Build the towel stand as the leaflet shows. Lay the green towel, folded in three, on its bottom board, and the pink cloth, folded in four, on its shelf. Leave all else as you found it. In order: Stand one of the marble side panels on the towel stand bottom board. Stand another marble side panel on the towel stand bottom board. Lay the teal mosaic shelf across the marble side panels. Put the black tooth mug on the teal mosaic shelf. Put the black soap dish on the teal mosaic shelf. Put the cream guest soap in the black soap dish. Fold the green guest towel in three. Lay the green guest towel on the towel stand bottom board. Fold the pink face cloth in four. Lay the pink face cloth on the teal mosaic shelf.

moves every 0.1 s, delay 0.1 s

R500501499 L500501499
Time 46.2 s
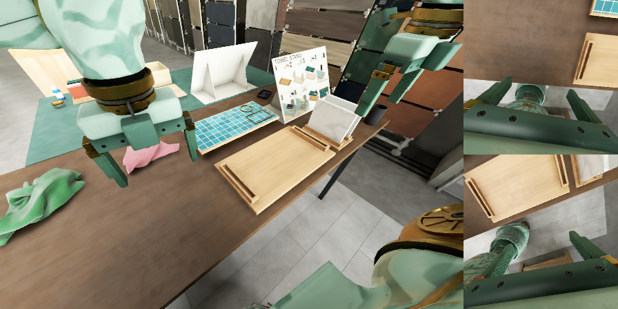C544 R579546331499600500589501546110e612491266 L469557298500600501589499546110e411500254 E472545

R500499499 L500499499
R500494499e496488497 L500494499e502493497
R501488498e496479496 L501488499e503487496
R501483498e497474496 L501483498501500500500e504481494
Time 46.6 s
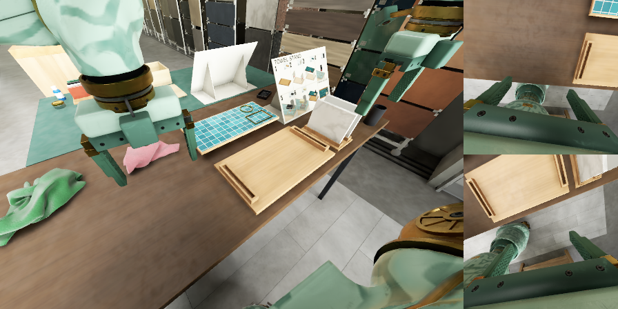C544 R579546331499600500589501546110e611490266 L468557299500600501589499546110e410500254 E472545

R501479498501500500500e497473496 L501478498e505478493
R500474499e502479499 L500474499e506476492
R499475500e505483502 L500475499e506476493
R500479500e502479501 L500479499e506478494
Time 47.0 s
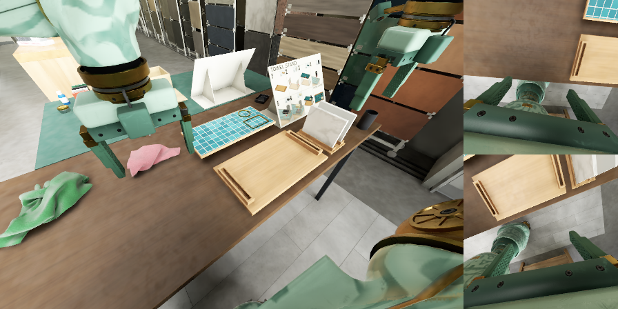C544 R577544334499600501589500546110e609489269 L467555302500600501589499546110e410500255 E472545

R500481500e499476499 L500481500e505479495
R499482499e496473498 L500482500e505479495
R500482499e497475498 L500482499e505479495
R501482500e499477499 L500482499e505480495
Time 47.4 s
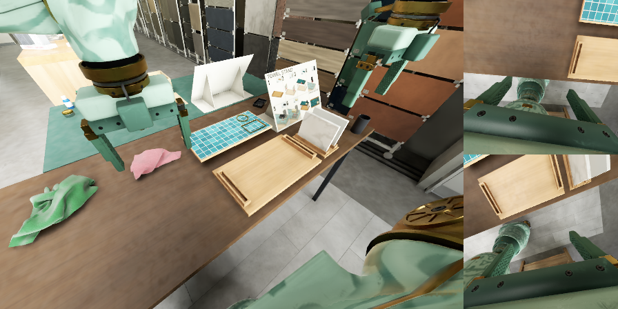C544 R575544338499600500589500546110e607489272 L465555306500600501589499546110e411501257 E472545

R500481500e500478500 L500481500e505479496
R499481500e499477500 L500481500e505478496
R499481500e499477499 L500481500e504479496
R500481499e499477499 L500481500e504479496
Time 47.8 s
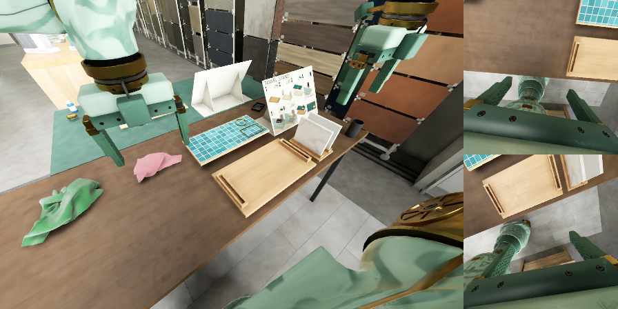C544 R574545341499600500589500546110e606488275 L463556309500600501589499546110e411501258 E472545

R500480500e499477499 L500480500e504478496
R500480500e499477500 L500481499e504479496
R500481500e500479501 L499481500e504479496
R499481500e499479501 L499481500e504479497
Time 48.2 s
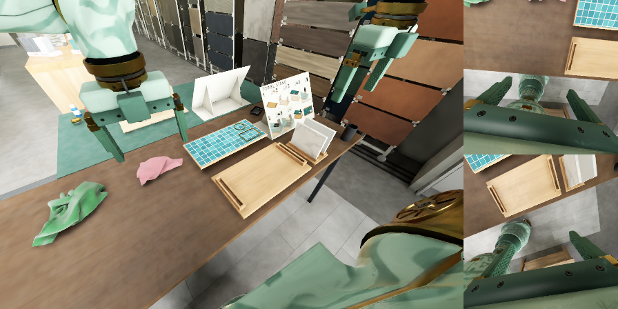C544 R572545344499600501589500546110e604488278 L462556312500600501589499546110e411501259 E472545

R499483500e496476500 L500483500e504480498
R500488500e497476500 L500488500e503483499
R500494500500500500500e498485501 L500494500e501489500
hold
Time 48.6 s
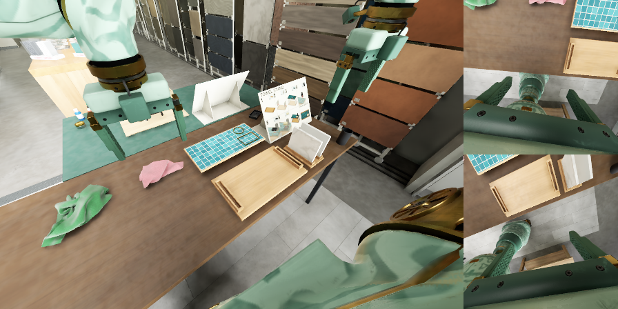C544 R571547346500600501589500546110e602487281 L460558314500600501589499546110e411502260 E472545

L500501500499500500500
hold
hold
hold
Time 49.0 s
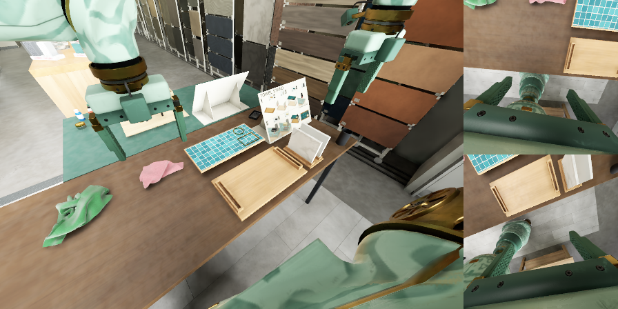C544 R571547346499600500589500546110e602486281 L460558314500600500589500546110e411502260 E472545

hold
B500498500
B500494501
B500491501
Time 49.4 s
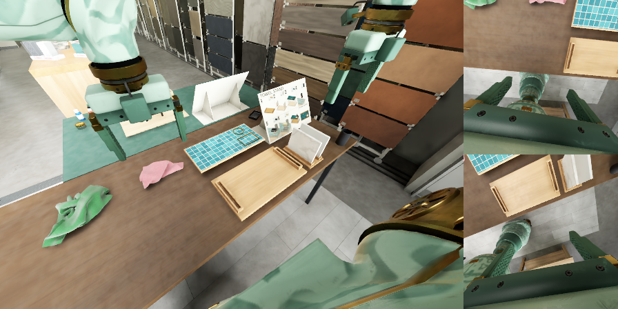C544 R571547346500600500589500546110e602486281 L461558314501600500589499546110e411502260 E472545

B500487501
B501484501
B501481502
B500478502
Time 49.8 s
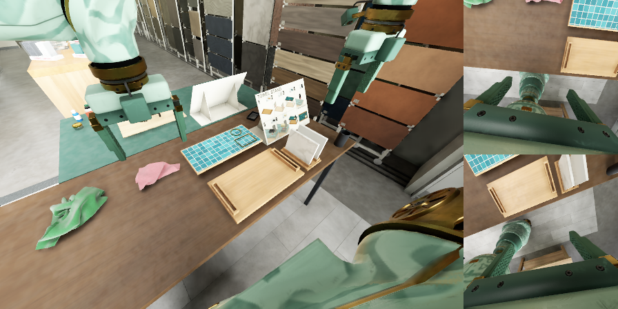C544 R571547346499600500589500546110e601486281 L460558314500600500589499546110e410502260 E472545

B500475503
B501472503
B501469503
B501466503
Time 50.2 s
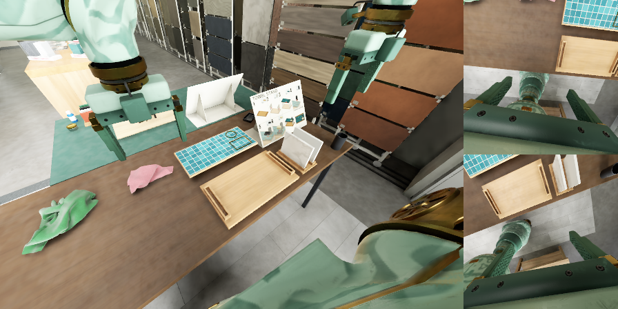C544 R571547346500600500589500546110e601486280 L460558314500600500589499546110e410502260 E472545

L500501500 B501463504
B501461504
B501460504
B501457504
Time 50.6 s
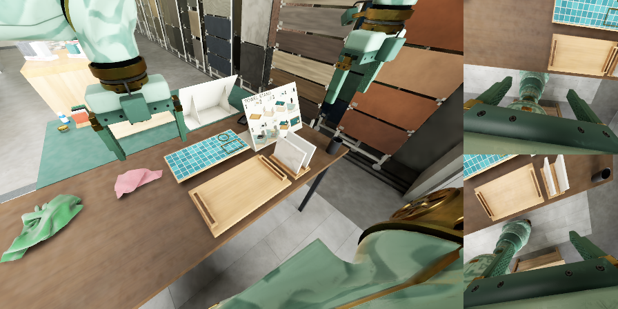C544 R571547346499600500589500546110e600486280 L460558314500600500589500546110e409502260 E472545

B502455504
B502453505
B501452505
B501450505
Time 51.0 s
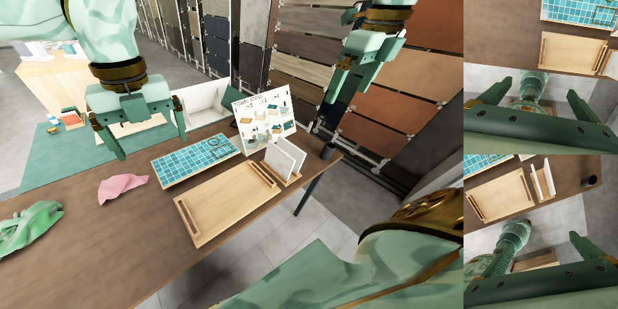C544 R571547346499600500589500546110e600486279 L460558314500600500589499546110e409502259 E472545

B501449505
B501449505
B502448505
B502448505
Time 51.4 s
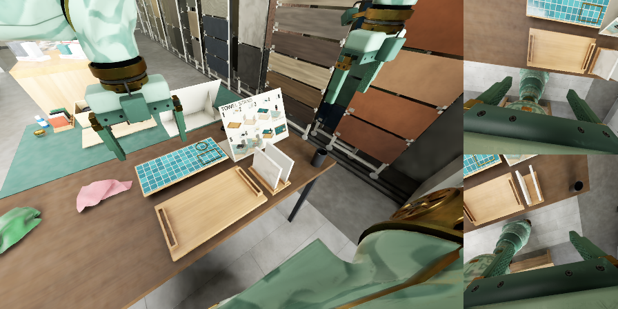C544 R571547346499600500589500546110e600486279 L460558314500600500589500546110e409502259 E472545

B501448505
B501448505
B502448505
B502448505
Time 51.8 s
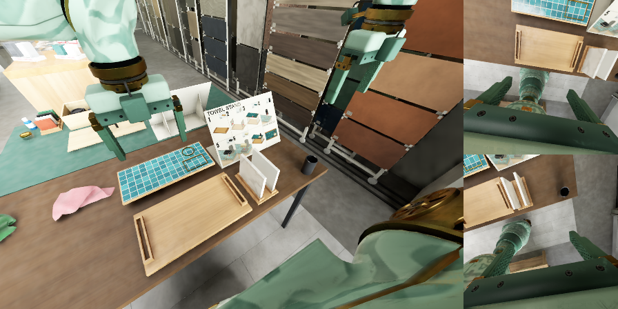C544 R571547346499600500589500546110e600486280 L460558314500600500589500546110e409502259 E472545

B501448505
B501450505
B502451505
B502453505
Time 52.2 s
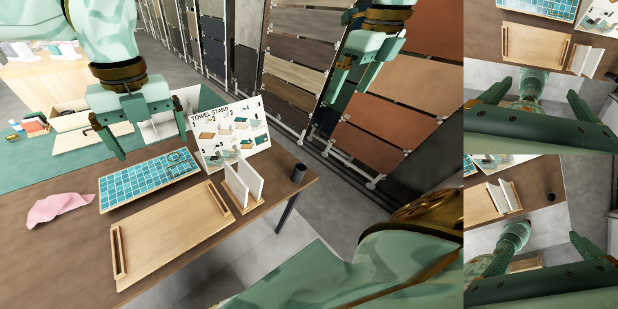C544 R571547346499600500589500546110e600486279 L460558314500600500589500546110e409502259 E472545

B501455505
B501455505
B501458504
B501460504
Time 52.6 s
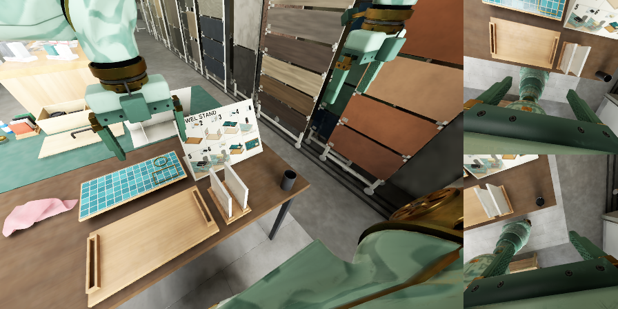C544 R571547346499600500589500546110e600486280 L460558314500600500589500546110e409502259 E472545

B501462504
B501464503
B501467503
B501470503
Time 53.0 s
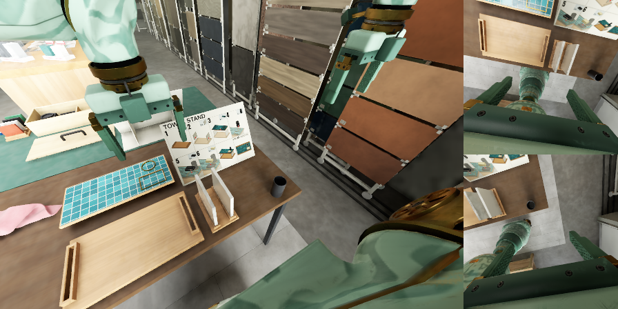C544 R571547346499600500589500546110e601486280 L460558314500600500589500546110e409502260 E472545

B501473503
B501476502
B500479502
B500482502
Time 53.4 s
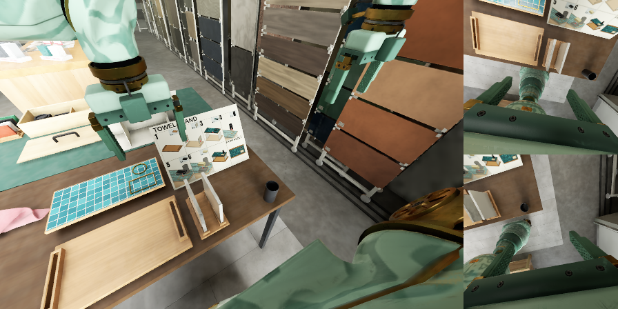C544 R571547346499600500589500546110e601486280 L460558314500600500589500546110e410502260 E472545

B500485502
B500489501
B501492500
hold
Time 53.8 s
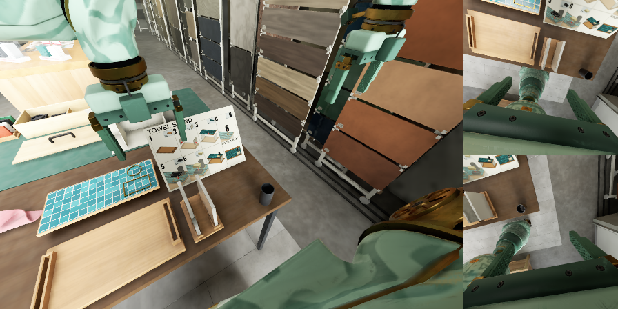C544 R571547346499600500589500546110e602486281 L460558314500600500589500546110e410502260 E472545

B500499500
hold
hold
hold
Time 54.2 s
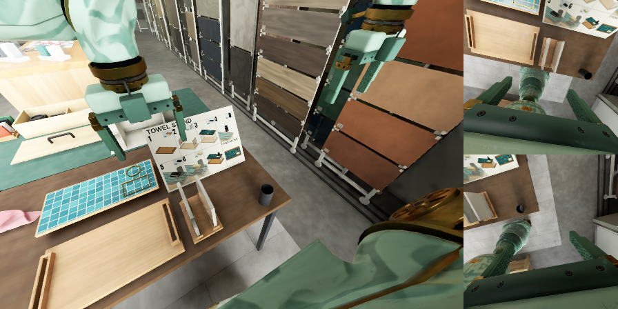C544 R571547346499600500589500546110e602486281 L460558314500600500589499546110e411502261 E472545

hold
E505501
E526504
E558508
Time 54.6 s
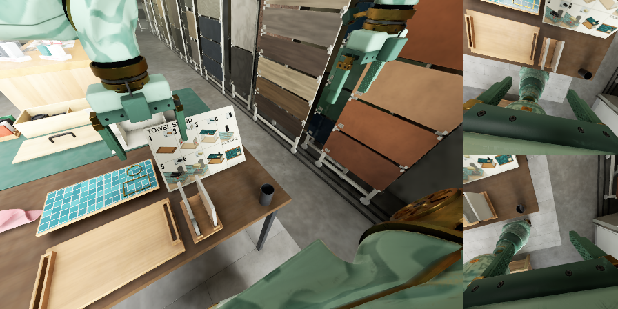C544 R572547345499600500589500545110e603486280 L461558315500600500589500545110e411502261 E472545

E590512
E612515
E616515
E602514
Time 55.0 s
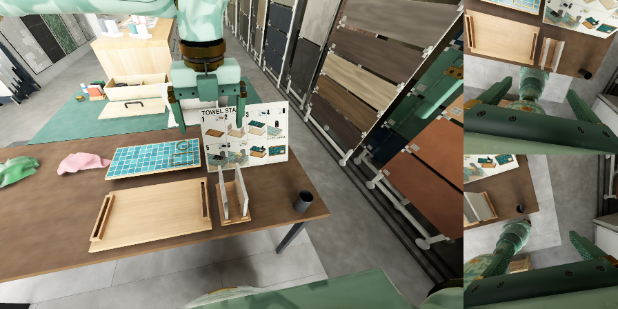C547 R610546311500600501600500509110e614485238 L496557323500600500600500508110e430501292 E494548

E571510
hold
hold
hold
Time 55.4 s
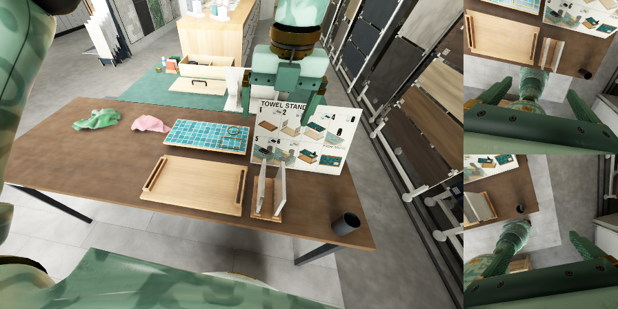C550 R629545274500600501598500479110e611484204 L524556320500600500598500478110e451500310 E511550

hold
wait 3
R500501499
R502502497501501501500
R505505494501503502500e504507492
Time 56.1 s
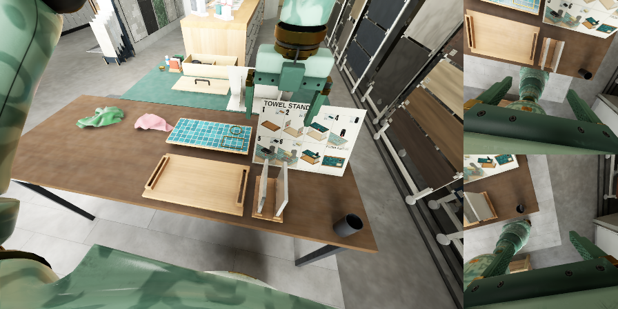C550 R630545273500600501597500478110e611484203 L524556320500600500597500477110e452500311 E512550

R508508490502506503500e508512488
R510512488503508504500e511517484
R511517487503508505500e514523482
R510522487503509507500e516529482
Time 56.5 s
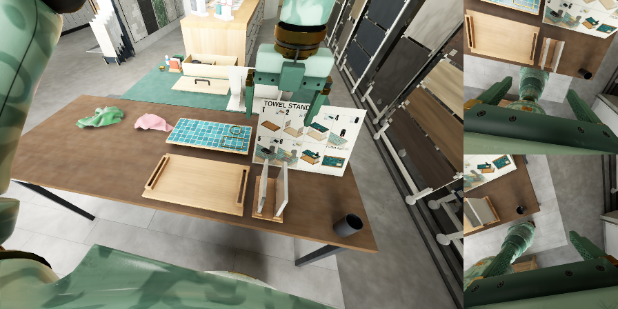C550 R633549269495600505595507469110e615489197 L524556320501600500597499477110e452500311 E512550

R507527489503509508500e518535483
R503532494503508509500e519541486
R498535500503507510500e520545492
R492536508502505509500e520548500
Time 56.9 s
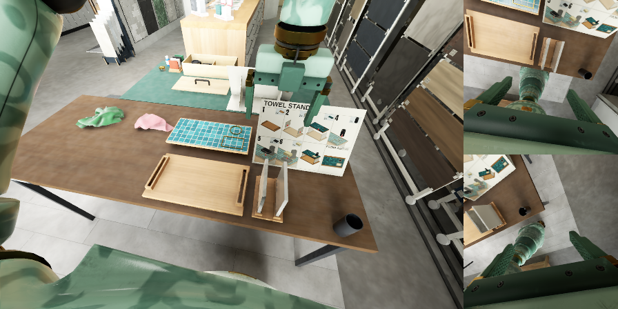C550 R635561265483598511589521458110e622505190 L524556320501600500597499477110e452500311 E512550

R486537516501502509500e520549511
R480536522500500508500e518547520
R476534527499498507500e515541525
R472530531498496505500e514536534
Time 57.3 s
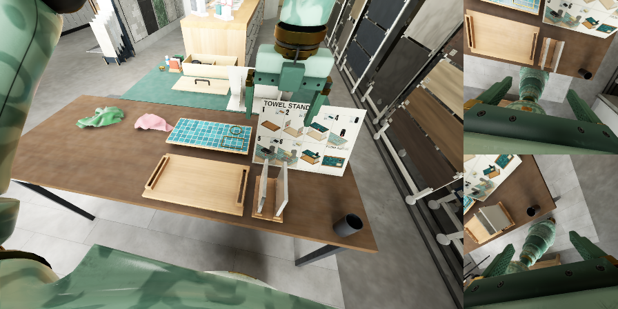C550 R628577274470595513584532457110e631526193 L524556320501600500597500477110e452500311 E512550

R469524534497494502500
R467517534497492499500
R467512534498492496500e504516546
R470507532499492493500e501503545
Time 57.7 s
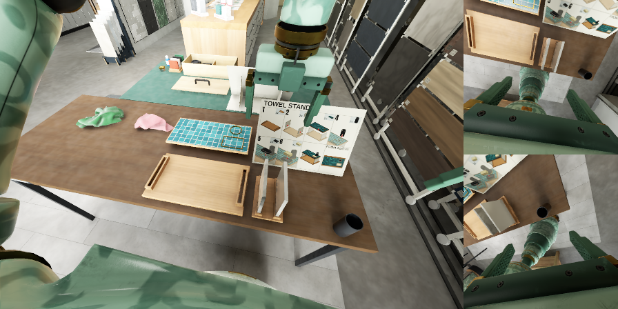C550 R615586288467594505588532464110e636540210 L524556320500600500597500477110e452500311 E512550

R474501529499492491500e499491541
R479498525499493490500e496487539
R483495523500494489500e494485536
R487494519500495489500e494483529
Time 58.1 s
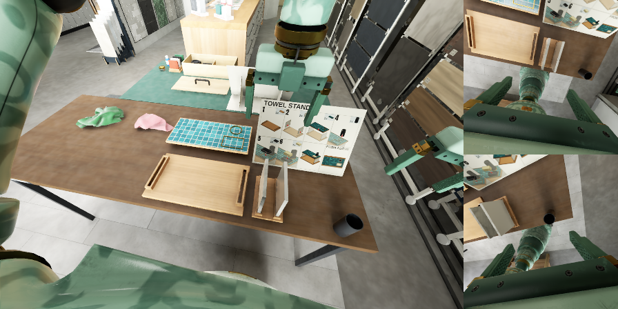C550 R604586301482598500595518474110e635539229 L524556320500600500597500477110e452500311 E512550

R491494514501496489500e494485522
R494494511501497491500e495487517
R496495508501498493500e496490513
R498496505501499495500e495493509
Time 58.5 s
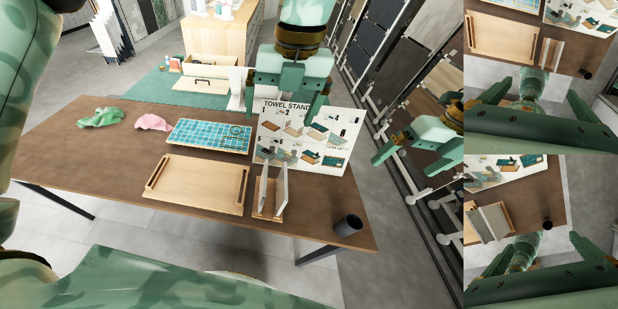C550 R601583307497600500598503479110e633533240 L524556320500600500597500477110e452500311 E512550

R499499502e498495504
hold
hold
hold
hold
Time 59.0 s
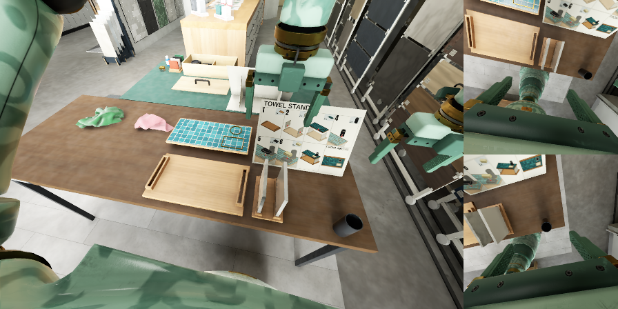C550 R601582308500600500598500480110e632531242 L524556320500600500597500477110e452500311 E512550

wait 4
L501502498500499499500
L504503497499498498500
L506503495498498497500e501499499
L509504493497496496500e501498498
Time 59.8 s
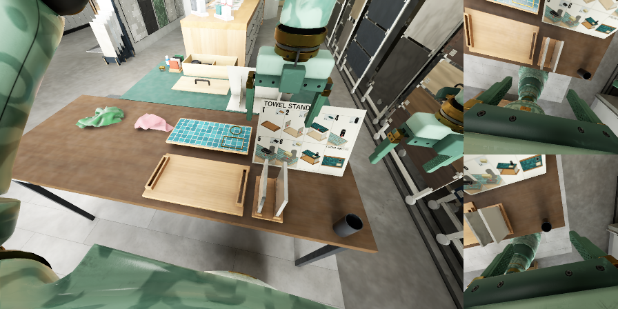C550 R601582308500600500598500480110e632531242 L525557319502600499598498479110e452500311 E512550

L512506490496494494500e501499499
L515506488495493493500e501500500
L517506486493492492500e501500500
L520506483491490491500e501501500
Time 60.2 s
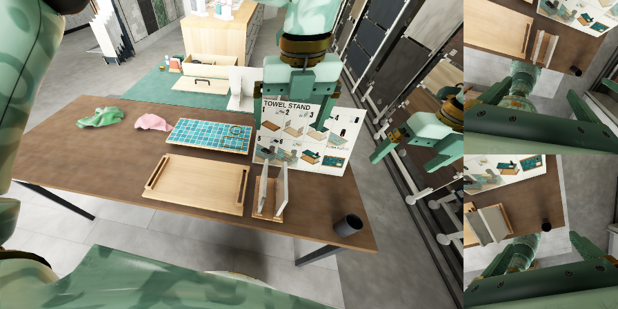C550 R601582308500600500598500480110e632531242 L531558315510599494599489487110e453500311 E512550

L523506481490487489500e500502501
L525504479488484489500e500501501
L527502478485482488500e501501501
R499502499 L529500476482480488500e501502501
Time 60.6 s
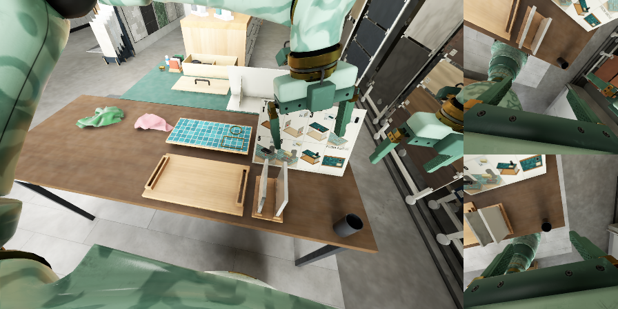C550 R601582308500600500598500480110e632531242 L540560307526595482596475509110e454501311 E512550

L531497477480478488500e501503501
R500501500 L532493478477475488500e501504502
L532491480474472489500e501502501
L533489485471470490500e501502501
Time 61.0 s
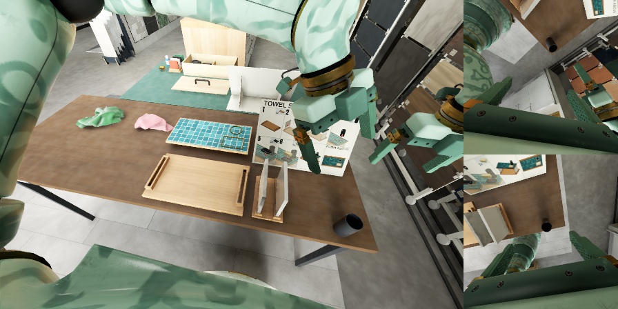C550 R601582308500600500598500480110e632531242 L553559297549581468582468547110e455502312 E512550

L532487490469468490500e501504502
L531485497466465491500e501504502
L528485504462463493500e501503501
L525486511459462494500
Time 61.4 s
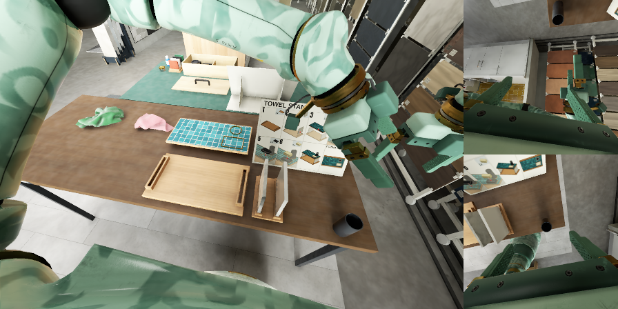C550 R601582308500600500598500480110e632531242 L568553293575557466545493589110e456504312 E512550

L520488517457460495500
L515490522455460495500
L510492522454462495500
L505495522453464495500e502500500
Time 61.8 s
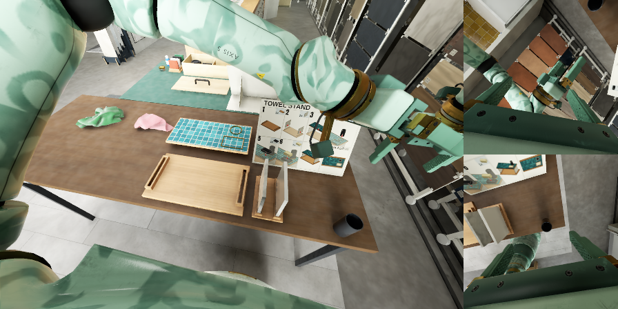C550 R601582308500600500598500480110e632531242 L577547299592535486493552585110e457505312 E512550

L501497521453466495500e502497498
L497499518454467494500e503496497
L494501517455468493500e503496497
L492502517455468491500e501496498
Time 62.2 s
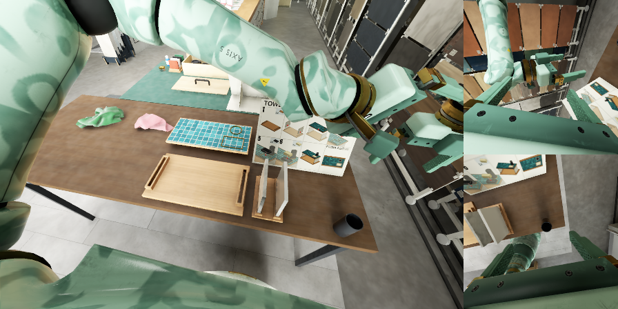C550 R601582308500600500598500480110e632531242 L578545308595529513469593519110e458505312 E512550

L489505518456468491500e502497498
L485509520457466490500e501497498
L480513524457463490500e501499499
L474517529458460490500e499501501
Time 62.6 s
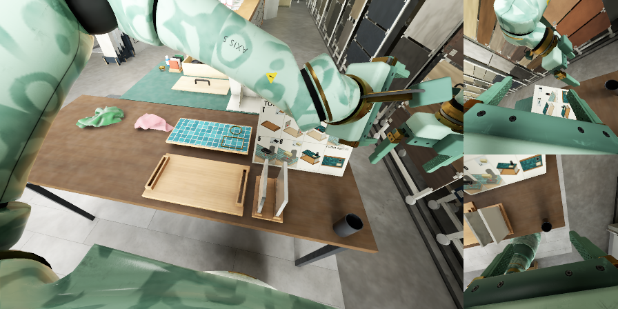C550 R601582308500600500598500480110e632531242 L573547317587534537491583445110e459505312 E512550

L468522532460458492500e497504503
L464527530464459496500e497507504
L462529526468462499500e497510505
L462530520471465502500e496512506
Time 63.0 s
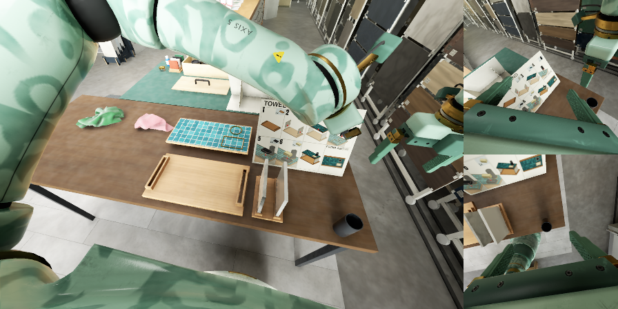C550 R601582308500600500598500480110e632531242 L560556330562555556542537417110e458508314 E512550

L463529513474469504500e495512506
L463528507475473505500e494512506
L466526501476476506500e495511505
L469523497477478506500e494512505
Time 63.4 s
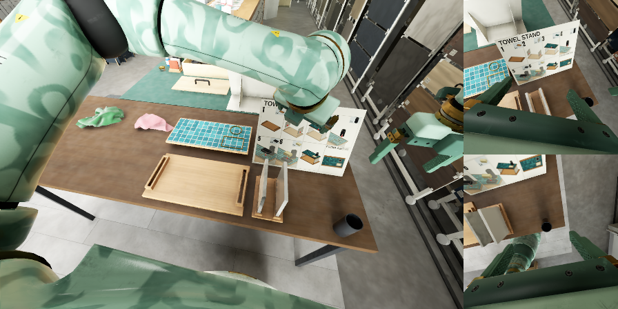C550 R601582308500600500598500480110e632531242 L544569336533580551577509437110e455514317 E512550

L473520493479481506500e494510504
L476517491481484506500e496509503
L479514489482487506500e496509503
L482511489484489505500e496509503
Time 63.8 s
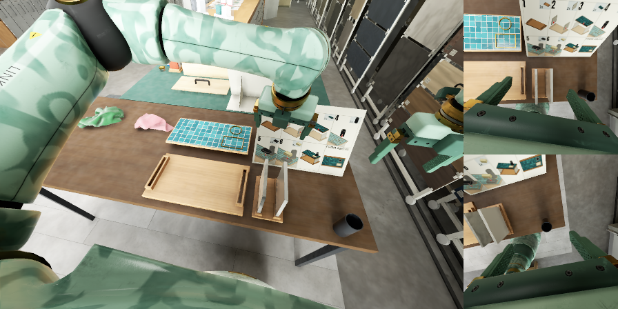C550 R601582308500600500598500480110e632531242 L532577334513595530592500460110e453519319 E512550

L485507490486490504500e497506502
L488507490488492504500e499507502
L490505492490494503500e498504501
L492503493492496502500e499502501
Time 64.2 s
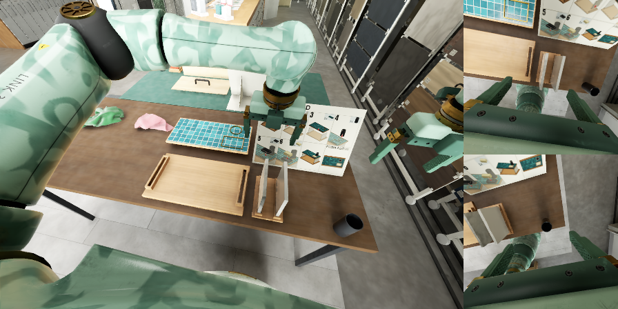C550 R601582308500600500598500480110e632531242 L525581330503599510597499474110e451523320 E512550

L494502495494497502500e499503501
L497501497496498501500
hold
hold
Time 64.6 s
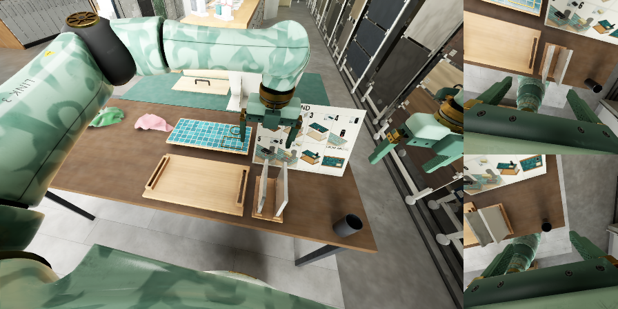C550 R601582308500600500598500480110e632531242 L523582328500600500598500479110e450525321 E512550

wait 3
L499502499
hold
hold
R500504500500500500478 L501504499500500500484
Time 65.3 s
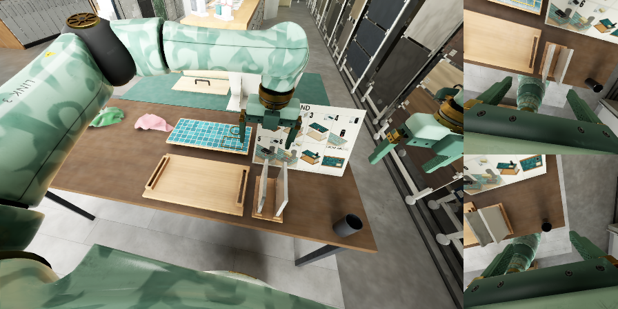C550 R601582308500600500598500480110e632531242 L523582328500600500598500479110e450525321 E512550

R500522501 L504519500
R501541502499500500469 L507535501500499500482
R501550503 L509543501
R501551504500500500478 L509544501500500500484
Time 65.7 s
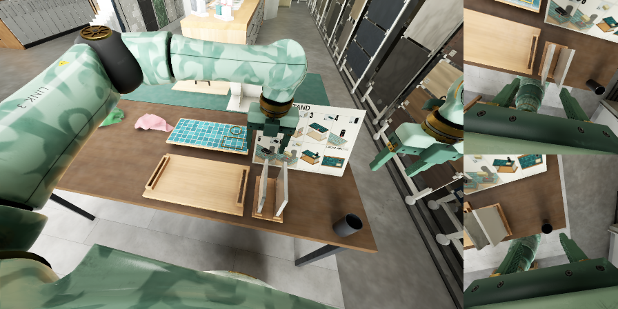C550 R601591309500600499598500480067e632535243 L524590328500600500598500480077e452530321 E512550

R501550503 L508544500
R501546502 L509543500501500500483
R500529501 L509544501
R500511501 L509541501
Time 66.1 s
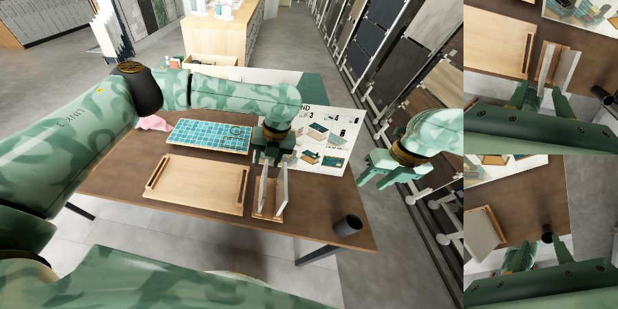C550 R601612310500600499598500480045e631543245 L528609328499600500598501480044e457542321 E512550

L505526500
hold
hold
hold
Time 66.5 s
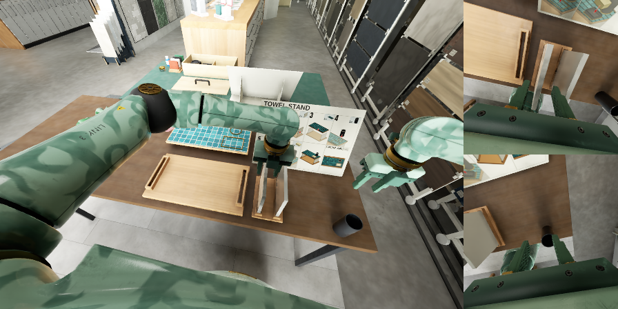C550 R601615311500600499598500480045e631545246 L531620328499600500598501480044e461550319 E512550

L500512501500501499500
L501523501
L501526501
L501524500
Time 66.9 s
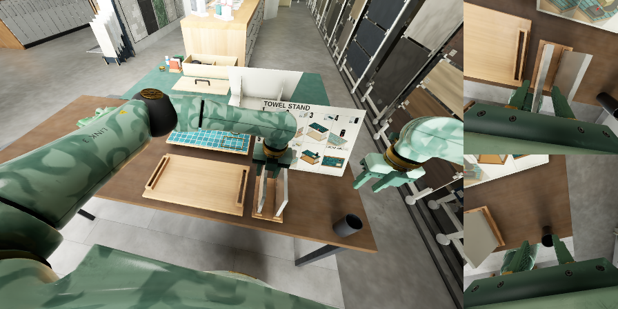C550 R601615311500600499598500480045e631545246 L531625329500600500598500479044e461553319 E512550

L500523500
L500521500
L500514499
hold
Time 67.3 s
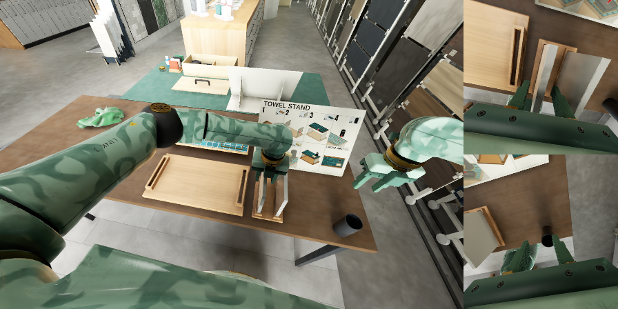C550 R601615311500600499598500480045e631545246 L531634329500600500598500479044e463559317 E512550

hold
L499501500500501500460
L499501500500501500460
L500501500500500500460
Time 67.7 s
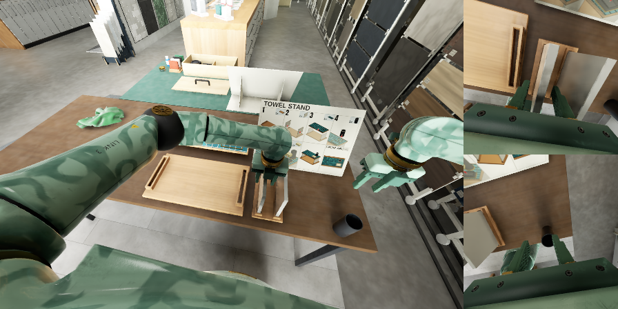C550 R601615311500600499598500480045e631545246 L531636329500600500598500479042e463560317 E512550

L500500499500499500488
hold
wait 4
L501500499
hold
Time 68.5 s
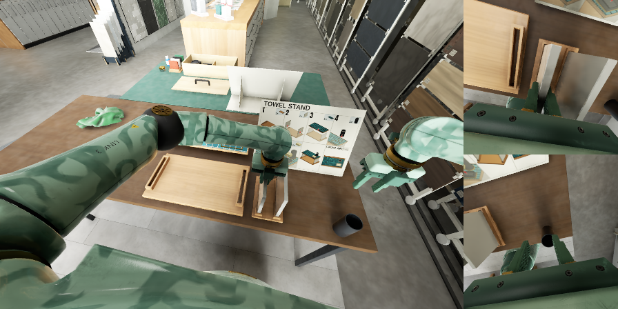C550 R601615311500600499598500480045e631545245 L531636328500600500598500479012e463560316 E512550

hold
hold
L500485500
L500469500
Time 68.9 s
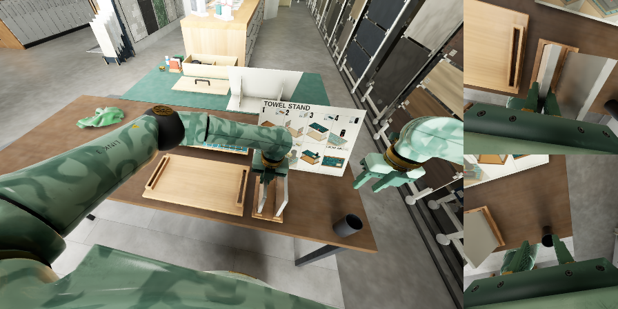C550 R601615311500600499598500480045e631545245 L531635328499600500598501479012e463560316 E512550

L498459500
L494457501
L480468505
L463483510
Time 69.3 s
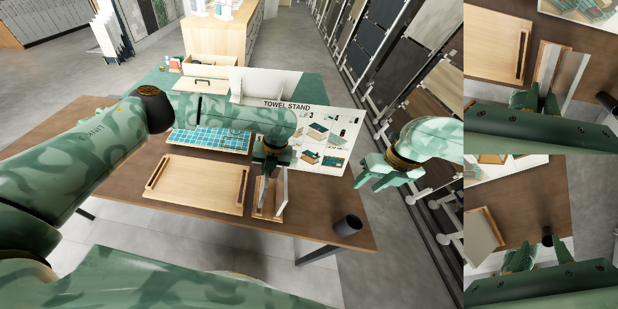C550 R601615311500600499598500480045e631545245 L529619329500600500598500479012e459551319 E512550

L451494512
R495501500 L446498513
R479503504 L446500513499500500500
R461505510 L446500513
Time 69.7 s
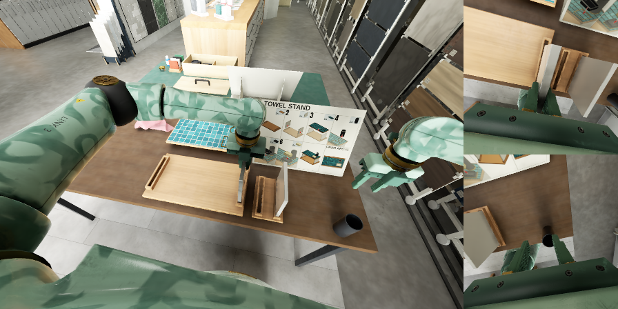C550 R600615311500600499598500480045e631545246 L508617334500600500598500479012e441547322 E512550

R452505513 L445500513
R450505513 L445501514
R451505511 L446501513
R452506511 L447502512
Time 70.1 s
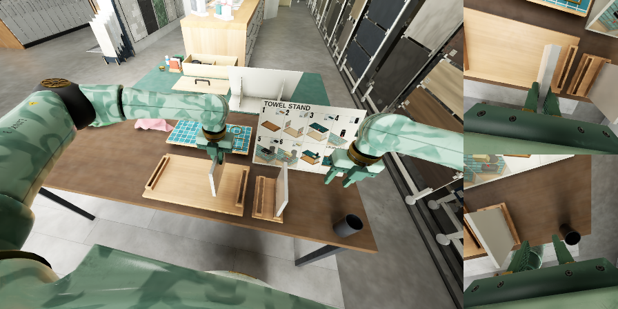C550 R579617317500600499598500480045e624546258 L485618340500600499598499479012e420547319 E512550

R452506512501500500500 L446502513
R451505512 L446503514
R450505512 L446504513
R454505511500500500500 L447505512500500500500
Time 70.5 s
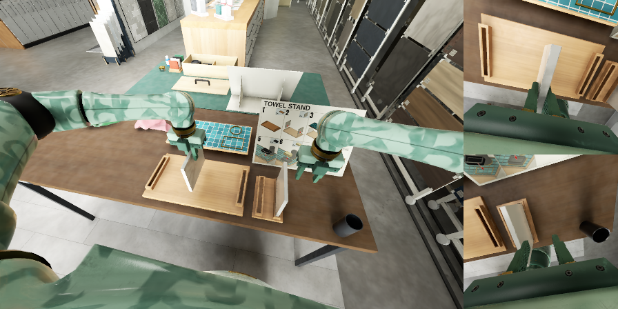C550 R558619322501600500598499480045e613548273 L462620347500600499598500479012e403548312 E512550

R472503506 L447506512
R491501502 L448506512
L449505512
L449505512
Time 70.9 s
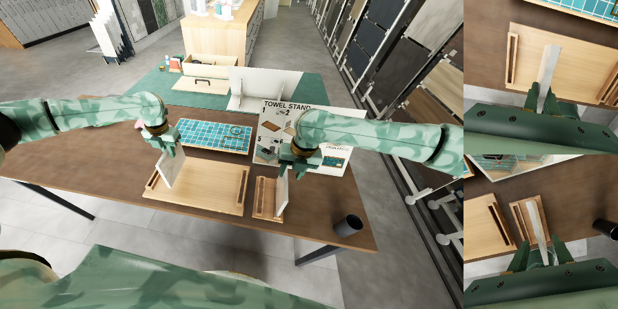C550 R548620325501600500598499480045e604549280 L439624352501600499598499478012e391549304 E512550

L447506513501499500500
R500501499 L450506512
L469503506
L491499501
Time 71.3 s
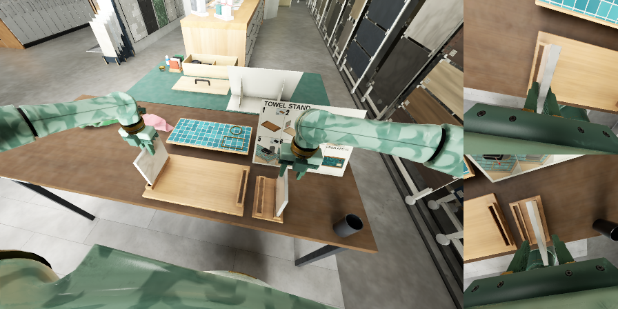C550 R548620325501600500598499480045e604549280 L417627358501600500598499479012e384550298 E512550

hold
L502498500
hold
R499503499
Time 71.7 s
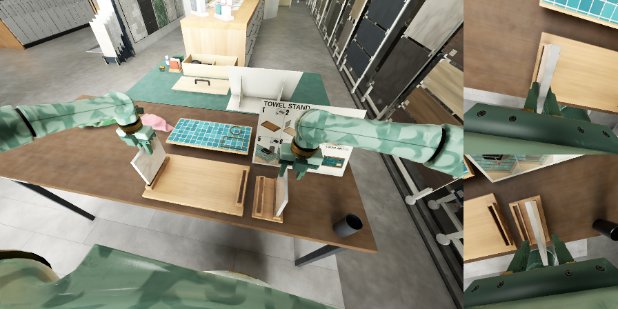C550 R548620325501600500598499480045e604549280 L417627358500600500598500479012e383550297 E512550

R498512500
R496522500
R497526500 L500498499
R498526500501499500500
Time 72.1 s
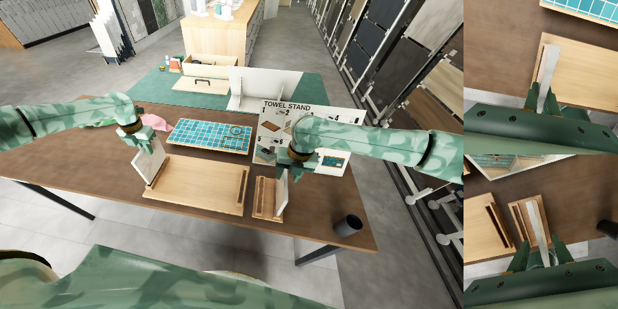C550 R547626325501600500598499480045e602552281 L417627358500600500598500479012e384550297 E512550

R499524499
R500522499
R501514499
hold
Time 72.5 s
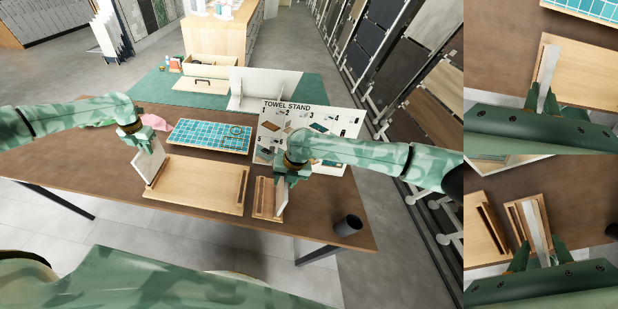C550 R547636325501600500598499481045e600558281 L416627358500600500598500479012e383550297 E512550

hold
R500500499500500501460
R500500499500500501460
R501501499500500500460
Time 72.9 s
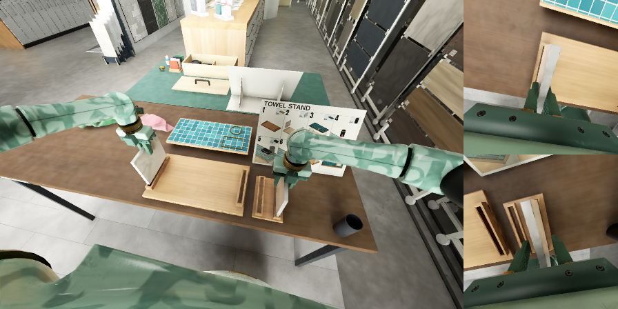C550 R547636325500600500598500481027e600559281 L416627358500600500598500479012e384550297 E512550

R500501499500500500488
R500501499
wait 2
R500487499
R500473499
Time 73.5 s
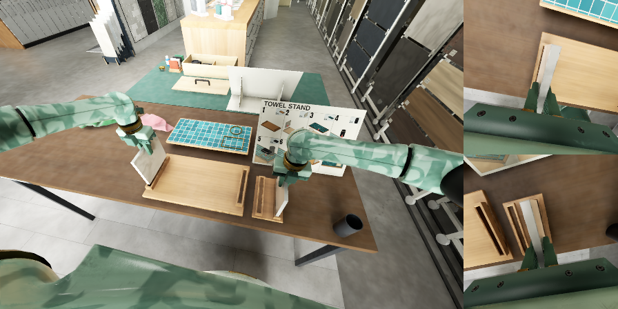C550 R547636325500600500598500481012e600559280 L416627358500600500598500479012e384550297 E512550

R499462500
R497459500
R486467505
R473480509
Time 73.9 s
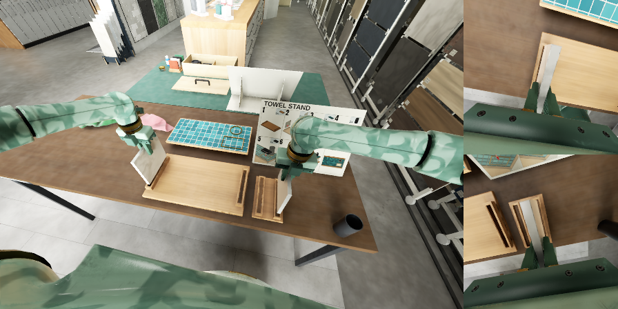C550 R546623325500600500598500481012e602551281 L416627358500600500598500479012e383550297 E512550

R461492513
R455500515
R454507515
R454510514501501500500
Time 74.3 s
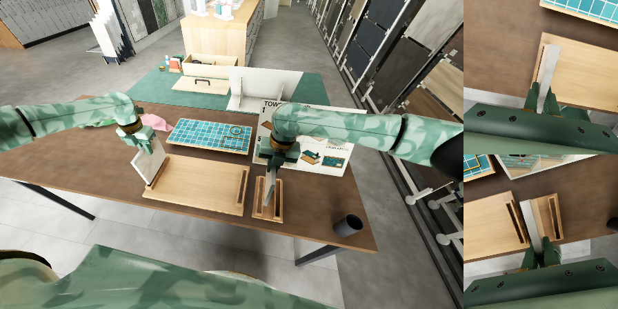C550 R531620331500600500598500481012e589549288 L416627358500600500598500479012e384550297 E512550

R455513514
R458514513500501500500
R474508507500501501500
R492501502
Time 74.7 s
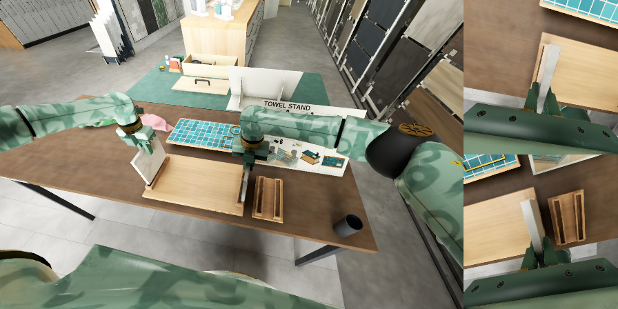C550 R512626337501600500598499479012e568554293 L417627358500600500598500479012e384550297 E512550

hold
hold
hold
hold
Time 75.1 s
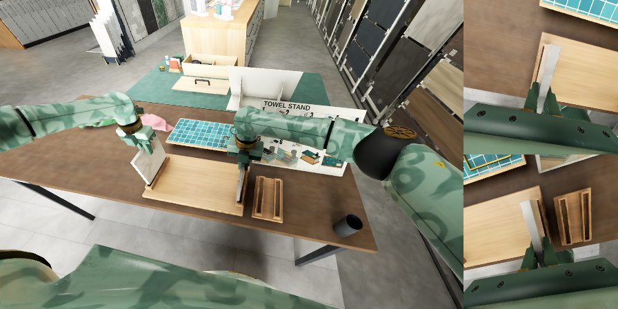C550 R510627338500600500598500479012e566555294 L416627358500600500598500479012e383550297 E512550

R502501499500499500500 L499499498
R505503498500498500500 L498501497
R505506498 L499504497
R502508499500499500500 L500507498
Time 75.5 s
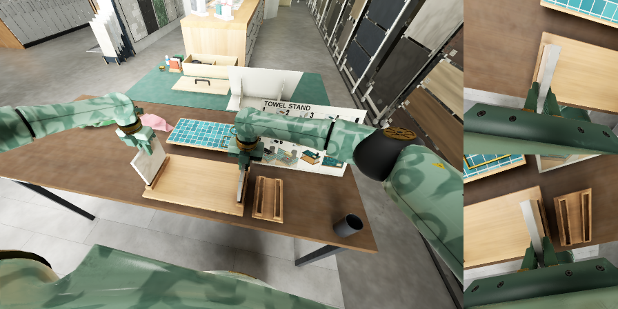C550 R511628338500600500598500480012e567556293 L416628358500600500598500479012e383550297 E512550

R500510499 L500509499
R500510499 L500510499
R501513499500500500500 L500510500
R501518500 L501510500
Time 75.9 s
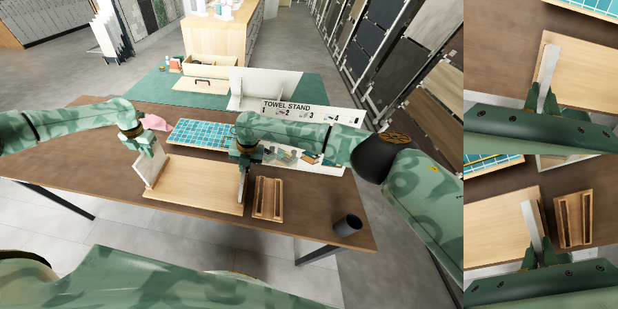C550 R511631338500600501598500482012e566558294 L416632358501600500598499479012e384552298 E512550

L501507501
R502514504
hold
hold
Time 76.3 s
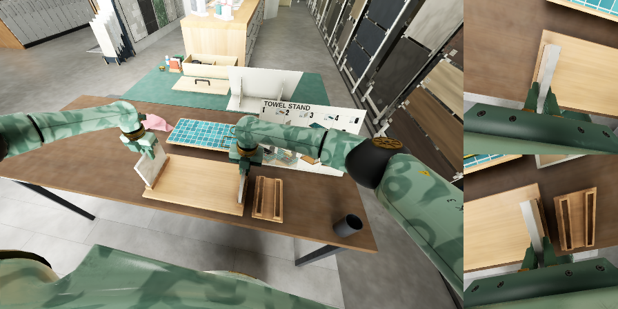C550 R511635338500600499598500481011e564560293 L416634358500600500598500479012e384553298 E512550

R500501500501500500528 L500502500500500500528
R500498500 L501500501
R499496501 L501497500
R499491500 L500492500
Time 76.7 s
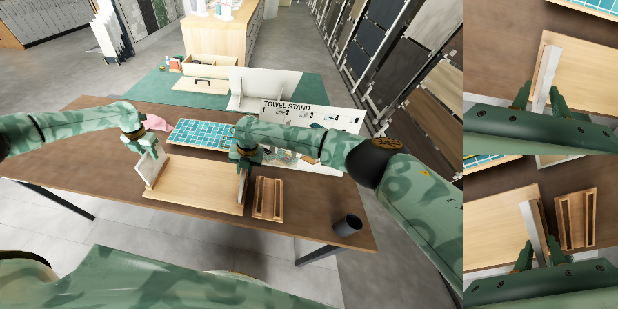C550 R511634338500600499598500481040e565560293 L416634358500600500598500479040e385553298 E512550

R500476499 L499477499
R502460499 L501462500500501500500
R509455498 L506461502503505502500
R519459496500499500500e527468500 L512470506507510505500
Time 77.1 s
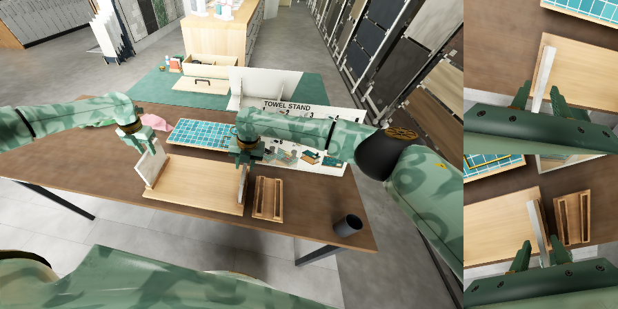C550 R511624338500600500598500481040e568554294 L416625359500600500598500479040e383550297 E512550

R529468494501498501500 L522484512512516508500
R533476493502497502500 L529495516516520511500e508498509
R527486495506492504500 L533500518518523512500e511501511
R517495497510486506497 L533500518519524512500e511503511
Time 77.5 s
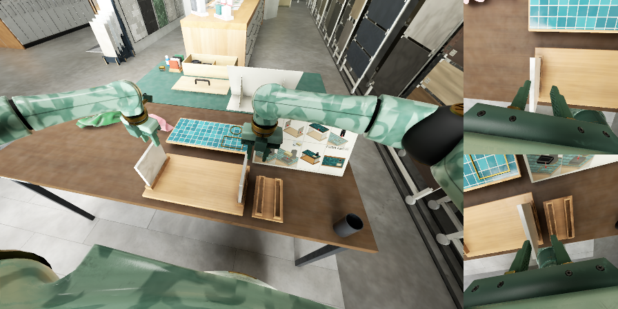C550 R522609336498600503599502484040e582544292 L425616363491598518590516459040e384547299 E512550

R509501499512482508500 L533501517520524512500
R505503501514481509500 L533503517520523512500
R504504501515480509500 L532506517519523512500
R503504500515480510497 L531510516518523511510
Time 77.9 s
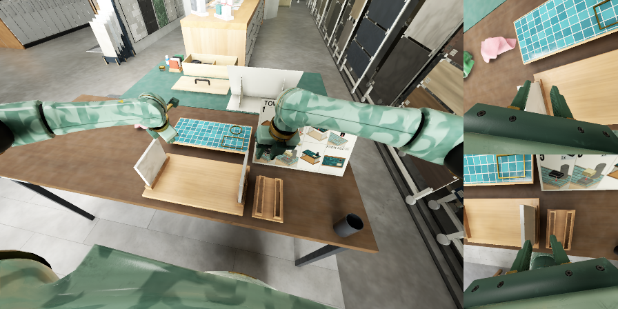C550 R527608335485597518599514510037e596548285 L439615371486586549566545440040e390550303 E512550

R503503500515480510500 L529515514518522511500
R503503500515480509500 L526520513518521511512
R502503500515480509500 L524525512517521510500
R502503500515480510497 L522529511516520510512
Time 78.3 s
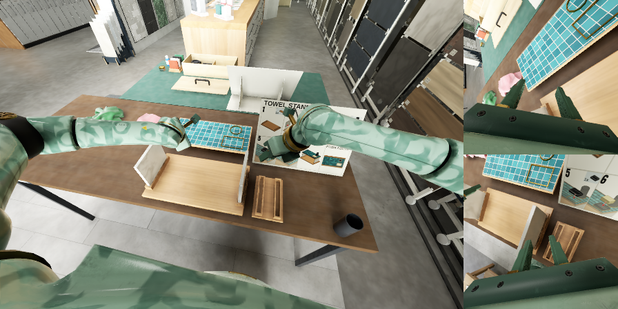C550 R528609336464588531588521543034e607558276 L452621377494568573536570438062e396557307 E512550

R502503498514480510500 L520533509516520510500e516521502
R503503497514480510500 L519535508516519510511e517522501
R503503498515480510500 L519537508516519510500e519525500
R503503498515480510497 L518535506514518509500e520525499
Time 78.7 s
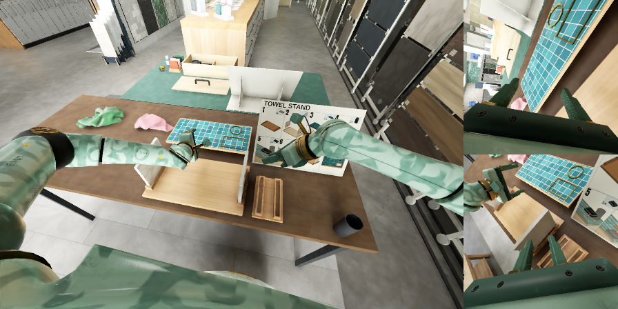C550 R528610335442574534567520572031e613566266 L462634382509548587507587451085e403567308 E512550

R503502497515479510500 L511522503508512505500
R503501496515479509500 L503509500503505502500
R503502495515480509500
R502502496514481509500
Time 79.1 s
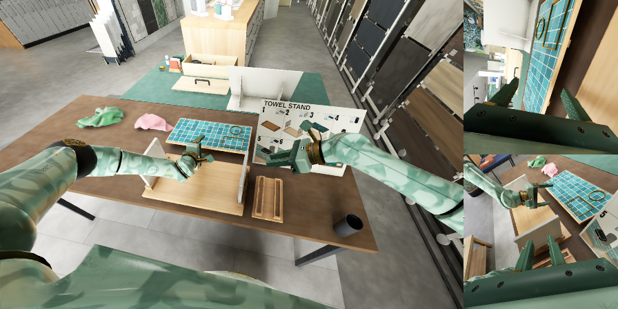C550 R530610334423558527539510591028e614574259 L467643384521538590492593463085e409574307 E512550

R501501498509488506500
R500501499504496503500
hold
R500501499
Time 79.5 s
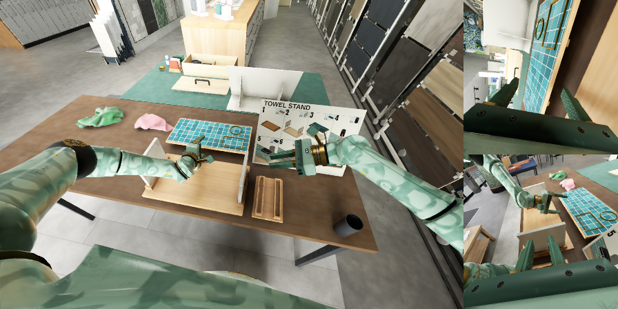C550 R530611333414547519522500598028e612580257 L467643384521538590492593463085e409575307 E512550

hold
hold
L500502500
L500502500
hold
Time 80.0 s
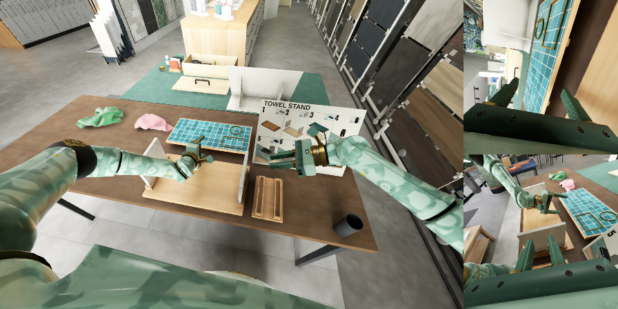C550 R530611333414547520522500598028e612580257 L467644384521538590492593463085e409575307 E512550

L499501500
hold
hold
L502506512504499499500
L503510525508499498500
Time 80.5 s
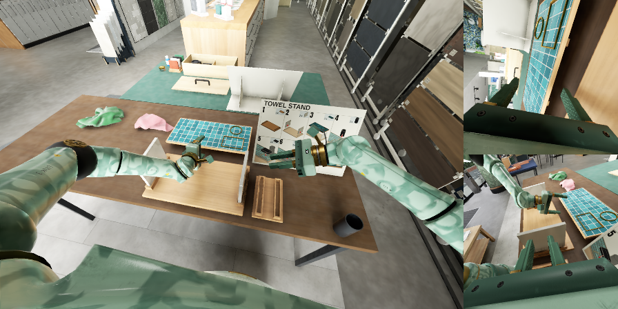C550 R530611333414547520522500598028e612580257 L467644384521538590492593463085e409575307 E512550

L504511528508499499500
L504509526506499499500
L505508524
L505506523501500499500
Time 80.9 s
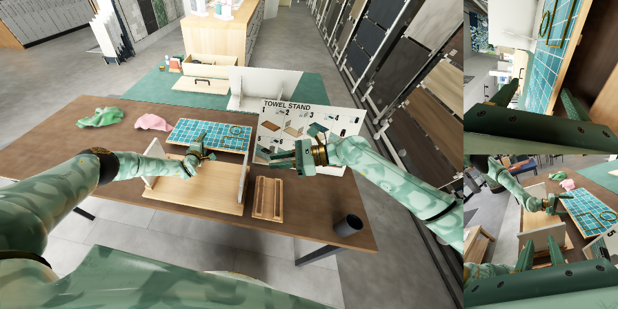C550 R530611333414547520522500598028e612580257 L468648395520528594494596473085e421582307 E512550

L505506523501500500500
L505506521501500500483
L503503512501500500500
L501499504502500500479
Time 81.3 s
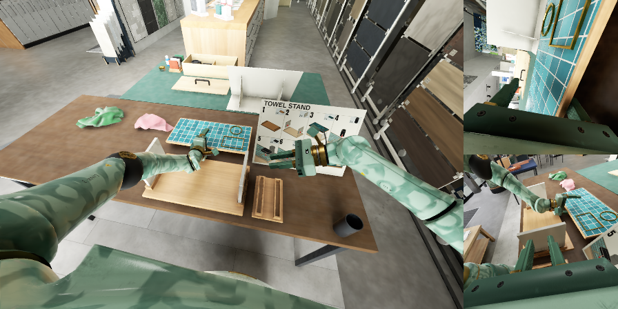C550 R530611333414547520522500598028e612580257 L470650404521526594495597474070e434586307 E512550

L499498500502500499500
L500498499502500499482
L500498499502500500500
L500498500502500500482
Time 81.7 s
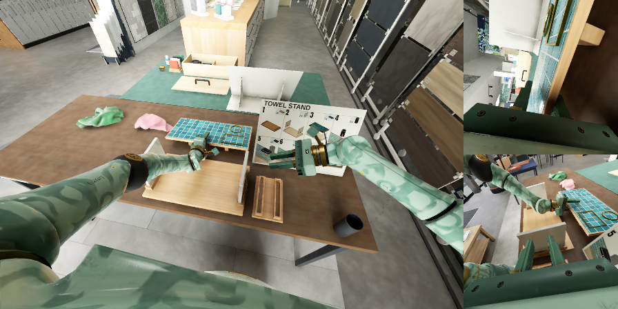C550 R531611333414547520522500598028e612580257 L470649405521523595496597477032e436587307 E512550

L500499499502500500500
L500499499
L500499499501500499500
hold
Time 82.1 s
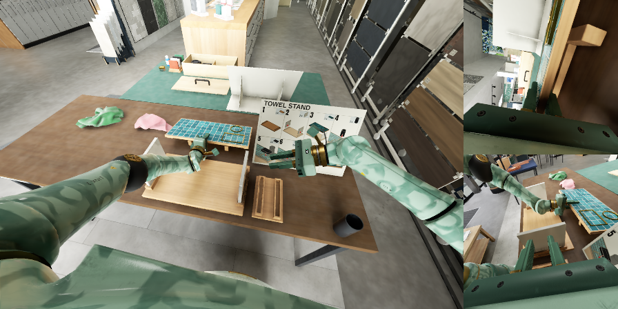C550 R530611333414547520522500598028e612580257 L470649404521521596495598480014e435587306 E512550

hold
L500500500500500500485
hold
hold
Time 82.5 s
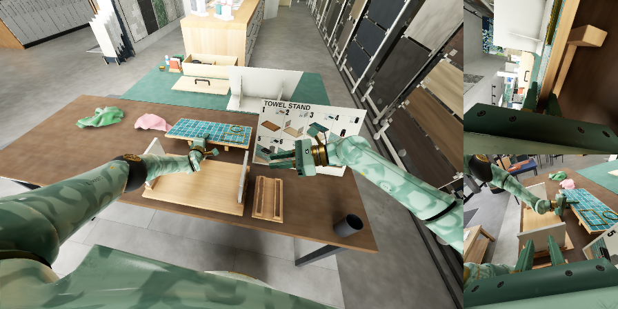C550 R530611333414547520522500598028e612580257 L470649404521521596496598480013e435587306 E512550

hold
hold
hold
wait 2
L500497500
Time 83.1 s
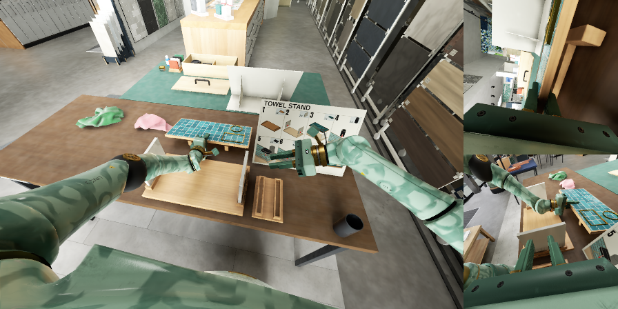C550 R530611333414547520522500598028e612580257 L470649404521522595495598479012e435586307 E512550

hold
hold
L500498499
hold
L500496499504499500500
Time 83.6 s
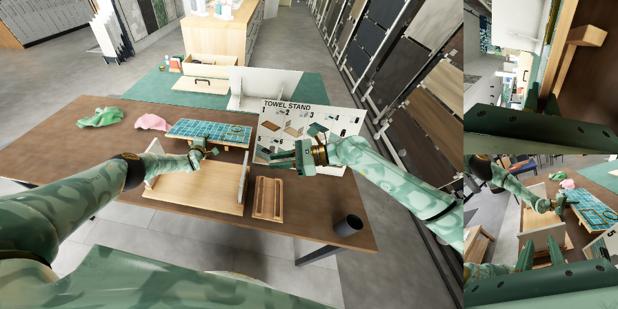C550 R530611333414547520522500598028e612580257 L470648404521522595496598478012e434586307 E512550

L500485498510499498500e496498501
L500473497515500497500
L500466496516501497500
L499464495514501497500
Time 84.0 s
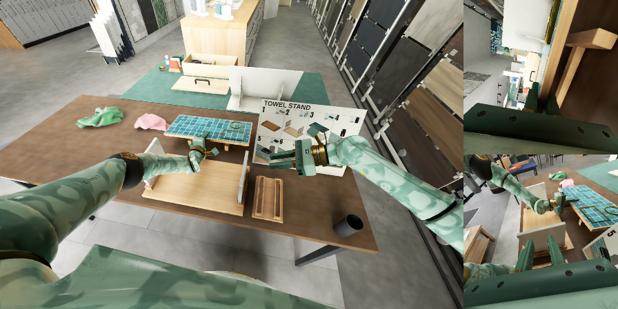C550 R530611333414547520522500598028e612580257 L470643404520511597498599489012e432585307 E512550

L498461493511500498500
L498459490508500499500
L498457487e465478503
L498457486e467476502
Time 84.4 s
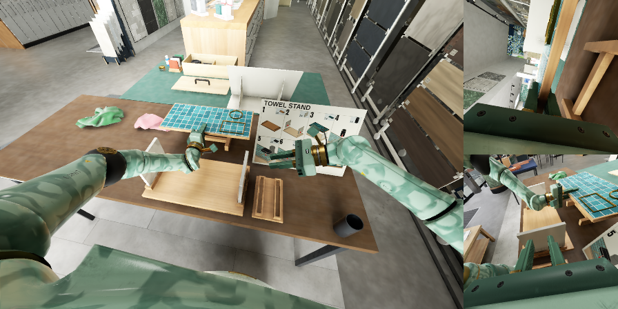C550 R530611333414547520522500598028e612580257 L470627401520498598500600502012e421581308 E512550

L497463482
L497471476
L497481469
L497489464
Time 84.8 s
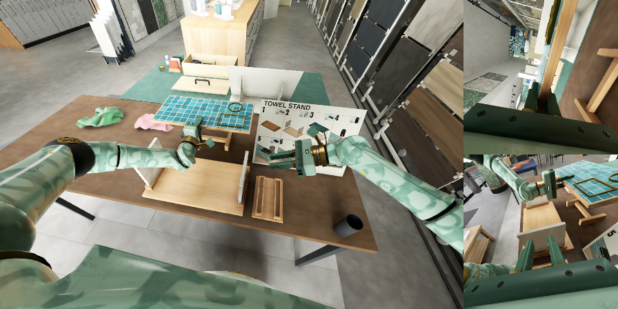C550 R530611333414547520522500598028e612580257 L468612393520497598501600503012e407573307 E512550

L496496460e480500487
L496500457e482502486
L496503455e483504485
L496503455
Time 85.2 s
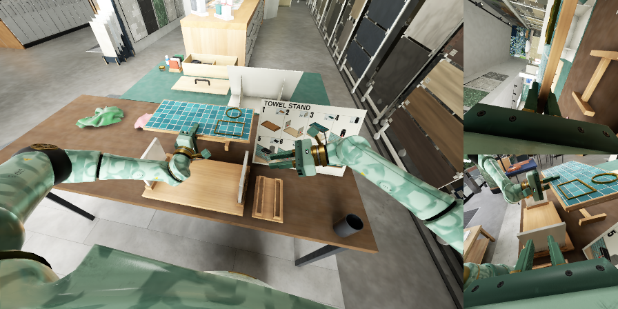C550 R530611333414547520522500598028e612580257 L466610376520496598501600504012e398573301 E512550

L496502455
L497502455
L497502455502501500500e489505485
L496503455e490505486
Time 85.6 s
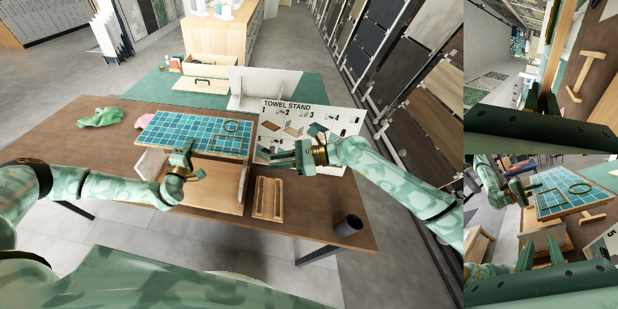C550 R531610333414547520522500598028e612580257 L463612357520496598501600504012e392576294 E512550

L496502456e491506485
L497503458
L498501474
L500499491502501499500
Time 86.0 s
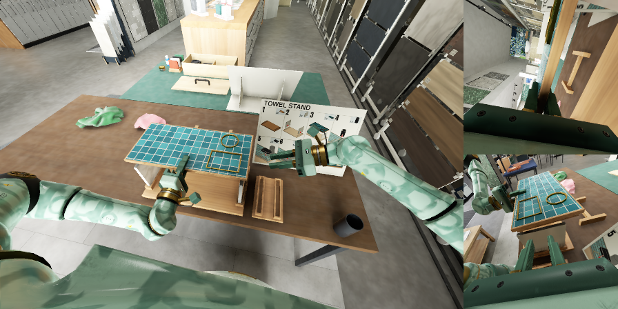C550 R531610333414547520522500598028e612580257 L461613339520497598500600503012e388579287 E512550

L501498499
hold
hold
L500499499503500499500
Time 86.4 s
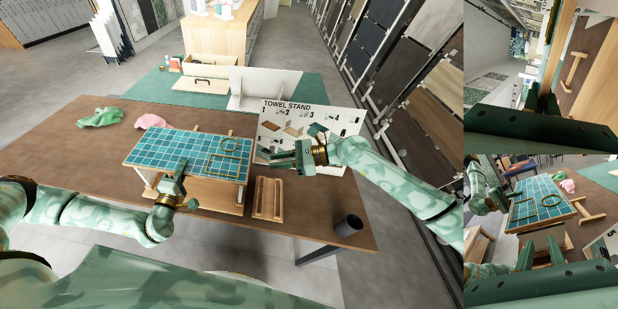C550 R530611333414547520522500598028e612580257 L461614336521497598501600503012e387579286 E512550

L500500499
L501502498
L501504497501501500500
L500504497
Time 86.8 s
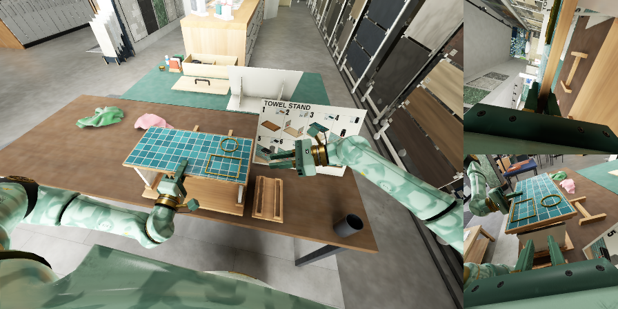C550 R530611333414547520522500598028e612580257 L461614336521496598501600504012e388580286 E512550

L499504498501500500500
L500505498
L500506499
L500506499
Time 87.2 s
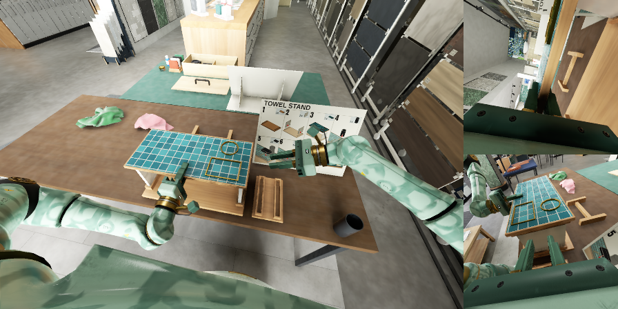C550 R530611333414547520522500598028e612580257 L461617335522498598501600502012e388580286 E512550

L500508499501500500500
L500509499500500500500
L500507499
hold
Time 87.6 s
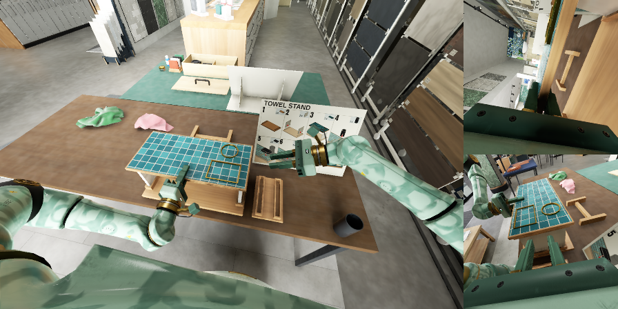C550 R530611333414547520522500598028e612580257 L461621335521500598500600500012e389582286 E512550

hold
hold
R519508490495505492507 L500502499499501500522
R538515480491510485515 L500500497
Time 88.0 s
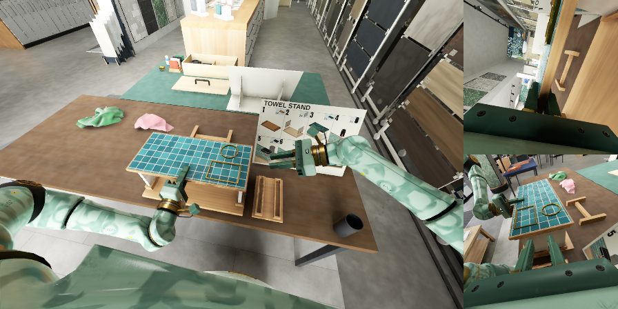C550 R530611333414547520522500598028e612580257 L461621336521499598500600501012e389582286 E512550

R546516476489511483500 L500499494
R546516475489511482509 L499500490500500500500
R547516475489512482500 L494501475e495501492
R547516475488512482508 L491499460e491501486
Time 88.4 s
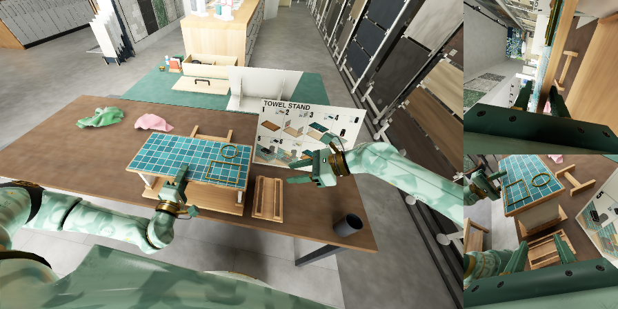C550 R548617324431569523538507592052e623570248 L461621333522500598500600500034e388582285 E512550

R546516474488511482500 L492487462e488497486
R547516474489511482508 L495473475e487490491
R548516475489512482500 L497463492499499500500e486482497
R547515475488512482509 L499460507497499500500e487477503
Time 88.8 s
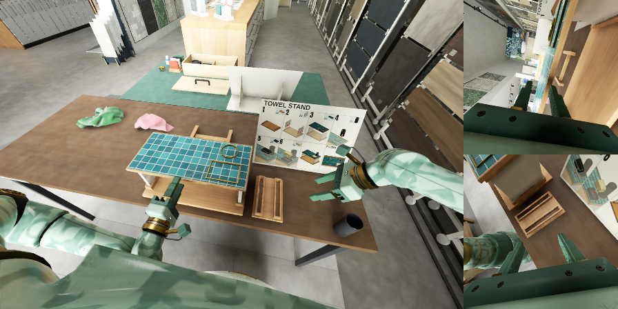C550 R569624312456587520556509582068e630561240 L457615319522501598500600499034e383580280 E512550

R547515474488512481500 L499469523493498499500
R548514473488512481508 L498482536489497499500
R548514473488512482500 L497491545486496499500
R544512475489511483500 L496496549483495499500
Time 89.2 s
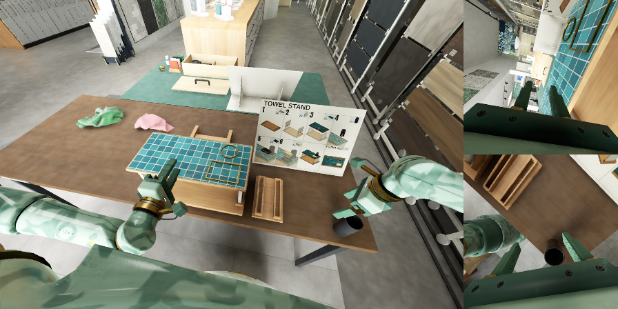C550 R589630301484598510572505569085e633557234 L457601328519511598500599489034e379571283 E512550

R528508484493506489500 L496497548481495499500e501475517
L496497543480495499505e503475518
L496495535479495499500
L496493528478494499512
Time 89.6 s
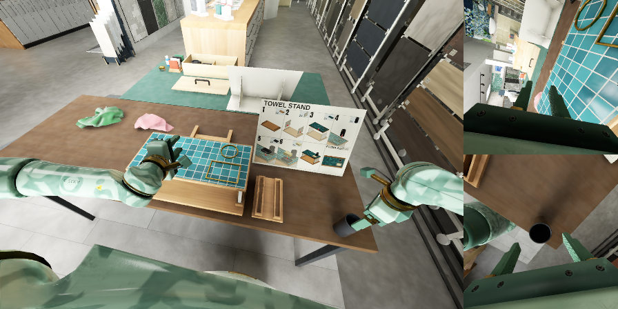C550 R601633294500600500579500561085e633555232 L455599349512537592503593463036e379561289 E512550

L497492520476494498500
L497491513475493498509
L497489506474493499500
L497488501473493499509
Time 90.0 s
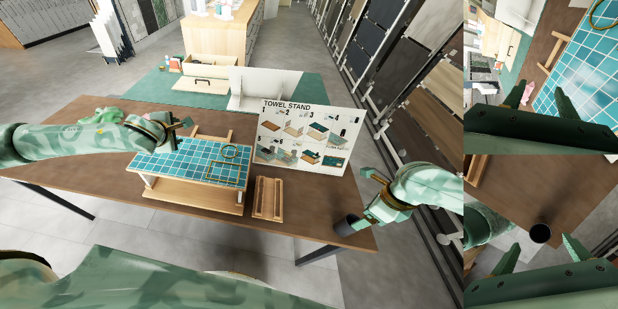C550 R601633294500600500579500561085e633555232 L454596359505566575510574434057e382553296 E512550

L497487498473493498500
L498486498472493498510
L498485498472493499500
L497485498473493499509
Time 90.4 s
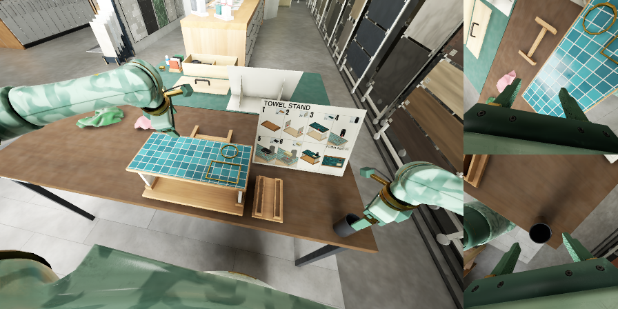C550 R601633294500600500579500562085e633555232 L453589359501590543519542412076e388546303 E512550

L497485498473493499500
L498485497475494499500
L499490498484496499500
hold
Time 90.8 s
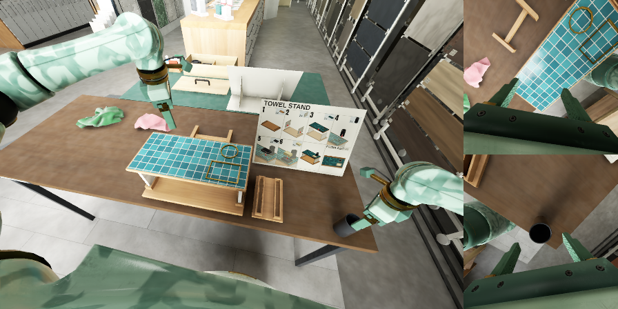C550 R601633294500600500579500562085e633555232 L452582358500600505528505404085e396538310 E512550

hold
hold
hold
hold
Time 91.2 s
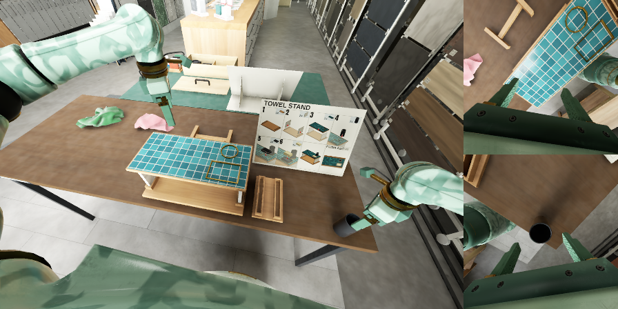C550 R601633294500600500579500562085e633555232 L452581358500600500530500405085e398537310 E512550

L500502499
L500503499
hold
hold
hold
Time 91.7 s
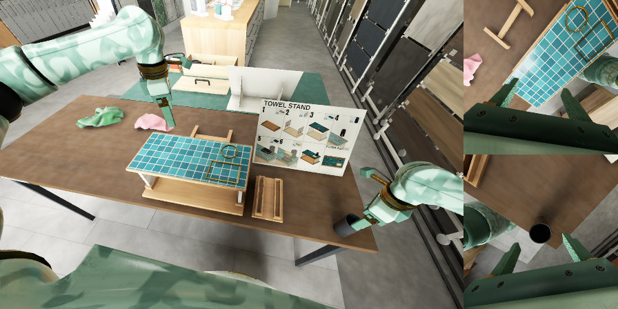C550 R601633294500600500579500562085e633555232 L452582358500600500530500405085e398537310 E512550

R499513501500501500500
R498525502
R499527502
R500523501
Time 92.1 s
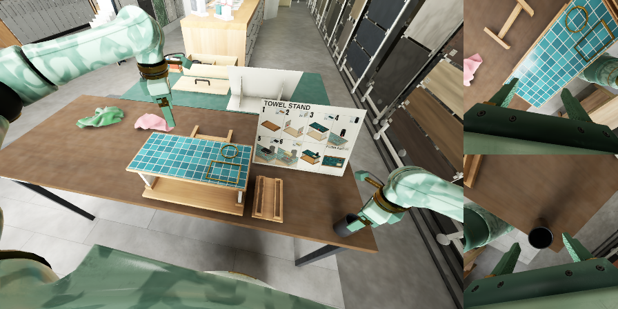C550 R601640295500600500579500561085e632558233 L452582358500600500530500405085e398537310 E512550

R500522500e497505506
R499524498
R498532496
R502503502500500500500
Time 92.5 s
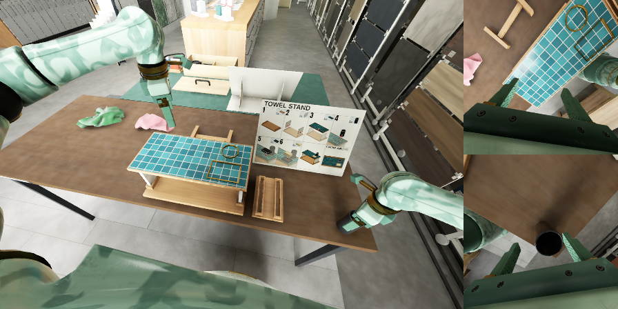C549 R603644297505600504579494560086e633560236 L452582358501600501530500405085e399537311 E512550

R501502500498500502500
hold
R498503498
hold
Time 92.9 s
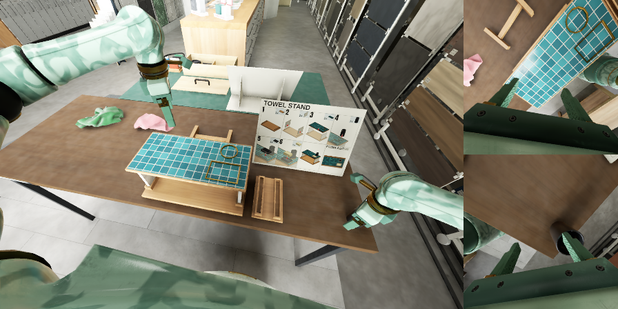C550 R603643297506600505579492560085e631560235 L452582358500600500530500405085e398537310 E512550

hold
R500502499
R499494497497500503500
R500485498496499505500
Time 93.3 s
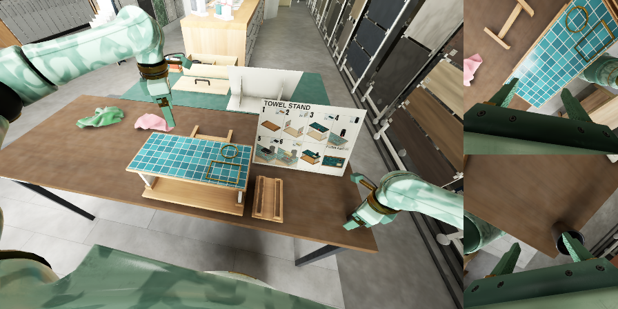C550 R602643297504600504579494561085e631560235 L452582358500600500530500405085e398537310 E512550

R504481502497499505500
R509484504497500503500
R517490508498500502500
R523495511
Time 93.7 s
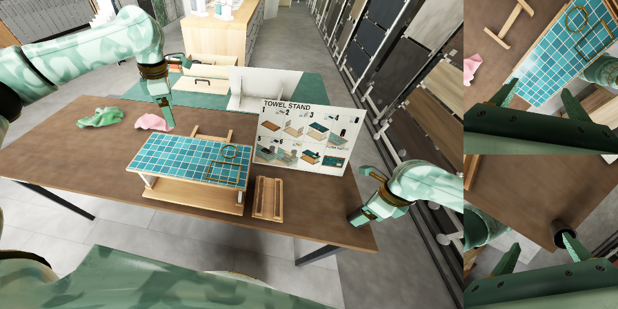C550 R605636298499600499579502561085e632557235 L452582358500600500530500405085e398537310 E512550

R525497513
R524497512
R515499507
hold
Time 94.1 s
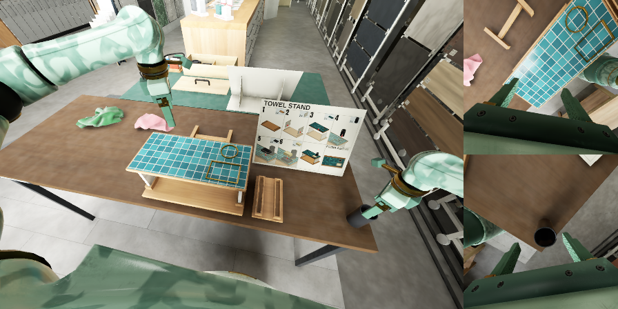C550 R616634303498600499579503561085e632556236 L452582358500600500530500405085e398537310 E512550

hold
hold
R503512498501501499500
R505523498502501498500
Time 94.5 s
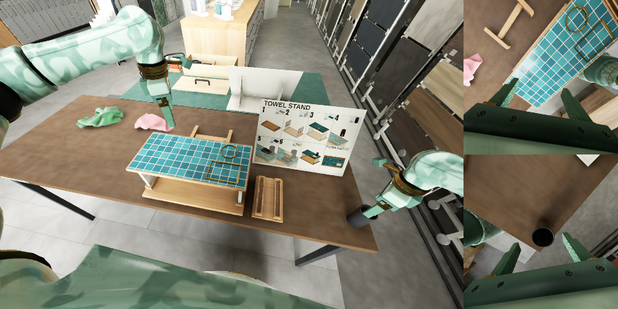C550 R616634303498600499579502561085e632556236 L452582358500600500530500405085e398537310 E512550

R504525498501500498500
R501522499
R500522500
R500522500
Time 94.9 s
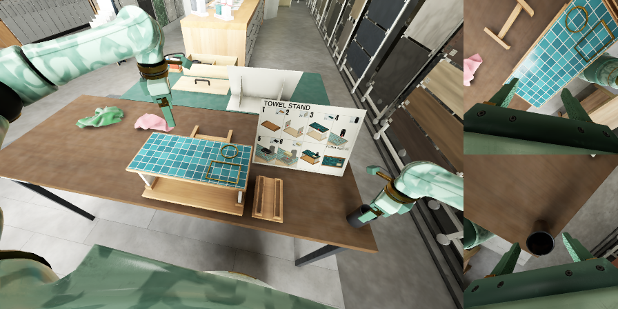C550 R617645303500600500579500561085e631560237 L452582358500600500530500405085e398537310 E512550

R500521499
R500520499
R500513500
R500505500
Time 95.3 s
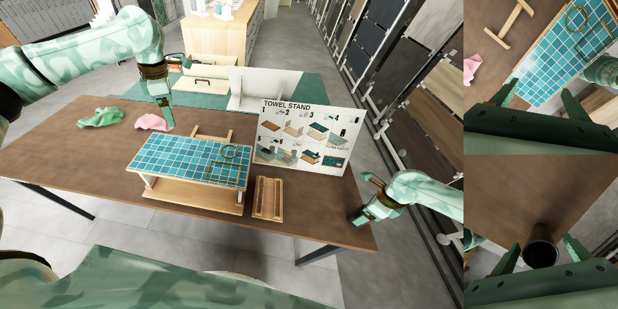C550 R617653303500600500579500561085e629564239 L452582358500600500530500405085e398537310 E512550

hold
R500500499500500500460
hold
R500501500
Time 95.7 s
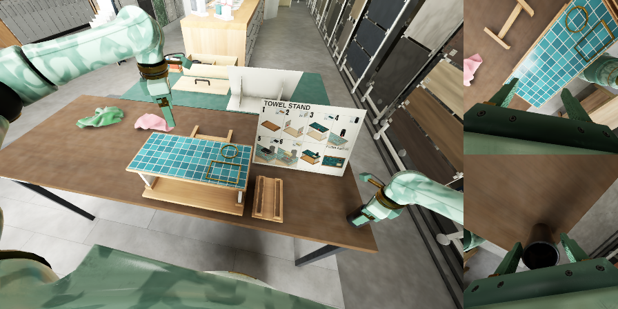C550 R617653303500600500579500561060e629564239 L452582358500600500530500405085e398537310 E512550

hold
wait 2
R499484500
R497468501
R488465504500499500500
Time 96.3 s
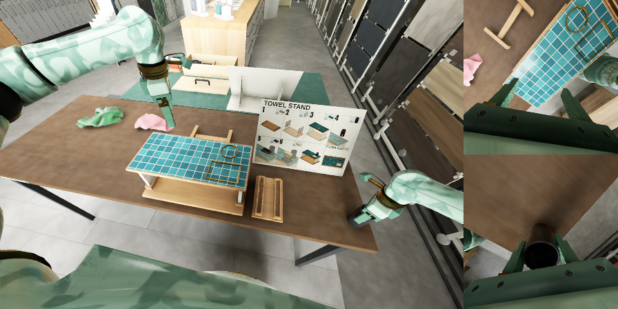C550 R617651303500600500579500561055e629563238 L452582358500600500530500405085e398537310 E512550

R477470509500498500500e501487507
R465475514500497500500e497491516
R457479518500496500500
R453481519500495500500
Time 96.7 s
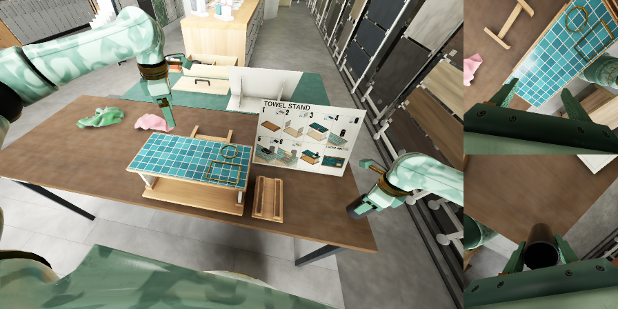C550 R608637307501600500577499563055e630558241 L452582358500600500530500405085e398537310 E512550

R453481519500495501500
R453482519500495501500
R453482519500496500500
R453481519500496500500
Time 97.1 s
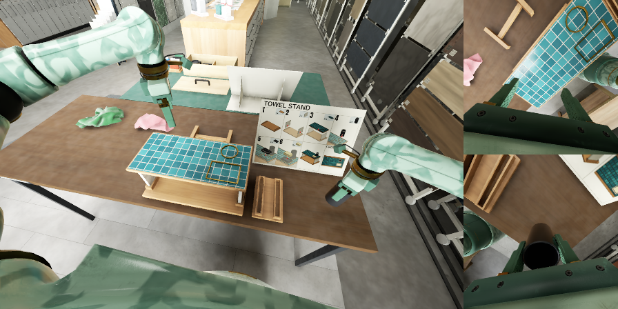C550 R588629315500600500573499569055e625558254 L452582358500600500530500405085e398537310 E512550

R453481519500495500500
R453481519500495501500
R454481519500495501500
R454481519500495501500
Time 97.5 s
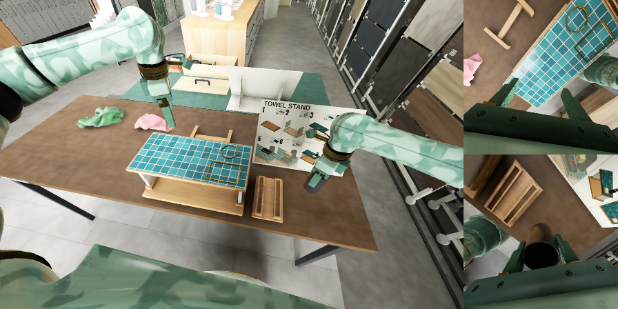C550 R568620324501600500568499573055e615556268 L452582358500600500530500405085e398537310 E512550

R453482519500495500500
R453482519501495500500
R452482519501493500500
R453483519500491500500
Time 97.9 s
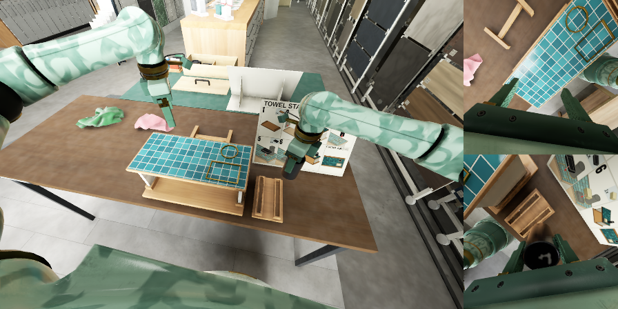C550 R547612332501600500562500578055e600552282 L452582358500600500530500405085e398537310 E512550

R453484519500490501500
R452485519501489501500
R452485519501488500500
R453486519501486500500
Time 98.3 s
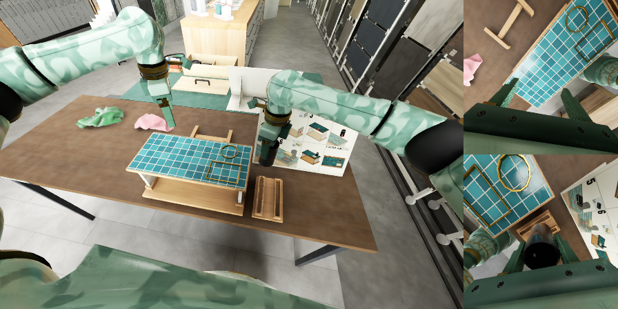C550 R527604341500600500550500587055e581549292 L452582358500600500530500405085e398537310 E512550

R452487520501485501500
R453488520501486501500
R457492518501487500500
R471506512502491500500
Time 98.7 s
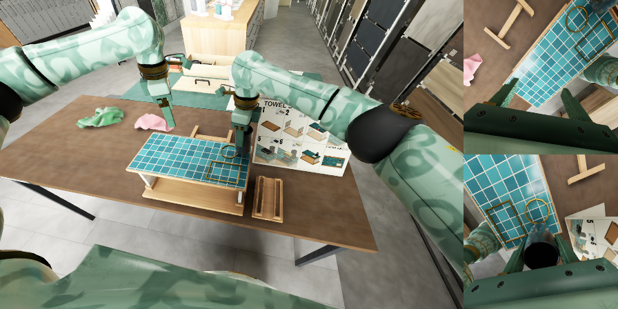C550 R506598350500600499531501595055e555546296 L452582358500600500530500405085e398537310 E512550

R486518505502495500500
R497516502
hold
hold
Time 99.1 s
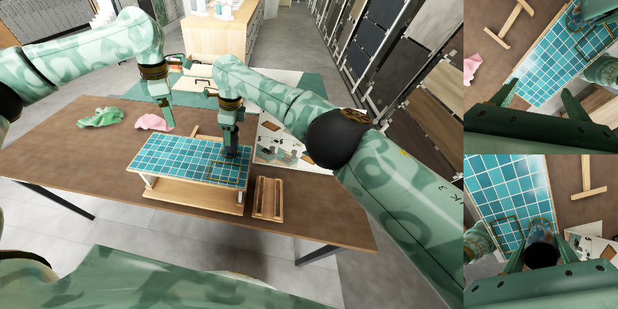C550 R498602353501600500522499598055e540547294 L452582358500600500530500405085e398537310 E512550

hold
R498507500
R497513500
R497513500
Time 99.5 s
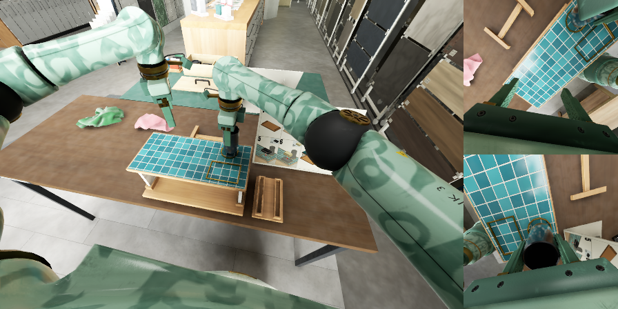C550 R498603353501600501522499598055e539547293 L452582358500600500530500405085e398537310 E512550

R498511500500500500500
R500510499e498500500
R501511499e502499501
hold
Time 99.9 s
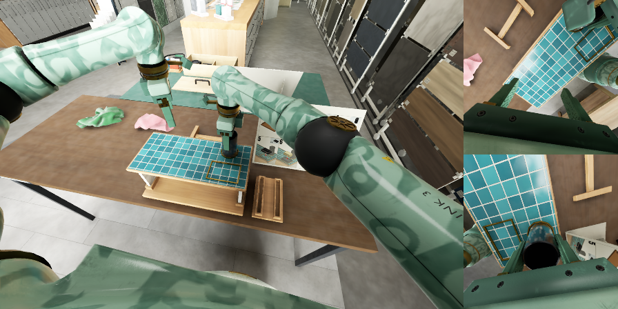C550 R497608353500600500522499598055e537549293 L452582358500600500530500405085e398537311 E512550

R501507500
hold
hold
R501504500499500501525
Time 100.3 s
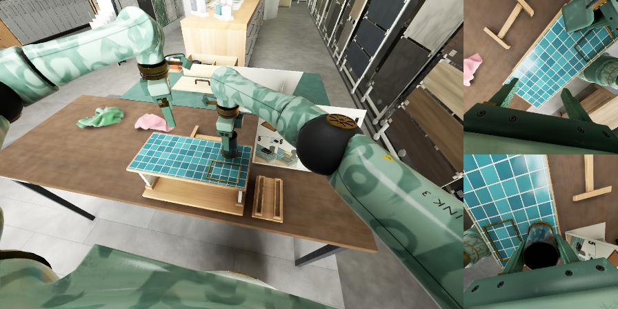C550 R497608353501600501522499598055e537548293 L452582358500600500530500405085e398537311 E512550

R500501500
R499497500
R499492499
R500478499
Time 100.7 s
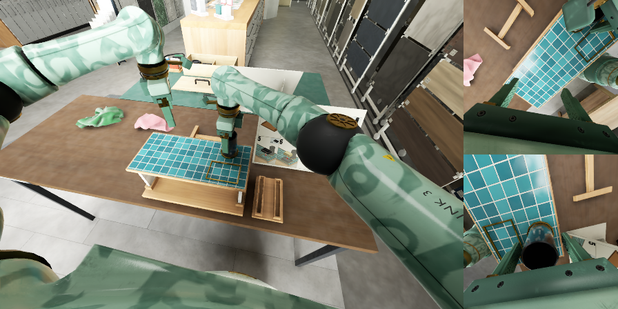C550 R497608353500600500522500598080e537548292 L452582358500600500530500405085e398537310 E512550

R503465499500501500500
R514465494500505500500
R527473486500510500503e556482509
R539481480500514500500
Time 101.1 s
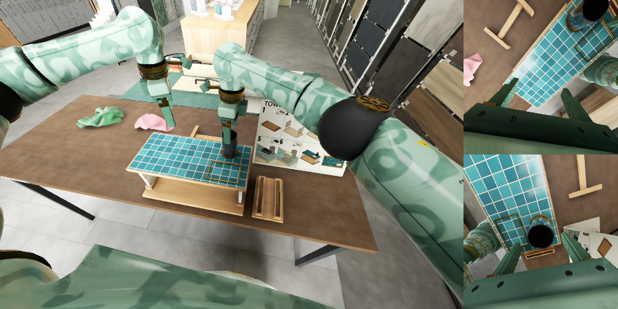C550 R500594351500600501527499596080e545542295 L452582358500600500530500405085e398537310 E512550

R546487476499516500500
R547490474499517500500
R547489474499518500500
R547489474498518500500
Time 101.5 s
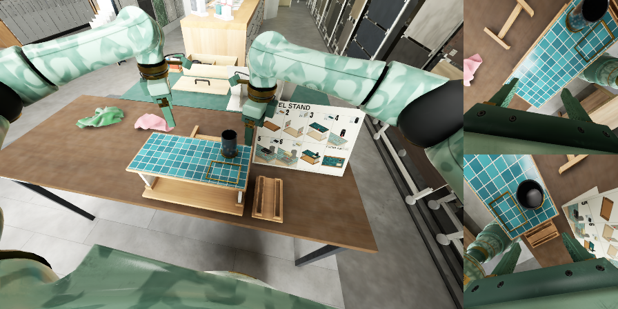C550 R519588341500600502549498587083e573536294 L452582358500600500530500405085e398537310 E512550

R547490475498517500503
R546490475498517500500
R547490475499518500500
R547489475499518499500
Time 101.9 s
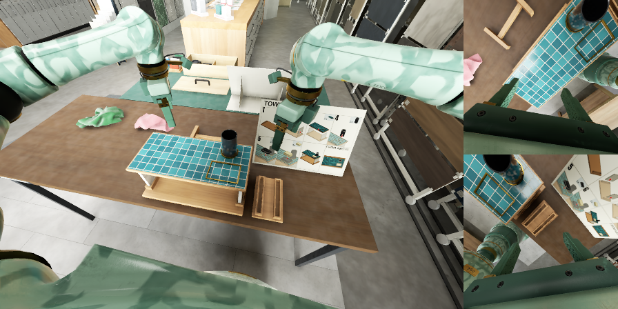C550 R539583331500600501570499571086e595530286 L452582358500600500530500405085e398537310 E512550

R546489475499517499500
R547490475499517500500
R547490476499517500503
R547490475498518500500
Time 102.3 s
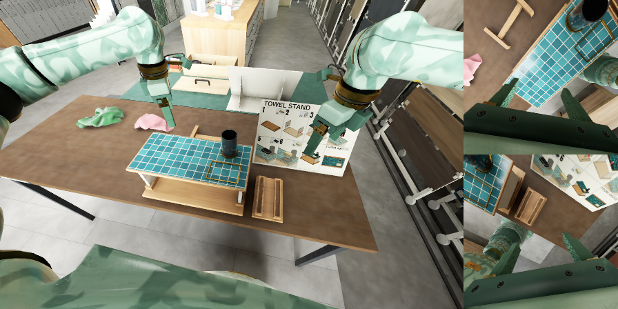C550 R559578320500600502586499551087e612525272 L452582358500600500530500405085e398537310 E512550

R546490475498518500500
R546490475499518500500
R544491477499516499500
R527495485499510499500
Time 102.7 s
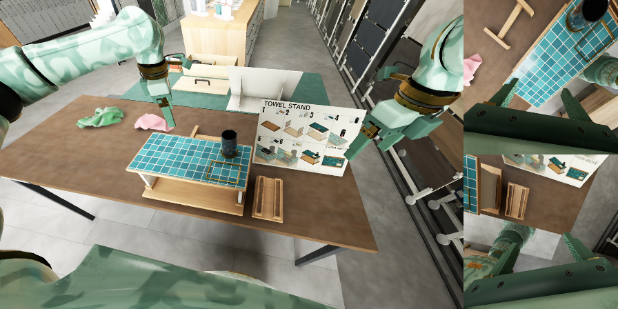C550 R579573310500600501596500527089e625522255 L452582358500600500530500405085e398537310 E512550

R509499495
hold
hold
hold
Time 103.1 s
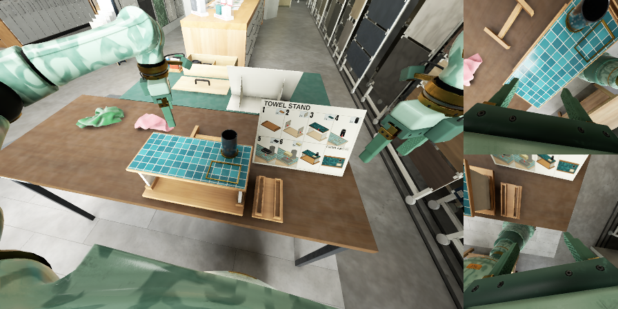C550 R584572308501600500598499521089e628522249 L452582358500600500530500405085e398537310 E512550

B499497501
B498493504
R501501499 B498488507
B497483509
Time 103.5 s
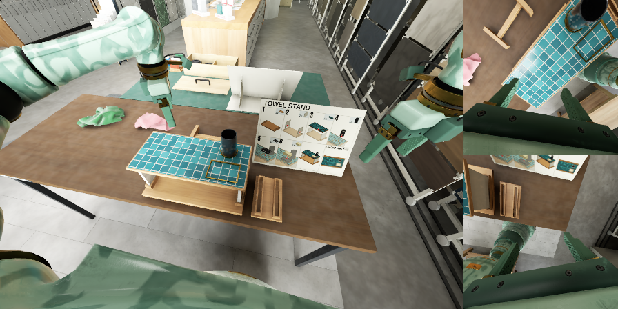C550 R584572308501600500598499521089e627522249 L452582358500600500530500405085e398537311 E512550

B495478511
B494474514
B493469516
B493465518
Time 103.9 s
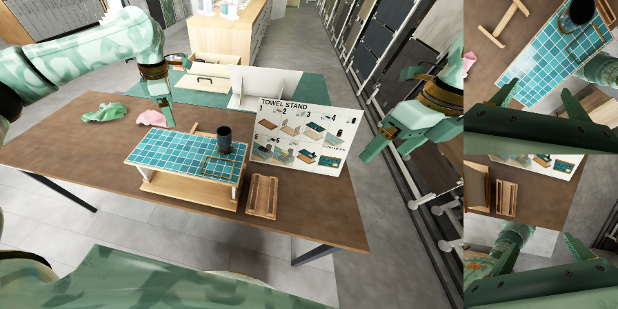C550 R584572308501600500598499521089e626522249 L452582358500600500530500405085e397537312 E512550

B492462521
B491458523
B491455524
B491453525
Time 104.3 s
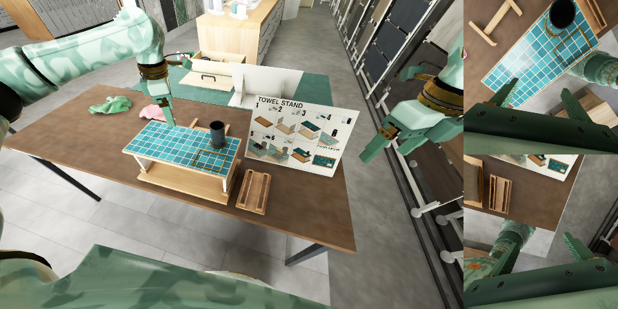C550 R584572308501600500598499521089e626522249 L452582358500600500530500405085e396537312 E512550

B490450526
B490449527
B490448527
B489447528
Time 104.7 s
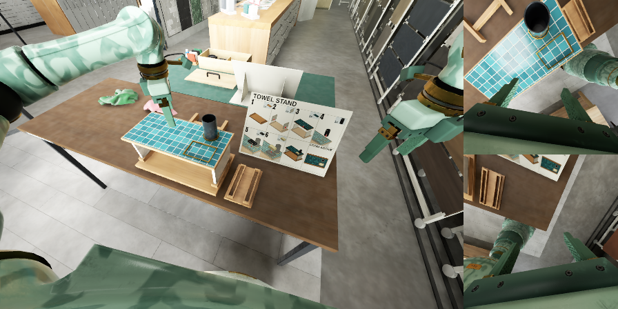C550 R584572308501600500598499521089e625522249 L452582358500600500530500405085e396537313 E512550

B489448528
B490448528
B490449527
B490450526
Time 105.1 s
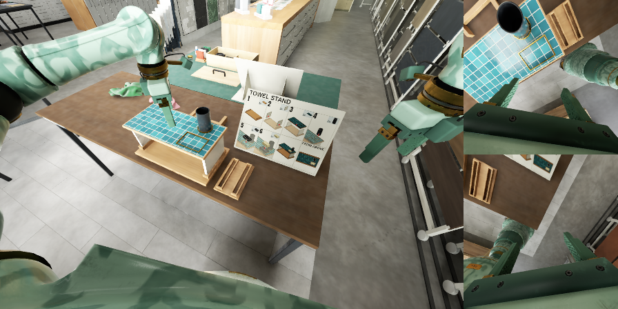C550 R584572308501600500598499521089e625522249 L452582358500600500530500405085e396537313 E512550

B490452525
B491454524
B491457523
B492461521
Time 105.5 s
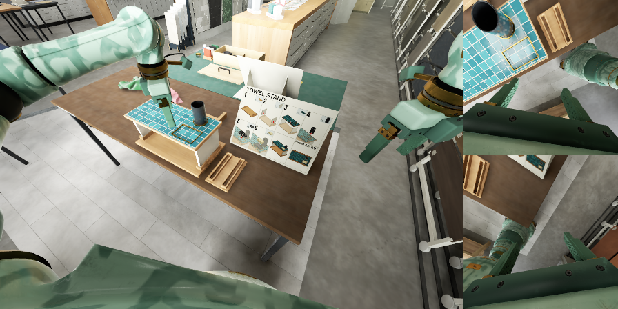C550 R584572308501600500598499521089e626522249 L452582358500600500530500405085e396537312 E512550

B493465519
B493468517
B494473514
B495477512
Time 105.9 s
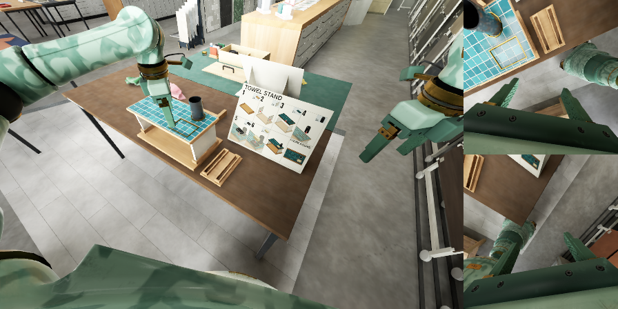C550 R584572308501600500598499521089e626522249 L452582358500600500530500405085e397537312 E512550

B496481510
B497487507
B498492504
B499496502
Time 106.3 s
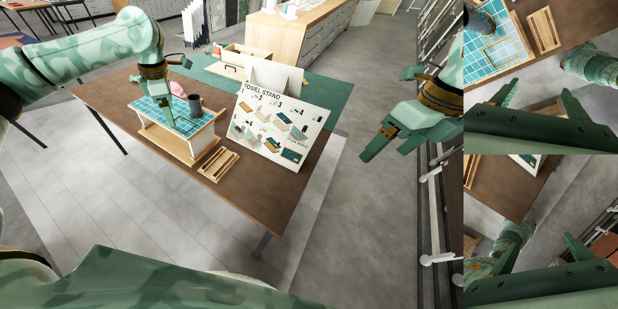C550 R584572308500600500598499521089e627522249 L452582358500600500530500405085e397537311 E512550

B500496503
B501492507
B501486511
B501480515
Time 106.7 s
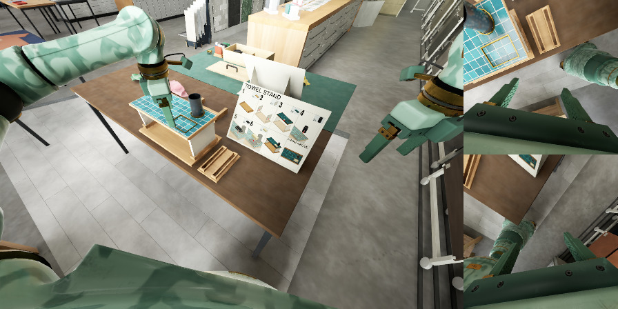C550 R584572308501600500598499521089e628522248 L452582358500600500530500405085e398537311 E512550

B501474520
B502468525
B502463529
B502459532
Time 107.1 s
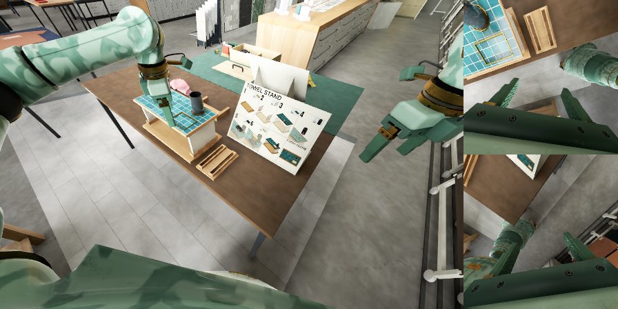C550 R584572308501600500598499521089e626522248 L452582358500600500530500405085e397537312 E512550

B503455535
B503450539
B503447541
B504445542
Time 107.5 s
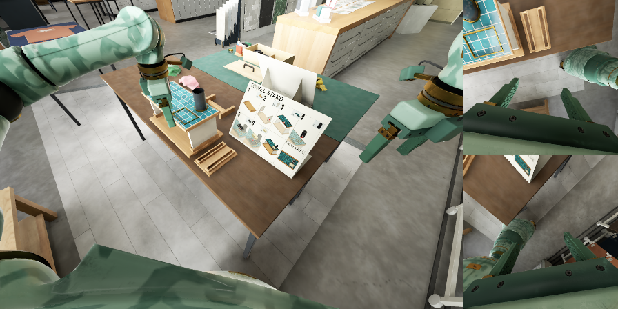C550 R584572308501600500598499521089e625522247 L452582358500600500530500405085e396537313 E512550

B504443544
B503441546
B504440547
B506440546
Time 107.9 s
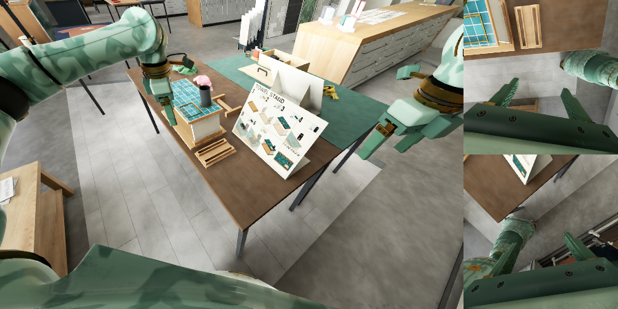C548 R585571312501600501598499521089e626522256 L453581362501600501530501405085e400538321 E512550

B506441545
B504443545
B503446542
B503449540
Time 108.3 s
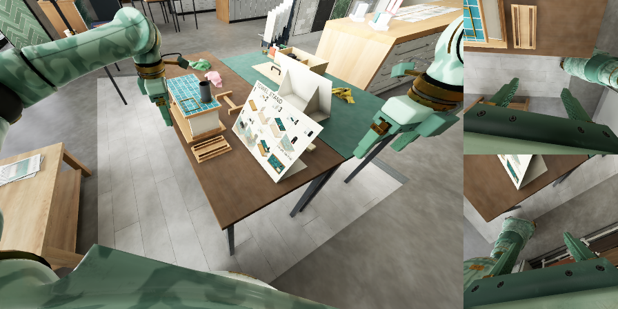C549 R580571311501600501598499521089e620520255 L448581361500600501530501405085e393538316 E512550

B503450539
B503452536
B502456534
B502461531
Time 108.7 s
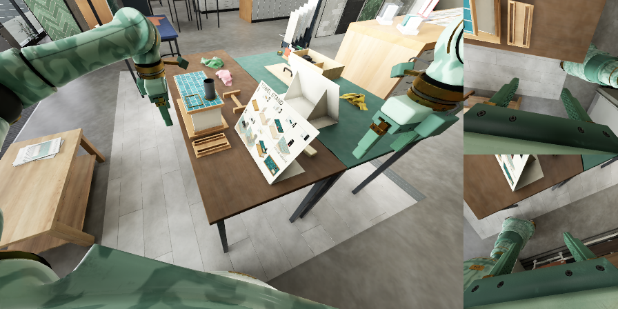C549 R580572310500600500598500521089e619520255 L448581361500600500530500405085e391538315 E512550

B502466526
B501471522
B501477517
B501483513
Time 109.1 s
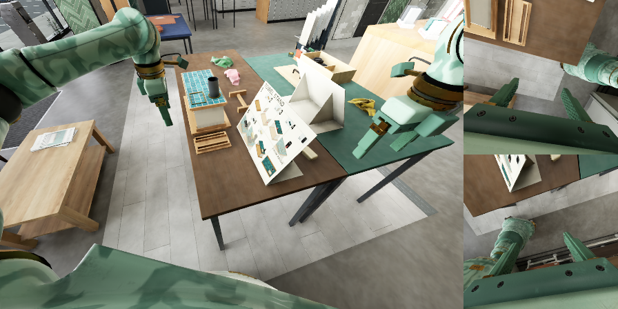C549 R580572310500600500598500521089e620520255 L448581361500600500530500405085e392538314 E512550

B500490509
B500495504
hold
hold
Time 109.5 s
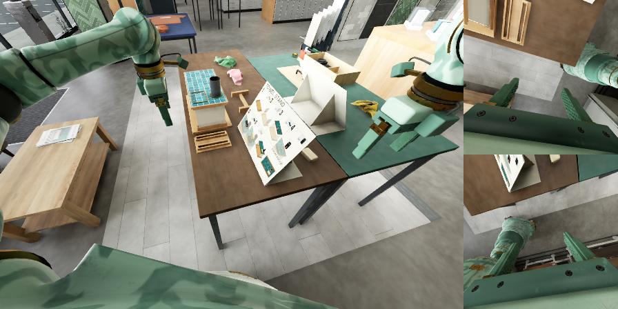C549 R580571310501600500598499521089e622520256 L448581361500600500530500405085e393538313 E512550

hold
hold
L498502502 B500498501
R499501502 B502492506
L500502502 B504484514
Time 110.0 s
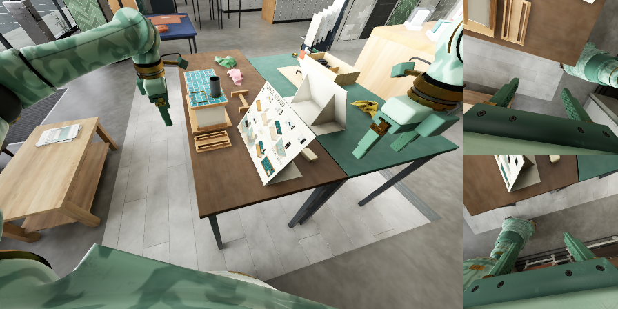C549 R580571310501600500598499521089e622520256 L448581361500600500530500405085e393538314 E512550

B506475521
R501502502 B508466528
B510459534
B511453539
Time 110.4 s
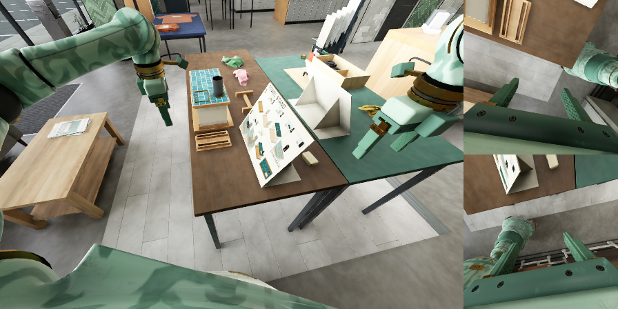C549 R580571310501600501598499521089e620520254 L448581361500600500530500405085e392538315 E512550

B513447544
B515444547
B516441549
B515440549
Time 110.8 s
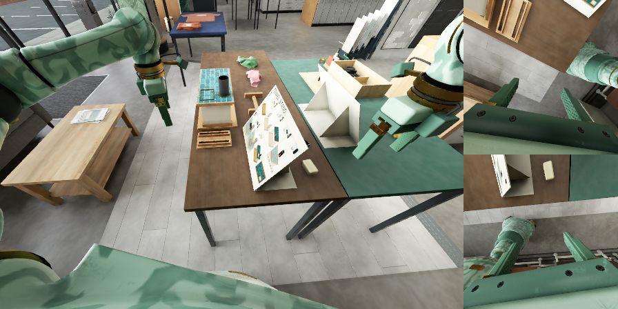C549 R580571310501600501598499521089e619520254 L448581361500600501530500405085e391538315 E512550

B515440549
B515442548
B514447544
B513451540
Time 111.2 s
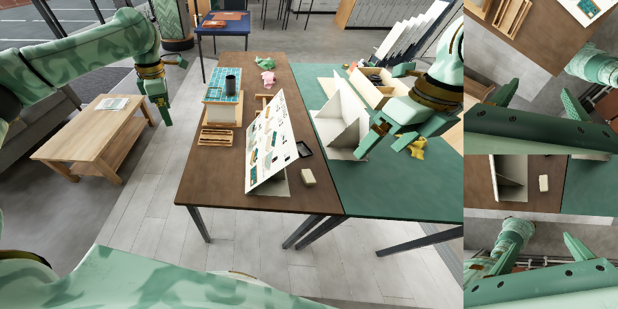C549 R581571310501600500598499521089e621520252 L449582360500600500530500405085e393537314 E512550

B512457534
B510464529
B507472522
B505481515
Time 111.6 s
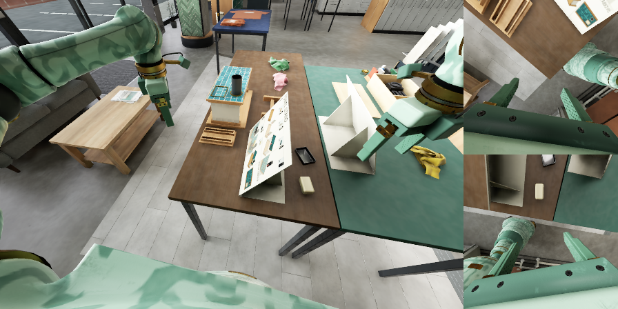C549 R582571308500600500598500521089e624520250 L450581359500600500530500405085e395536312 E512550

B504490508
B503495505
B503493507
B503487512
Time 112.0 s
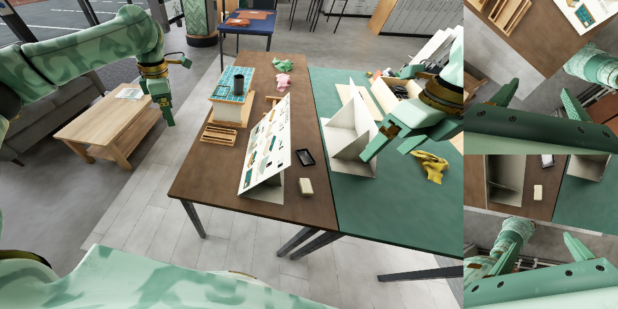C550 R584571308501600500598499521089e628521249 L452581358501600500530500405085e399536311 E512550

B501480518
B499472522
B497466527
B495461531
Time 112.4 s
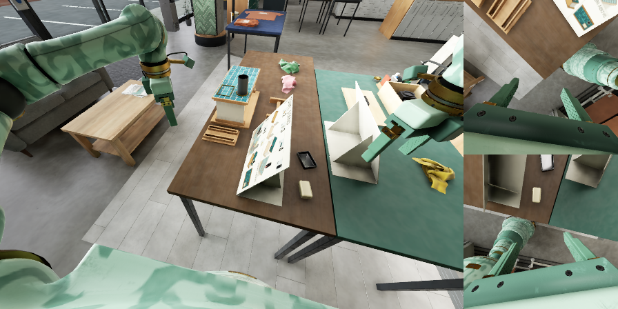C549 R587571308501600500598499521089e631522248 L455582359501600500530500405085e403536314 E512550

B494456534
B495452536
B495449538
B495447540
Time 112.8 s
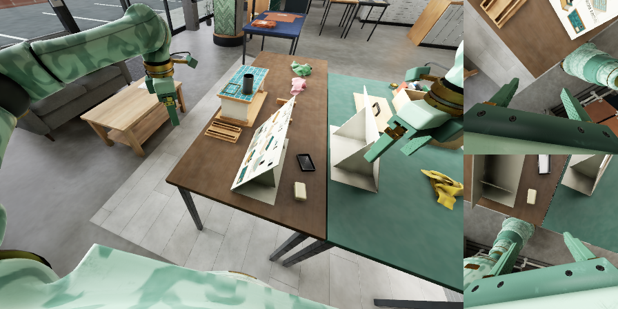C549 R588571308501600500598499521089e631523248 L456581359501600500530500405085e404536316 E512550

B496447541
B497447541
B497448540
B497450538
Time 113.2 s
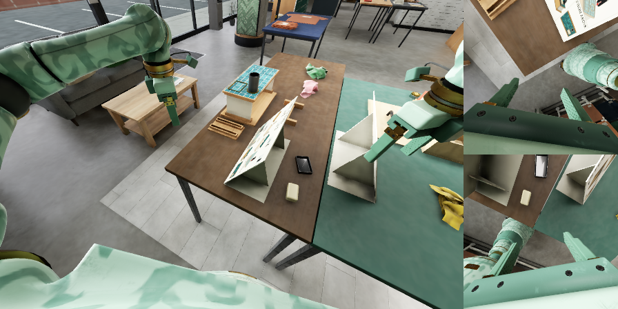C549 R588571308501600500598499521089e631523248 L456581359501600500530500405085e404536316 E512550

B497453535
B498456533
B498463529
B498468525
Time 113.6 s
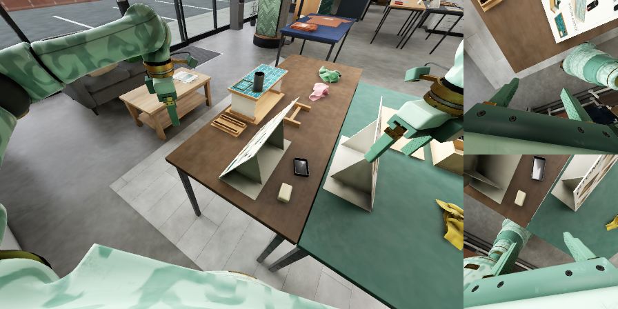C549 R588571309501600500598499521089e631523249 L456581359500600501530500405085e404536316 E512550

B498474520
B499481515
B499487510
hold
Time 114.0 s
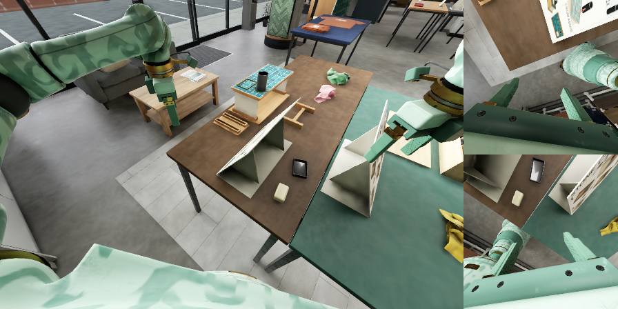C549 R588571309501600500598499521089e632523249 L456581359500600501530500405085e405536314 E512550

hold
hold
hold
hold
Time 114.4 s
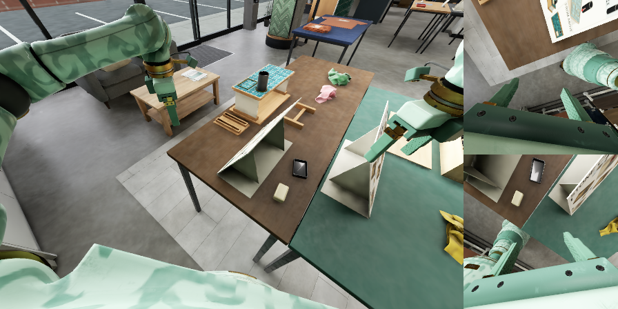C549 R588571308501600500598499521089e634523249 L456582359500600500530500405085e406536314 E512550

R502521514504504500500
R500540528507507500500
R499547535508508500500
R499546535509508500500
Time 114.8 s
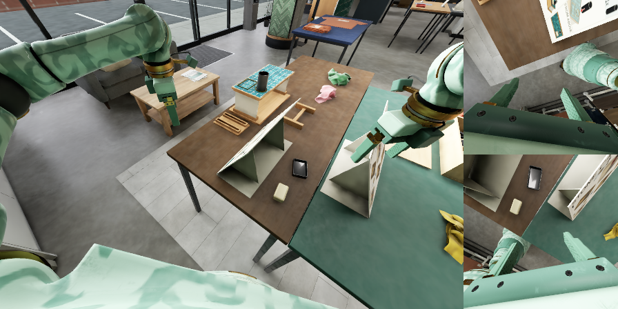C549 R588582316501600506599498515089e633527252 L456581359500600500530500405085e406536314 E512550

R499547535510508500500
R499547534510509500500
R499546534510509500500
R499546535510508500500
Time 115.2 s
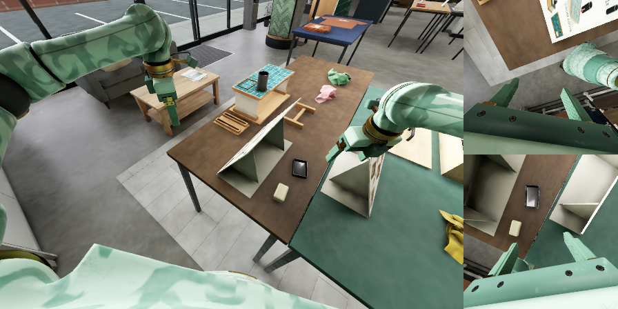C549 R587601330504598519600496501089e630537259 L456581359500600501530500405085e405536314 E512550

R499546535510508500500
R500547534510508500500
R500547534510508500500
R499547534510508500500
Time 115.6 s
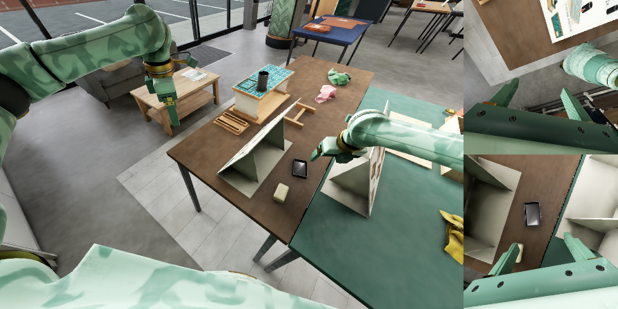C549 R587621344507595531599496489089e624548267 L456581359500600500530500405085e405536314 E512550

R499547534510508500500
R500547534510508500500
R500547534510508500500e467526519
R500544531509508500500
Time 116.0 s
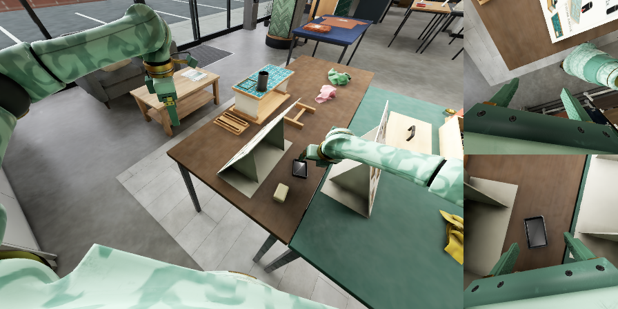C549 R586640358512590542597498477089e614561274 L456581359500600500530500405085e405536314 E512550

R500528520506505500500
hold
hold
hold
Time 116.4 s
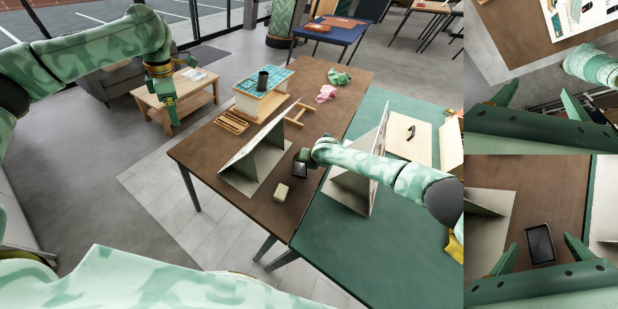C549 R585649364514587548596500471089e604569278 L456581359500600500530500405085e406536314 E512550

hold
hold
R502504503
R502505504
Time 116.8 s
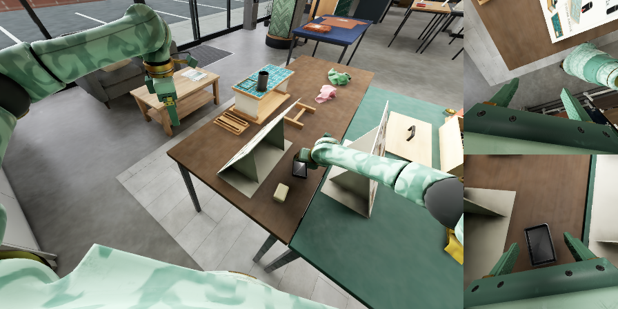C549 R585649364514586548596500471089e604569278 L456581359500600500530500405085e406536313 E512550

R502504505
hold
hold
hold
R498514499499498500500
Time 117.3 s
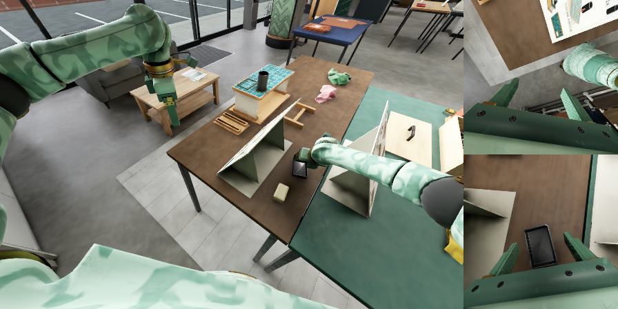C549 R586649365514586548596500471089e603569279 L456581359500600500530500405085e406536314 E512550

R494526498499497500500
R495529499
R499525501500499500500
R502516502
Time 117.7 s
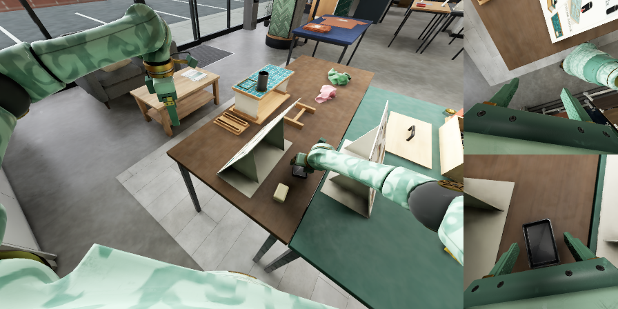C549 R583657364513587548596500474089e600573279 L456581359500600500530500405085e406536314 E512550

hold
hold
R502503502500500500465
hold
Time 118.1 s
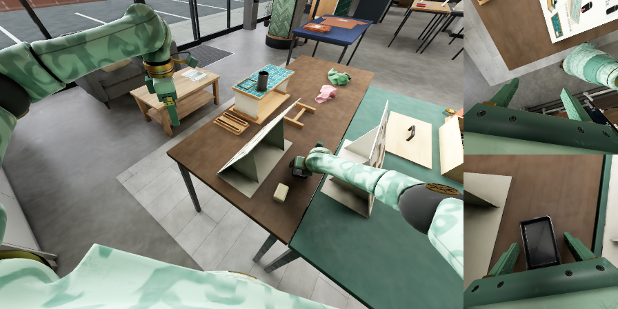C549 R583660364513587548597500474089e598575279 L456581359500600500530500405085e405536314 E512550

hold
hold
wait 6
R501485501
R501468499
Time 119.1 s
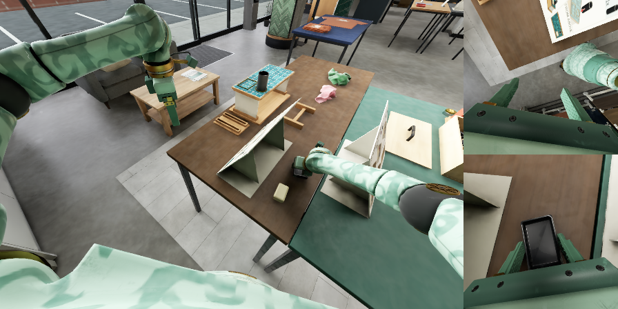C549 R584660364513586549597500474065e598575279 L456581359500600500530500405085e406536314 E512550

R502458495500499500500e528471497
R503457489499498500500e530469493
R504456482499497501500e532470487
R505455477500496501500e532470483 L504502499500499500500
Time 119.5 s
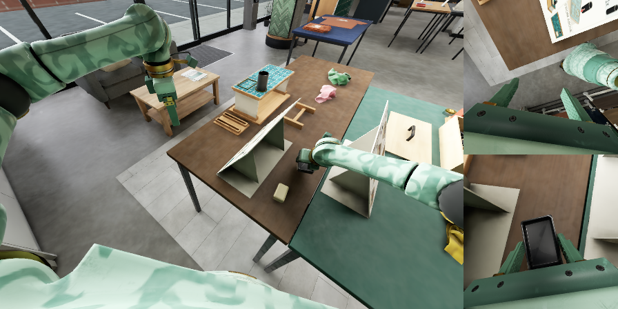C549 R584643360513586549597499475065e610565276 L456581359500600500530500405085e405536314 E512550

R506454475500496500500 L520507488502495498500
R505455475499496500500 L536512477504491495500
R505455475499496500500 L543514472505490494500
R505455475499496500500 L543515471505489493500
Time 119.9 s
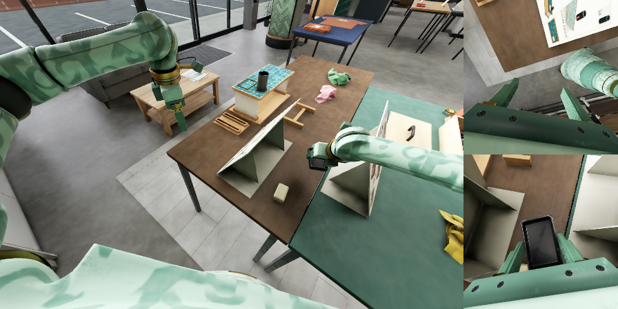C549 R585623349510586549598500481065e623554266 L464584354504600504537502407085e405537314 E512550

R505455474500496500500 L544516471505489493500
R505455474500496500500 L544515471505489493500
R506455475499496501500 L544514471505489493500
R506455475499496501500e509473482 L544515471505489493500
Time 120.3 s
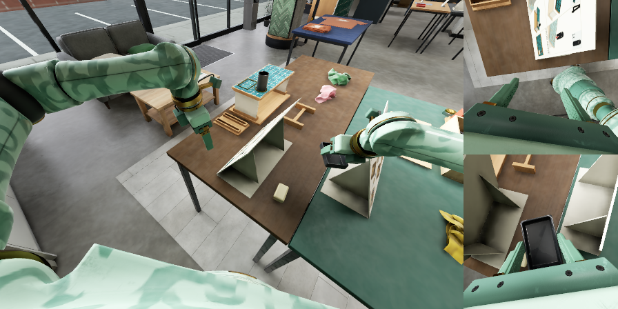C549 R587603337507586550599499487065e632544255 L482590340512598513552505415085e409540316 E512550

R505455474499496500500 L543515472505489493500
R505455474499497500500 L543514472505489494500
R506455474500496500500 L543514471505489494500
R506458476500496500500 L543515472505489493500
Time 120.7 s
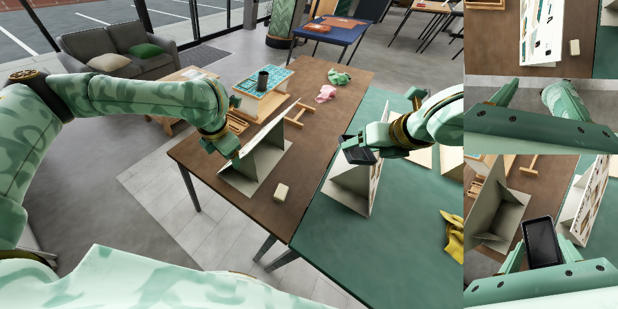C549 R588582326504587550600500492065e637535243 L500596327519595524566506425085e422543321 E512550

R504474485 L542516474505490493500e530514505
L540517477504490494500e533515503
L539520484504491494500
L537523489504492495500
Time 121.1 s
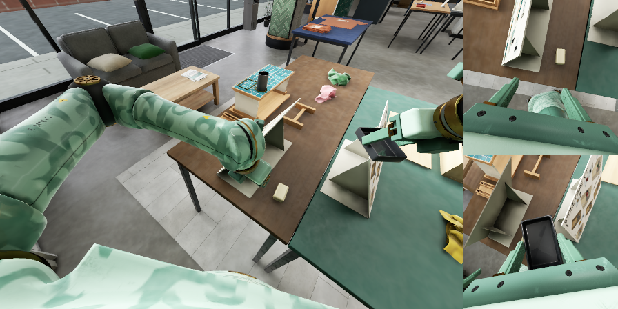C549 R589570319503587550600500495065e639532236 L518602315523591534578504437085e442547324 E512550

L535525494503493496500
L533528500503495497496
L530532507502496497500
L528534514502497498500
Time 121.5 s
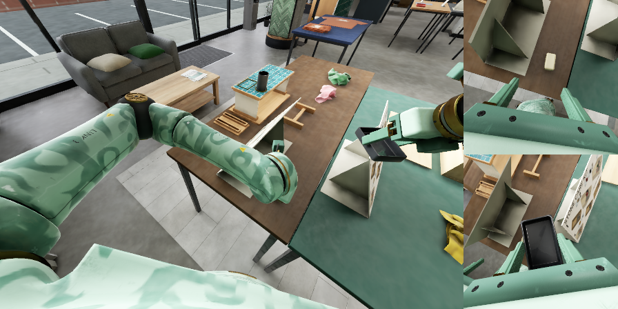C549 R589570319503587550600500495065e639532237 L532612311525588541584501446081e458556321 E512550

L525537520
L524540524501500499495
L523542528
L522543530
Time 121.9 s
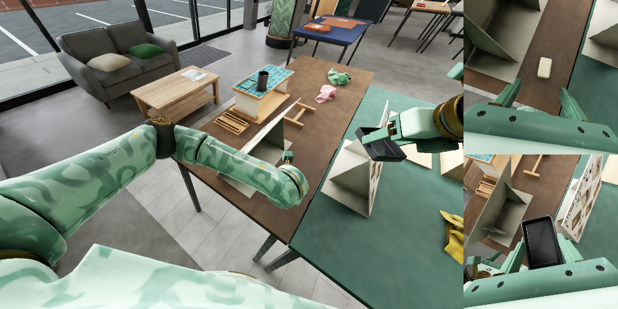C549 R589570319503587550600500495065e639532236 L543627318525587543586500449076e465566316 E512550

L522543531e507515490
L520540529e509512490
L513525519
L505510508500500500497
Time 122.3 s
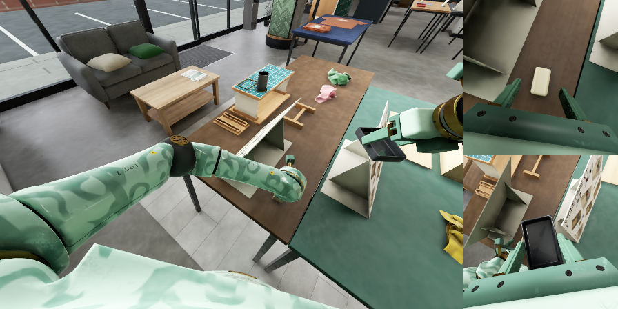C549 R589571319503587550600500495065e639532236 L553645329525587543586500449076e474574309 E512550

L501504504500500500497
hold
L501503503
hold
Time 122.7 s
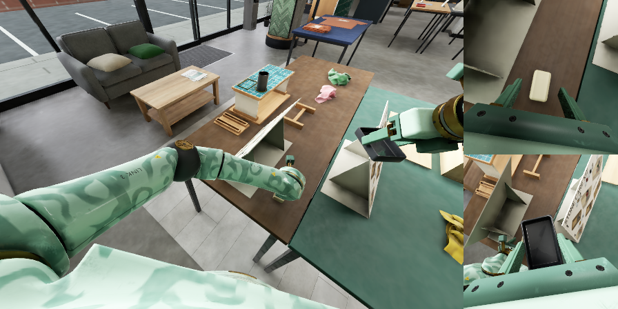C549 R589571319503587550600500495065e639532236 L554647330525587543586500449073e475575308 E512550

hold
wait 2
L503503502
R502501502 L504503503500500500500
L504503503
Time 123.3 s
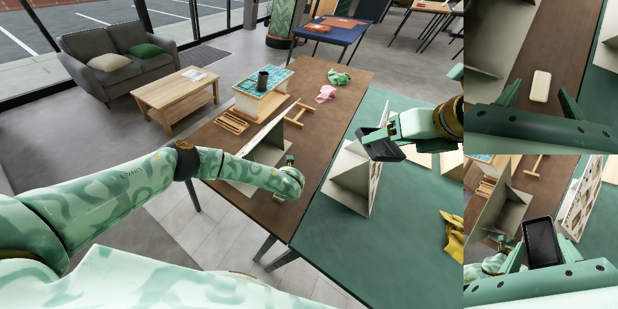C549 R589571319503587550600500495065e639532236 L554647331525587543586500449073e475575308 E512550

R502501501
R502501501
hold
L502505502
L505516502
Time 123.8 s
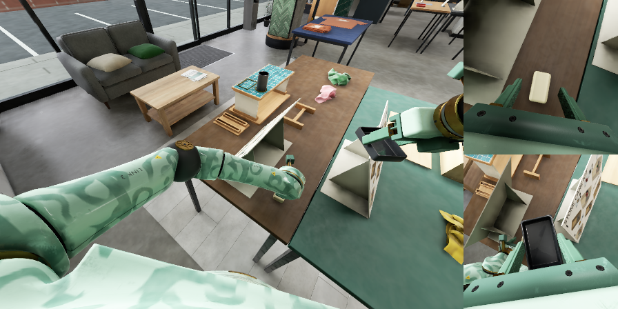C549 R589570319503587550600500495065e639532236 L554647331525587543586500449073e476575308 E512550

L507525502500499500500
L506527502
L503523502
L502514502
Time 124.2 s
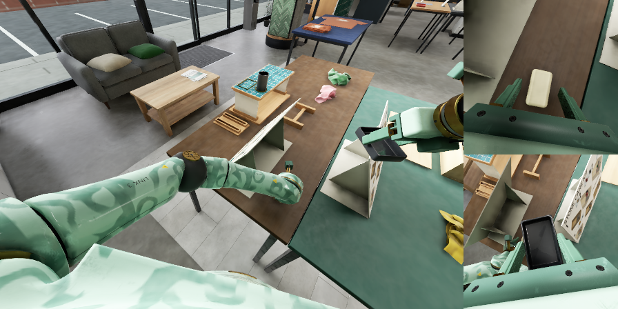C549 R589570319503587550600500495065e639532236 L555656331525587543587500450073e479579304 E512550

hold
hold
L502503501500500500461
hold
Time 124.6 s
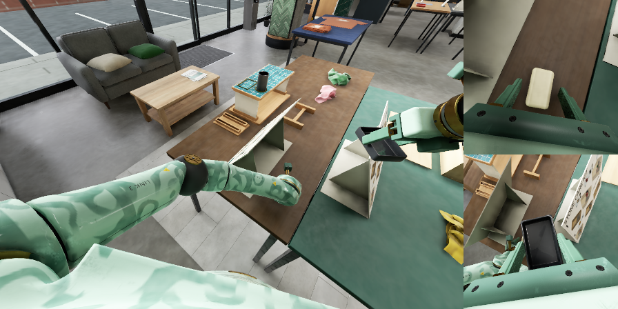C549 R589570319503587550600500495065e639532236 L555658331525587543586500450073e479580303 E512550

hold
L503503502
hold
hold
L502500502
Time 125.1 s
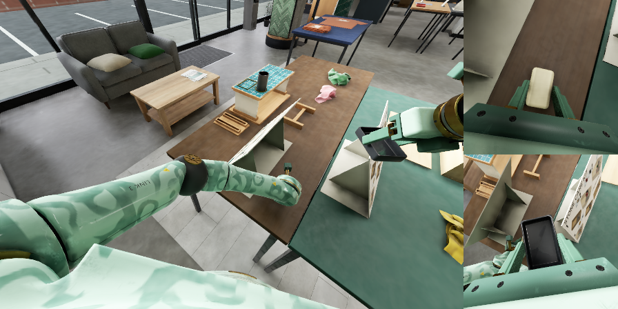C549 R589570319503587550600500495065e639532236 L555658331525587543587500450045e479580303 E512550

L502485502
L501469502e479482523
L497459503e475476527
L492455503e471476526
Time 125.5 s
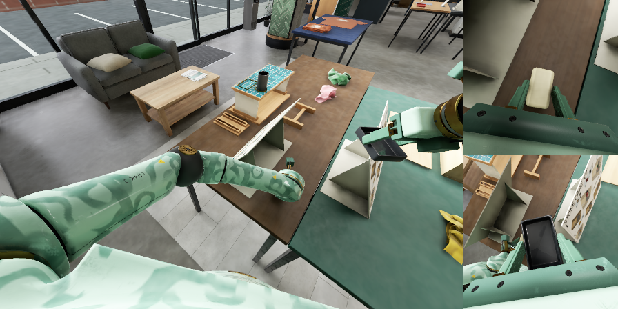C549 R589570319503587550600500495065e639531236 L555648331526586543586500450045e477577306 E512550

L488452504e468474525
L486451505e467471523
L484450506e467469521
L484449506e467468519
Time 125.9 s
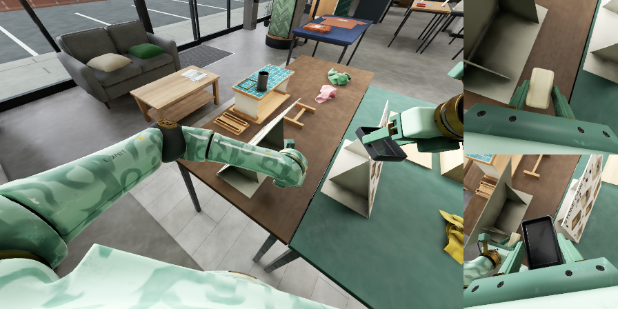C549 R589570319503587550600500495065e639532236 L548627332526586543586500450045e469566315 E512550

L484449505500500501500e467466517
L484449505
L483450506
L482451506
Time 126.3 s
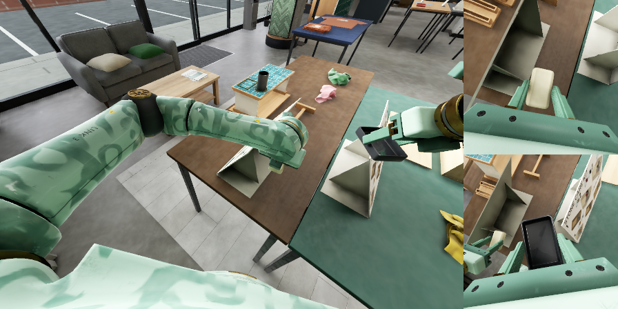C549 R589570319503587550600500495065e639532236 L540604334526586544586500449045e460552322 E512550

L480454506
L478458506500501501500
L474464506
L470469507
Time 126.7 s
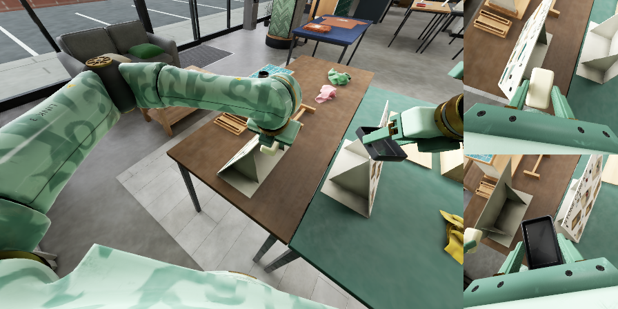C549 R589570319503587550600500495065e639532236 L531584336526586544586500448045e450539324 E512550

L466474507499500500500
L462478508
L458484508
L455489508500501501500
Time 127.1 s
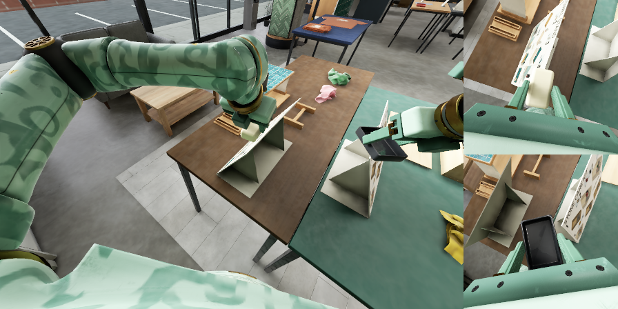C549 R589570319503587550600500495065e639532236 L514573339526586543585500448045e435532323 E512550

L452494508
L449497509499501500500
L448499509
L447501508
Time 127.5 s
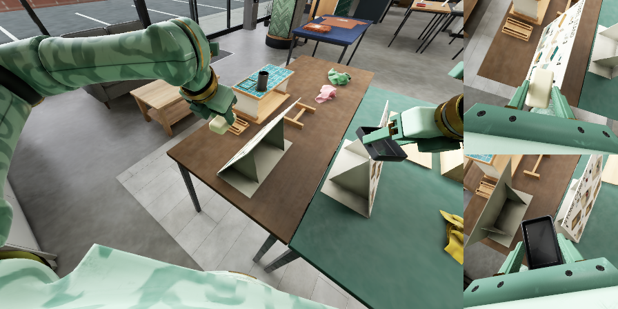C549 R589570319503587550600500495065e639532236 L492571342527586542585500447045e413532317 E512550

L447501509
L451500508500501500500
L470500505
L491501503
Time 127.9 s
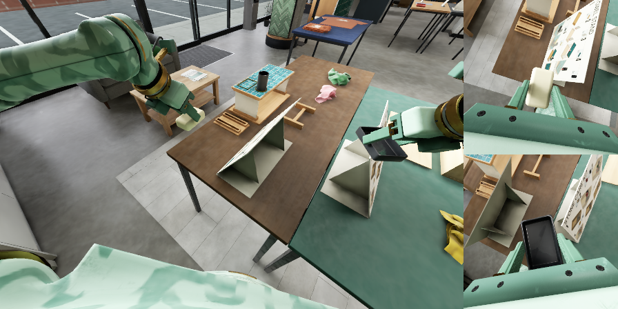C549 R589570319503587550600500495065e639532236 L471570345528586542584499446045e393535304 E512550

hold
hold
hold
hold
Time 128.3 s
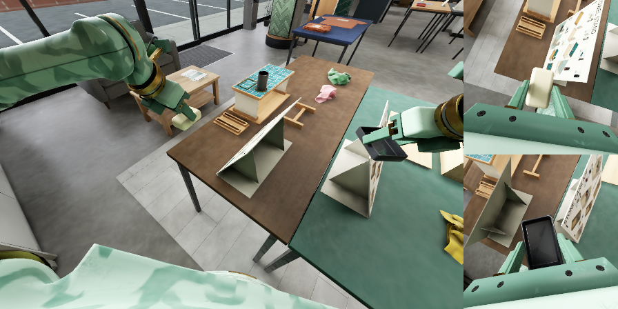C549 R589570319503587550600500495065e639532236 L469571346527586542584500446045e391536303 E512550

L501500500
L501499500
hold
hold
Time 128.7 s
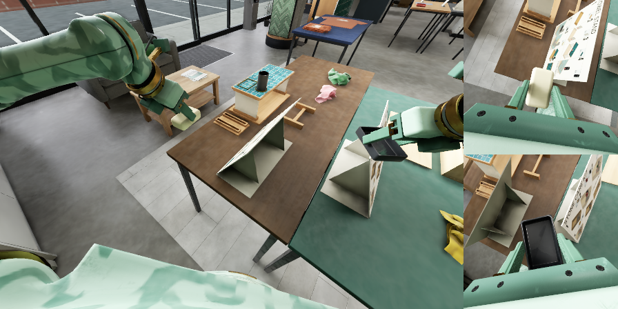C549 R589570319503587550600500495065e639532236 L469570345527586542584500446045e390536302 E512550

hold
B500501499
B500506496
B501513492
B502519487
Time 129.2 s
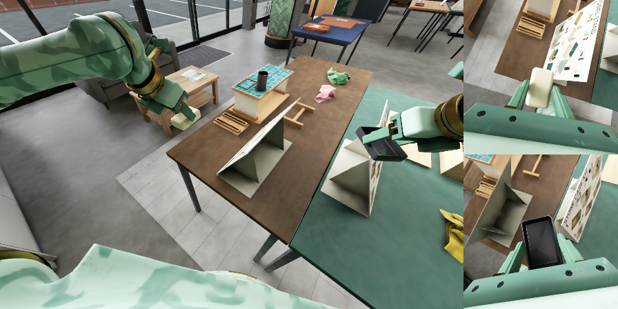C549 R589570319503587550600500495065e639532237 L469570345527586542584500446045e390536302 E512550

B502526482
B502532478
B503537474
B504542471
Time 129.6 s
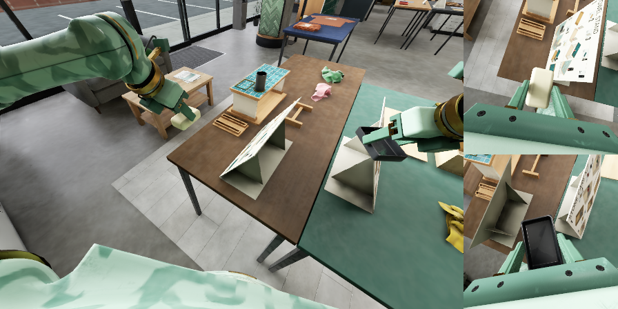C549 R589570319503587550600500495065e640532237 L469570345527586542584500446045e391536301 E512550

B504547468
B505550466
B505552464
B505554462
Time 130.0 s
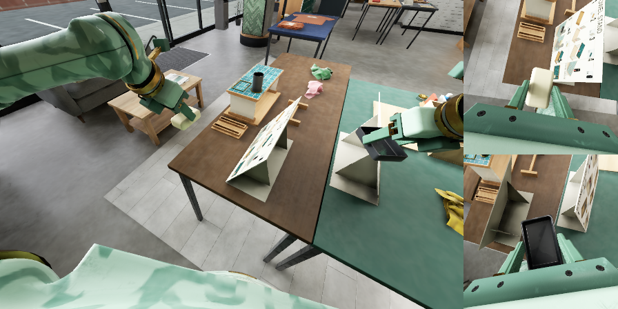C549 R589570319503587550600500495065e641532237 L469570345527586542584500446045e392536300 E512550

B505555462
B505556462
L502501502 B505555462
B505554463
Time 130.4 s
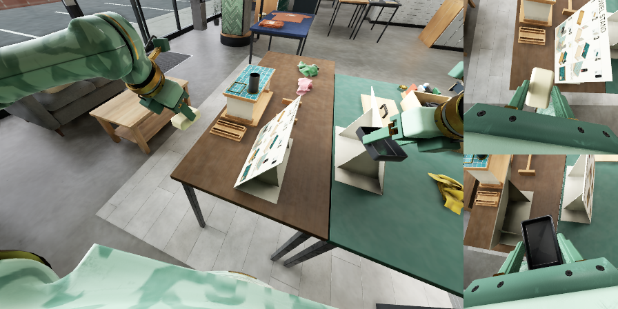C549 R589570319503587550600500495065e642532237 L469570345527586542584500446045e392536300 E512550

B506552465
B506548468
B505543471
B505539474
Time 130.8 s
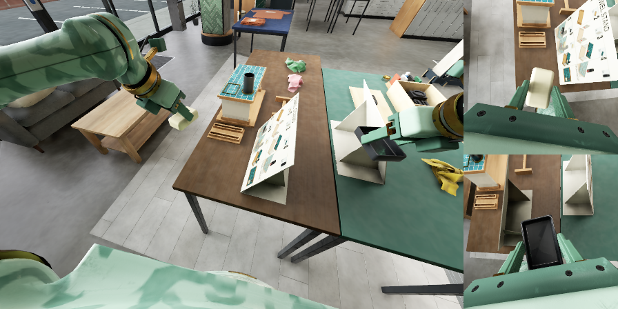C550 R586571318502587550600500495065e636530236 L466570345527587542584500446045e385535297 E512550

B503535477
B501530480
B501522484
B501516488
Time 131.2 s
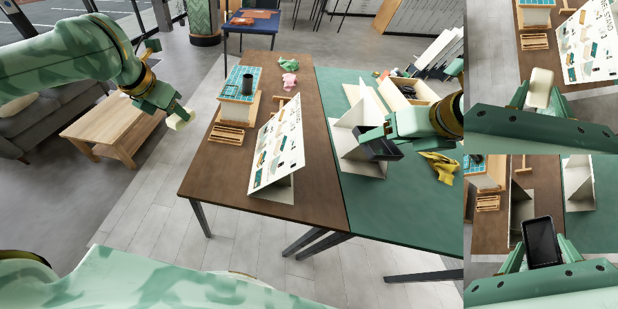C550 R585570318503587550600499495065e635530237 L465570344528586542584499446045e384536296 E512550

B500509493
B499504496
B498505495
B498511490
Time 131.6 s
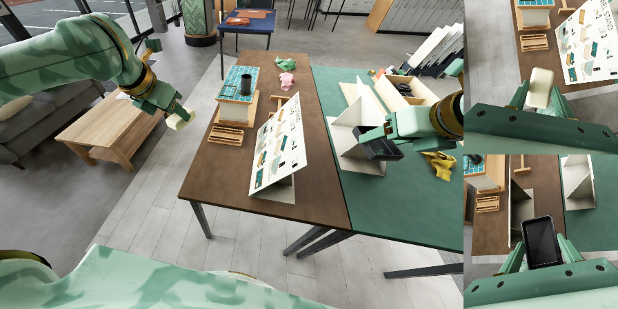C550 R585570318503587550600500495065e633530237 L465570344527587542584500446045e383536297 E512550

B497517484
B495523479
B494530473
B493535468
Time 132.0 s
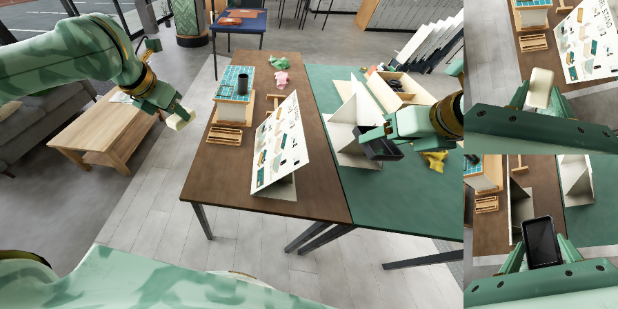C550 R585570318502587550600500495065e635530238 L465570344527587542584500446045e383535296 E512550

B493539464
B492543460
B493546457
B494548454
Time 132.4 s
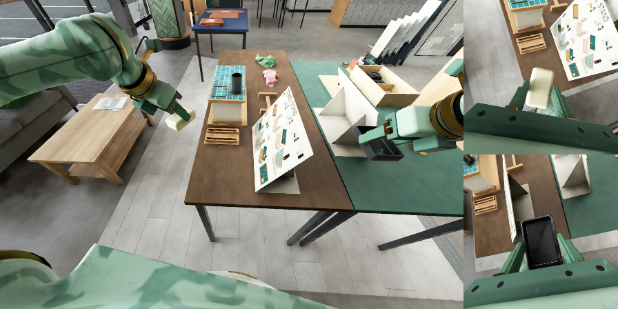C550 R585570318502587550600500495065e635530240 L465570345527587542584500446045e383536297 E512550

B494549453
B492550453
B491549456
B491548458
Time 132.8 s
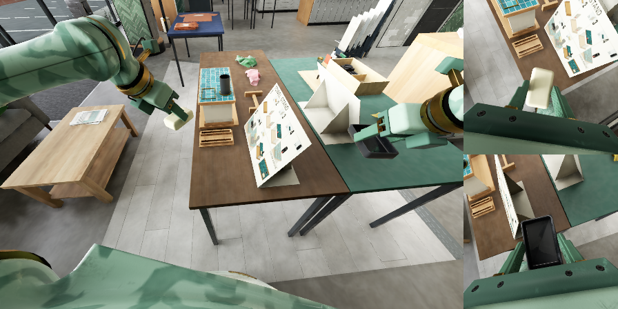C549 R582570320502587550600500495065e630529246 L462570347527587542584500446045e378537298 E512550

B491545460
B491541463
B492536467
B493532471
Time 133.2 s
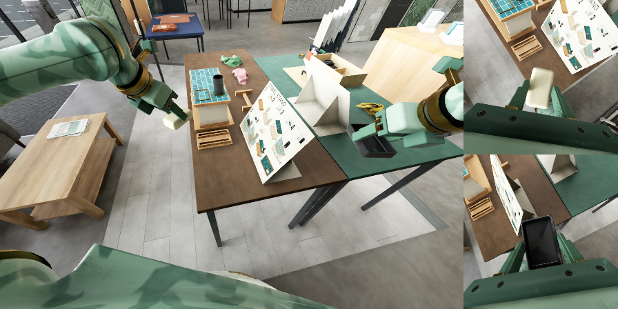C549 R582570321503587550600500495065e630529246 L461570347527586542584500446045e378537298 E512550

B494526476
B495520481
B497514487
B499508493
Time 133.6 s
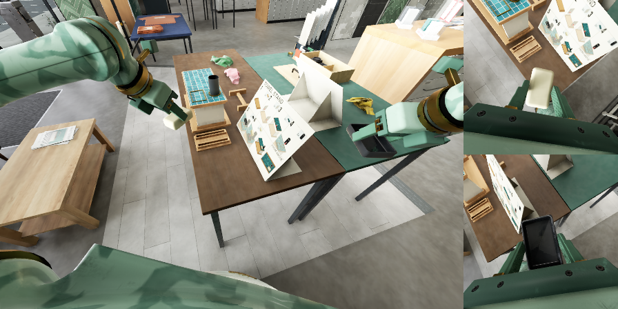C549 R582570321503587550600500495065e629529245 L461570347527586542584500446045e378537299 E512550

B499504497
B500505496
B500510492
B500517488
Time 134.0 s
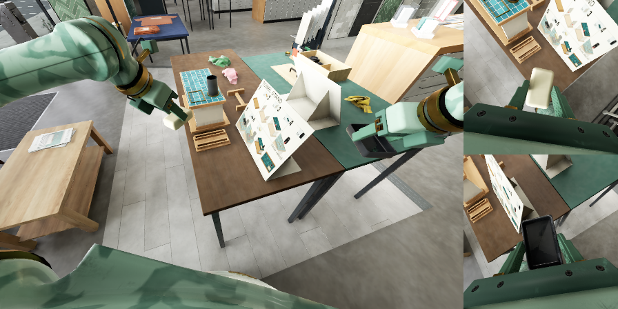C549 R581570321502587550600500495065e628529245 L461570347527586542584500446045e377537299 E512550

B500523484
B500528479
B500532475
B500537472
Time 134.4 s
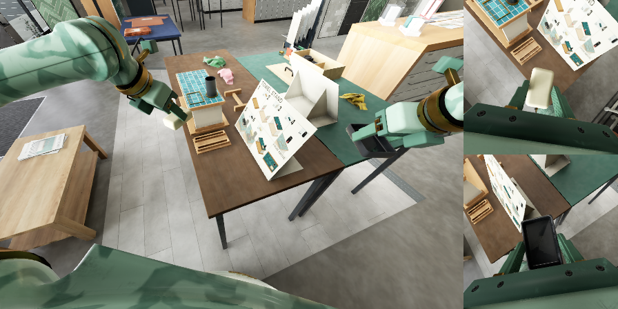C549 R581570321503587550600500495065e630529246 L461570347527586542584500446045e378537298 E512550

B500542469
B500546465
B500549463
B500552461
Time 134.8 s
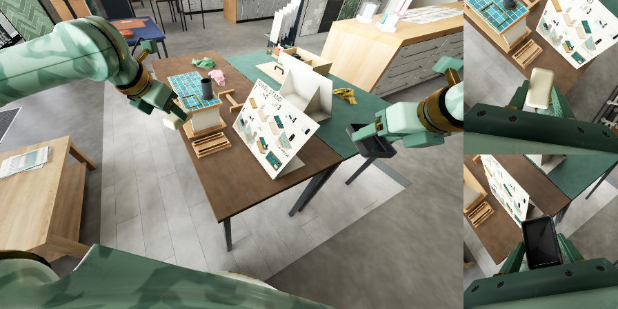C549 R582570321503587550600500495065e631529246 L461570347527586542584500446045e379537297 E512550

B501555459
B501557458
B501557457
B501558456
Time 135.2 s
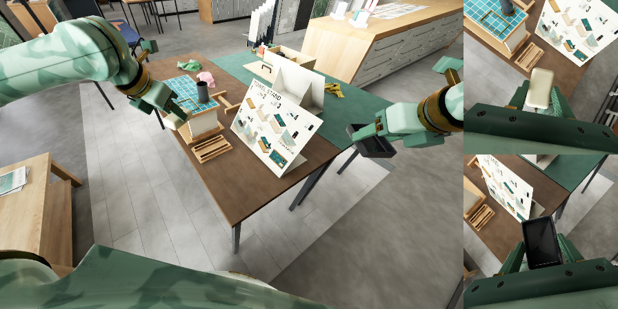C549 R582570321503587550600500495065e631529246 L461570347527586542584500446045e379537297 E512550

B500558456
B501559459
B502558461
B501554460
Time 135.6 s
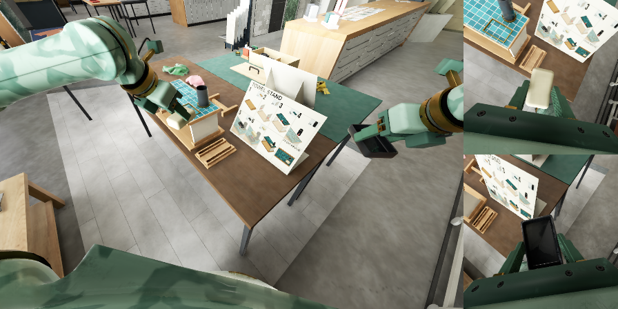C549 R586569322503586551600499495065e638531248 L465570349528586543584500446045e388538303 E512550

B504552459
B502549463
B499545466
B497541468
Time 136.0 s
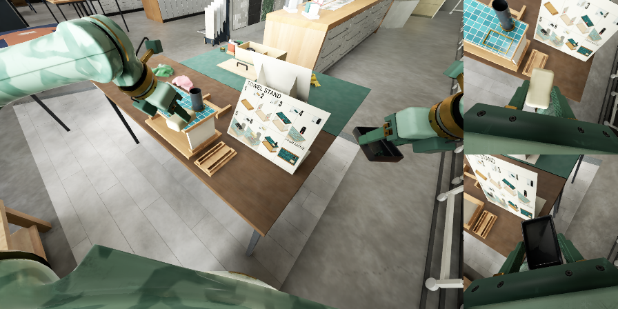C550 R585571317502587550600500495065e636531237 L465571344527587542584500446045e384537295 E512550

B499536472
B500531476
B500526480
B499520484
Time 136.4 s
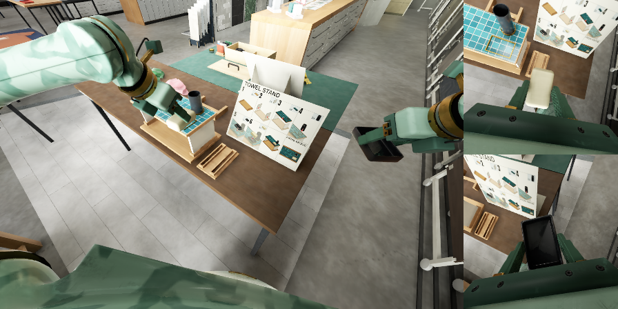C550 R585571317502587549600500495065e634531236 L465571344527587542584500446045e383537295 E512550

B499514488
B500509493
B500504497
B501504498
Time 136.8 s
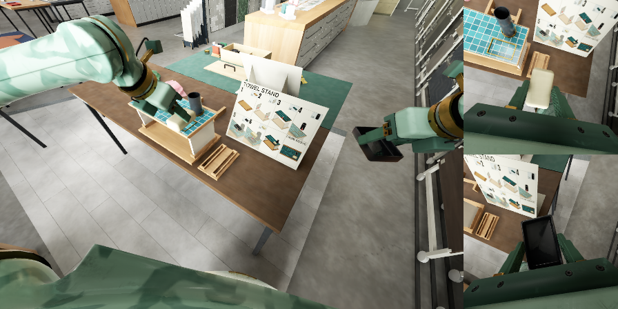C550 R585571318503587550600500495065e634531237 L465571344527587542584500446045e383537297 E512550

B502509497
B503515494
B504521490
B506527487
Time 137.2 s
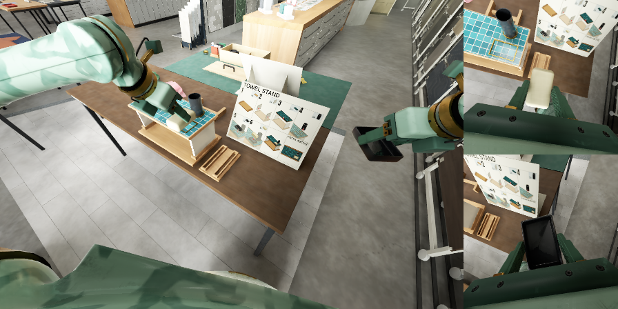C550 R585571318502587550600500495065e634531237 L465571345527587542584500446045e383537297 E512550

B507533485
B508539483
B509544480
B511548478
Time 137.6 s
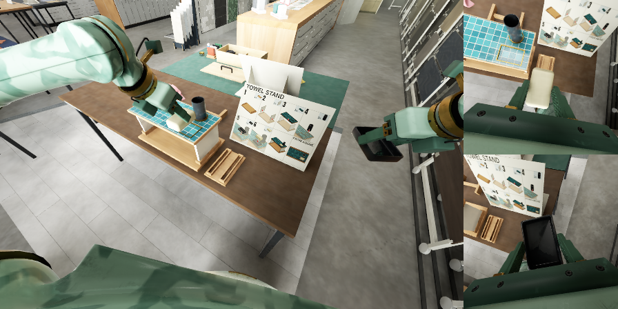C550 R585571318502587550600500495065e635531237 L465571345527587542584500446045e384537296 E512550

B512553476
B512556474
B513559473
B514561473
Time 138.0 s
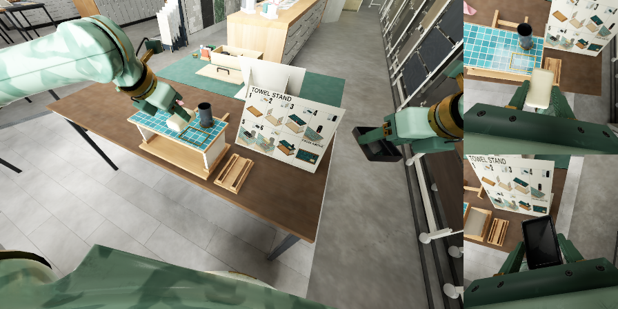C550 R585571318503587550600500495065e636531237 L465571344527587542584500446045e385537295 E512550

B514563471
B514564470
B514564471
B514565471
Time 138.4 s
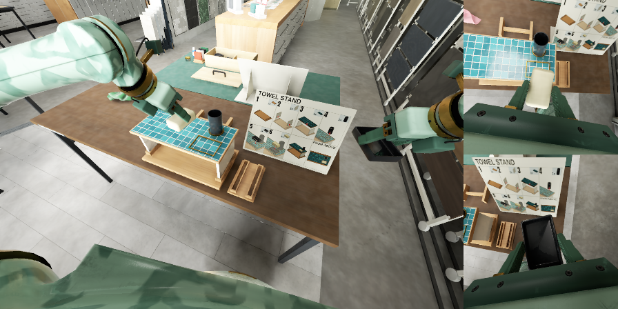C550 R585571318503587550600500495065e637531237 L465571344527587542584500446045e385537295 E512550

B514564471
B514562472
B513560473
B512556474
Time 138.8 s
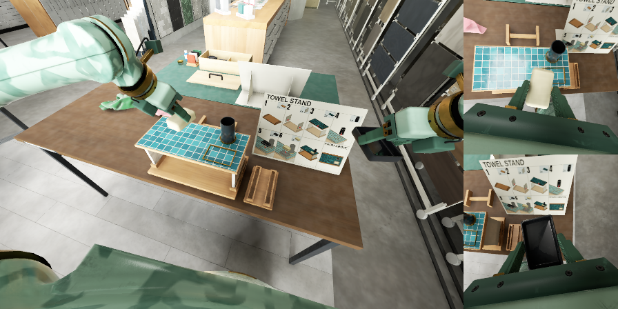C550 R585571318503587550600500495065e636531237 L465571344527587542584500446045e385537295 E512550

B512553476
B511550478
B510545480
B509540482
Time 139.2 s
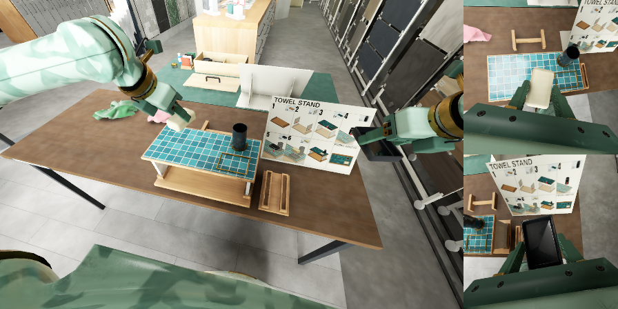C550 R585571318503587550600500495065e636531237 L465571344527587542584500446045e384537296 E512550

B507535484
B506530486
B505523489
B503517493
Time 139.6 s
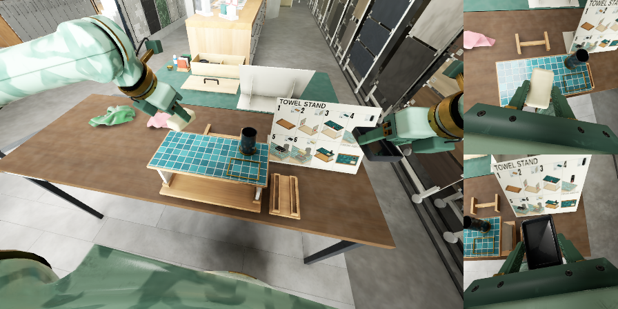C550 R585571318503587550600500495065e635531237 L465571344527587542584500446045e384537297 E512550

B502510496
B501504498
hold
hold
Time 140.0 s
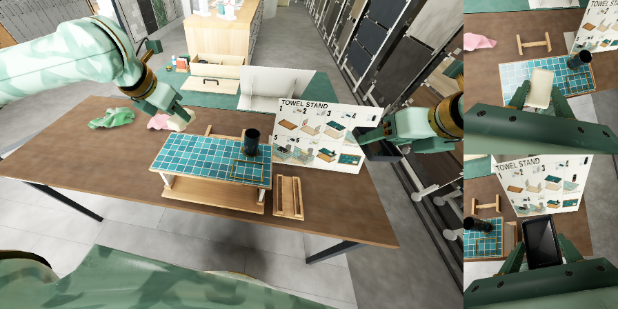C550 R585571318503587550600500495065e633531237 L465571344527587542584500446045e383537298 E512550

hold
hold
R481511500500489500500
R463522501500478500500
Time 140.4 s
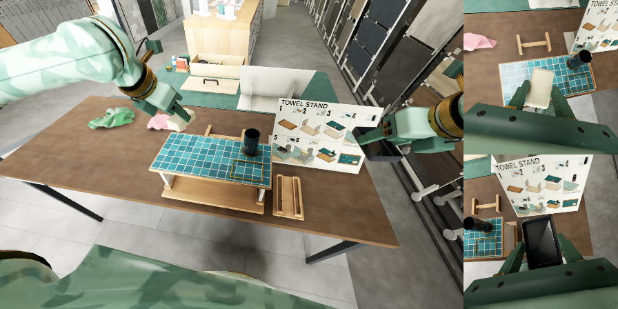C550 R584571318502587550600500497065e633531237 L465571344527587542584500446045e383537298 E512550

R455526502500474500500
R453525503500473500500
R453523505501473500500
R452522508501473501500
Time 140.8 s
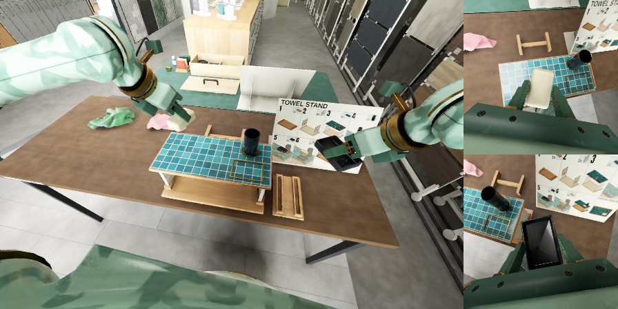C550 R565582319483587546594499535065e631535245 L465571344527587542584500446045e383537298 E512550

R452520510500473501500
R451520511500473501500
R451519511501473501500
R451519511501473500500
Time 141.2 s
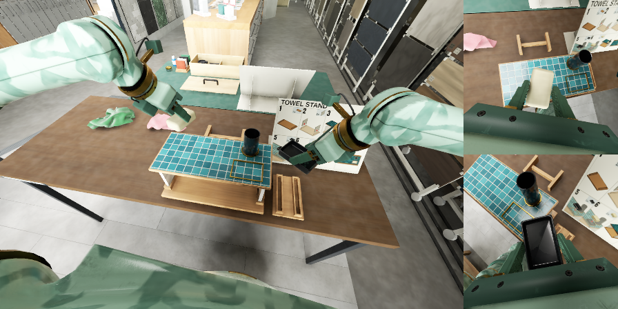C550 R544591324466587535572500569065e624541260 L465571344527587542584500446045e383537298 E512550

R452519511501474500500
R452519510500474501500
R454520510500474501500
R458521509501476500500
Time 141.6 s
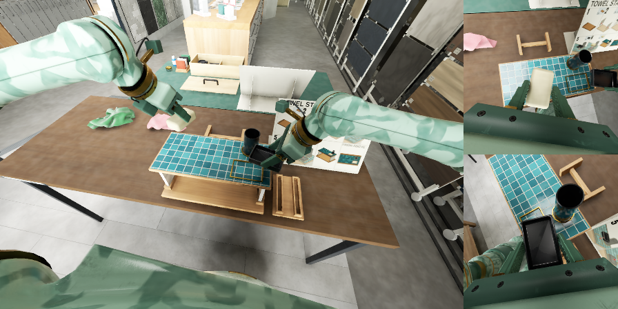C550 R523599329454587519540501592065e611548275 L465571344527587542584500446045e383537298 E512550

R471525506501484500500
R486527503501493501500e485513507
R496518500501498501500
R500507499500499500500
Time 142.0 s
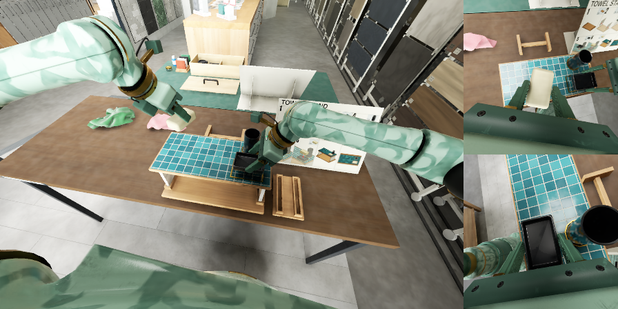C550 R513609331451587510520500598065e599556282 L465571344527587542584500446045e383537298 E512550

hold
hold
hold
hold
R499500499
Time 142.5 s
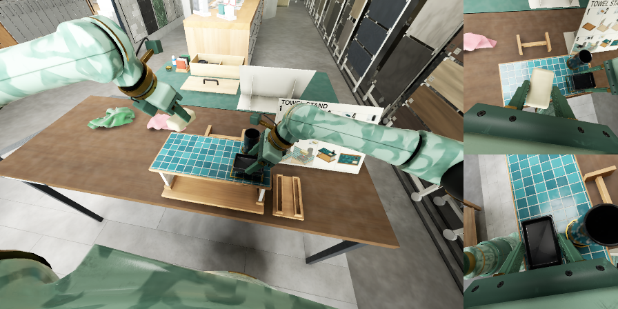C550 R513610331451587510520500598065e599556282 L465571344527587542584500446045e383537298 E512550

R498499498
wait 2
R500501499
hold
R500502499
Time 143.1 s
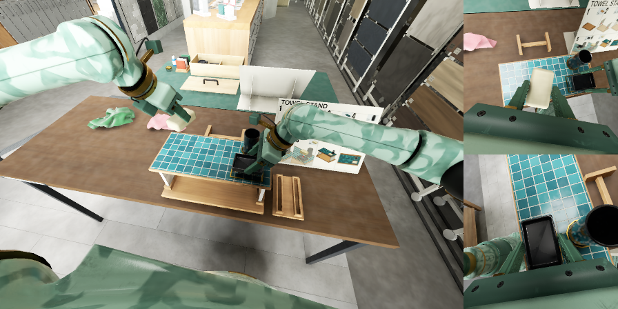C550 R513610331451587510520500598065e598556282 L465571344527587542584500446045e382537298 E512550

R499507500500499500500
R499513501500498500500
R499514500
R499513500
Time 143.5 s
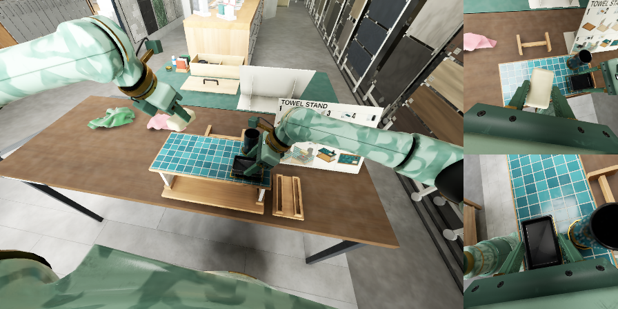C550 R512613331451587509518500598065e598558282 L465571344527587542584500446045e383537298 E512550

R500511499
R500510499
R500507499
hold
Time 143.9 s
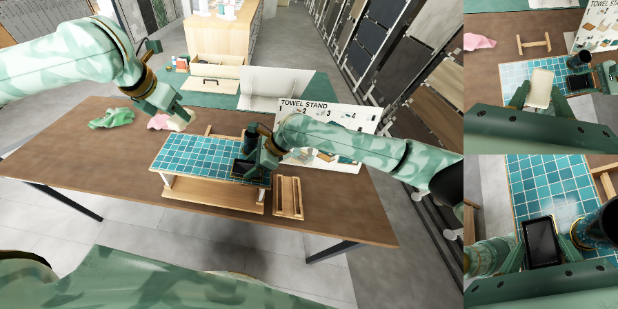C550 R512617331451587509518500598065e597561282 L465571345527586542584500446045e382537298 E512550

hold
R499502499500500500511
R498499497
R498496498
R499493499
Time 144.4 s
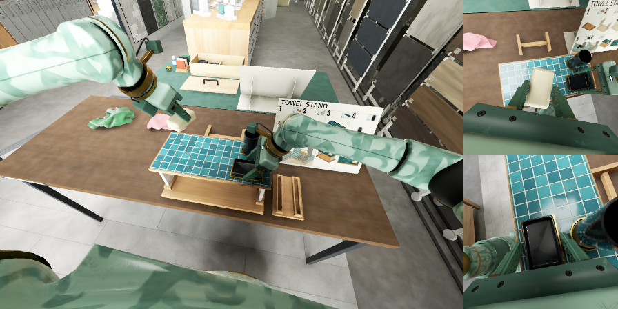C550 R512616330451587509518500598076e597561282 L465571344527587542584500446045e382537298 E512550

R500481499
R500467499
R501459499
R504459498499500499496 L502502499500502500500
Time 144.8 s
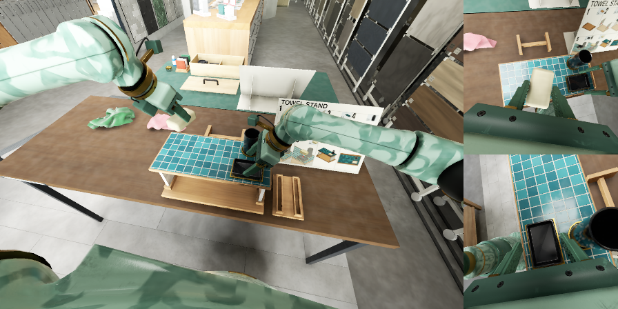C550 R511608330451587510518500598076e598556283 L465571344527587542584500446045e382537298 E512550

R514465495498502497500 L515510496500511500500
R525474492498504494495 L530518493500520500500
R537483488497506492500 L537521491500524500500
R546490485495508490494 L537521491500525499500
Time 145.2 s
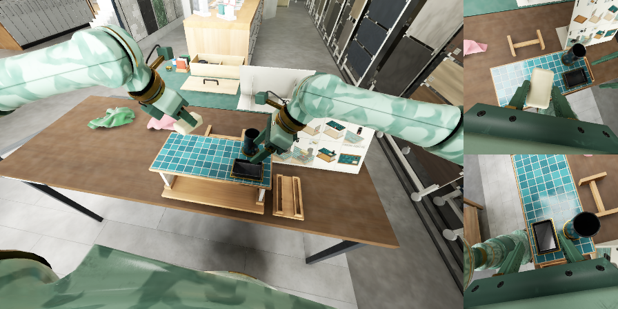C550 R518592329456589510522500598067e603544282 L472575343533587537574500433045e385539300 E512550

R549493483495509489500 L536521490500525499500
R549493483495509488495 L536521490501526499500
R550493483495508488500 L536521490501526499500
R551493484495508488494 L535522490500525500500
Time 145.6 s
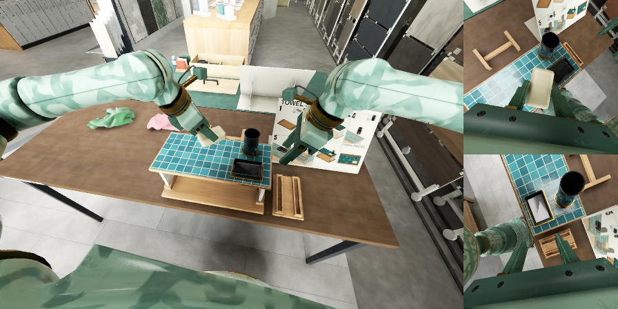C550 R538588322471595509534502594056e613535273 L487584339545587522544500410045e393546307 E512550

R551493483494509488500 L535522490500525500500
R551492483494509488495 L535522490500525499500
R550492483495509487500 L534521490500525499500
R547493484495509488500 L531522490500524500500
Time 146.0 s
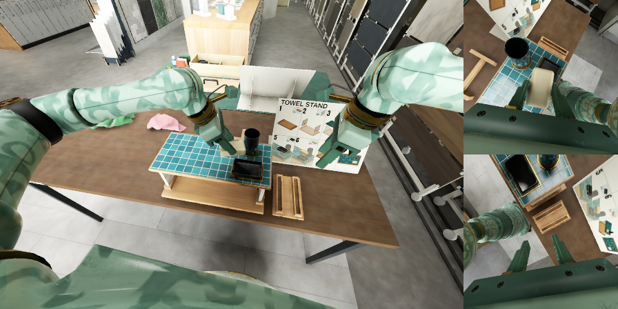C550 R560584315488599504547502588045e620528263 L503593335550587503507500400045e406553313 E512550

R529496489 L523525493501517500500
R511500496498502497500 L513526496501509500500
R501502499499500498500 L504517498
hold
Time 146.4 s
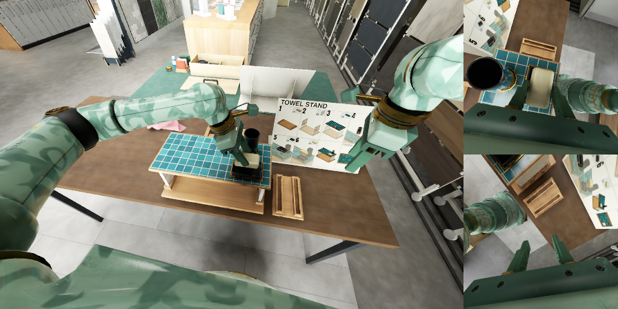C550 R573582310499600500554500584045e623525257 L513604331549587490481500402045e416560316 E512550

L499501500500500500500
hold
hold
hold
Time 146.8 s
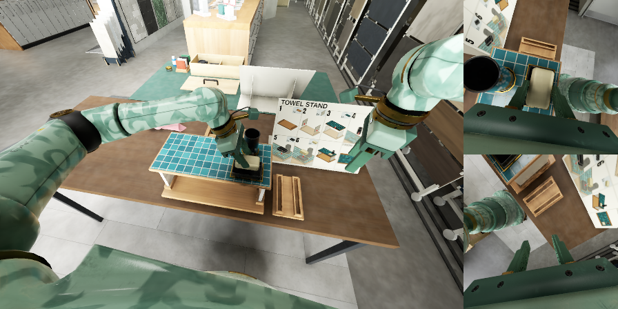C550 R573582310500600500554500584045e624525258 L513605332549587490480500402045e417561316 E512550

hold
L499500499
L498500498
hold
hold
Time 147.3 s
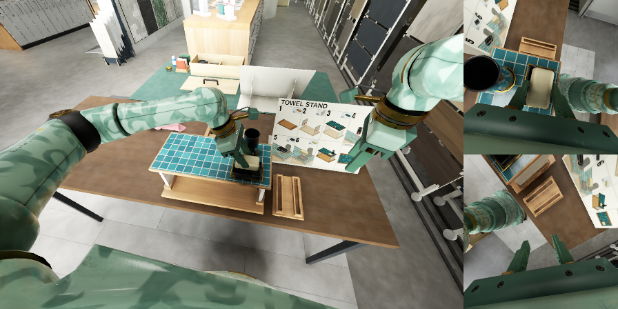C550 R573582310500600500554500584045e623525258 L513605331549587490480500402045e416561316 E512550

hold
L502507500
L504514501
L503515500500499499500
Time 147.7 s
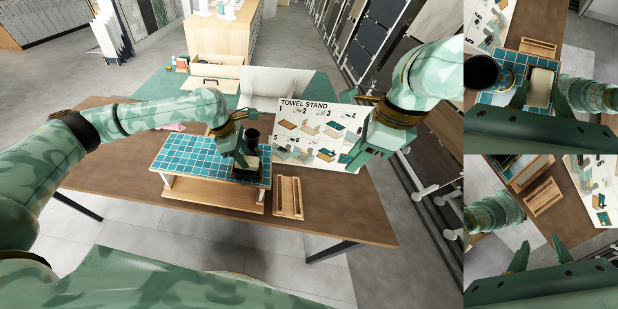C550 R573582310500600500554500584045e624525258 L513606331549587490480500402045e417562316 E512550

L501513500
L500512500
L500511499
L500507499
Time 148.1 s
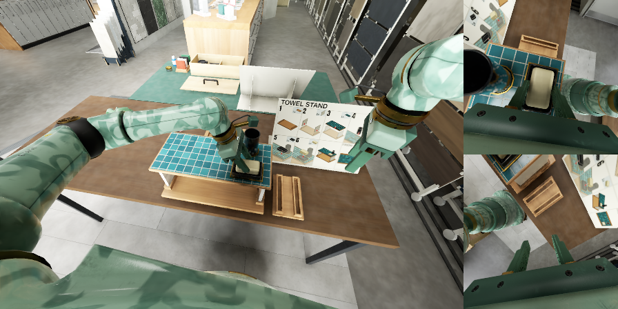C550 R573582310500600500554500584045e624525258 L514612332549586490481500402045e418565315 E512550

hold
R500501500
hold
L500503500499500500515
L499502499
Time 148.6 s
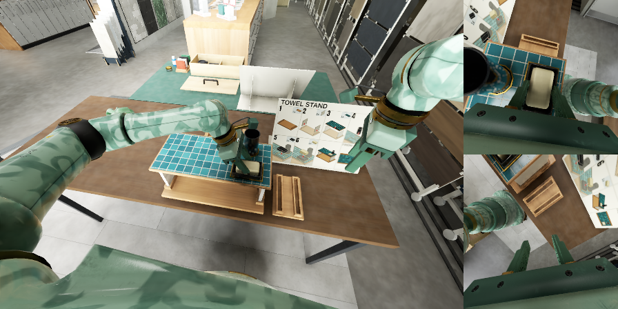C550 R573582310500600500554500584045e624525258 L514613332550586491481500402045e417566315 E512550

L498500499
L498497500500500500500
L499494500
L500483499
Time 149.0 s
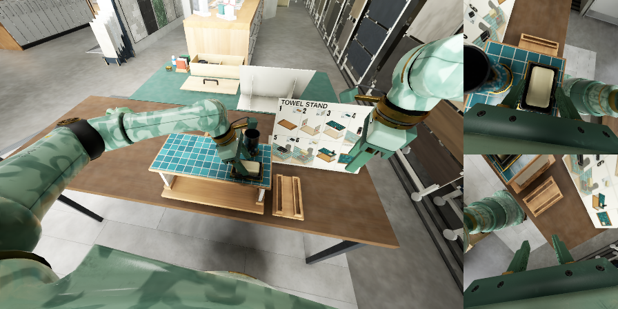C550 R573582310500600500554500584045e624525258 L513612331549586490481500402060e417565315 E512550

L500470499
L497463500500500501500
L492463500500499503497
L480470501500496508500
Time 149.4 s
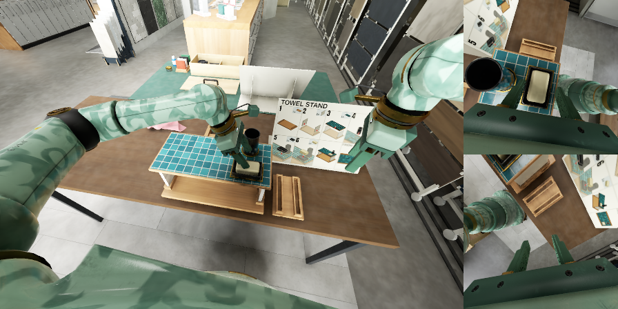C550 R573582310500600500554500584045e624525258 L513601331549587491481500402060e416559316 E512550

L467478501500493512494
L457484502500491515500
L451488502500490518496
L449489502500490519500
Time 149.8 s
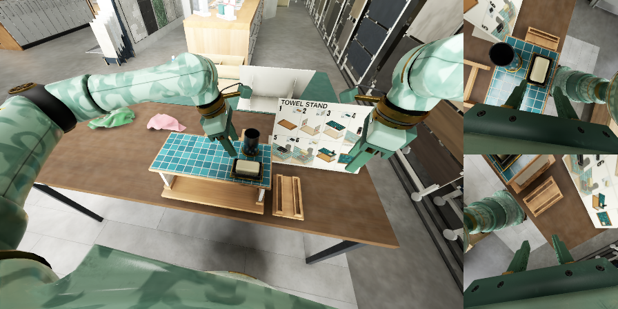C550 R573582310500600500554500584045e624525258 L500589332536593495491498400052e410546317 E512550

L449488502500489519496
L449488502500489519500
L452489501500490517500
L469493500500494511500
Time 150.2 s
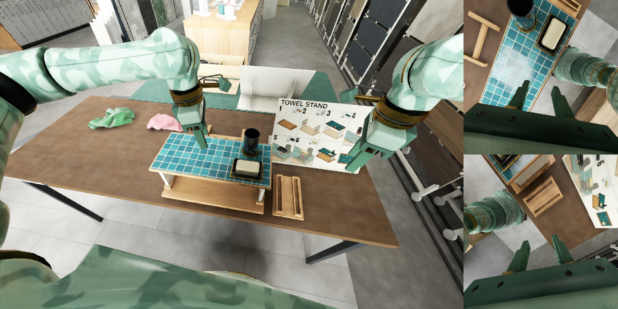C550 R573582310500600500554500584045e624525258 L478584334510599500507499400044e403534313 E512550

hold
hold
L500502500
hold
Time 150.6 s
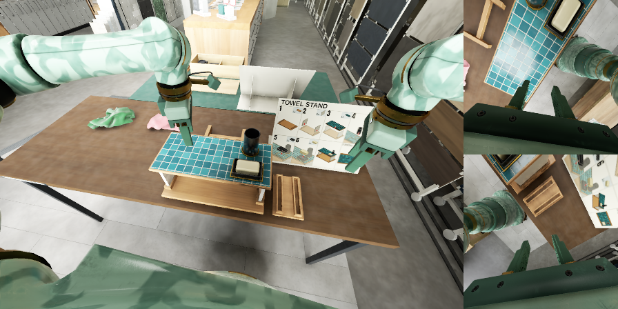C550 R573582310500600500554500584045e624525258 L471582334501600500513500401044e401530312 E512550

hold
hold
L500502500
hold
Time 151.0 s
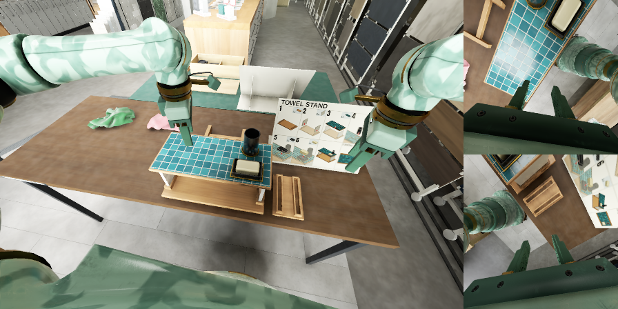C550 R573582310500600500554500584045e624525258 L470582334500600500513500401044e401530312 E512550

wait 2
B500501500
B500504500
B501508500
B502512500
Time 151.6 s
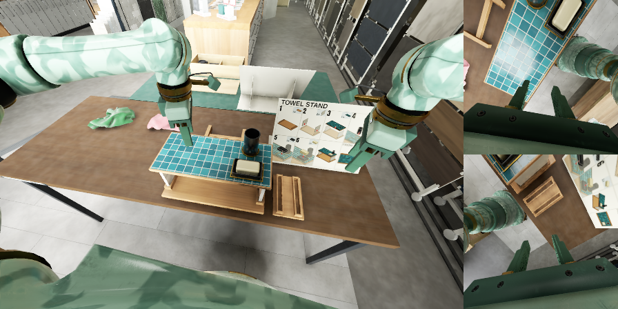C550 R573582310500600500554500584045e623525258 L470582334500600500513500401044e401531312 E512550

B502516500
B502520500
B502524500
B502528501
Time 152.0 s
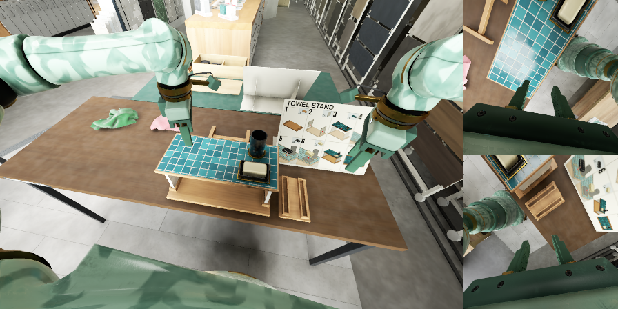C550 R573582310500600500554500584045e623525258 L470582334500600500513500401044e401531312 E512550

B503531501
B504535500
B504539500
B504542501
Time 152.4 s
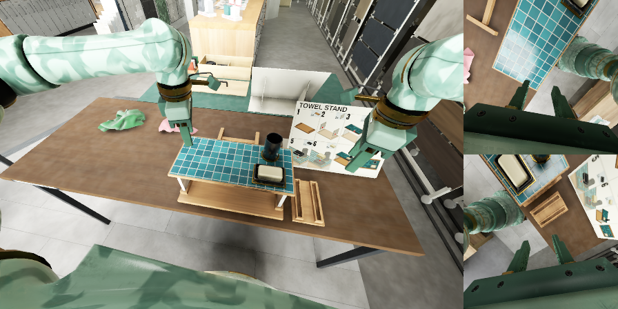C550 R573582310500600500554500584045e623525258 L470582334500600500513500401044e401531312 E512550

B504545501
B505548501
B505550501
B505553501
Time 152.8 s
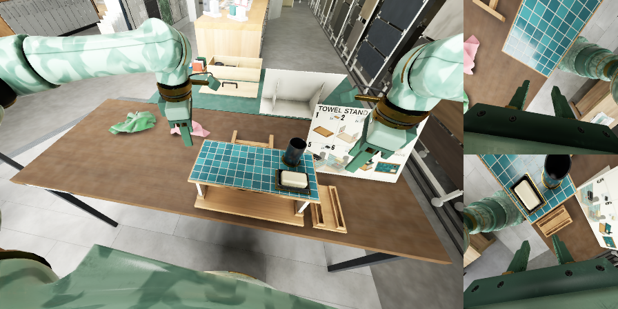C550 R573582310500600500554500584045e623525258 L470582334500600500513500401044e401531312 E512550

B506556500
B506557500
B506559501
B506561501
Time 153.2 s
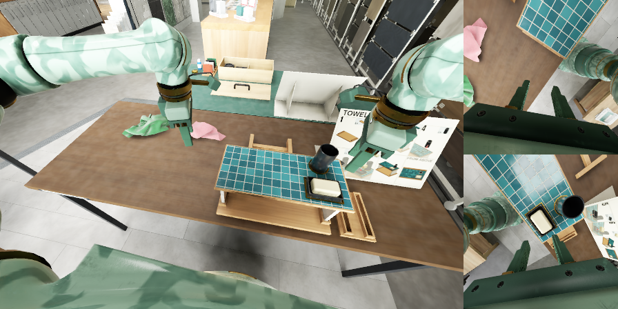C550 R573582310500600500554500584045e624525258 L470582334500600500513500401044e401531312 E512550

B506563501
B507564501
B507564501
B506565501
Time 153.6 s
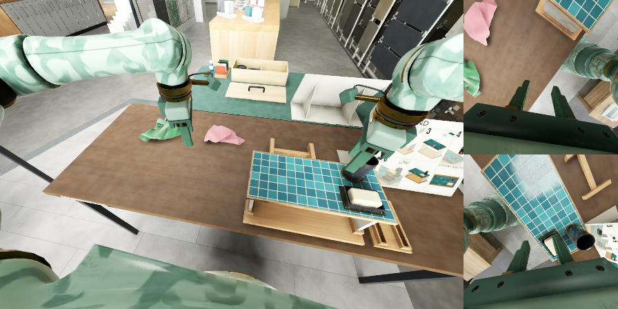C550 R573582310500600500554500584045e624525258 L470582334500600500513500401044e401531312 E512550

B506565501
B507565501
B507565501
B506565501
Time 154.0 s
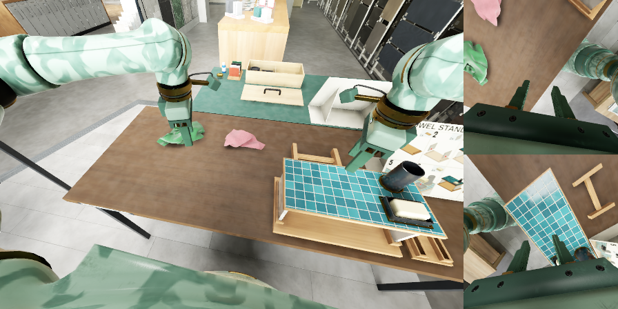C550 R573582310500600500554500584045e624525258 L470582334500600500513500401044e401531312 E512550

B506564501
B507563501
B506562501
B506560501
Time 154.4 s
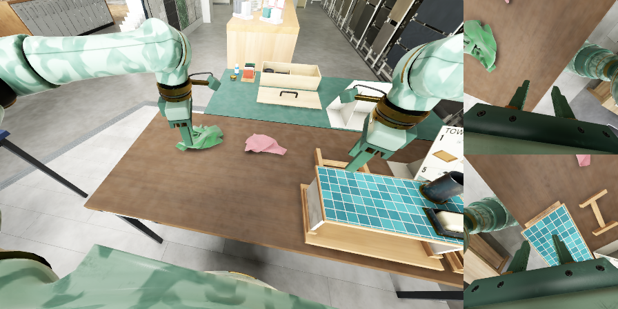C550 R573582310500600500554500584045e624525258 L470582334500600500513500401044e401531312 E512550

B506559501
B506556501
B505554501
B505552501
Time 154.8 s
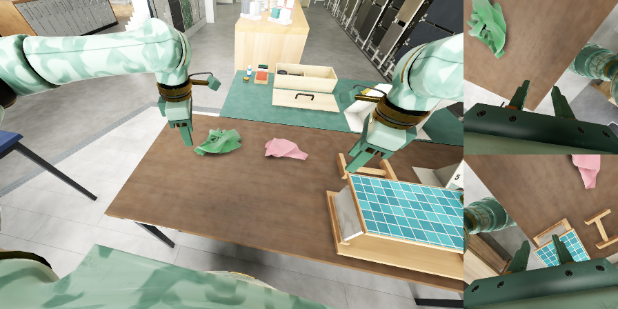C550 R573582310500600500554500584045e624525258 L471582334501600500513500401044e401531312 E512550

B505549500
B505546500
B504543501
B504540501
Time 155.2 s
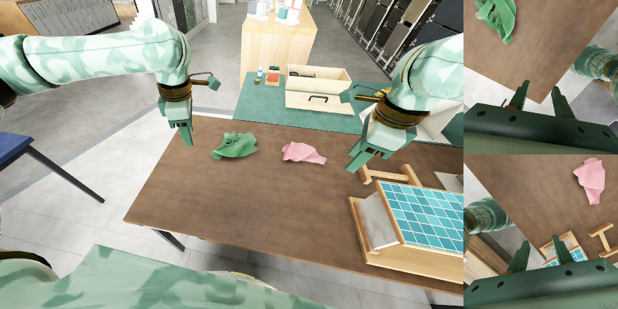C550 R573582310500600500554500584045e624525257 L471582334501600500513500401044e401531312 E512550

B504536500
B503532500
B503529501
B503525501
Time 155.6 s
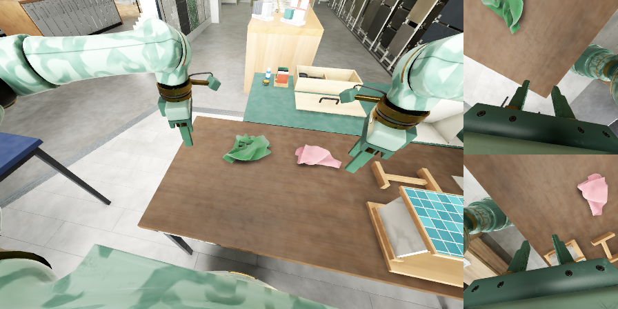C550 R573582310500600500554500584045e624525257 L470582334501600500513500401044e401531312 E512550

B502522500
B502518500
B501513500
B501509500
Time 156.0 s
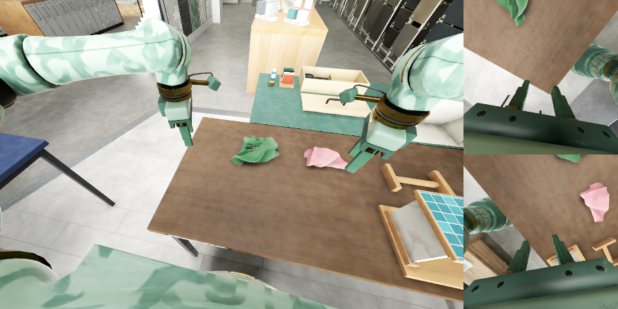C550 R573582310500600500554500584045e624525258 L471582334501600500513500401044e401531312 E512550

L501500499500500501500 B501505500
L501501499
L501501499
hold
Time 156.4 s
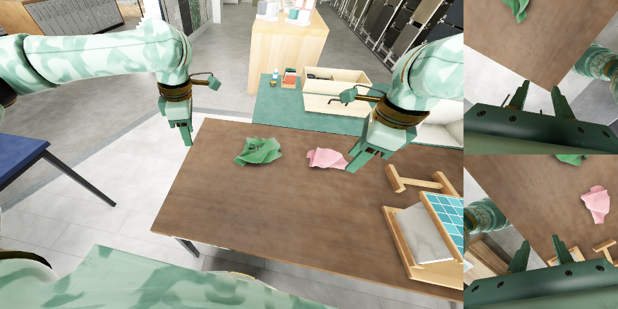C550 R573582310500600500554500584045e624525257 L470582334500600500513500401044e402530312 E512550

hold
hold
hold
hold
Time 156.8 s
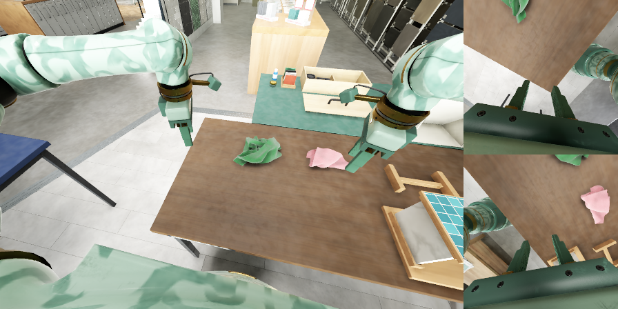C550 R573582310500600500554500584045e624525258 L470582334500600500513500401044e401530312 E512550

R500503499 L500503499
R500508500e501507501 L500508500e500503501
R500516500e501516502 L500516500e500509502
R500524500e502522503 L500524500e500516503
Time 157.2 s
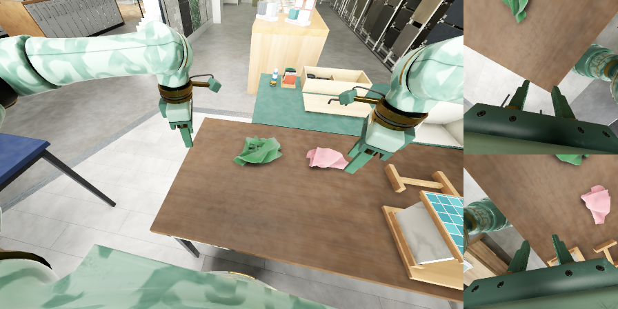C550 R573583310500600500554500584045e624525258 L471583334500600500513500401044e401530312 E512550

R500527501e502524503 L500527500e499519503
R500525500e502523503 L500524501500500500500e499518504
R500524499e503524503 L499524500e499520504
R500522500e503523503 L500523499e499519504
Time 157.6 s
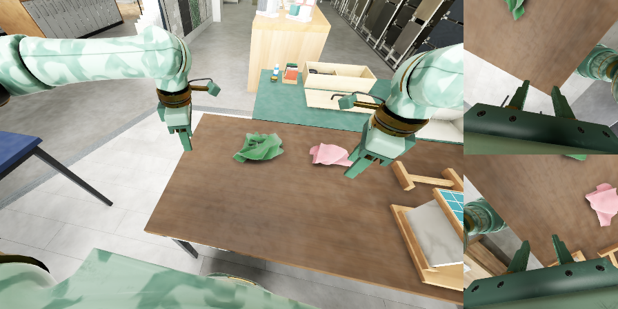C550 R572584307500600500554500584045e624525256 L470584331500600500513500401044e400528310 E512550

R500523500e503522503 L500523499e499519504
R500522499e503522503 L500522500e499518504
R500517499e503520503 L500517499e498516503
R500509499e502511502 L500509498e498508501
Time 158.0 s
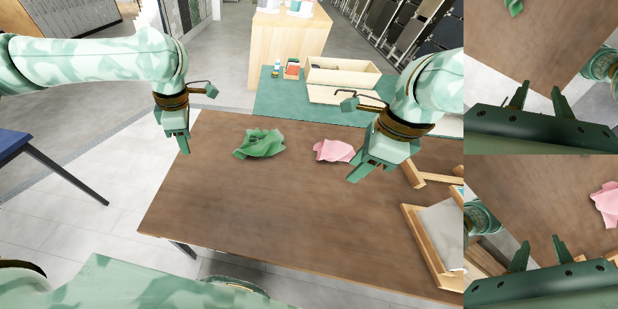C550 R571583304500600500554500584045e625526254 L469583328500600500513500401044e399527309 E512550

hold
hold
hold
hold
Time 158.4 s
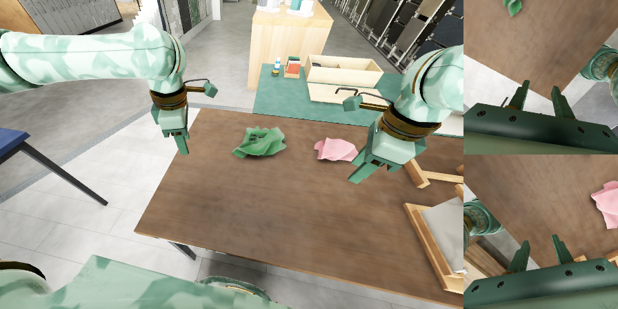C550 R571581303500600500554500584045e625527254 L469582327500600500513500401044e399527309 E512550

hold
R500501499 L510514513502510504500
L521527527503519507500
L526533533504523509500
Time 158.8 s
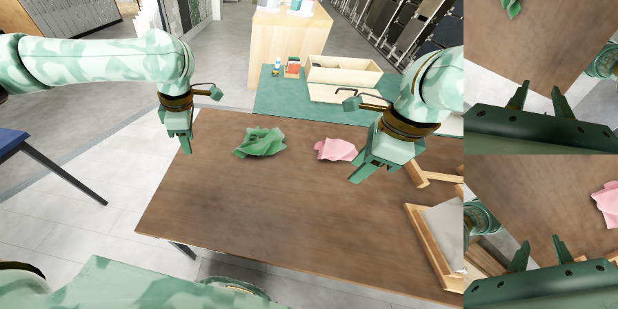C550 R571581303500600500554500584045e625527254 L472586331496600502503502400044e402528311 E512550

L526533533504524509497
L526532532504524509500
L526531533505523508500
L527531533505523508500
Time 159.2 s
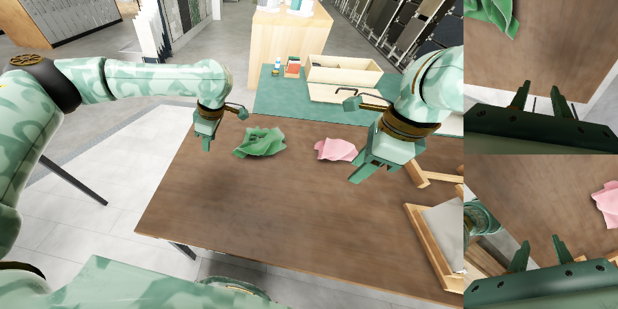C550 R571582303500600500554500584045e625527253 L483600344484598509468504405041e420537319 E512550

L527532534505524508500
L527532534506524508500
L527531533506524508500
L528531534505524508500
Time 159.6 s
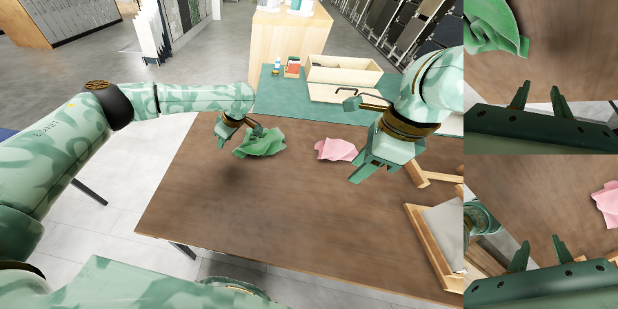C550 R571582303500600500554500584045e625527253 L495613359477595522437503422041e438549320 E512550

L526528532505522508500
L516518520504514505500
L506506507
hold
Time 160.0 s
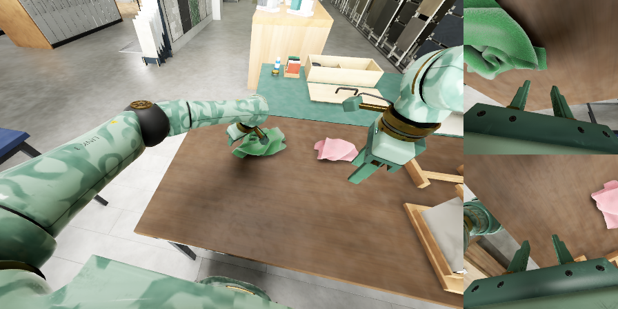C550 R571582303500600500554500584045e625527253 L503622369475592531420499440041e454557317 E512550

hold
L500501500
hold
hold
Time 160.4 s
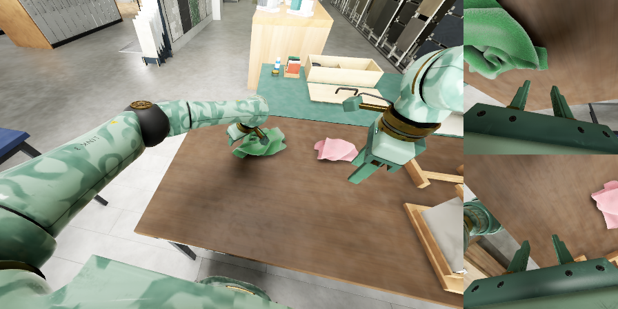C550 R571582303500600500554500584045e625527253 L504622369475591533420500440041e455558317 E512550

L501501500
hold
hold
hold
R496511518503504503500 L494481490
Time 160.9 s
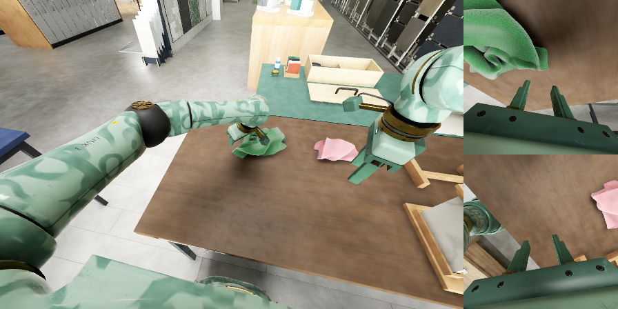C550 R571582303500600500554500584045e625527253 L504622369475591533420500440041e455558317 E512550

R494522537506508505500 L489462481500499499500
R492526545508509506500 L489461479499495495500
R492525545509509507497 L492470479498490491497
R493526545509510507497 L496477479498485486500
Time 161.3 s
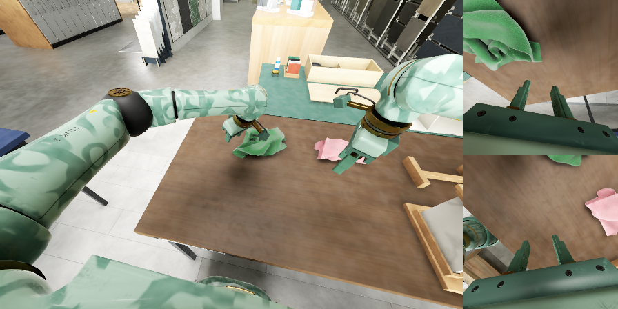C550 R569589316494600507561498579045e623533259 L501610363478592532421503438041e446551320 E512550

R493526545509510507500 L499483480498482482500e471486501
R493525545509510507500 L500486481497481481500
R493525546509509507500 L500486481497480480500
R493525545509509507500 L500486482498480480500
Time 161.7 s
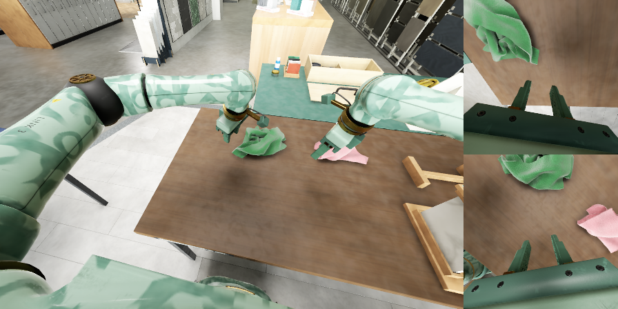C550 R566600335486597520572496569042e618542266 L500601355494596526441518421038e433545321 E512550

R493525545509510507500 L500486482498480480500
R494524545509510507500 L501485482497481480500
R494524546509510507500 L501485482497481480497
R494525546510510507500 L501485482497480480497
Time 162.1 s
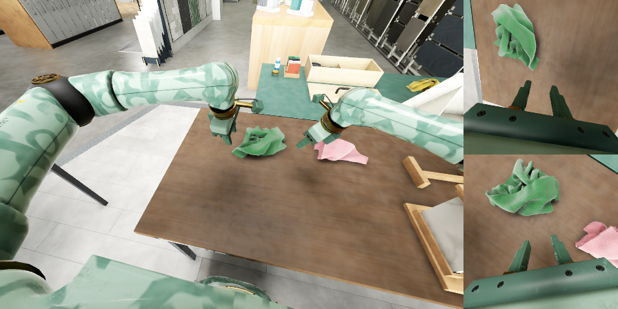C550 R563610355480592533581497558042e610552273 L500594347516595525474529408038e420545318 E512550

R494525545510510507497 L500485483498480480500
R494525545509510506497 L500485483498481480500
R494523543508509506500 L500484483498481480500
R496514527506506504500 L500484484497481480500
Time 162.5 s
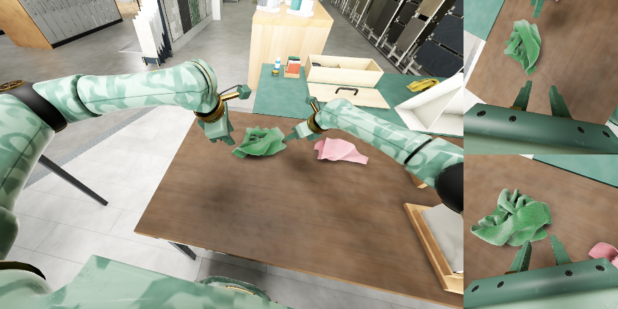C550 R561621375477585547589499546039e596561281 L500587340536588530511528405035e409546314 E512550

L500484484498481481500
L500483484498481481500
L499484484498481480500
L498484485498481480500
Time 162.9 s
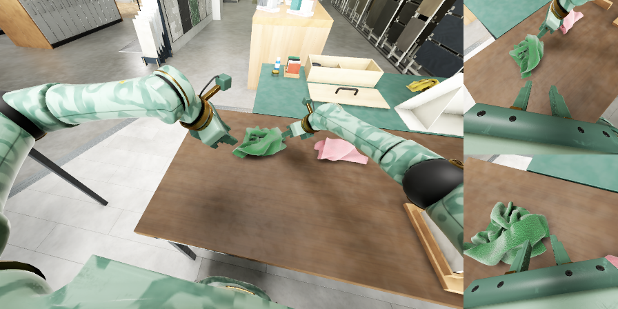C550 R560624381476582552591500541039e589564283 L500579333550577540545516412035e400548310 E512550

L499485486498482482500
L500490491499489489500
L500498496500496496500
hold
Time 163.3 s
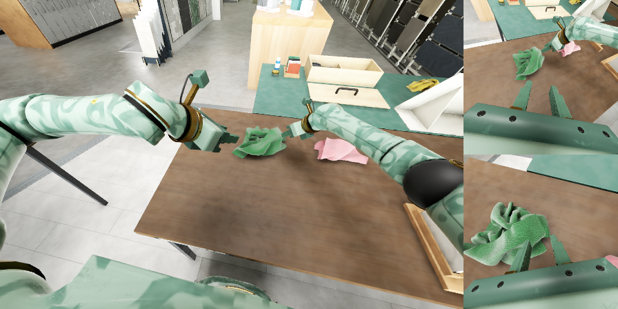C550 R560624381476582552591500541039e589564283 L499573328557564551567500425035e397550308 E512550

hold
R500501500 L500501500
hold
R500509499500501500500
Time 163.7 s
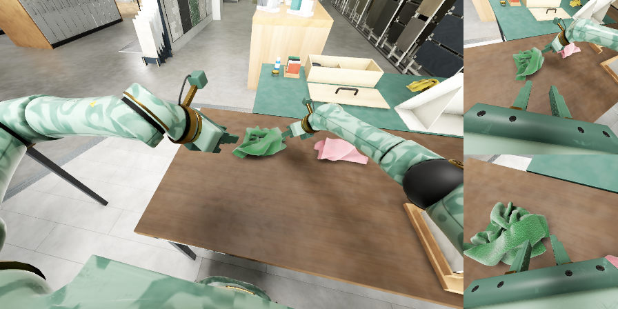C550 R560624381476582552591500541039e589564283 L499573328557564552567500426035e397550307 E512550

R500523497500502500500
R500531496500503500500
R500529497
R499524499
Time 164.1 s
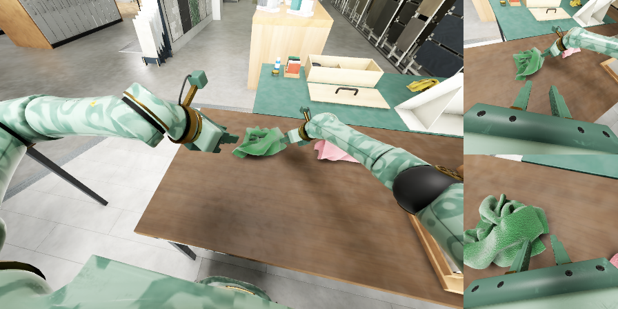C550 R560633380478582553592500538039e587568283 L499573328557564552567500426035e397550307 E512550

R500519500
R500513500500500500491
hold
R501509499500500498490
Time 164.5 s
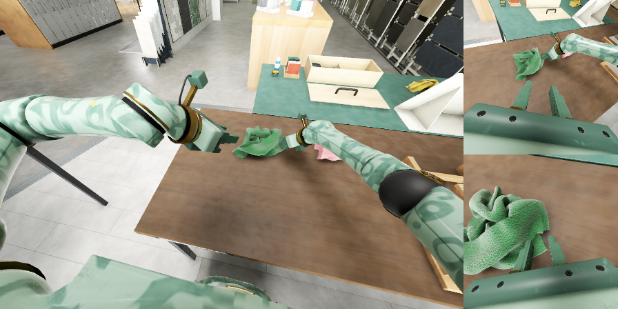C550 R559638381477581553592501539030e583572283 L499573328557564552567500426035e397550308 E512550

R500509499
R501509499499500498490e502498501
R501509498e501498502
R502509498499501499494
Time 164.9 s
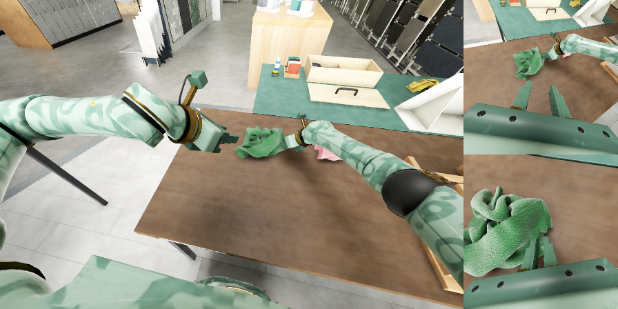C550 R559638380477581554592500539011e584571283 L499573328557564552567500426035e397550308 E512550

R501509498499500499494
hold
hold
R502508498
hold
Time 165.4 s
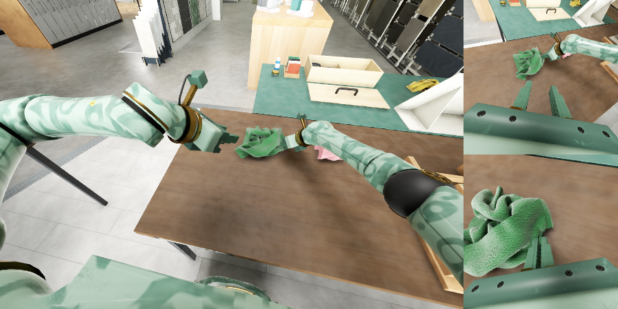C550 R558638380477581554592501539004e584571283 L499573328557564552567500426035e397550308 E512550

hold
R501491499
R501474499
R500460501500502499500
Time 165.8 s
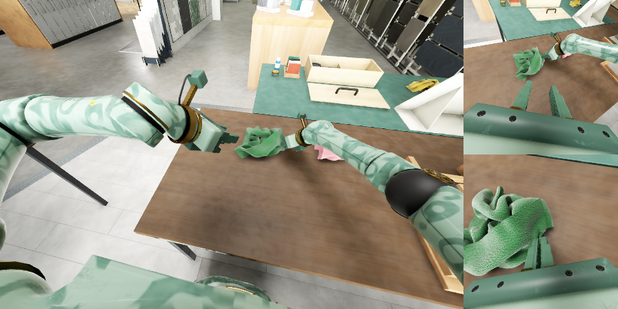C550 R558636379477581553592500539004e586570282 L499573328557564552567500426035e397550308 E512550

R499456499501503499500
R499453497502505500500
R500452497503508500500e520470498
R500450496503510500500
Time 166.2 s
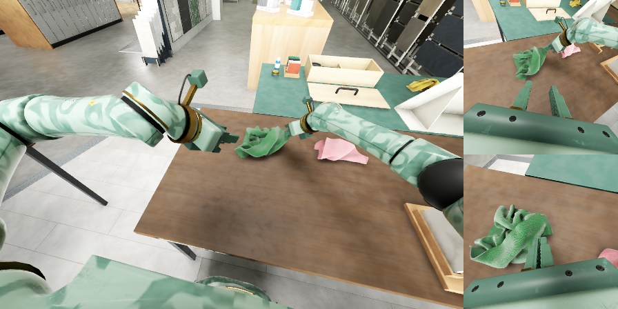C550 R558618379481581556594499534004e595561281 L499573328557564552567500426035e397550308 E512550

R500448495504511500500
R500447495504512500500
R501447495504512500500 L503500499
R501447495504511499500 L517496500
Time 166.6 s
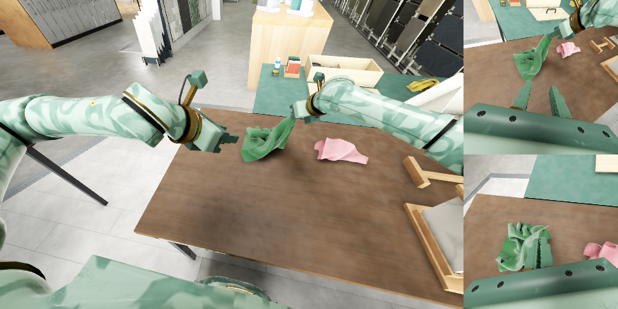C550 R558596378491577563598497518003e601549280 L499573328557564552567500426035e397550308 E512550

R500447494504511499500 L532492500
R501448494504512500500e500468500 L540491499
R500448493505512500500 L541490499
R499447491504511500500 L540489500
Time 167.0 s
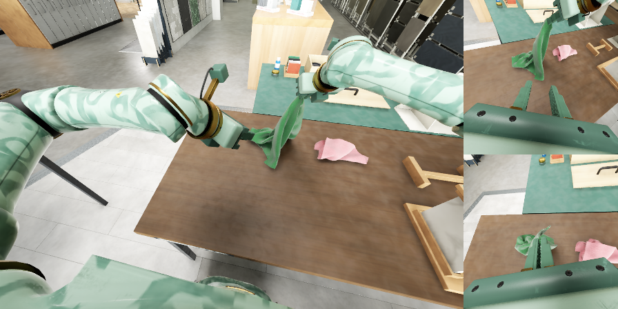C550 R559573375502573569600496501003e603537280 L511570328557564551567500426035e410548315 E512550

R499448490504511500500 L537490499
R499448489504511499500 L523494499500500500500
R498449488504511499500
R497449488503510500500 L499501499
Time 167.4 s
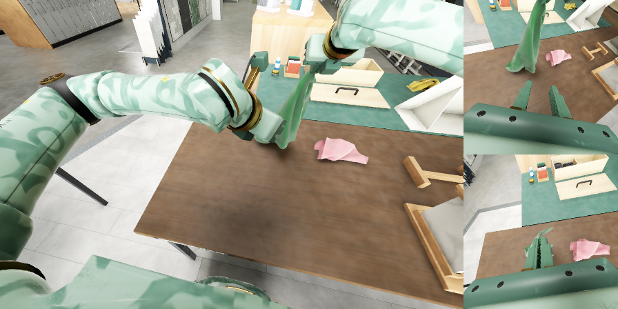C550 R559550371515568572599496484003e601524279 L525566328557565551567500426035e426545320 E512550

R498449487503510500500e488465495
R499449486504511499500e485463494
R499450485504511499500
R498450485503510500500
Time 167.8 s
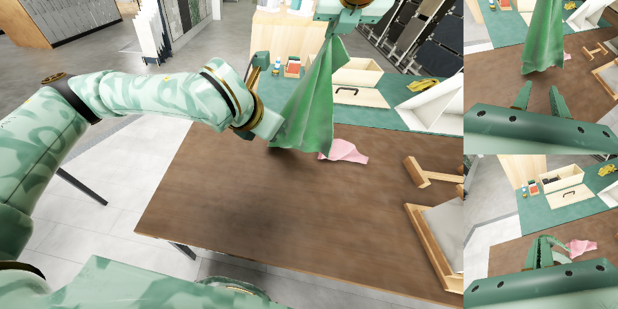C550 R558527366526564573595497468003e596510278 L526566327557564551567500426035e426545320 E512550

R498451485503510500500
R498453485503510499500
R498460486503509499500
R498474488503508499500
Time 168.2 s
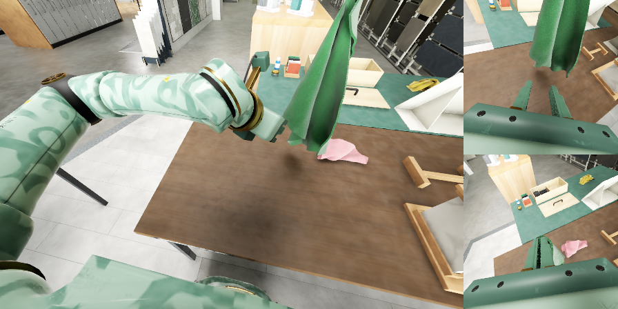C550 R557506360538560571589499454003e588497274 L526566327557564551567500426035e426545320 E512550

R499490492502506500500
R500507496501503500500
R501519498
R501526499
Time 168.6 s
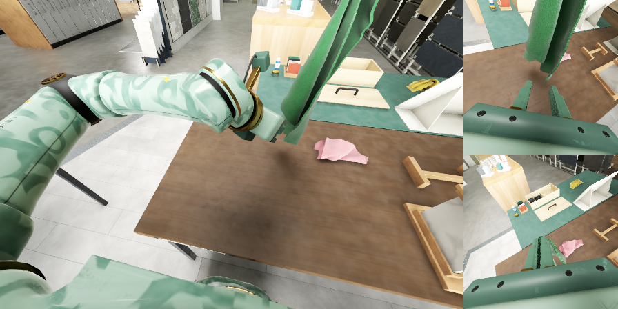C550 R557500356544557569584500446003e585493273 L526566327557564551567500426035e426545320 E512550

R500528499
R499530499
R499528499
R500517499
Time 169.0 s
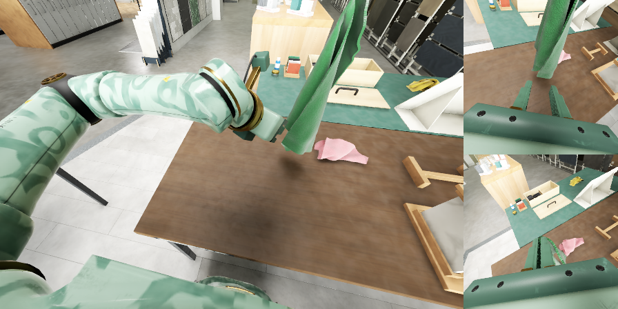C550 R557511356544557569584500446003e589497274 L526566327557564551567500426035e426545320 E512550

R500506499
hold
hold
hold
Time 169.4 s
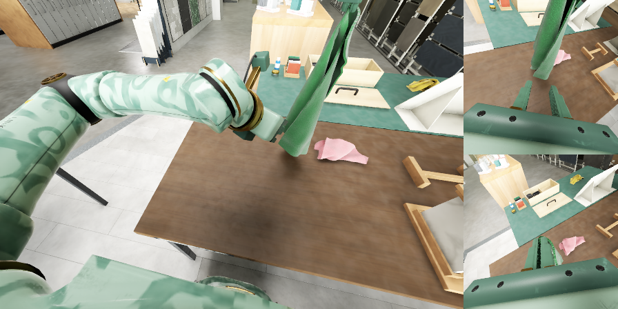C550 R557516356544557569584500446003e590498274 L526566327557564551567500426035e426545320 E512550

hold
hold
hold
hold
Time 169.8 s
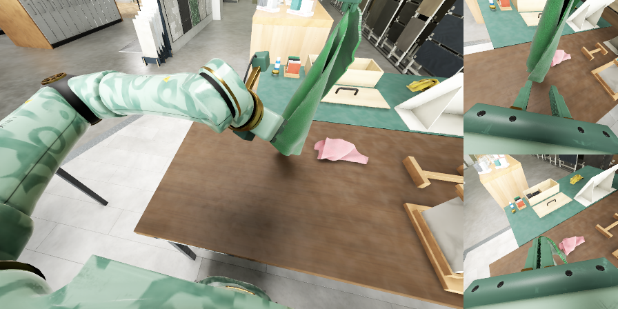C550 R557516356544558569584500447003e590498274 L526566327557564551567500426035e426545320 E512550

hold
hold
hold
hold
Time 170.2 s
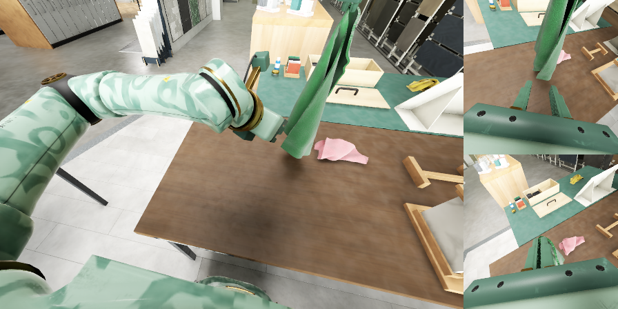C550 R557516356544557569584500447003e590498274 L526566327557564551567500426035e426545320 E512550

hold
hold
hold
hold
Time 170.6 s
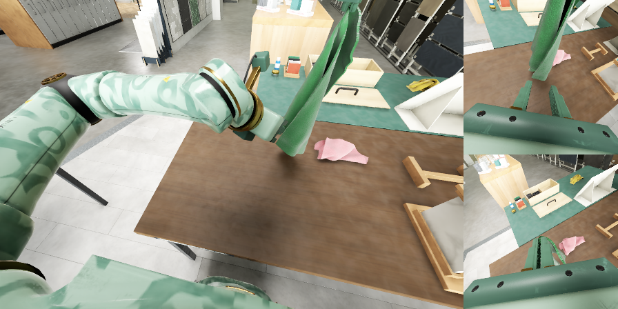C550 R557516356544557569584500447003e590498274 L526566327557564551567500426035e426545320 E512550

hold
hold
hold
hold
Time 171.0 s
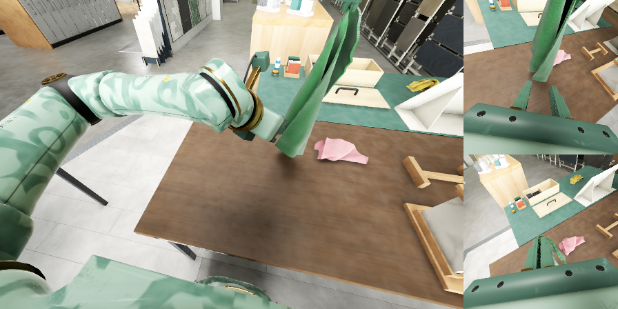C550 R557516356544557569584500447003e590498274 L526566327557564551567500426035e426545320 E512550

hold
hold
hold
hold
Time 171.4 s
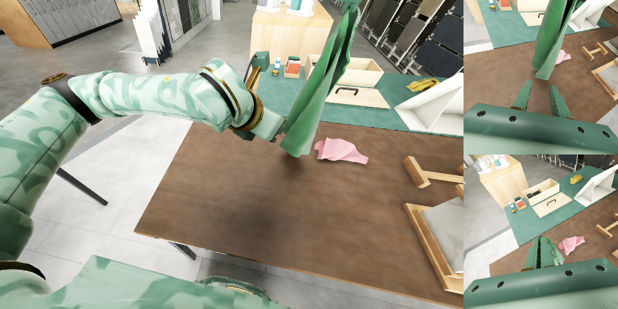C550 R557516356544557569584500447003e590498274 L526566327557564551567500426035e426545320 E512550

hold
hold
hold
hold
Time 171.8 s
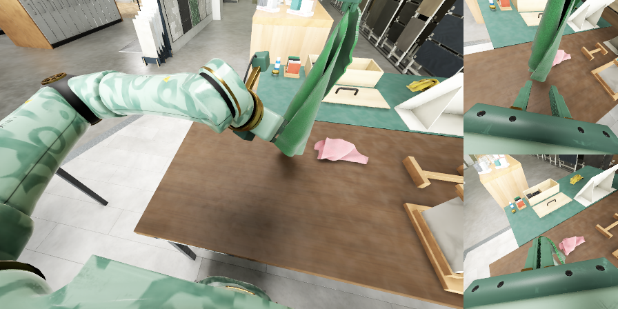C550 R557516356544557569584500447003e590498274 L526566327557564551567500426035e426545320 E512550

hold
hold
hold
hold
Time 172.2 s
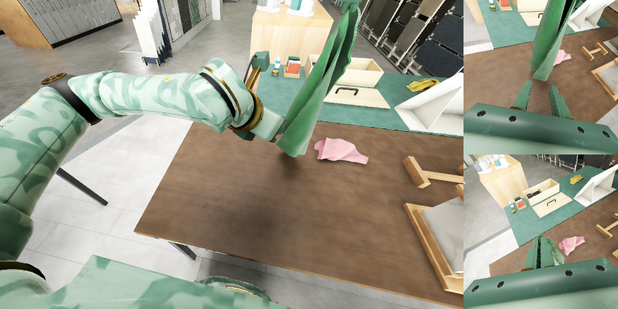C550 R557516356544557569584500447003e590498274 L526566327557564551567500426035e426545320 E512550

hold
hold
hold
hold
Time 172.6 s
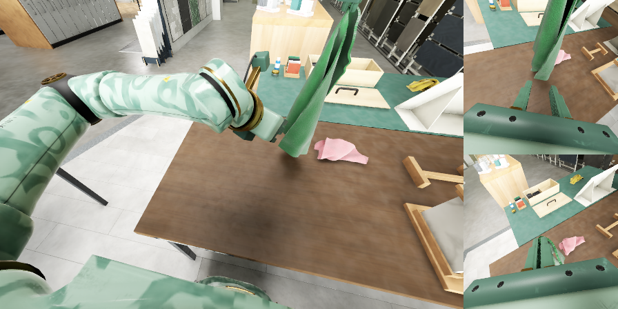C550 R557516356544557569584500447003e590498274 L526566327557564551567500426035e426545320 E512550

hold
hold
hold
hold
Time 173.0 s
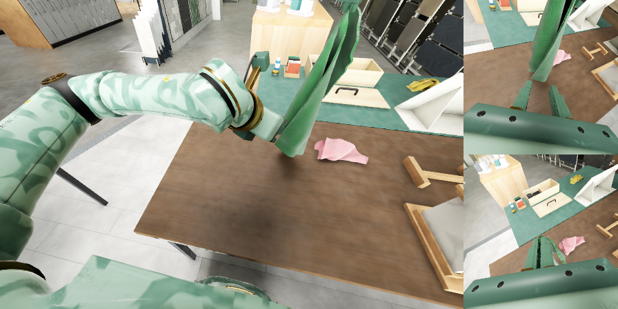C550 R557516356544557569584500447003e590498274 L526566327557564551567500426035e426545320 E512550

hold
hold
hold
hold
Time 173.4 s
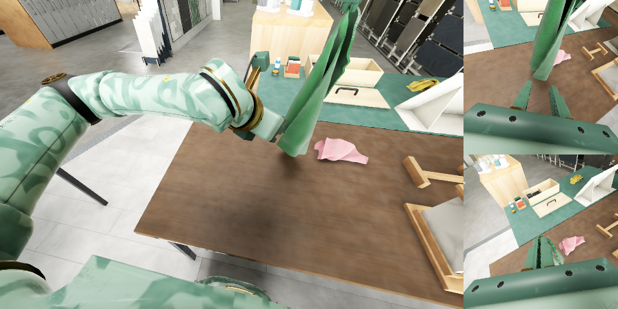C550 R557516356544557569584500447003e590498274 L526566327557564551567500426035e426545320 E512550

hold
hold
hold
hold
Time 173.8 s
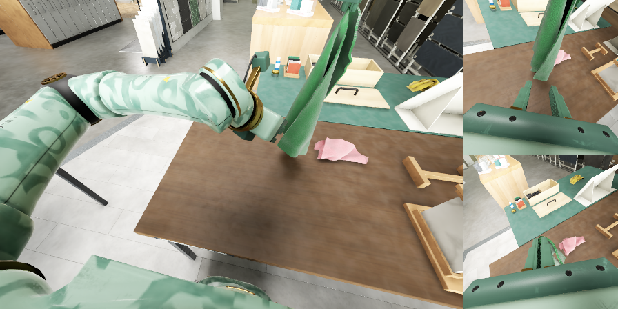C550 R557516356544557569584500447003e590498274 L526566327557564551567500426035e426545320 E512550

hold
hold
hold
hold
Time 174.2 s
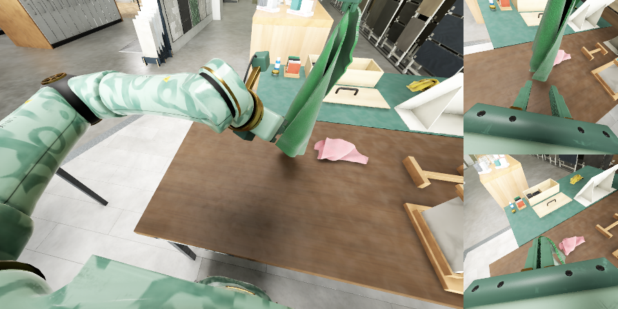C550 R557516356544557569584500447003e590498274 L526566327557564551567500426035e426545320 E512550

hold
hold
hold
hold
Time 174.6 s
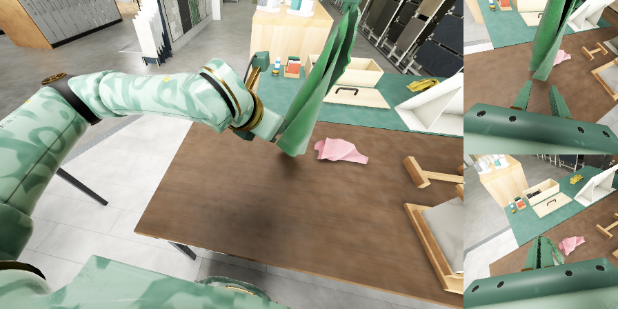C550 R557516356544557569584500447003e590498274 L526566327557564551567500426035e426545320 E512550

hold
hold
hold
hold
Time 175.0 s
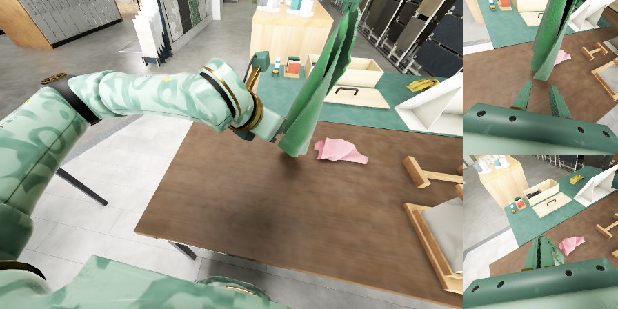C550 R557516356544557569584500447003e590498274 L526566327557564551567500426035e426545320 E512550

hold
hold
hold
hold
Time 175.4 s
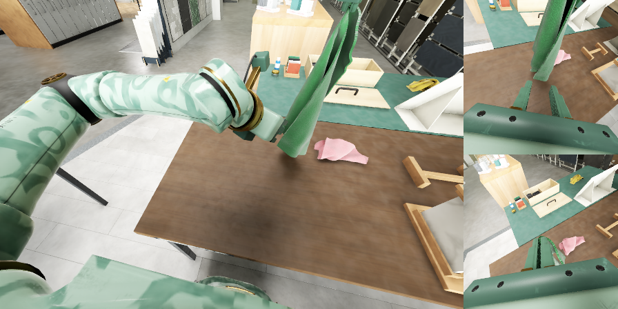C550 R557516356544557569584500447003e590498274 L526566327557564551567500426035e426545320 E512550

hold
hold
hold
hold
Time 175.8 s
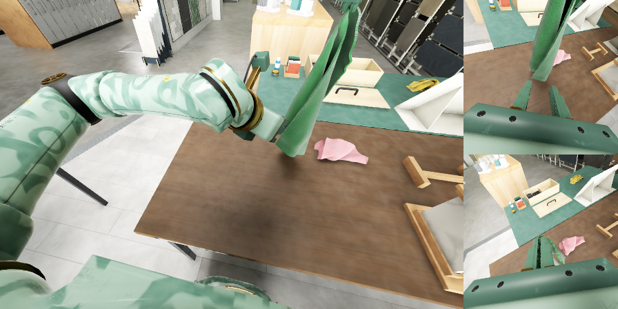C550 R557516356544557569584500447003e590498274 L526566327557564551567500426035e426545320 E512550

hold
hold
hold
hold
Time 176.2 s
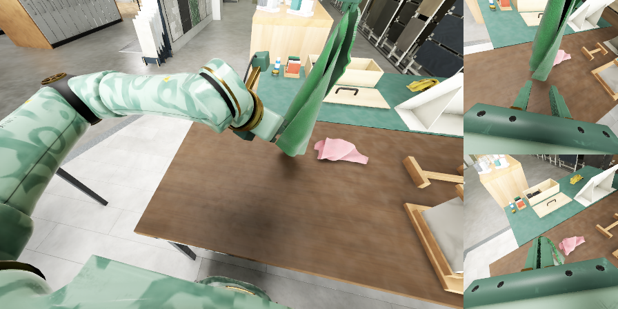C550 R557516356544557569584500447003e590498274 L526566327557564551567500426035e426545320 E512550

hold
hold
hold
hold
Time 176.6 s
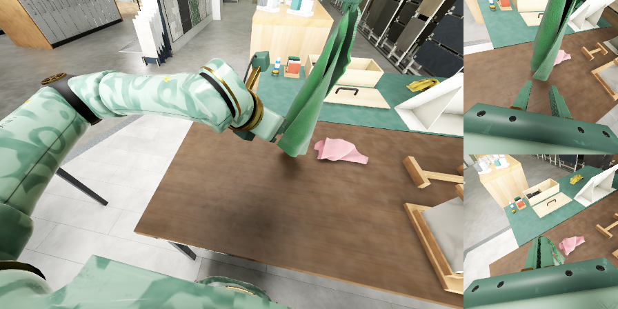C550 R557516356544557569584500447003e590498274 L526566327557564551567500426035e426545320 E512550

hold
R488503491499501501500 L478510498496508508500
R476504483497502502500 L457518495492517516500
R468504480496502502500 L446520493490521518500
R469505481496502502500 L448520493490521518500
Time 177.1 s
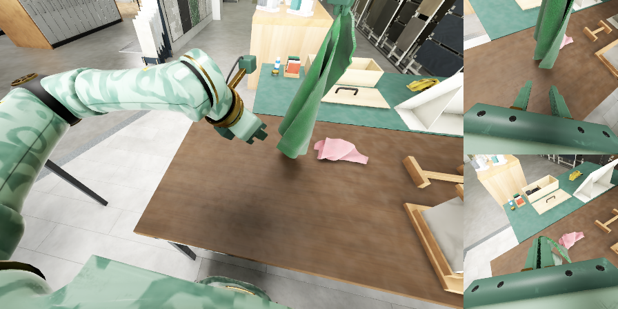C550 R550517352544560567584500445003e587496274 L514571326553576537554503416035e417544317 E512550

R473506481496502502500 L454520495491519518500
R475507482496502503500 L459519496492518517500
R479510485497502503500 L466517498493516515500
R484515489497502502500 L473516499494515514500
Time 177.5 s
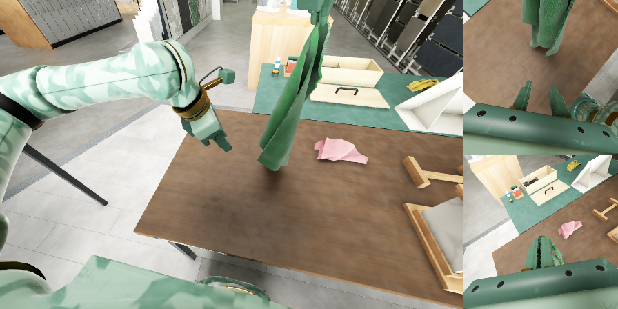C550 R538519344543565562582500443003e579490273 L495579325539591514528503404035e403542312 E512550

R492521495497502501500 L482515501496513513500
R499526500498502502500 L490514503497511512500
R505529505498502502500 L496512505498509510500
R510530508498502501500e508517510 L500512505499508509500
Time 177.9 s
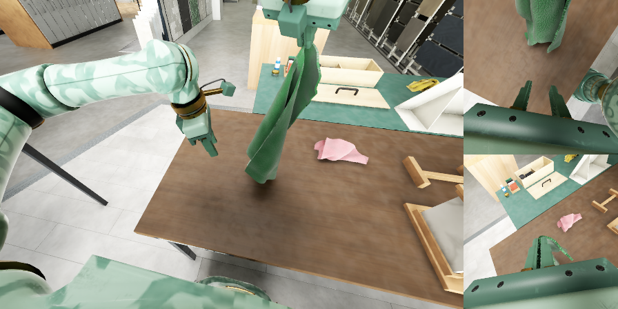C550 R536529343544568559580500440003e576491274 L488585326524597503509501400035e403542312 E512550

R515529511499502501500 L503514505500507508500
R519529514499502501500 L506515506500507506500
R523528517499502501500 L508515507500506505500
R525528518499502501500 L509517507500506505500
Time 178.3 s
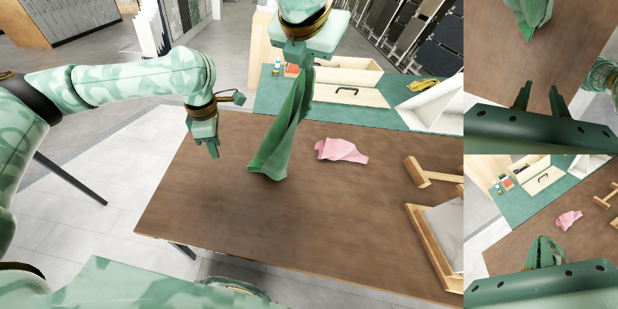C550 R543541348544570556578500438003e580498279 L490590328514599500498500400035e410542315 E512550

R526527519499502501500 L511519507500505503500
R526527520499502501500 L514520507500504502500
R526527520499502501500 L516521507500503501500
R526527519500502501500 L518523508500503501503
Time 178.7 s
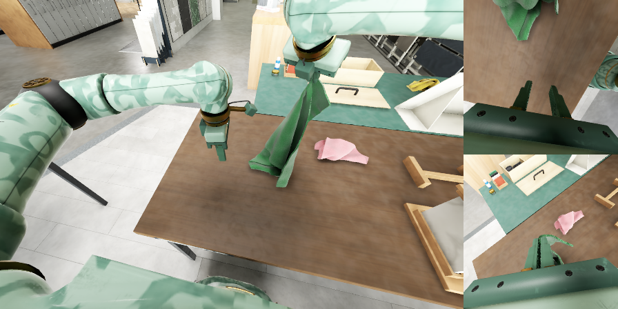C550 R554553357545572553576500435003e586508282 L495598332509600499491500400035e418546318 E512550

R526527519500502501500 L518523508501503500500
R526527520499502501500 L519523508501502499505
R526527520499502501500 L519523508501502499500
R526527520500502500500 L518522508501502500500
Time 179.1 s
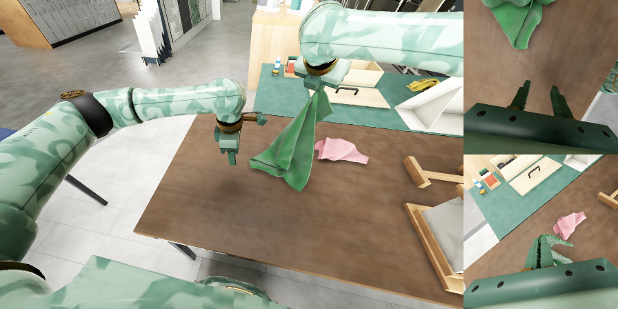C550 R566564366546573550574500433003e590518284 L503608335508600498487499401040e427552319 E512550

R526527519500502500500 L511514505
R524525518500502501500
R514515511 L500500500500500499500
hold
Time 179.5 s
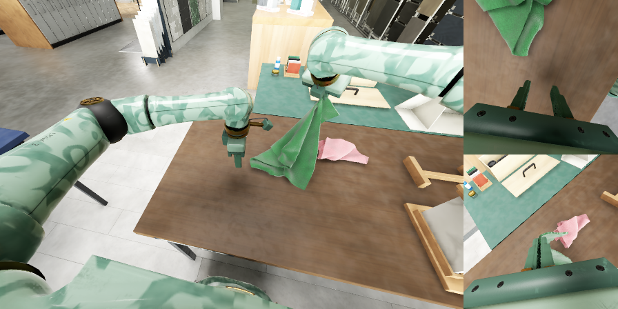C550 R576575374547574548572500431003e590528286 L507613337508600499486500401040e433556319 E512550

hold
hold
hold
hold
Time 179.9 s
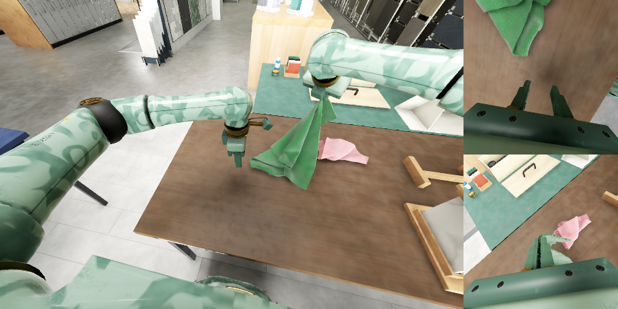C550 R577575374546574549572500431003e591529286 L507613337508600498485500401040e432556319 E512550

hold
R499500500
hold
hold
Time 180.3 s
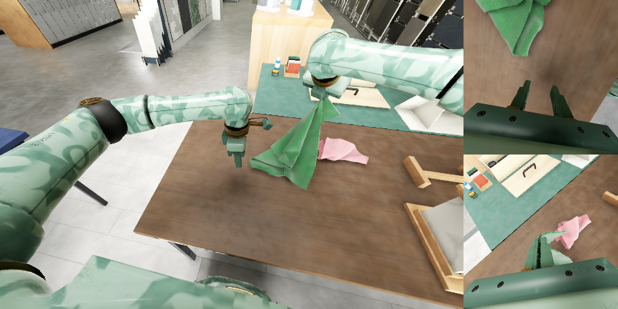C550 R576575374546574549572500431003e590529286 L507613337508600498486500401040e432556319 E512550

hold
hold
hold
hold
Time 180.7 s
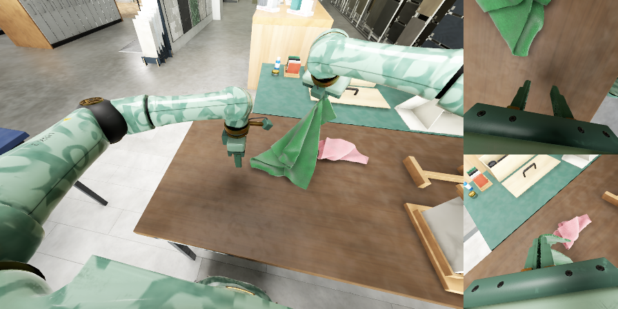C550 R576575374546574549572500431003e590529286 L507613337508600498486500401040e432556319 E512550

hold
hold
hold
R495514507500495500500
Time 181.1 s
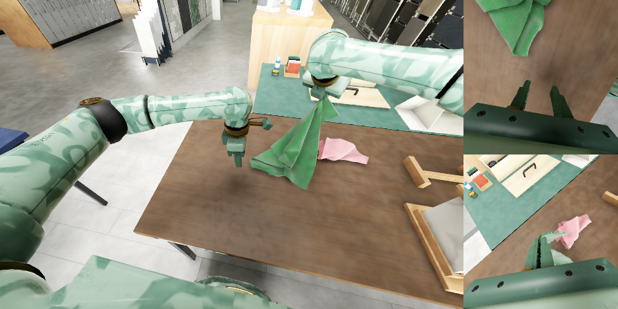C550 R576575374546574549572500431003e590529286 L507613337508600498486500401040e432556319 E512550

R491529516501491499500
R490535519502489499500
R489534519502489499500
R489533516501489499500
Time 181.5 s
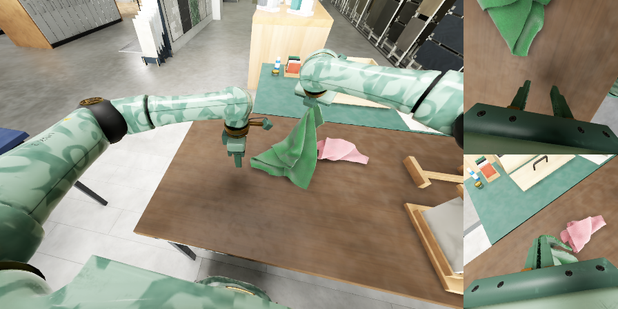C550 R573587381540573555581500441003e588535288 L507613337508600498486500401040e432556319 E512550

R488534514501488500500
R488535512502488500500e493517501
R489535510502488500500e494516501
R488534506501488500500
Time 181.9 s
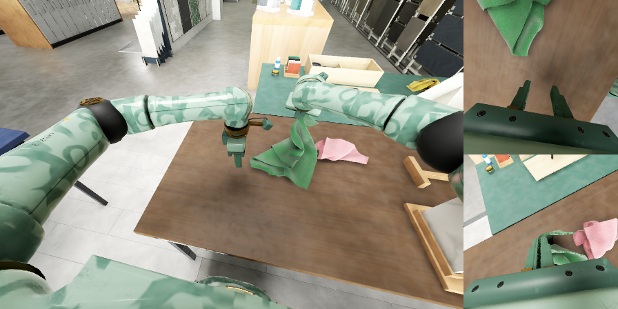C550 R568601387531572562589500455003e584545290 L507613337508600498486500401040e432557319 E512550

R488535504500487500500
R488534503501487500500
R489532502501488500516
R493520501
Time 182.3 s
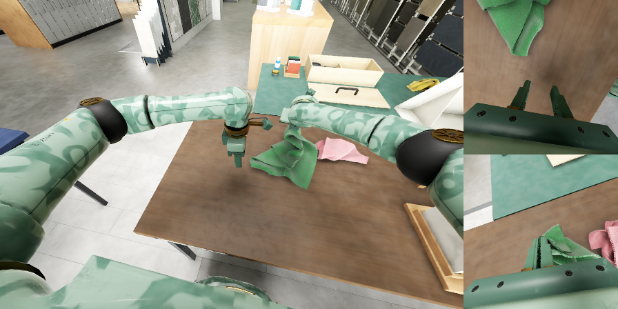C550 R563616389519572567596500472003e581553289 L507613337508600498486500401040e432556319 E512550

hold
R500501499500499500500
R500500499500499500519
R500499499
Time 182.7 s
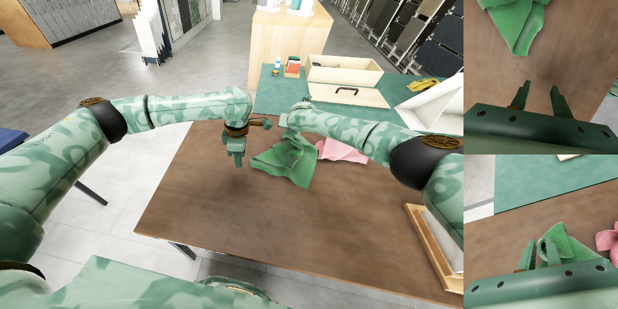C550 R562619389517572567597499477034e580556289 L507613337508600498486500401040e433556319 E512550

R500495497499498500500
R503483489496493501500
R505470481493487501500e535471491
R506463474490483501500
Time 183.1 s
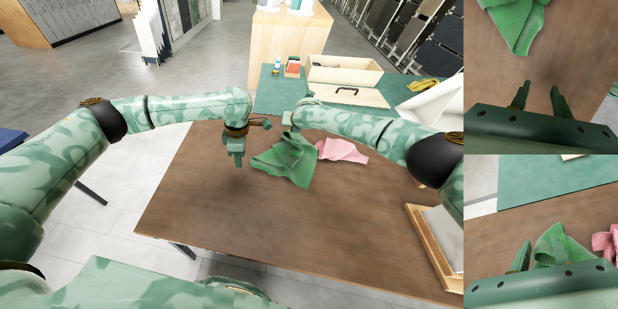C550 R563614386511575566599499484038e585553288 L507613337508600498486500401040e433556319 E512550

R506463470488481500500 L501502500501501500500
R505471466487479498500 L506506504501503501500
R503481462486477497500 L513510508500504502500
R502493457485476496500 L518512509500505502500
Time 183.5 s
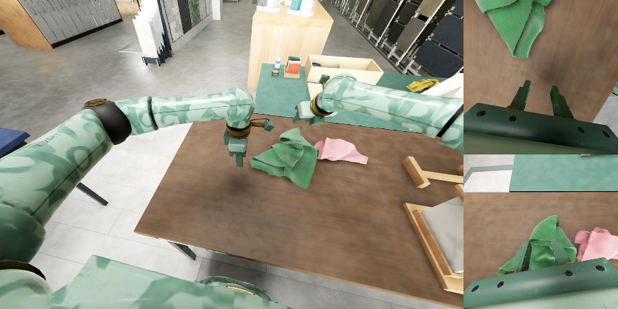C550 R566600373496585553599497513038e601542281 L509615339507600499483500401040e434557319 E512550

R502502453484474494500 L518512509501506502500
R501508450483473492500 L517511510502506502500
R501512449483472492500e510494492 L517511510502506502500
R501517450483473492500 L518512510501506502500
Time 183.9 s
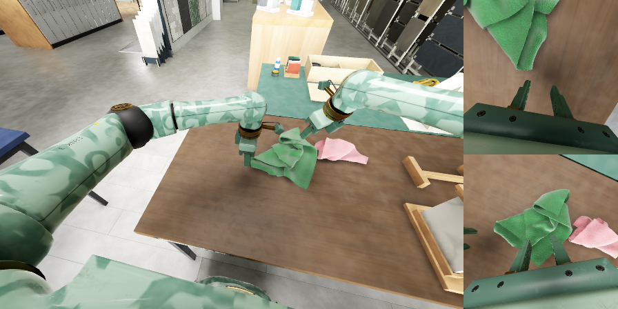C550 R566601353490595528587495550038e609539275 L517619343504600499474500403040e445559318 E512550

R501521453485475492500 L518512510501506502500
R500529459488479492500 L518511510502505501500
R498536465491482493500 L516510509502505501500
R497543471493485494500 L510507506
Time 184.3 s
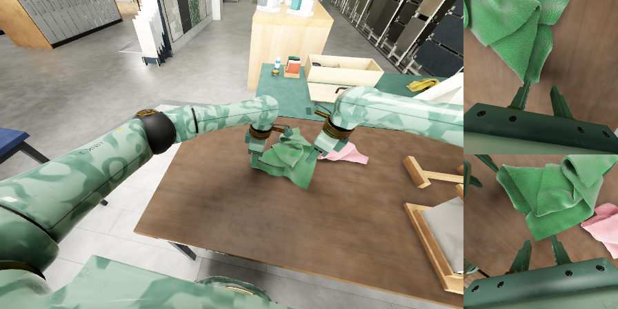C550 R566611334495600507564498577038e611539273 L524624347501600500467500406040e458561316 E512550

R497544477495488495500
R497528486497493497500
R498510495
hold
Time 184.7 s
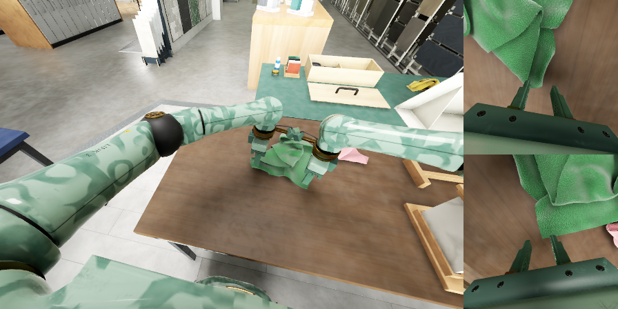C550 R565625326500600500552500585038e610547273 L526625348500600500465500406040e462562314 E512550

L500501500
hold
hold
R502515501500497500500 L500515498500499500500
R504529502500494500500 L500528497500497501500
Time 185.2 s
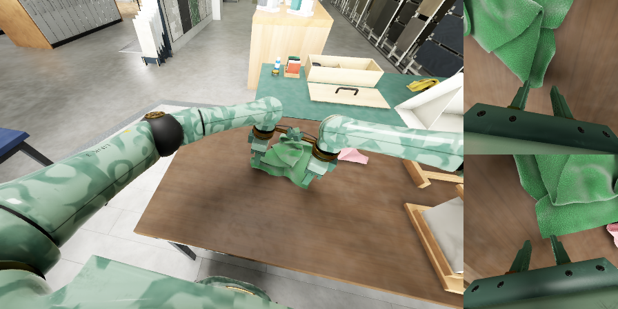C550 R565625326500600500552500585038e610547273 L526625348500600500465501406040e462562314 E512550

R504532502500495500500 L500531498
R502526501 L500525499500499500500
R500520500 L500520499
R500515500501500500492 L500515499500500499490
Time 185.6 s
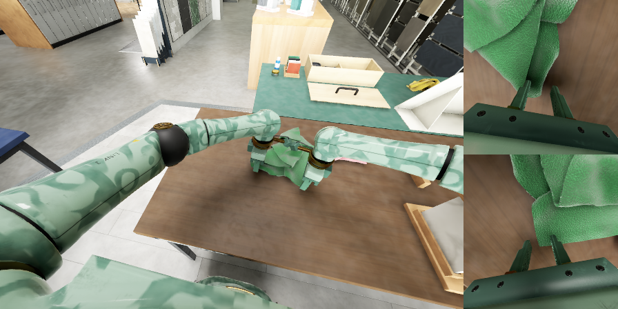C550 R566637327500600499547500588038e608555274 L526637347499600500468500405040e465567311 E512550

L500509500
R500505500500500500484 L500506501500500500482
R500505500
R501505500499500501490 L500505500499500501490
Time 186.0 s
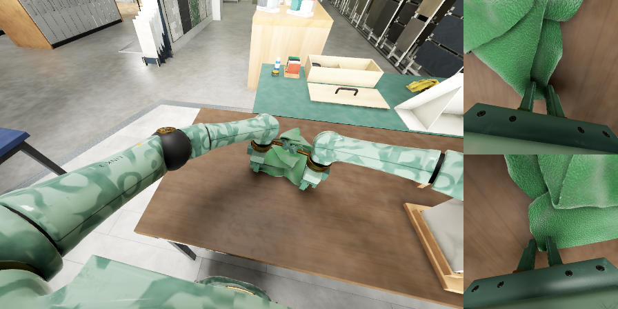C550 R567640328500600501547499588021e607557274 L526640348500600501468501405020e466569311 E512550

R501505501 L500505501
R501505500499500500494 L500506501499500500494
R501505501500500500494e499497502 L500506501500500500494
L500506501
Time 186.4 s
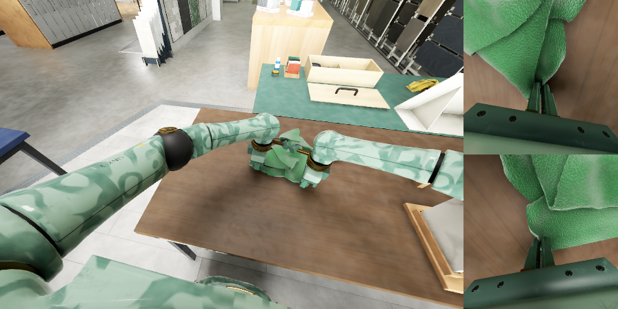C550 R567640328500600500547500588005e607557275 L526640348500600500468500405005e467569311 E512550

L500505502
R501504500
R501504500499500500490 L500504501499500500490
hold
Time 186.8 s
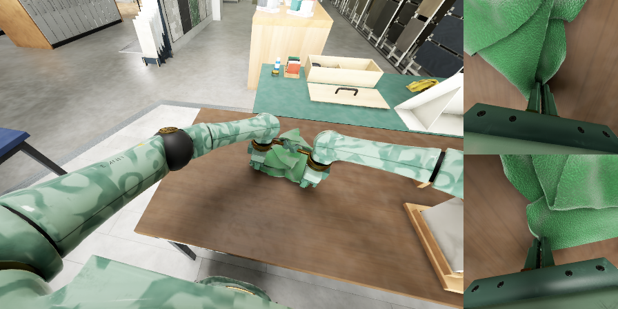C550 R567640328500600501547499588005e607556275 L526639348500600500468500405005e467569310 E512550

hold
R500488500 L500488500
R500471500 L499472499
R498461498501499500500 L496462497501500500500
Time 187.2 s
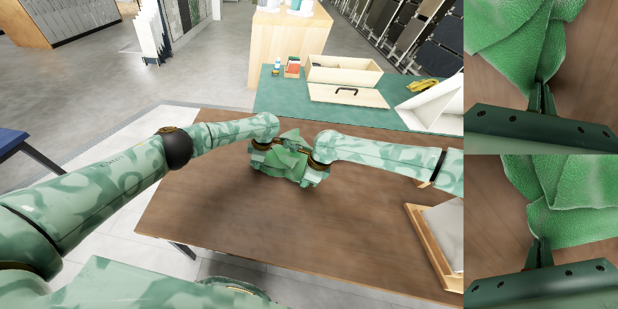C550 R567638328500600500547500588004e608554274 L526637348500600500467500405004e466568311 E512550

R496460495501498499500 L492460493501499500500
R493460492502497499500 L487460490502499500500
R491460490504497499500 L482460487503499499500
R488460488505496498500 L478460484504498499500
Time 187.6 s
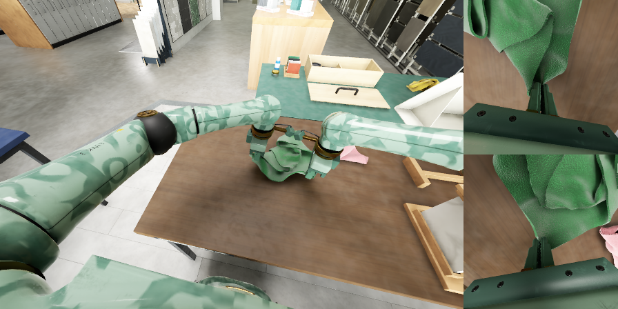C550 R566621326501600503545497589004e612545272 L523620346501600503468503405004e456561316 E512550

R487459486505495497500 L475460482505498499500
R487458486505495498500 L474459481505498499500
R488459486505495498500 L474460481505498499500
R488459486506495498500 L475459482505498499500
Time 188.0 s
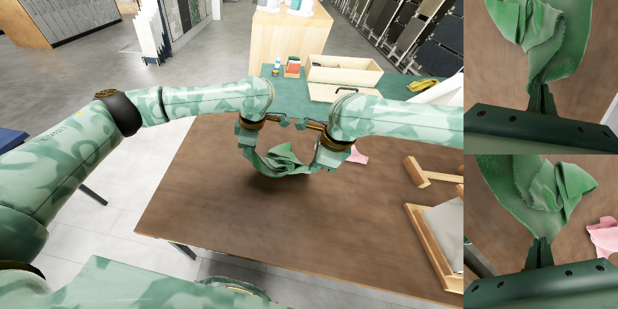C550 R561603321503599511539488591004e614534269 L513602339504599511471512405004e440551320 E512550

R487459486506495497500 L475459482506498500500
R486458486506495497500 L474459481506498500500
R487459486505495498500 L474460482505498499500
R487458486505495498500 L475458482505498499500
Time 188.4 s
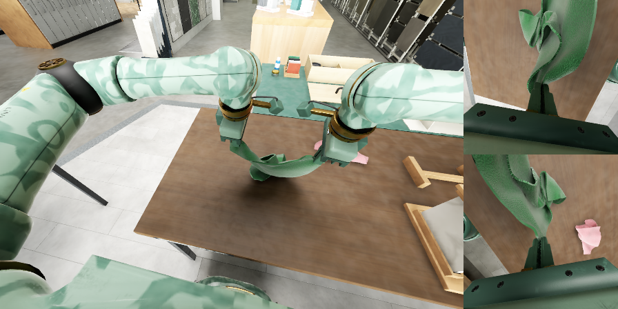C550 R555584315506598521532479592003e614522267 L503584332505598521474521406004e428537320 E512550

R488458487506496498500 L477458483506498499500
R489457487508496497500 L479457484508498499500
R491456488509496497500 L481456485509498498500
R492455489510497497500 L483454486510498498500
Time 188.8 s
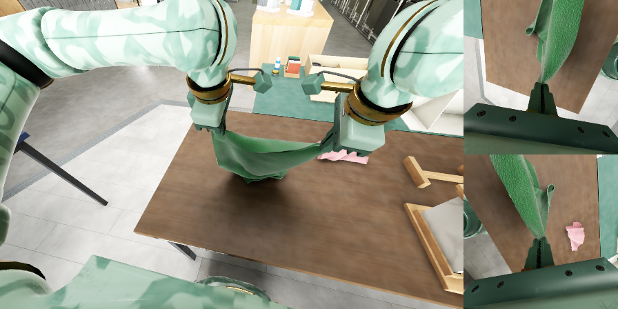C550 R550565310507595531525469592003e613510263 L493566325507595530477531408004e417523316 E512550

R494454489511498497500 L486454487511499498500
R496453490512499497500 L490452489512499498500
R497452490513499496500 L492450490514499497500e492469481
R498450491514499496500 L494449491515500497500
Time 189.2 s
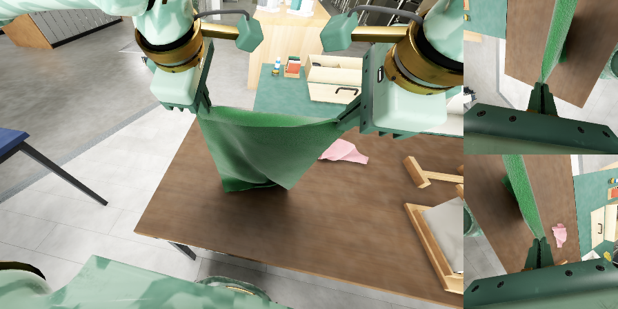C550 R547545305510588546520453586003e611497255 L487545319511589545480547414004e411507308 E512550

R499450491515500496500 L495450492516500497500
R500452490516501497500 L496452491515500497500
R500456487515500497500 L496456488514500497500
R498468480512500497500e497487480 L495467481512499498500
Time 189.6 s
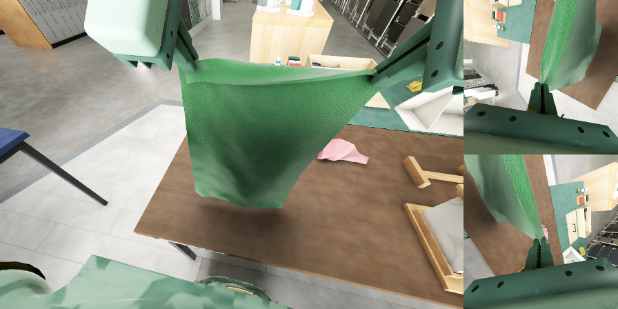C550 R546523301514575564517434573003e609487244 L485523315515576564483565426004e408496299 E512550

R495481473508501498500e497490484 L493481474509499499500
R494495466505501498500e496491487 L492494466506500499500
R493503464503500498500e496492489 L491503464504500500500
R495505477e497495494 L493505477
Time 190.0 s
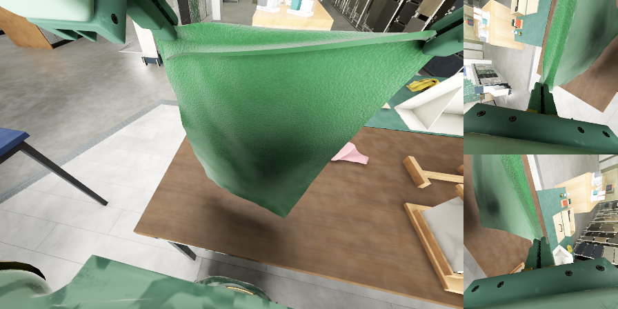C550 R544513290516565574515424564003e607483237 L482513304518565574485576436004e405487290 E512550

R499504492e498498498 L497504492
L500503501499499500500
hold
hold
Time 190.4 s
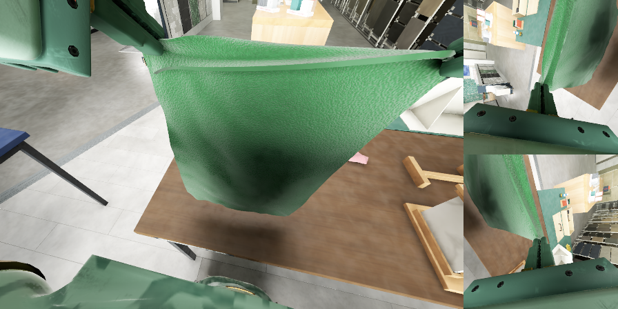C550 R543514284517564575514423563003e607482235 L481514298517564574485577437004e405484286 E512550

hold
hold
L499502501
hold
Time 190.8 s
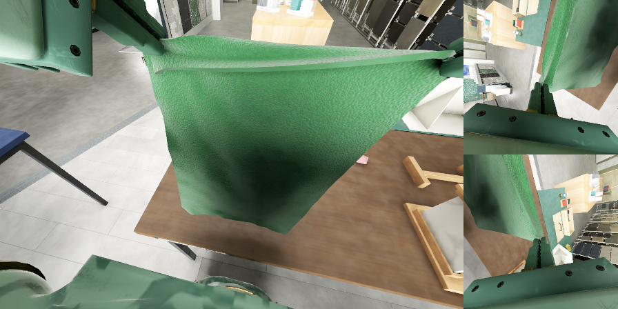C550 R543514284517564575514423563003e607482236 L481514298517564575486577437004e405484286 E512550

hold
hold
hold
R503514511496501501500 L502515512496500501500
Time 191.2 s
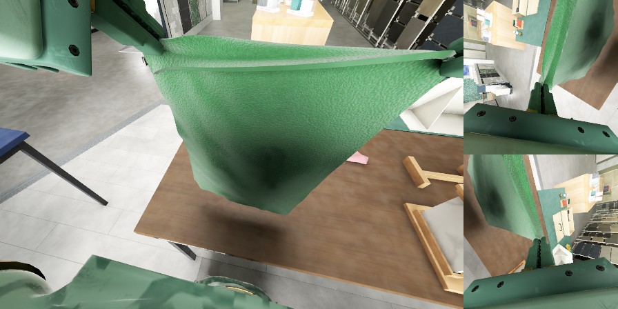C550 R543514284517564575514423563003e607482236 L481514298517564575486577437004e405484286 E512550

R505527522493501502500 L505527523493500502500
R507533531491500502500 L507533530492500503500
R507534532491500501500 L507534531492500502500e507527530
R507535531493500501500 L507535531493500501500
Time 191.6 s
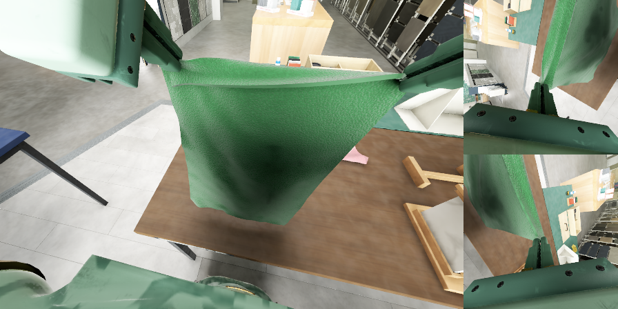C550 R545522292515571569516429569003e609487243 L483522306516571569484571431004e407490293 E512550

R507536533495500501500 L507536533494500501500
R509538536495500501500 L507538536495500502500
R509539538495500501500e506536527 L508539538495500501500
R509540538496500501500 L508540538496500501500
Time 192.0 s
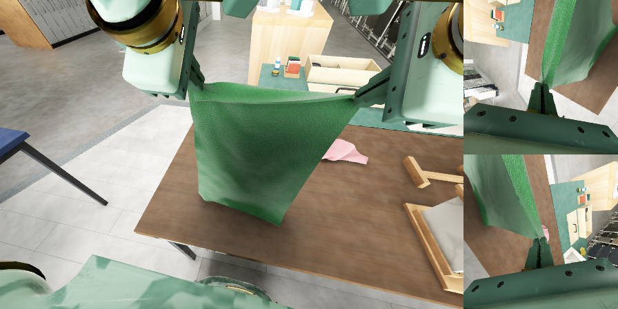C550 R548537307514577562517436575003e611499256 L486537321514577562482564425004e409504306 E512550

R509540538496501501500 L507540538496500501500
R509539537496501501500 L508539537496500501500
R509540537496500501500 L508539537496500501500
R509540538496500501500 L508539537496500501500e509538511
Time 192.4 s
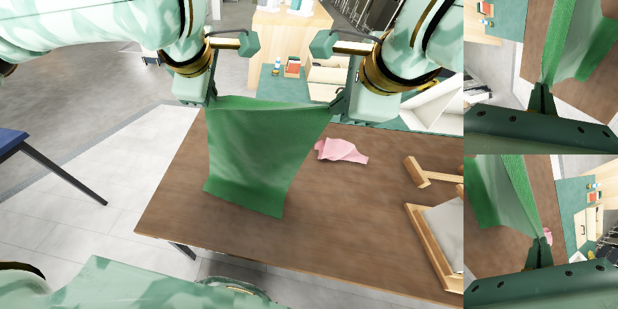C550 R552552323513581557519442579003e613514265 L490553337513581557482558421004e412520313 E512550

R509540538496500501500 L508540538496500501500
R509539538496500501500 L508540538496500501500
R509540537496500501500 L508539537496500501500
R509540537496500501500 L508539537496500501500
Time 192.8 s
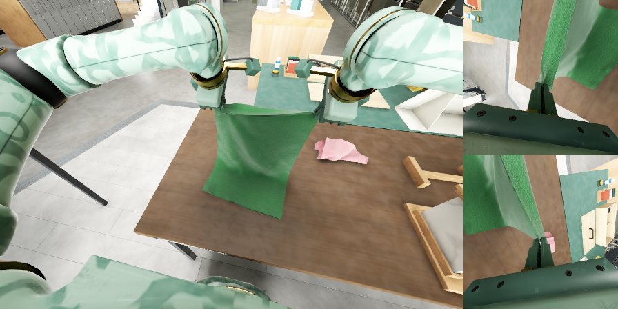C550 R555568340512585551519447583003e611527272 L494569354511585551481552417004e417536318 E512550

R509539537496500501500 L507539537496500500500
R509540537496500501500 L507539538497501500500
R509540537496500501500 L508539538497501501500
R509540537496500500500 L508539537496500501500
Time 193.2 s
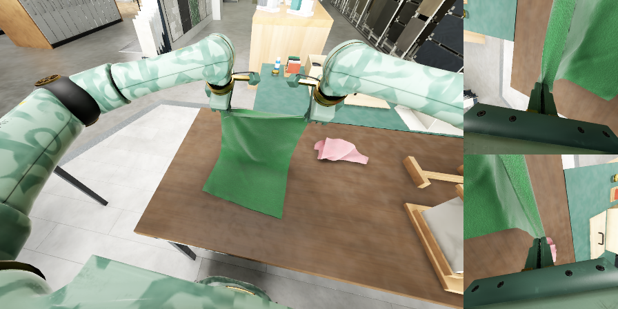C550 R559584356510588546520453586003e605538278 L498584370511588546480547414004e425547319 E512550

R509537534497500500500 L507536534497500501500
R506525521 L503524522
R502511506500500500500 L500510507500500500500
hold
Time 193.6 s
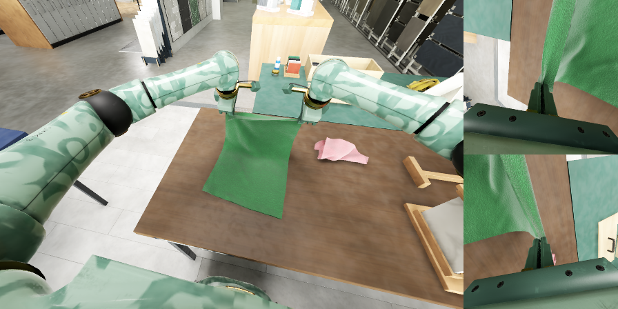C550 R562597370509591541520458588003e595546284 L501598384510591541479542412004e436553319 E512550

L499502498
hold
hold
hold
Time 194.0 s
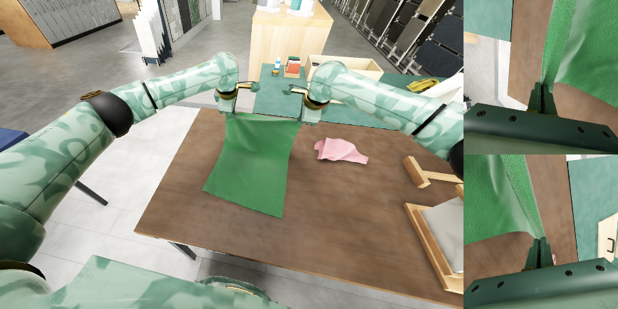C550 R562598370509590542520457588003e595547284 L501598384510591541479542412004e436553320 E512550

hold
hold
hold
R501502500500501500500 L500503503
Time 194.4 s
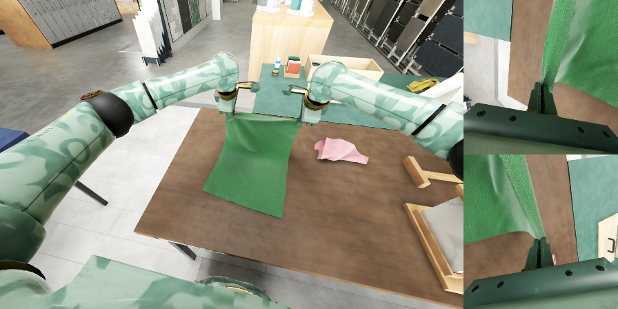C550 R562598370509591541520457588003e595547284 L501598384510591541479542412004e436553320 E512550

R502510502500505500500 L506510518500504501500
R503520503500509500500 L512519532500509500500
R502527499499509500500 L511526528500509500500
R498529492499507500500 L505528514501507500500
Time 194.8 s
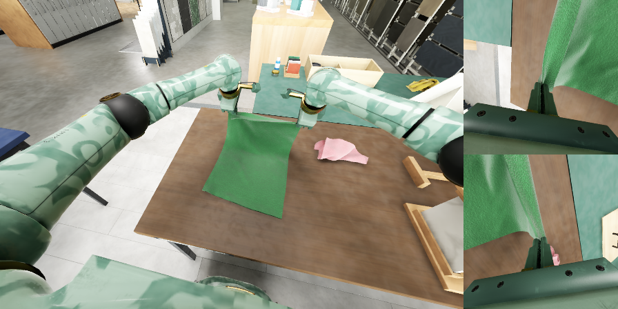C550 R563604371513591540528458586003e593549285 L504604393513591539472541413004e444554319 E512550

R494529482500504499500 L497529495502504500500
R491530475 L492531480
R490530473500501500500 L490532474
R491530473 L490532472
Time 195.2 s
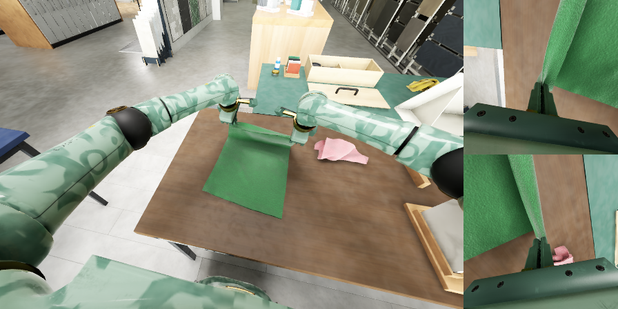C550 R560617363515590540532457585003e594555283 L503616389515590540468543415004e444561318 E512550

R491527473 L490529472e475512495
R491524473 L490526473
R491521474 L490523473
R492519475 L490520474
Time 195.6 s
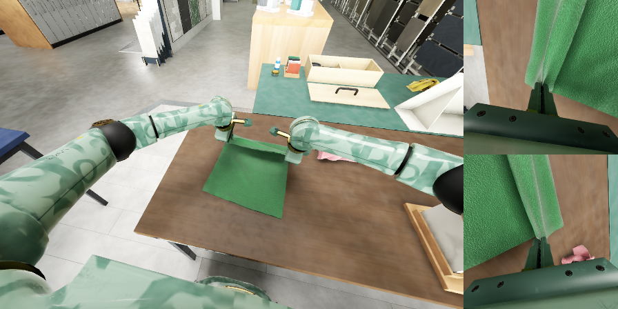C550 R556628352515590540532457585003e598561280 L499628378515590540468543416004e433567316 E512550

R492516477 L490517476
R492514478e504503497 L491515477499501501500
R493512479 L492513479
R494509482 L493511481
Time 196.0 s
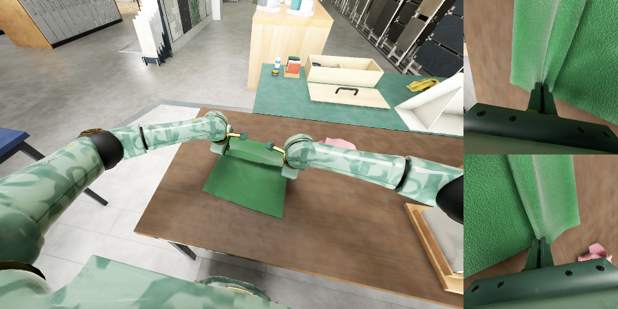C550 R552634342515590540532457585003e600564277 L495634368515590540468543416004e425571313 E512550

R496505489 L495506488
R499502496
hold
hold
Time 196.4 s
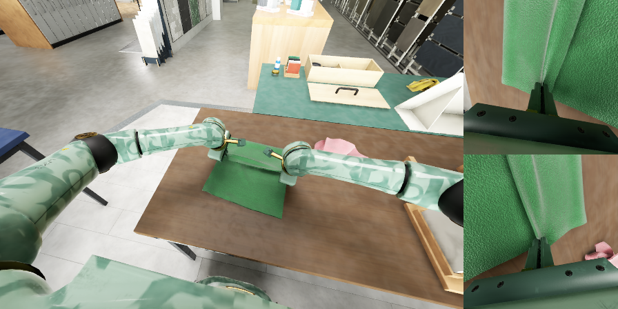C550 R551635338514591540532458585003e601565276 L493636364515591540468542415004e421573311 E512550

hold
R500500499500500500516 L500500499500500500515
R500499500500500500534 L500500500500500500533
R500499500 L500499500
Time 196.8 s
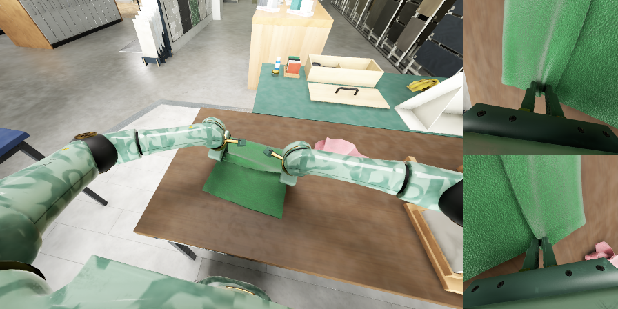C550 R551635338514591540532458585024e601565276 L493636364515591540468542415033e421573311 E512550

R500496499500500500503 L500497499500500500503
R498486494 L499487494
R497475488 L497476487499500501500
R494473480497500501500 L494473478497500501500
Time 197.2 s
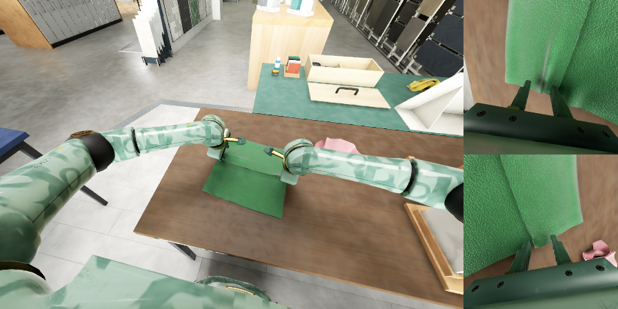C550 R550631336514591540532458585040e602563276 L493631363515591539468542415039e420572311 E512550

R491479471493501502500 L490478471494500502500
R487488462489501503500 L485488461489501504500
R484496456486501505500 L481496454486501506500
R483500452484501506500 L479500449484501507500
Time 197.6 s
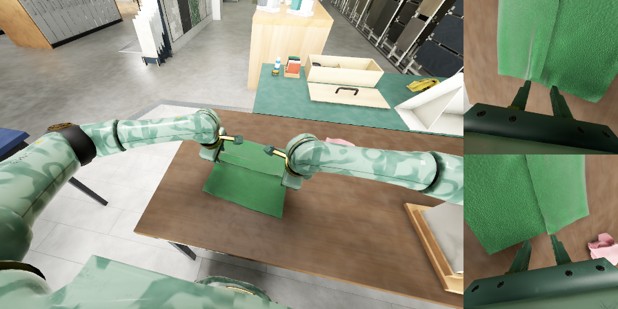C550 R546623323511595529535469588040e605558276 L488623349511595529465531412039e413566311 E512550

R482501451484501506500 L479501448483501507500
R482501450483501506500 L478501448483501507500
R483501453484501506500 L480500451484501506500
R489501470490501504500 L487500469489501504500
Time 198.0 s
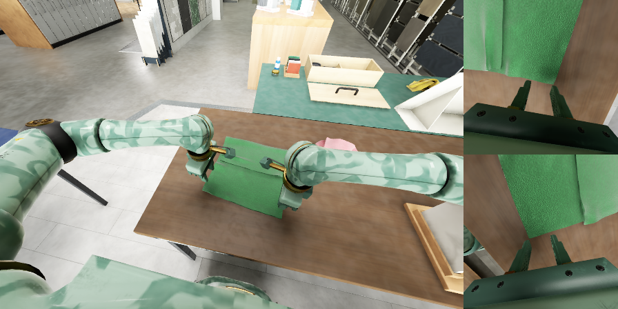C550 R538622302502600506538493592040e606556275 L478623327502600507462507408039e407563310 E512550

R496501489 L495501488
hold
R500501500499500500500
hold
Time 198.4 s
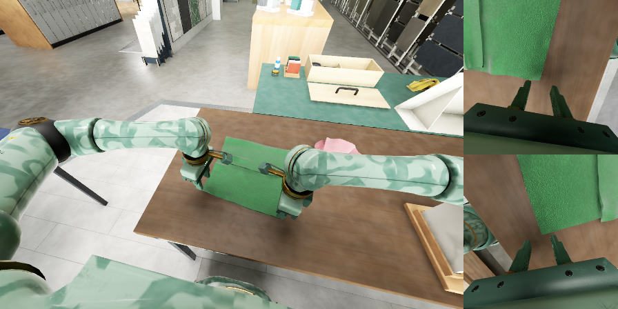C550 R536622297500600501539500592040e606556275 L476623322500600500461500408039e405561309 E512550

hold
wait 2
R500502499
hold
hold
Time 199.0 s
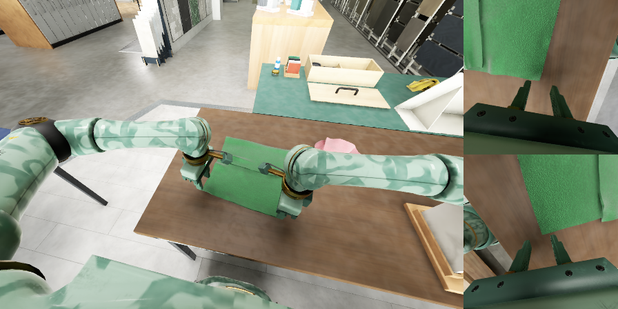C550 R536623297500600500539500592040e605556275 L476623322500600500461500408039e405561310 E512550

hold
R501517502 L501516501
R502533503 L502531503
R502537503 L501536503
R501533502 L500532502
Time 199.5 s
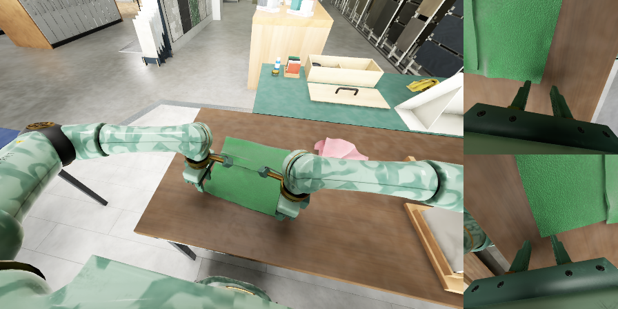C550 R537629298500600500539500592040e605561275 L477629323500600500461499408039e406565309 E512550

R500526500 L500525500
R500519500500499500490 L500518499501500499490
R500510500 L500510500
R500506499500500500490 L500504501500500500489
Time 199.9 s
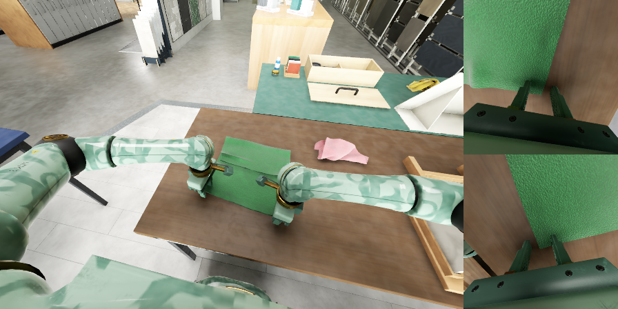C550 R537640299500600500538500592030e603568273 L477640323500600500461500408031e408571307 E512550

hold
R501506499499500500490 L500504500499500501490
R501506500 L500504501
R502506501499500500493 L500504501500500500494
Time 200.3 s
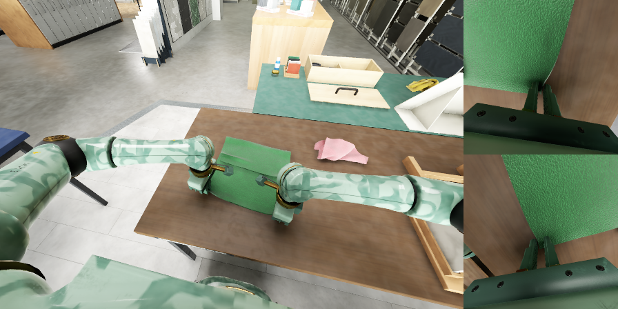C550 R537640299500600501538499593014e603568273 L477640324500600500461500408012e408571307 E512550

R502506502499500500493 L500504501500500500494
L500504501
R502505502
L500503501
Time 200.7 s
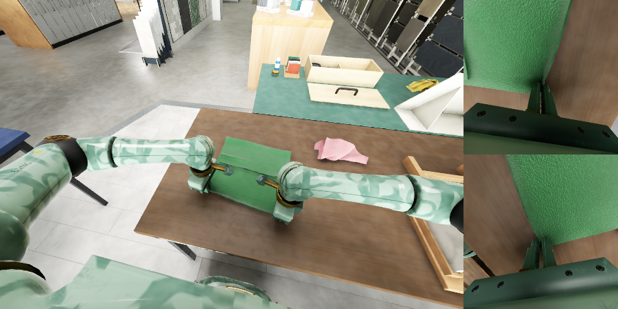C550 R537640300500600500538500593008e603568274 L477640324500600501461501408004e408571308 E512550

R502505502
hold
hold
hold
R503489506500498500500 L502488505500497500500
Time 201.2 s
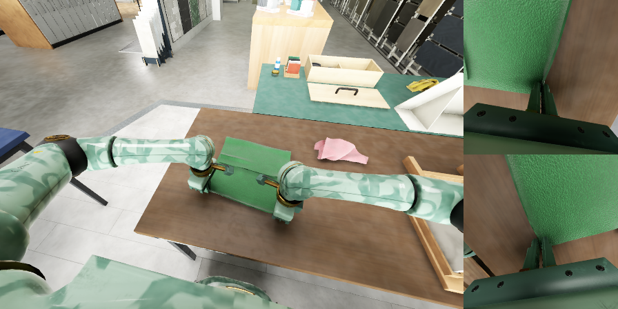C550 R537640300500600500538500593007e603568273 L477640324500600500461500408004e408571308 E512550

R504473512500495500500 L504472511500494500500
R505465518500495500495 L506465518500495500500
R507464523500497500500 L507466523500497500500
R509465531500498500500 L510466529
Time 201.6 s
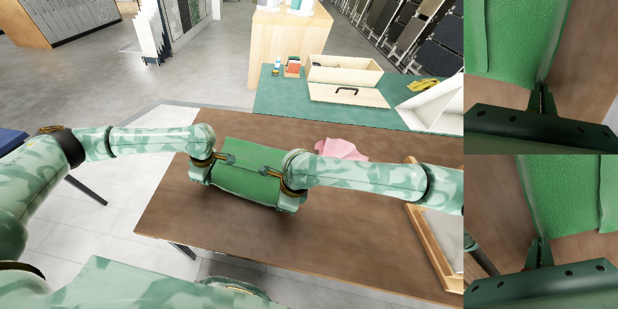C550 R539630304500600500533500594002e604561275 L479630328500600500467501406004e409565310 E512550

R512467537 L512467535
R512470540 L512470538
R513475540501500500500 L512476538501499500500
R513486541504500499500 L513486540504499499500
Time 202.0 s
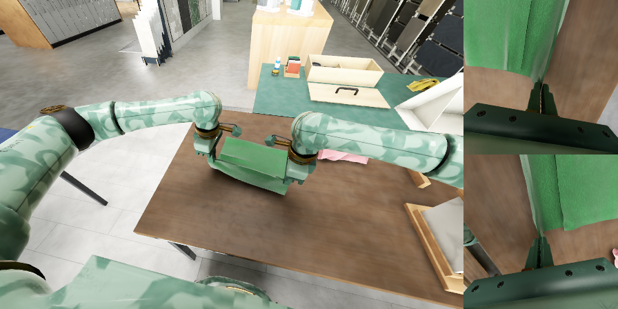C550 R544615319500600499531501595002e604551278 L484615343500600500468500405004e416557315 E512550

R514498543506500498500 L514497542506500498500
R515512543507500497500 L513511542507500498500
R514520544509500497500 L513520542509500498500
R513524540510500497500 L512524539510500497500
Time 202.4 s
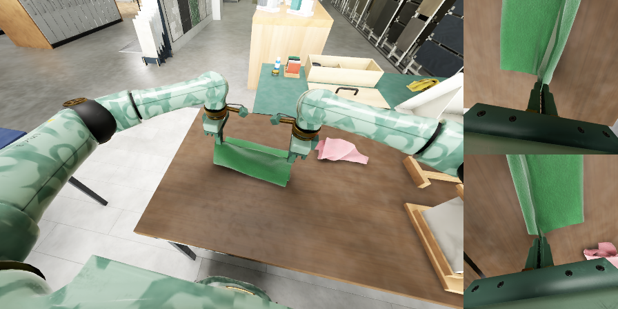C550 R550613338502600505531494595002e599551282 L490613361502600506468506405004e428557318 E512550

R512525536510500497500 L511523535510500497500
R510524531511500497500 L509523530510500497500
R509524527511500497500 L509523527511500497500
R508523525510500497500 L508522524511500497500
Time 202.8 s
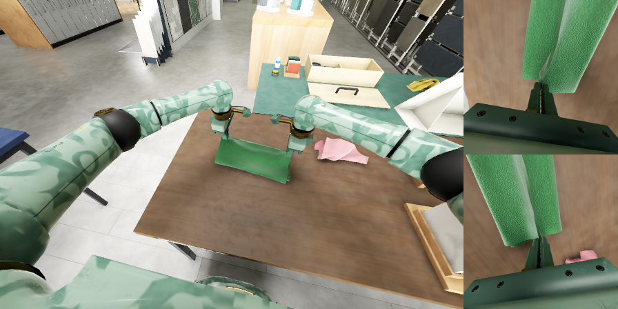C550 R555623354506598518531481593002e592558284 L495623376506598518469519407004e438562317 E512550

R508521523510500497500 L507521522511500497500
R507518521510500497500 L506518521510500497500
R506515518509500497500 L505515518509500497500
R503510510 L504510511
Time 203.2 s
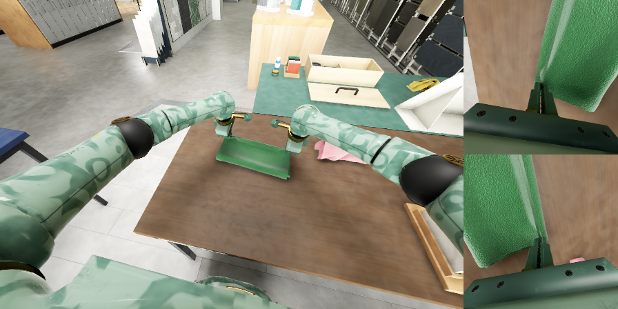C550 R559631364510595531530468590002e587563284 L498631386510595531470532410004e444567316 E512550

R501505503503500499500
hold
L500501499502500500500
hold
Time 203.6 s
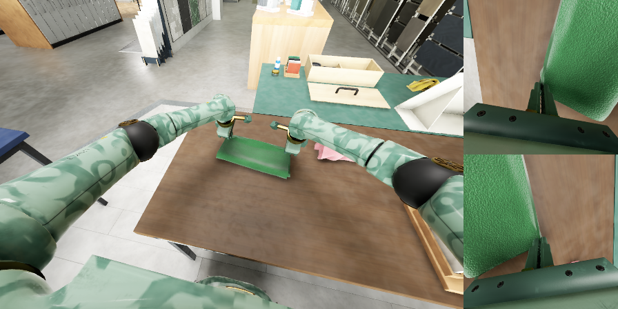C550 R560633367511593536529463588002e586565284 L499633388512593535471537412004e446568315 E512550

hold
R500500500500500500516 L500501500500500500514
R500500500500500500535 L500500500500500500533
R499500500 L500499499
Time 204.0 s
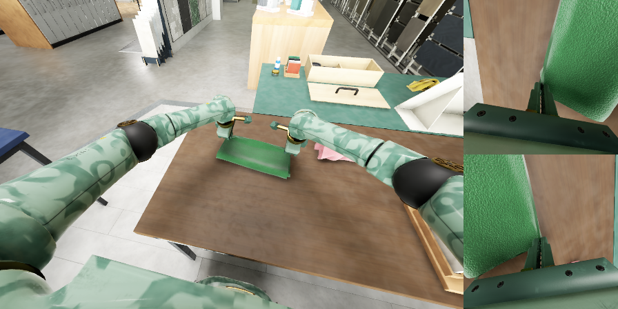C550 R560633367512593535529463588017e586565284 L499633388511593536471538412013e446568315 E512550

R499497499 L500497498500500500503
R498485494500500500503 L499486494e487491504
R496475488500500500506 L498475487499500500503
R490473481496501501500 L499474478496501501500
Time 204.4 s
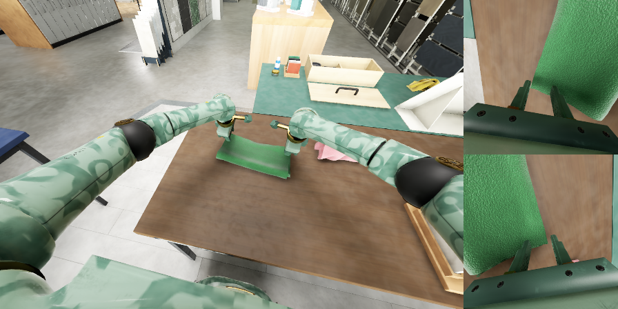C550 R559630366511593535529463588040e587564284 L499630387512593536471538412040e443566316 E512550

R481478476492501503508 L503479469491501503508
R470487472487502505500 L507488460486502505500
R462495467482502506509e485489510 L510496452482502506509
R457499465480502507500 L511500449480503507500
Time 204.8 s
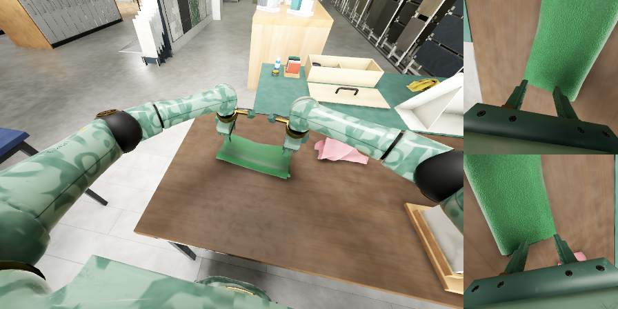C550 R551621356508596526532473591051e590559284 L500621375508596525468527409051e437562318 E512550

R459499467481502506500 L511500451481503507500
R474499479487501504500 L507500468487501504500
R491500492 L503500488
R499501498 L500501498498500501500
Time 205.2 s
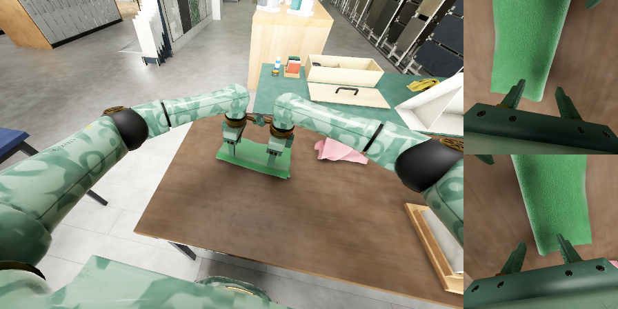C550 R536620344501600501535498593060e583557288 L504620357501600502464502407060e442561318 E512550

hold
hold
hold
hold
R499518498500501500500 L500517498
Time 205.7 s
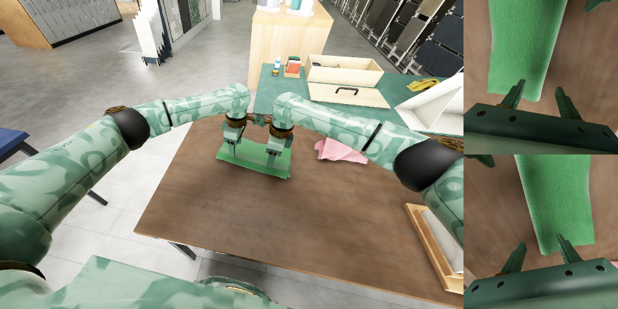C550 R536620344500600500536500593060e583557288 L504620356500600500464500407060e442561318 E512550

R498535497 L500533498
R499539497 L500537498
R499535498 L500533499501501499500
R500527498500500500500 L500526499
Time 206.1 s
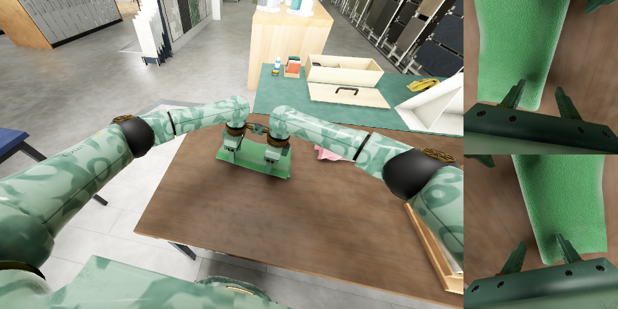C550 R535631343500600500536500593060e580563287 L504631355500600499464499407060e444566316 E512550

R500519499500500500485 L500519499501500500485
R500511500 L500511500
R500507500500500501478 L500505501500500500478
hold
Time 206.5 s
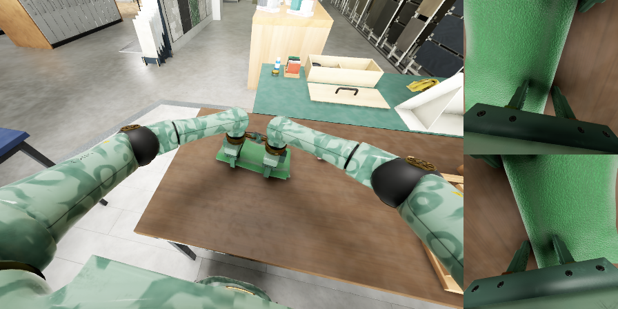C550 R535639344500600501536499593046e578567287 L504639356500600501464501407045e446570315 E512550

R500507499499500500490 L500504500499500500490
R500507499498500500490 L500504501499500500490
R501507499498500500490 L500504501499500501490
R501507500499500500490 L500504501500500501490
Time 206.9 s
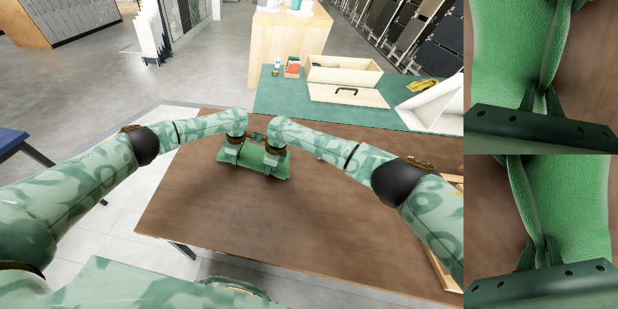C550 R535639344500600501536499593023e578567287 L504639356501600501464501407021e446570315 E512550

R501507500499500500490 L499503502500500500493
R501506500499500500491 L499503502500500500494
R501506499499500500492 L498503502500500501495
R501506499499500500493 L498502501500500501495
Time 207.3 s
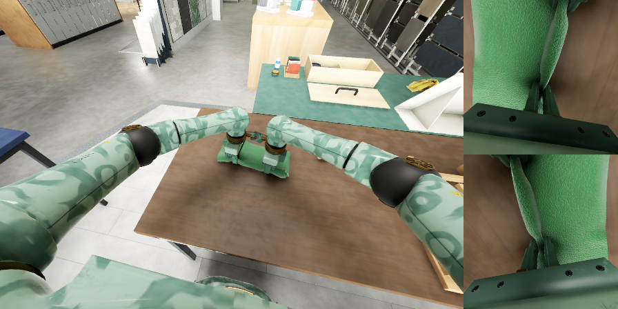C550 R535638344500600501536499593013e578567287 L505639356501600501464501407009e446570315 E512550

R501506499499500500493
R501506498499500500495 L498503502
R502506498499500500495
R502506499499500500495
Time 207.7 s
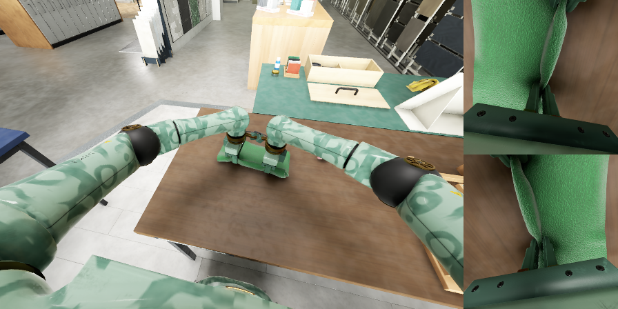C550 R535638344500600501536499593010e578567287 L505638356501600500463501407008e446570315 E512550

hold
hold
R501492498 L499490500
R500478498 L499476499e491484506
R500468495502499499500 L500468493502499500500e484480507
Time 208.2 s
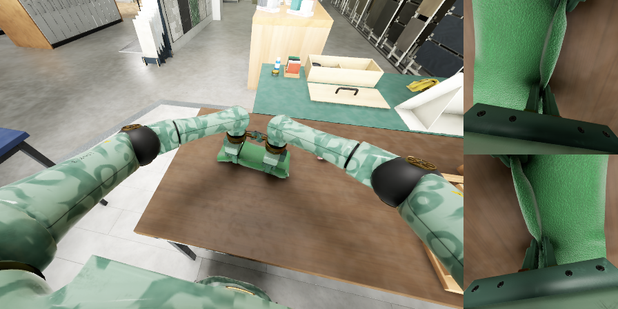C550 R535637344500600501536499593009e579566286 L505637356501600501464501407008e446569315 E512550

R500463490505498498500 L500465486505498499500
R501460485509496497500 L500462479509496497500
R502458481511495496500 L500459474511495496500
R502458478512495496500 L499458472512495497500
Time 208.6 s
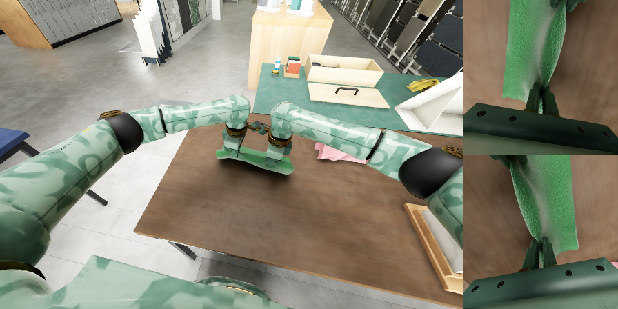C550 R535621340502600509533491594009e587558286 L505621351503600509467510406008e436562317 E512550

R502457478513495496500 L500457472513495497500
R501455479513495496500 L500456474513495496500
R500454481512496496500 L499455477512496496500
R500453483511497496500 L498454479512497497500
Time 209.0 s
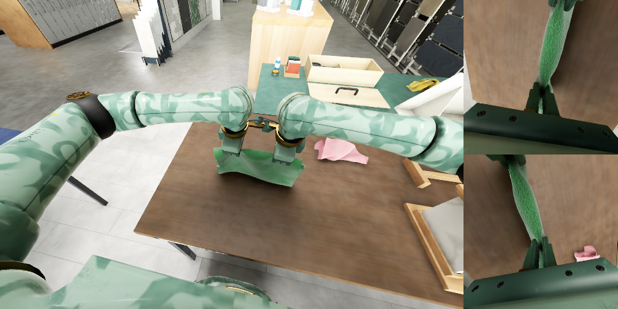C550 R536602331506596529525471592008e598547283 L505602340508595529475530408008e428552319 E512550

R499452484511498496500 L498452481512497498500
R499451485511499496500 L498450484511498498500
R498449486511499497500 L497449486511499498500
R498448487511500497500 L497449487511499498500e501457495
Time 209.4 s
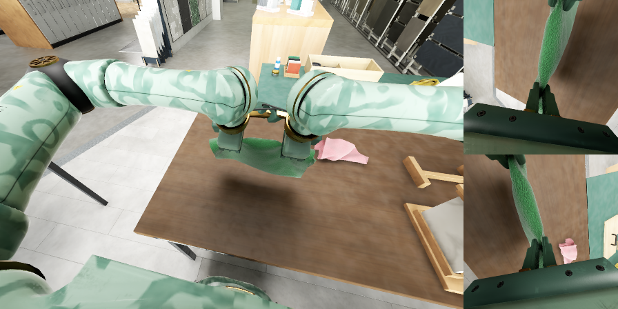C550 R536581324510589545520454586008e601531281 L504581331511589545480546414008e427536320 E512550

R498447488510500497500 L497448488511499498500e499457493
R497448488510500497500e496474494 L497447488511500498500e500456490
R497452489510500498500e495461486 L498451489510500498500e499459488
R498470493e496464486 L499470493507500499500
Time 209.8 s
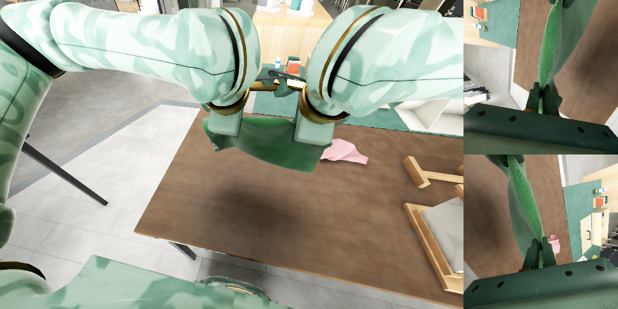C550 R535558319513580558518440578008e600516278 L503559326514580558482560422008e426518317 E512550

R500489497502501499500 L499490497
hold
hold
hold
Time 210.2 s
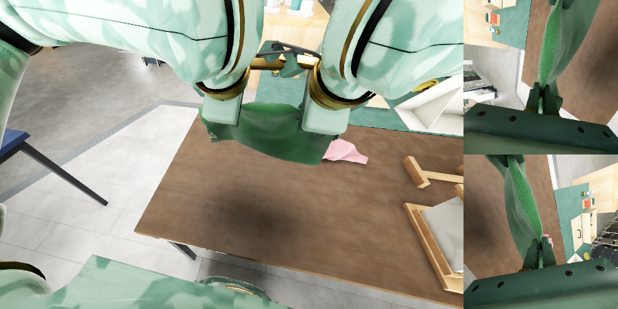C550 R534551318514577562517436575008e599507274 L502551325514577563483564425008e426512315 E512550

hold
R500500498 L500500498
L499500499
R500500499
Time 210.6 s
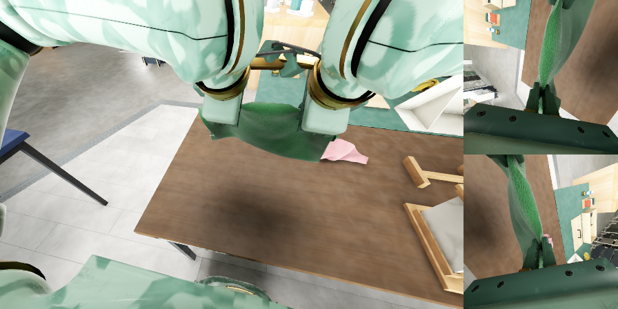C550 R534550318514577562517436575008e599507274 L502551324514577562483564425008e426512315 E512550

hold
hold
hold
hold
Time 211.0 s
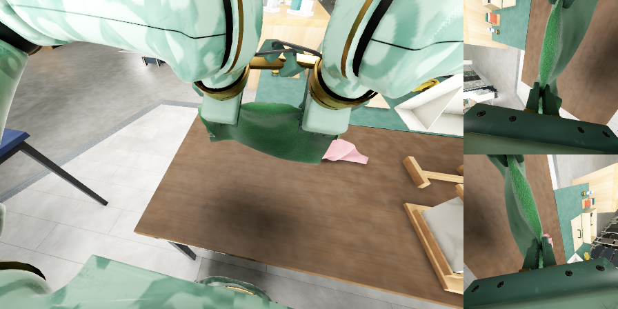C550 R534550317514577562518436575008e599507274 L502550324514577562483564425008e426512315 E512550

hold
hold
hold
hold
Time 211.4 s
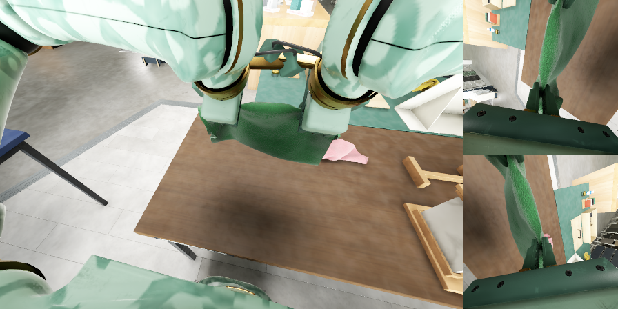C550 R534550317514577562517436575008e599507274 L502550324514577562483564425008e426512315 E512550

hold
hold
hold
hold
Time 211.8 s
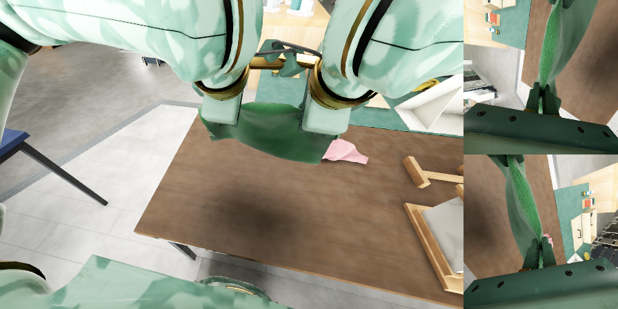C550 R534550317514577562518436575008e599507274 L502550324514577562483564425008e426512315 E512550

hold
hold
hold
hold
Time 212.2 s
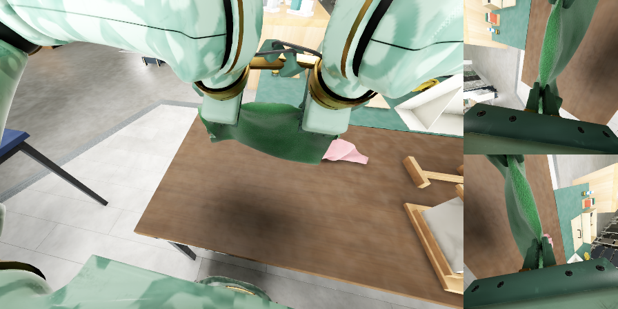C550 R534550317514577562518436575008e599507274 L502550324514577562483564425008e426512315 E512550

hold
hold
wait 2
B499497500
B498494500
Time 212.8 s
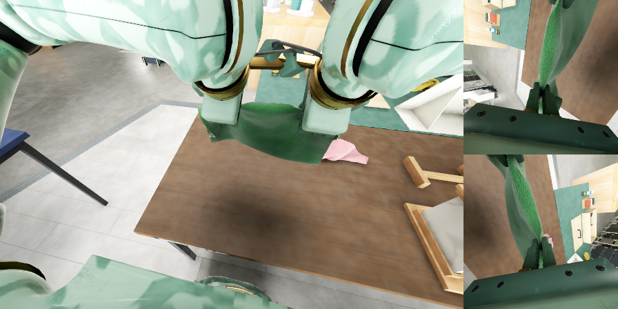C550 R534550317514577562518436575008e599507274 L502550324514577562483564425008e426512315 E512550

B497491500
B496487500
B495484500
B495481500
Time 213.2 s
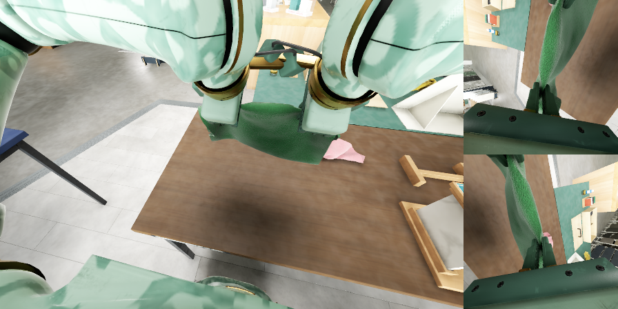C550 R534550317514577562517436575008e599507274 L502550324515577562483564425008e426512315 E512550

B494478500
B492475500
B491472500
B491469501
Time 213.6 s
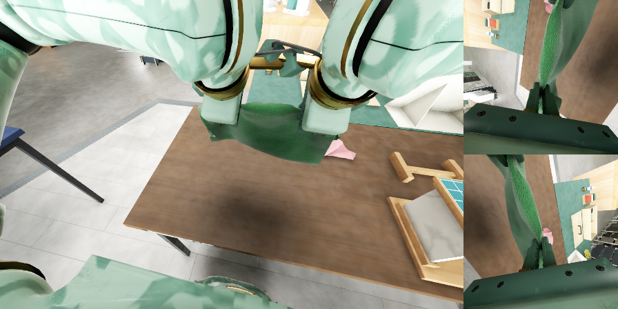C550 R534550317514577562517436575008e599507274 L502550324515577562483564425008e426512314 E512550

B490466501
B489464500
B488461500
B488458500
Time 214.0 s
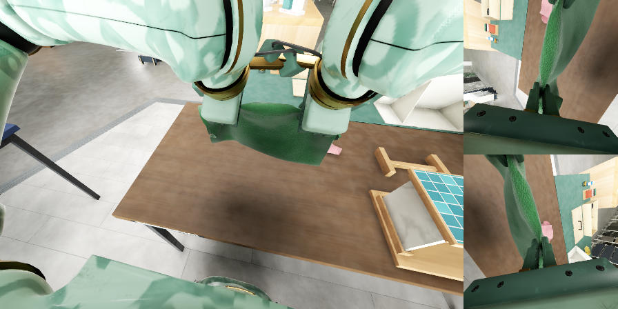C550 R534550317514577562517436575008e599507274 L502550324515577562483564425008e426512314 E512550

B487457500
B486455500
R500501499 B486453500
B486451500
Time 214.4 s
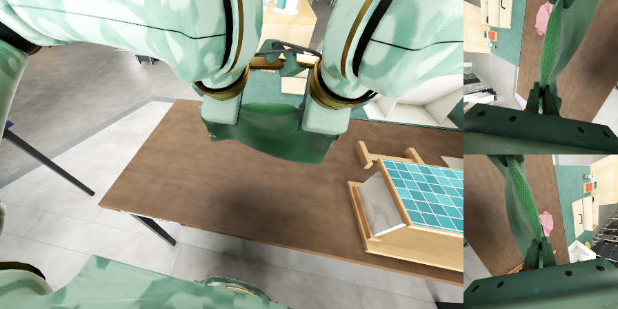C550 R534550317514577562518436575008e599507274 L502550324514577562483564425008e426512315 E512550

B485450500
B485449501
B484448501
B484447500
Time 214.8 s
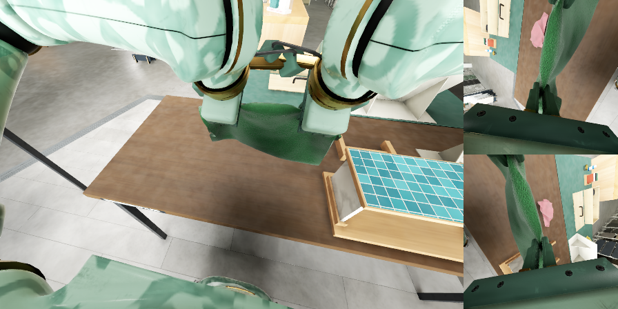C550 R534550317514577562518436575008e599507274 L502550324514577562483564425008e426512315 E512550

B484446500
B484446500
B484447500
B484446500
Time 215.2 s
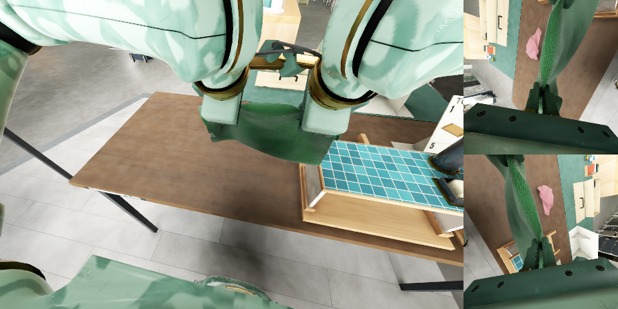C550 R534550317514577562518436575008e599507274 L502550324514577562483564425008e426512315 E512550

B484446500
B484446501
B484448501
B484449500
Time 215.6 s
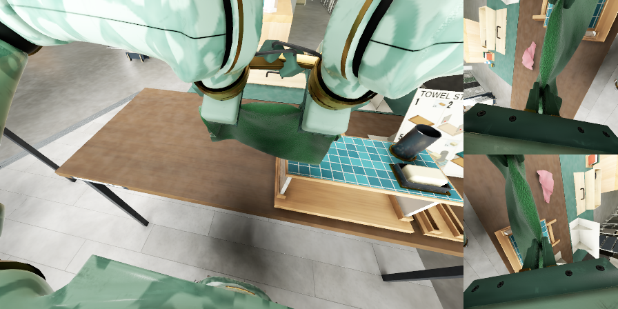C550 R534550317514577562518436575008e599507274 L502550324514577562483564425008e426512315 E512550

B485450500
B485450500
B486452500
B487455500
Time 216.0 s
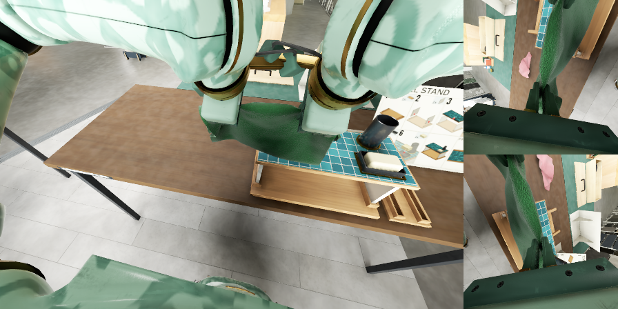C550 R534550317514577562517436575008e599507274 L502550324515577562483564425008e426512315 E512550

B487455501
B487458501
B488460500
B489463500
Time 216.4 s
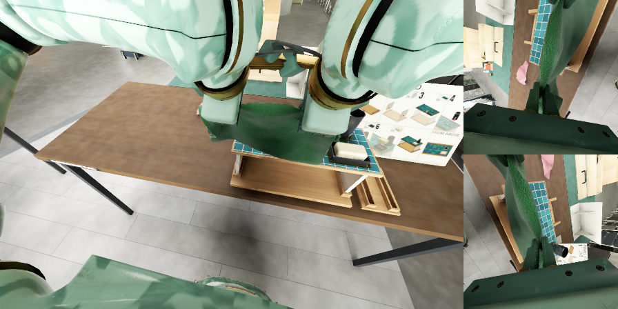C550 R534550317514577562518436575008e599507274 L502550324514577562483564425008e426512315 E512550

L499501500 B489465500
B490468500
B491470500
B492473500
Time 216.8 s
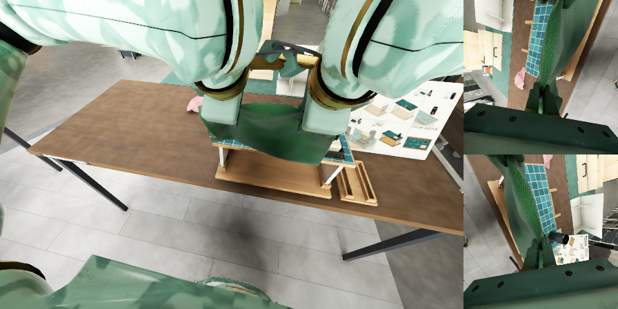C550 R534550317514577562518436575008e599507274 L502550324514577562483564425008e426512315 E512550

B493476500
B494480500
B495483500
B496486500
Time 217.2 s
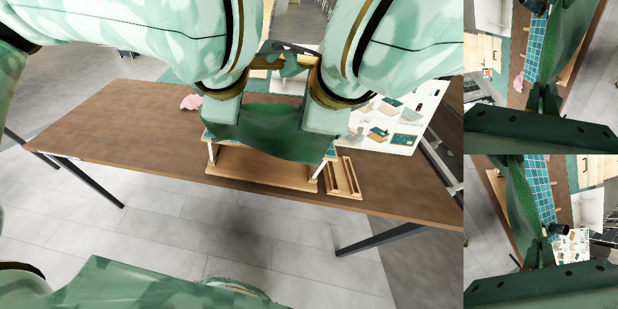C550 R534550317514577562518436575008e599507274 L502550324514577562483564425008e426511315 E512550

B497489500
B497492500
hold
hold
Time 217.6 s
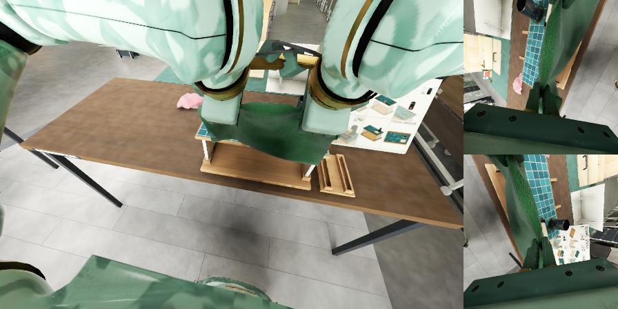C550 R534550317514577562518436575008e599507274 L502550324514577562483564425008e426511315 E512550

hold
hold
hold
hold
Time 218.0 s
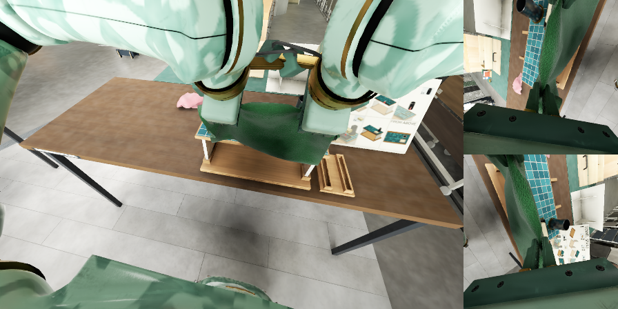C550 R534550317514577562518436575008e599507274 L502550324515577562483564425008e426512315 E512550

hold
hold
hold
hold
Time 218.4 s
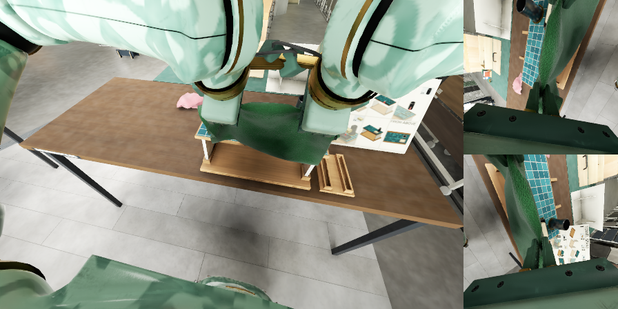C550 R534550317514577562518436575008e599507274 L502550324514577562483564425008e426511315 E512550

hold
hold
hold
hold
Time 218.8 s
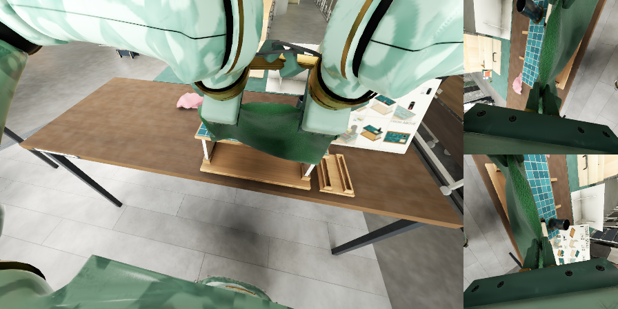C550 R534550317514577562518436575008e599507274 L502550324514577562483564425008e426511315 E512550

hold
hold
R499523500 L499523500500500500500
R498545501499500500500 L498544501499500500500
R498554502 L498553503
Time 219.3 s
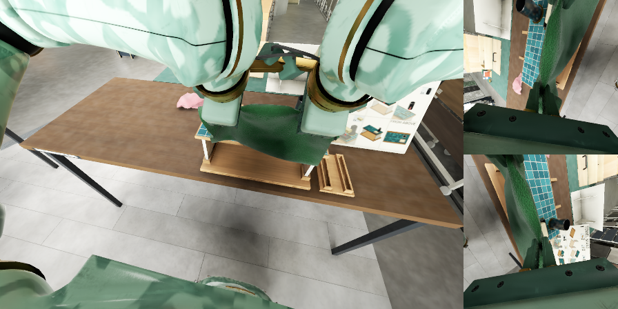C550 R534554318514577563518436575008e599509275 L502554324514577562482564425008e426514316 E512550

R499552502e498534514 L499552503501500500500e503538509
R499551500505500499500e496535513 L499550502506500499500e504540508
R500551500510500497500e491535513 L499550502511500498500e505540506
R500549501517500496500 L499549501517500496500e509540504
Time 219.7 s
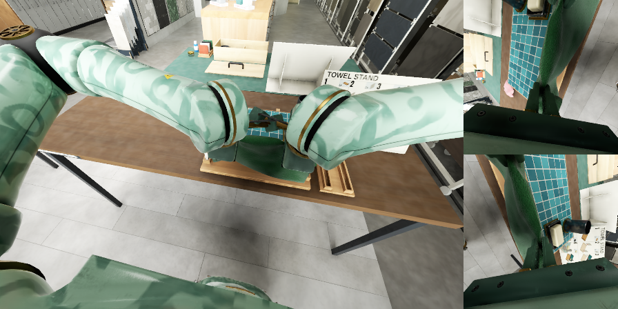C550 R534576318515576564517435574008e598524281 L501576326514576564483565426008e427530320 E512550

R500547502522501495500 L499546501522500495500e514543501
R501540502525501494500 L500539502526500494500e516546498
R501533503528500493500e476547509 L501533504529500494500
R501525504530500493500e484559500 L501525505531501494500
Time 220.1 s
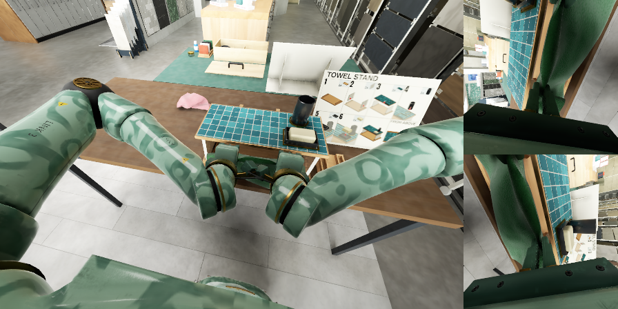C550 R534596319520552583512415551008e589540288 L501596327518553583489585449008e433550320 E512550

R502519505531500493500e495567488 L502517505532501493500e503551485
R502514508530500493500e501561481 L502512507531501493500e498547483
R504511510527500493500e500545483 L502510511528500494500e499535485
R506509517522500494500e496523492 L503508518522500495500e502519491
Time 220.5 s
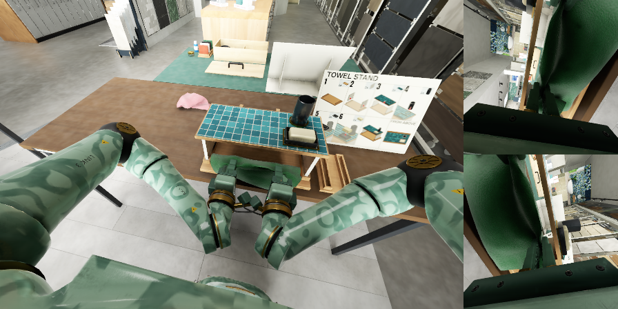C550 R534604322522510597503401510007e585567284 L502604329522510597498600490008e436571314 E512550

R507507525516500496500e494507499 L505506526516500497500e504507497
R508505533510500497500e493495505 L507504534511500498500e505498501
R509504538506500498500e494489508 L507503539507500499500e507490505
R510504540e494489507 L508504540
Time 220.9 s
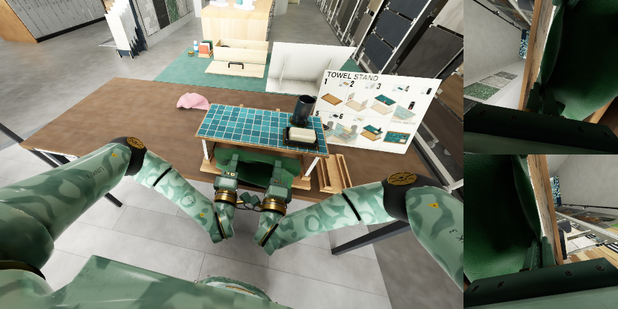C550 R536607332522484596497401485007e582572283 L505607339522484596504599515008e438576312 E512550

R510506539501500500500e495492505 L508507539502500500500
R510507536501500500500e495496503 L507507538
R509508535e496499502 L506506537e508495502
R509505535e497500502 L506504536e503500501
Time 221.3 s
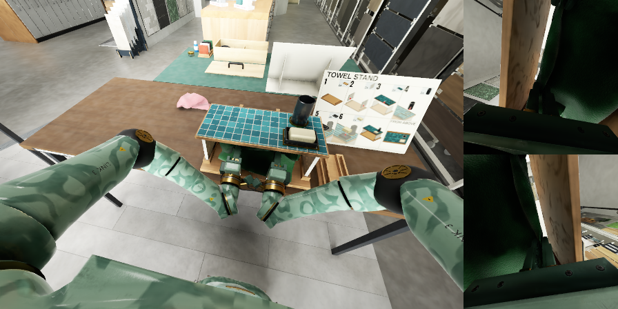C550 R540610349522480596496402481007e579570285 L508610356522480595504598519008e445572314 E512550

R509502536e497499502 L506502537e505498501
R510500536e496500501 L507499537e508497501
R511500536e494502500 L507499537e510497500
R510501536e492504500 L507500537e511500498
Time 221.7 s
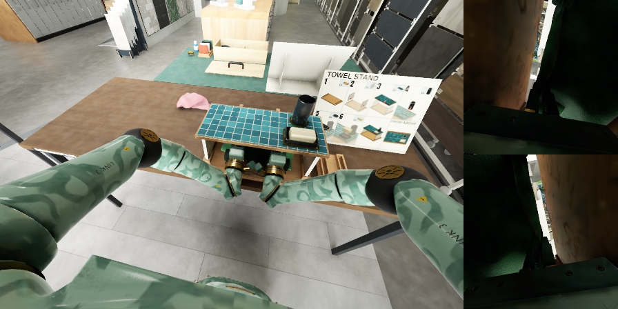C550 R543611364521480596496402481007e576571285 L512611371522480596504598519008e448572313 E512550

R510501536e489505500 L507499537e514501497
R510501536e484505501 L506499537e516504495
R509500531e483505500 L505499532e516504495
R504502507499501500500e500502498 L500501508
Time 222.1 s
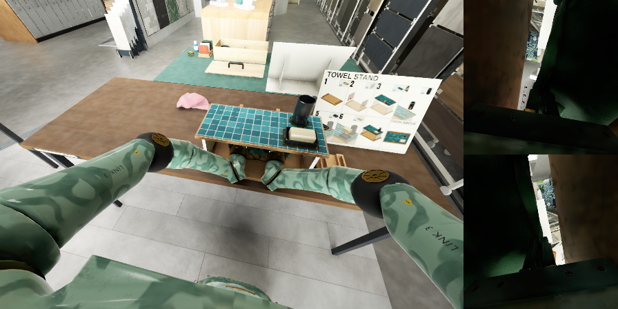C550 R547611380521480596496402481007e570575285 L516611387522481596504598519008e455574311 E512550

R498503482498501501500 L495503482499500500500
R495504470496501501500 L491505470497499500500
R495507468495501501500 L491507469496499501500
R495512469493500501500 L492511470494499501500
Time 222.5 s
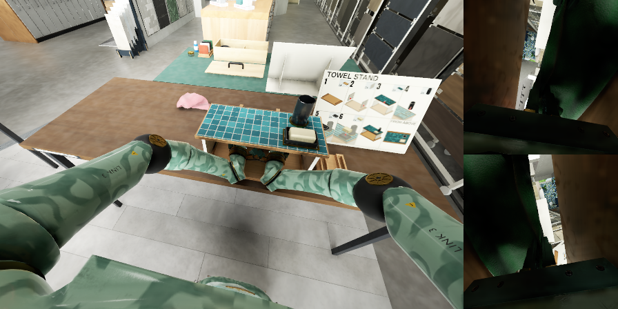C550 R546613376522484596496401484007e574576283 L515613383523484596503599515008e451575312 E512550

R495515470492500502500e518500495 L492515470492499501500e481500502
R495516470490501503500e515499495 L492517470490500502500e483498502
R495517470488501503500 L492518471487499503500
R495517471485501503500 L492518471485499504500
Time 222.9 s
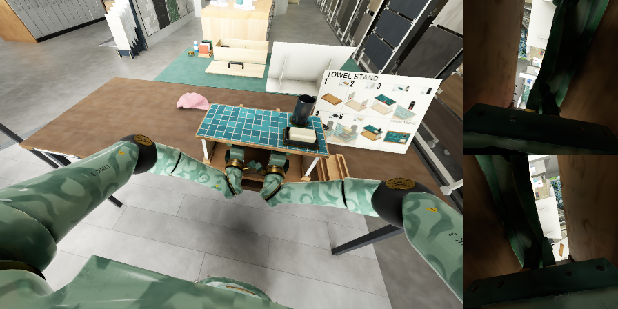C550 R543619362522497598500400497007e582576281 L512619369523496597501600504008e443575312 E512550

R495518472484501503500 L493518471484499504500
R495518473484500503500e512497496 L493518473484499504500e487496502
R495517473484500504500e511496497 L493517474483499503500
R495515474483501504500 L494516475483500503500
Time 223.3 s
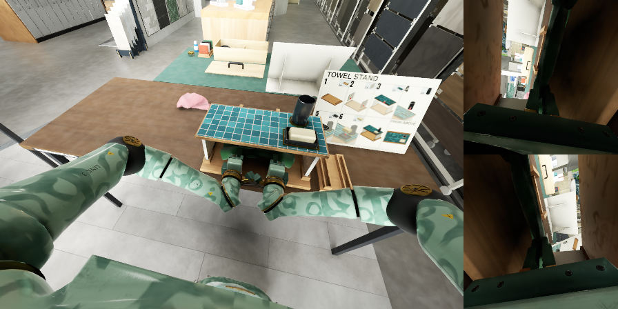C550 R540627349521520596504402520007e587577278 L509626356522520596495598481008e437576312 E512550

R495514477484501503500 L494514477485500504500
R497509486490500502500 L496509486491500503500
R500504495 L498504495496499501500
hold
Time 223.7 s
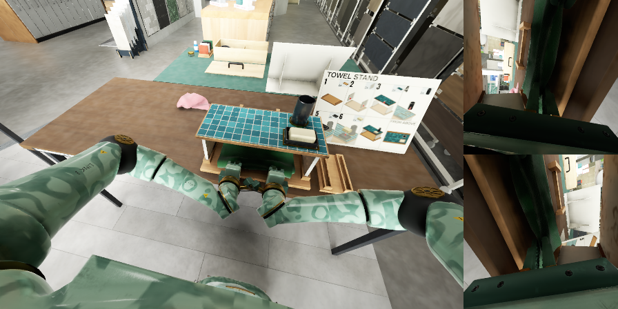C550 R538632340520540589509408539007e590577276 L506632348521539590491592462008e433575312 E512550

hold
hold
R500499500500501500506 L500499500499500500510
R500497500500501500520 L500497500499500500519
R500496500 L500496500
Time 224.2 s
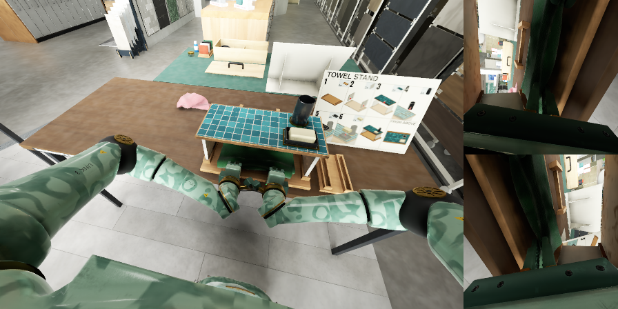C550 R538632340520540589509408539013e590577276 L506632347520540589491592461008e433575312 E512550

R499496498 L500496498
R497496489 L498497489
R495498478e504505495 L496498478
R494497472499500500500 L494497471499500500500e493508495
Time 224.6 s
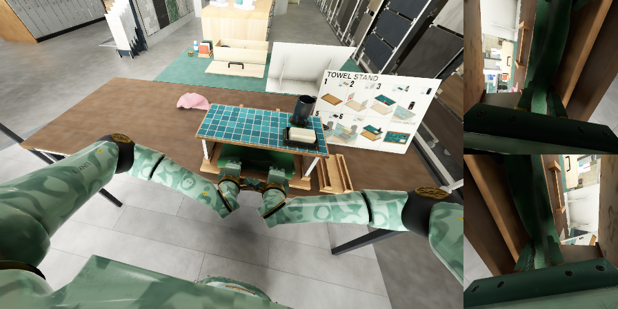C550 R538630338521541589509409540027e591577275 L506630345520541589491591460027e432575312 E512550

R493494469497500500500 L493494469497500501500e492507495
R492487466494500501500 L493487466494500502500e489506494
R493480462489500503500 L492480462489499502500e487506494
R498476463484502505500 L488476465484497502500e485505494
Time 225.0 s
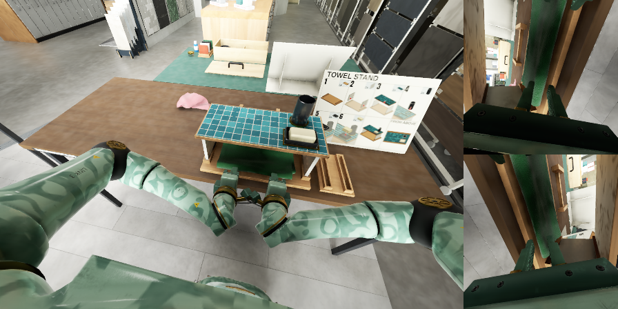C550 R535626325520546587510411544027e594581272 L503626332520546587490589455027e428579309 E512550

R505476467480505507500 L484476471479495502500e485503495
R513477473475508509500 L479477480473493502500e484495499
R520478477471510511500 L475477487469490502500e484483505
R523477479469510513500 L474477489467489502500
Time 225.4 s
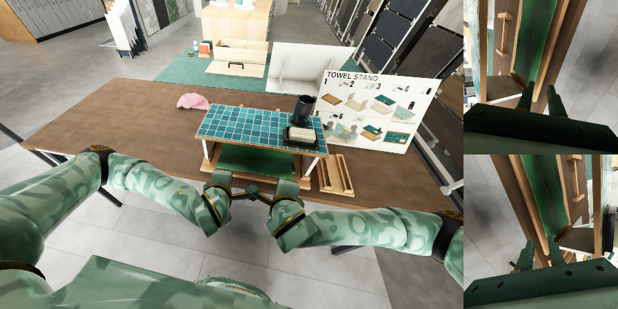C550 R537615310518571568523430567027e599582267 L496615320513571569491570429027e421579308 E512550

R523475479469511513500 L474476489466489502500
R523473481470511512500 L475474491468488502500
R523470484473511511504 L476471494470488501504
R523467489478511510500e522461495 L478467500476488500500
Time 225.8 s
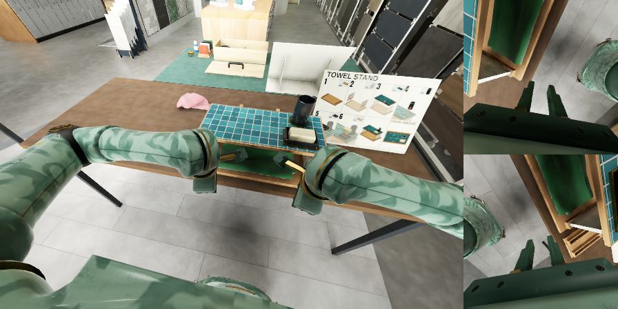C550 R547605301510596527544471585027e610569266 L484605315503596529503529404027e413565312 E512550

R523463496483511508504e519464494 L479463506482489500505
R524460504490510505500e515463495 L481460513488490500500
R525459511495510503505 L482458520494490500504
R526458514497510501500 L483457524497490500500
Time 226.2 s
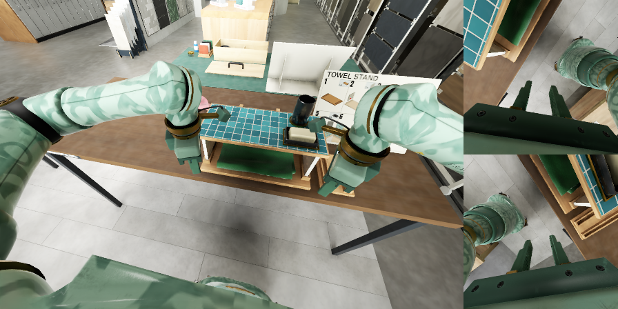C550 R557589299501600502559498581035e618554263 L475589318500600502518502402036e404550312 E512550

R524460514499508500500 L485460523499491500500
R514475509500505500500 L491476514
R505492503 L496492505
hold
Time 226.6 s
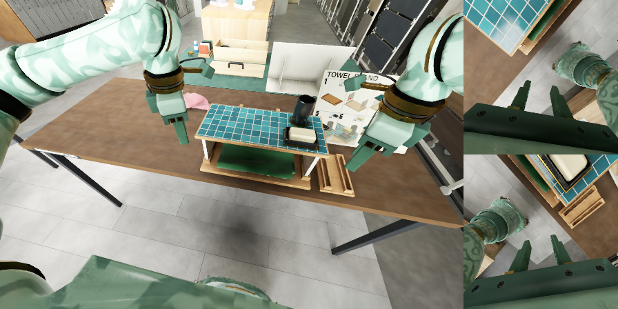C550 R566573305500600500568500574040e621541261 L469573327501600500529500404040e401537311 E512550

hold
hold
hold
L501502500
R500502500
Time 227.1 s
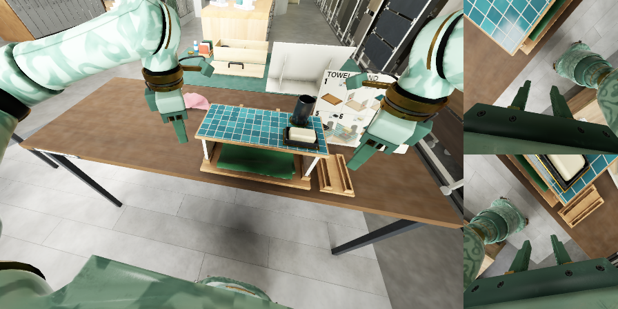C550 R567573305500600500568500573040e621540261 L469573327500600500529500404040e401537311 E512550

L500502500
hold
hold
hold
R500501500 B500501500
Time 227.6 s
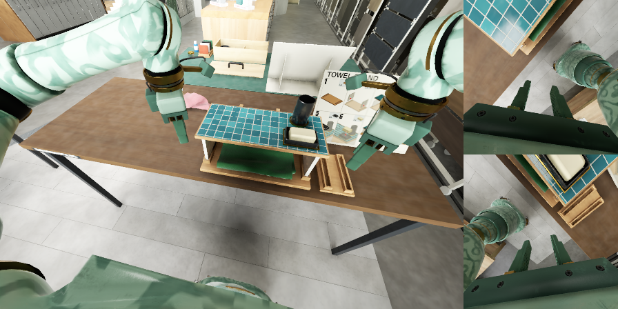C550 R567573305500600500568500573040e621540261 L469573327500600500529500404040e401537311 E512550

B502505500
B504511500
B506517500
B508522500
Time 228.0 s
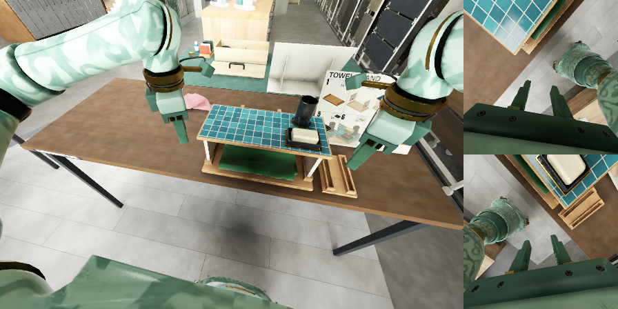C550 R567573305500600500568500573040e622540261 L469573327500600500529500404040e401537310 E512550

B509528500
B511533500
B513538500
B515543500
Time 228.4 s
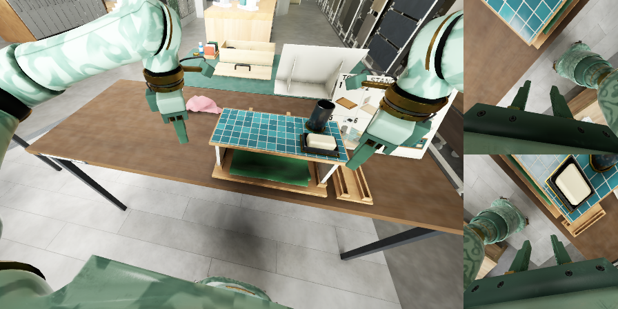C550 R567573305500600500568500573040e623541260 L469573327500600500529500404040e403537310 E512550

B517548499
B518552499
B519555500
B520559500
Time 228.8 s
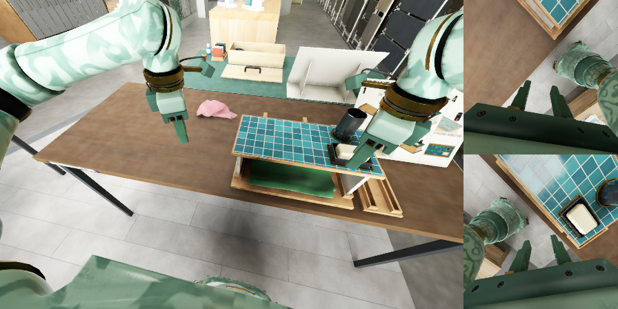C550 R567573305500600500568500573040e624540260 L469573327500600500529500404040e404537309 E512550

R499501500 B521562500
B522564500
B523567499
B524568499
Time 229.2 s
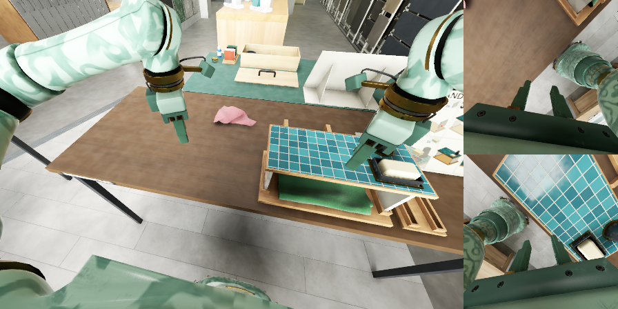C550 R567573305500600500568500573040e624541259 L469573327500600500529500404040e404537309 E512550

B524569500
B524569500
B524570500
B524569500
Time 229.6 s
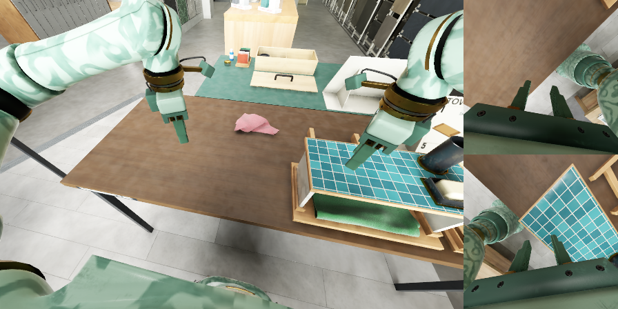C550 R567573305500600500568500573040e625541259 L469573327500600500529500404040e404537309 E512550

B523568500
B523566499
B522564499
B521562500
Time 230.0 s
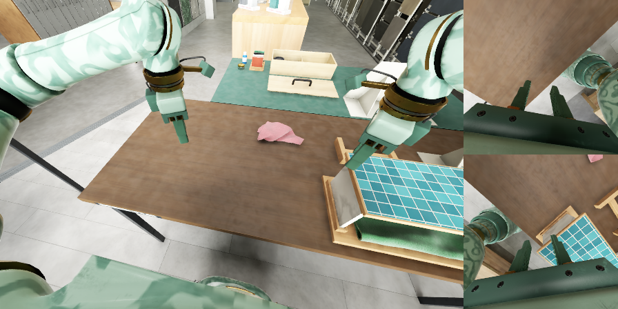C550 R567573305500600500568500573040e625541259 L469573327500600500529500404040e404537309 E512550

B520559500
B520556500
B518552500
B517548500
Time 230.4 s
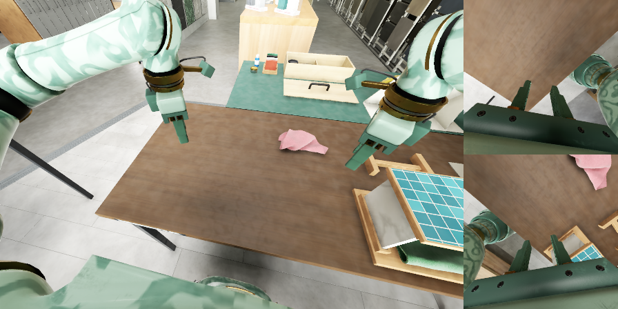C550 R567573305500600500568500573040e624540260 L469573327500600500529500404040e404537309 E512550

B515543500
B513540500
B512534499
B510529499
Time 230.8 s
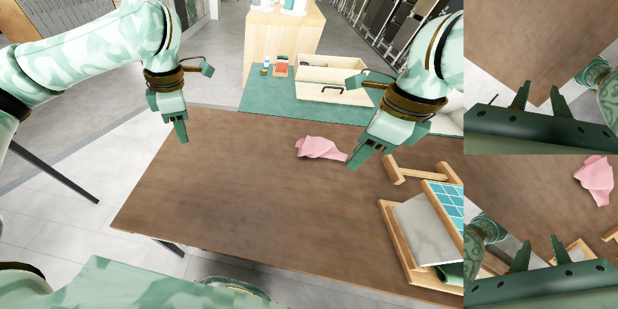C550 R567573305500600500568500573040e623540260 L469573327500600500529500404040e403537310 E512550

B508523500
B506517500
B504512500
B502506500
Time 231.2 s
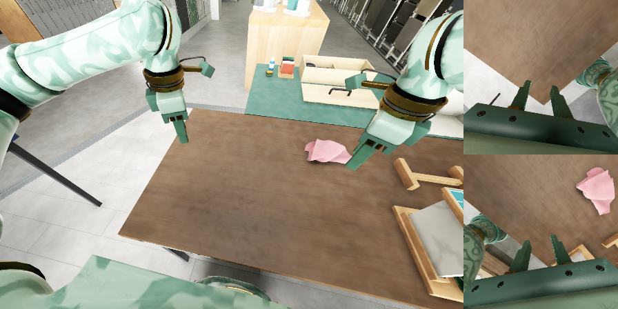C550 R567573305500600500568500573040e622540261 L469573327500600500529500404040e402537310 E512550

hold
hold
R515513511504509500500
R527524523508518501500
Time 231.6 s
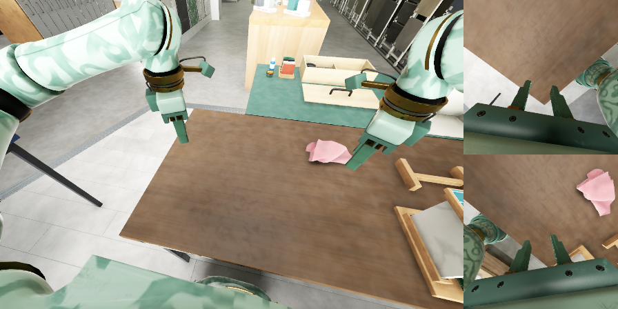C550 R567574306500600501569499572040e621541261 L469573327500600500529500404040e401537311 E512550

R534529527510521501500
R535529527510521500500
R534528527510521500500
R534528528511522501497e502524487
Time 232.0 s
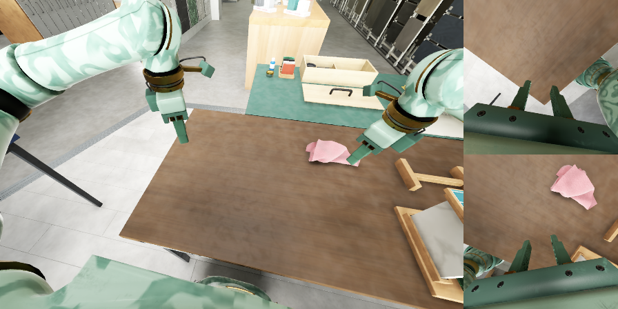C550 R582586318501599514588492547040e624551255 L469573327500600500529500404040e401537311 E512550

R535528528511522501497e501524488
R536528527511521500500
R535528527511521500500
R535528527511521500500
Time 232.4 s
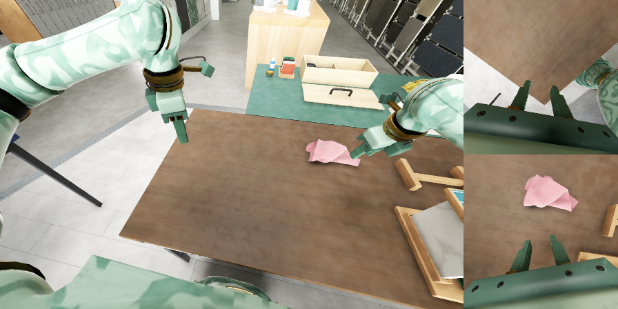C550 R597597329507596527598489516037e624560250 L469573327500600500529500404040e401537311 E512550

R535528527511522500500
R536527527511522500500
R536527527511521501500
R536527527512521501500
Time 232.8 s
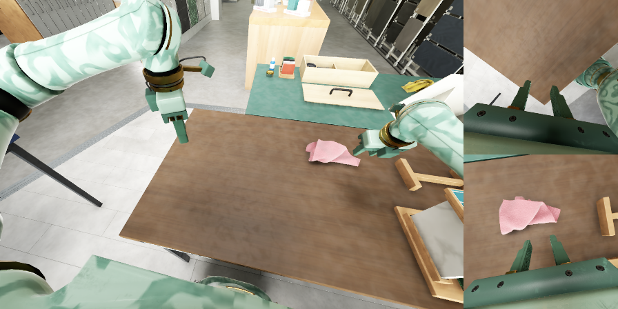C550 R612609341516591537598490483037e622567250 L469573327500600500529500404040e401537311 E512550

R536527527511522500500
R536527526511522500500
R535528526511521500500
R533526523510520500500
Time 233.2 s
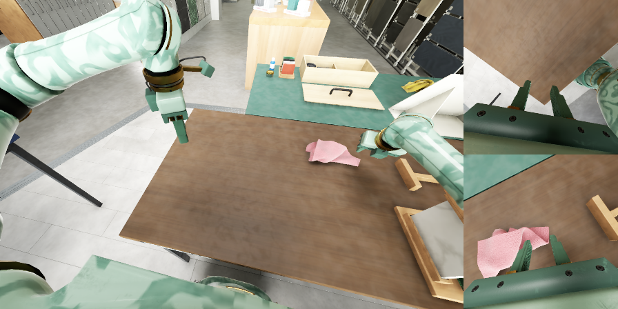C550 R627621353528586543587496452037e617573255 L469573327500600500529500404040e401537311 E512550

R521516514507513500500
R507505505
hold
hold
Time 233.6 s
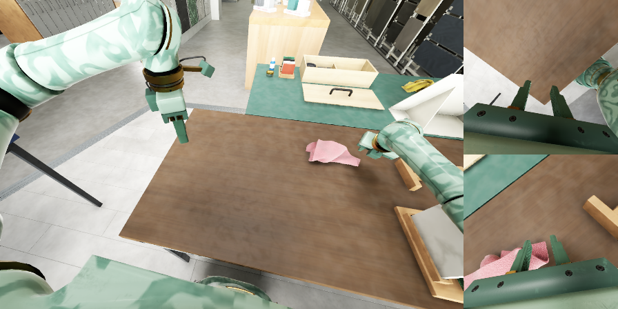C550 R635626358535582545579500439037e611575260 L469573327500600500529500404040e401537311 E512550

hold
hold
R500500501
hold
hold
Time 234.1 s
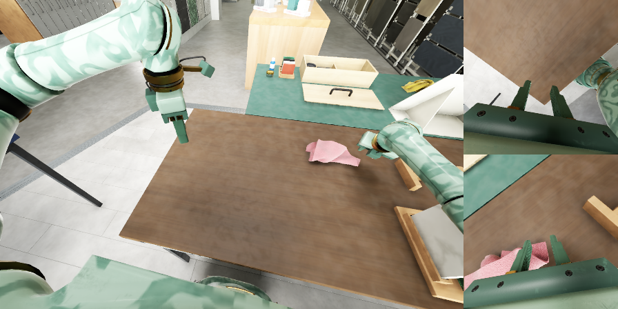C550 R635626358535582545579500439037e611575260 L469573327500600500529500404040e401537311 E512550

hold
R500514500
R500526499
R500527498
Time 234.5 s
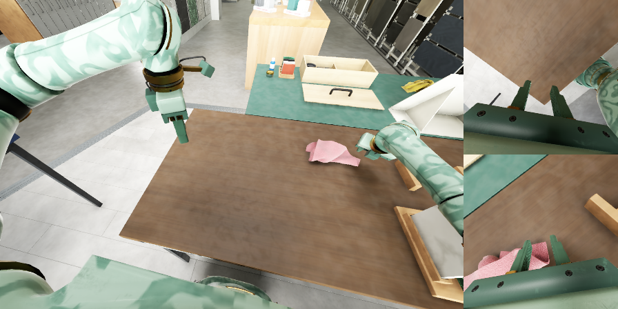C550 R635630358535582545579500439037e610576261 L469573327500600500529500404040e401537311 E512550

R500522499
R500517499501501499500
R499513500501501499490
R499508500500500500500
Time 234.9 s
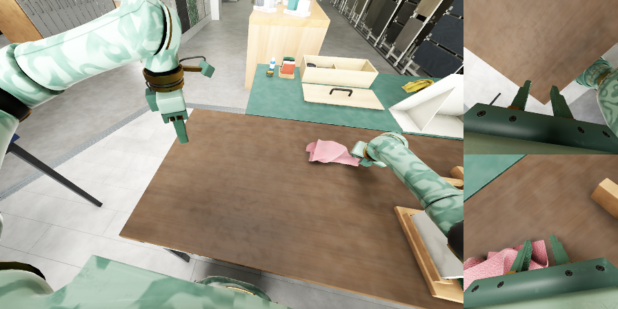C550 R635639358536582545579500438037e607579262 L469573327500600500529500404040e401537311 E512550

R500505499499500500489
R500505500
R500505500499500500491
hold
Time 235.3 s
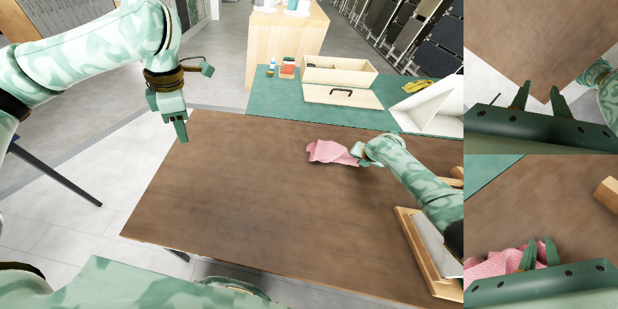C550 R634639359536581546579500438009e607579263 L469573327500600500529500404040e401537311 E512550

R500505500499500500495
R500505500499500500495
R499505500
R499504500
hold
R500503500
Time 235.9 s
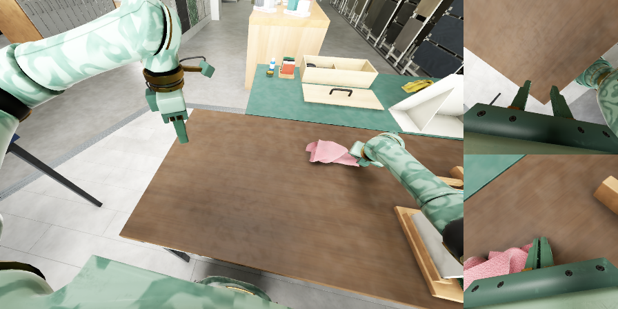C550 R634639359536582546579500438003e606579263 L469573327500600500529500404040e401537311 E512550

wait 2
R499487500
R499470500
R497461499e514486495
R492459499500502501500
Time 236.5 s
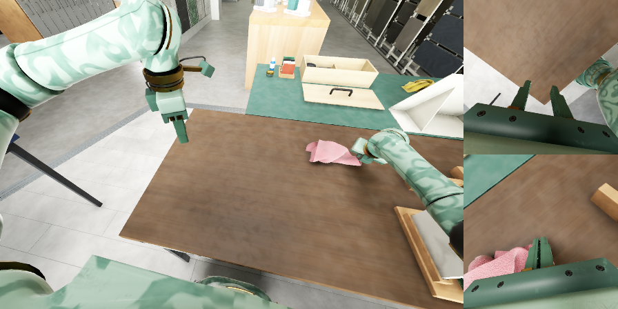C550 R633633359536582545579500438003e608577261 L469573327500600500529500404040e401537311 E512550

R485459498499504502500
R478458497498504502500
R474458496497505502500
R472457496497506502500
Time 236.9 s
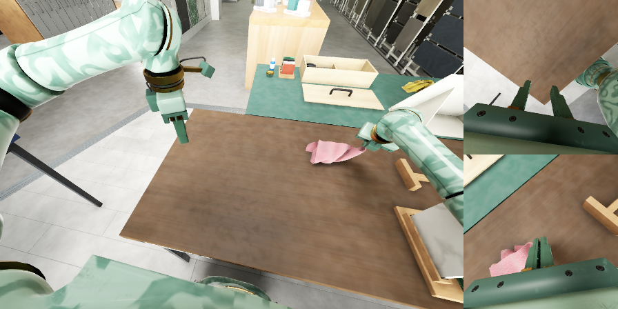C550 R627615358536583543576501435003e612573261 L469573327500600500529500404040e401537311 E512550

R470458496498506502500
R470459496498506502500 L503503499501499499500
R468460496498506502500e491484518 L519513497505495492500
R466461496498505502500 L536523495509492484497
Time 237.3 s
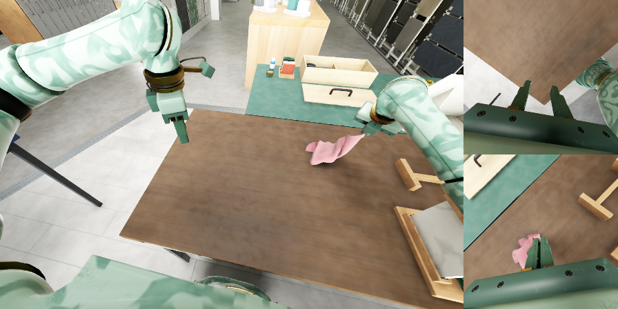C550 R615597356537585538570501429003e609569266 L470573327501600500530500405040e401538311 E512550

R464462496497505502500 L544527494512490480500
R463464495497505502500 L545527494513489479500
R461466495498504501500 L546527494512489479500e511544497
R460467496499503501500e491466517 L546526494512490479500e515549494
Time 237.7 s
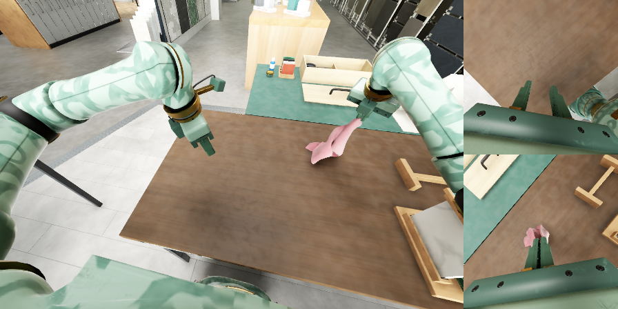C550 R600580355537587532565501424003e604562274 L487584325525595517544505410037e404553311 E512550

R459468496499503502500e496451515 L545525494513489478500
R458468495498503502500e494443513 L544524494513489478497
R457468494498503502500e489440511 L544524493512489478500
R458468494498504502500e483441508 L541522493511490480500
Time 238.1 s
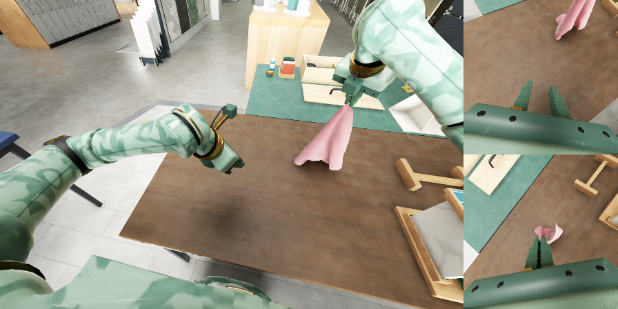C550 R582566353537588529561501421003e601545281 L506594323547579539560504420034e412575307 E512550

R458468494498503502500e477444506 L525513495508494487500
R458468494499503502500e472448505
R458470495499503502500e468456503 L501501499
R460474496499503502500e468463501
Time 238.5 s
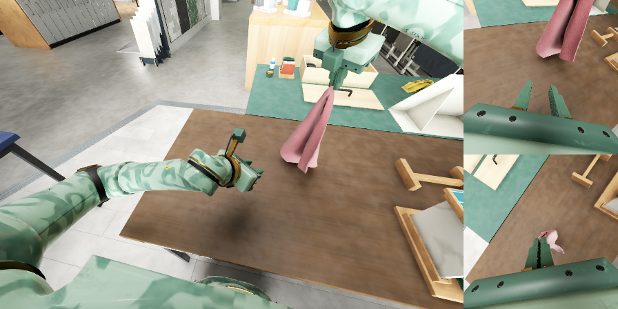C550 R564553351537589526557500418003e592522284 L517600321556565551567500426034e418588300 E512550

R468483496499502502500e472471500
R476494496499501501500
R486508498499501501500 L500501500
R494519499
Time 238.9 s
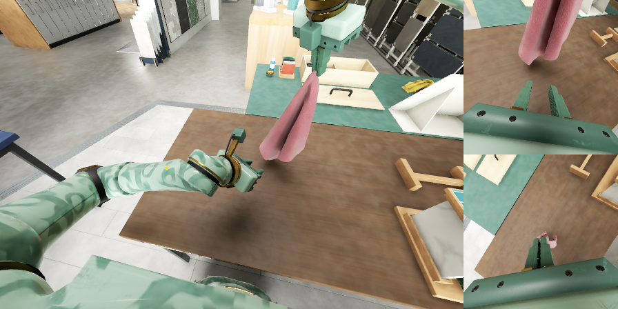C550 R550544350536590523554500416003e580510285 L517600321557564551567500426034e418588300 E512550

R499526499
R500528499
R500529500
R500527500
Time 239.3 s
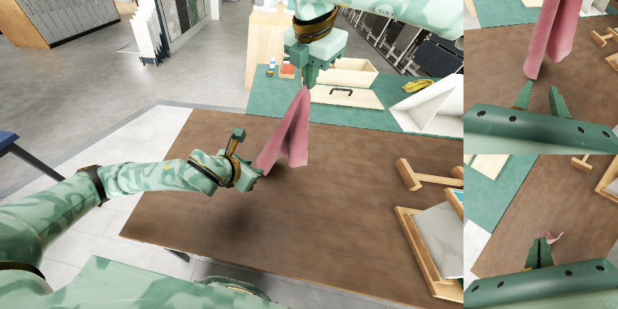C550 R548554350536591523554500416003e581514286 L517600321557564551567500426034e418588300 E512550

R500517499
hold
hold
hold
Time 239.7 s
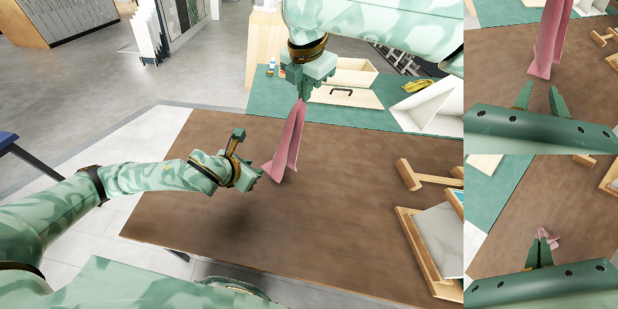C550 R548562350536591523554500416003e582518287 L517600321557564551567500426034e418588300 E512550

hold
hold
hold
hold
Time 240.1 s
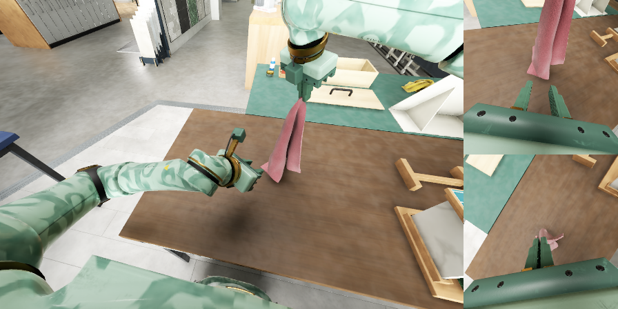C550 R548561350536591523554500416003e582518287 L517600321557564551567500426034e418588300 E512550

R500501499
hold
hold
hold
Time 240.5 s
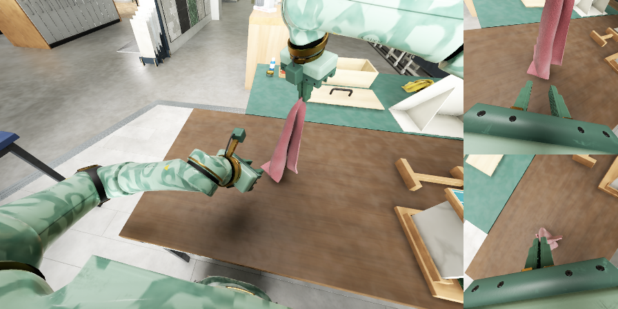C550 R549562349536591523554500416003e583518287 L517600321557564551567500426034e418588300 E512550

hold
hold
hold
hold
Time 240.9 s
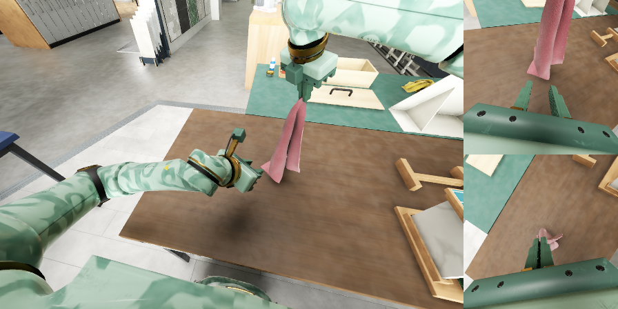C550 R549562349536591523554500416003e583518287 L517600321557564551567500426034e418588300 E512550

hold
hold
hold
hold
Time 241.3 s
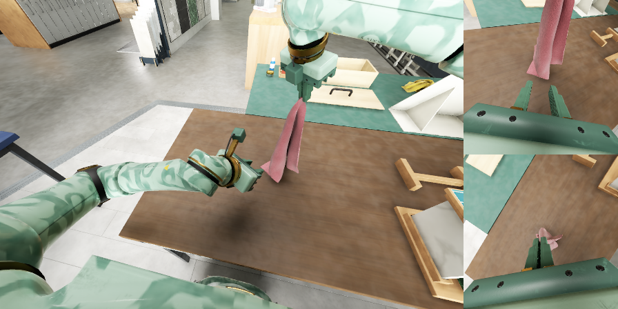C550 R549562349536591523554500416003e583518287 L517600321557564551567500426034e418588300 E512550

hold
hold
hold
hold
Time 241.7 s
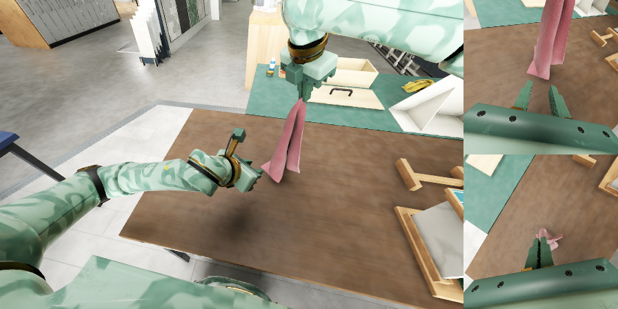C550 R549562349536591523554500416003e583518287 L517600321557564551567500426034e418588300 E512550

hold
hold
hold
hold
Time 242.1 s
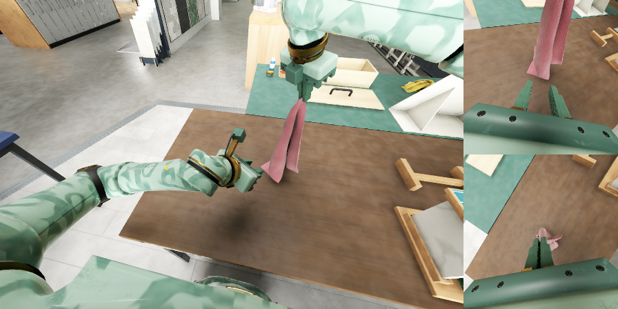C550 R549562349536591523554500416003e583518287 L517600321557564551567500426034e418588300 E512550

hold
hold
hold
hold
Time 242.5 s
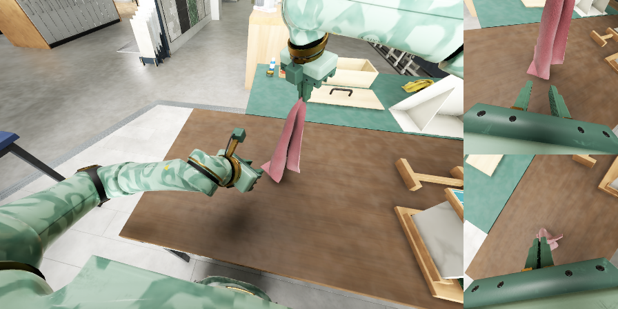C550 R549562349536591523554500416003e583518287 L517600321557564551567500426034e418588300 E512550

hold
hold
hold
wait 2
R501492501500512500500 L515508497500488500500
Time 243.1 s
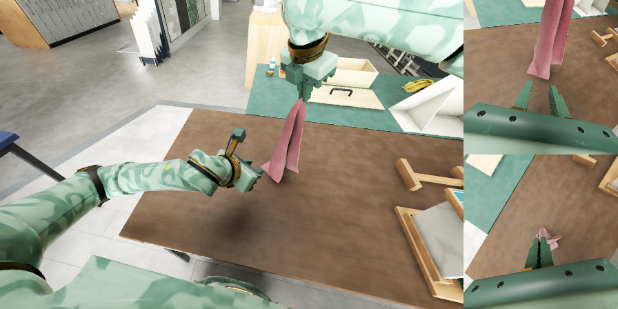C550 R549562349536591523554500416003e583518287 L517600321557564551567500426034e418588300 E512550

R501485503500523500500e475485502 L531514495499477501497
R502487504500527500500e468484503 L538515494499472501500
R503495504500527500500e468485501 L538515493499472501500e579524471
R503506505500527500500 L537515492499472500500e575515465
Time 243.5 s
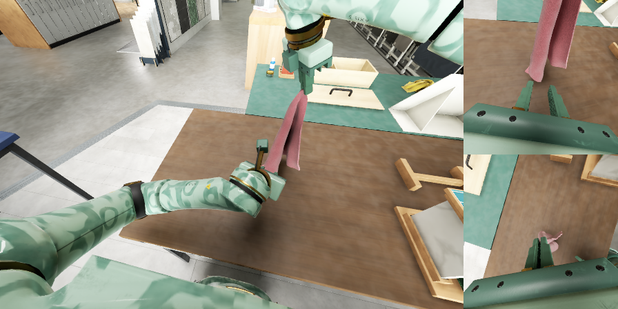C550 R549557351541591510524500403003e574514288 L530606319537566565587499451031e440598294 E512550

R502515505500524500500 L534513492499474500500e567506465
R502513503500514500500 L521508493500483500500e541497485
R501505501501505500500 L507503496e513489509
L500501499500499500500e500485521
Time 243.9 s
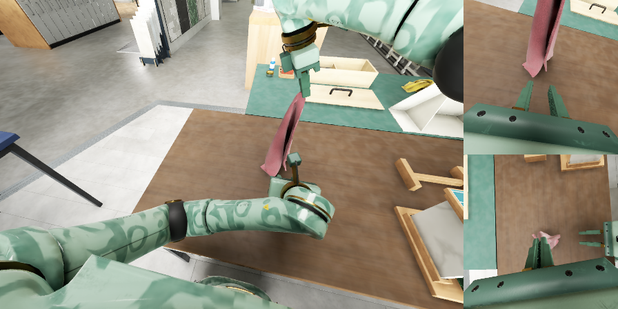C550 R550561353542591498496500400003e563515290 L541610316515567573598500480031e465601283 E512550

L506504499499495500497e512487510
L521510496499484500500e538491485
L526511493499481501500e546491476
L516506494499489501500
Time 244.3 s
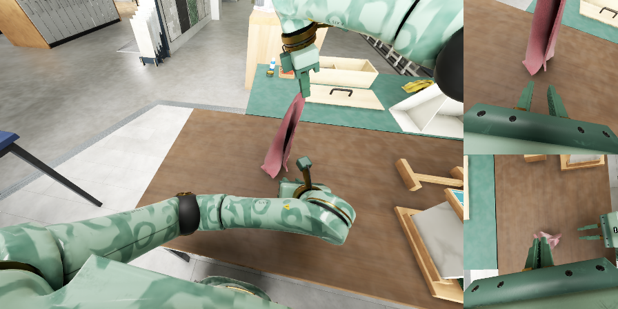C550 R550561353542591499495501400003e564515290 L547613315504568573600500495028e472596285 E512550

hold
L498501500500500499500
hold
L501501499
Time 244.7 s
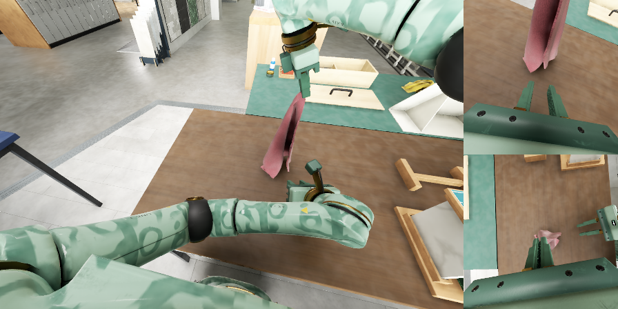C550 R551561353542591499496501400003e564515290 L549613314500568573600500501028e479595281 E512550

hold
hold
hold
hold
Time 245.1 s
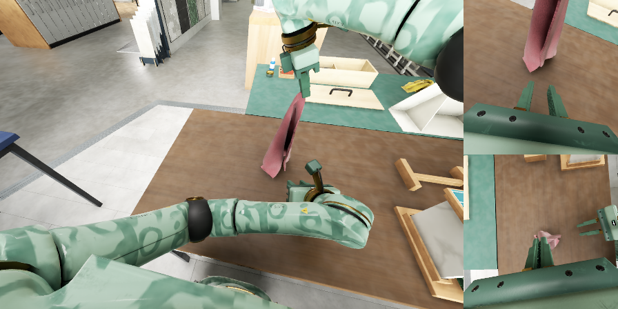C550 R550561353542591499496501400003e564515290 L549613314500568573600500500028e479595281 E512550

hold
hold
hold
L499501500
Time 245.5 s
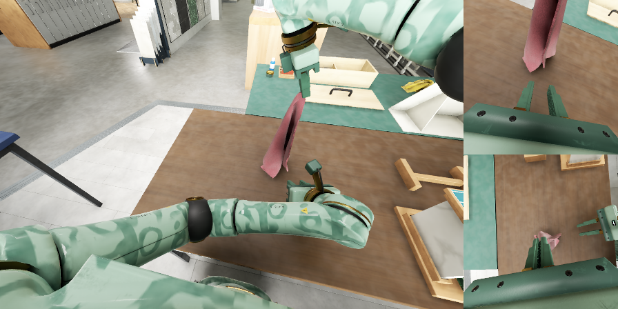C550 R550561353542591499496501400003e564515290 L549613314500568573600500500028e479595281 E512550

hold
hold
hold
hold
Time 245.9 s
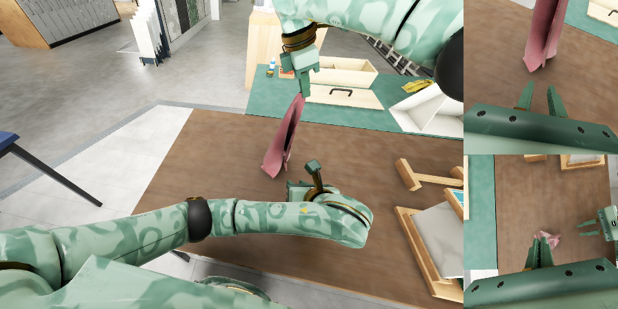C550 R550561353542591499496501400003e564515290 L549613314500568573600500500028e479595281 E512550

hold
L500501518499500500500
L499501536498500500497
L499503541498500500500e495480528
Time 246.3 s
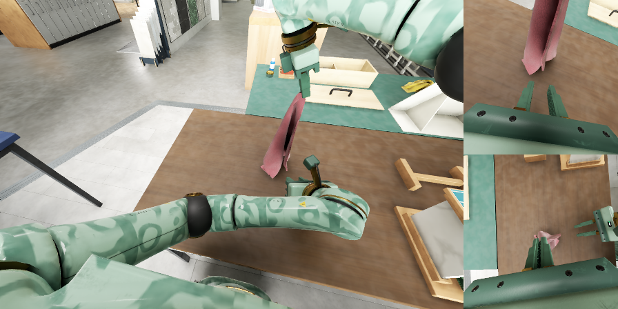C550 R550561353542591499496501400003e564515291 L549613320499569573600500501028e479594284 E512550

L499504537498500500500e495480525
L499508530e496485518
L500512522e496490512
L500515518e497492509
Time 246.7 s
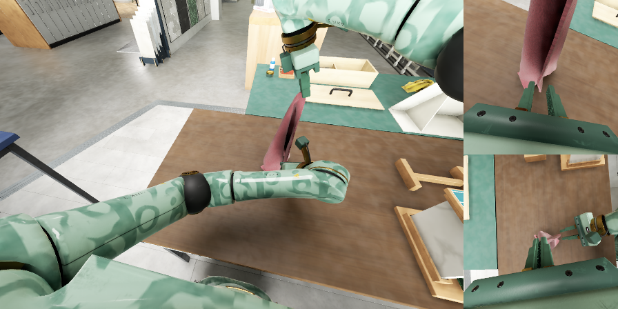C550 R550561353542591499496501400003e564515290 L548616334499570571600501501025e477586293 E512550

L499514515500500499493
L499509508
L500505501499501500490
hold
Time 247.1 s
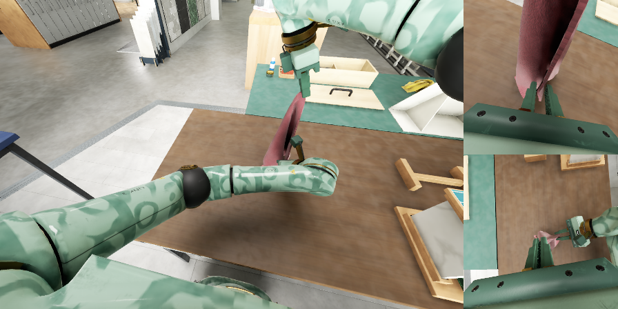C550 R550561353542591499496501400003e564515290 L548620339499570571600500501009e476584296 E512550

L500502498500500500495
L500502498500500500495
hold
L500502498
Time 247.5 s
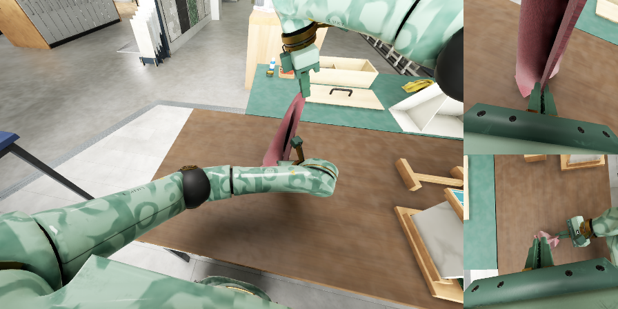C550 R550561353542591499496501400003e564515290 L548621339499571571600501500003e476584295 E512550

hold
L500501499500500500490
hold
hold
R504501499502499502500 L486490504499510503500
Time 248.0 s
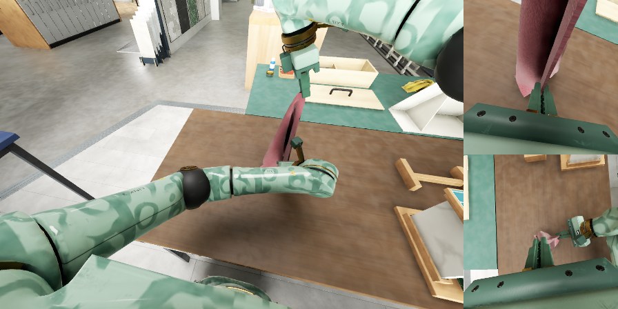C550 R550561353542591499496501400003e564515290 L548621338500571571600500500003e476584295 E512550

R508502498505498505500 L472478508497521507500
R509502497506498506500 L465473510496525510500e449490530
R509502497506497506500 L466473509496525511500e452484527
R509502498506497506500 L468473509496525511500e456480523
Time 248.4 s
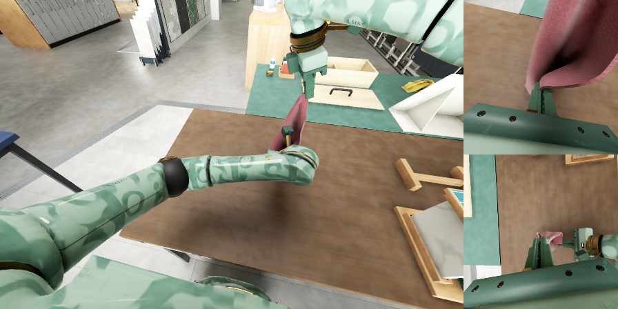C550 R553562352537593505498506400003e573514288 L539613341511573567597508476003e462583304 E512550

R509502498506498506500 L470473509496524511500e460477520
R509503497505498506500 L473473510496524511500
R510503497505498506500 L477473510496524512500
R510502497505498505500 L482472511497523513500
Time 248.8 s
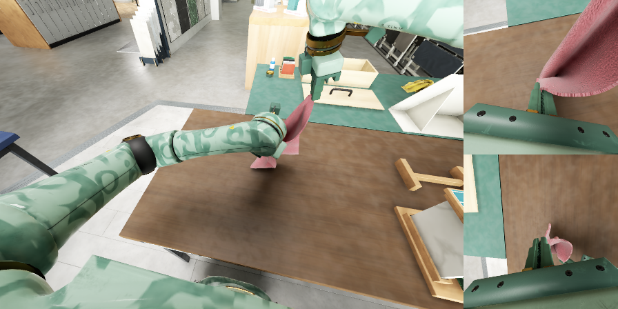C550 R557562352528595514501515401003e585514285 L526601345521579557579520442003e444574313 E512550

R510503497505498505500 L485471511498523514500
R510503497504498505500 L488471512498523515500
R510503497504498504500 L491471512498522515500
R510503497504498504500 L493471512498522515500
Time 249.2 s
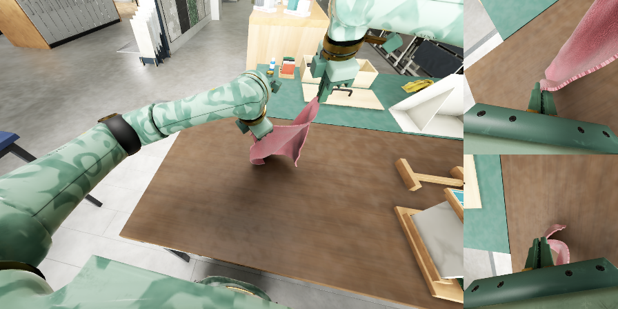C550 R562563351520595522503522402003e595516281 L520589351522586546550531419003e438563317 E512550

R510503497504498504500 L494471512499522515500
R511504497504498504500 L494471513499522516500
R511504497504498505500 L493471513499522516500
R510503497504498505500 L493471512499521515500
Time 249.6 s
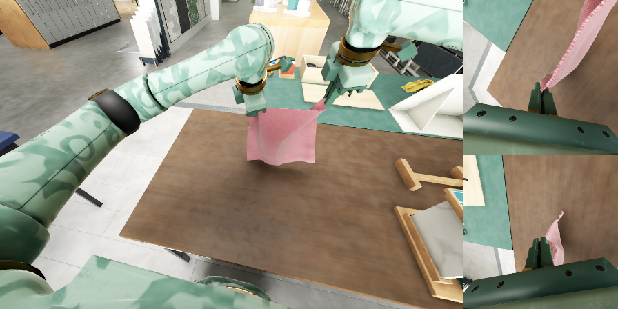C550 R566565350514595528505528404003e603519276 L517576356516591538512536408003e442551320 E512550

R509503497504498504500 L493473511499520514500
R506502497 L496483507500513509500
hold
hold
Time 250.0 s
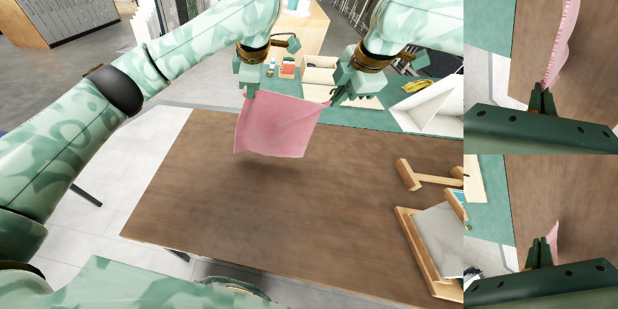C550 R570566349507594533505533406003e609522272 L514565361508594533480534408003e446541321 E512550

hold
hold
hold
hold
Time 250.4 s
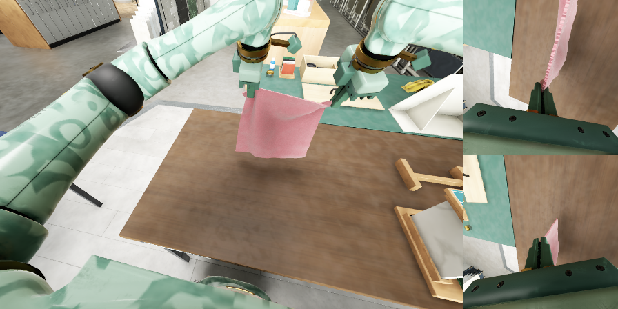C550 R570566348507594533505533406003e610522272 L514565361507594534480534408003e447541321 E512550

hold
hold
hold
hold
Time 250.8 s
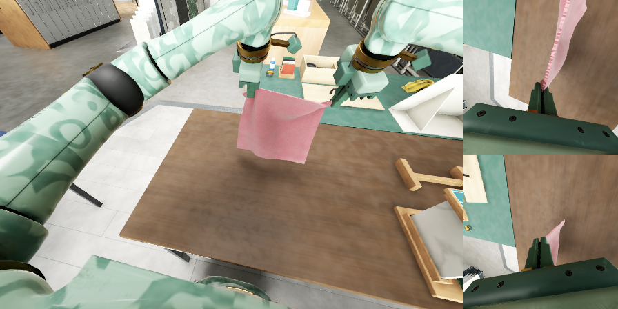C550 R570566348507594533505533406003e610522272 L514565361507594534480534408003e447541321 E512550

hold
hold
hold
hold
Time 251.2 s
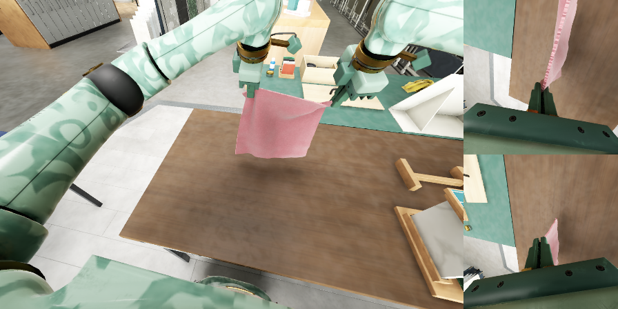C550 R570566348507594533505533406003e610522272 L514565361507594534480534408003e447541321 E512550

hold
hold
hold
hold
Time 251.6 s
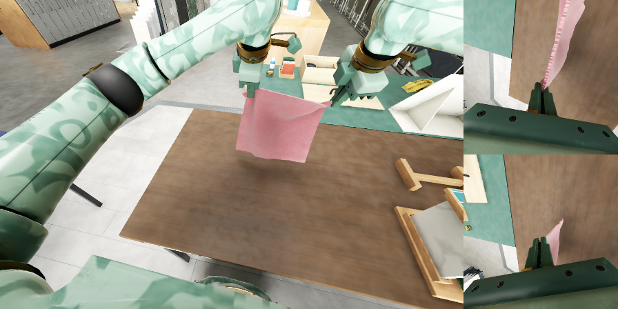C550 R570566348507594533505533406003e610522272 L514565361507594534480534408003e447541321 E512550

hold
hold
hold
hold
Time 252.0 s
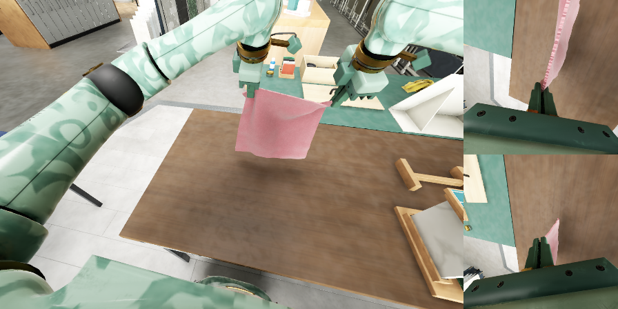C550 R570566348507594533505533406003e610522272 L514565361507594534480534408003e447541321 E512550

hold
hold
hold
hold
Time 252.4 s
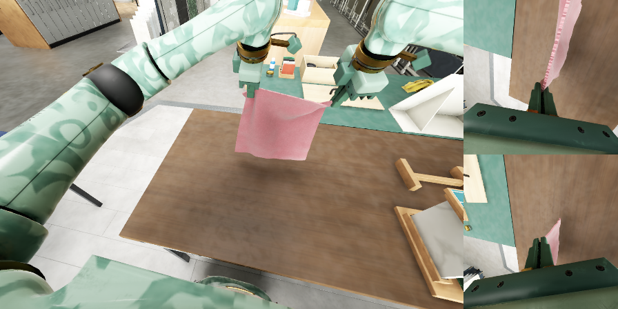C550 R570566348507594533505533406003e610522272 L514565361507594534480534408003e447541321 E512550

hold
hold
hold
hold
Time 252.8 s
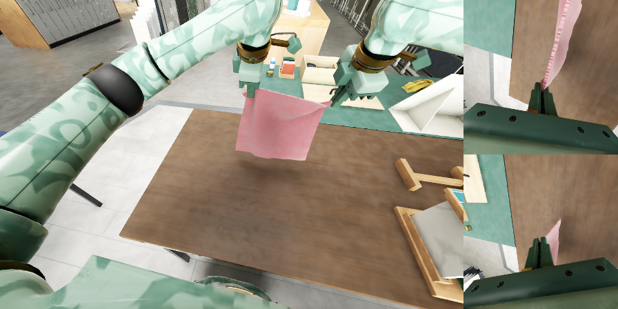C550 R570566348507594533505533406003e610522272 L514565361507594534480534408003e447541321 E512550

hold
hold
hold
hold
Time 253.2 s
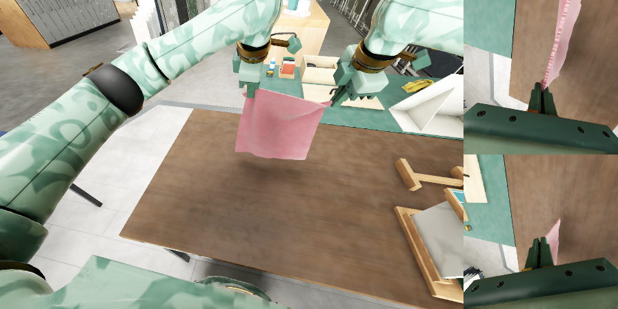C550 R570566348507594533505533406003e610522272 L514565361507594534480534408003e447541321 E512550

hold
hold
hold
hold
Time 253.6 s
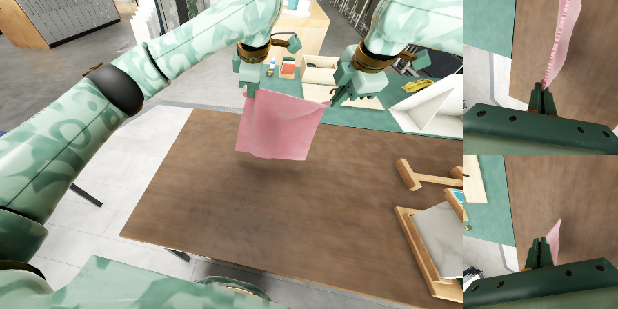C550 R570566348507594533505533406003e610522272 L514565361507594534480534408003e447541321 E512550

hold
hold
hold
hold
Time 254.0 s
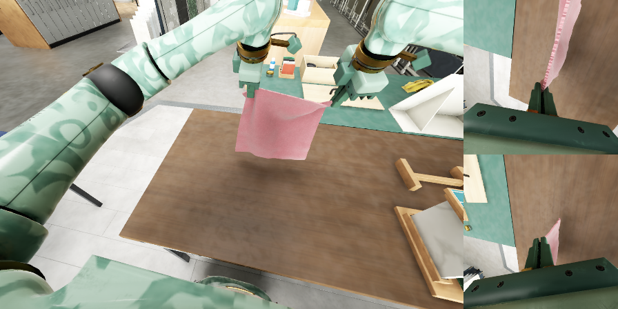C550 R570566348507594533505533406003e610522272 L514565361507594534480534408003e447541321 E512550

R498514494500499500500 L499514494499500500500
R497527488498498500500 L498527488498500501500
R496533484497497499500 L496533484497501501500e492520499
R495534481497496499500 L495534481496501501500
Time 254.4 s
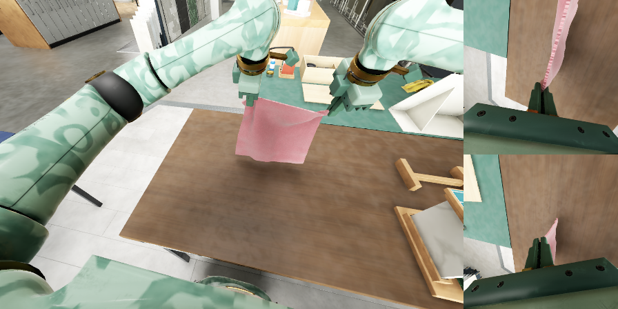C550 R569573345507595531507531405003e611525271 L514573358507594532480533408003e445544321 E512550

R494535475496494500500 L494536475496500501500
R494536469495493500500 L494537469495500501500
R493537466495492499500 L493538465494500501500
R492537465495492499500 L492537465494500501500
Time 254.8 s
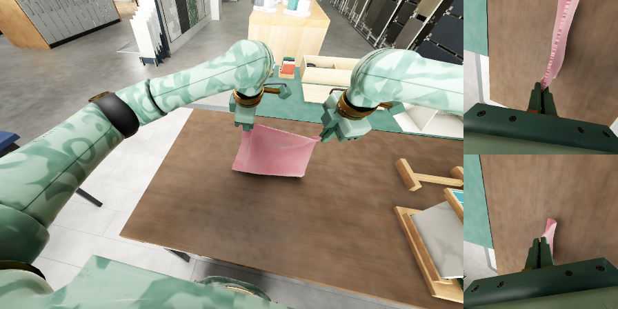C550 R566588334505596526516525405003e615531268 L511588346506596526479527406003e440554320 E512550

R492538465494492500500 L491538464494500502500e490521495
R492538465494492500500 L492538464494500502500
R493538465494491499500 L493538464494501501500
R493538464495491499500 L492538464494501501500
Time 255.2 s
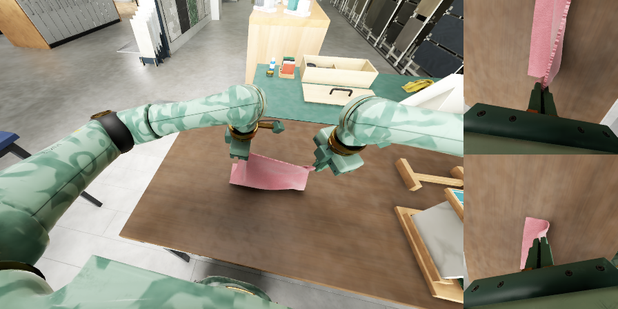C550 R563604319503598519528517406003e618538265 L508604331504598519479519404003e435563317 E512550

R492537464495492500500 L491537465495500501500
R492537464494492500500 L492537464494500501500
R493537465494491499500 L492538464494500501500e494524487
R493537465495491499500 L492537465494500502500e495524486
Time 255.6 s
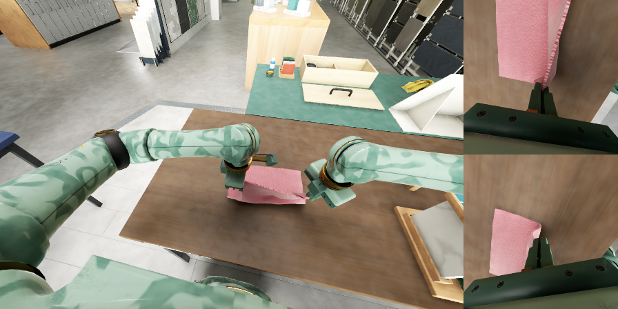C550 R559620303501599511540509409003e620547262 L504620316503599511478511403003e431573313 E512550

R493532466495492500500 L493532466495500502500e496520487
R493526467495493500500 L493526467495500501500
R493520469495494500500 L493520469495500501500
R494516472495494501500 L494515472495500501500
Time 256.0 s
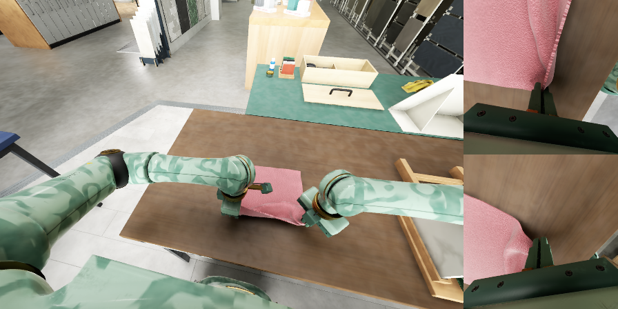C550 R556634289501600504551503414003e620555261 L501633301500600504478504402003e429583307 E512550

R497509483 L496509483
R499503494499499500500
L500501499
hold
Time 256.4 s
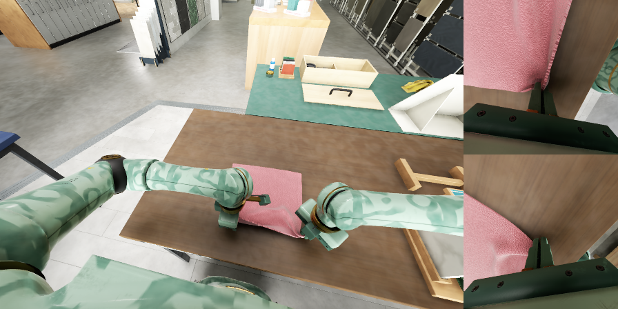C550 R555636283500600500555500416003e620558260 L500636295500600501478501402003e428585305 E512550

R500501500500500500517 L500501500499500500517
L500500500
hold
hold
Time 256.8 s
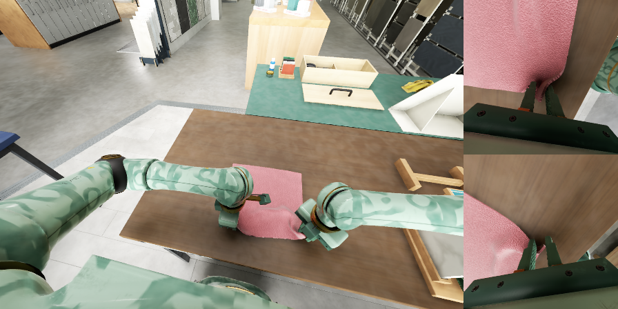C550 R555636283500600500555500416020e620558260 L500636295500600500478500402020e428585305 E512550

hold
hold
hold
hold
L500501499
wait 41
R500501500500500500519 L500501500500500500519
R500500500 L500500500
R499497498500500500515 L500497498
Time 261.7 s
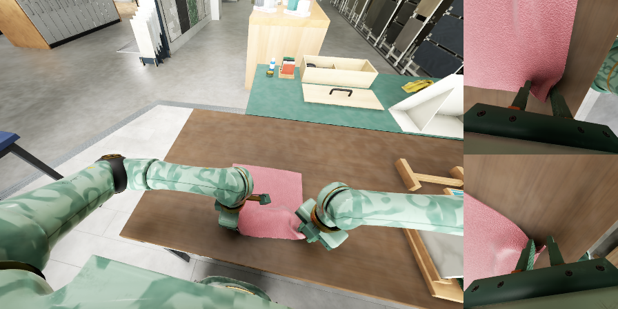C550 R555636283500600500555500416038e620558260 L500636295500600500478500402039e428585305 E512550

R498485493 L498485493
R497473489500498500500 L497473488
R497474489500493500500 L497474489
R498481491500487500500 L497481492e503487509
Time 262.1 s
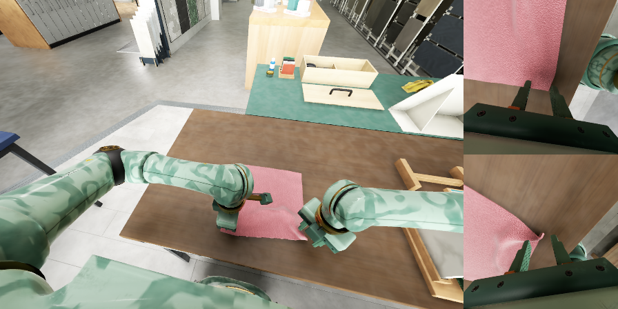C550 R554628280500600500557500418040e621554259 L499628292500600500478500402039e429581308 E512550

R500491496500481500500 L498491496
R501498500500476499500 L499498499
R500501501500474500500 L500501501
R500502501500473500500 L500502502
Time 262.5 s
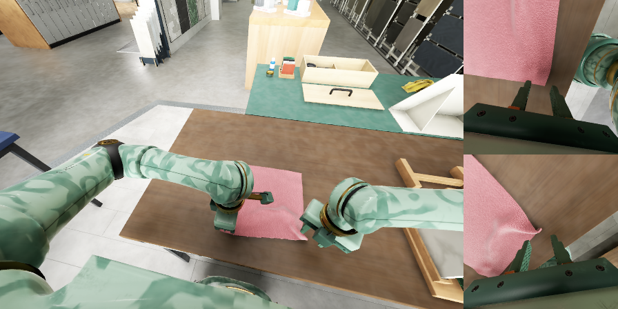C550 R554624278500600501579500439040e622551259 L499624290500600500478500402039e429578310 E512550

R501502500500473500500 L499502501
R501502500500473500500 L499502501
R501502501500474500500 L499502501
R501502501500474500500 L499502502
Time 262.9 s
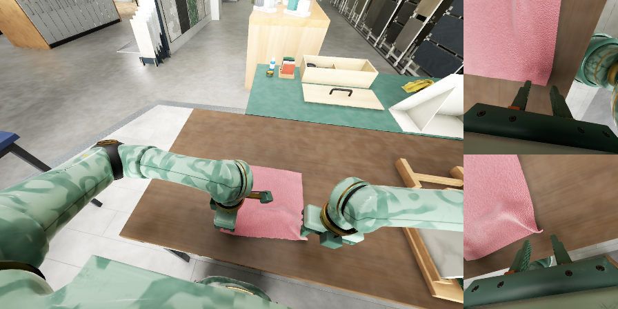C550 R554624279500600500597500475040e622552259 L498624291500600500478500402039e429578310 E512550

R501502501500474500500
R501502501500473499500 L500502501
R501502500500473499500 L500502501
R501501500500474500500 L499502501
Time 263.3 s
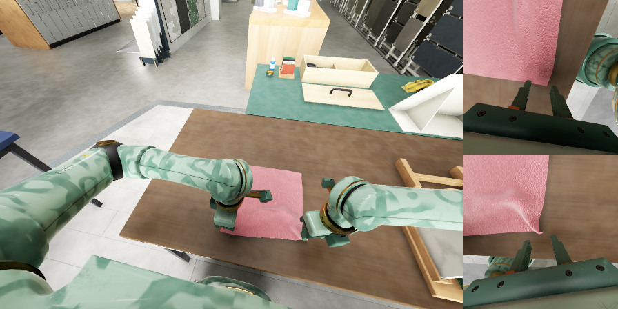C550 R555625279500600500599500515040e622552258 L498624292500600500478500402039e429578310 E512550

R501501501500474500500 L499502501
R501502501500473500500 L499502501
R501502501500473500500
R501502501500474500500 L499502501
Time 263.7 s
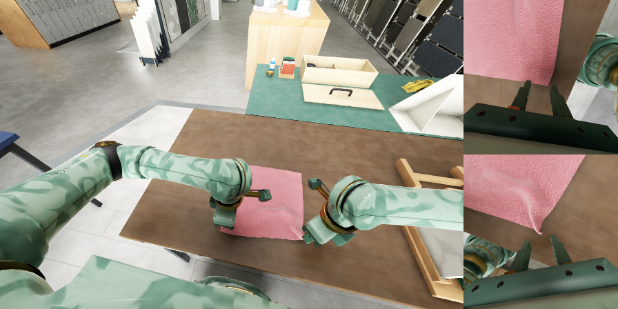C550 R555625280500600500585500553040e622553258 L498625292500600500478500402039e428578310 E512550

R501501500501474500500
R501501500501474500500 L500502501
R501502501500473500500 L500502501
R501502501500473500500 L499502501
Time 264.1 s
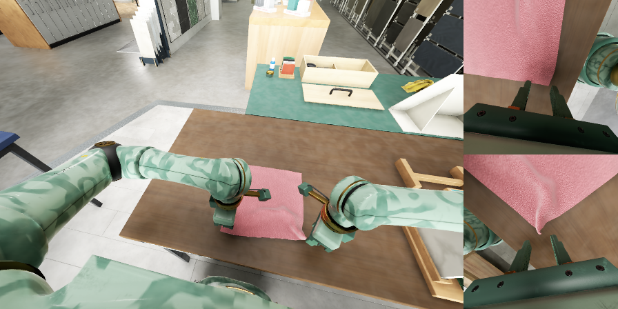C550 R555625280500600501557499582040e623553257 L498625293500600500478500402039e428578310 E512550

R501502501500474500500 L499502502
R501502500500476500500
R500501500500485500500
R500501500
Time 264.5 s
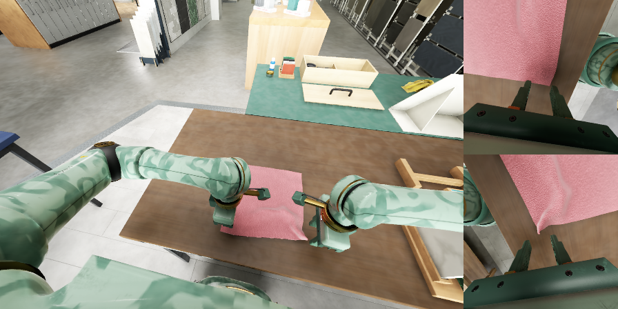C550 R556626280500600500524500597040e623554257 L498625294500600500478500402039e427579309 E512550

hold
R500501500500500500500
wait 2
R489509500500499500500 L498509494501500500503
R478517501500497500503 L497517488501499500500
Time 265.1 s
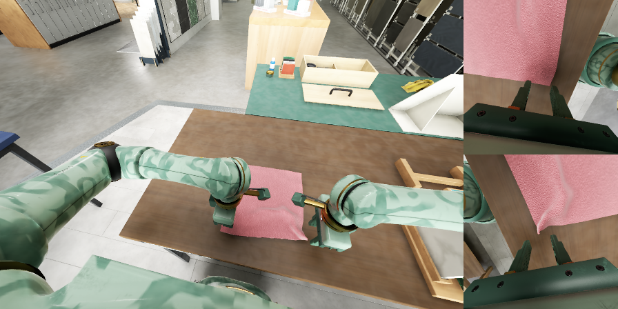C550 R556626281500600500522500598040e623554257 L498625294500600500478500402039e427579309 E512550

R474521502500496499500 L496520487
R477521502500497500500 L497519488500499499500
R486520501500498500500 L498520492
R494520500 L499520496
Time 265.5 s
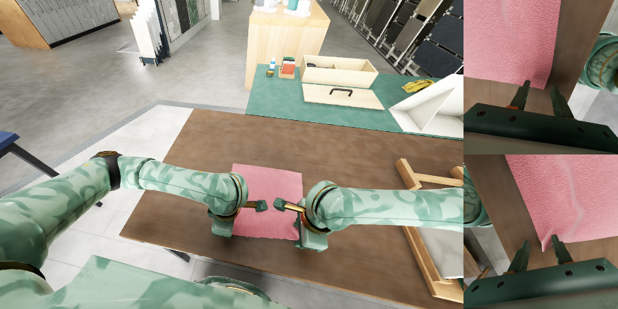C550 R546634281500600500517500598043e615560265 L496633289500600501480500402042e426584306 E512550

R498518500 L500517499
R500514500501500501488 L500514500500500500490
R500508500 L500508500
R500507501500500500478 L500504501500500500489
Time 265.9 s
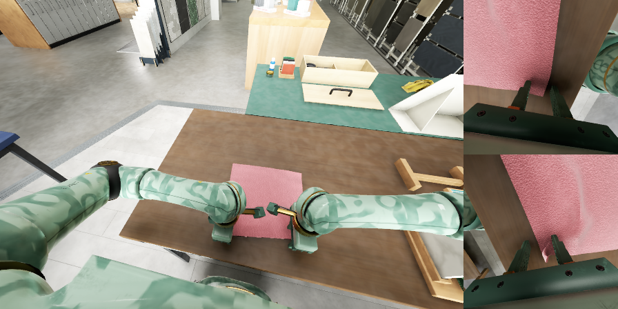C550 R545640282500600501517499599043e613565266 L496640288500600501480501402032e425588302 E512550

hold
R501507499498500500490 L500504501499500500490
R501507500498500500490 L500504502499500500490
R501507501499500500492 L500504503500500501493
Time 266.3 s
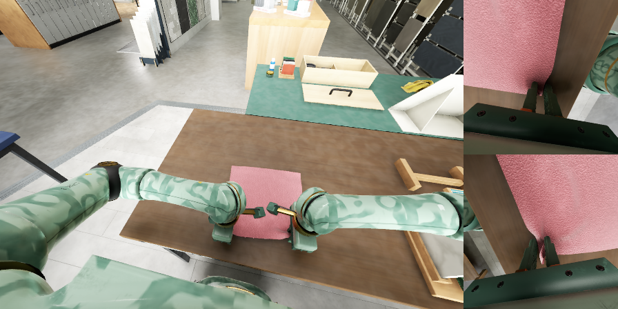C550 R545640283501600501517499599015e613565266 L496640288501600501480501402014e425588303 E512550

R501507501499500501492 L500505503500499501493
R501507501499500501495 L500505503500499500495e499503498
L499504503500500500495e499503498
R500506500 L499504501e499501499
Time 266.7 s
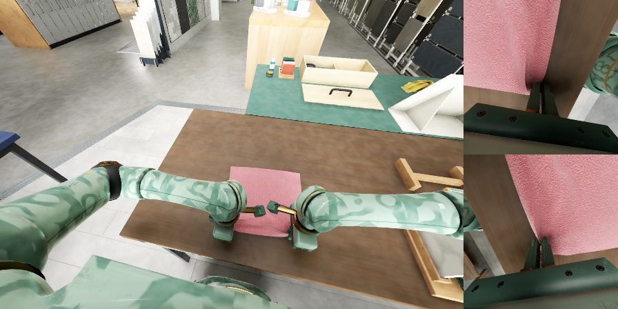C550 R545640283500600501517499599005e613565266 L497640289501600501480501402004e425588303 E512550

hold
hold
R501506500500500500490 L499504501500500500490
hold
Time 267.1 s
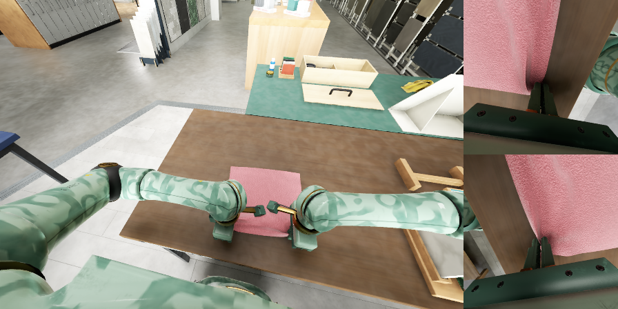C550 R545640283500600500517500599005e612564266 L497640289501600501480501402004e425589302 E512550

hold
R500490503499501500500 L499489503
R500473507499502500500 L500473507
R501464514500502500500 L501464513
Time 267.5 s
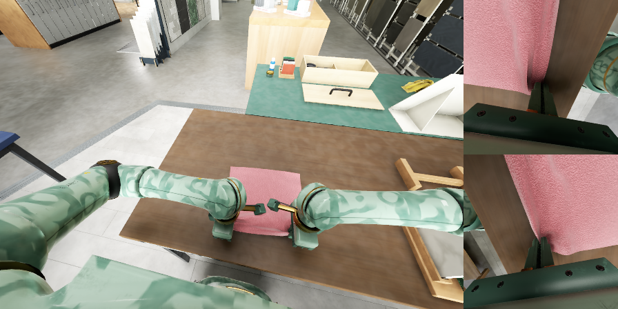C550 R544636284500600500518500598003e612563266 L497636290501600501480501402003e425587303 E512550

R503462520500502500500 L502463518
R505462528 L503463525
R505464533 L504465531e505469516
R505470536 L505470533e505475512
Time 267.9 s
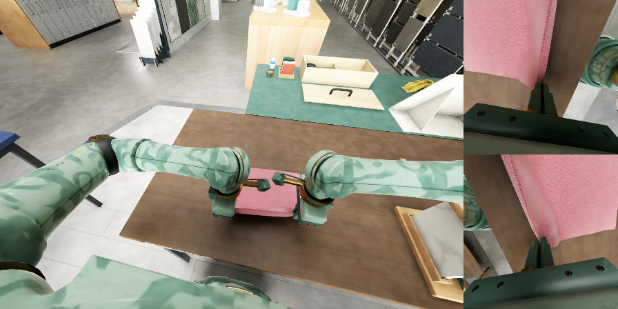C550 R546619294500600500520500598003e614552269 L498619299501600501480501402003e426575311 E512550

R506478537501500500500 L505479534e505481509
R507495539 L506495536502500500500e504494503
R507510541502500500500 L506510538e505506498
R506521539503500500500 L506520537503500500500e506514495
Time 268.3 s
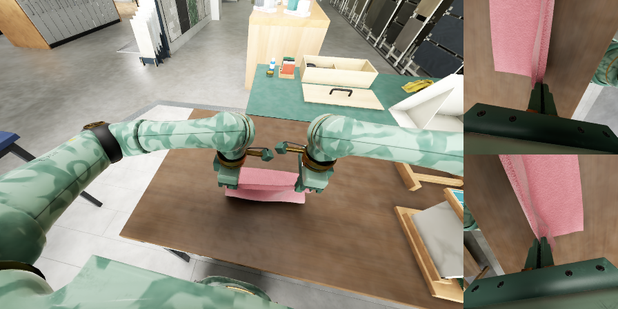C550 R549613311500600500520500598003e611546273 L501613314501600501480501402003e428568315 E512550

R506526536504500499500 L505526534503500499500
R506527531 L504527528504500499500
R505526526503500499500 L503526524504500499500
R504526523504500499500 L503525522504500499500
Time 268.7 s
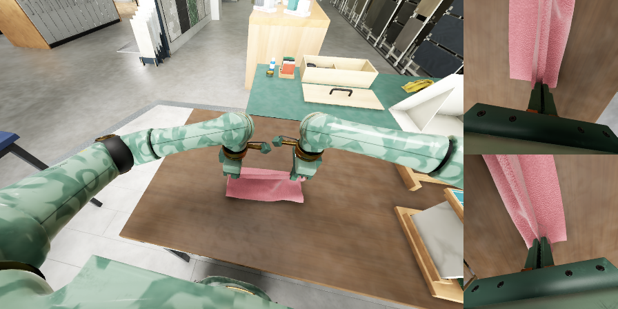C550 R551623326501600503519497598003e606552276 L503622328501600504480504402003e431575312 E512550

R504524521504500499500 L503524520
R504521519 L503521518503500500500
R503518516503500500500 L502517515504500500500
R502511509 L501511508
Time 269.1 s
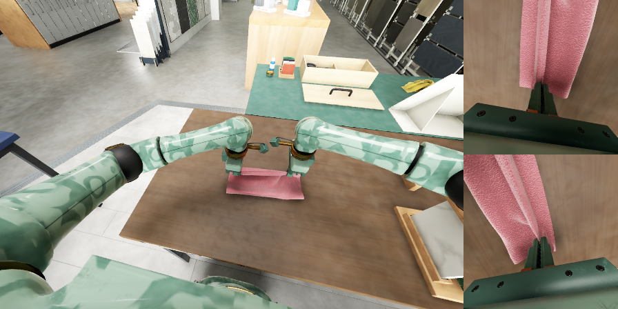C550 R553632335501600506519493598003e600559278 L504631337501600507480507402003e435580309 E512550

R501504503502501499500 L500505503
hold
hold
hold
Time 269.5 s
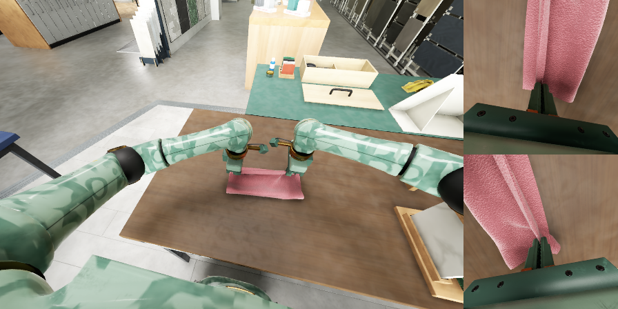C550 R553633336502600508520491598003e599560279 L504633338502600509480509403003e435581309 E512550

R499490491 L498490490
R497478482 L497478481
R496473476 L496474477
R496476473 L496477476
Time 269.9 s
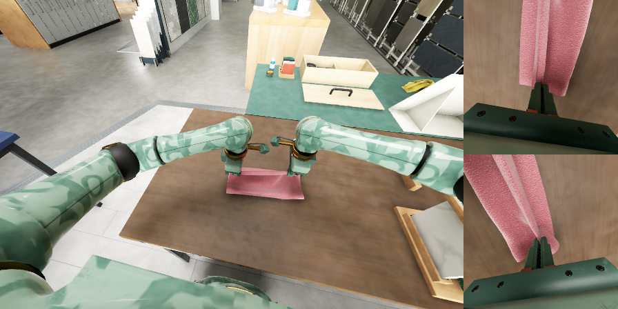C550 R552627332502600509520491598003e602558278 L504627333502600510480510403003e433580310 E512550

R496480470 L496481475
R495483467 L496484472
R495485464 L495485471e495490505
R495487464 L495487471
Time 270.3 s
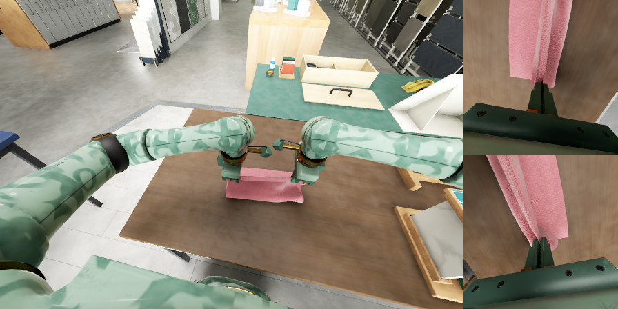C550 R550618319502600509520491597003e608551274 L502618322502600510480510403003e429574312 E512550

R496493473 L497493480
R498500487 L499501492
R501510504 L501510507
R503519517 L503518518
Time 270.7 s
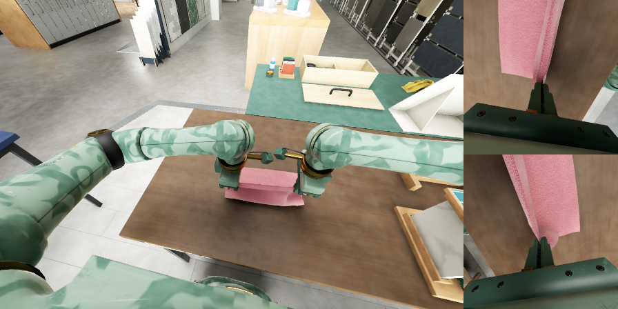C550 R549616310502600508520491598003e612548272 L501616316502600509480509403003e428572313 E512550

R503522522 L503522523
R503522521 L503523522
R503523519 L503523519
R503523517 L503523517
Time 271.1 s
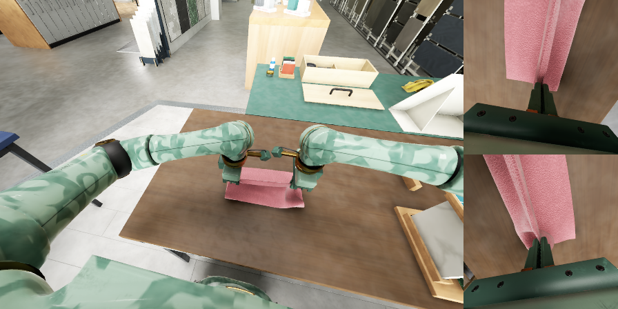C550 R550625318502600508520492598003e609554273 L503625325501600508480508402003e430577310 E512550

R503521516 L503521516
R502518515 L502518515
R501511509 L501511509
hold
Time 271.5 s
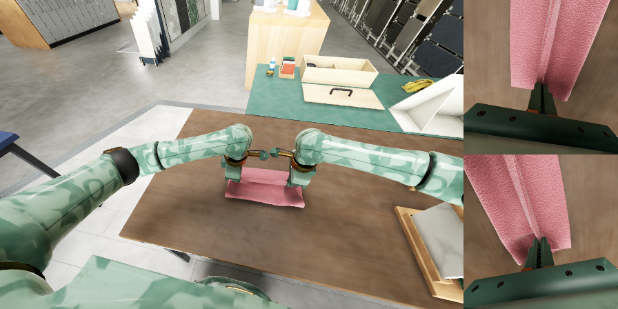C550 R551633325502600508520492598003e605559275 L503633331501600508480508402003e433582308 E512550

hold
R500501499
R501502500 L500501500500500500513
R504501503 L500500501
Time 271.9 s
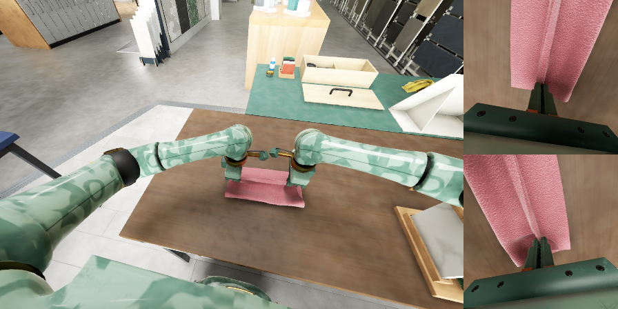C550 R551633325502600508520491598003e604560275 L504633332502600509480509403003e433582308 E512550

R507500506500500500515 L500499502500500500529
R506500505 L501499501
R502500502500500500535 L501498499500500500505
R500499500 L499487496e498495502
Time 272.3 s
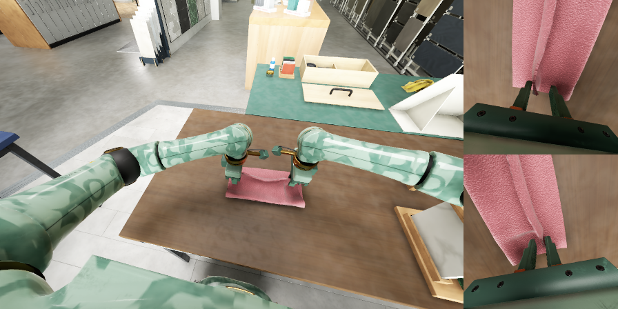C550 R554633327502600508520492598033e605560275 L504632332501600509480509402040e433582308 E512550

R499496499 L498475493501502500500
R498484495 L499473494500506500500
R497473492501502500500 L498479498499512500500
R490474492502507501500e505478502 L499490503499519500500
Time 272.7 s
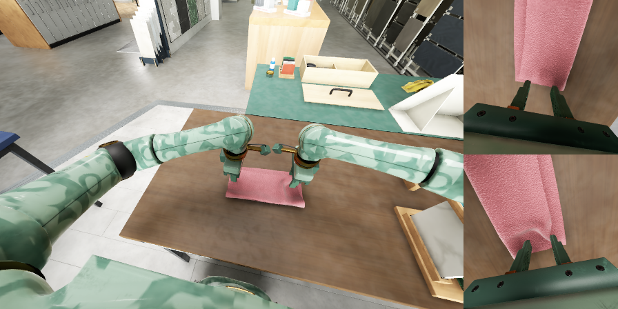C550 R553628326502600508520491598038e605558275 L503623330502600509474509404040e432579310 E512550

R481481493503513502504e498483506 L499499506499524500503
R473492495504519503500 L498503507499526500500
R468500496505523504500 L498503508499527499500
R465502497505525505500 L498503508499527499500
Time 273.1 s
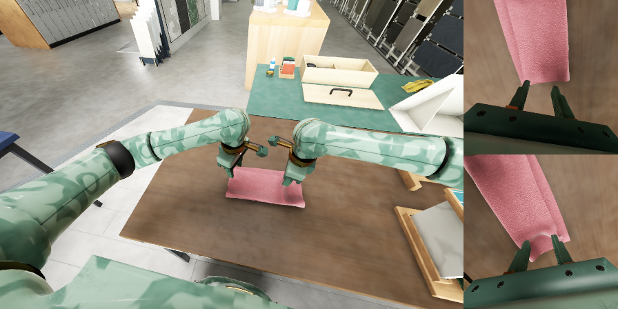C550 R544621324501599514542487590042e605552277 L503621333505600506441508420043e431578310 E512550

R465503497505526505500 L498503508499526500500
R466503496506526504500 L499503507499526500500
R466503496506525504504 L499504507499527500504
R466503496506525505500 L498503508500527499500
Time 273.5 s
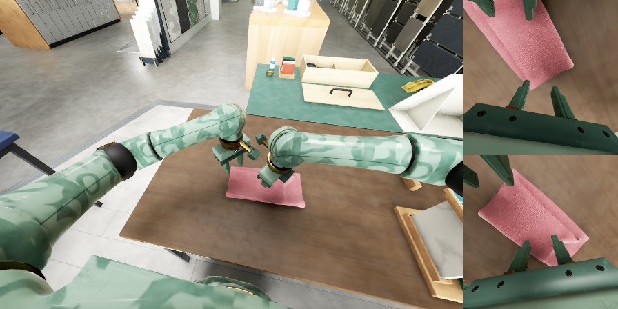C550 R529622322502597522574484566042e596553283 L502623336507600501414507449043e431579310 E512550

R466503496506526505503 L498503508500527499505e504503498
R466502496506526505500 L498503508499527500500e506503499
R467503496505525505500 L498503508499526500500
R467503497505525504500 L498503508500526500500
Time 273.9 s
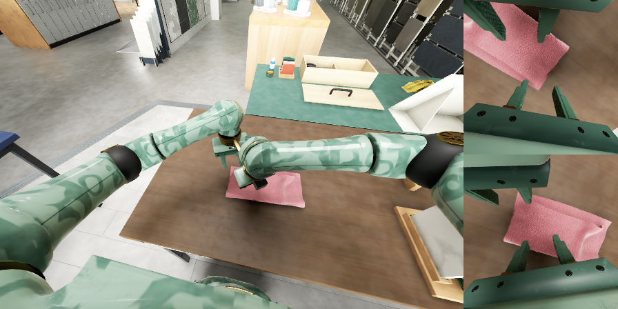C550 R514623321504595530594486532047e583554289 L501624340507600497401507487048e433581309 E512550

R466502496506526504503 L498503507500525500500
R467502495506526504500 L498502504500515499500
R470503495505524504500 L500501501500505499500
R481502497504514503500
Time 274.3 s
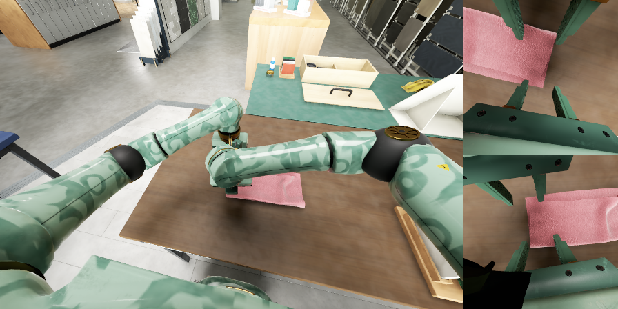C550 R500624320512593535599490493050e566554292 L500624342507600494402507516048e435581309 E512550

R493501499
hold
R500501500500500501500
R500503500 L499503500
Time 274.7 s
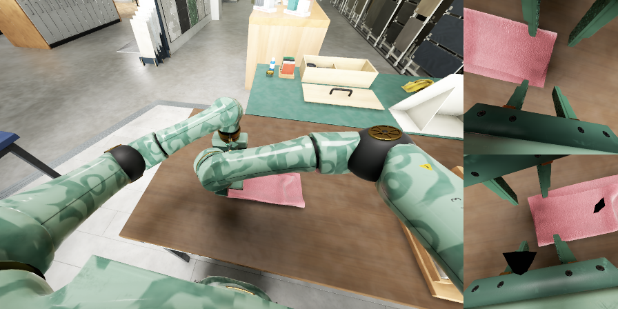C550 R497624319512592536599493485050e560554293 L501624342507600494402507516048e435581309 E512550

R501516500 L500515499500500501500
R502529499499500500500 L502528498
R502531499 L502530499
R501526500 L500526500
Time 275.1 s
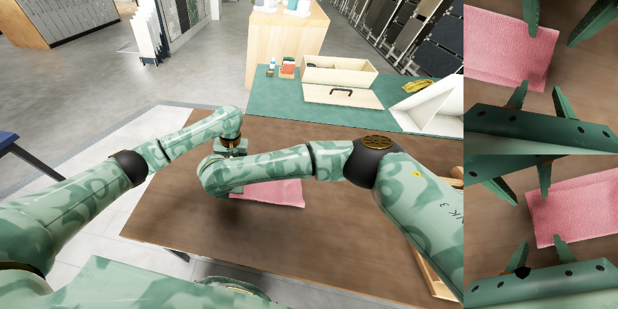C550 R497632319512593535599493484050e560558292 L501632342505600493401506516048e437583307 E512550

R500520499 L500520499
R500516499500500500487 L501516499500500500489
R502510499 L502509500
R503505498500500501487 L502504500501500500487
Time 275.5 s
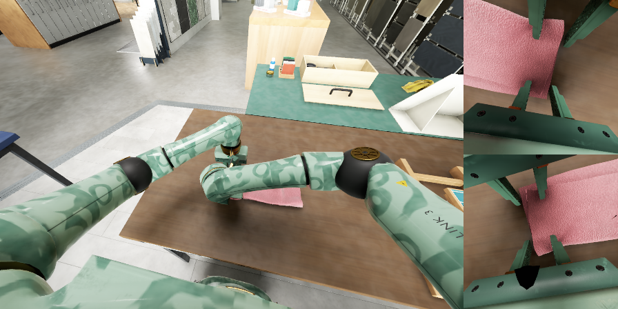C550 R497639320513593536598493484038e559564291 L501640342505600493401506516037e438587305 E512550

R504506499 L504503499
R504507499500501501490 L504504499500500500490
R506507499500501500490 L504504499500500500490
R507507499499500500491 L504504500500500500493
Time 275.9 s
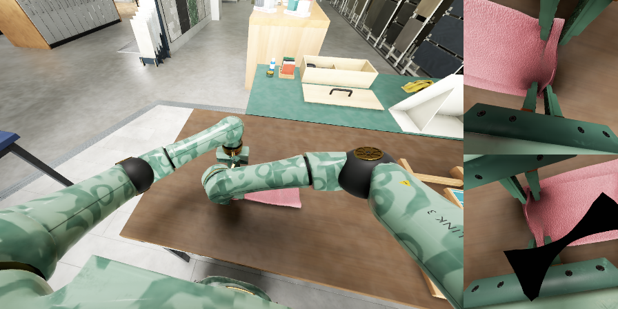C550 R498639320512592537599494484018e560564291 L503640342506600494402507516015e440587305 E512550

R507507499499500500491 L505504499499500500493
R506507499499500500495 L504504500
R505507499499501500495 L503503500
R503506499
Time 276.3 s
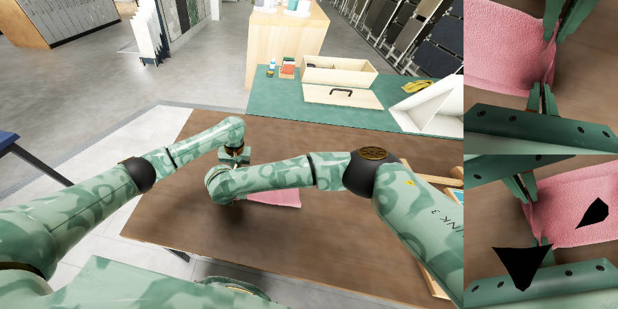C550 R500639319512592537599493485007e562564291 L504639342506600494402507516007e441587305 E512550

L501503500
hold
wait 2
L499499500500499500513
L498494499500499500540
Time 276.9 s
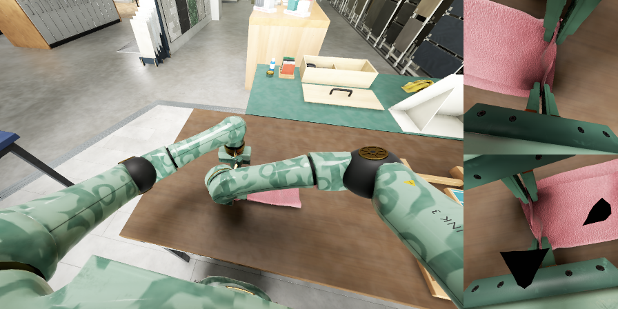C550 R500639319512592537599494484007e562564291 L505639342506600494402507516006e441587305 E512550

L494489498500500497500
L491488498500500495504
L492497498499500496500
L496508499
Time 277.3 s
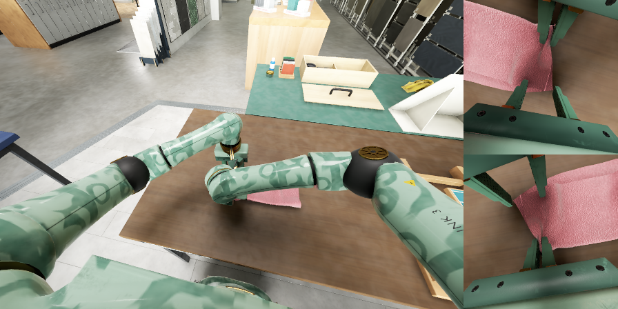C550 R500639319512592536599494484007e562564290 L502635341510599494402511515050e436587305 E512550

L500514500
L501514500500500499487
L502510499
L503505500500500500490
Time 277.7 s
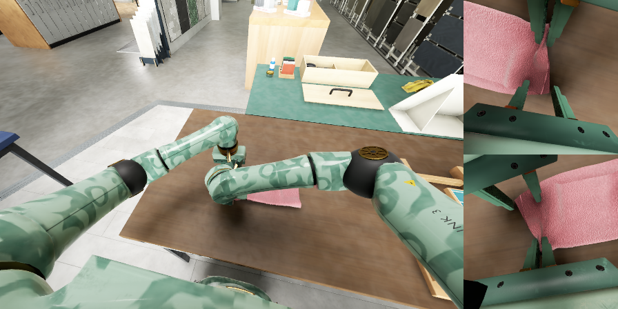C550 R500639319512592536598494484007e562564290 L501639341512599493402513515037e435588304 E512550

L504504499500500501490
L504503499500500500490
L505503499500500500490
L505504499500500500490
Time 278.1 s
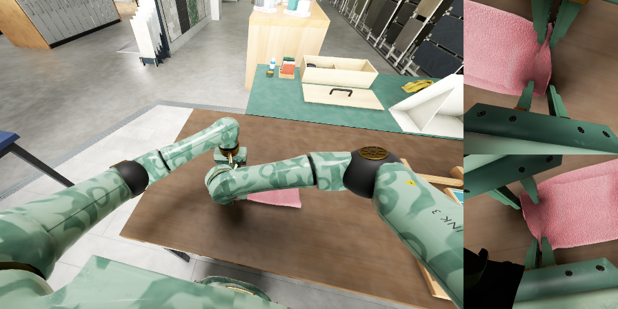C550 R500639319512592537598494484007e562564291 L502640341512599493402513515026e436589304 E512550

L504504499500500500491
L504504499500500500492
L503503499
L502502499
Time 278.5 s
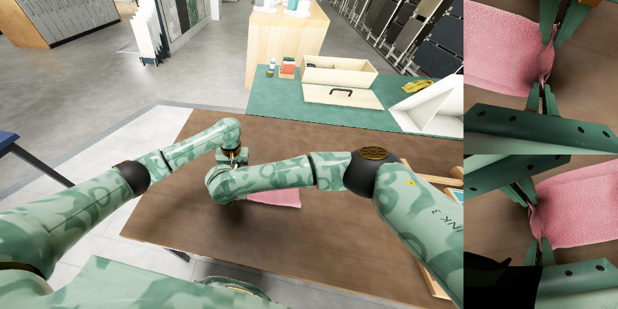C550 R500639319512592537598494484007e562564291 L504639340512599494402513515008e437589304 E512550

hold
hold
R505492498499500502500 L503489500500500504495
R508478497500500504500 L506475500500500508500
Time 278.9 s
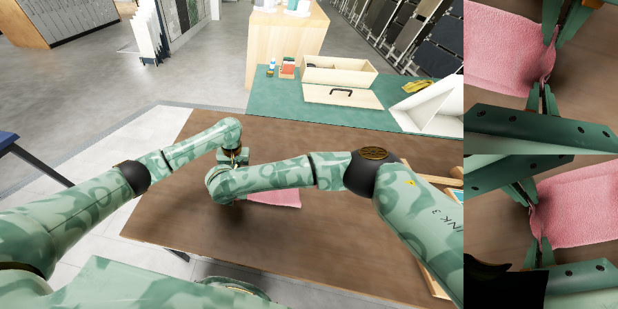C550 R500639319512592537598494484007e562564291 L504639340512599494402513515008e438589304 E512550

R509469498501500504500 L509468501501500509500
R506469497500500504490 L508469500501500508500
R503481497 L503481500501500505500
R501494499500500501500
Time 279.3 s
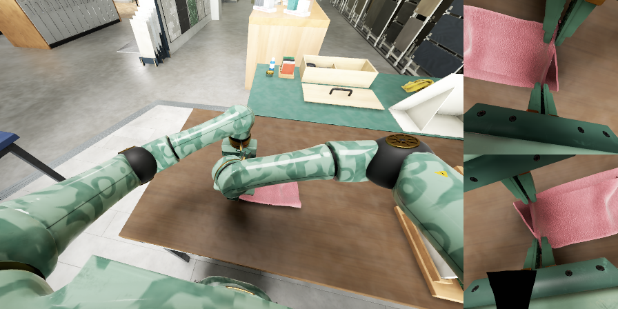C550 R503627318506593537599499484005e570557291 L507627340501600495401502515003e443580309 E512550

L500500501500500501500
hold
hold
hold
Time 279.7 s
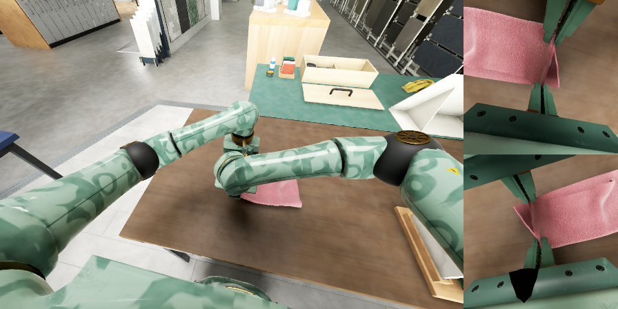C550 R504625318506593537599500484005e571556291 L508625340499600495401500516003e444579310 E512550

hold
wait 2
L500500500500500500510
L500499500500500500524
L500499500
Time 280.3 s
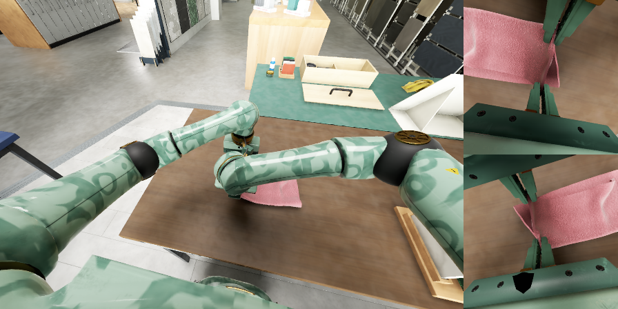C550 R504625318506593537599500484005e571556291 L508625340499600495401500516021e444579310 E512550

L499498499500500499512e498501499
L494494499499500494500
L489489499498500488511
L484488498498500483500
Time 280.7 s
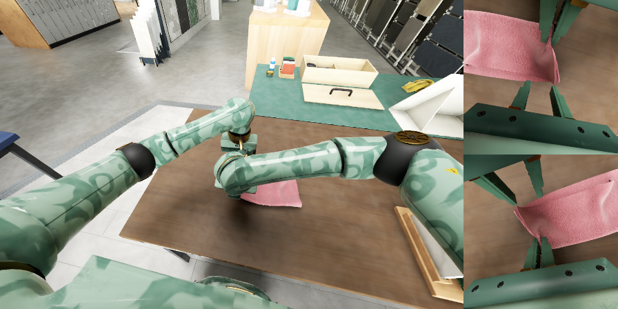C550 R504625318506593537599500484005e571556291 L506622340505600494401506515050e442580310 E512550

L482489499497500480500
L480496500496500479500
L479502501496501478500
L478506501497501477500
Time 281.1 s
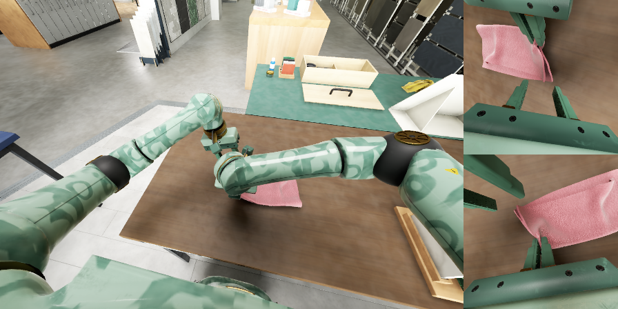C550 R504625318506593537599500484005e571556291 L498619340534593489408535515050e426585305 E512550

L478507501497500479500
L486505501498499487500
hold
hold
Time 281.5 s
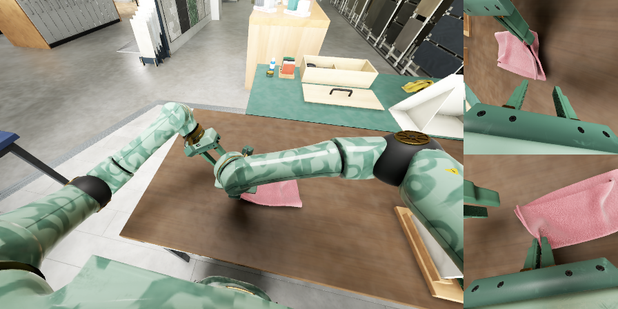C550 R504625318506593537599500484005e571556291 L491620341556582486419557513050e414592295 E512550

L500502499
hold
L501503499500501499496
L506509497498502494500
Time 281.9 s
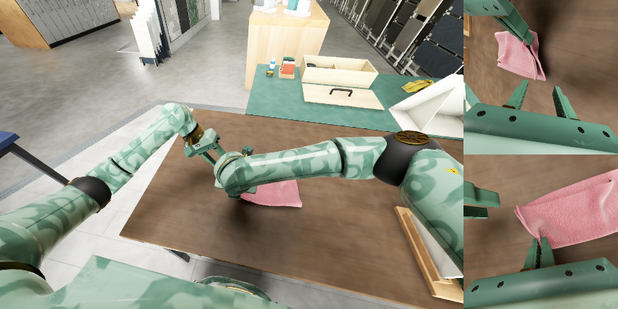C550 R504625318506593537599500484005e571556291 L490621341556582486419557513050e414592295 E512550

L511516495495502489493e510514490
L513518494495502489500e513515489
L513517494497502492494
L513515495499501496500
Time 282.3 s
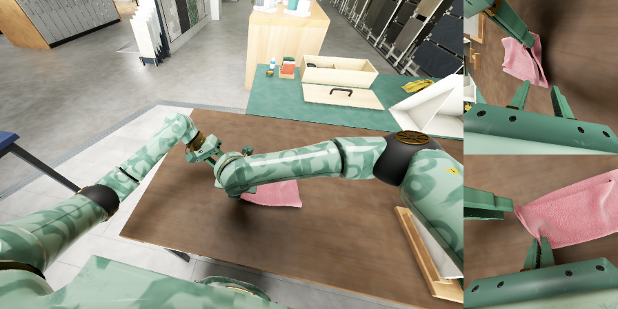C550 R504625318506593537599500484005e571556291 L495627339566572479428569512042e418597291 E512550

L513514496
L512514496
L511513496
L507508497
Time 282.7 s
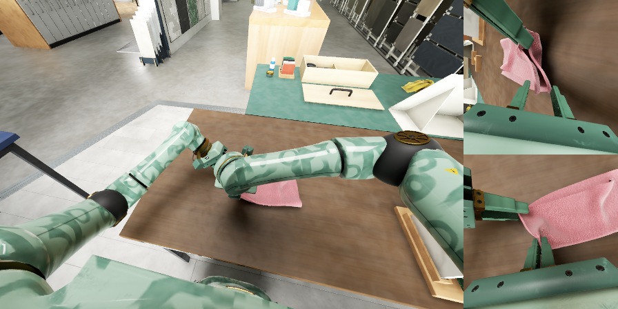C550 R504625318506593537599500484005e571556291 L500633337567571478430570512042e423600289 E512550

hold
hold
L500501500500500499485
hold
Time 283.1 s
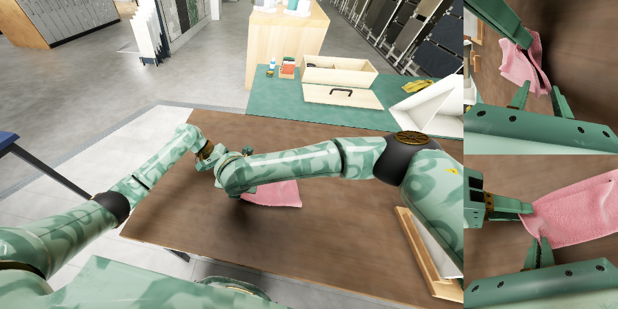C550 R504625318506593537599500484005e571556291 L501634336567571478430570512041e424601289 E512550

L501500500
hold
hold
hold
L499501499500500500486
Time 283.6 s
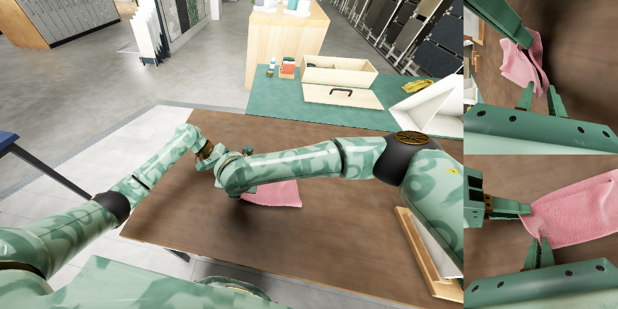C550 R504625318506593537599500484005e571556291 L502634337568570478430571512027e424601289 E512550

hold
L500500500
hold
hold
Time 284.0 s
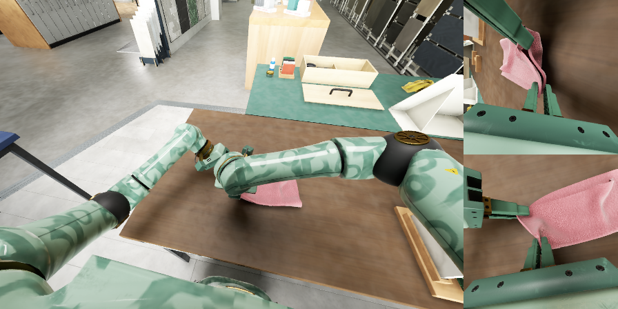C550 R504625318506593537599500484005e571556291 L502634337568570478430571512013e424601289 E512550

L500501499500500500494
L500501499500500500494
L500501500
hold
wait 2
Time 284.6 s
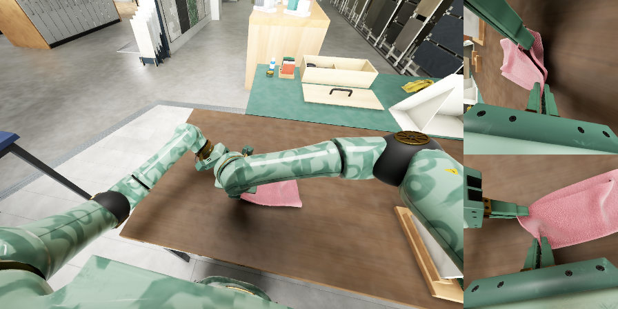C550 R504625318506593537599500484005e571556291 L502634336568570478430571511006e424601289 E512550

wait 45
L500500500
hold
hold
hold
L499501500500500500515
L498502500500500500536
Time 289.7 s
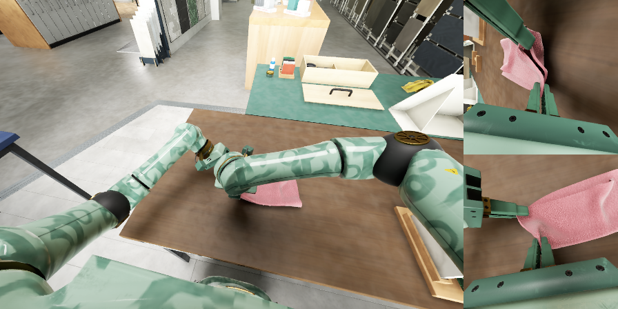C550 R504625318506593537599500484005e571556291 L502633337568570478430571511006e424601289 E512550

L498502500
L499502500
L499502500
hold
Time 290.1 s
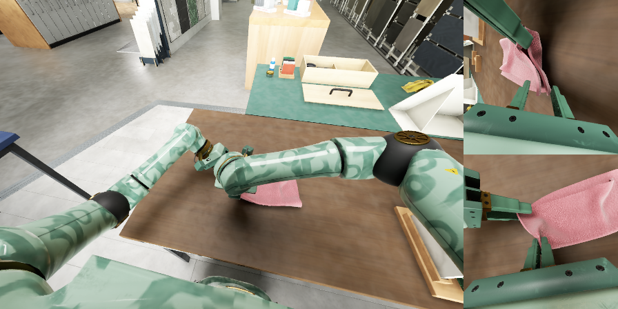C550 R504625318506593537599500484005e571556291 L501634337568570478430571511042e424601289 E512550

L499501500
hold
hold
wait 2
R498507500 L498502500502499510504
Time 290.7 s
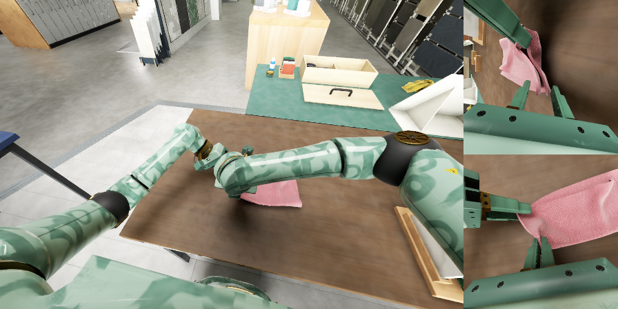C550 R504625318506593537599500484005e571556291 L501634337568570478430571511042e423601289 E512550

R497512500 L497502501504499519508
R496514500 L496502502504499522500
R496514500 L496503502504499523500
R496514501 L498505501504500523500
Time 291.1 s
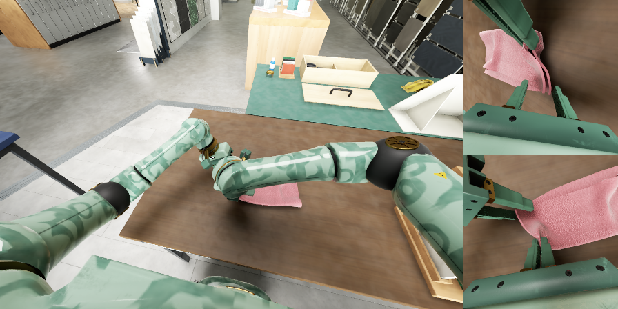C550 R502630318506593537599500484005e569558291 L499635338547587483414549513050e424597293 E512550

R496512501 L500507501504500522500
R498508500 L501509501503500520500
L501509501502500517500
L501509501502500512500
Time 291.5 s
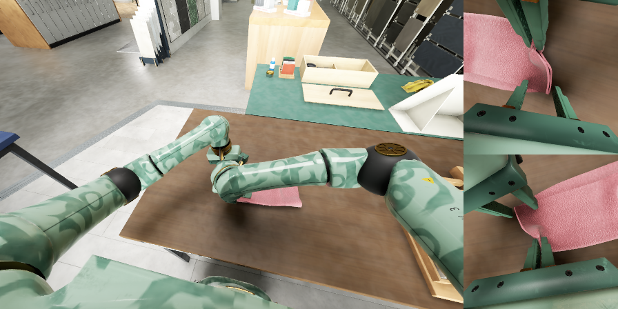C550 R501634318506593537599500484005e567562290 L499638338518598488403520515050e431592300 E512550

L501509500502500507488
L502506499501500503500
L503503499500500501490
L504503499500500500490
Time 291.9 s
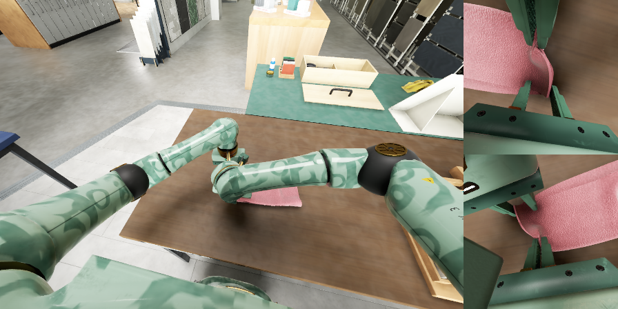C550 R501634318506593537599500484005e568562290 L500640338509599490402510515028e436590302 E512550

L504503499500500500490
L505503498500500500490
L504504499500500500491
L504504499499500500491
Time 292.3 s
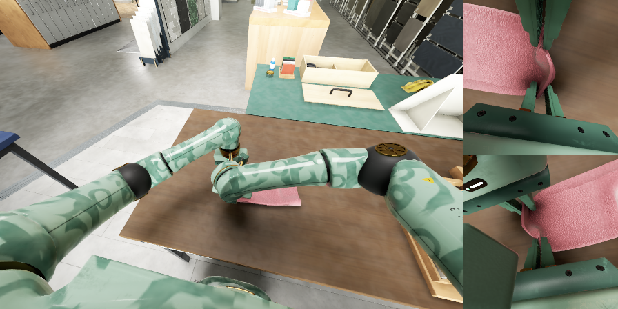C550 R501634318506593537599500484005e568562290 L502640338509599490402510515010e438590302 E512550

L504504499499500500495
L503503499500500500495
L502502499
hold
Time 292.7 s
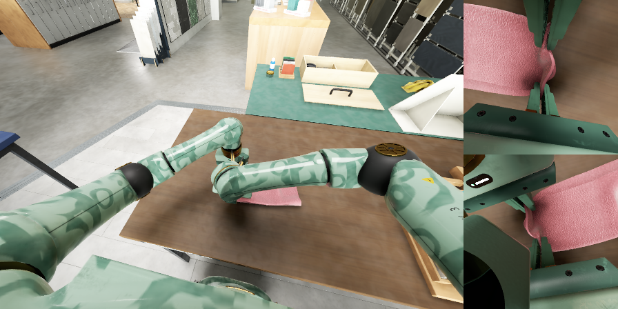C550 R501634318506593537599500484005e568562290 L503639338508599490402510515006e439590303 E512550

hold
R503494500 L504489499500500503500e508495505
R507487499500499500500 L509476498499500506500
R512482498 L514469499499499507500
R515479498500499500500 L516469499500499506500
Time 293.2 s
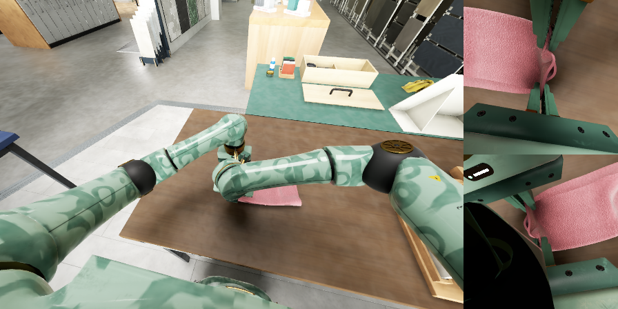C550 R503631318506593537599500485005e570560291 L505634338504599490401505515005e442587304 E512550

R520476497500499500500 L521469498500499504500
R524474497500498500500 L526470497500498502500
R527474496500498500500 L529472498500498500500
R528477496500498499500 L531477498500498499500
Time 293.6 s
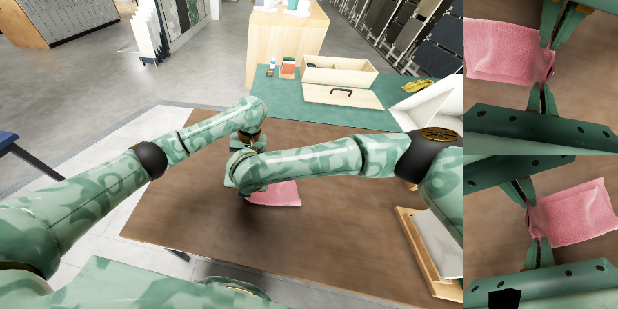C550 R511620317505593537599500487005e579552290 L514620337498599490401499513005e451577310 E512550

R529488496500498498500 L533488497500498498500
R531500496499498496500 L535500497500498496500
R532512496499498495500 L535511498500498494500
R531519496499498494500 L534519498500498493500
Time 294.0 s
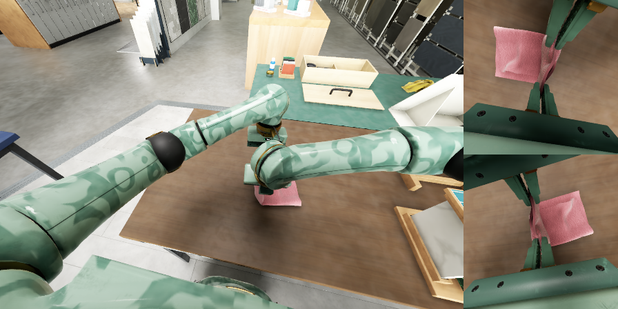C550 R524614315507593537599497489005e591546286 L528614336501599489401502510005e463572310 E512550

R528523496499499493500 L531523498500499493500
R524524496499500493500 L527525498500500493500
R521525497500500493500 L523525499501499492500
R519524498500499493500 L521524500501499492500
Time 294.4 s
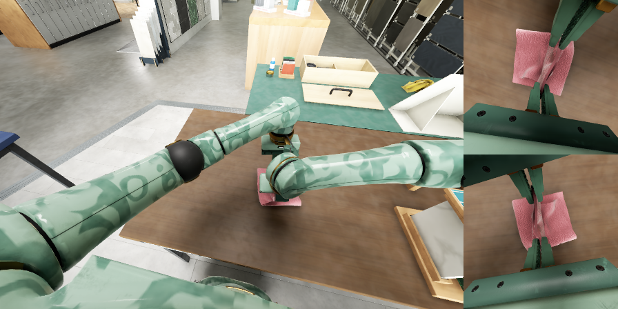C550 R536623314515592536599488491005e597550283 L541623334510599487401511509005e474573304 E512550

R517522497499499494500 L519522499500500493500
R514518497499500495500 L516518500500500494500
R508510498500500496500 L509511501501500496500
L503504500
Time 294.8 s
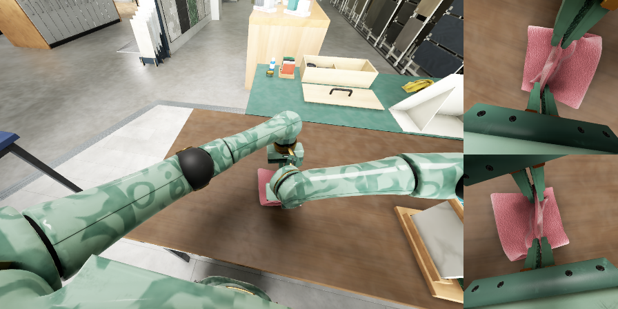C550 R544632313522591535597479491005e598555281 L549632334519597487402520508005e479574301 E512550

R499501499 L500501500
hold
R501501499 L502501500
R506501497 L507501500
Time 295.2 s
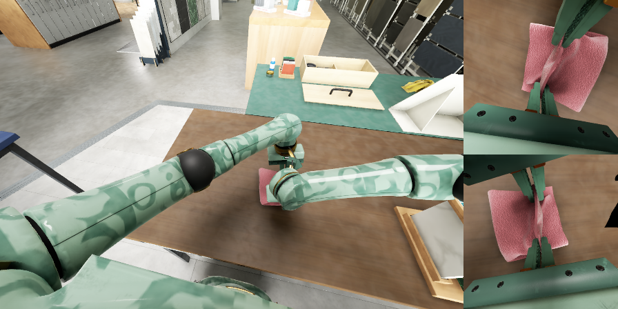C550 R545633313524590536597478491005e598555281 L550633334520597488403521508005e479575300 E512550

R510501495500500500513 L511501500500500499513
R508501496 L509501499
R503500498500500500520 L503500500500499500529
R501499500 L500499500
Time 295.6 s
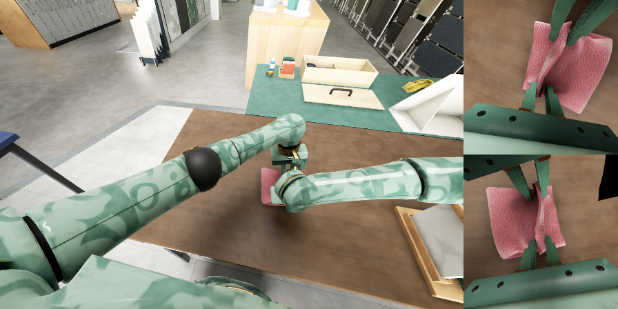C550 R547633311524590536597478491018e600555280 L553633334521597487403522508018e483572299 E512550

R500497500500500500503 L500496500500500500503
R500485500 L500485500
R500473500 L500472499
R500468500499497500500 L498468498500498500500
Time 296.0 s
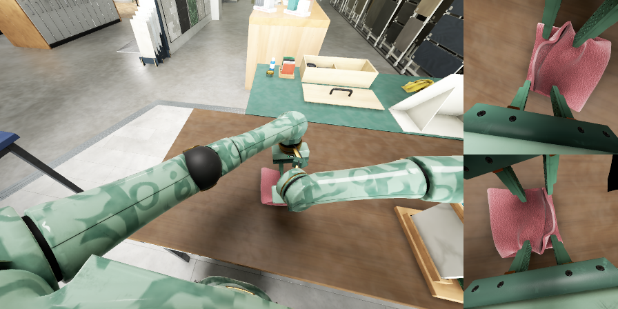C550 R548630311523590536597478491040e601553279 L553630334521597488403522508040e482572300 E512550

R500470500499494500500 L497471496499494500500
R501480500499488500500 L495481493498488500500
R502490500498482500504 L492491490497482500503
R503498501498478500500 L490499487496478500500
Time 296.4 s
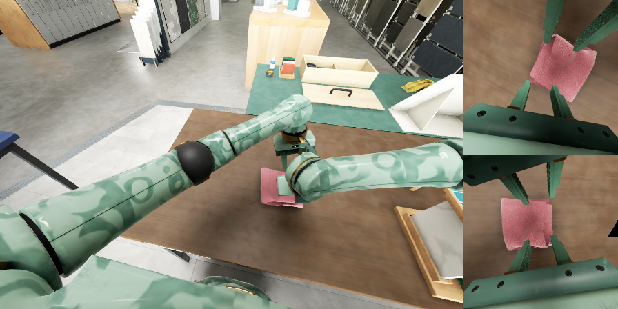C550 R548618311520591537598478501040e605545278 L552617333522597489403522498040e477572303 E512550

R503502501498476500504 L489503486496476499503
R504504500497475500500 L489505486496475499500
R503504499497474501500 L489506486495475500500
R503504499498474501500 L489506486495475500500
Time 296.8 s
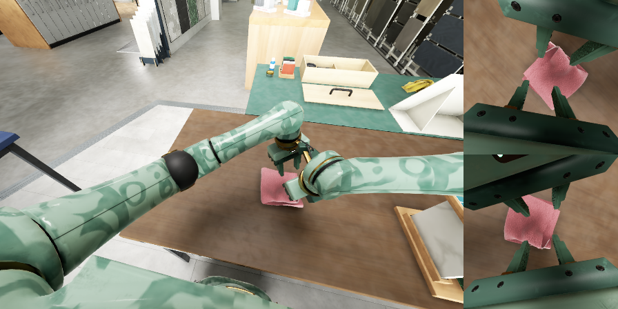C550 R549617312506593537591479536046e613546271 L548617327527596493410523463046e468580303 E512550

R503505499498474501503 L489506486495474500503
R503504499498474501500 L488505486495474500500
R503504499497474500500 L488505487496475500500
R504504499497475500500 L488505487496475500500
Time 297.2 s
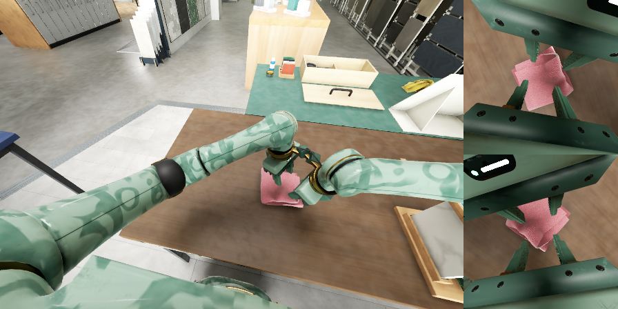C550 R551619311491594533570482569049e619547263 L543619322529596498431519430049e460586302 E512550

R504504498498475501504e507494491 L488504487496475500504
R504504498498474501500 L488505486496475500500e489510494
R503504498497474501500 L489505487496475500500
R504504498497474500500 L488505487496475499500
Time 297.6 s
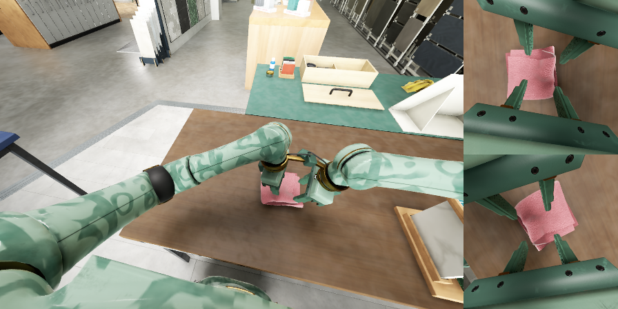C550 R552620311479595523539486591053e622546260 L537620316529596504462515409053e454591300 E512550

R504503498498475500500 L489504488496476500500
R502502498499484501500 L493503492497485500500
R501502499500495501503 L498502497499495500503
hold
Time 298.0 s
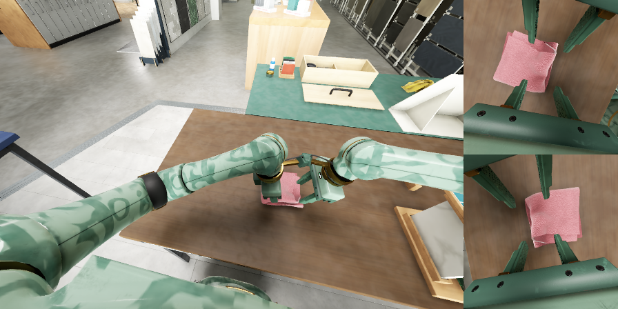C550 R554621310473595512507490599053e622546259 L533621312528596509493511401053e450594298 E512550

hold
hold
hold
R494516497500501502500 L497515498500503497500
R488531495501502504500 L495529497500505494500
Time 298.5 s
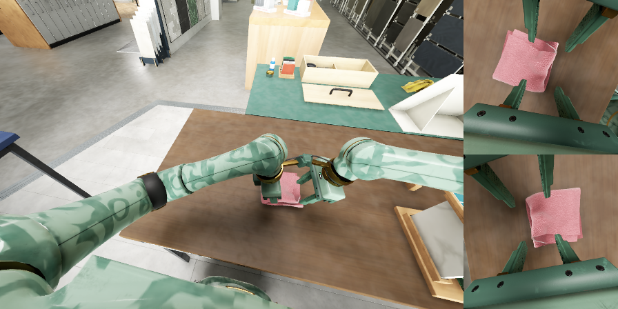C550 R554621310472595512507489599056e623547259 L533621312528596509494511401056e450594298 E512550

R489534496502502503500 L495533497501504494500
R494530498502502502500 L497530498501503496500
R498525498 L498525498
R500519499500500501485 L499519499500500500485
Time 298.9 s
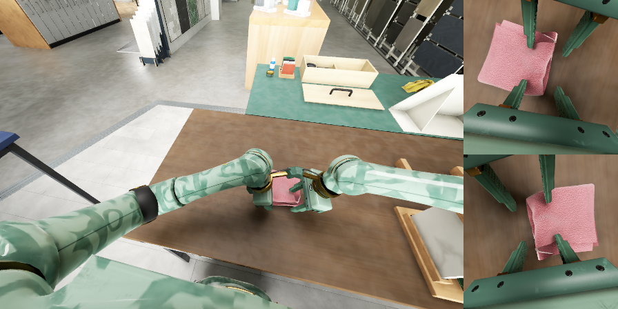C550 R550634309468594514510488599056e621555259 L532634311535593507489512401056e444600292 E512550

R500511501500500500500 L500510501
R500505502500500500480 L500504502500500500485
R500505501 L500503503
R500505501499500500490 L500504503500500500490
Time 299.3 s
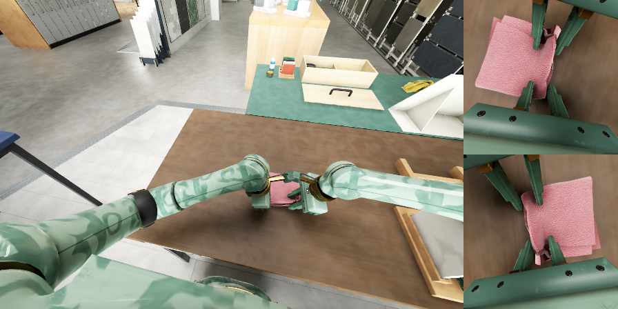C550 R550638310468593516510487599028e620558260 L532638311535593507488512401028e443602291 E512550

R500505502499500500490 L500504504500500500490
R501506502499500500490 L500505504499500501491
R501506503499500500490 L500505504499499501491
R502507503499500499493 L500505505500499501494
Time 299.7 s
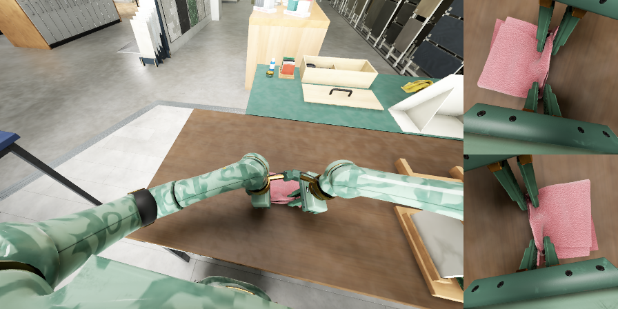C550 R550638311467593516511487599014e620558260 L532638312536593507488512401012e443601291 E512550

R502506502499500499493 L499504504500500501494
R502505501499500499494
R502506501499500499494 L499503502
R502507499499500499495
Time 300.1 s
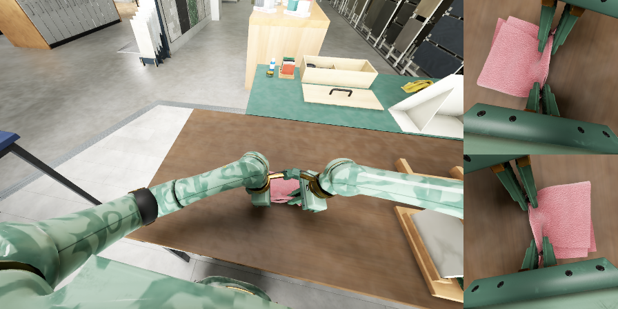C550 R550638311467593515511488599009e620558261 L532638313536593507488512401008e444601291 E512550

R502507499500500499495
hold
R502507498499500499500
R502505499 L500502502
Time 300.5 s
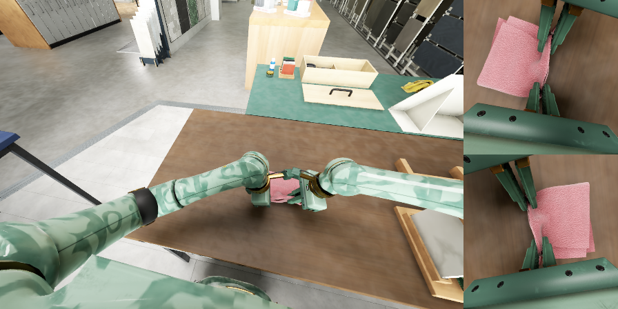C550 R550637312467593516511487599008e620558261 L532638313536593507488512401008e443601291 E512550

R502495501 L500492503
R501484504 L500481505e504494507
R499474506 L499474506
R497469507501500500500 L498470506501500500500
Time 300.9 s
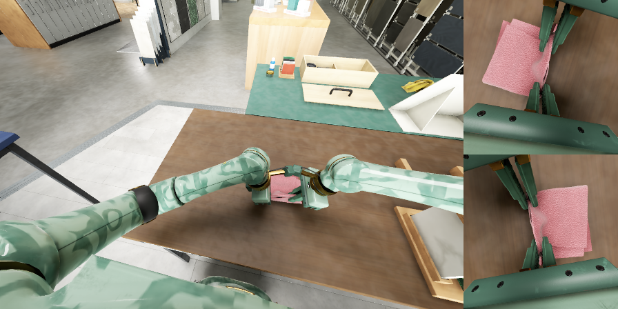C550 R550634312468593515511488599008e620555261 L531633314535593507488512401007e444600292 E512550

R495464508502501500500 L495466508502500500500
R492460510503501499500e499475506 L493462510503501500500
R489456511504501499500e497472508 L491457512504502499500
R488453512505501499500e495472508 L489453514505502499500
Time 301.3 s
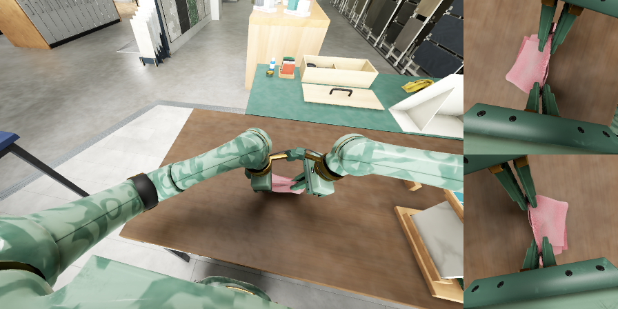C550 R548618316468593517512486598008e620547262 L530618318536593509488515402007e444594299 E512550

R487452512505502499500 L488452514505502500500
R486451512505502500500 L488451514505502500500e495468523
R486451512505502500500 L487451514505502500500e494467522
R486450512506502499500 L487451514505502499500e493463521
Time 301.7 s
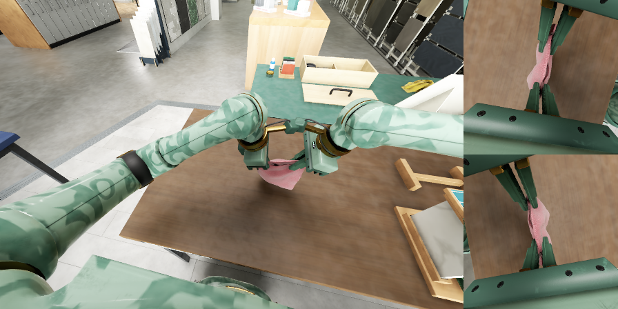C550 R543597321470592525514479597008e618535266 L525597324537592515485522404007e441582308 E512550

R486450512506502499500 L488450514505502499500e493461519
R486450512506502499500 L487449515505502499500e493460516
R487451512505502499500 L487451514505502500500e493460514
R487450513505502500500 L488451514505502500500e493460512
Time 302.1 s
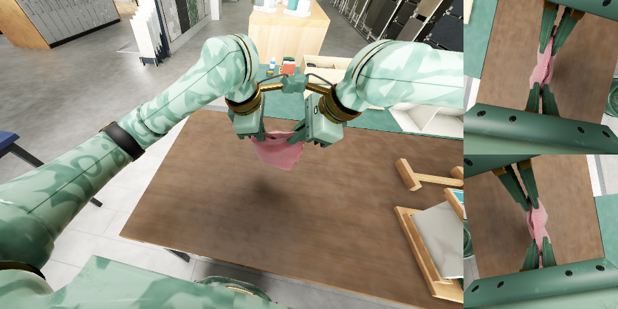C550 R537575327473590533517471594008e613523269 L520574330539590521483529406007e438566316 E512550

R487451513506502500500 L488450514505503499500e494461509
R488454511506502499500 L489454513505503499500e495464506
R492471506 L493471508e497477503
L497491503
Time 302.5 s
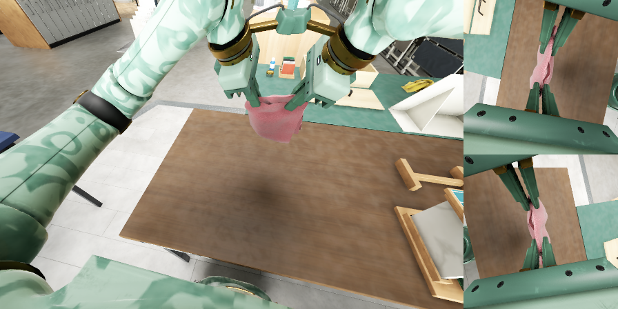C550 R531553332475588540519464591008e606511270 L514553336541588525479536409007e435550320 E512550

R500501501 L500501500501500500500
L501502500
hold
R500501499
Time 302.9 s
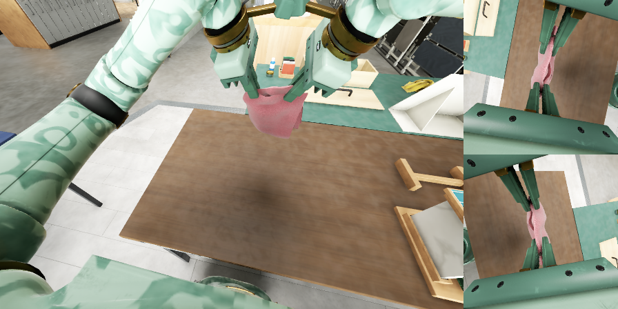C550 R530551333475588541519463591008e605509270 L514550337541587526479537409007e435549320 E512550

hold
hold
hold
R500501499501501500500
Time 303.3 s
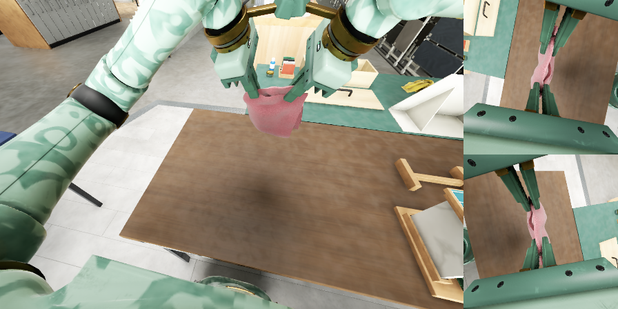C550 R531551333475588541519463591008e605510270 L514550337541587526479537409007e435549320 E512550

hold
R500500500501500500500
hold
hold
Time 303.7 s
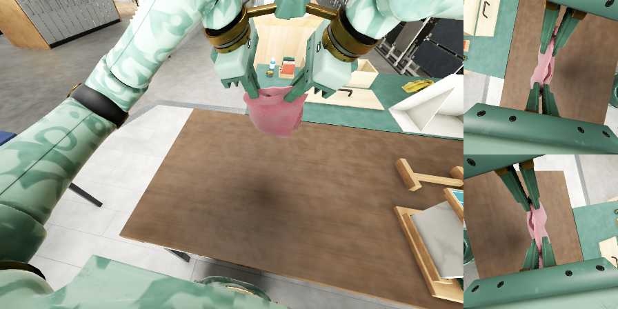C550 R531551333475588541520463591008e605509270 L514550337541587526479537409007e435549320 E512550

hold
R500501499
hold
hold
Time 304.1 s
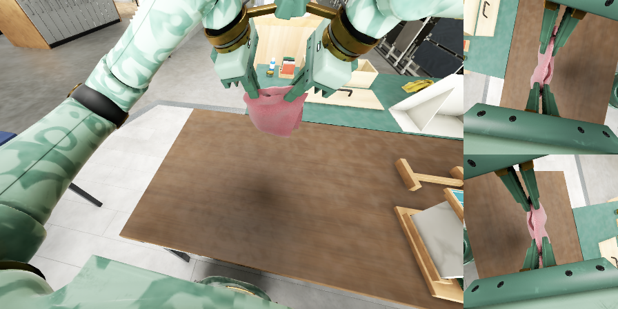C550 R531551333475588541520463591008e605510270 L514550337541587526479537409007e435549320 E512550

hold
hold
B500499500
B499495500
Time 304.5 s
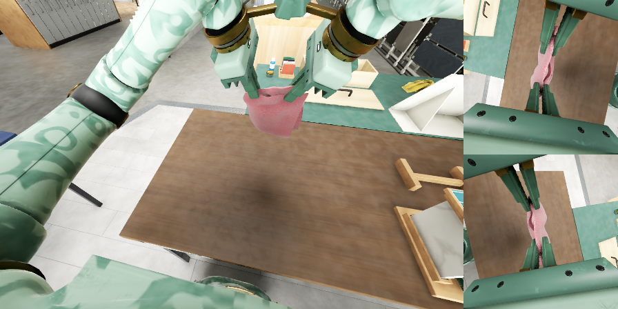C550 R531551333475588541520463591008e605510270 L514550337541587526479537409007e435549320 E512550

B497491500
B496487500
B495482500
B494478500
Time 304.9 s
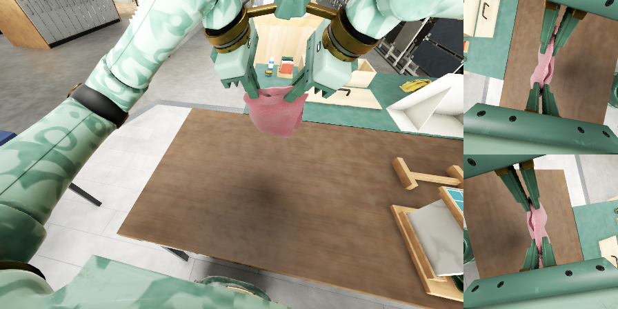C550 R531551333475588541520463591008e606510270 L514550337541587526479537409007e435549320 E512550

B493475500
B492472499
B491468499
B491464500
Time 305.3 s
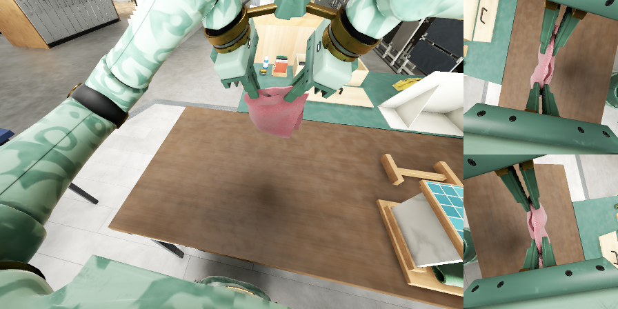C550 R531551333475588541520463591008e606510270 L514551337541587526479537409007e435549320 E512550

B490461500
B488458499
B488456499
B487454500
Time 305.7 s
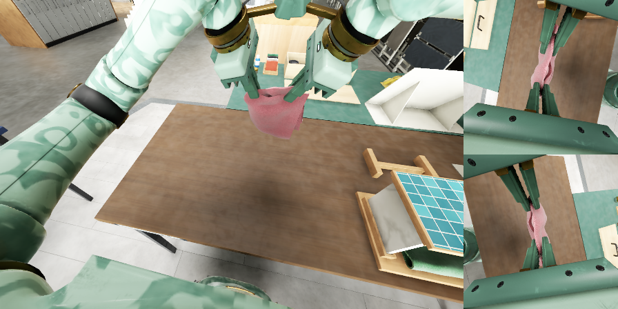C550 R531551333475588541520463591008e605510270 L514551337541587526479537409007e435549320 E512550

B487452500
B486449499
B486448499
B486447500
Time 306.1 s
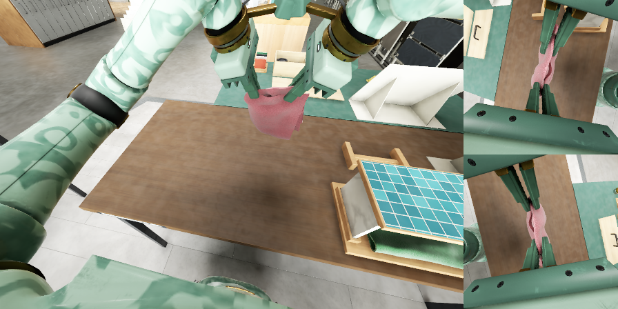C550 R531551333475588541520463591008e606510270 L514551337541587526479537409007e435549320 E512550

B485446500
B485446499
B485446499
B485445499
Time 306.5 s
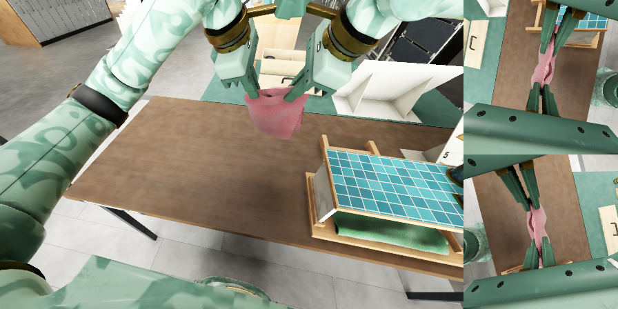C550 R531551333475588541520463591008e606510270 L514550337541587526479537409007e435549320 E512550

B485445499
B485446500
B486448500
B486449499
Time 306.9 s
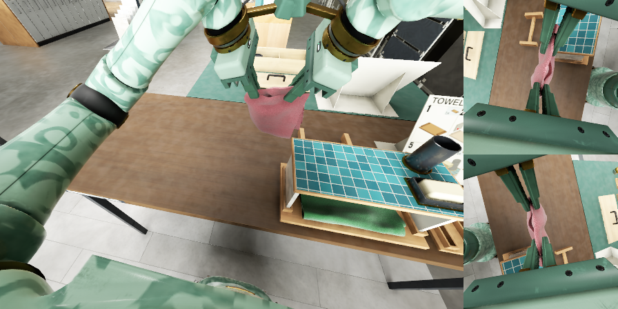C550 R531551333475588541520463591008e605510270 L514550337541587526479537409007e435549320 E512550

R499501500 B486450499
B487452500
B488455500
B488457499
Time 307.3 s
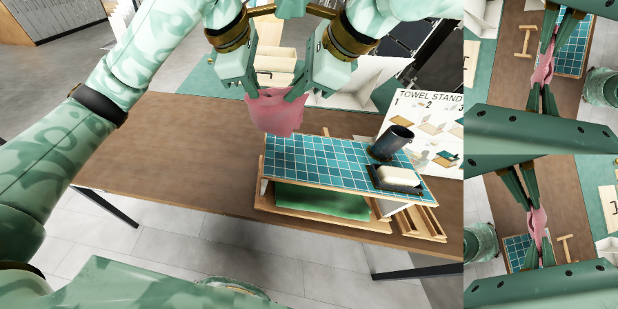C550 R530551333475588541520463591008e605510270 L514550337541587526479537409007e435549321 E512550

B489460499
B490462500
B490465500
B491469499
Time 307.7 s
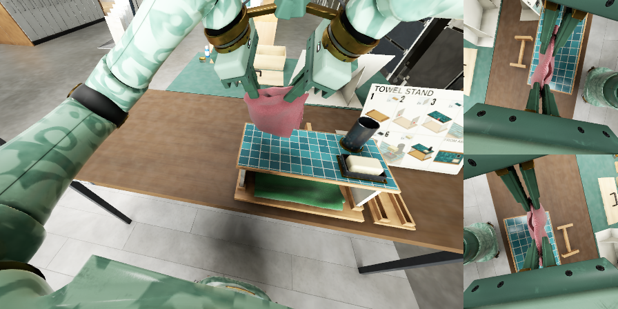C550 R531551333475588541520463591008e605510270 L514550337541587526479537409007e435549320 E512550

B492473499
B494476500
B495480500
B495484500
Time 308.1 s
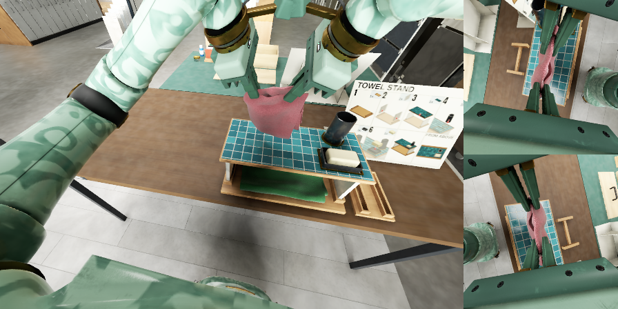C550 R531551333475588541520463591008e605510270 L514550337541587526479537409007e435549321 E512550

B496488500
B498492500
B499496500
hold
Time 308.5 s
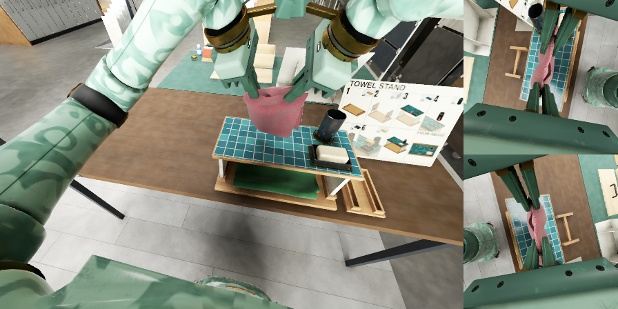C550 R531551333475588541520463591008e605510271 L514550337541587526479537409007e435549321 E512550

hold
hold
hold
hold
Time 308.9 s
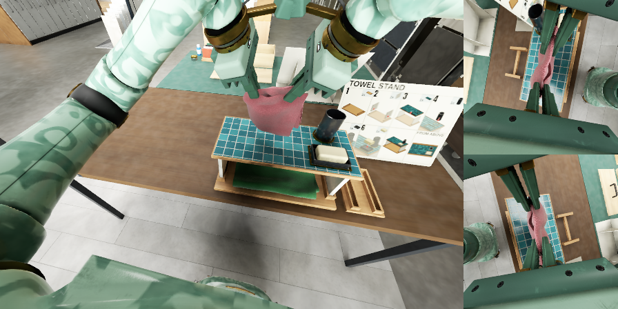C550 R531551333475588541520463591008e605510270 L514550337541587526479537409007e435549320 E512550

hold
hold
hold
hold
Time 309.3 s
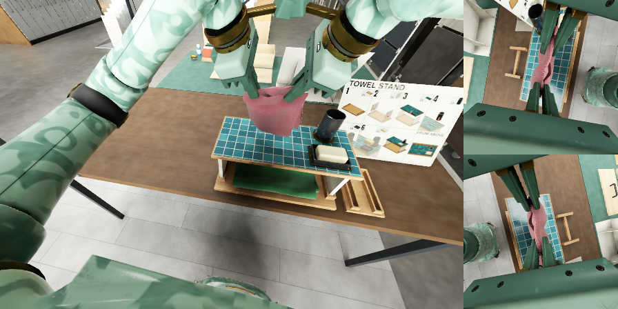C550 R531551333475588541520463591008e605510270 L514550337541587526479537409007e435549320 E512550

hold
hold
hold
hold
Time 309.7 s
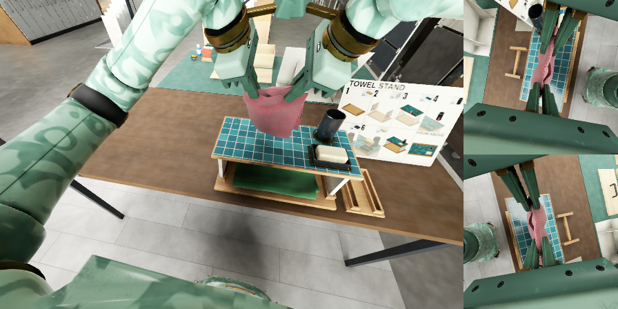C550 R531551333475588541520463591008e605510270 L514550337541587526479537409007e435549320 E512550

hold
hold
hold
hold
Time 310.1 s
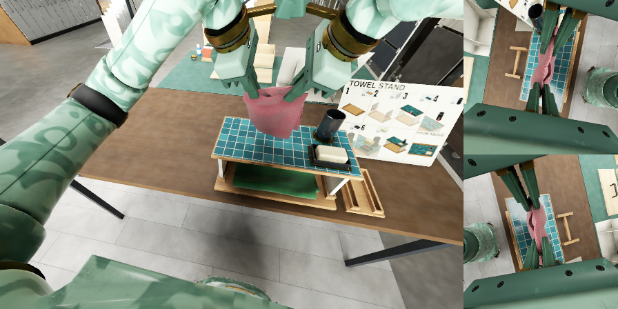C550 R531551333475588541520463591008e605510270 L514550337541587526479537409007e435549320 E512550

hold
hold
hold
hold
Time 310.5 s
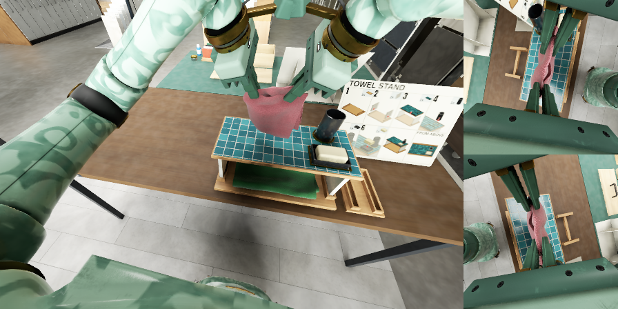C550 R531551333475588541520463591008e605510270 L514550337541587526479537409007e435549320 E512550

R499505514501500500500 L499505513
R498510528502500500500 L498510528501500500500
R498513535 L498512535502499499500
R498512535 L498512534e510515498
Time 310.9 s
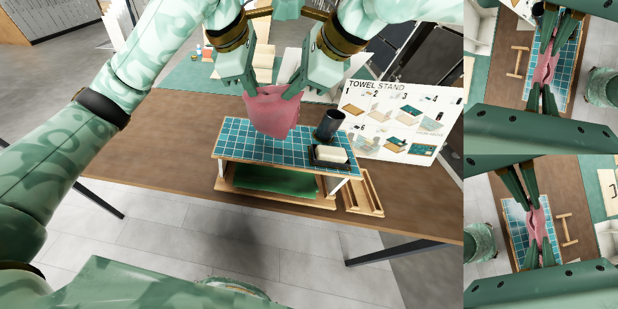C550 R530553339475587542519462591008e603512274 L513552343541587526479537409007e436552320 E512550

R498510533503500501500 L498511532502500500500e512515497
R498511532 L498511532503500500500
R498513529503500500500 L498513528503499500500
R498515523503501500500 L497516523503499500500
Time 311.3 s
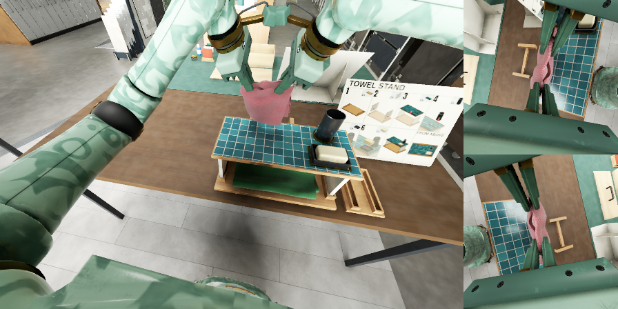C550 R530558354474587543519461590008e597518280 L513557358541587528480539410007e441558319 E512550

R498518513503501500500 L497518513503499499500
R497521502504500500500 L498521502504500499500
R497523493504500499500 L498523493504500499500
R497524487504501499500 L497525487504500499500
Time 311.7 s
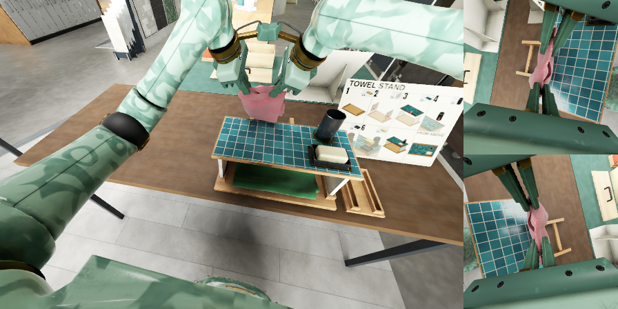C550 R529565360475585546519458589008e594523283 L512565364542585531481542411007e441564317 E512550

R496524483505500499500 L496524482505500499500
R496522480505500499500 L496523479505500499500e489526487
R496521477506500499500 L496522477506500499500e489526485
R496520476506500499500 L495521477506500499500e488524485
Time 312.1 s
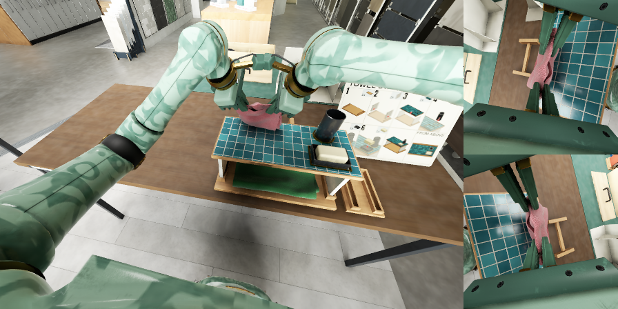C550 R527575353476583551518452586008e599527281 L510575357543583537482548414007e436576312 E512550

R495519477506500498500 L496519477506500499500
R495518478506500498500 L496518478506500499500
R496518479507500498500 L496518478506500499500
R496517479507500498500e503506499 L496517478506501499500
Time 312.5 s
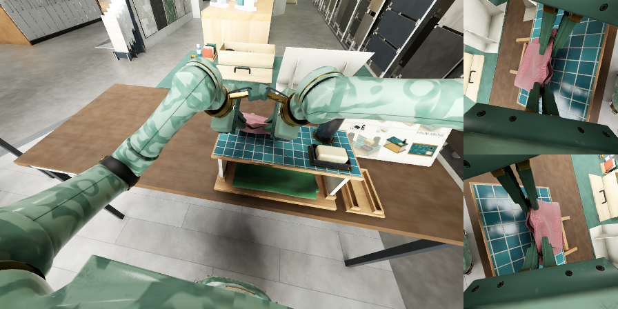C550 R525583343477578558517444581008e602530279 L508583347544578544483556419007e430586305 E512550

R496515479506500499500 L496516479507500499500
R496514481506500499500 L496514481506500499500
R498509488 L498508488504500499500
R499503496502500499500
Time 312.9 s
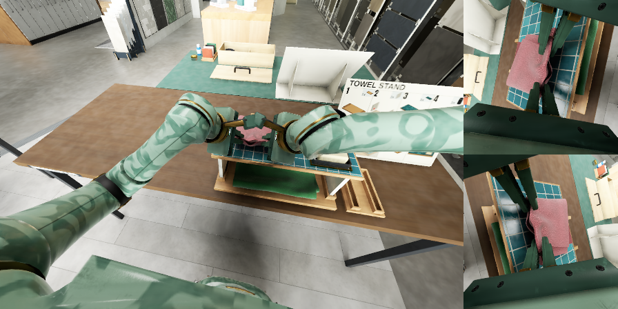C550 R523589334479573565516437576008e604534279 L506589338546573551484563424007e425594297 E512550

L500502500
hold
hold
R499502494 L499502494
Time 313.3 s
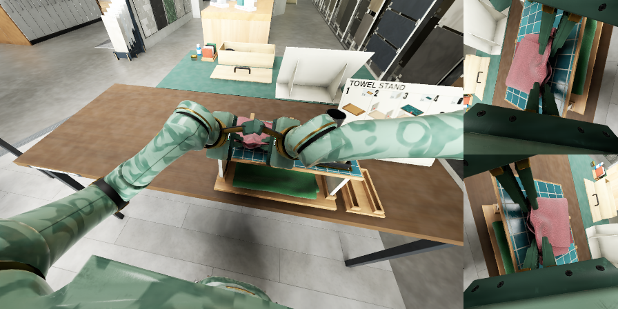C550 R523590334479572566516436575008e603535279 L506590337546572552484564425007e424595296 E512550

R498503490500500501510 L498503490500500500506
R498502492500500500505 L498502491
R499500496501500500514 L499500495500500500515e502501498
R499500498
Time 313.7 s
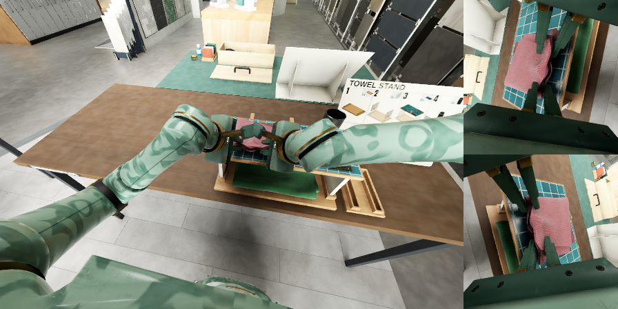C550 R522590331479572566516436575013e604535279 L505590334546572552484564425013e424595295 E512550

R500499498500500500506 L500499498500500500506
R498494492 L499494492
R497488485 L496489485
R498483479499500500500 L493484481499500501500
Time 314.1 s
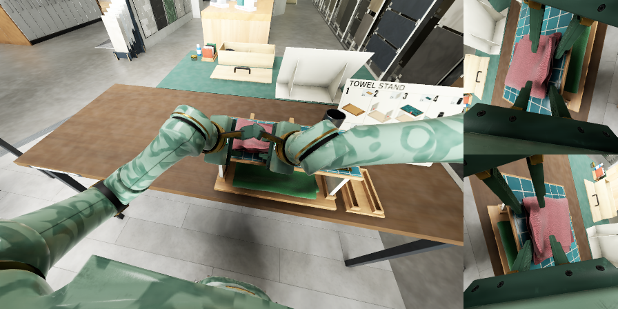C550 R522589329479572566516436575034e604534279 L505589333546572552484564425034e424596295 E512550

R502478477497501500500 L489479480497500502500
R510473479493501500500 L482473485494500503500
R518469482490501500500 L475469492491499504500
R524465485488501500500 L471466497488499505500
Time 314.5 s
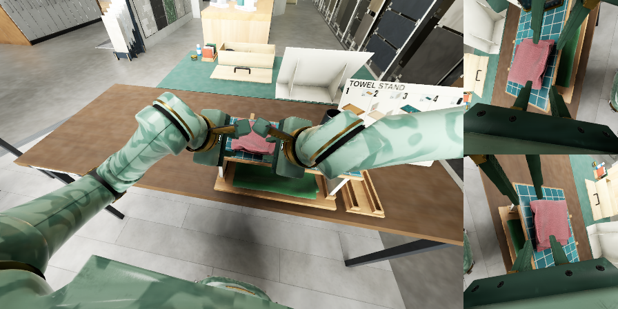C550 R524580320479575563517439578034e606526276 L500579325544575549483561422034e422587302 E512550

R528463486486502500500 L468463500487499506500
R529461486485502500500 L467461500486499506500e470435514
R526463487486502500500 L469463499487498505500e475444506
R516477491491501501500 L481476499491499503500
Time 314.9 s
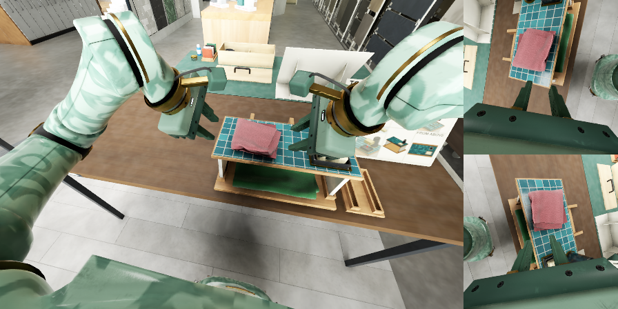C550 R535564314481586548519455587034e614513263 L487564325538586536480545413034e409561312 E512550

L493492499
R501500500 L499500500
hold
hold
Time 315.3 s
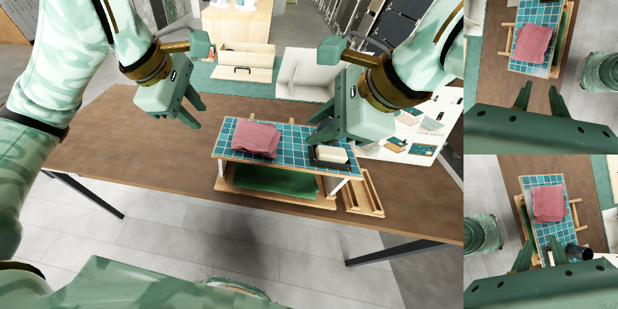C550 R539557312481589541521463590034e616511259 L482557324535589529480537410034e405553312 E512550

hold
hold
hold
hold
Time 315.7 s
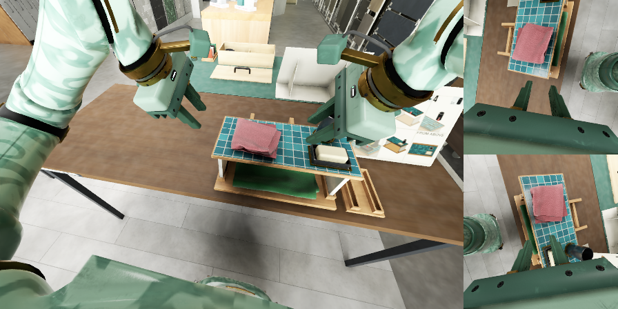C550 R539557312481589541521463590034e616511259 L482557324535589529480537410034e406553312 E512550

hold
hold
hold
hold
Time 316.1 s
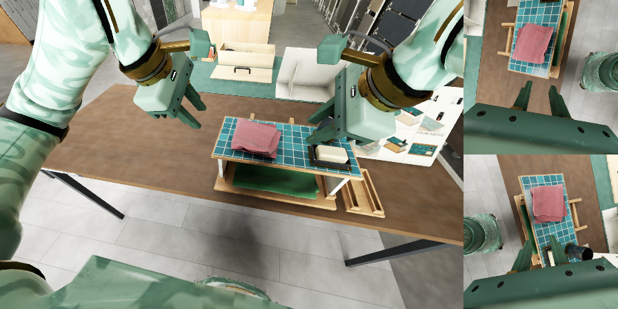C550 R539557312481589541521463590034e616511259 L482557324535589529480537410034e406553312 E512550

hold
hold
hold
hold
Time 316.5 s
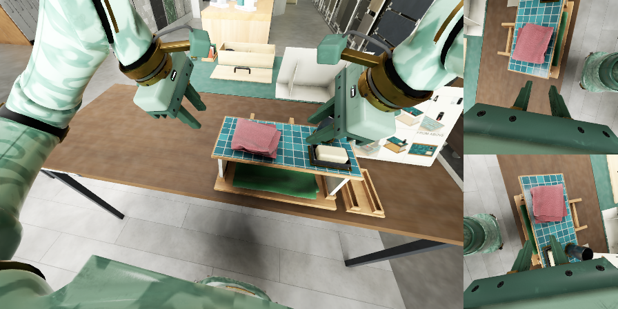C550 R539557312481589541521463590034e616511259 L482557324535589529480537410034e406553312 E512550

done
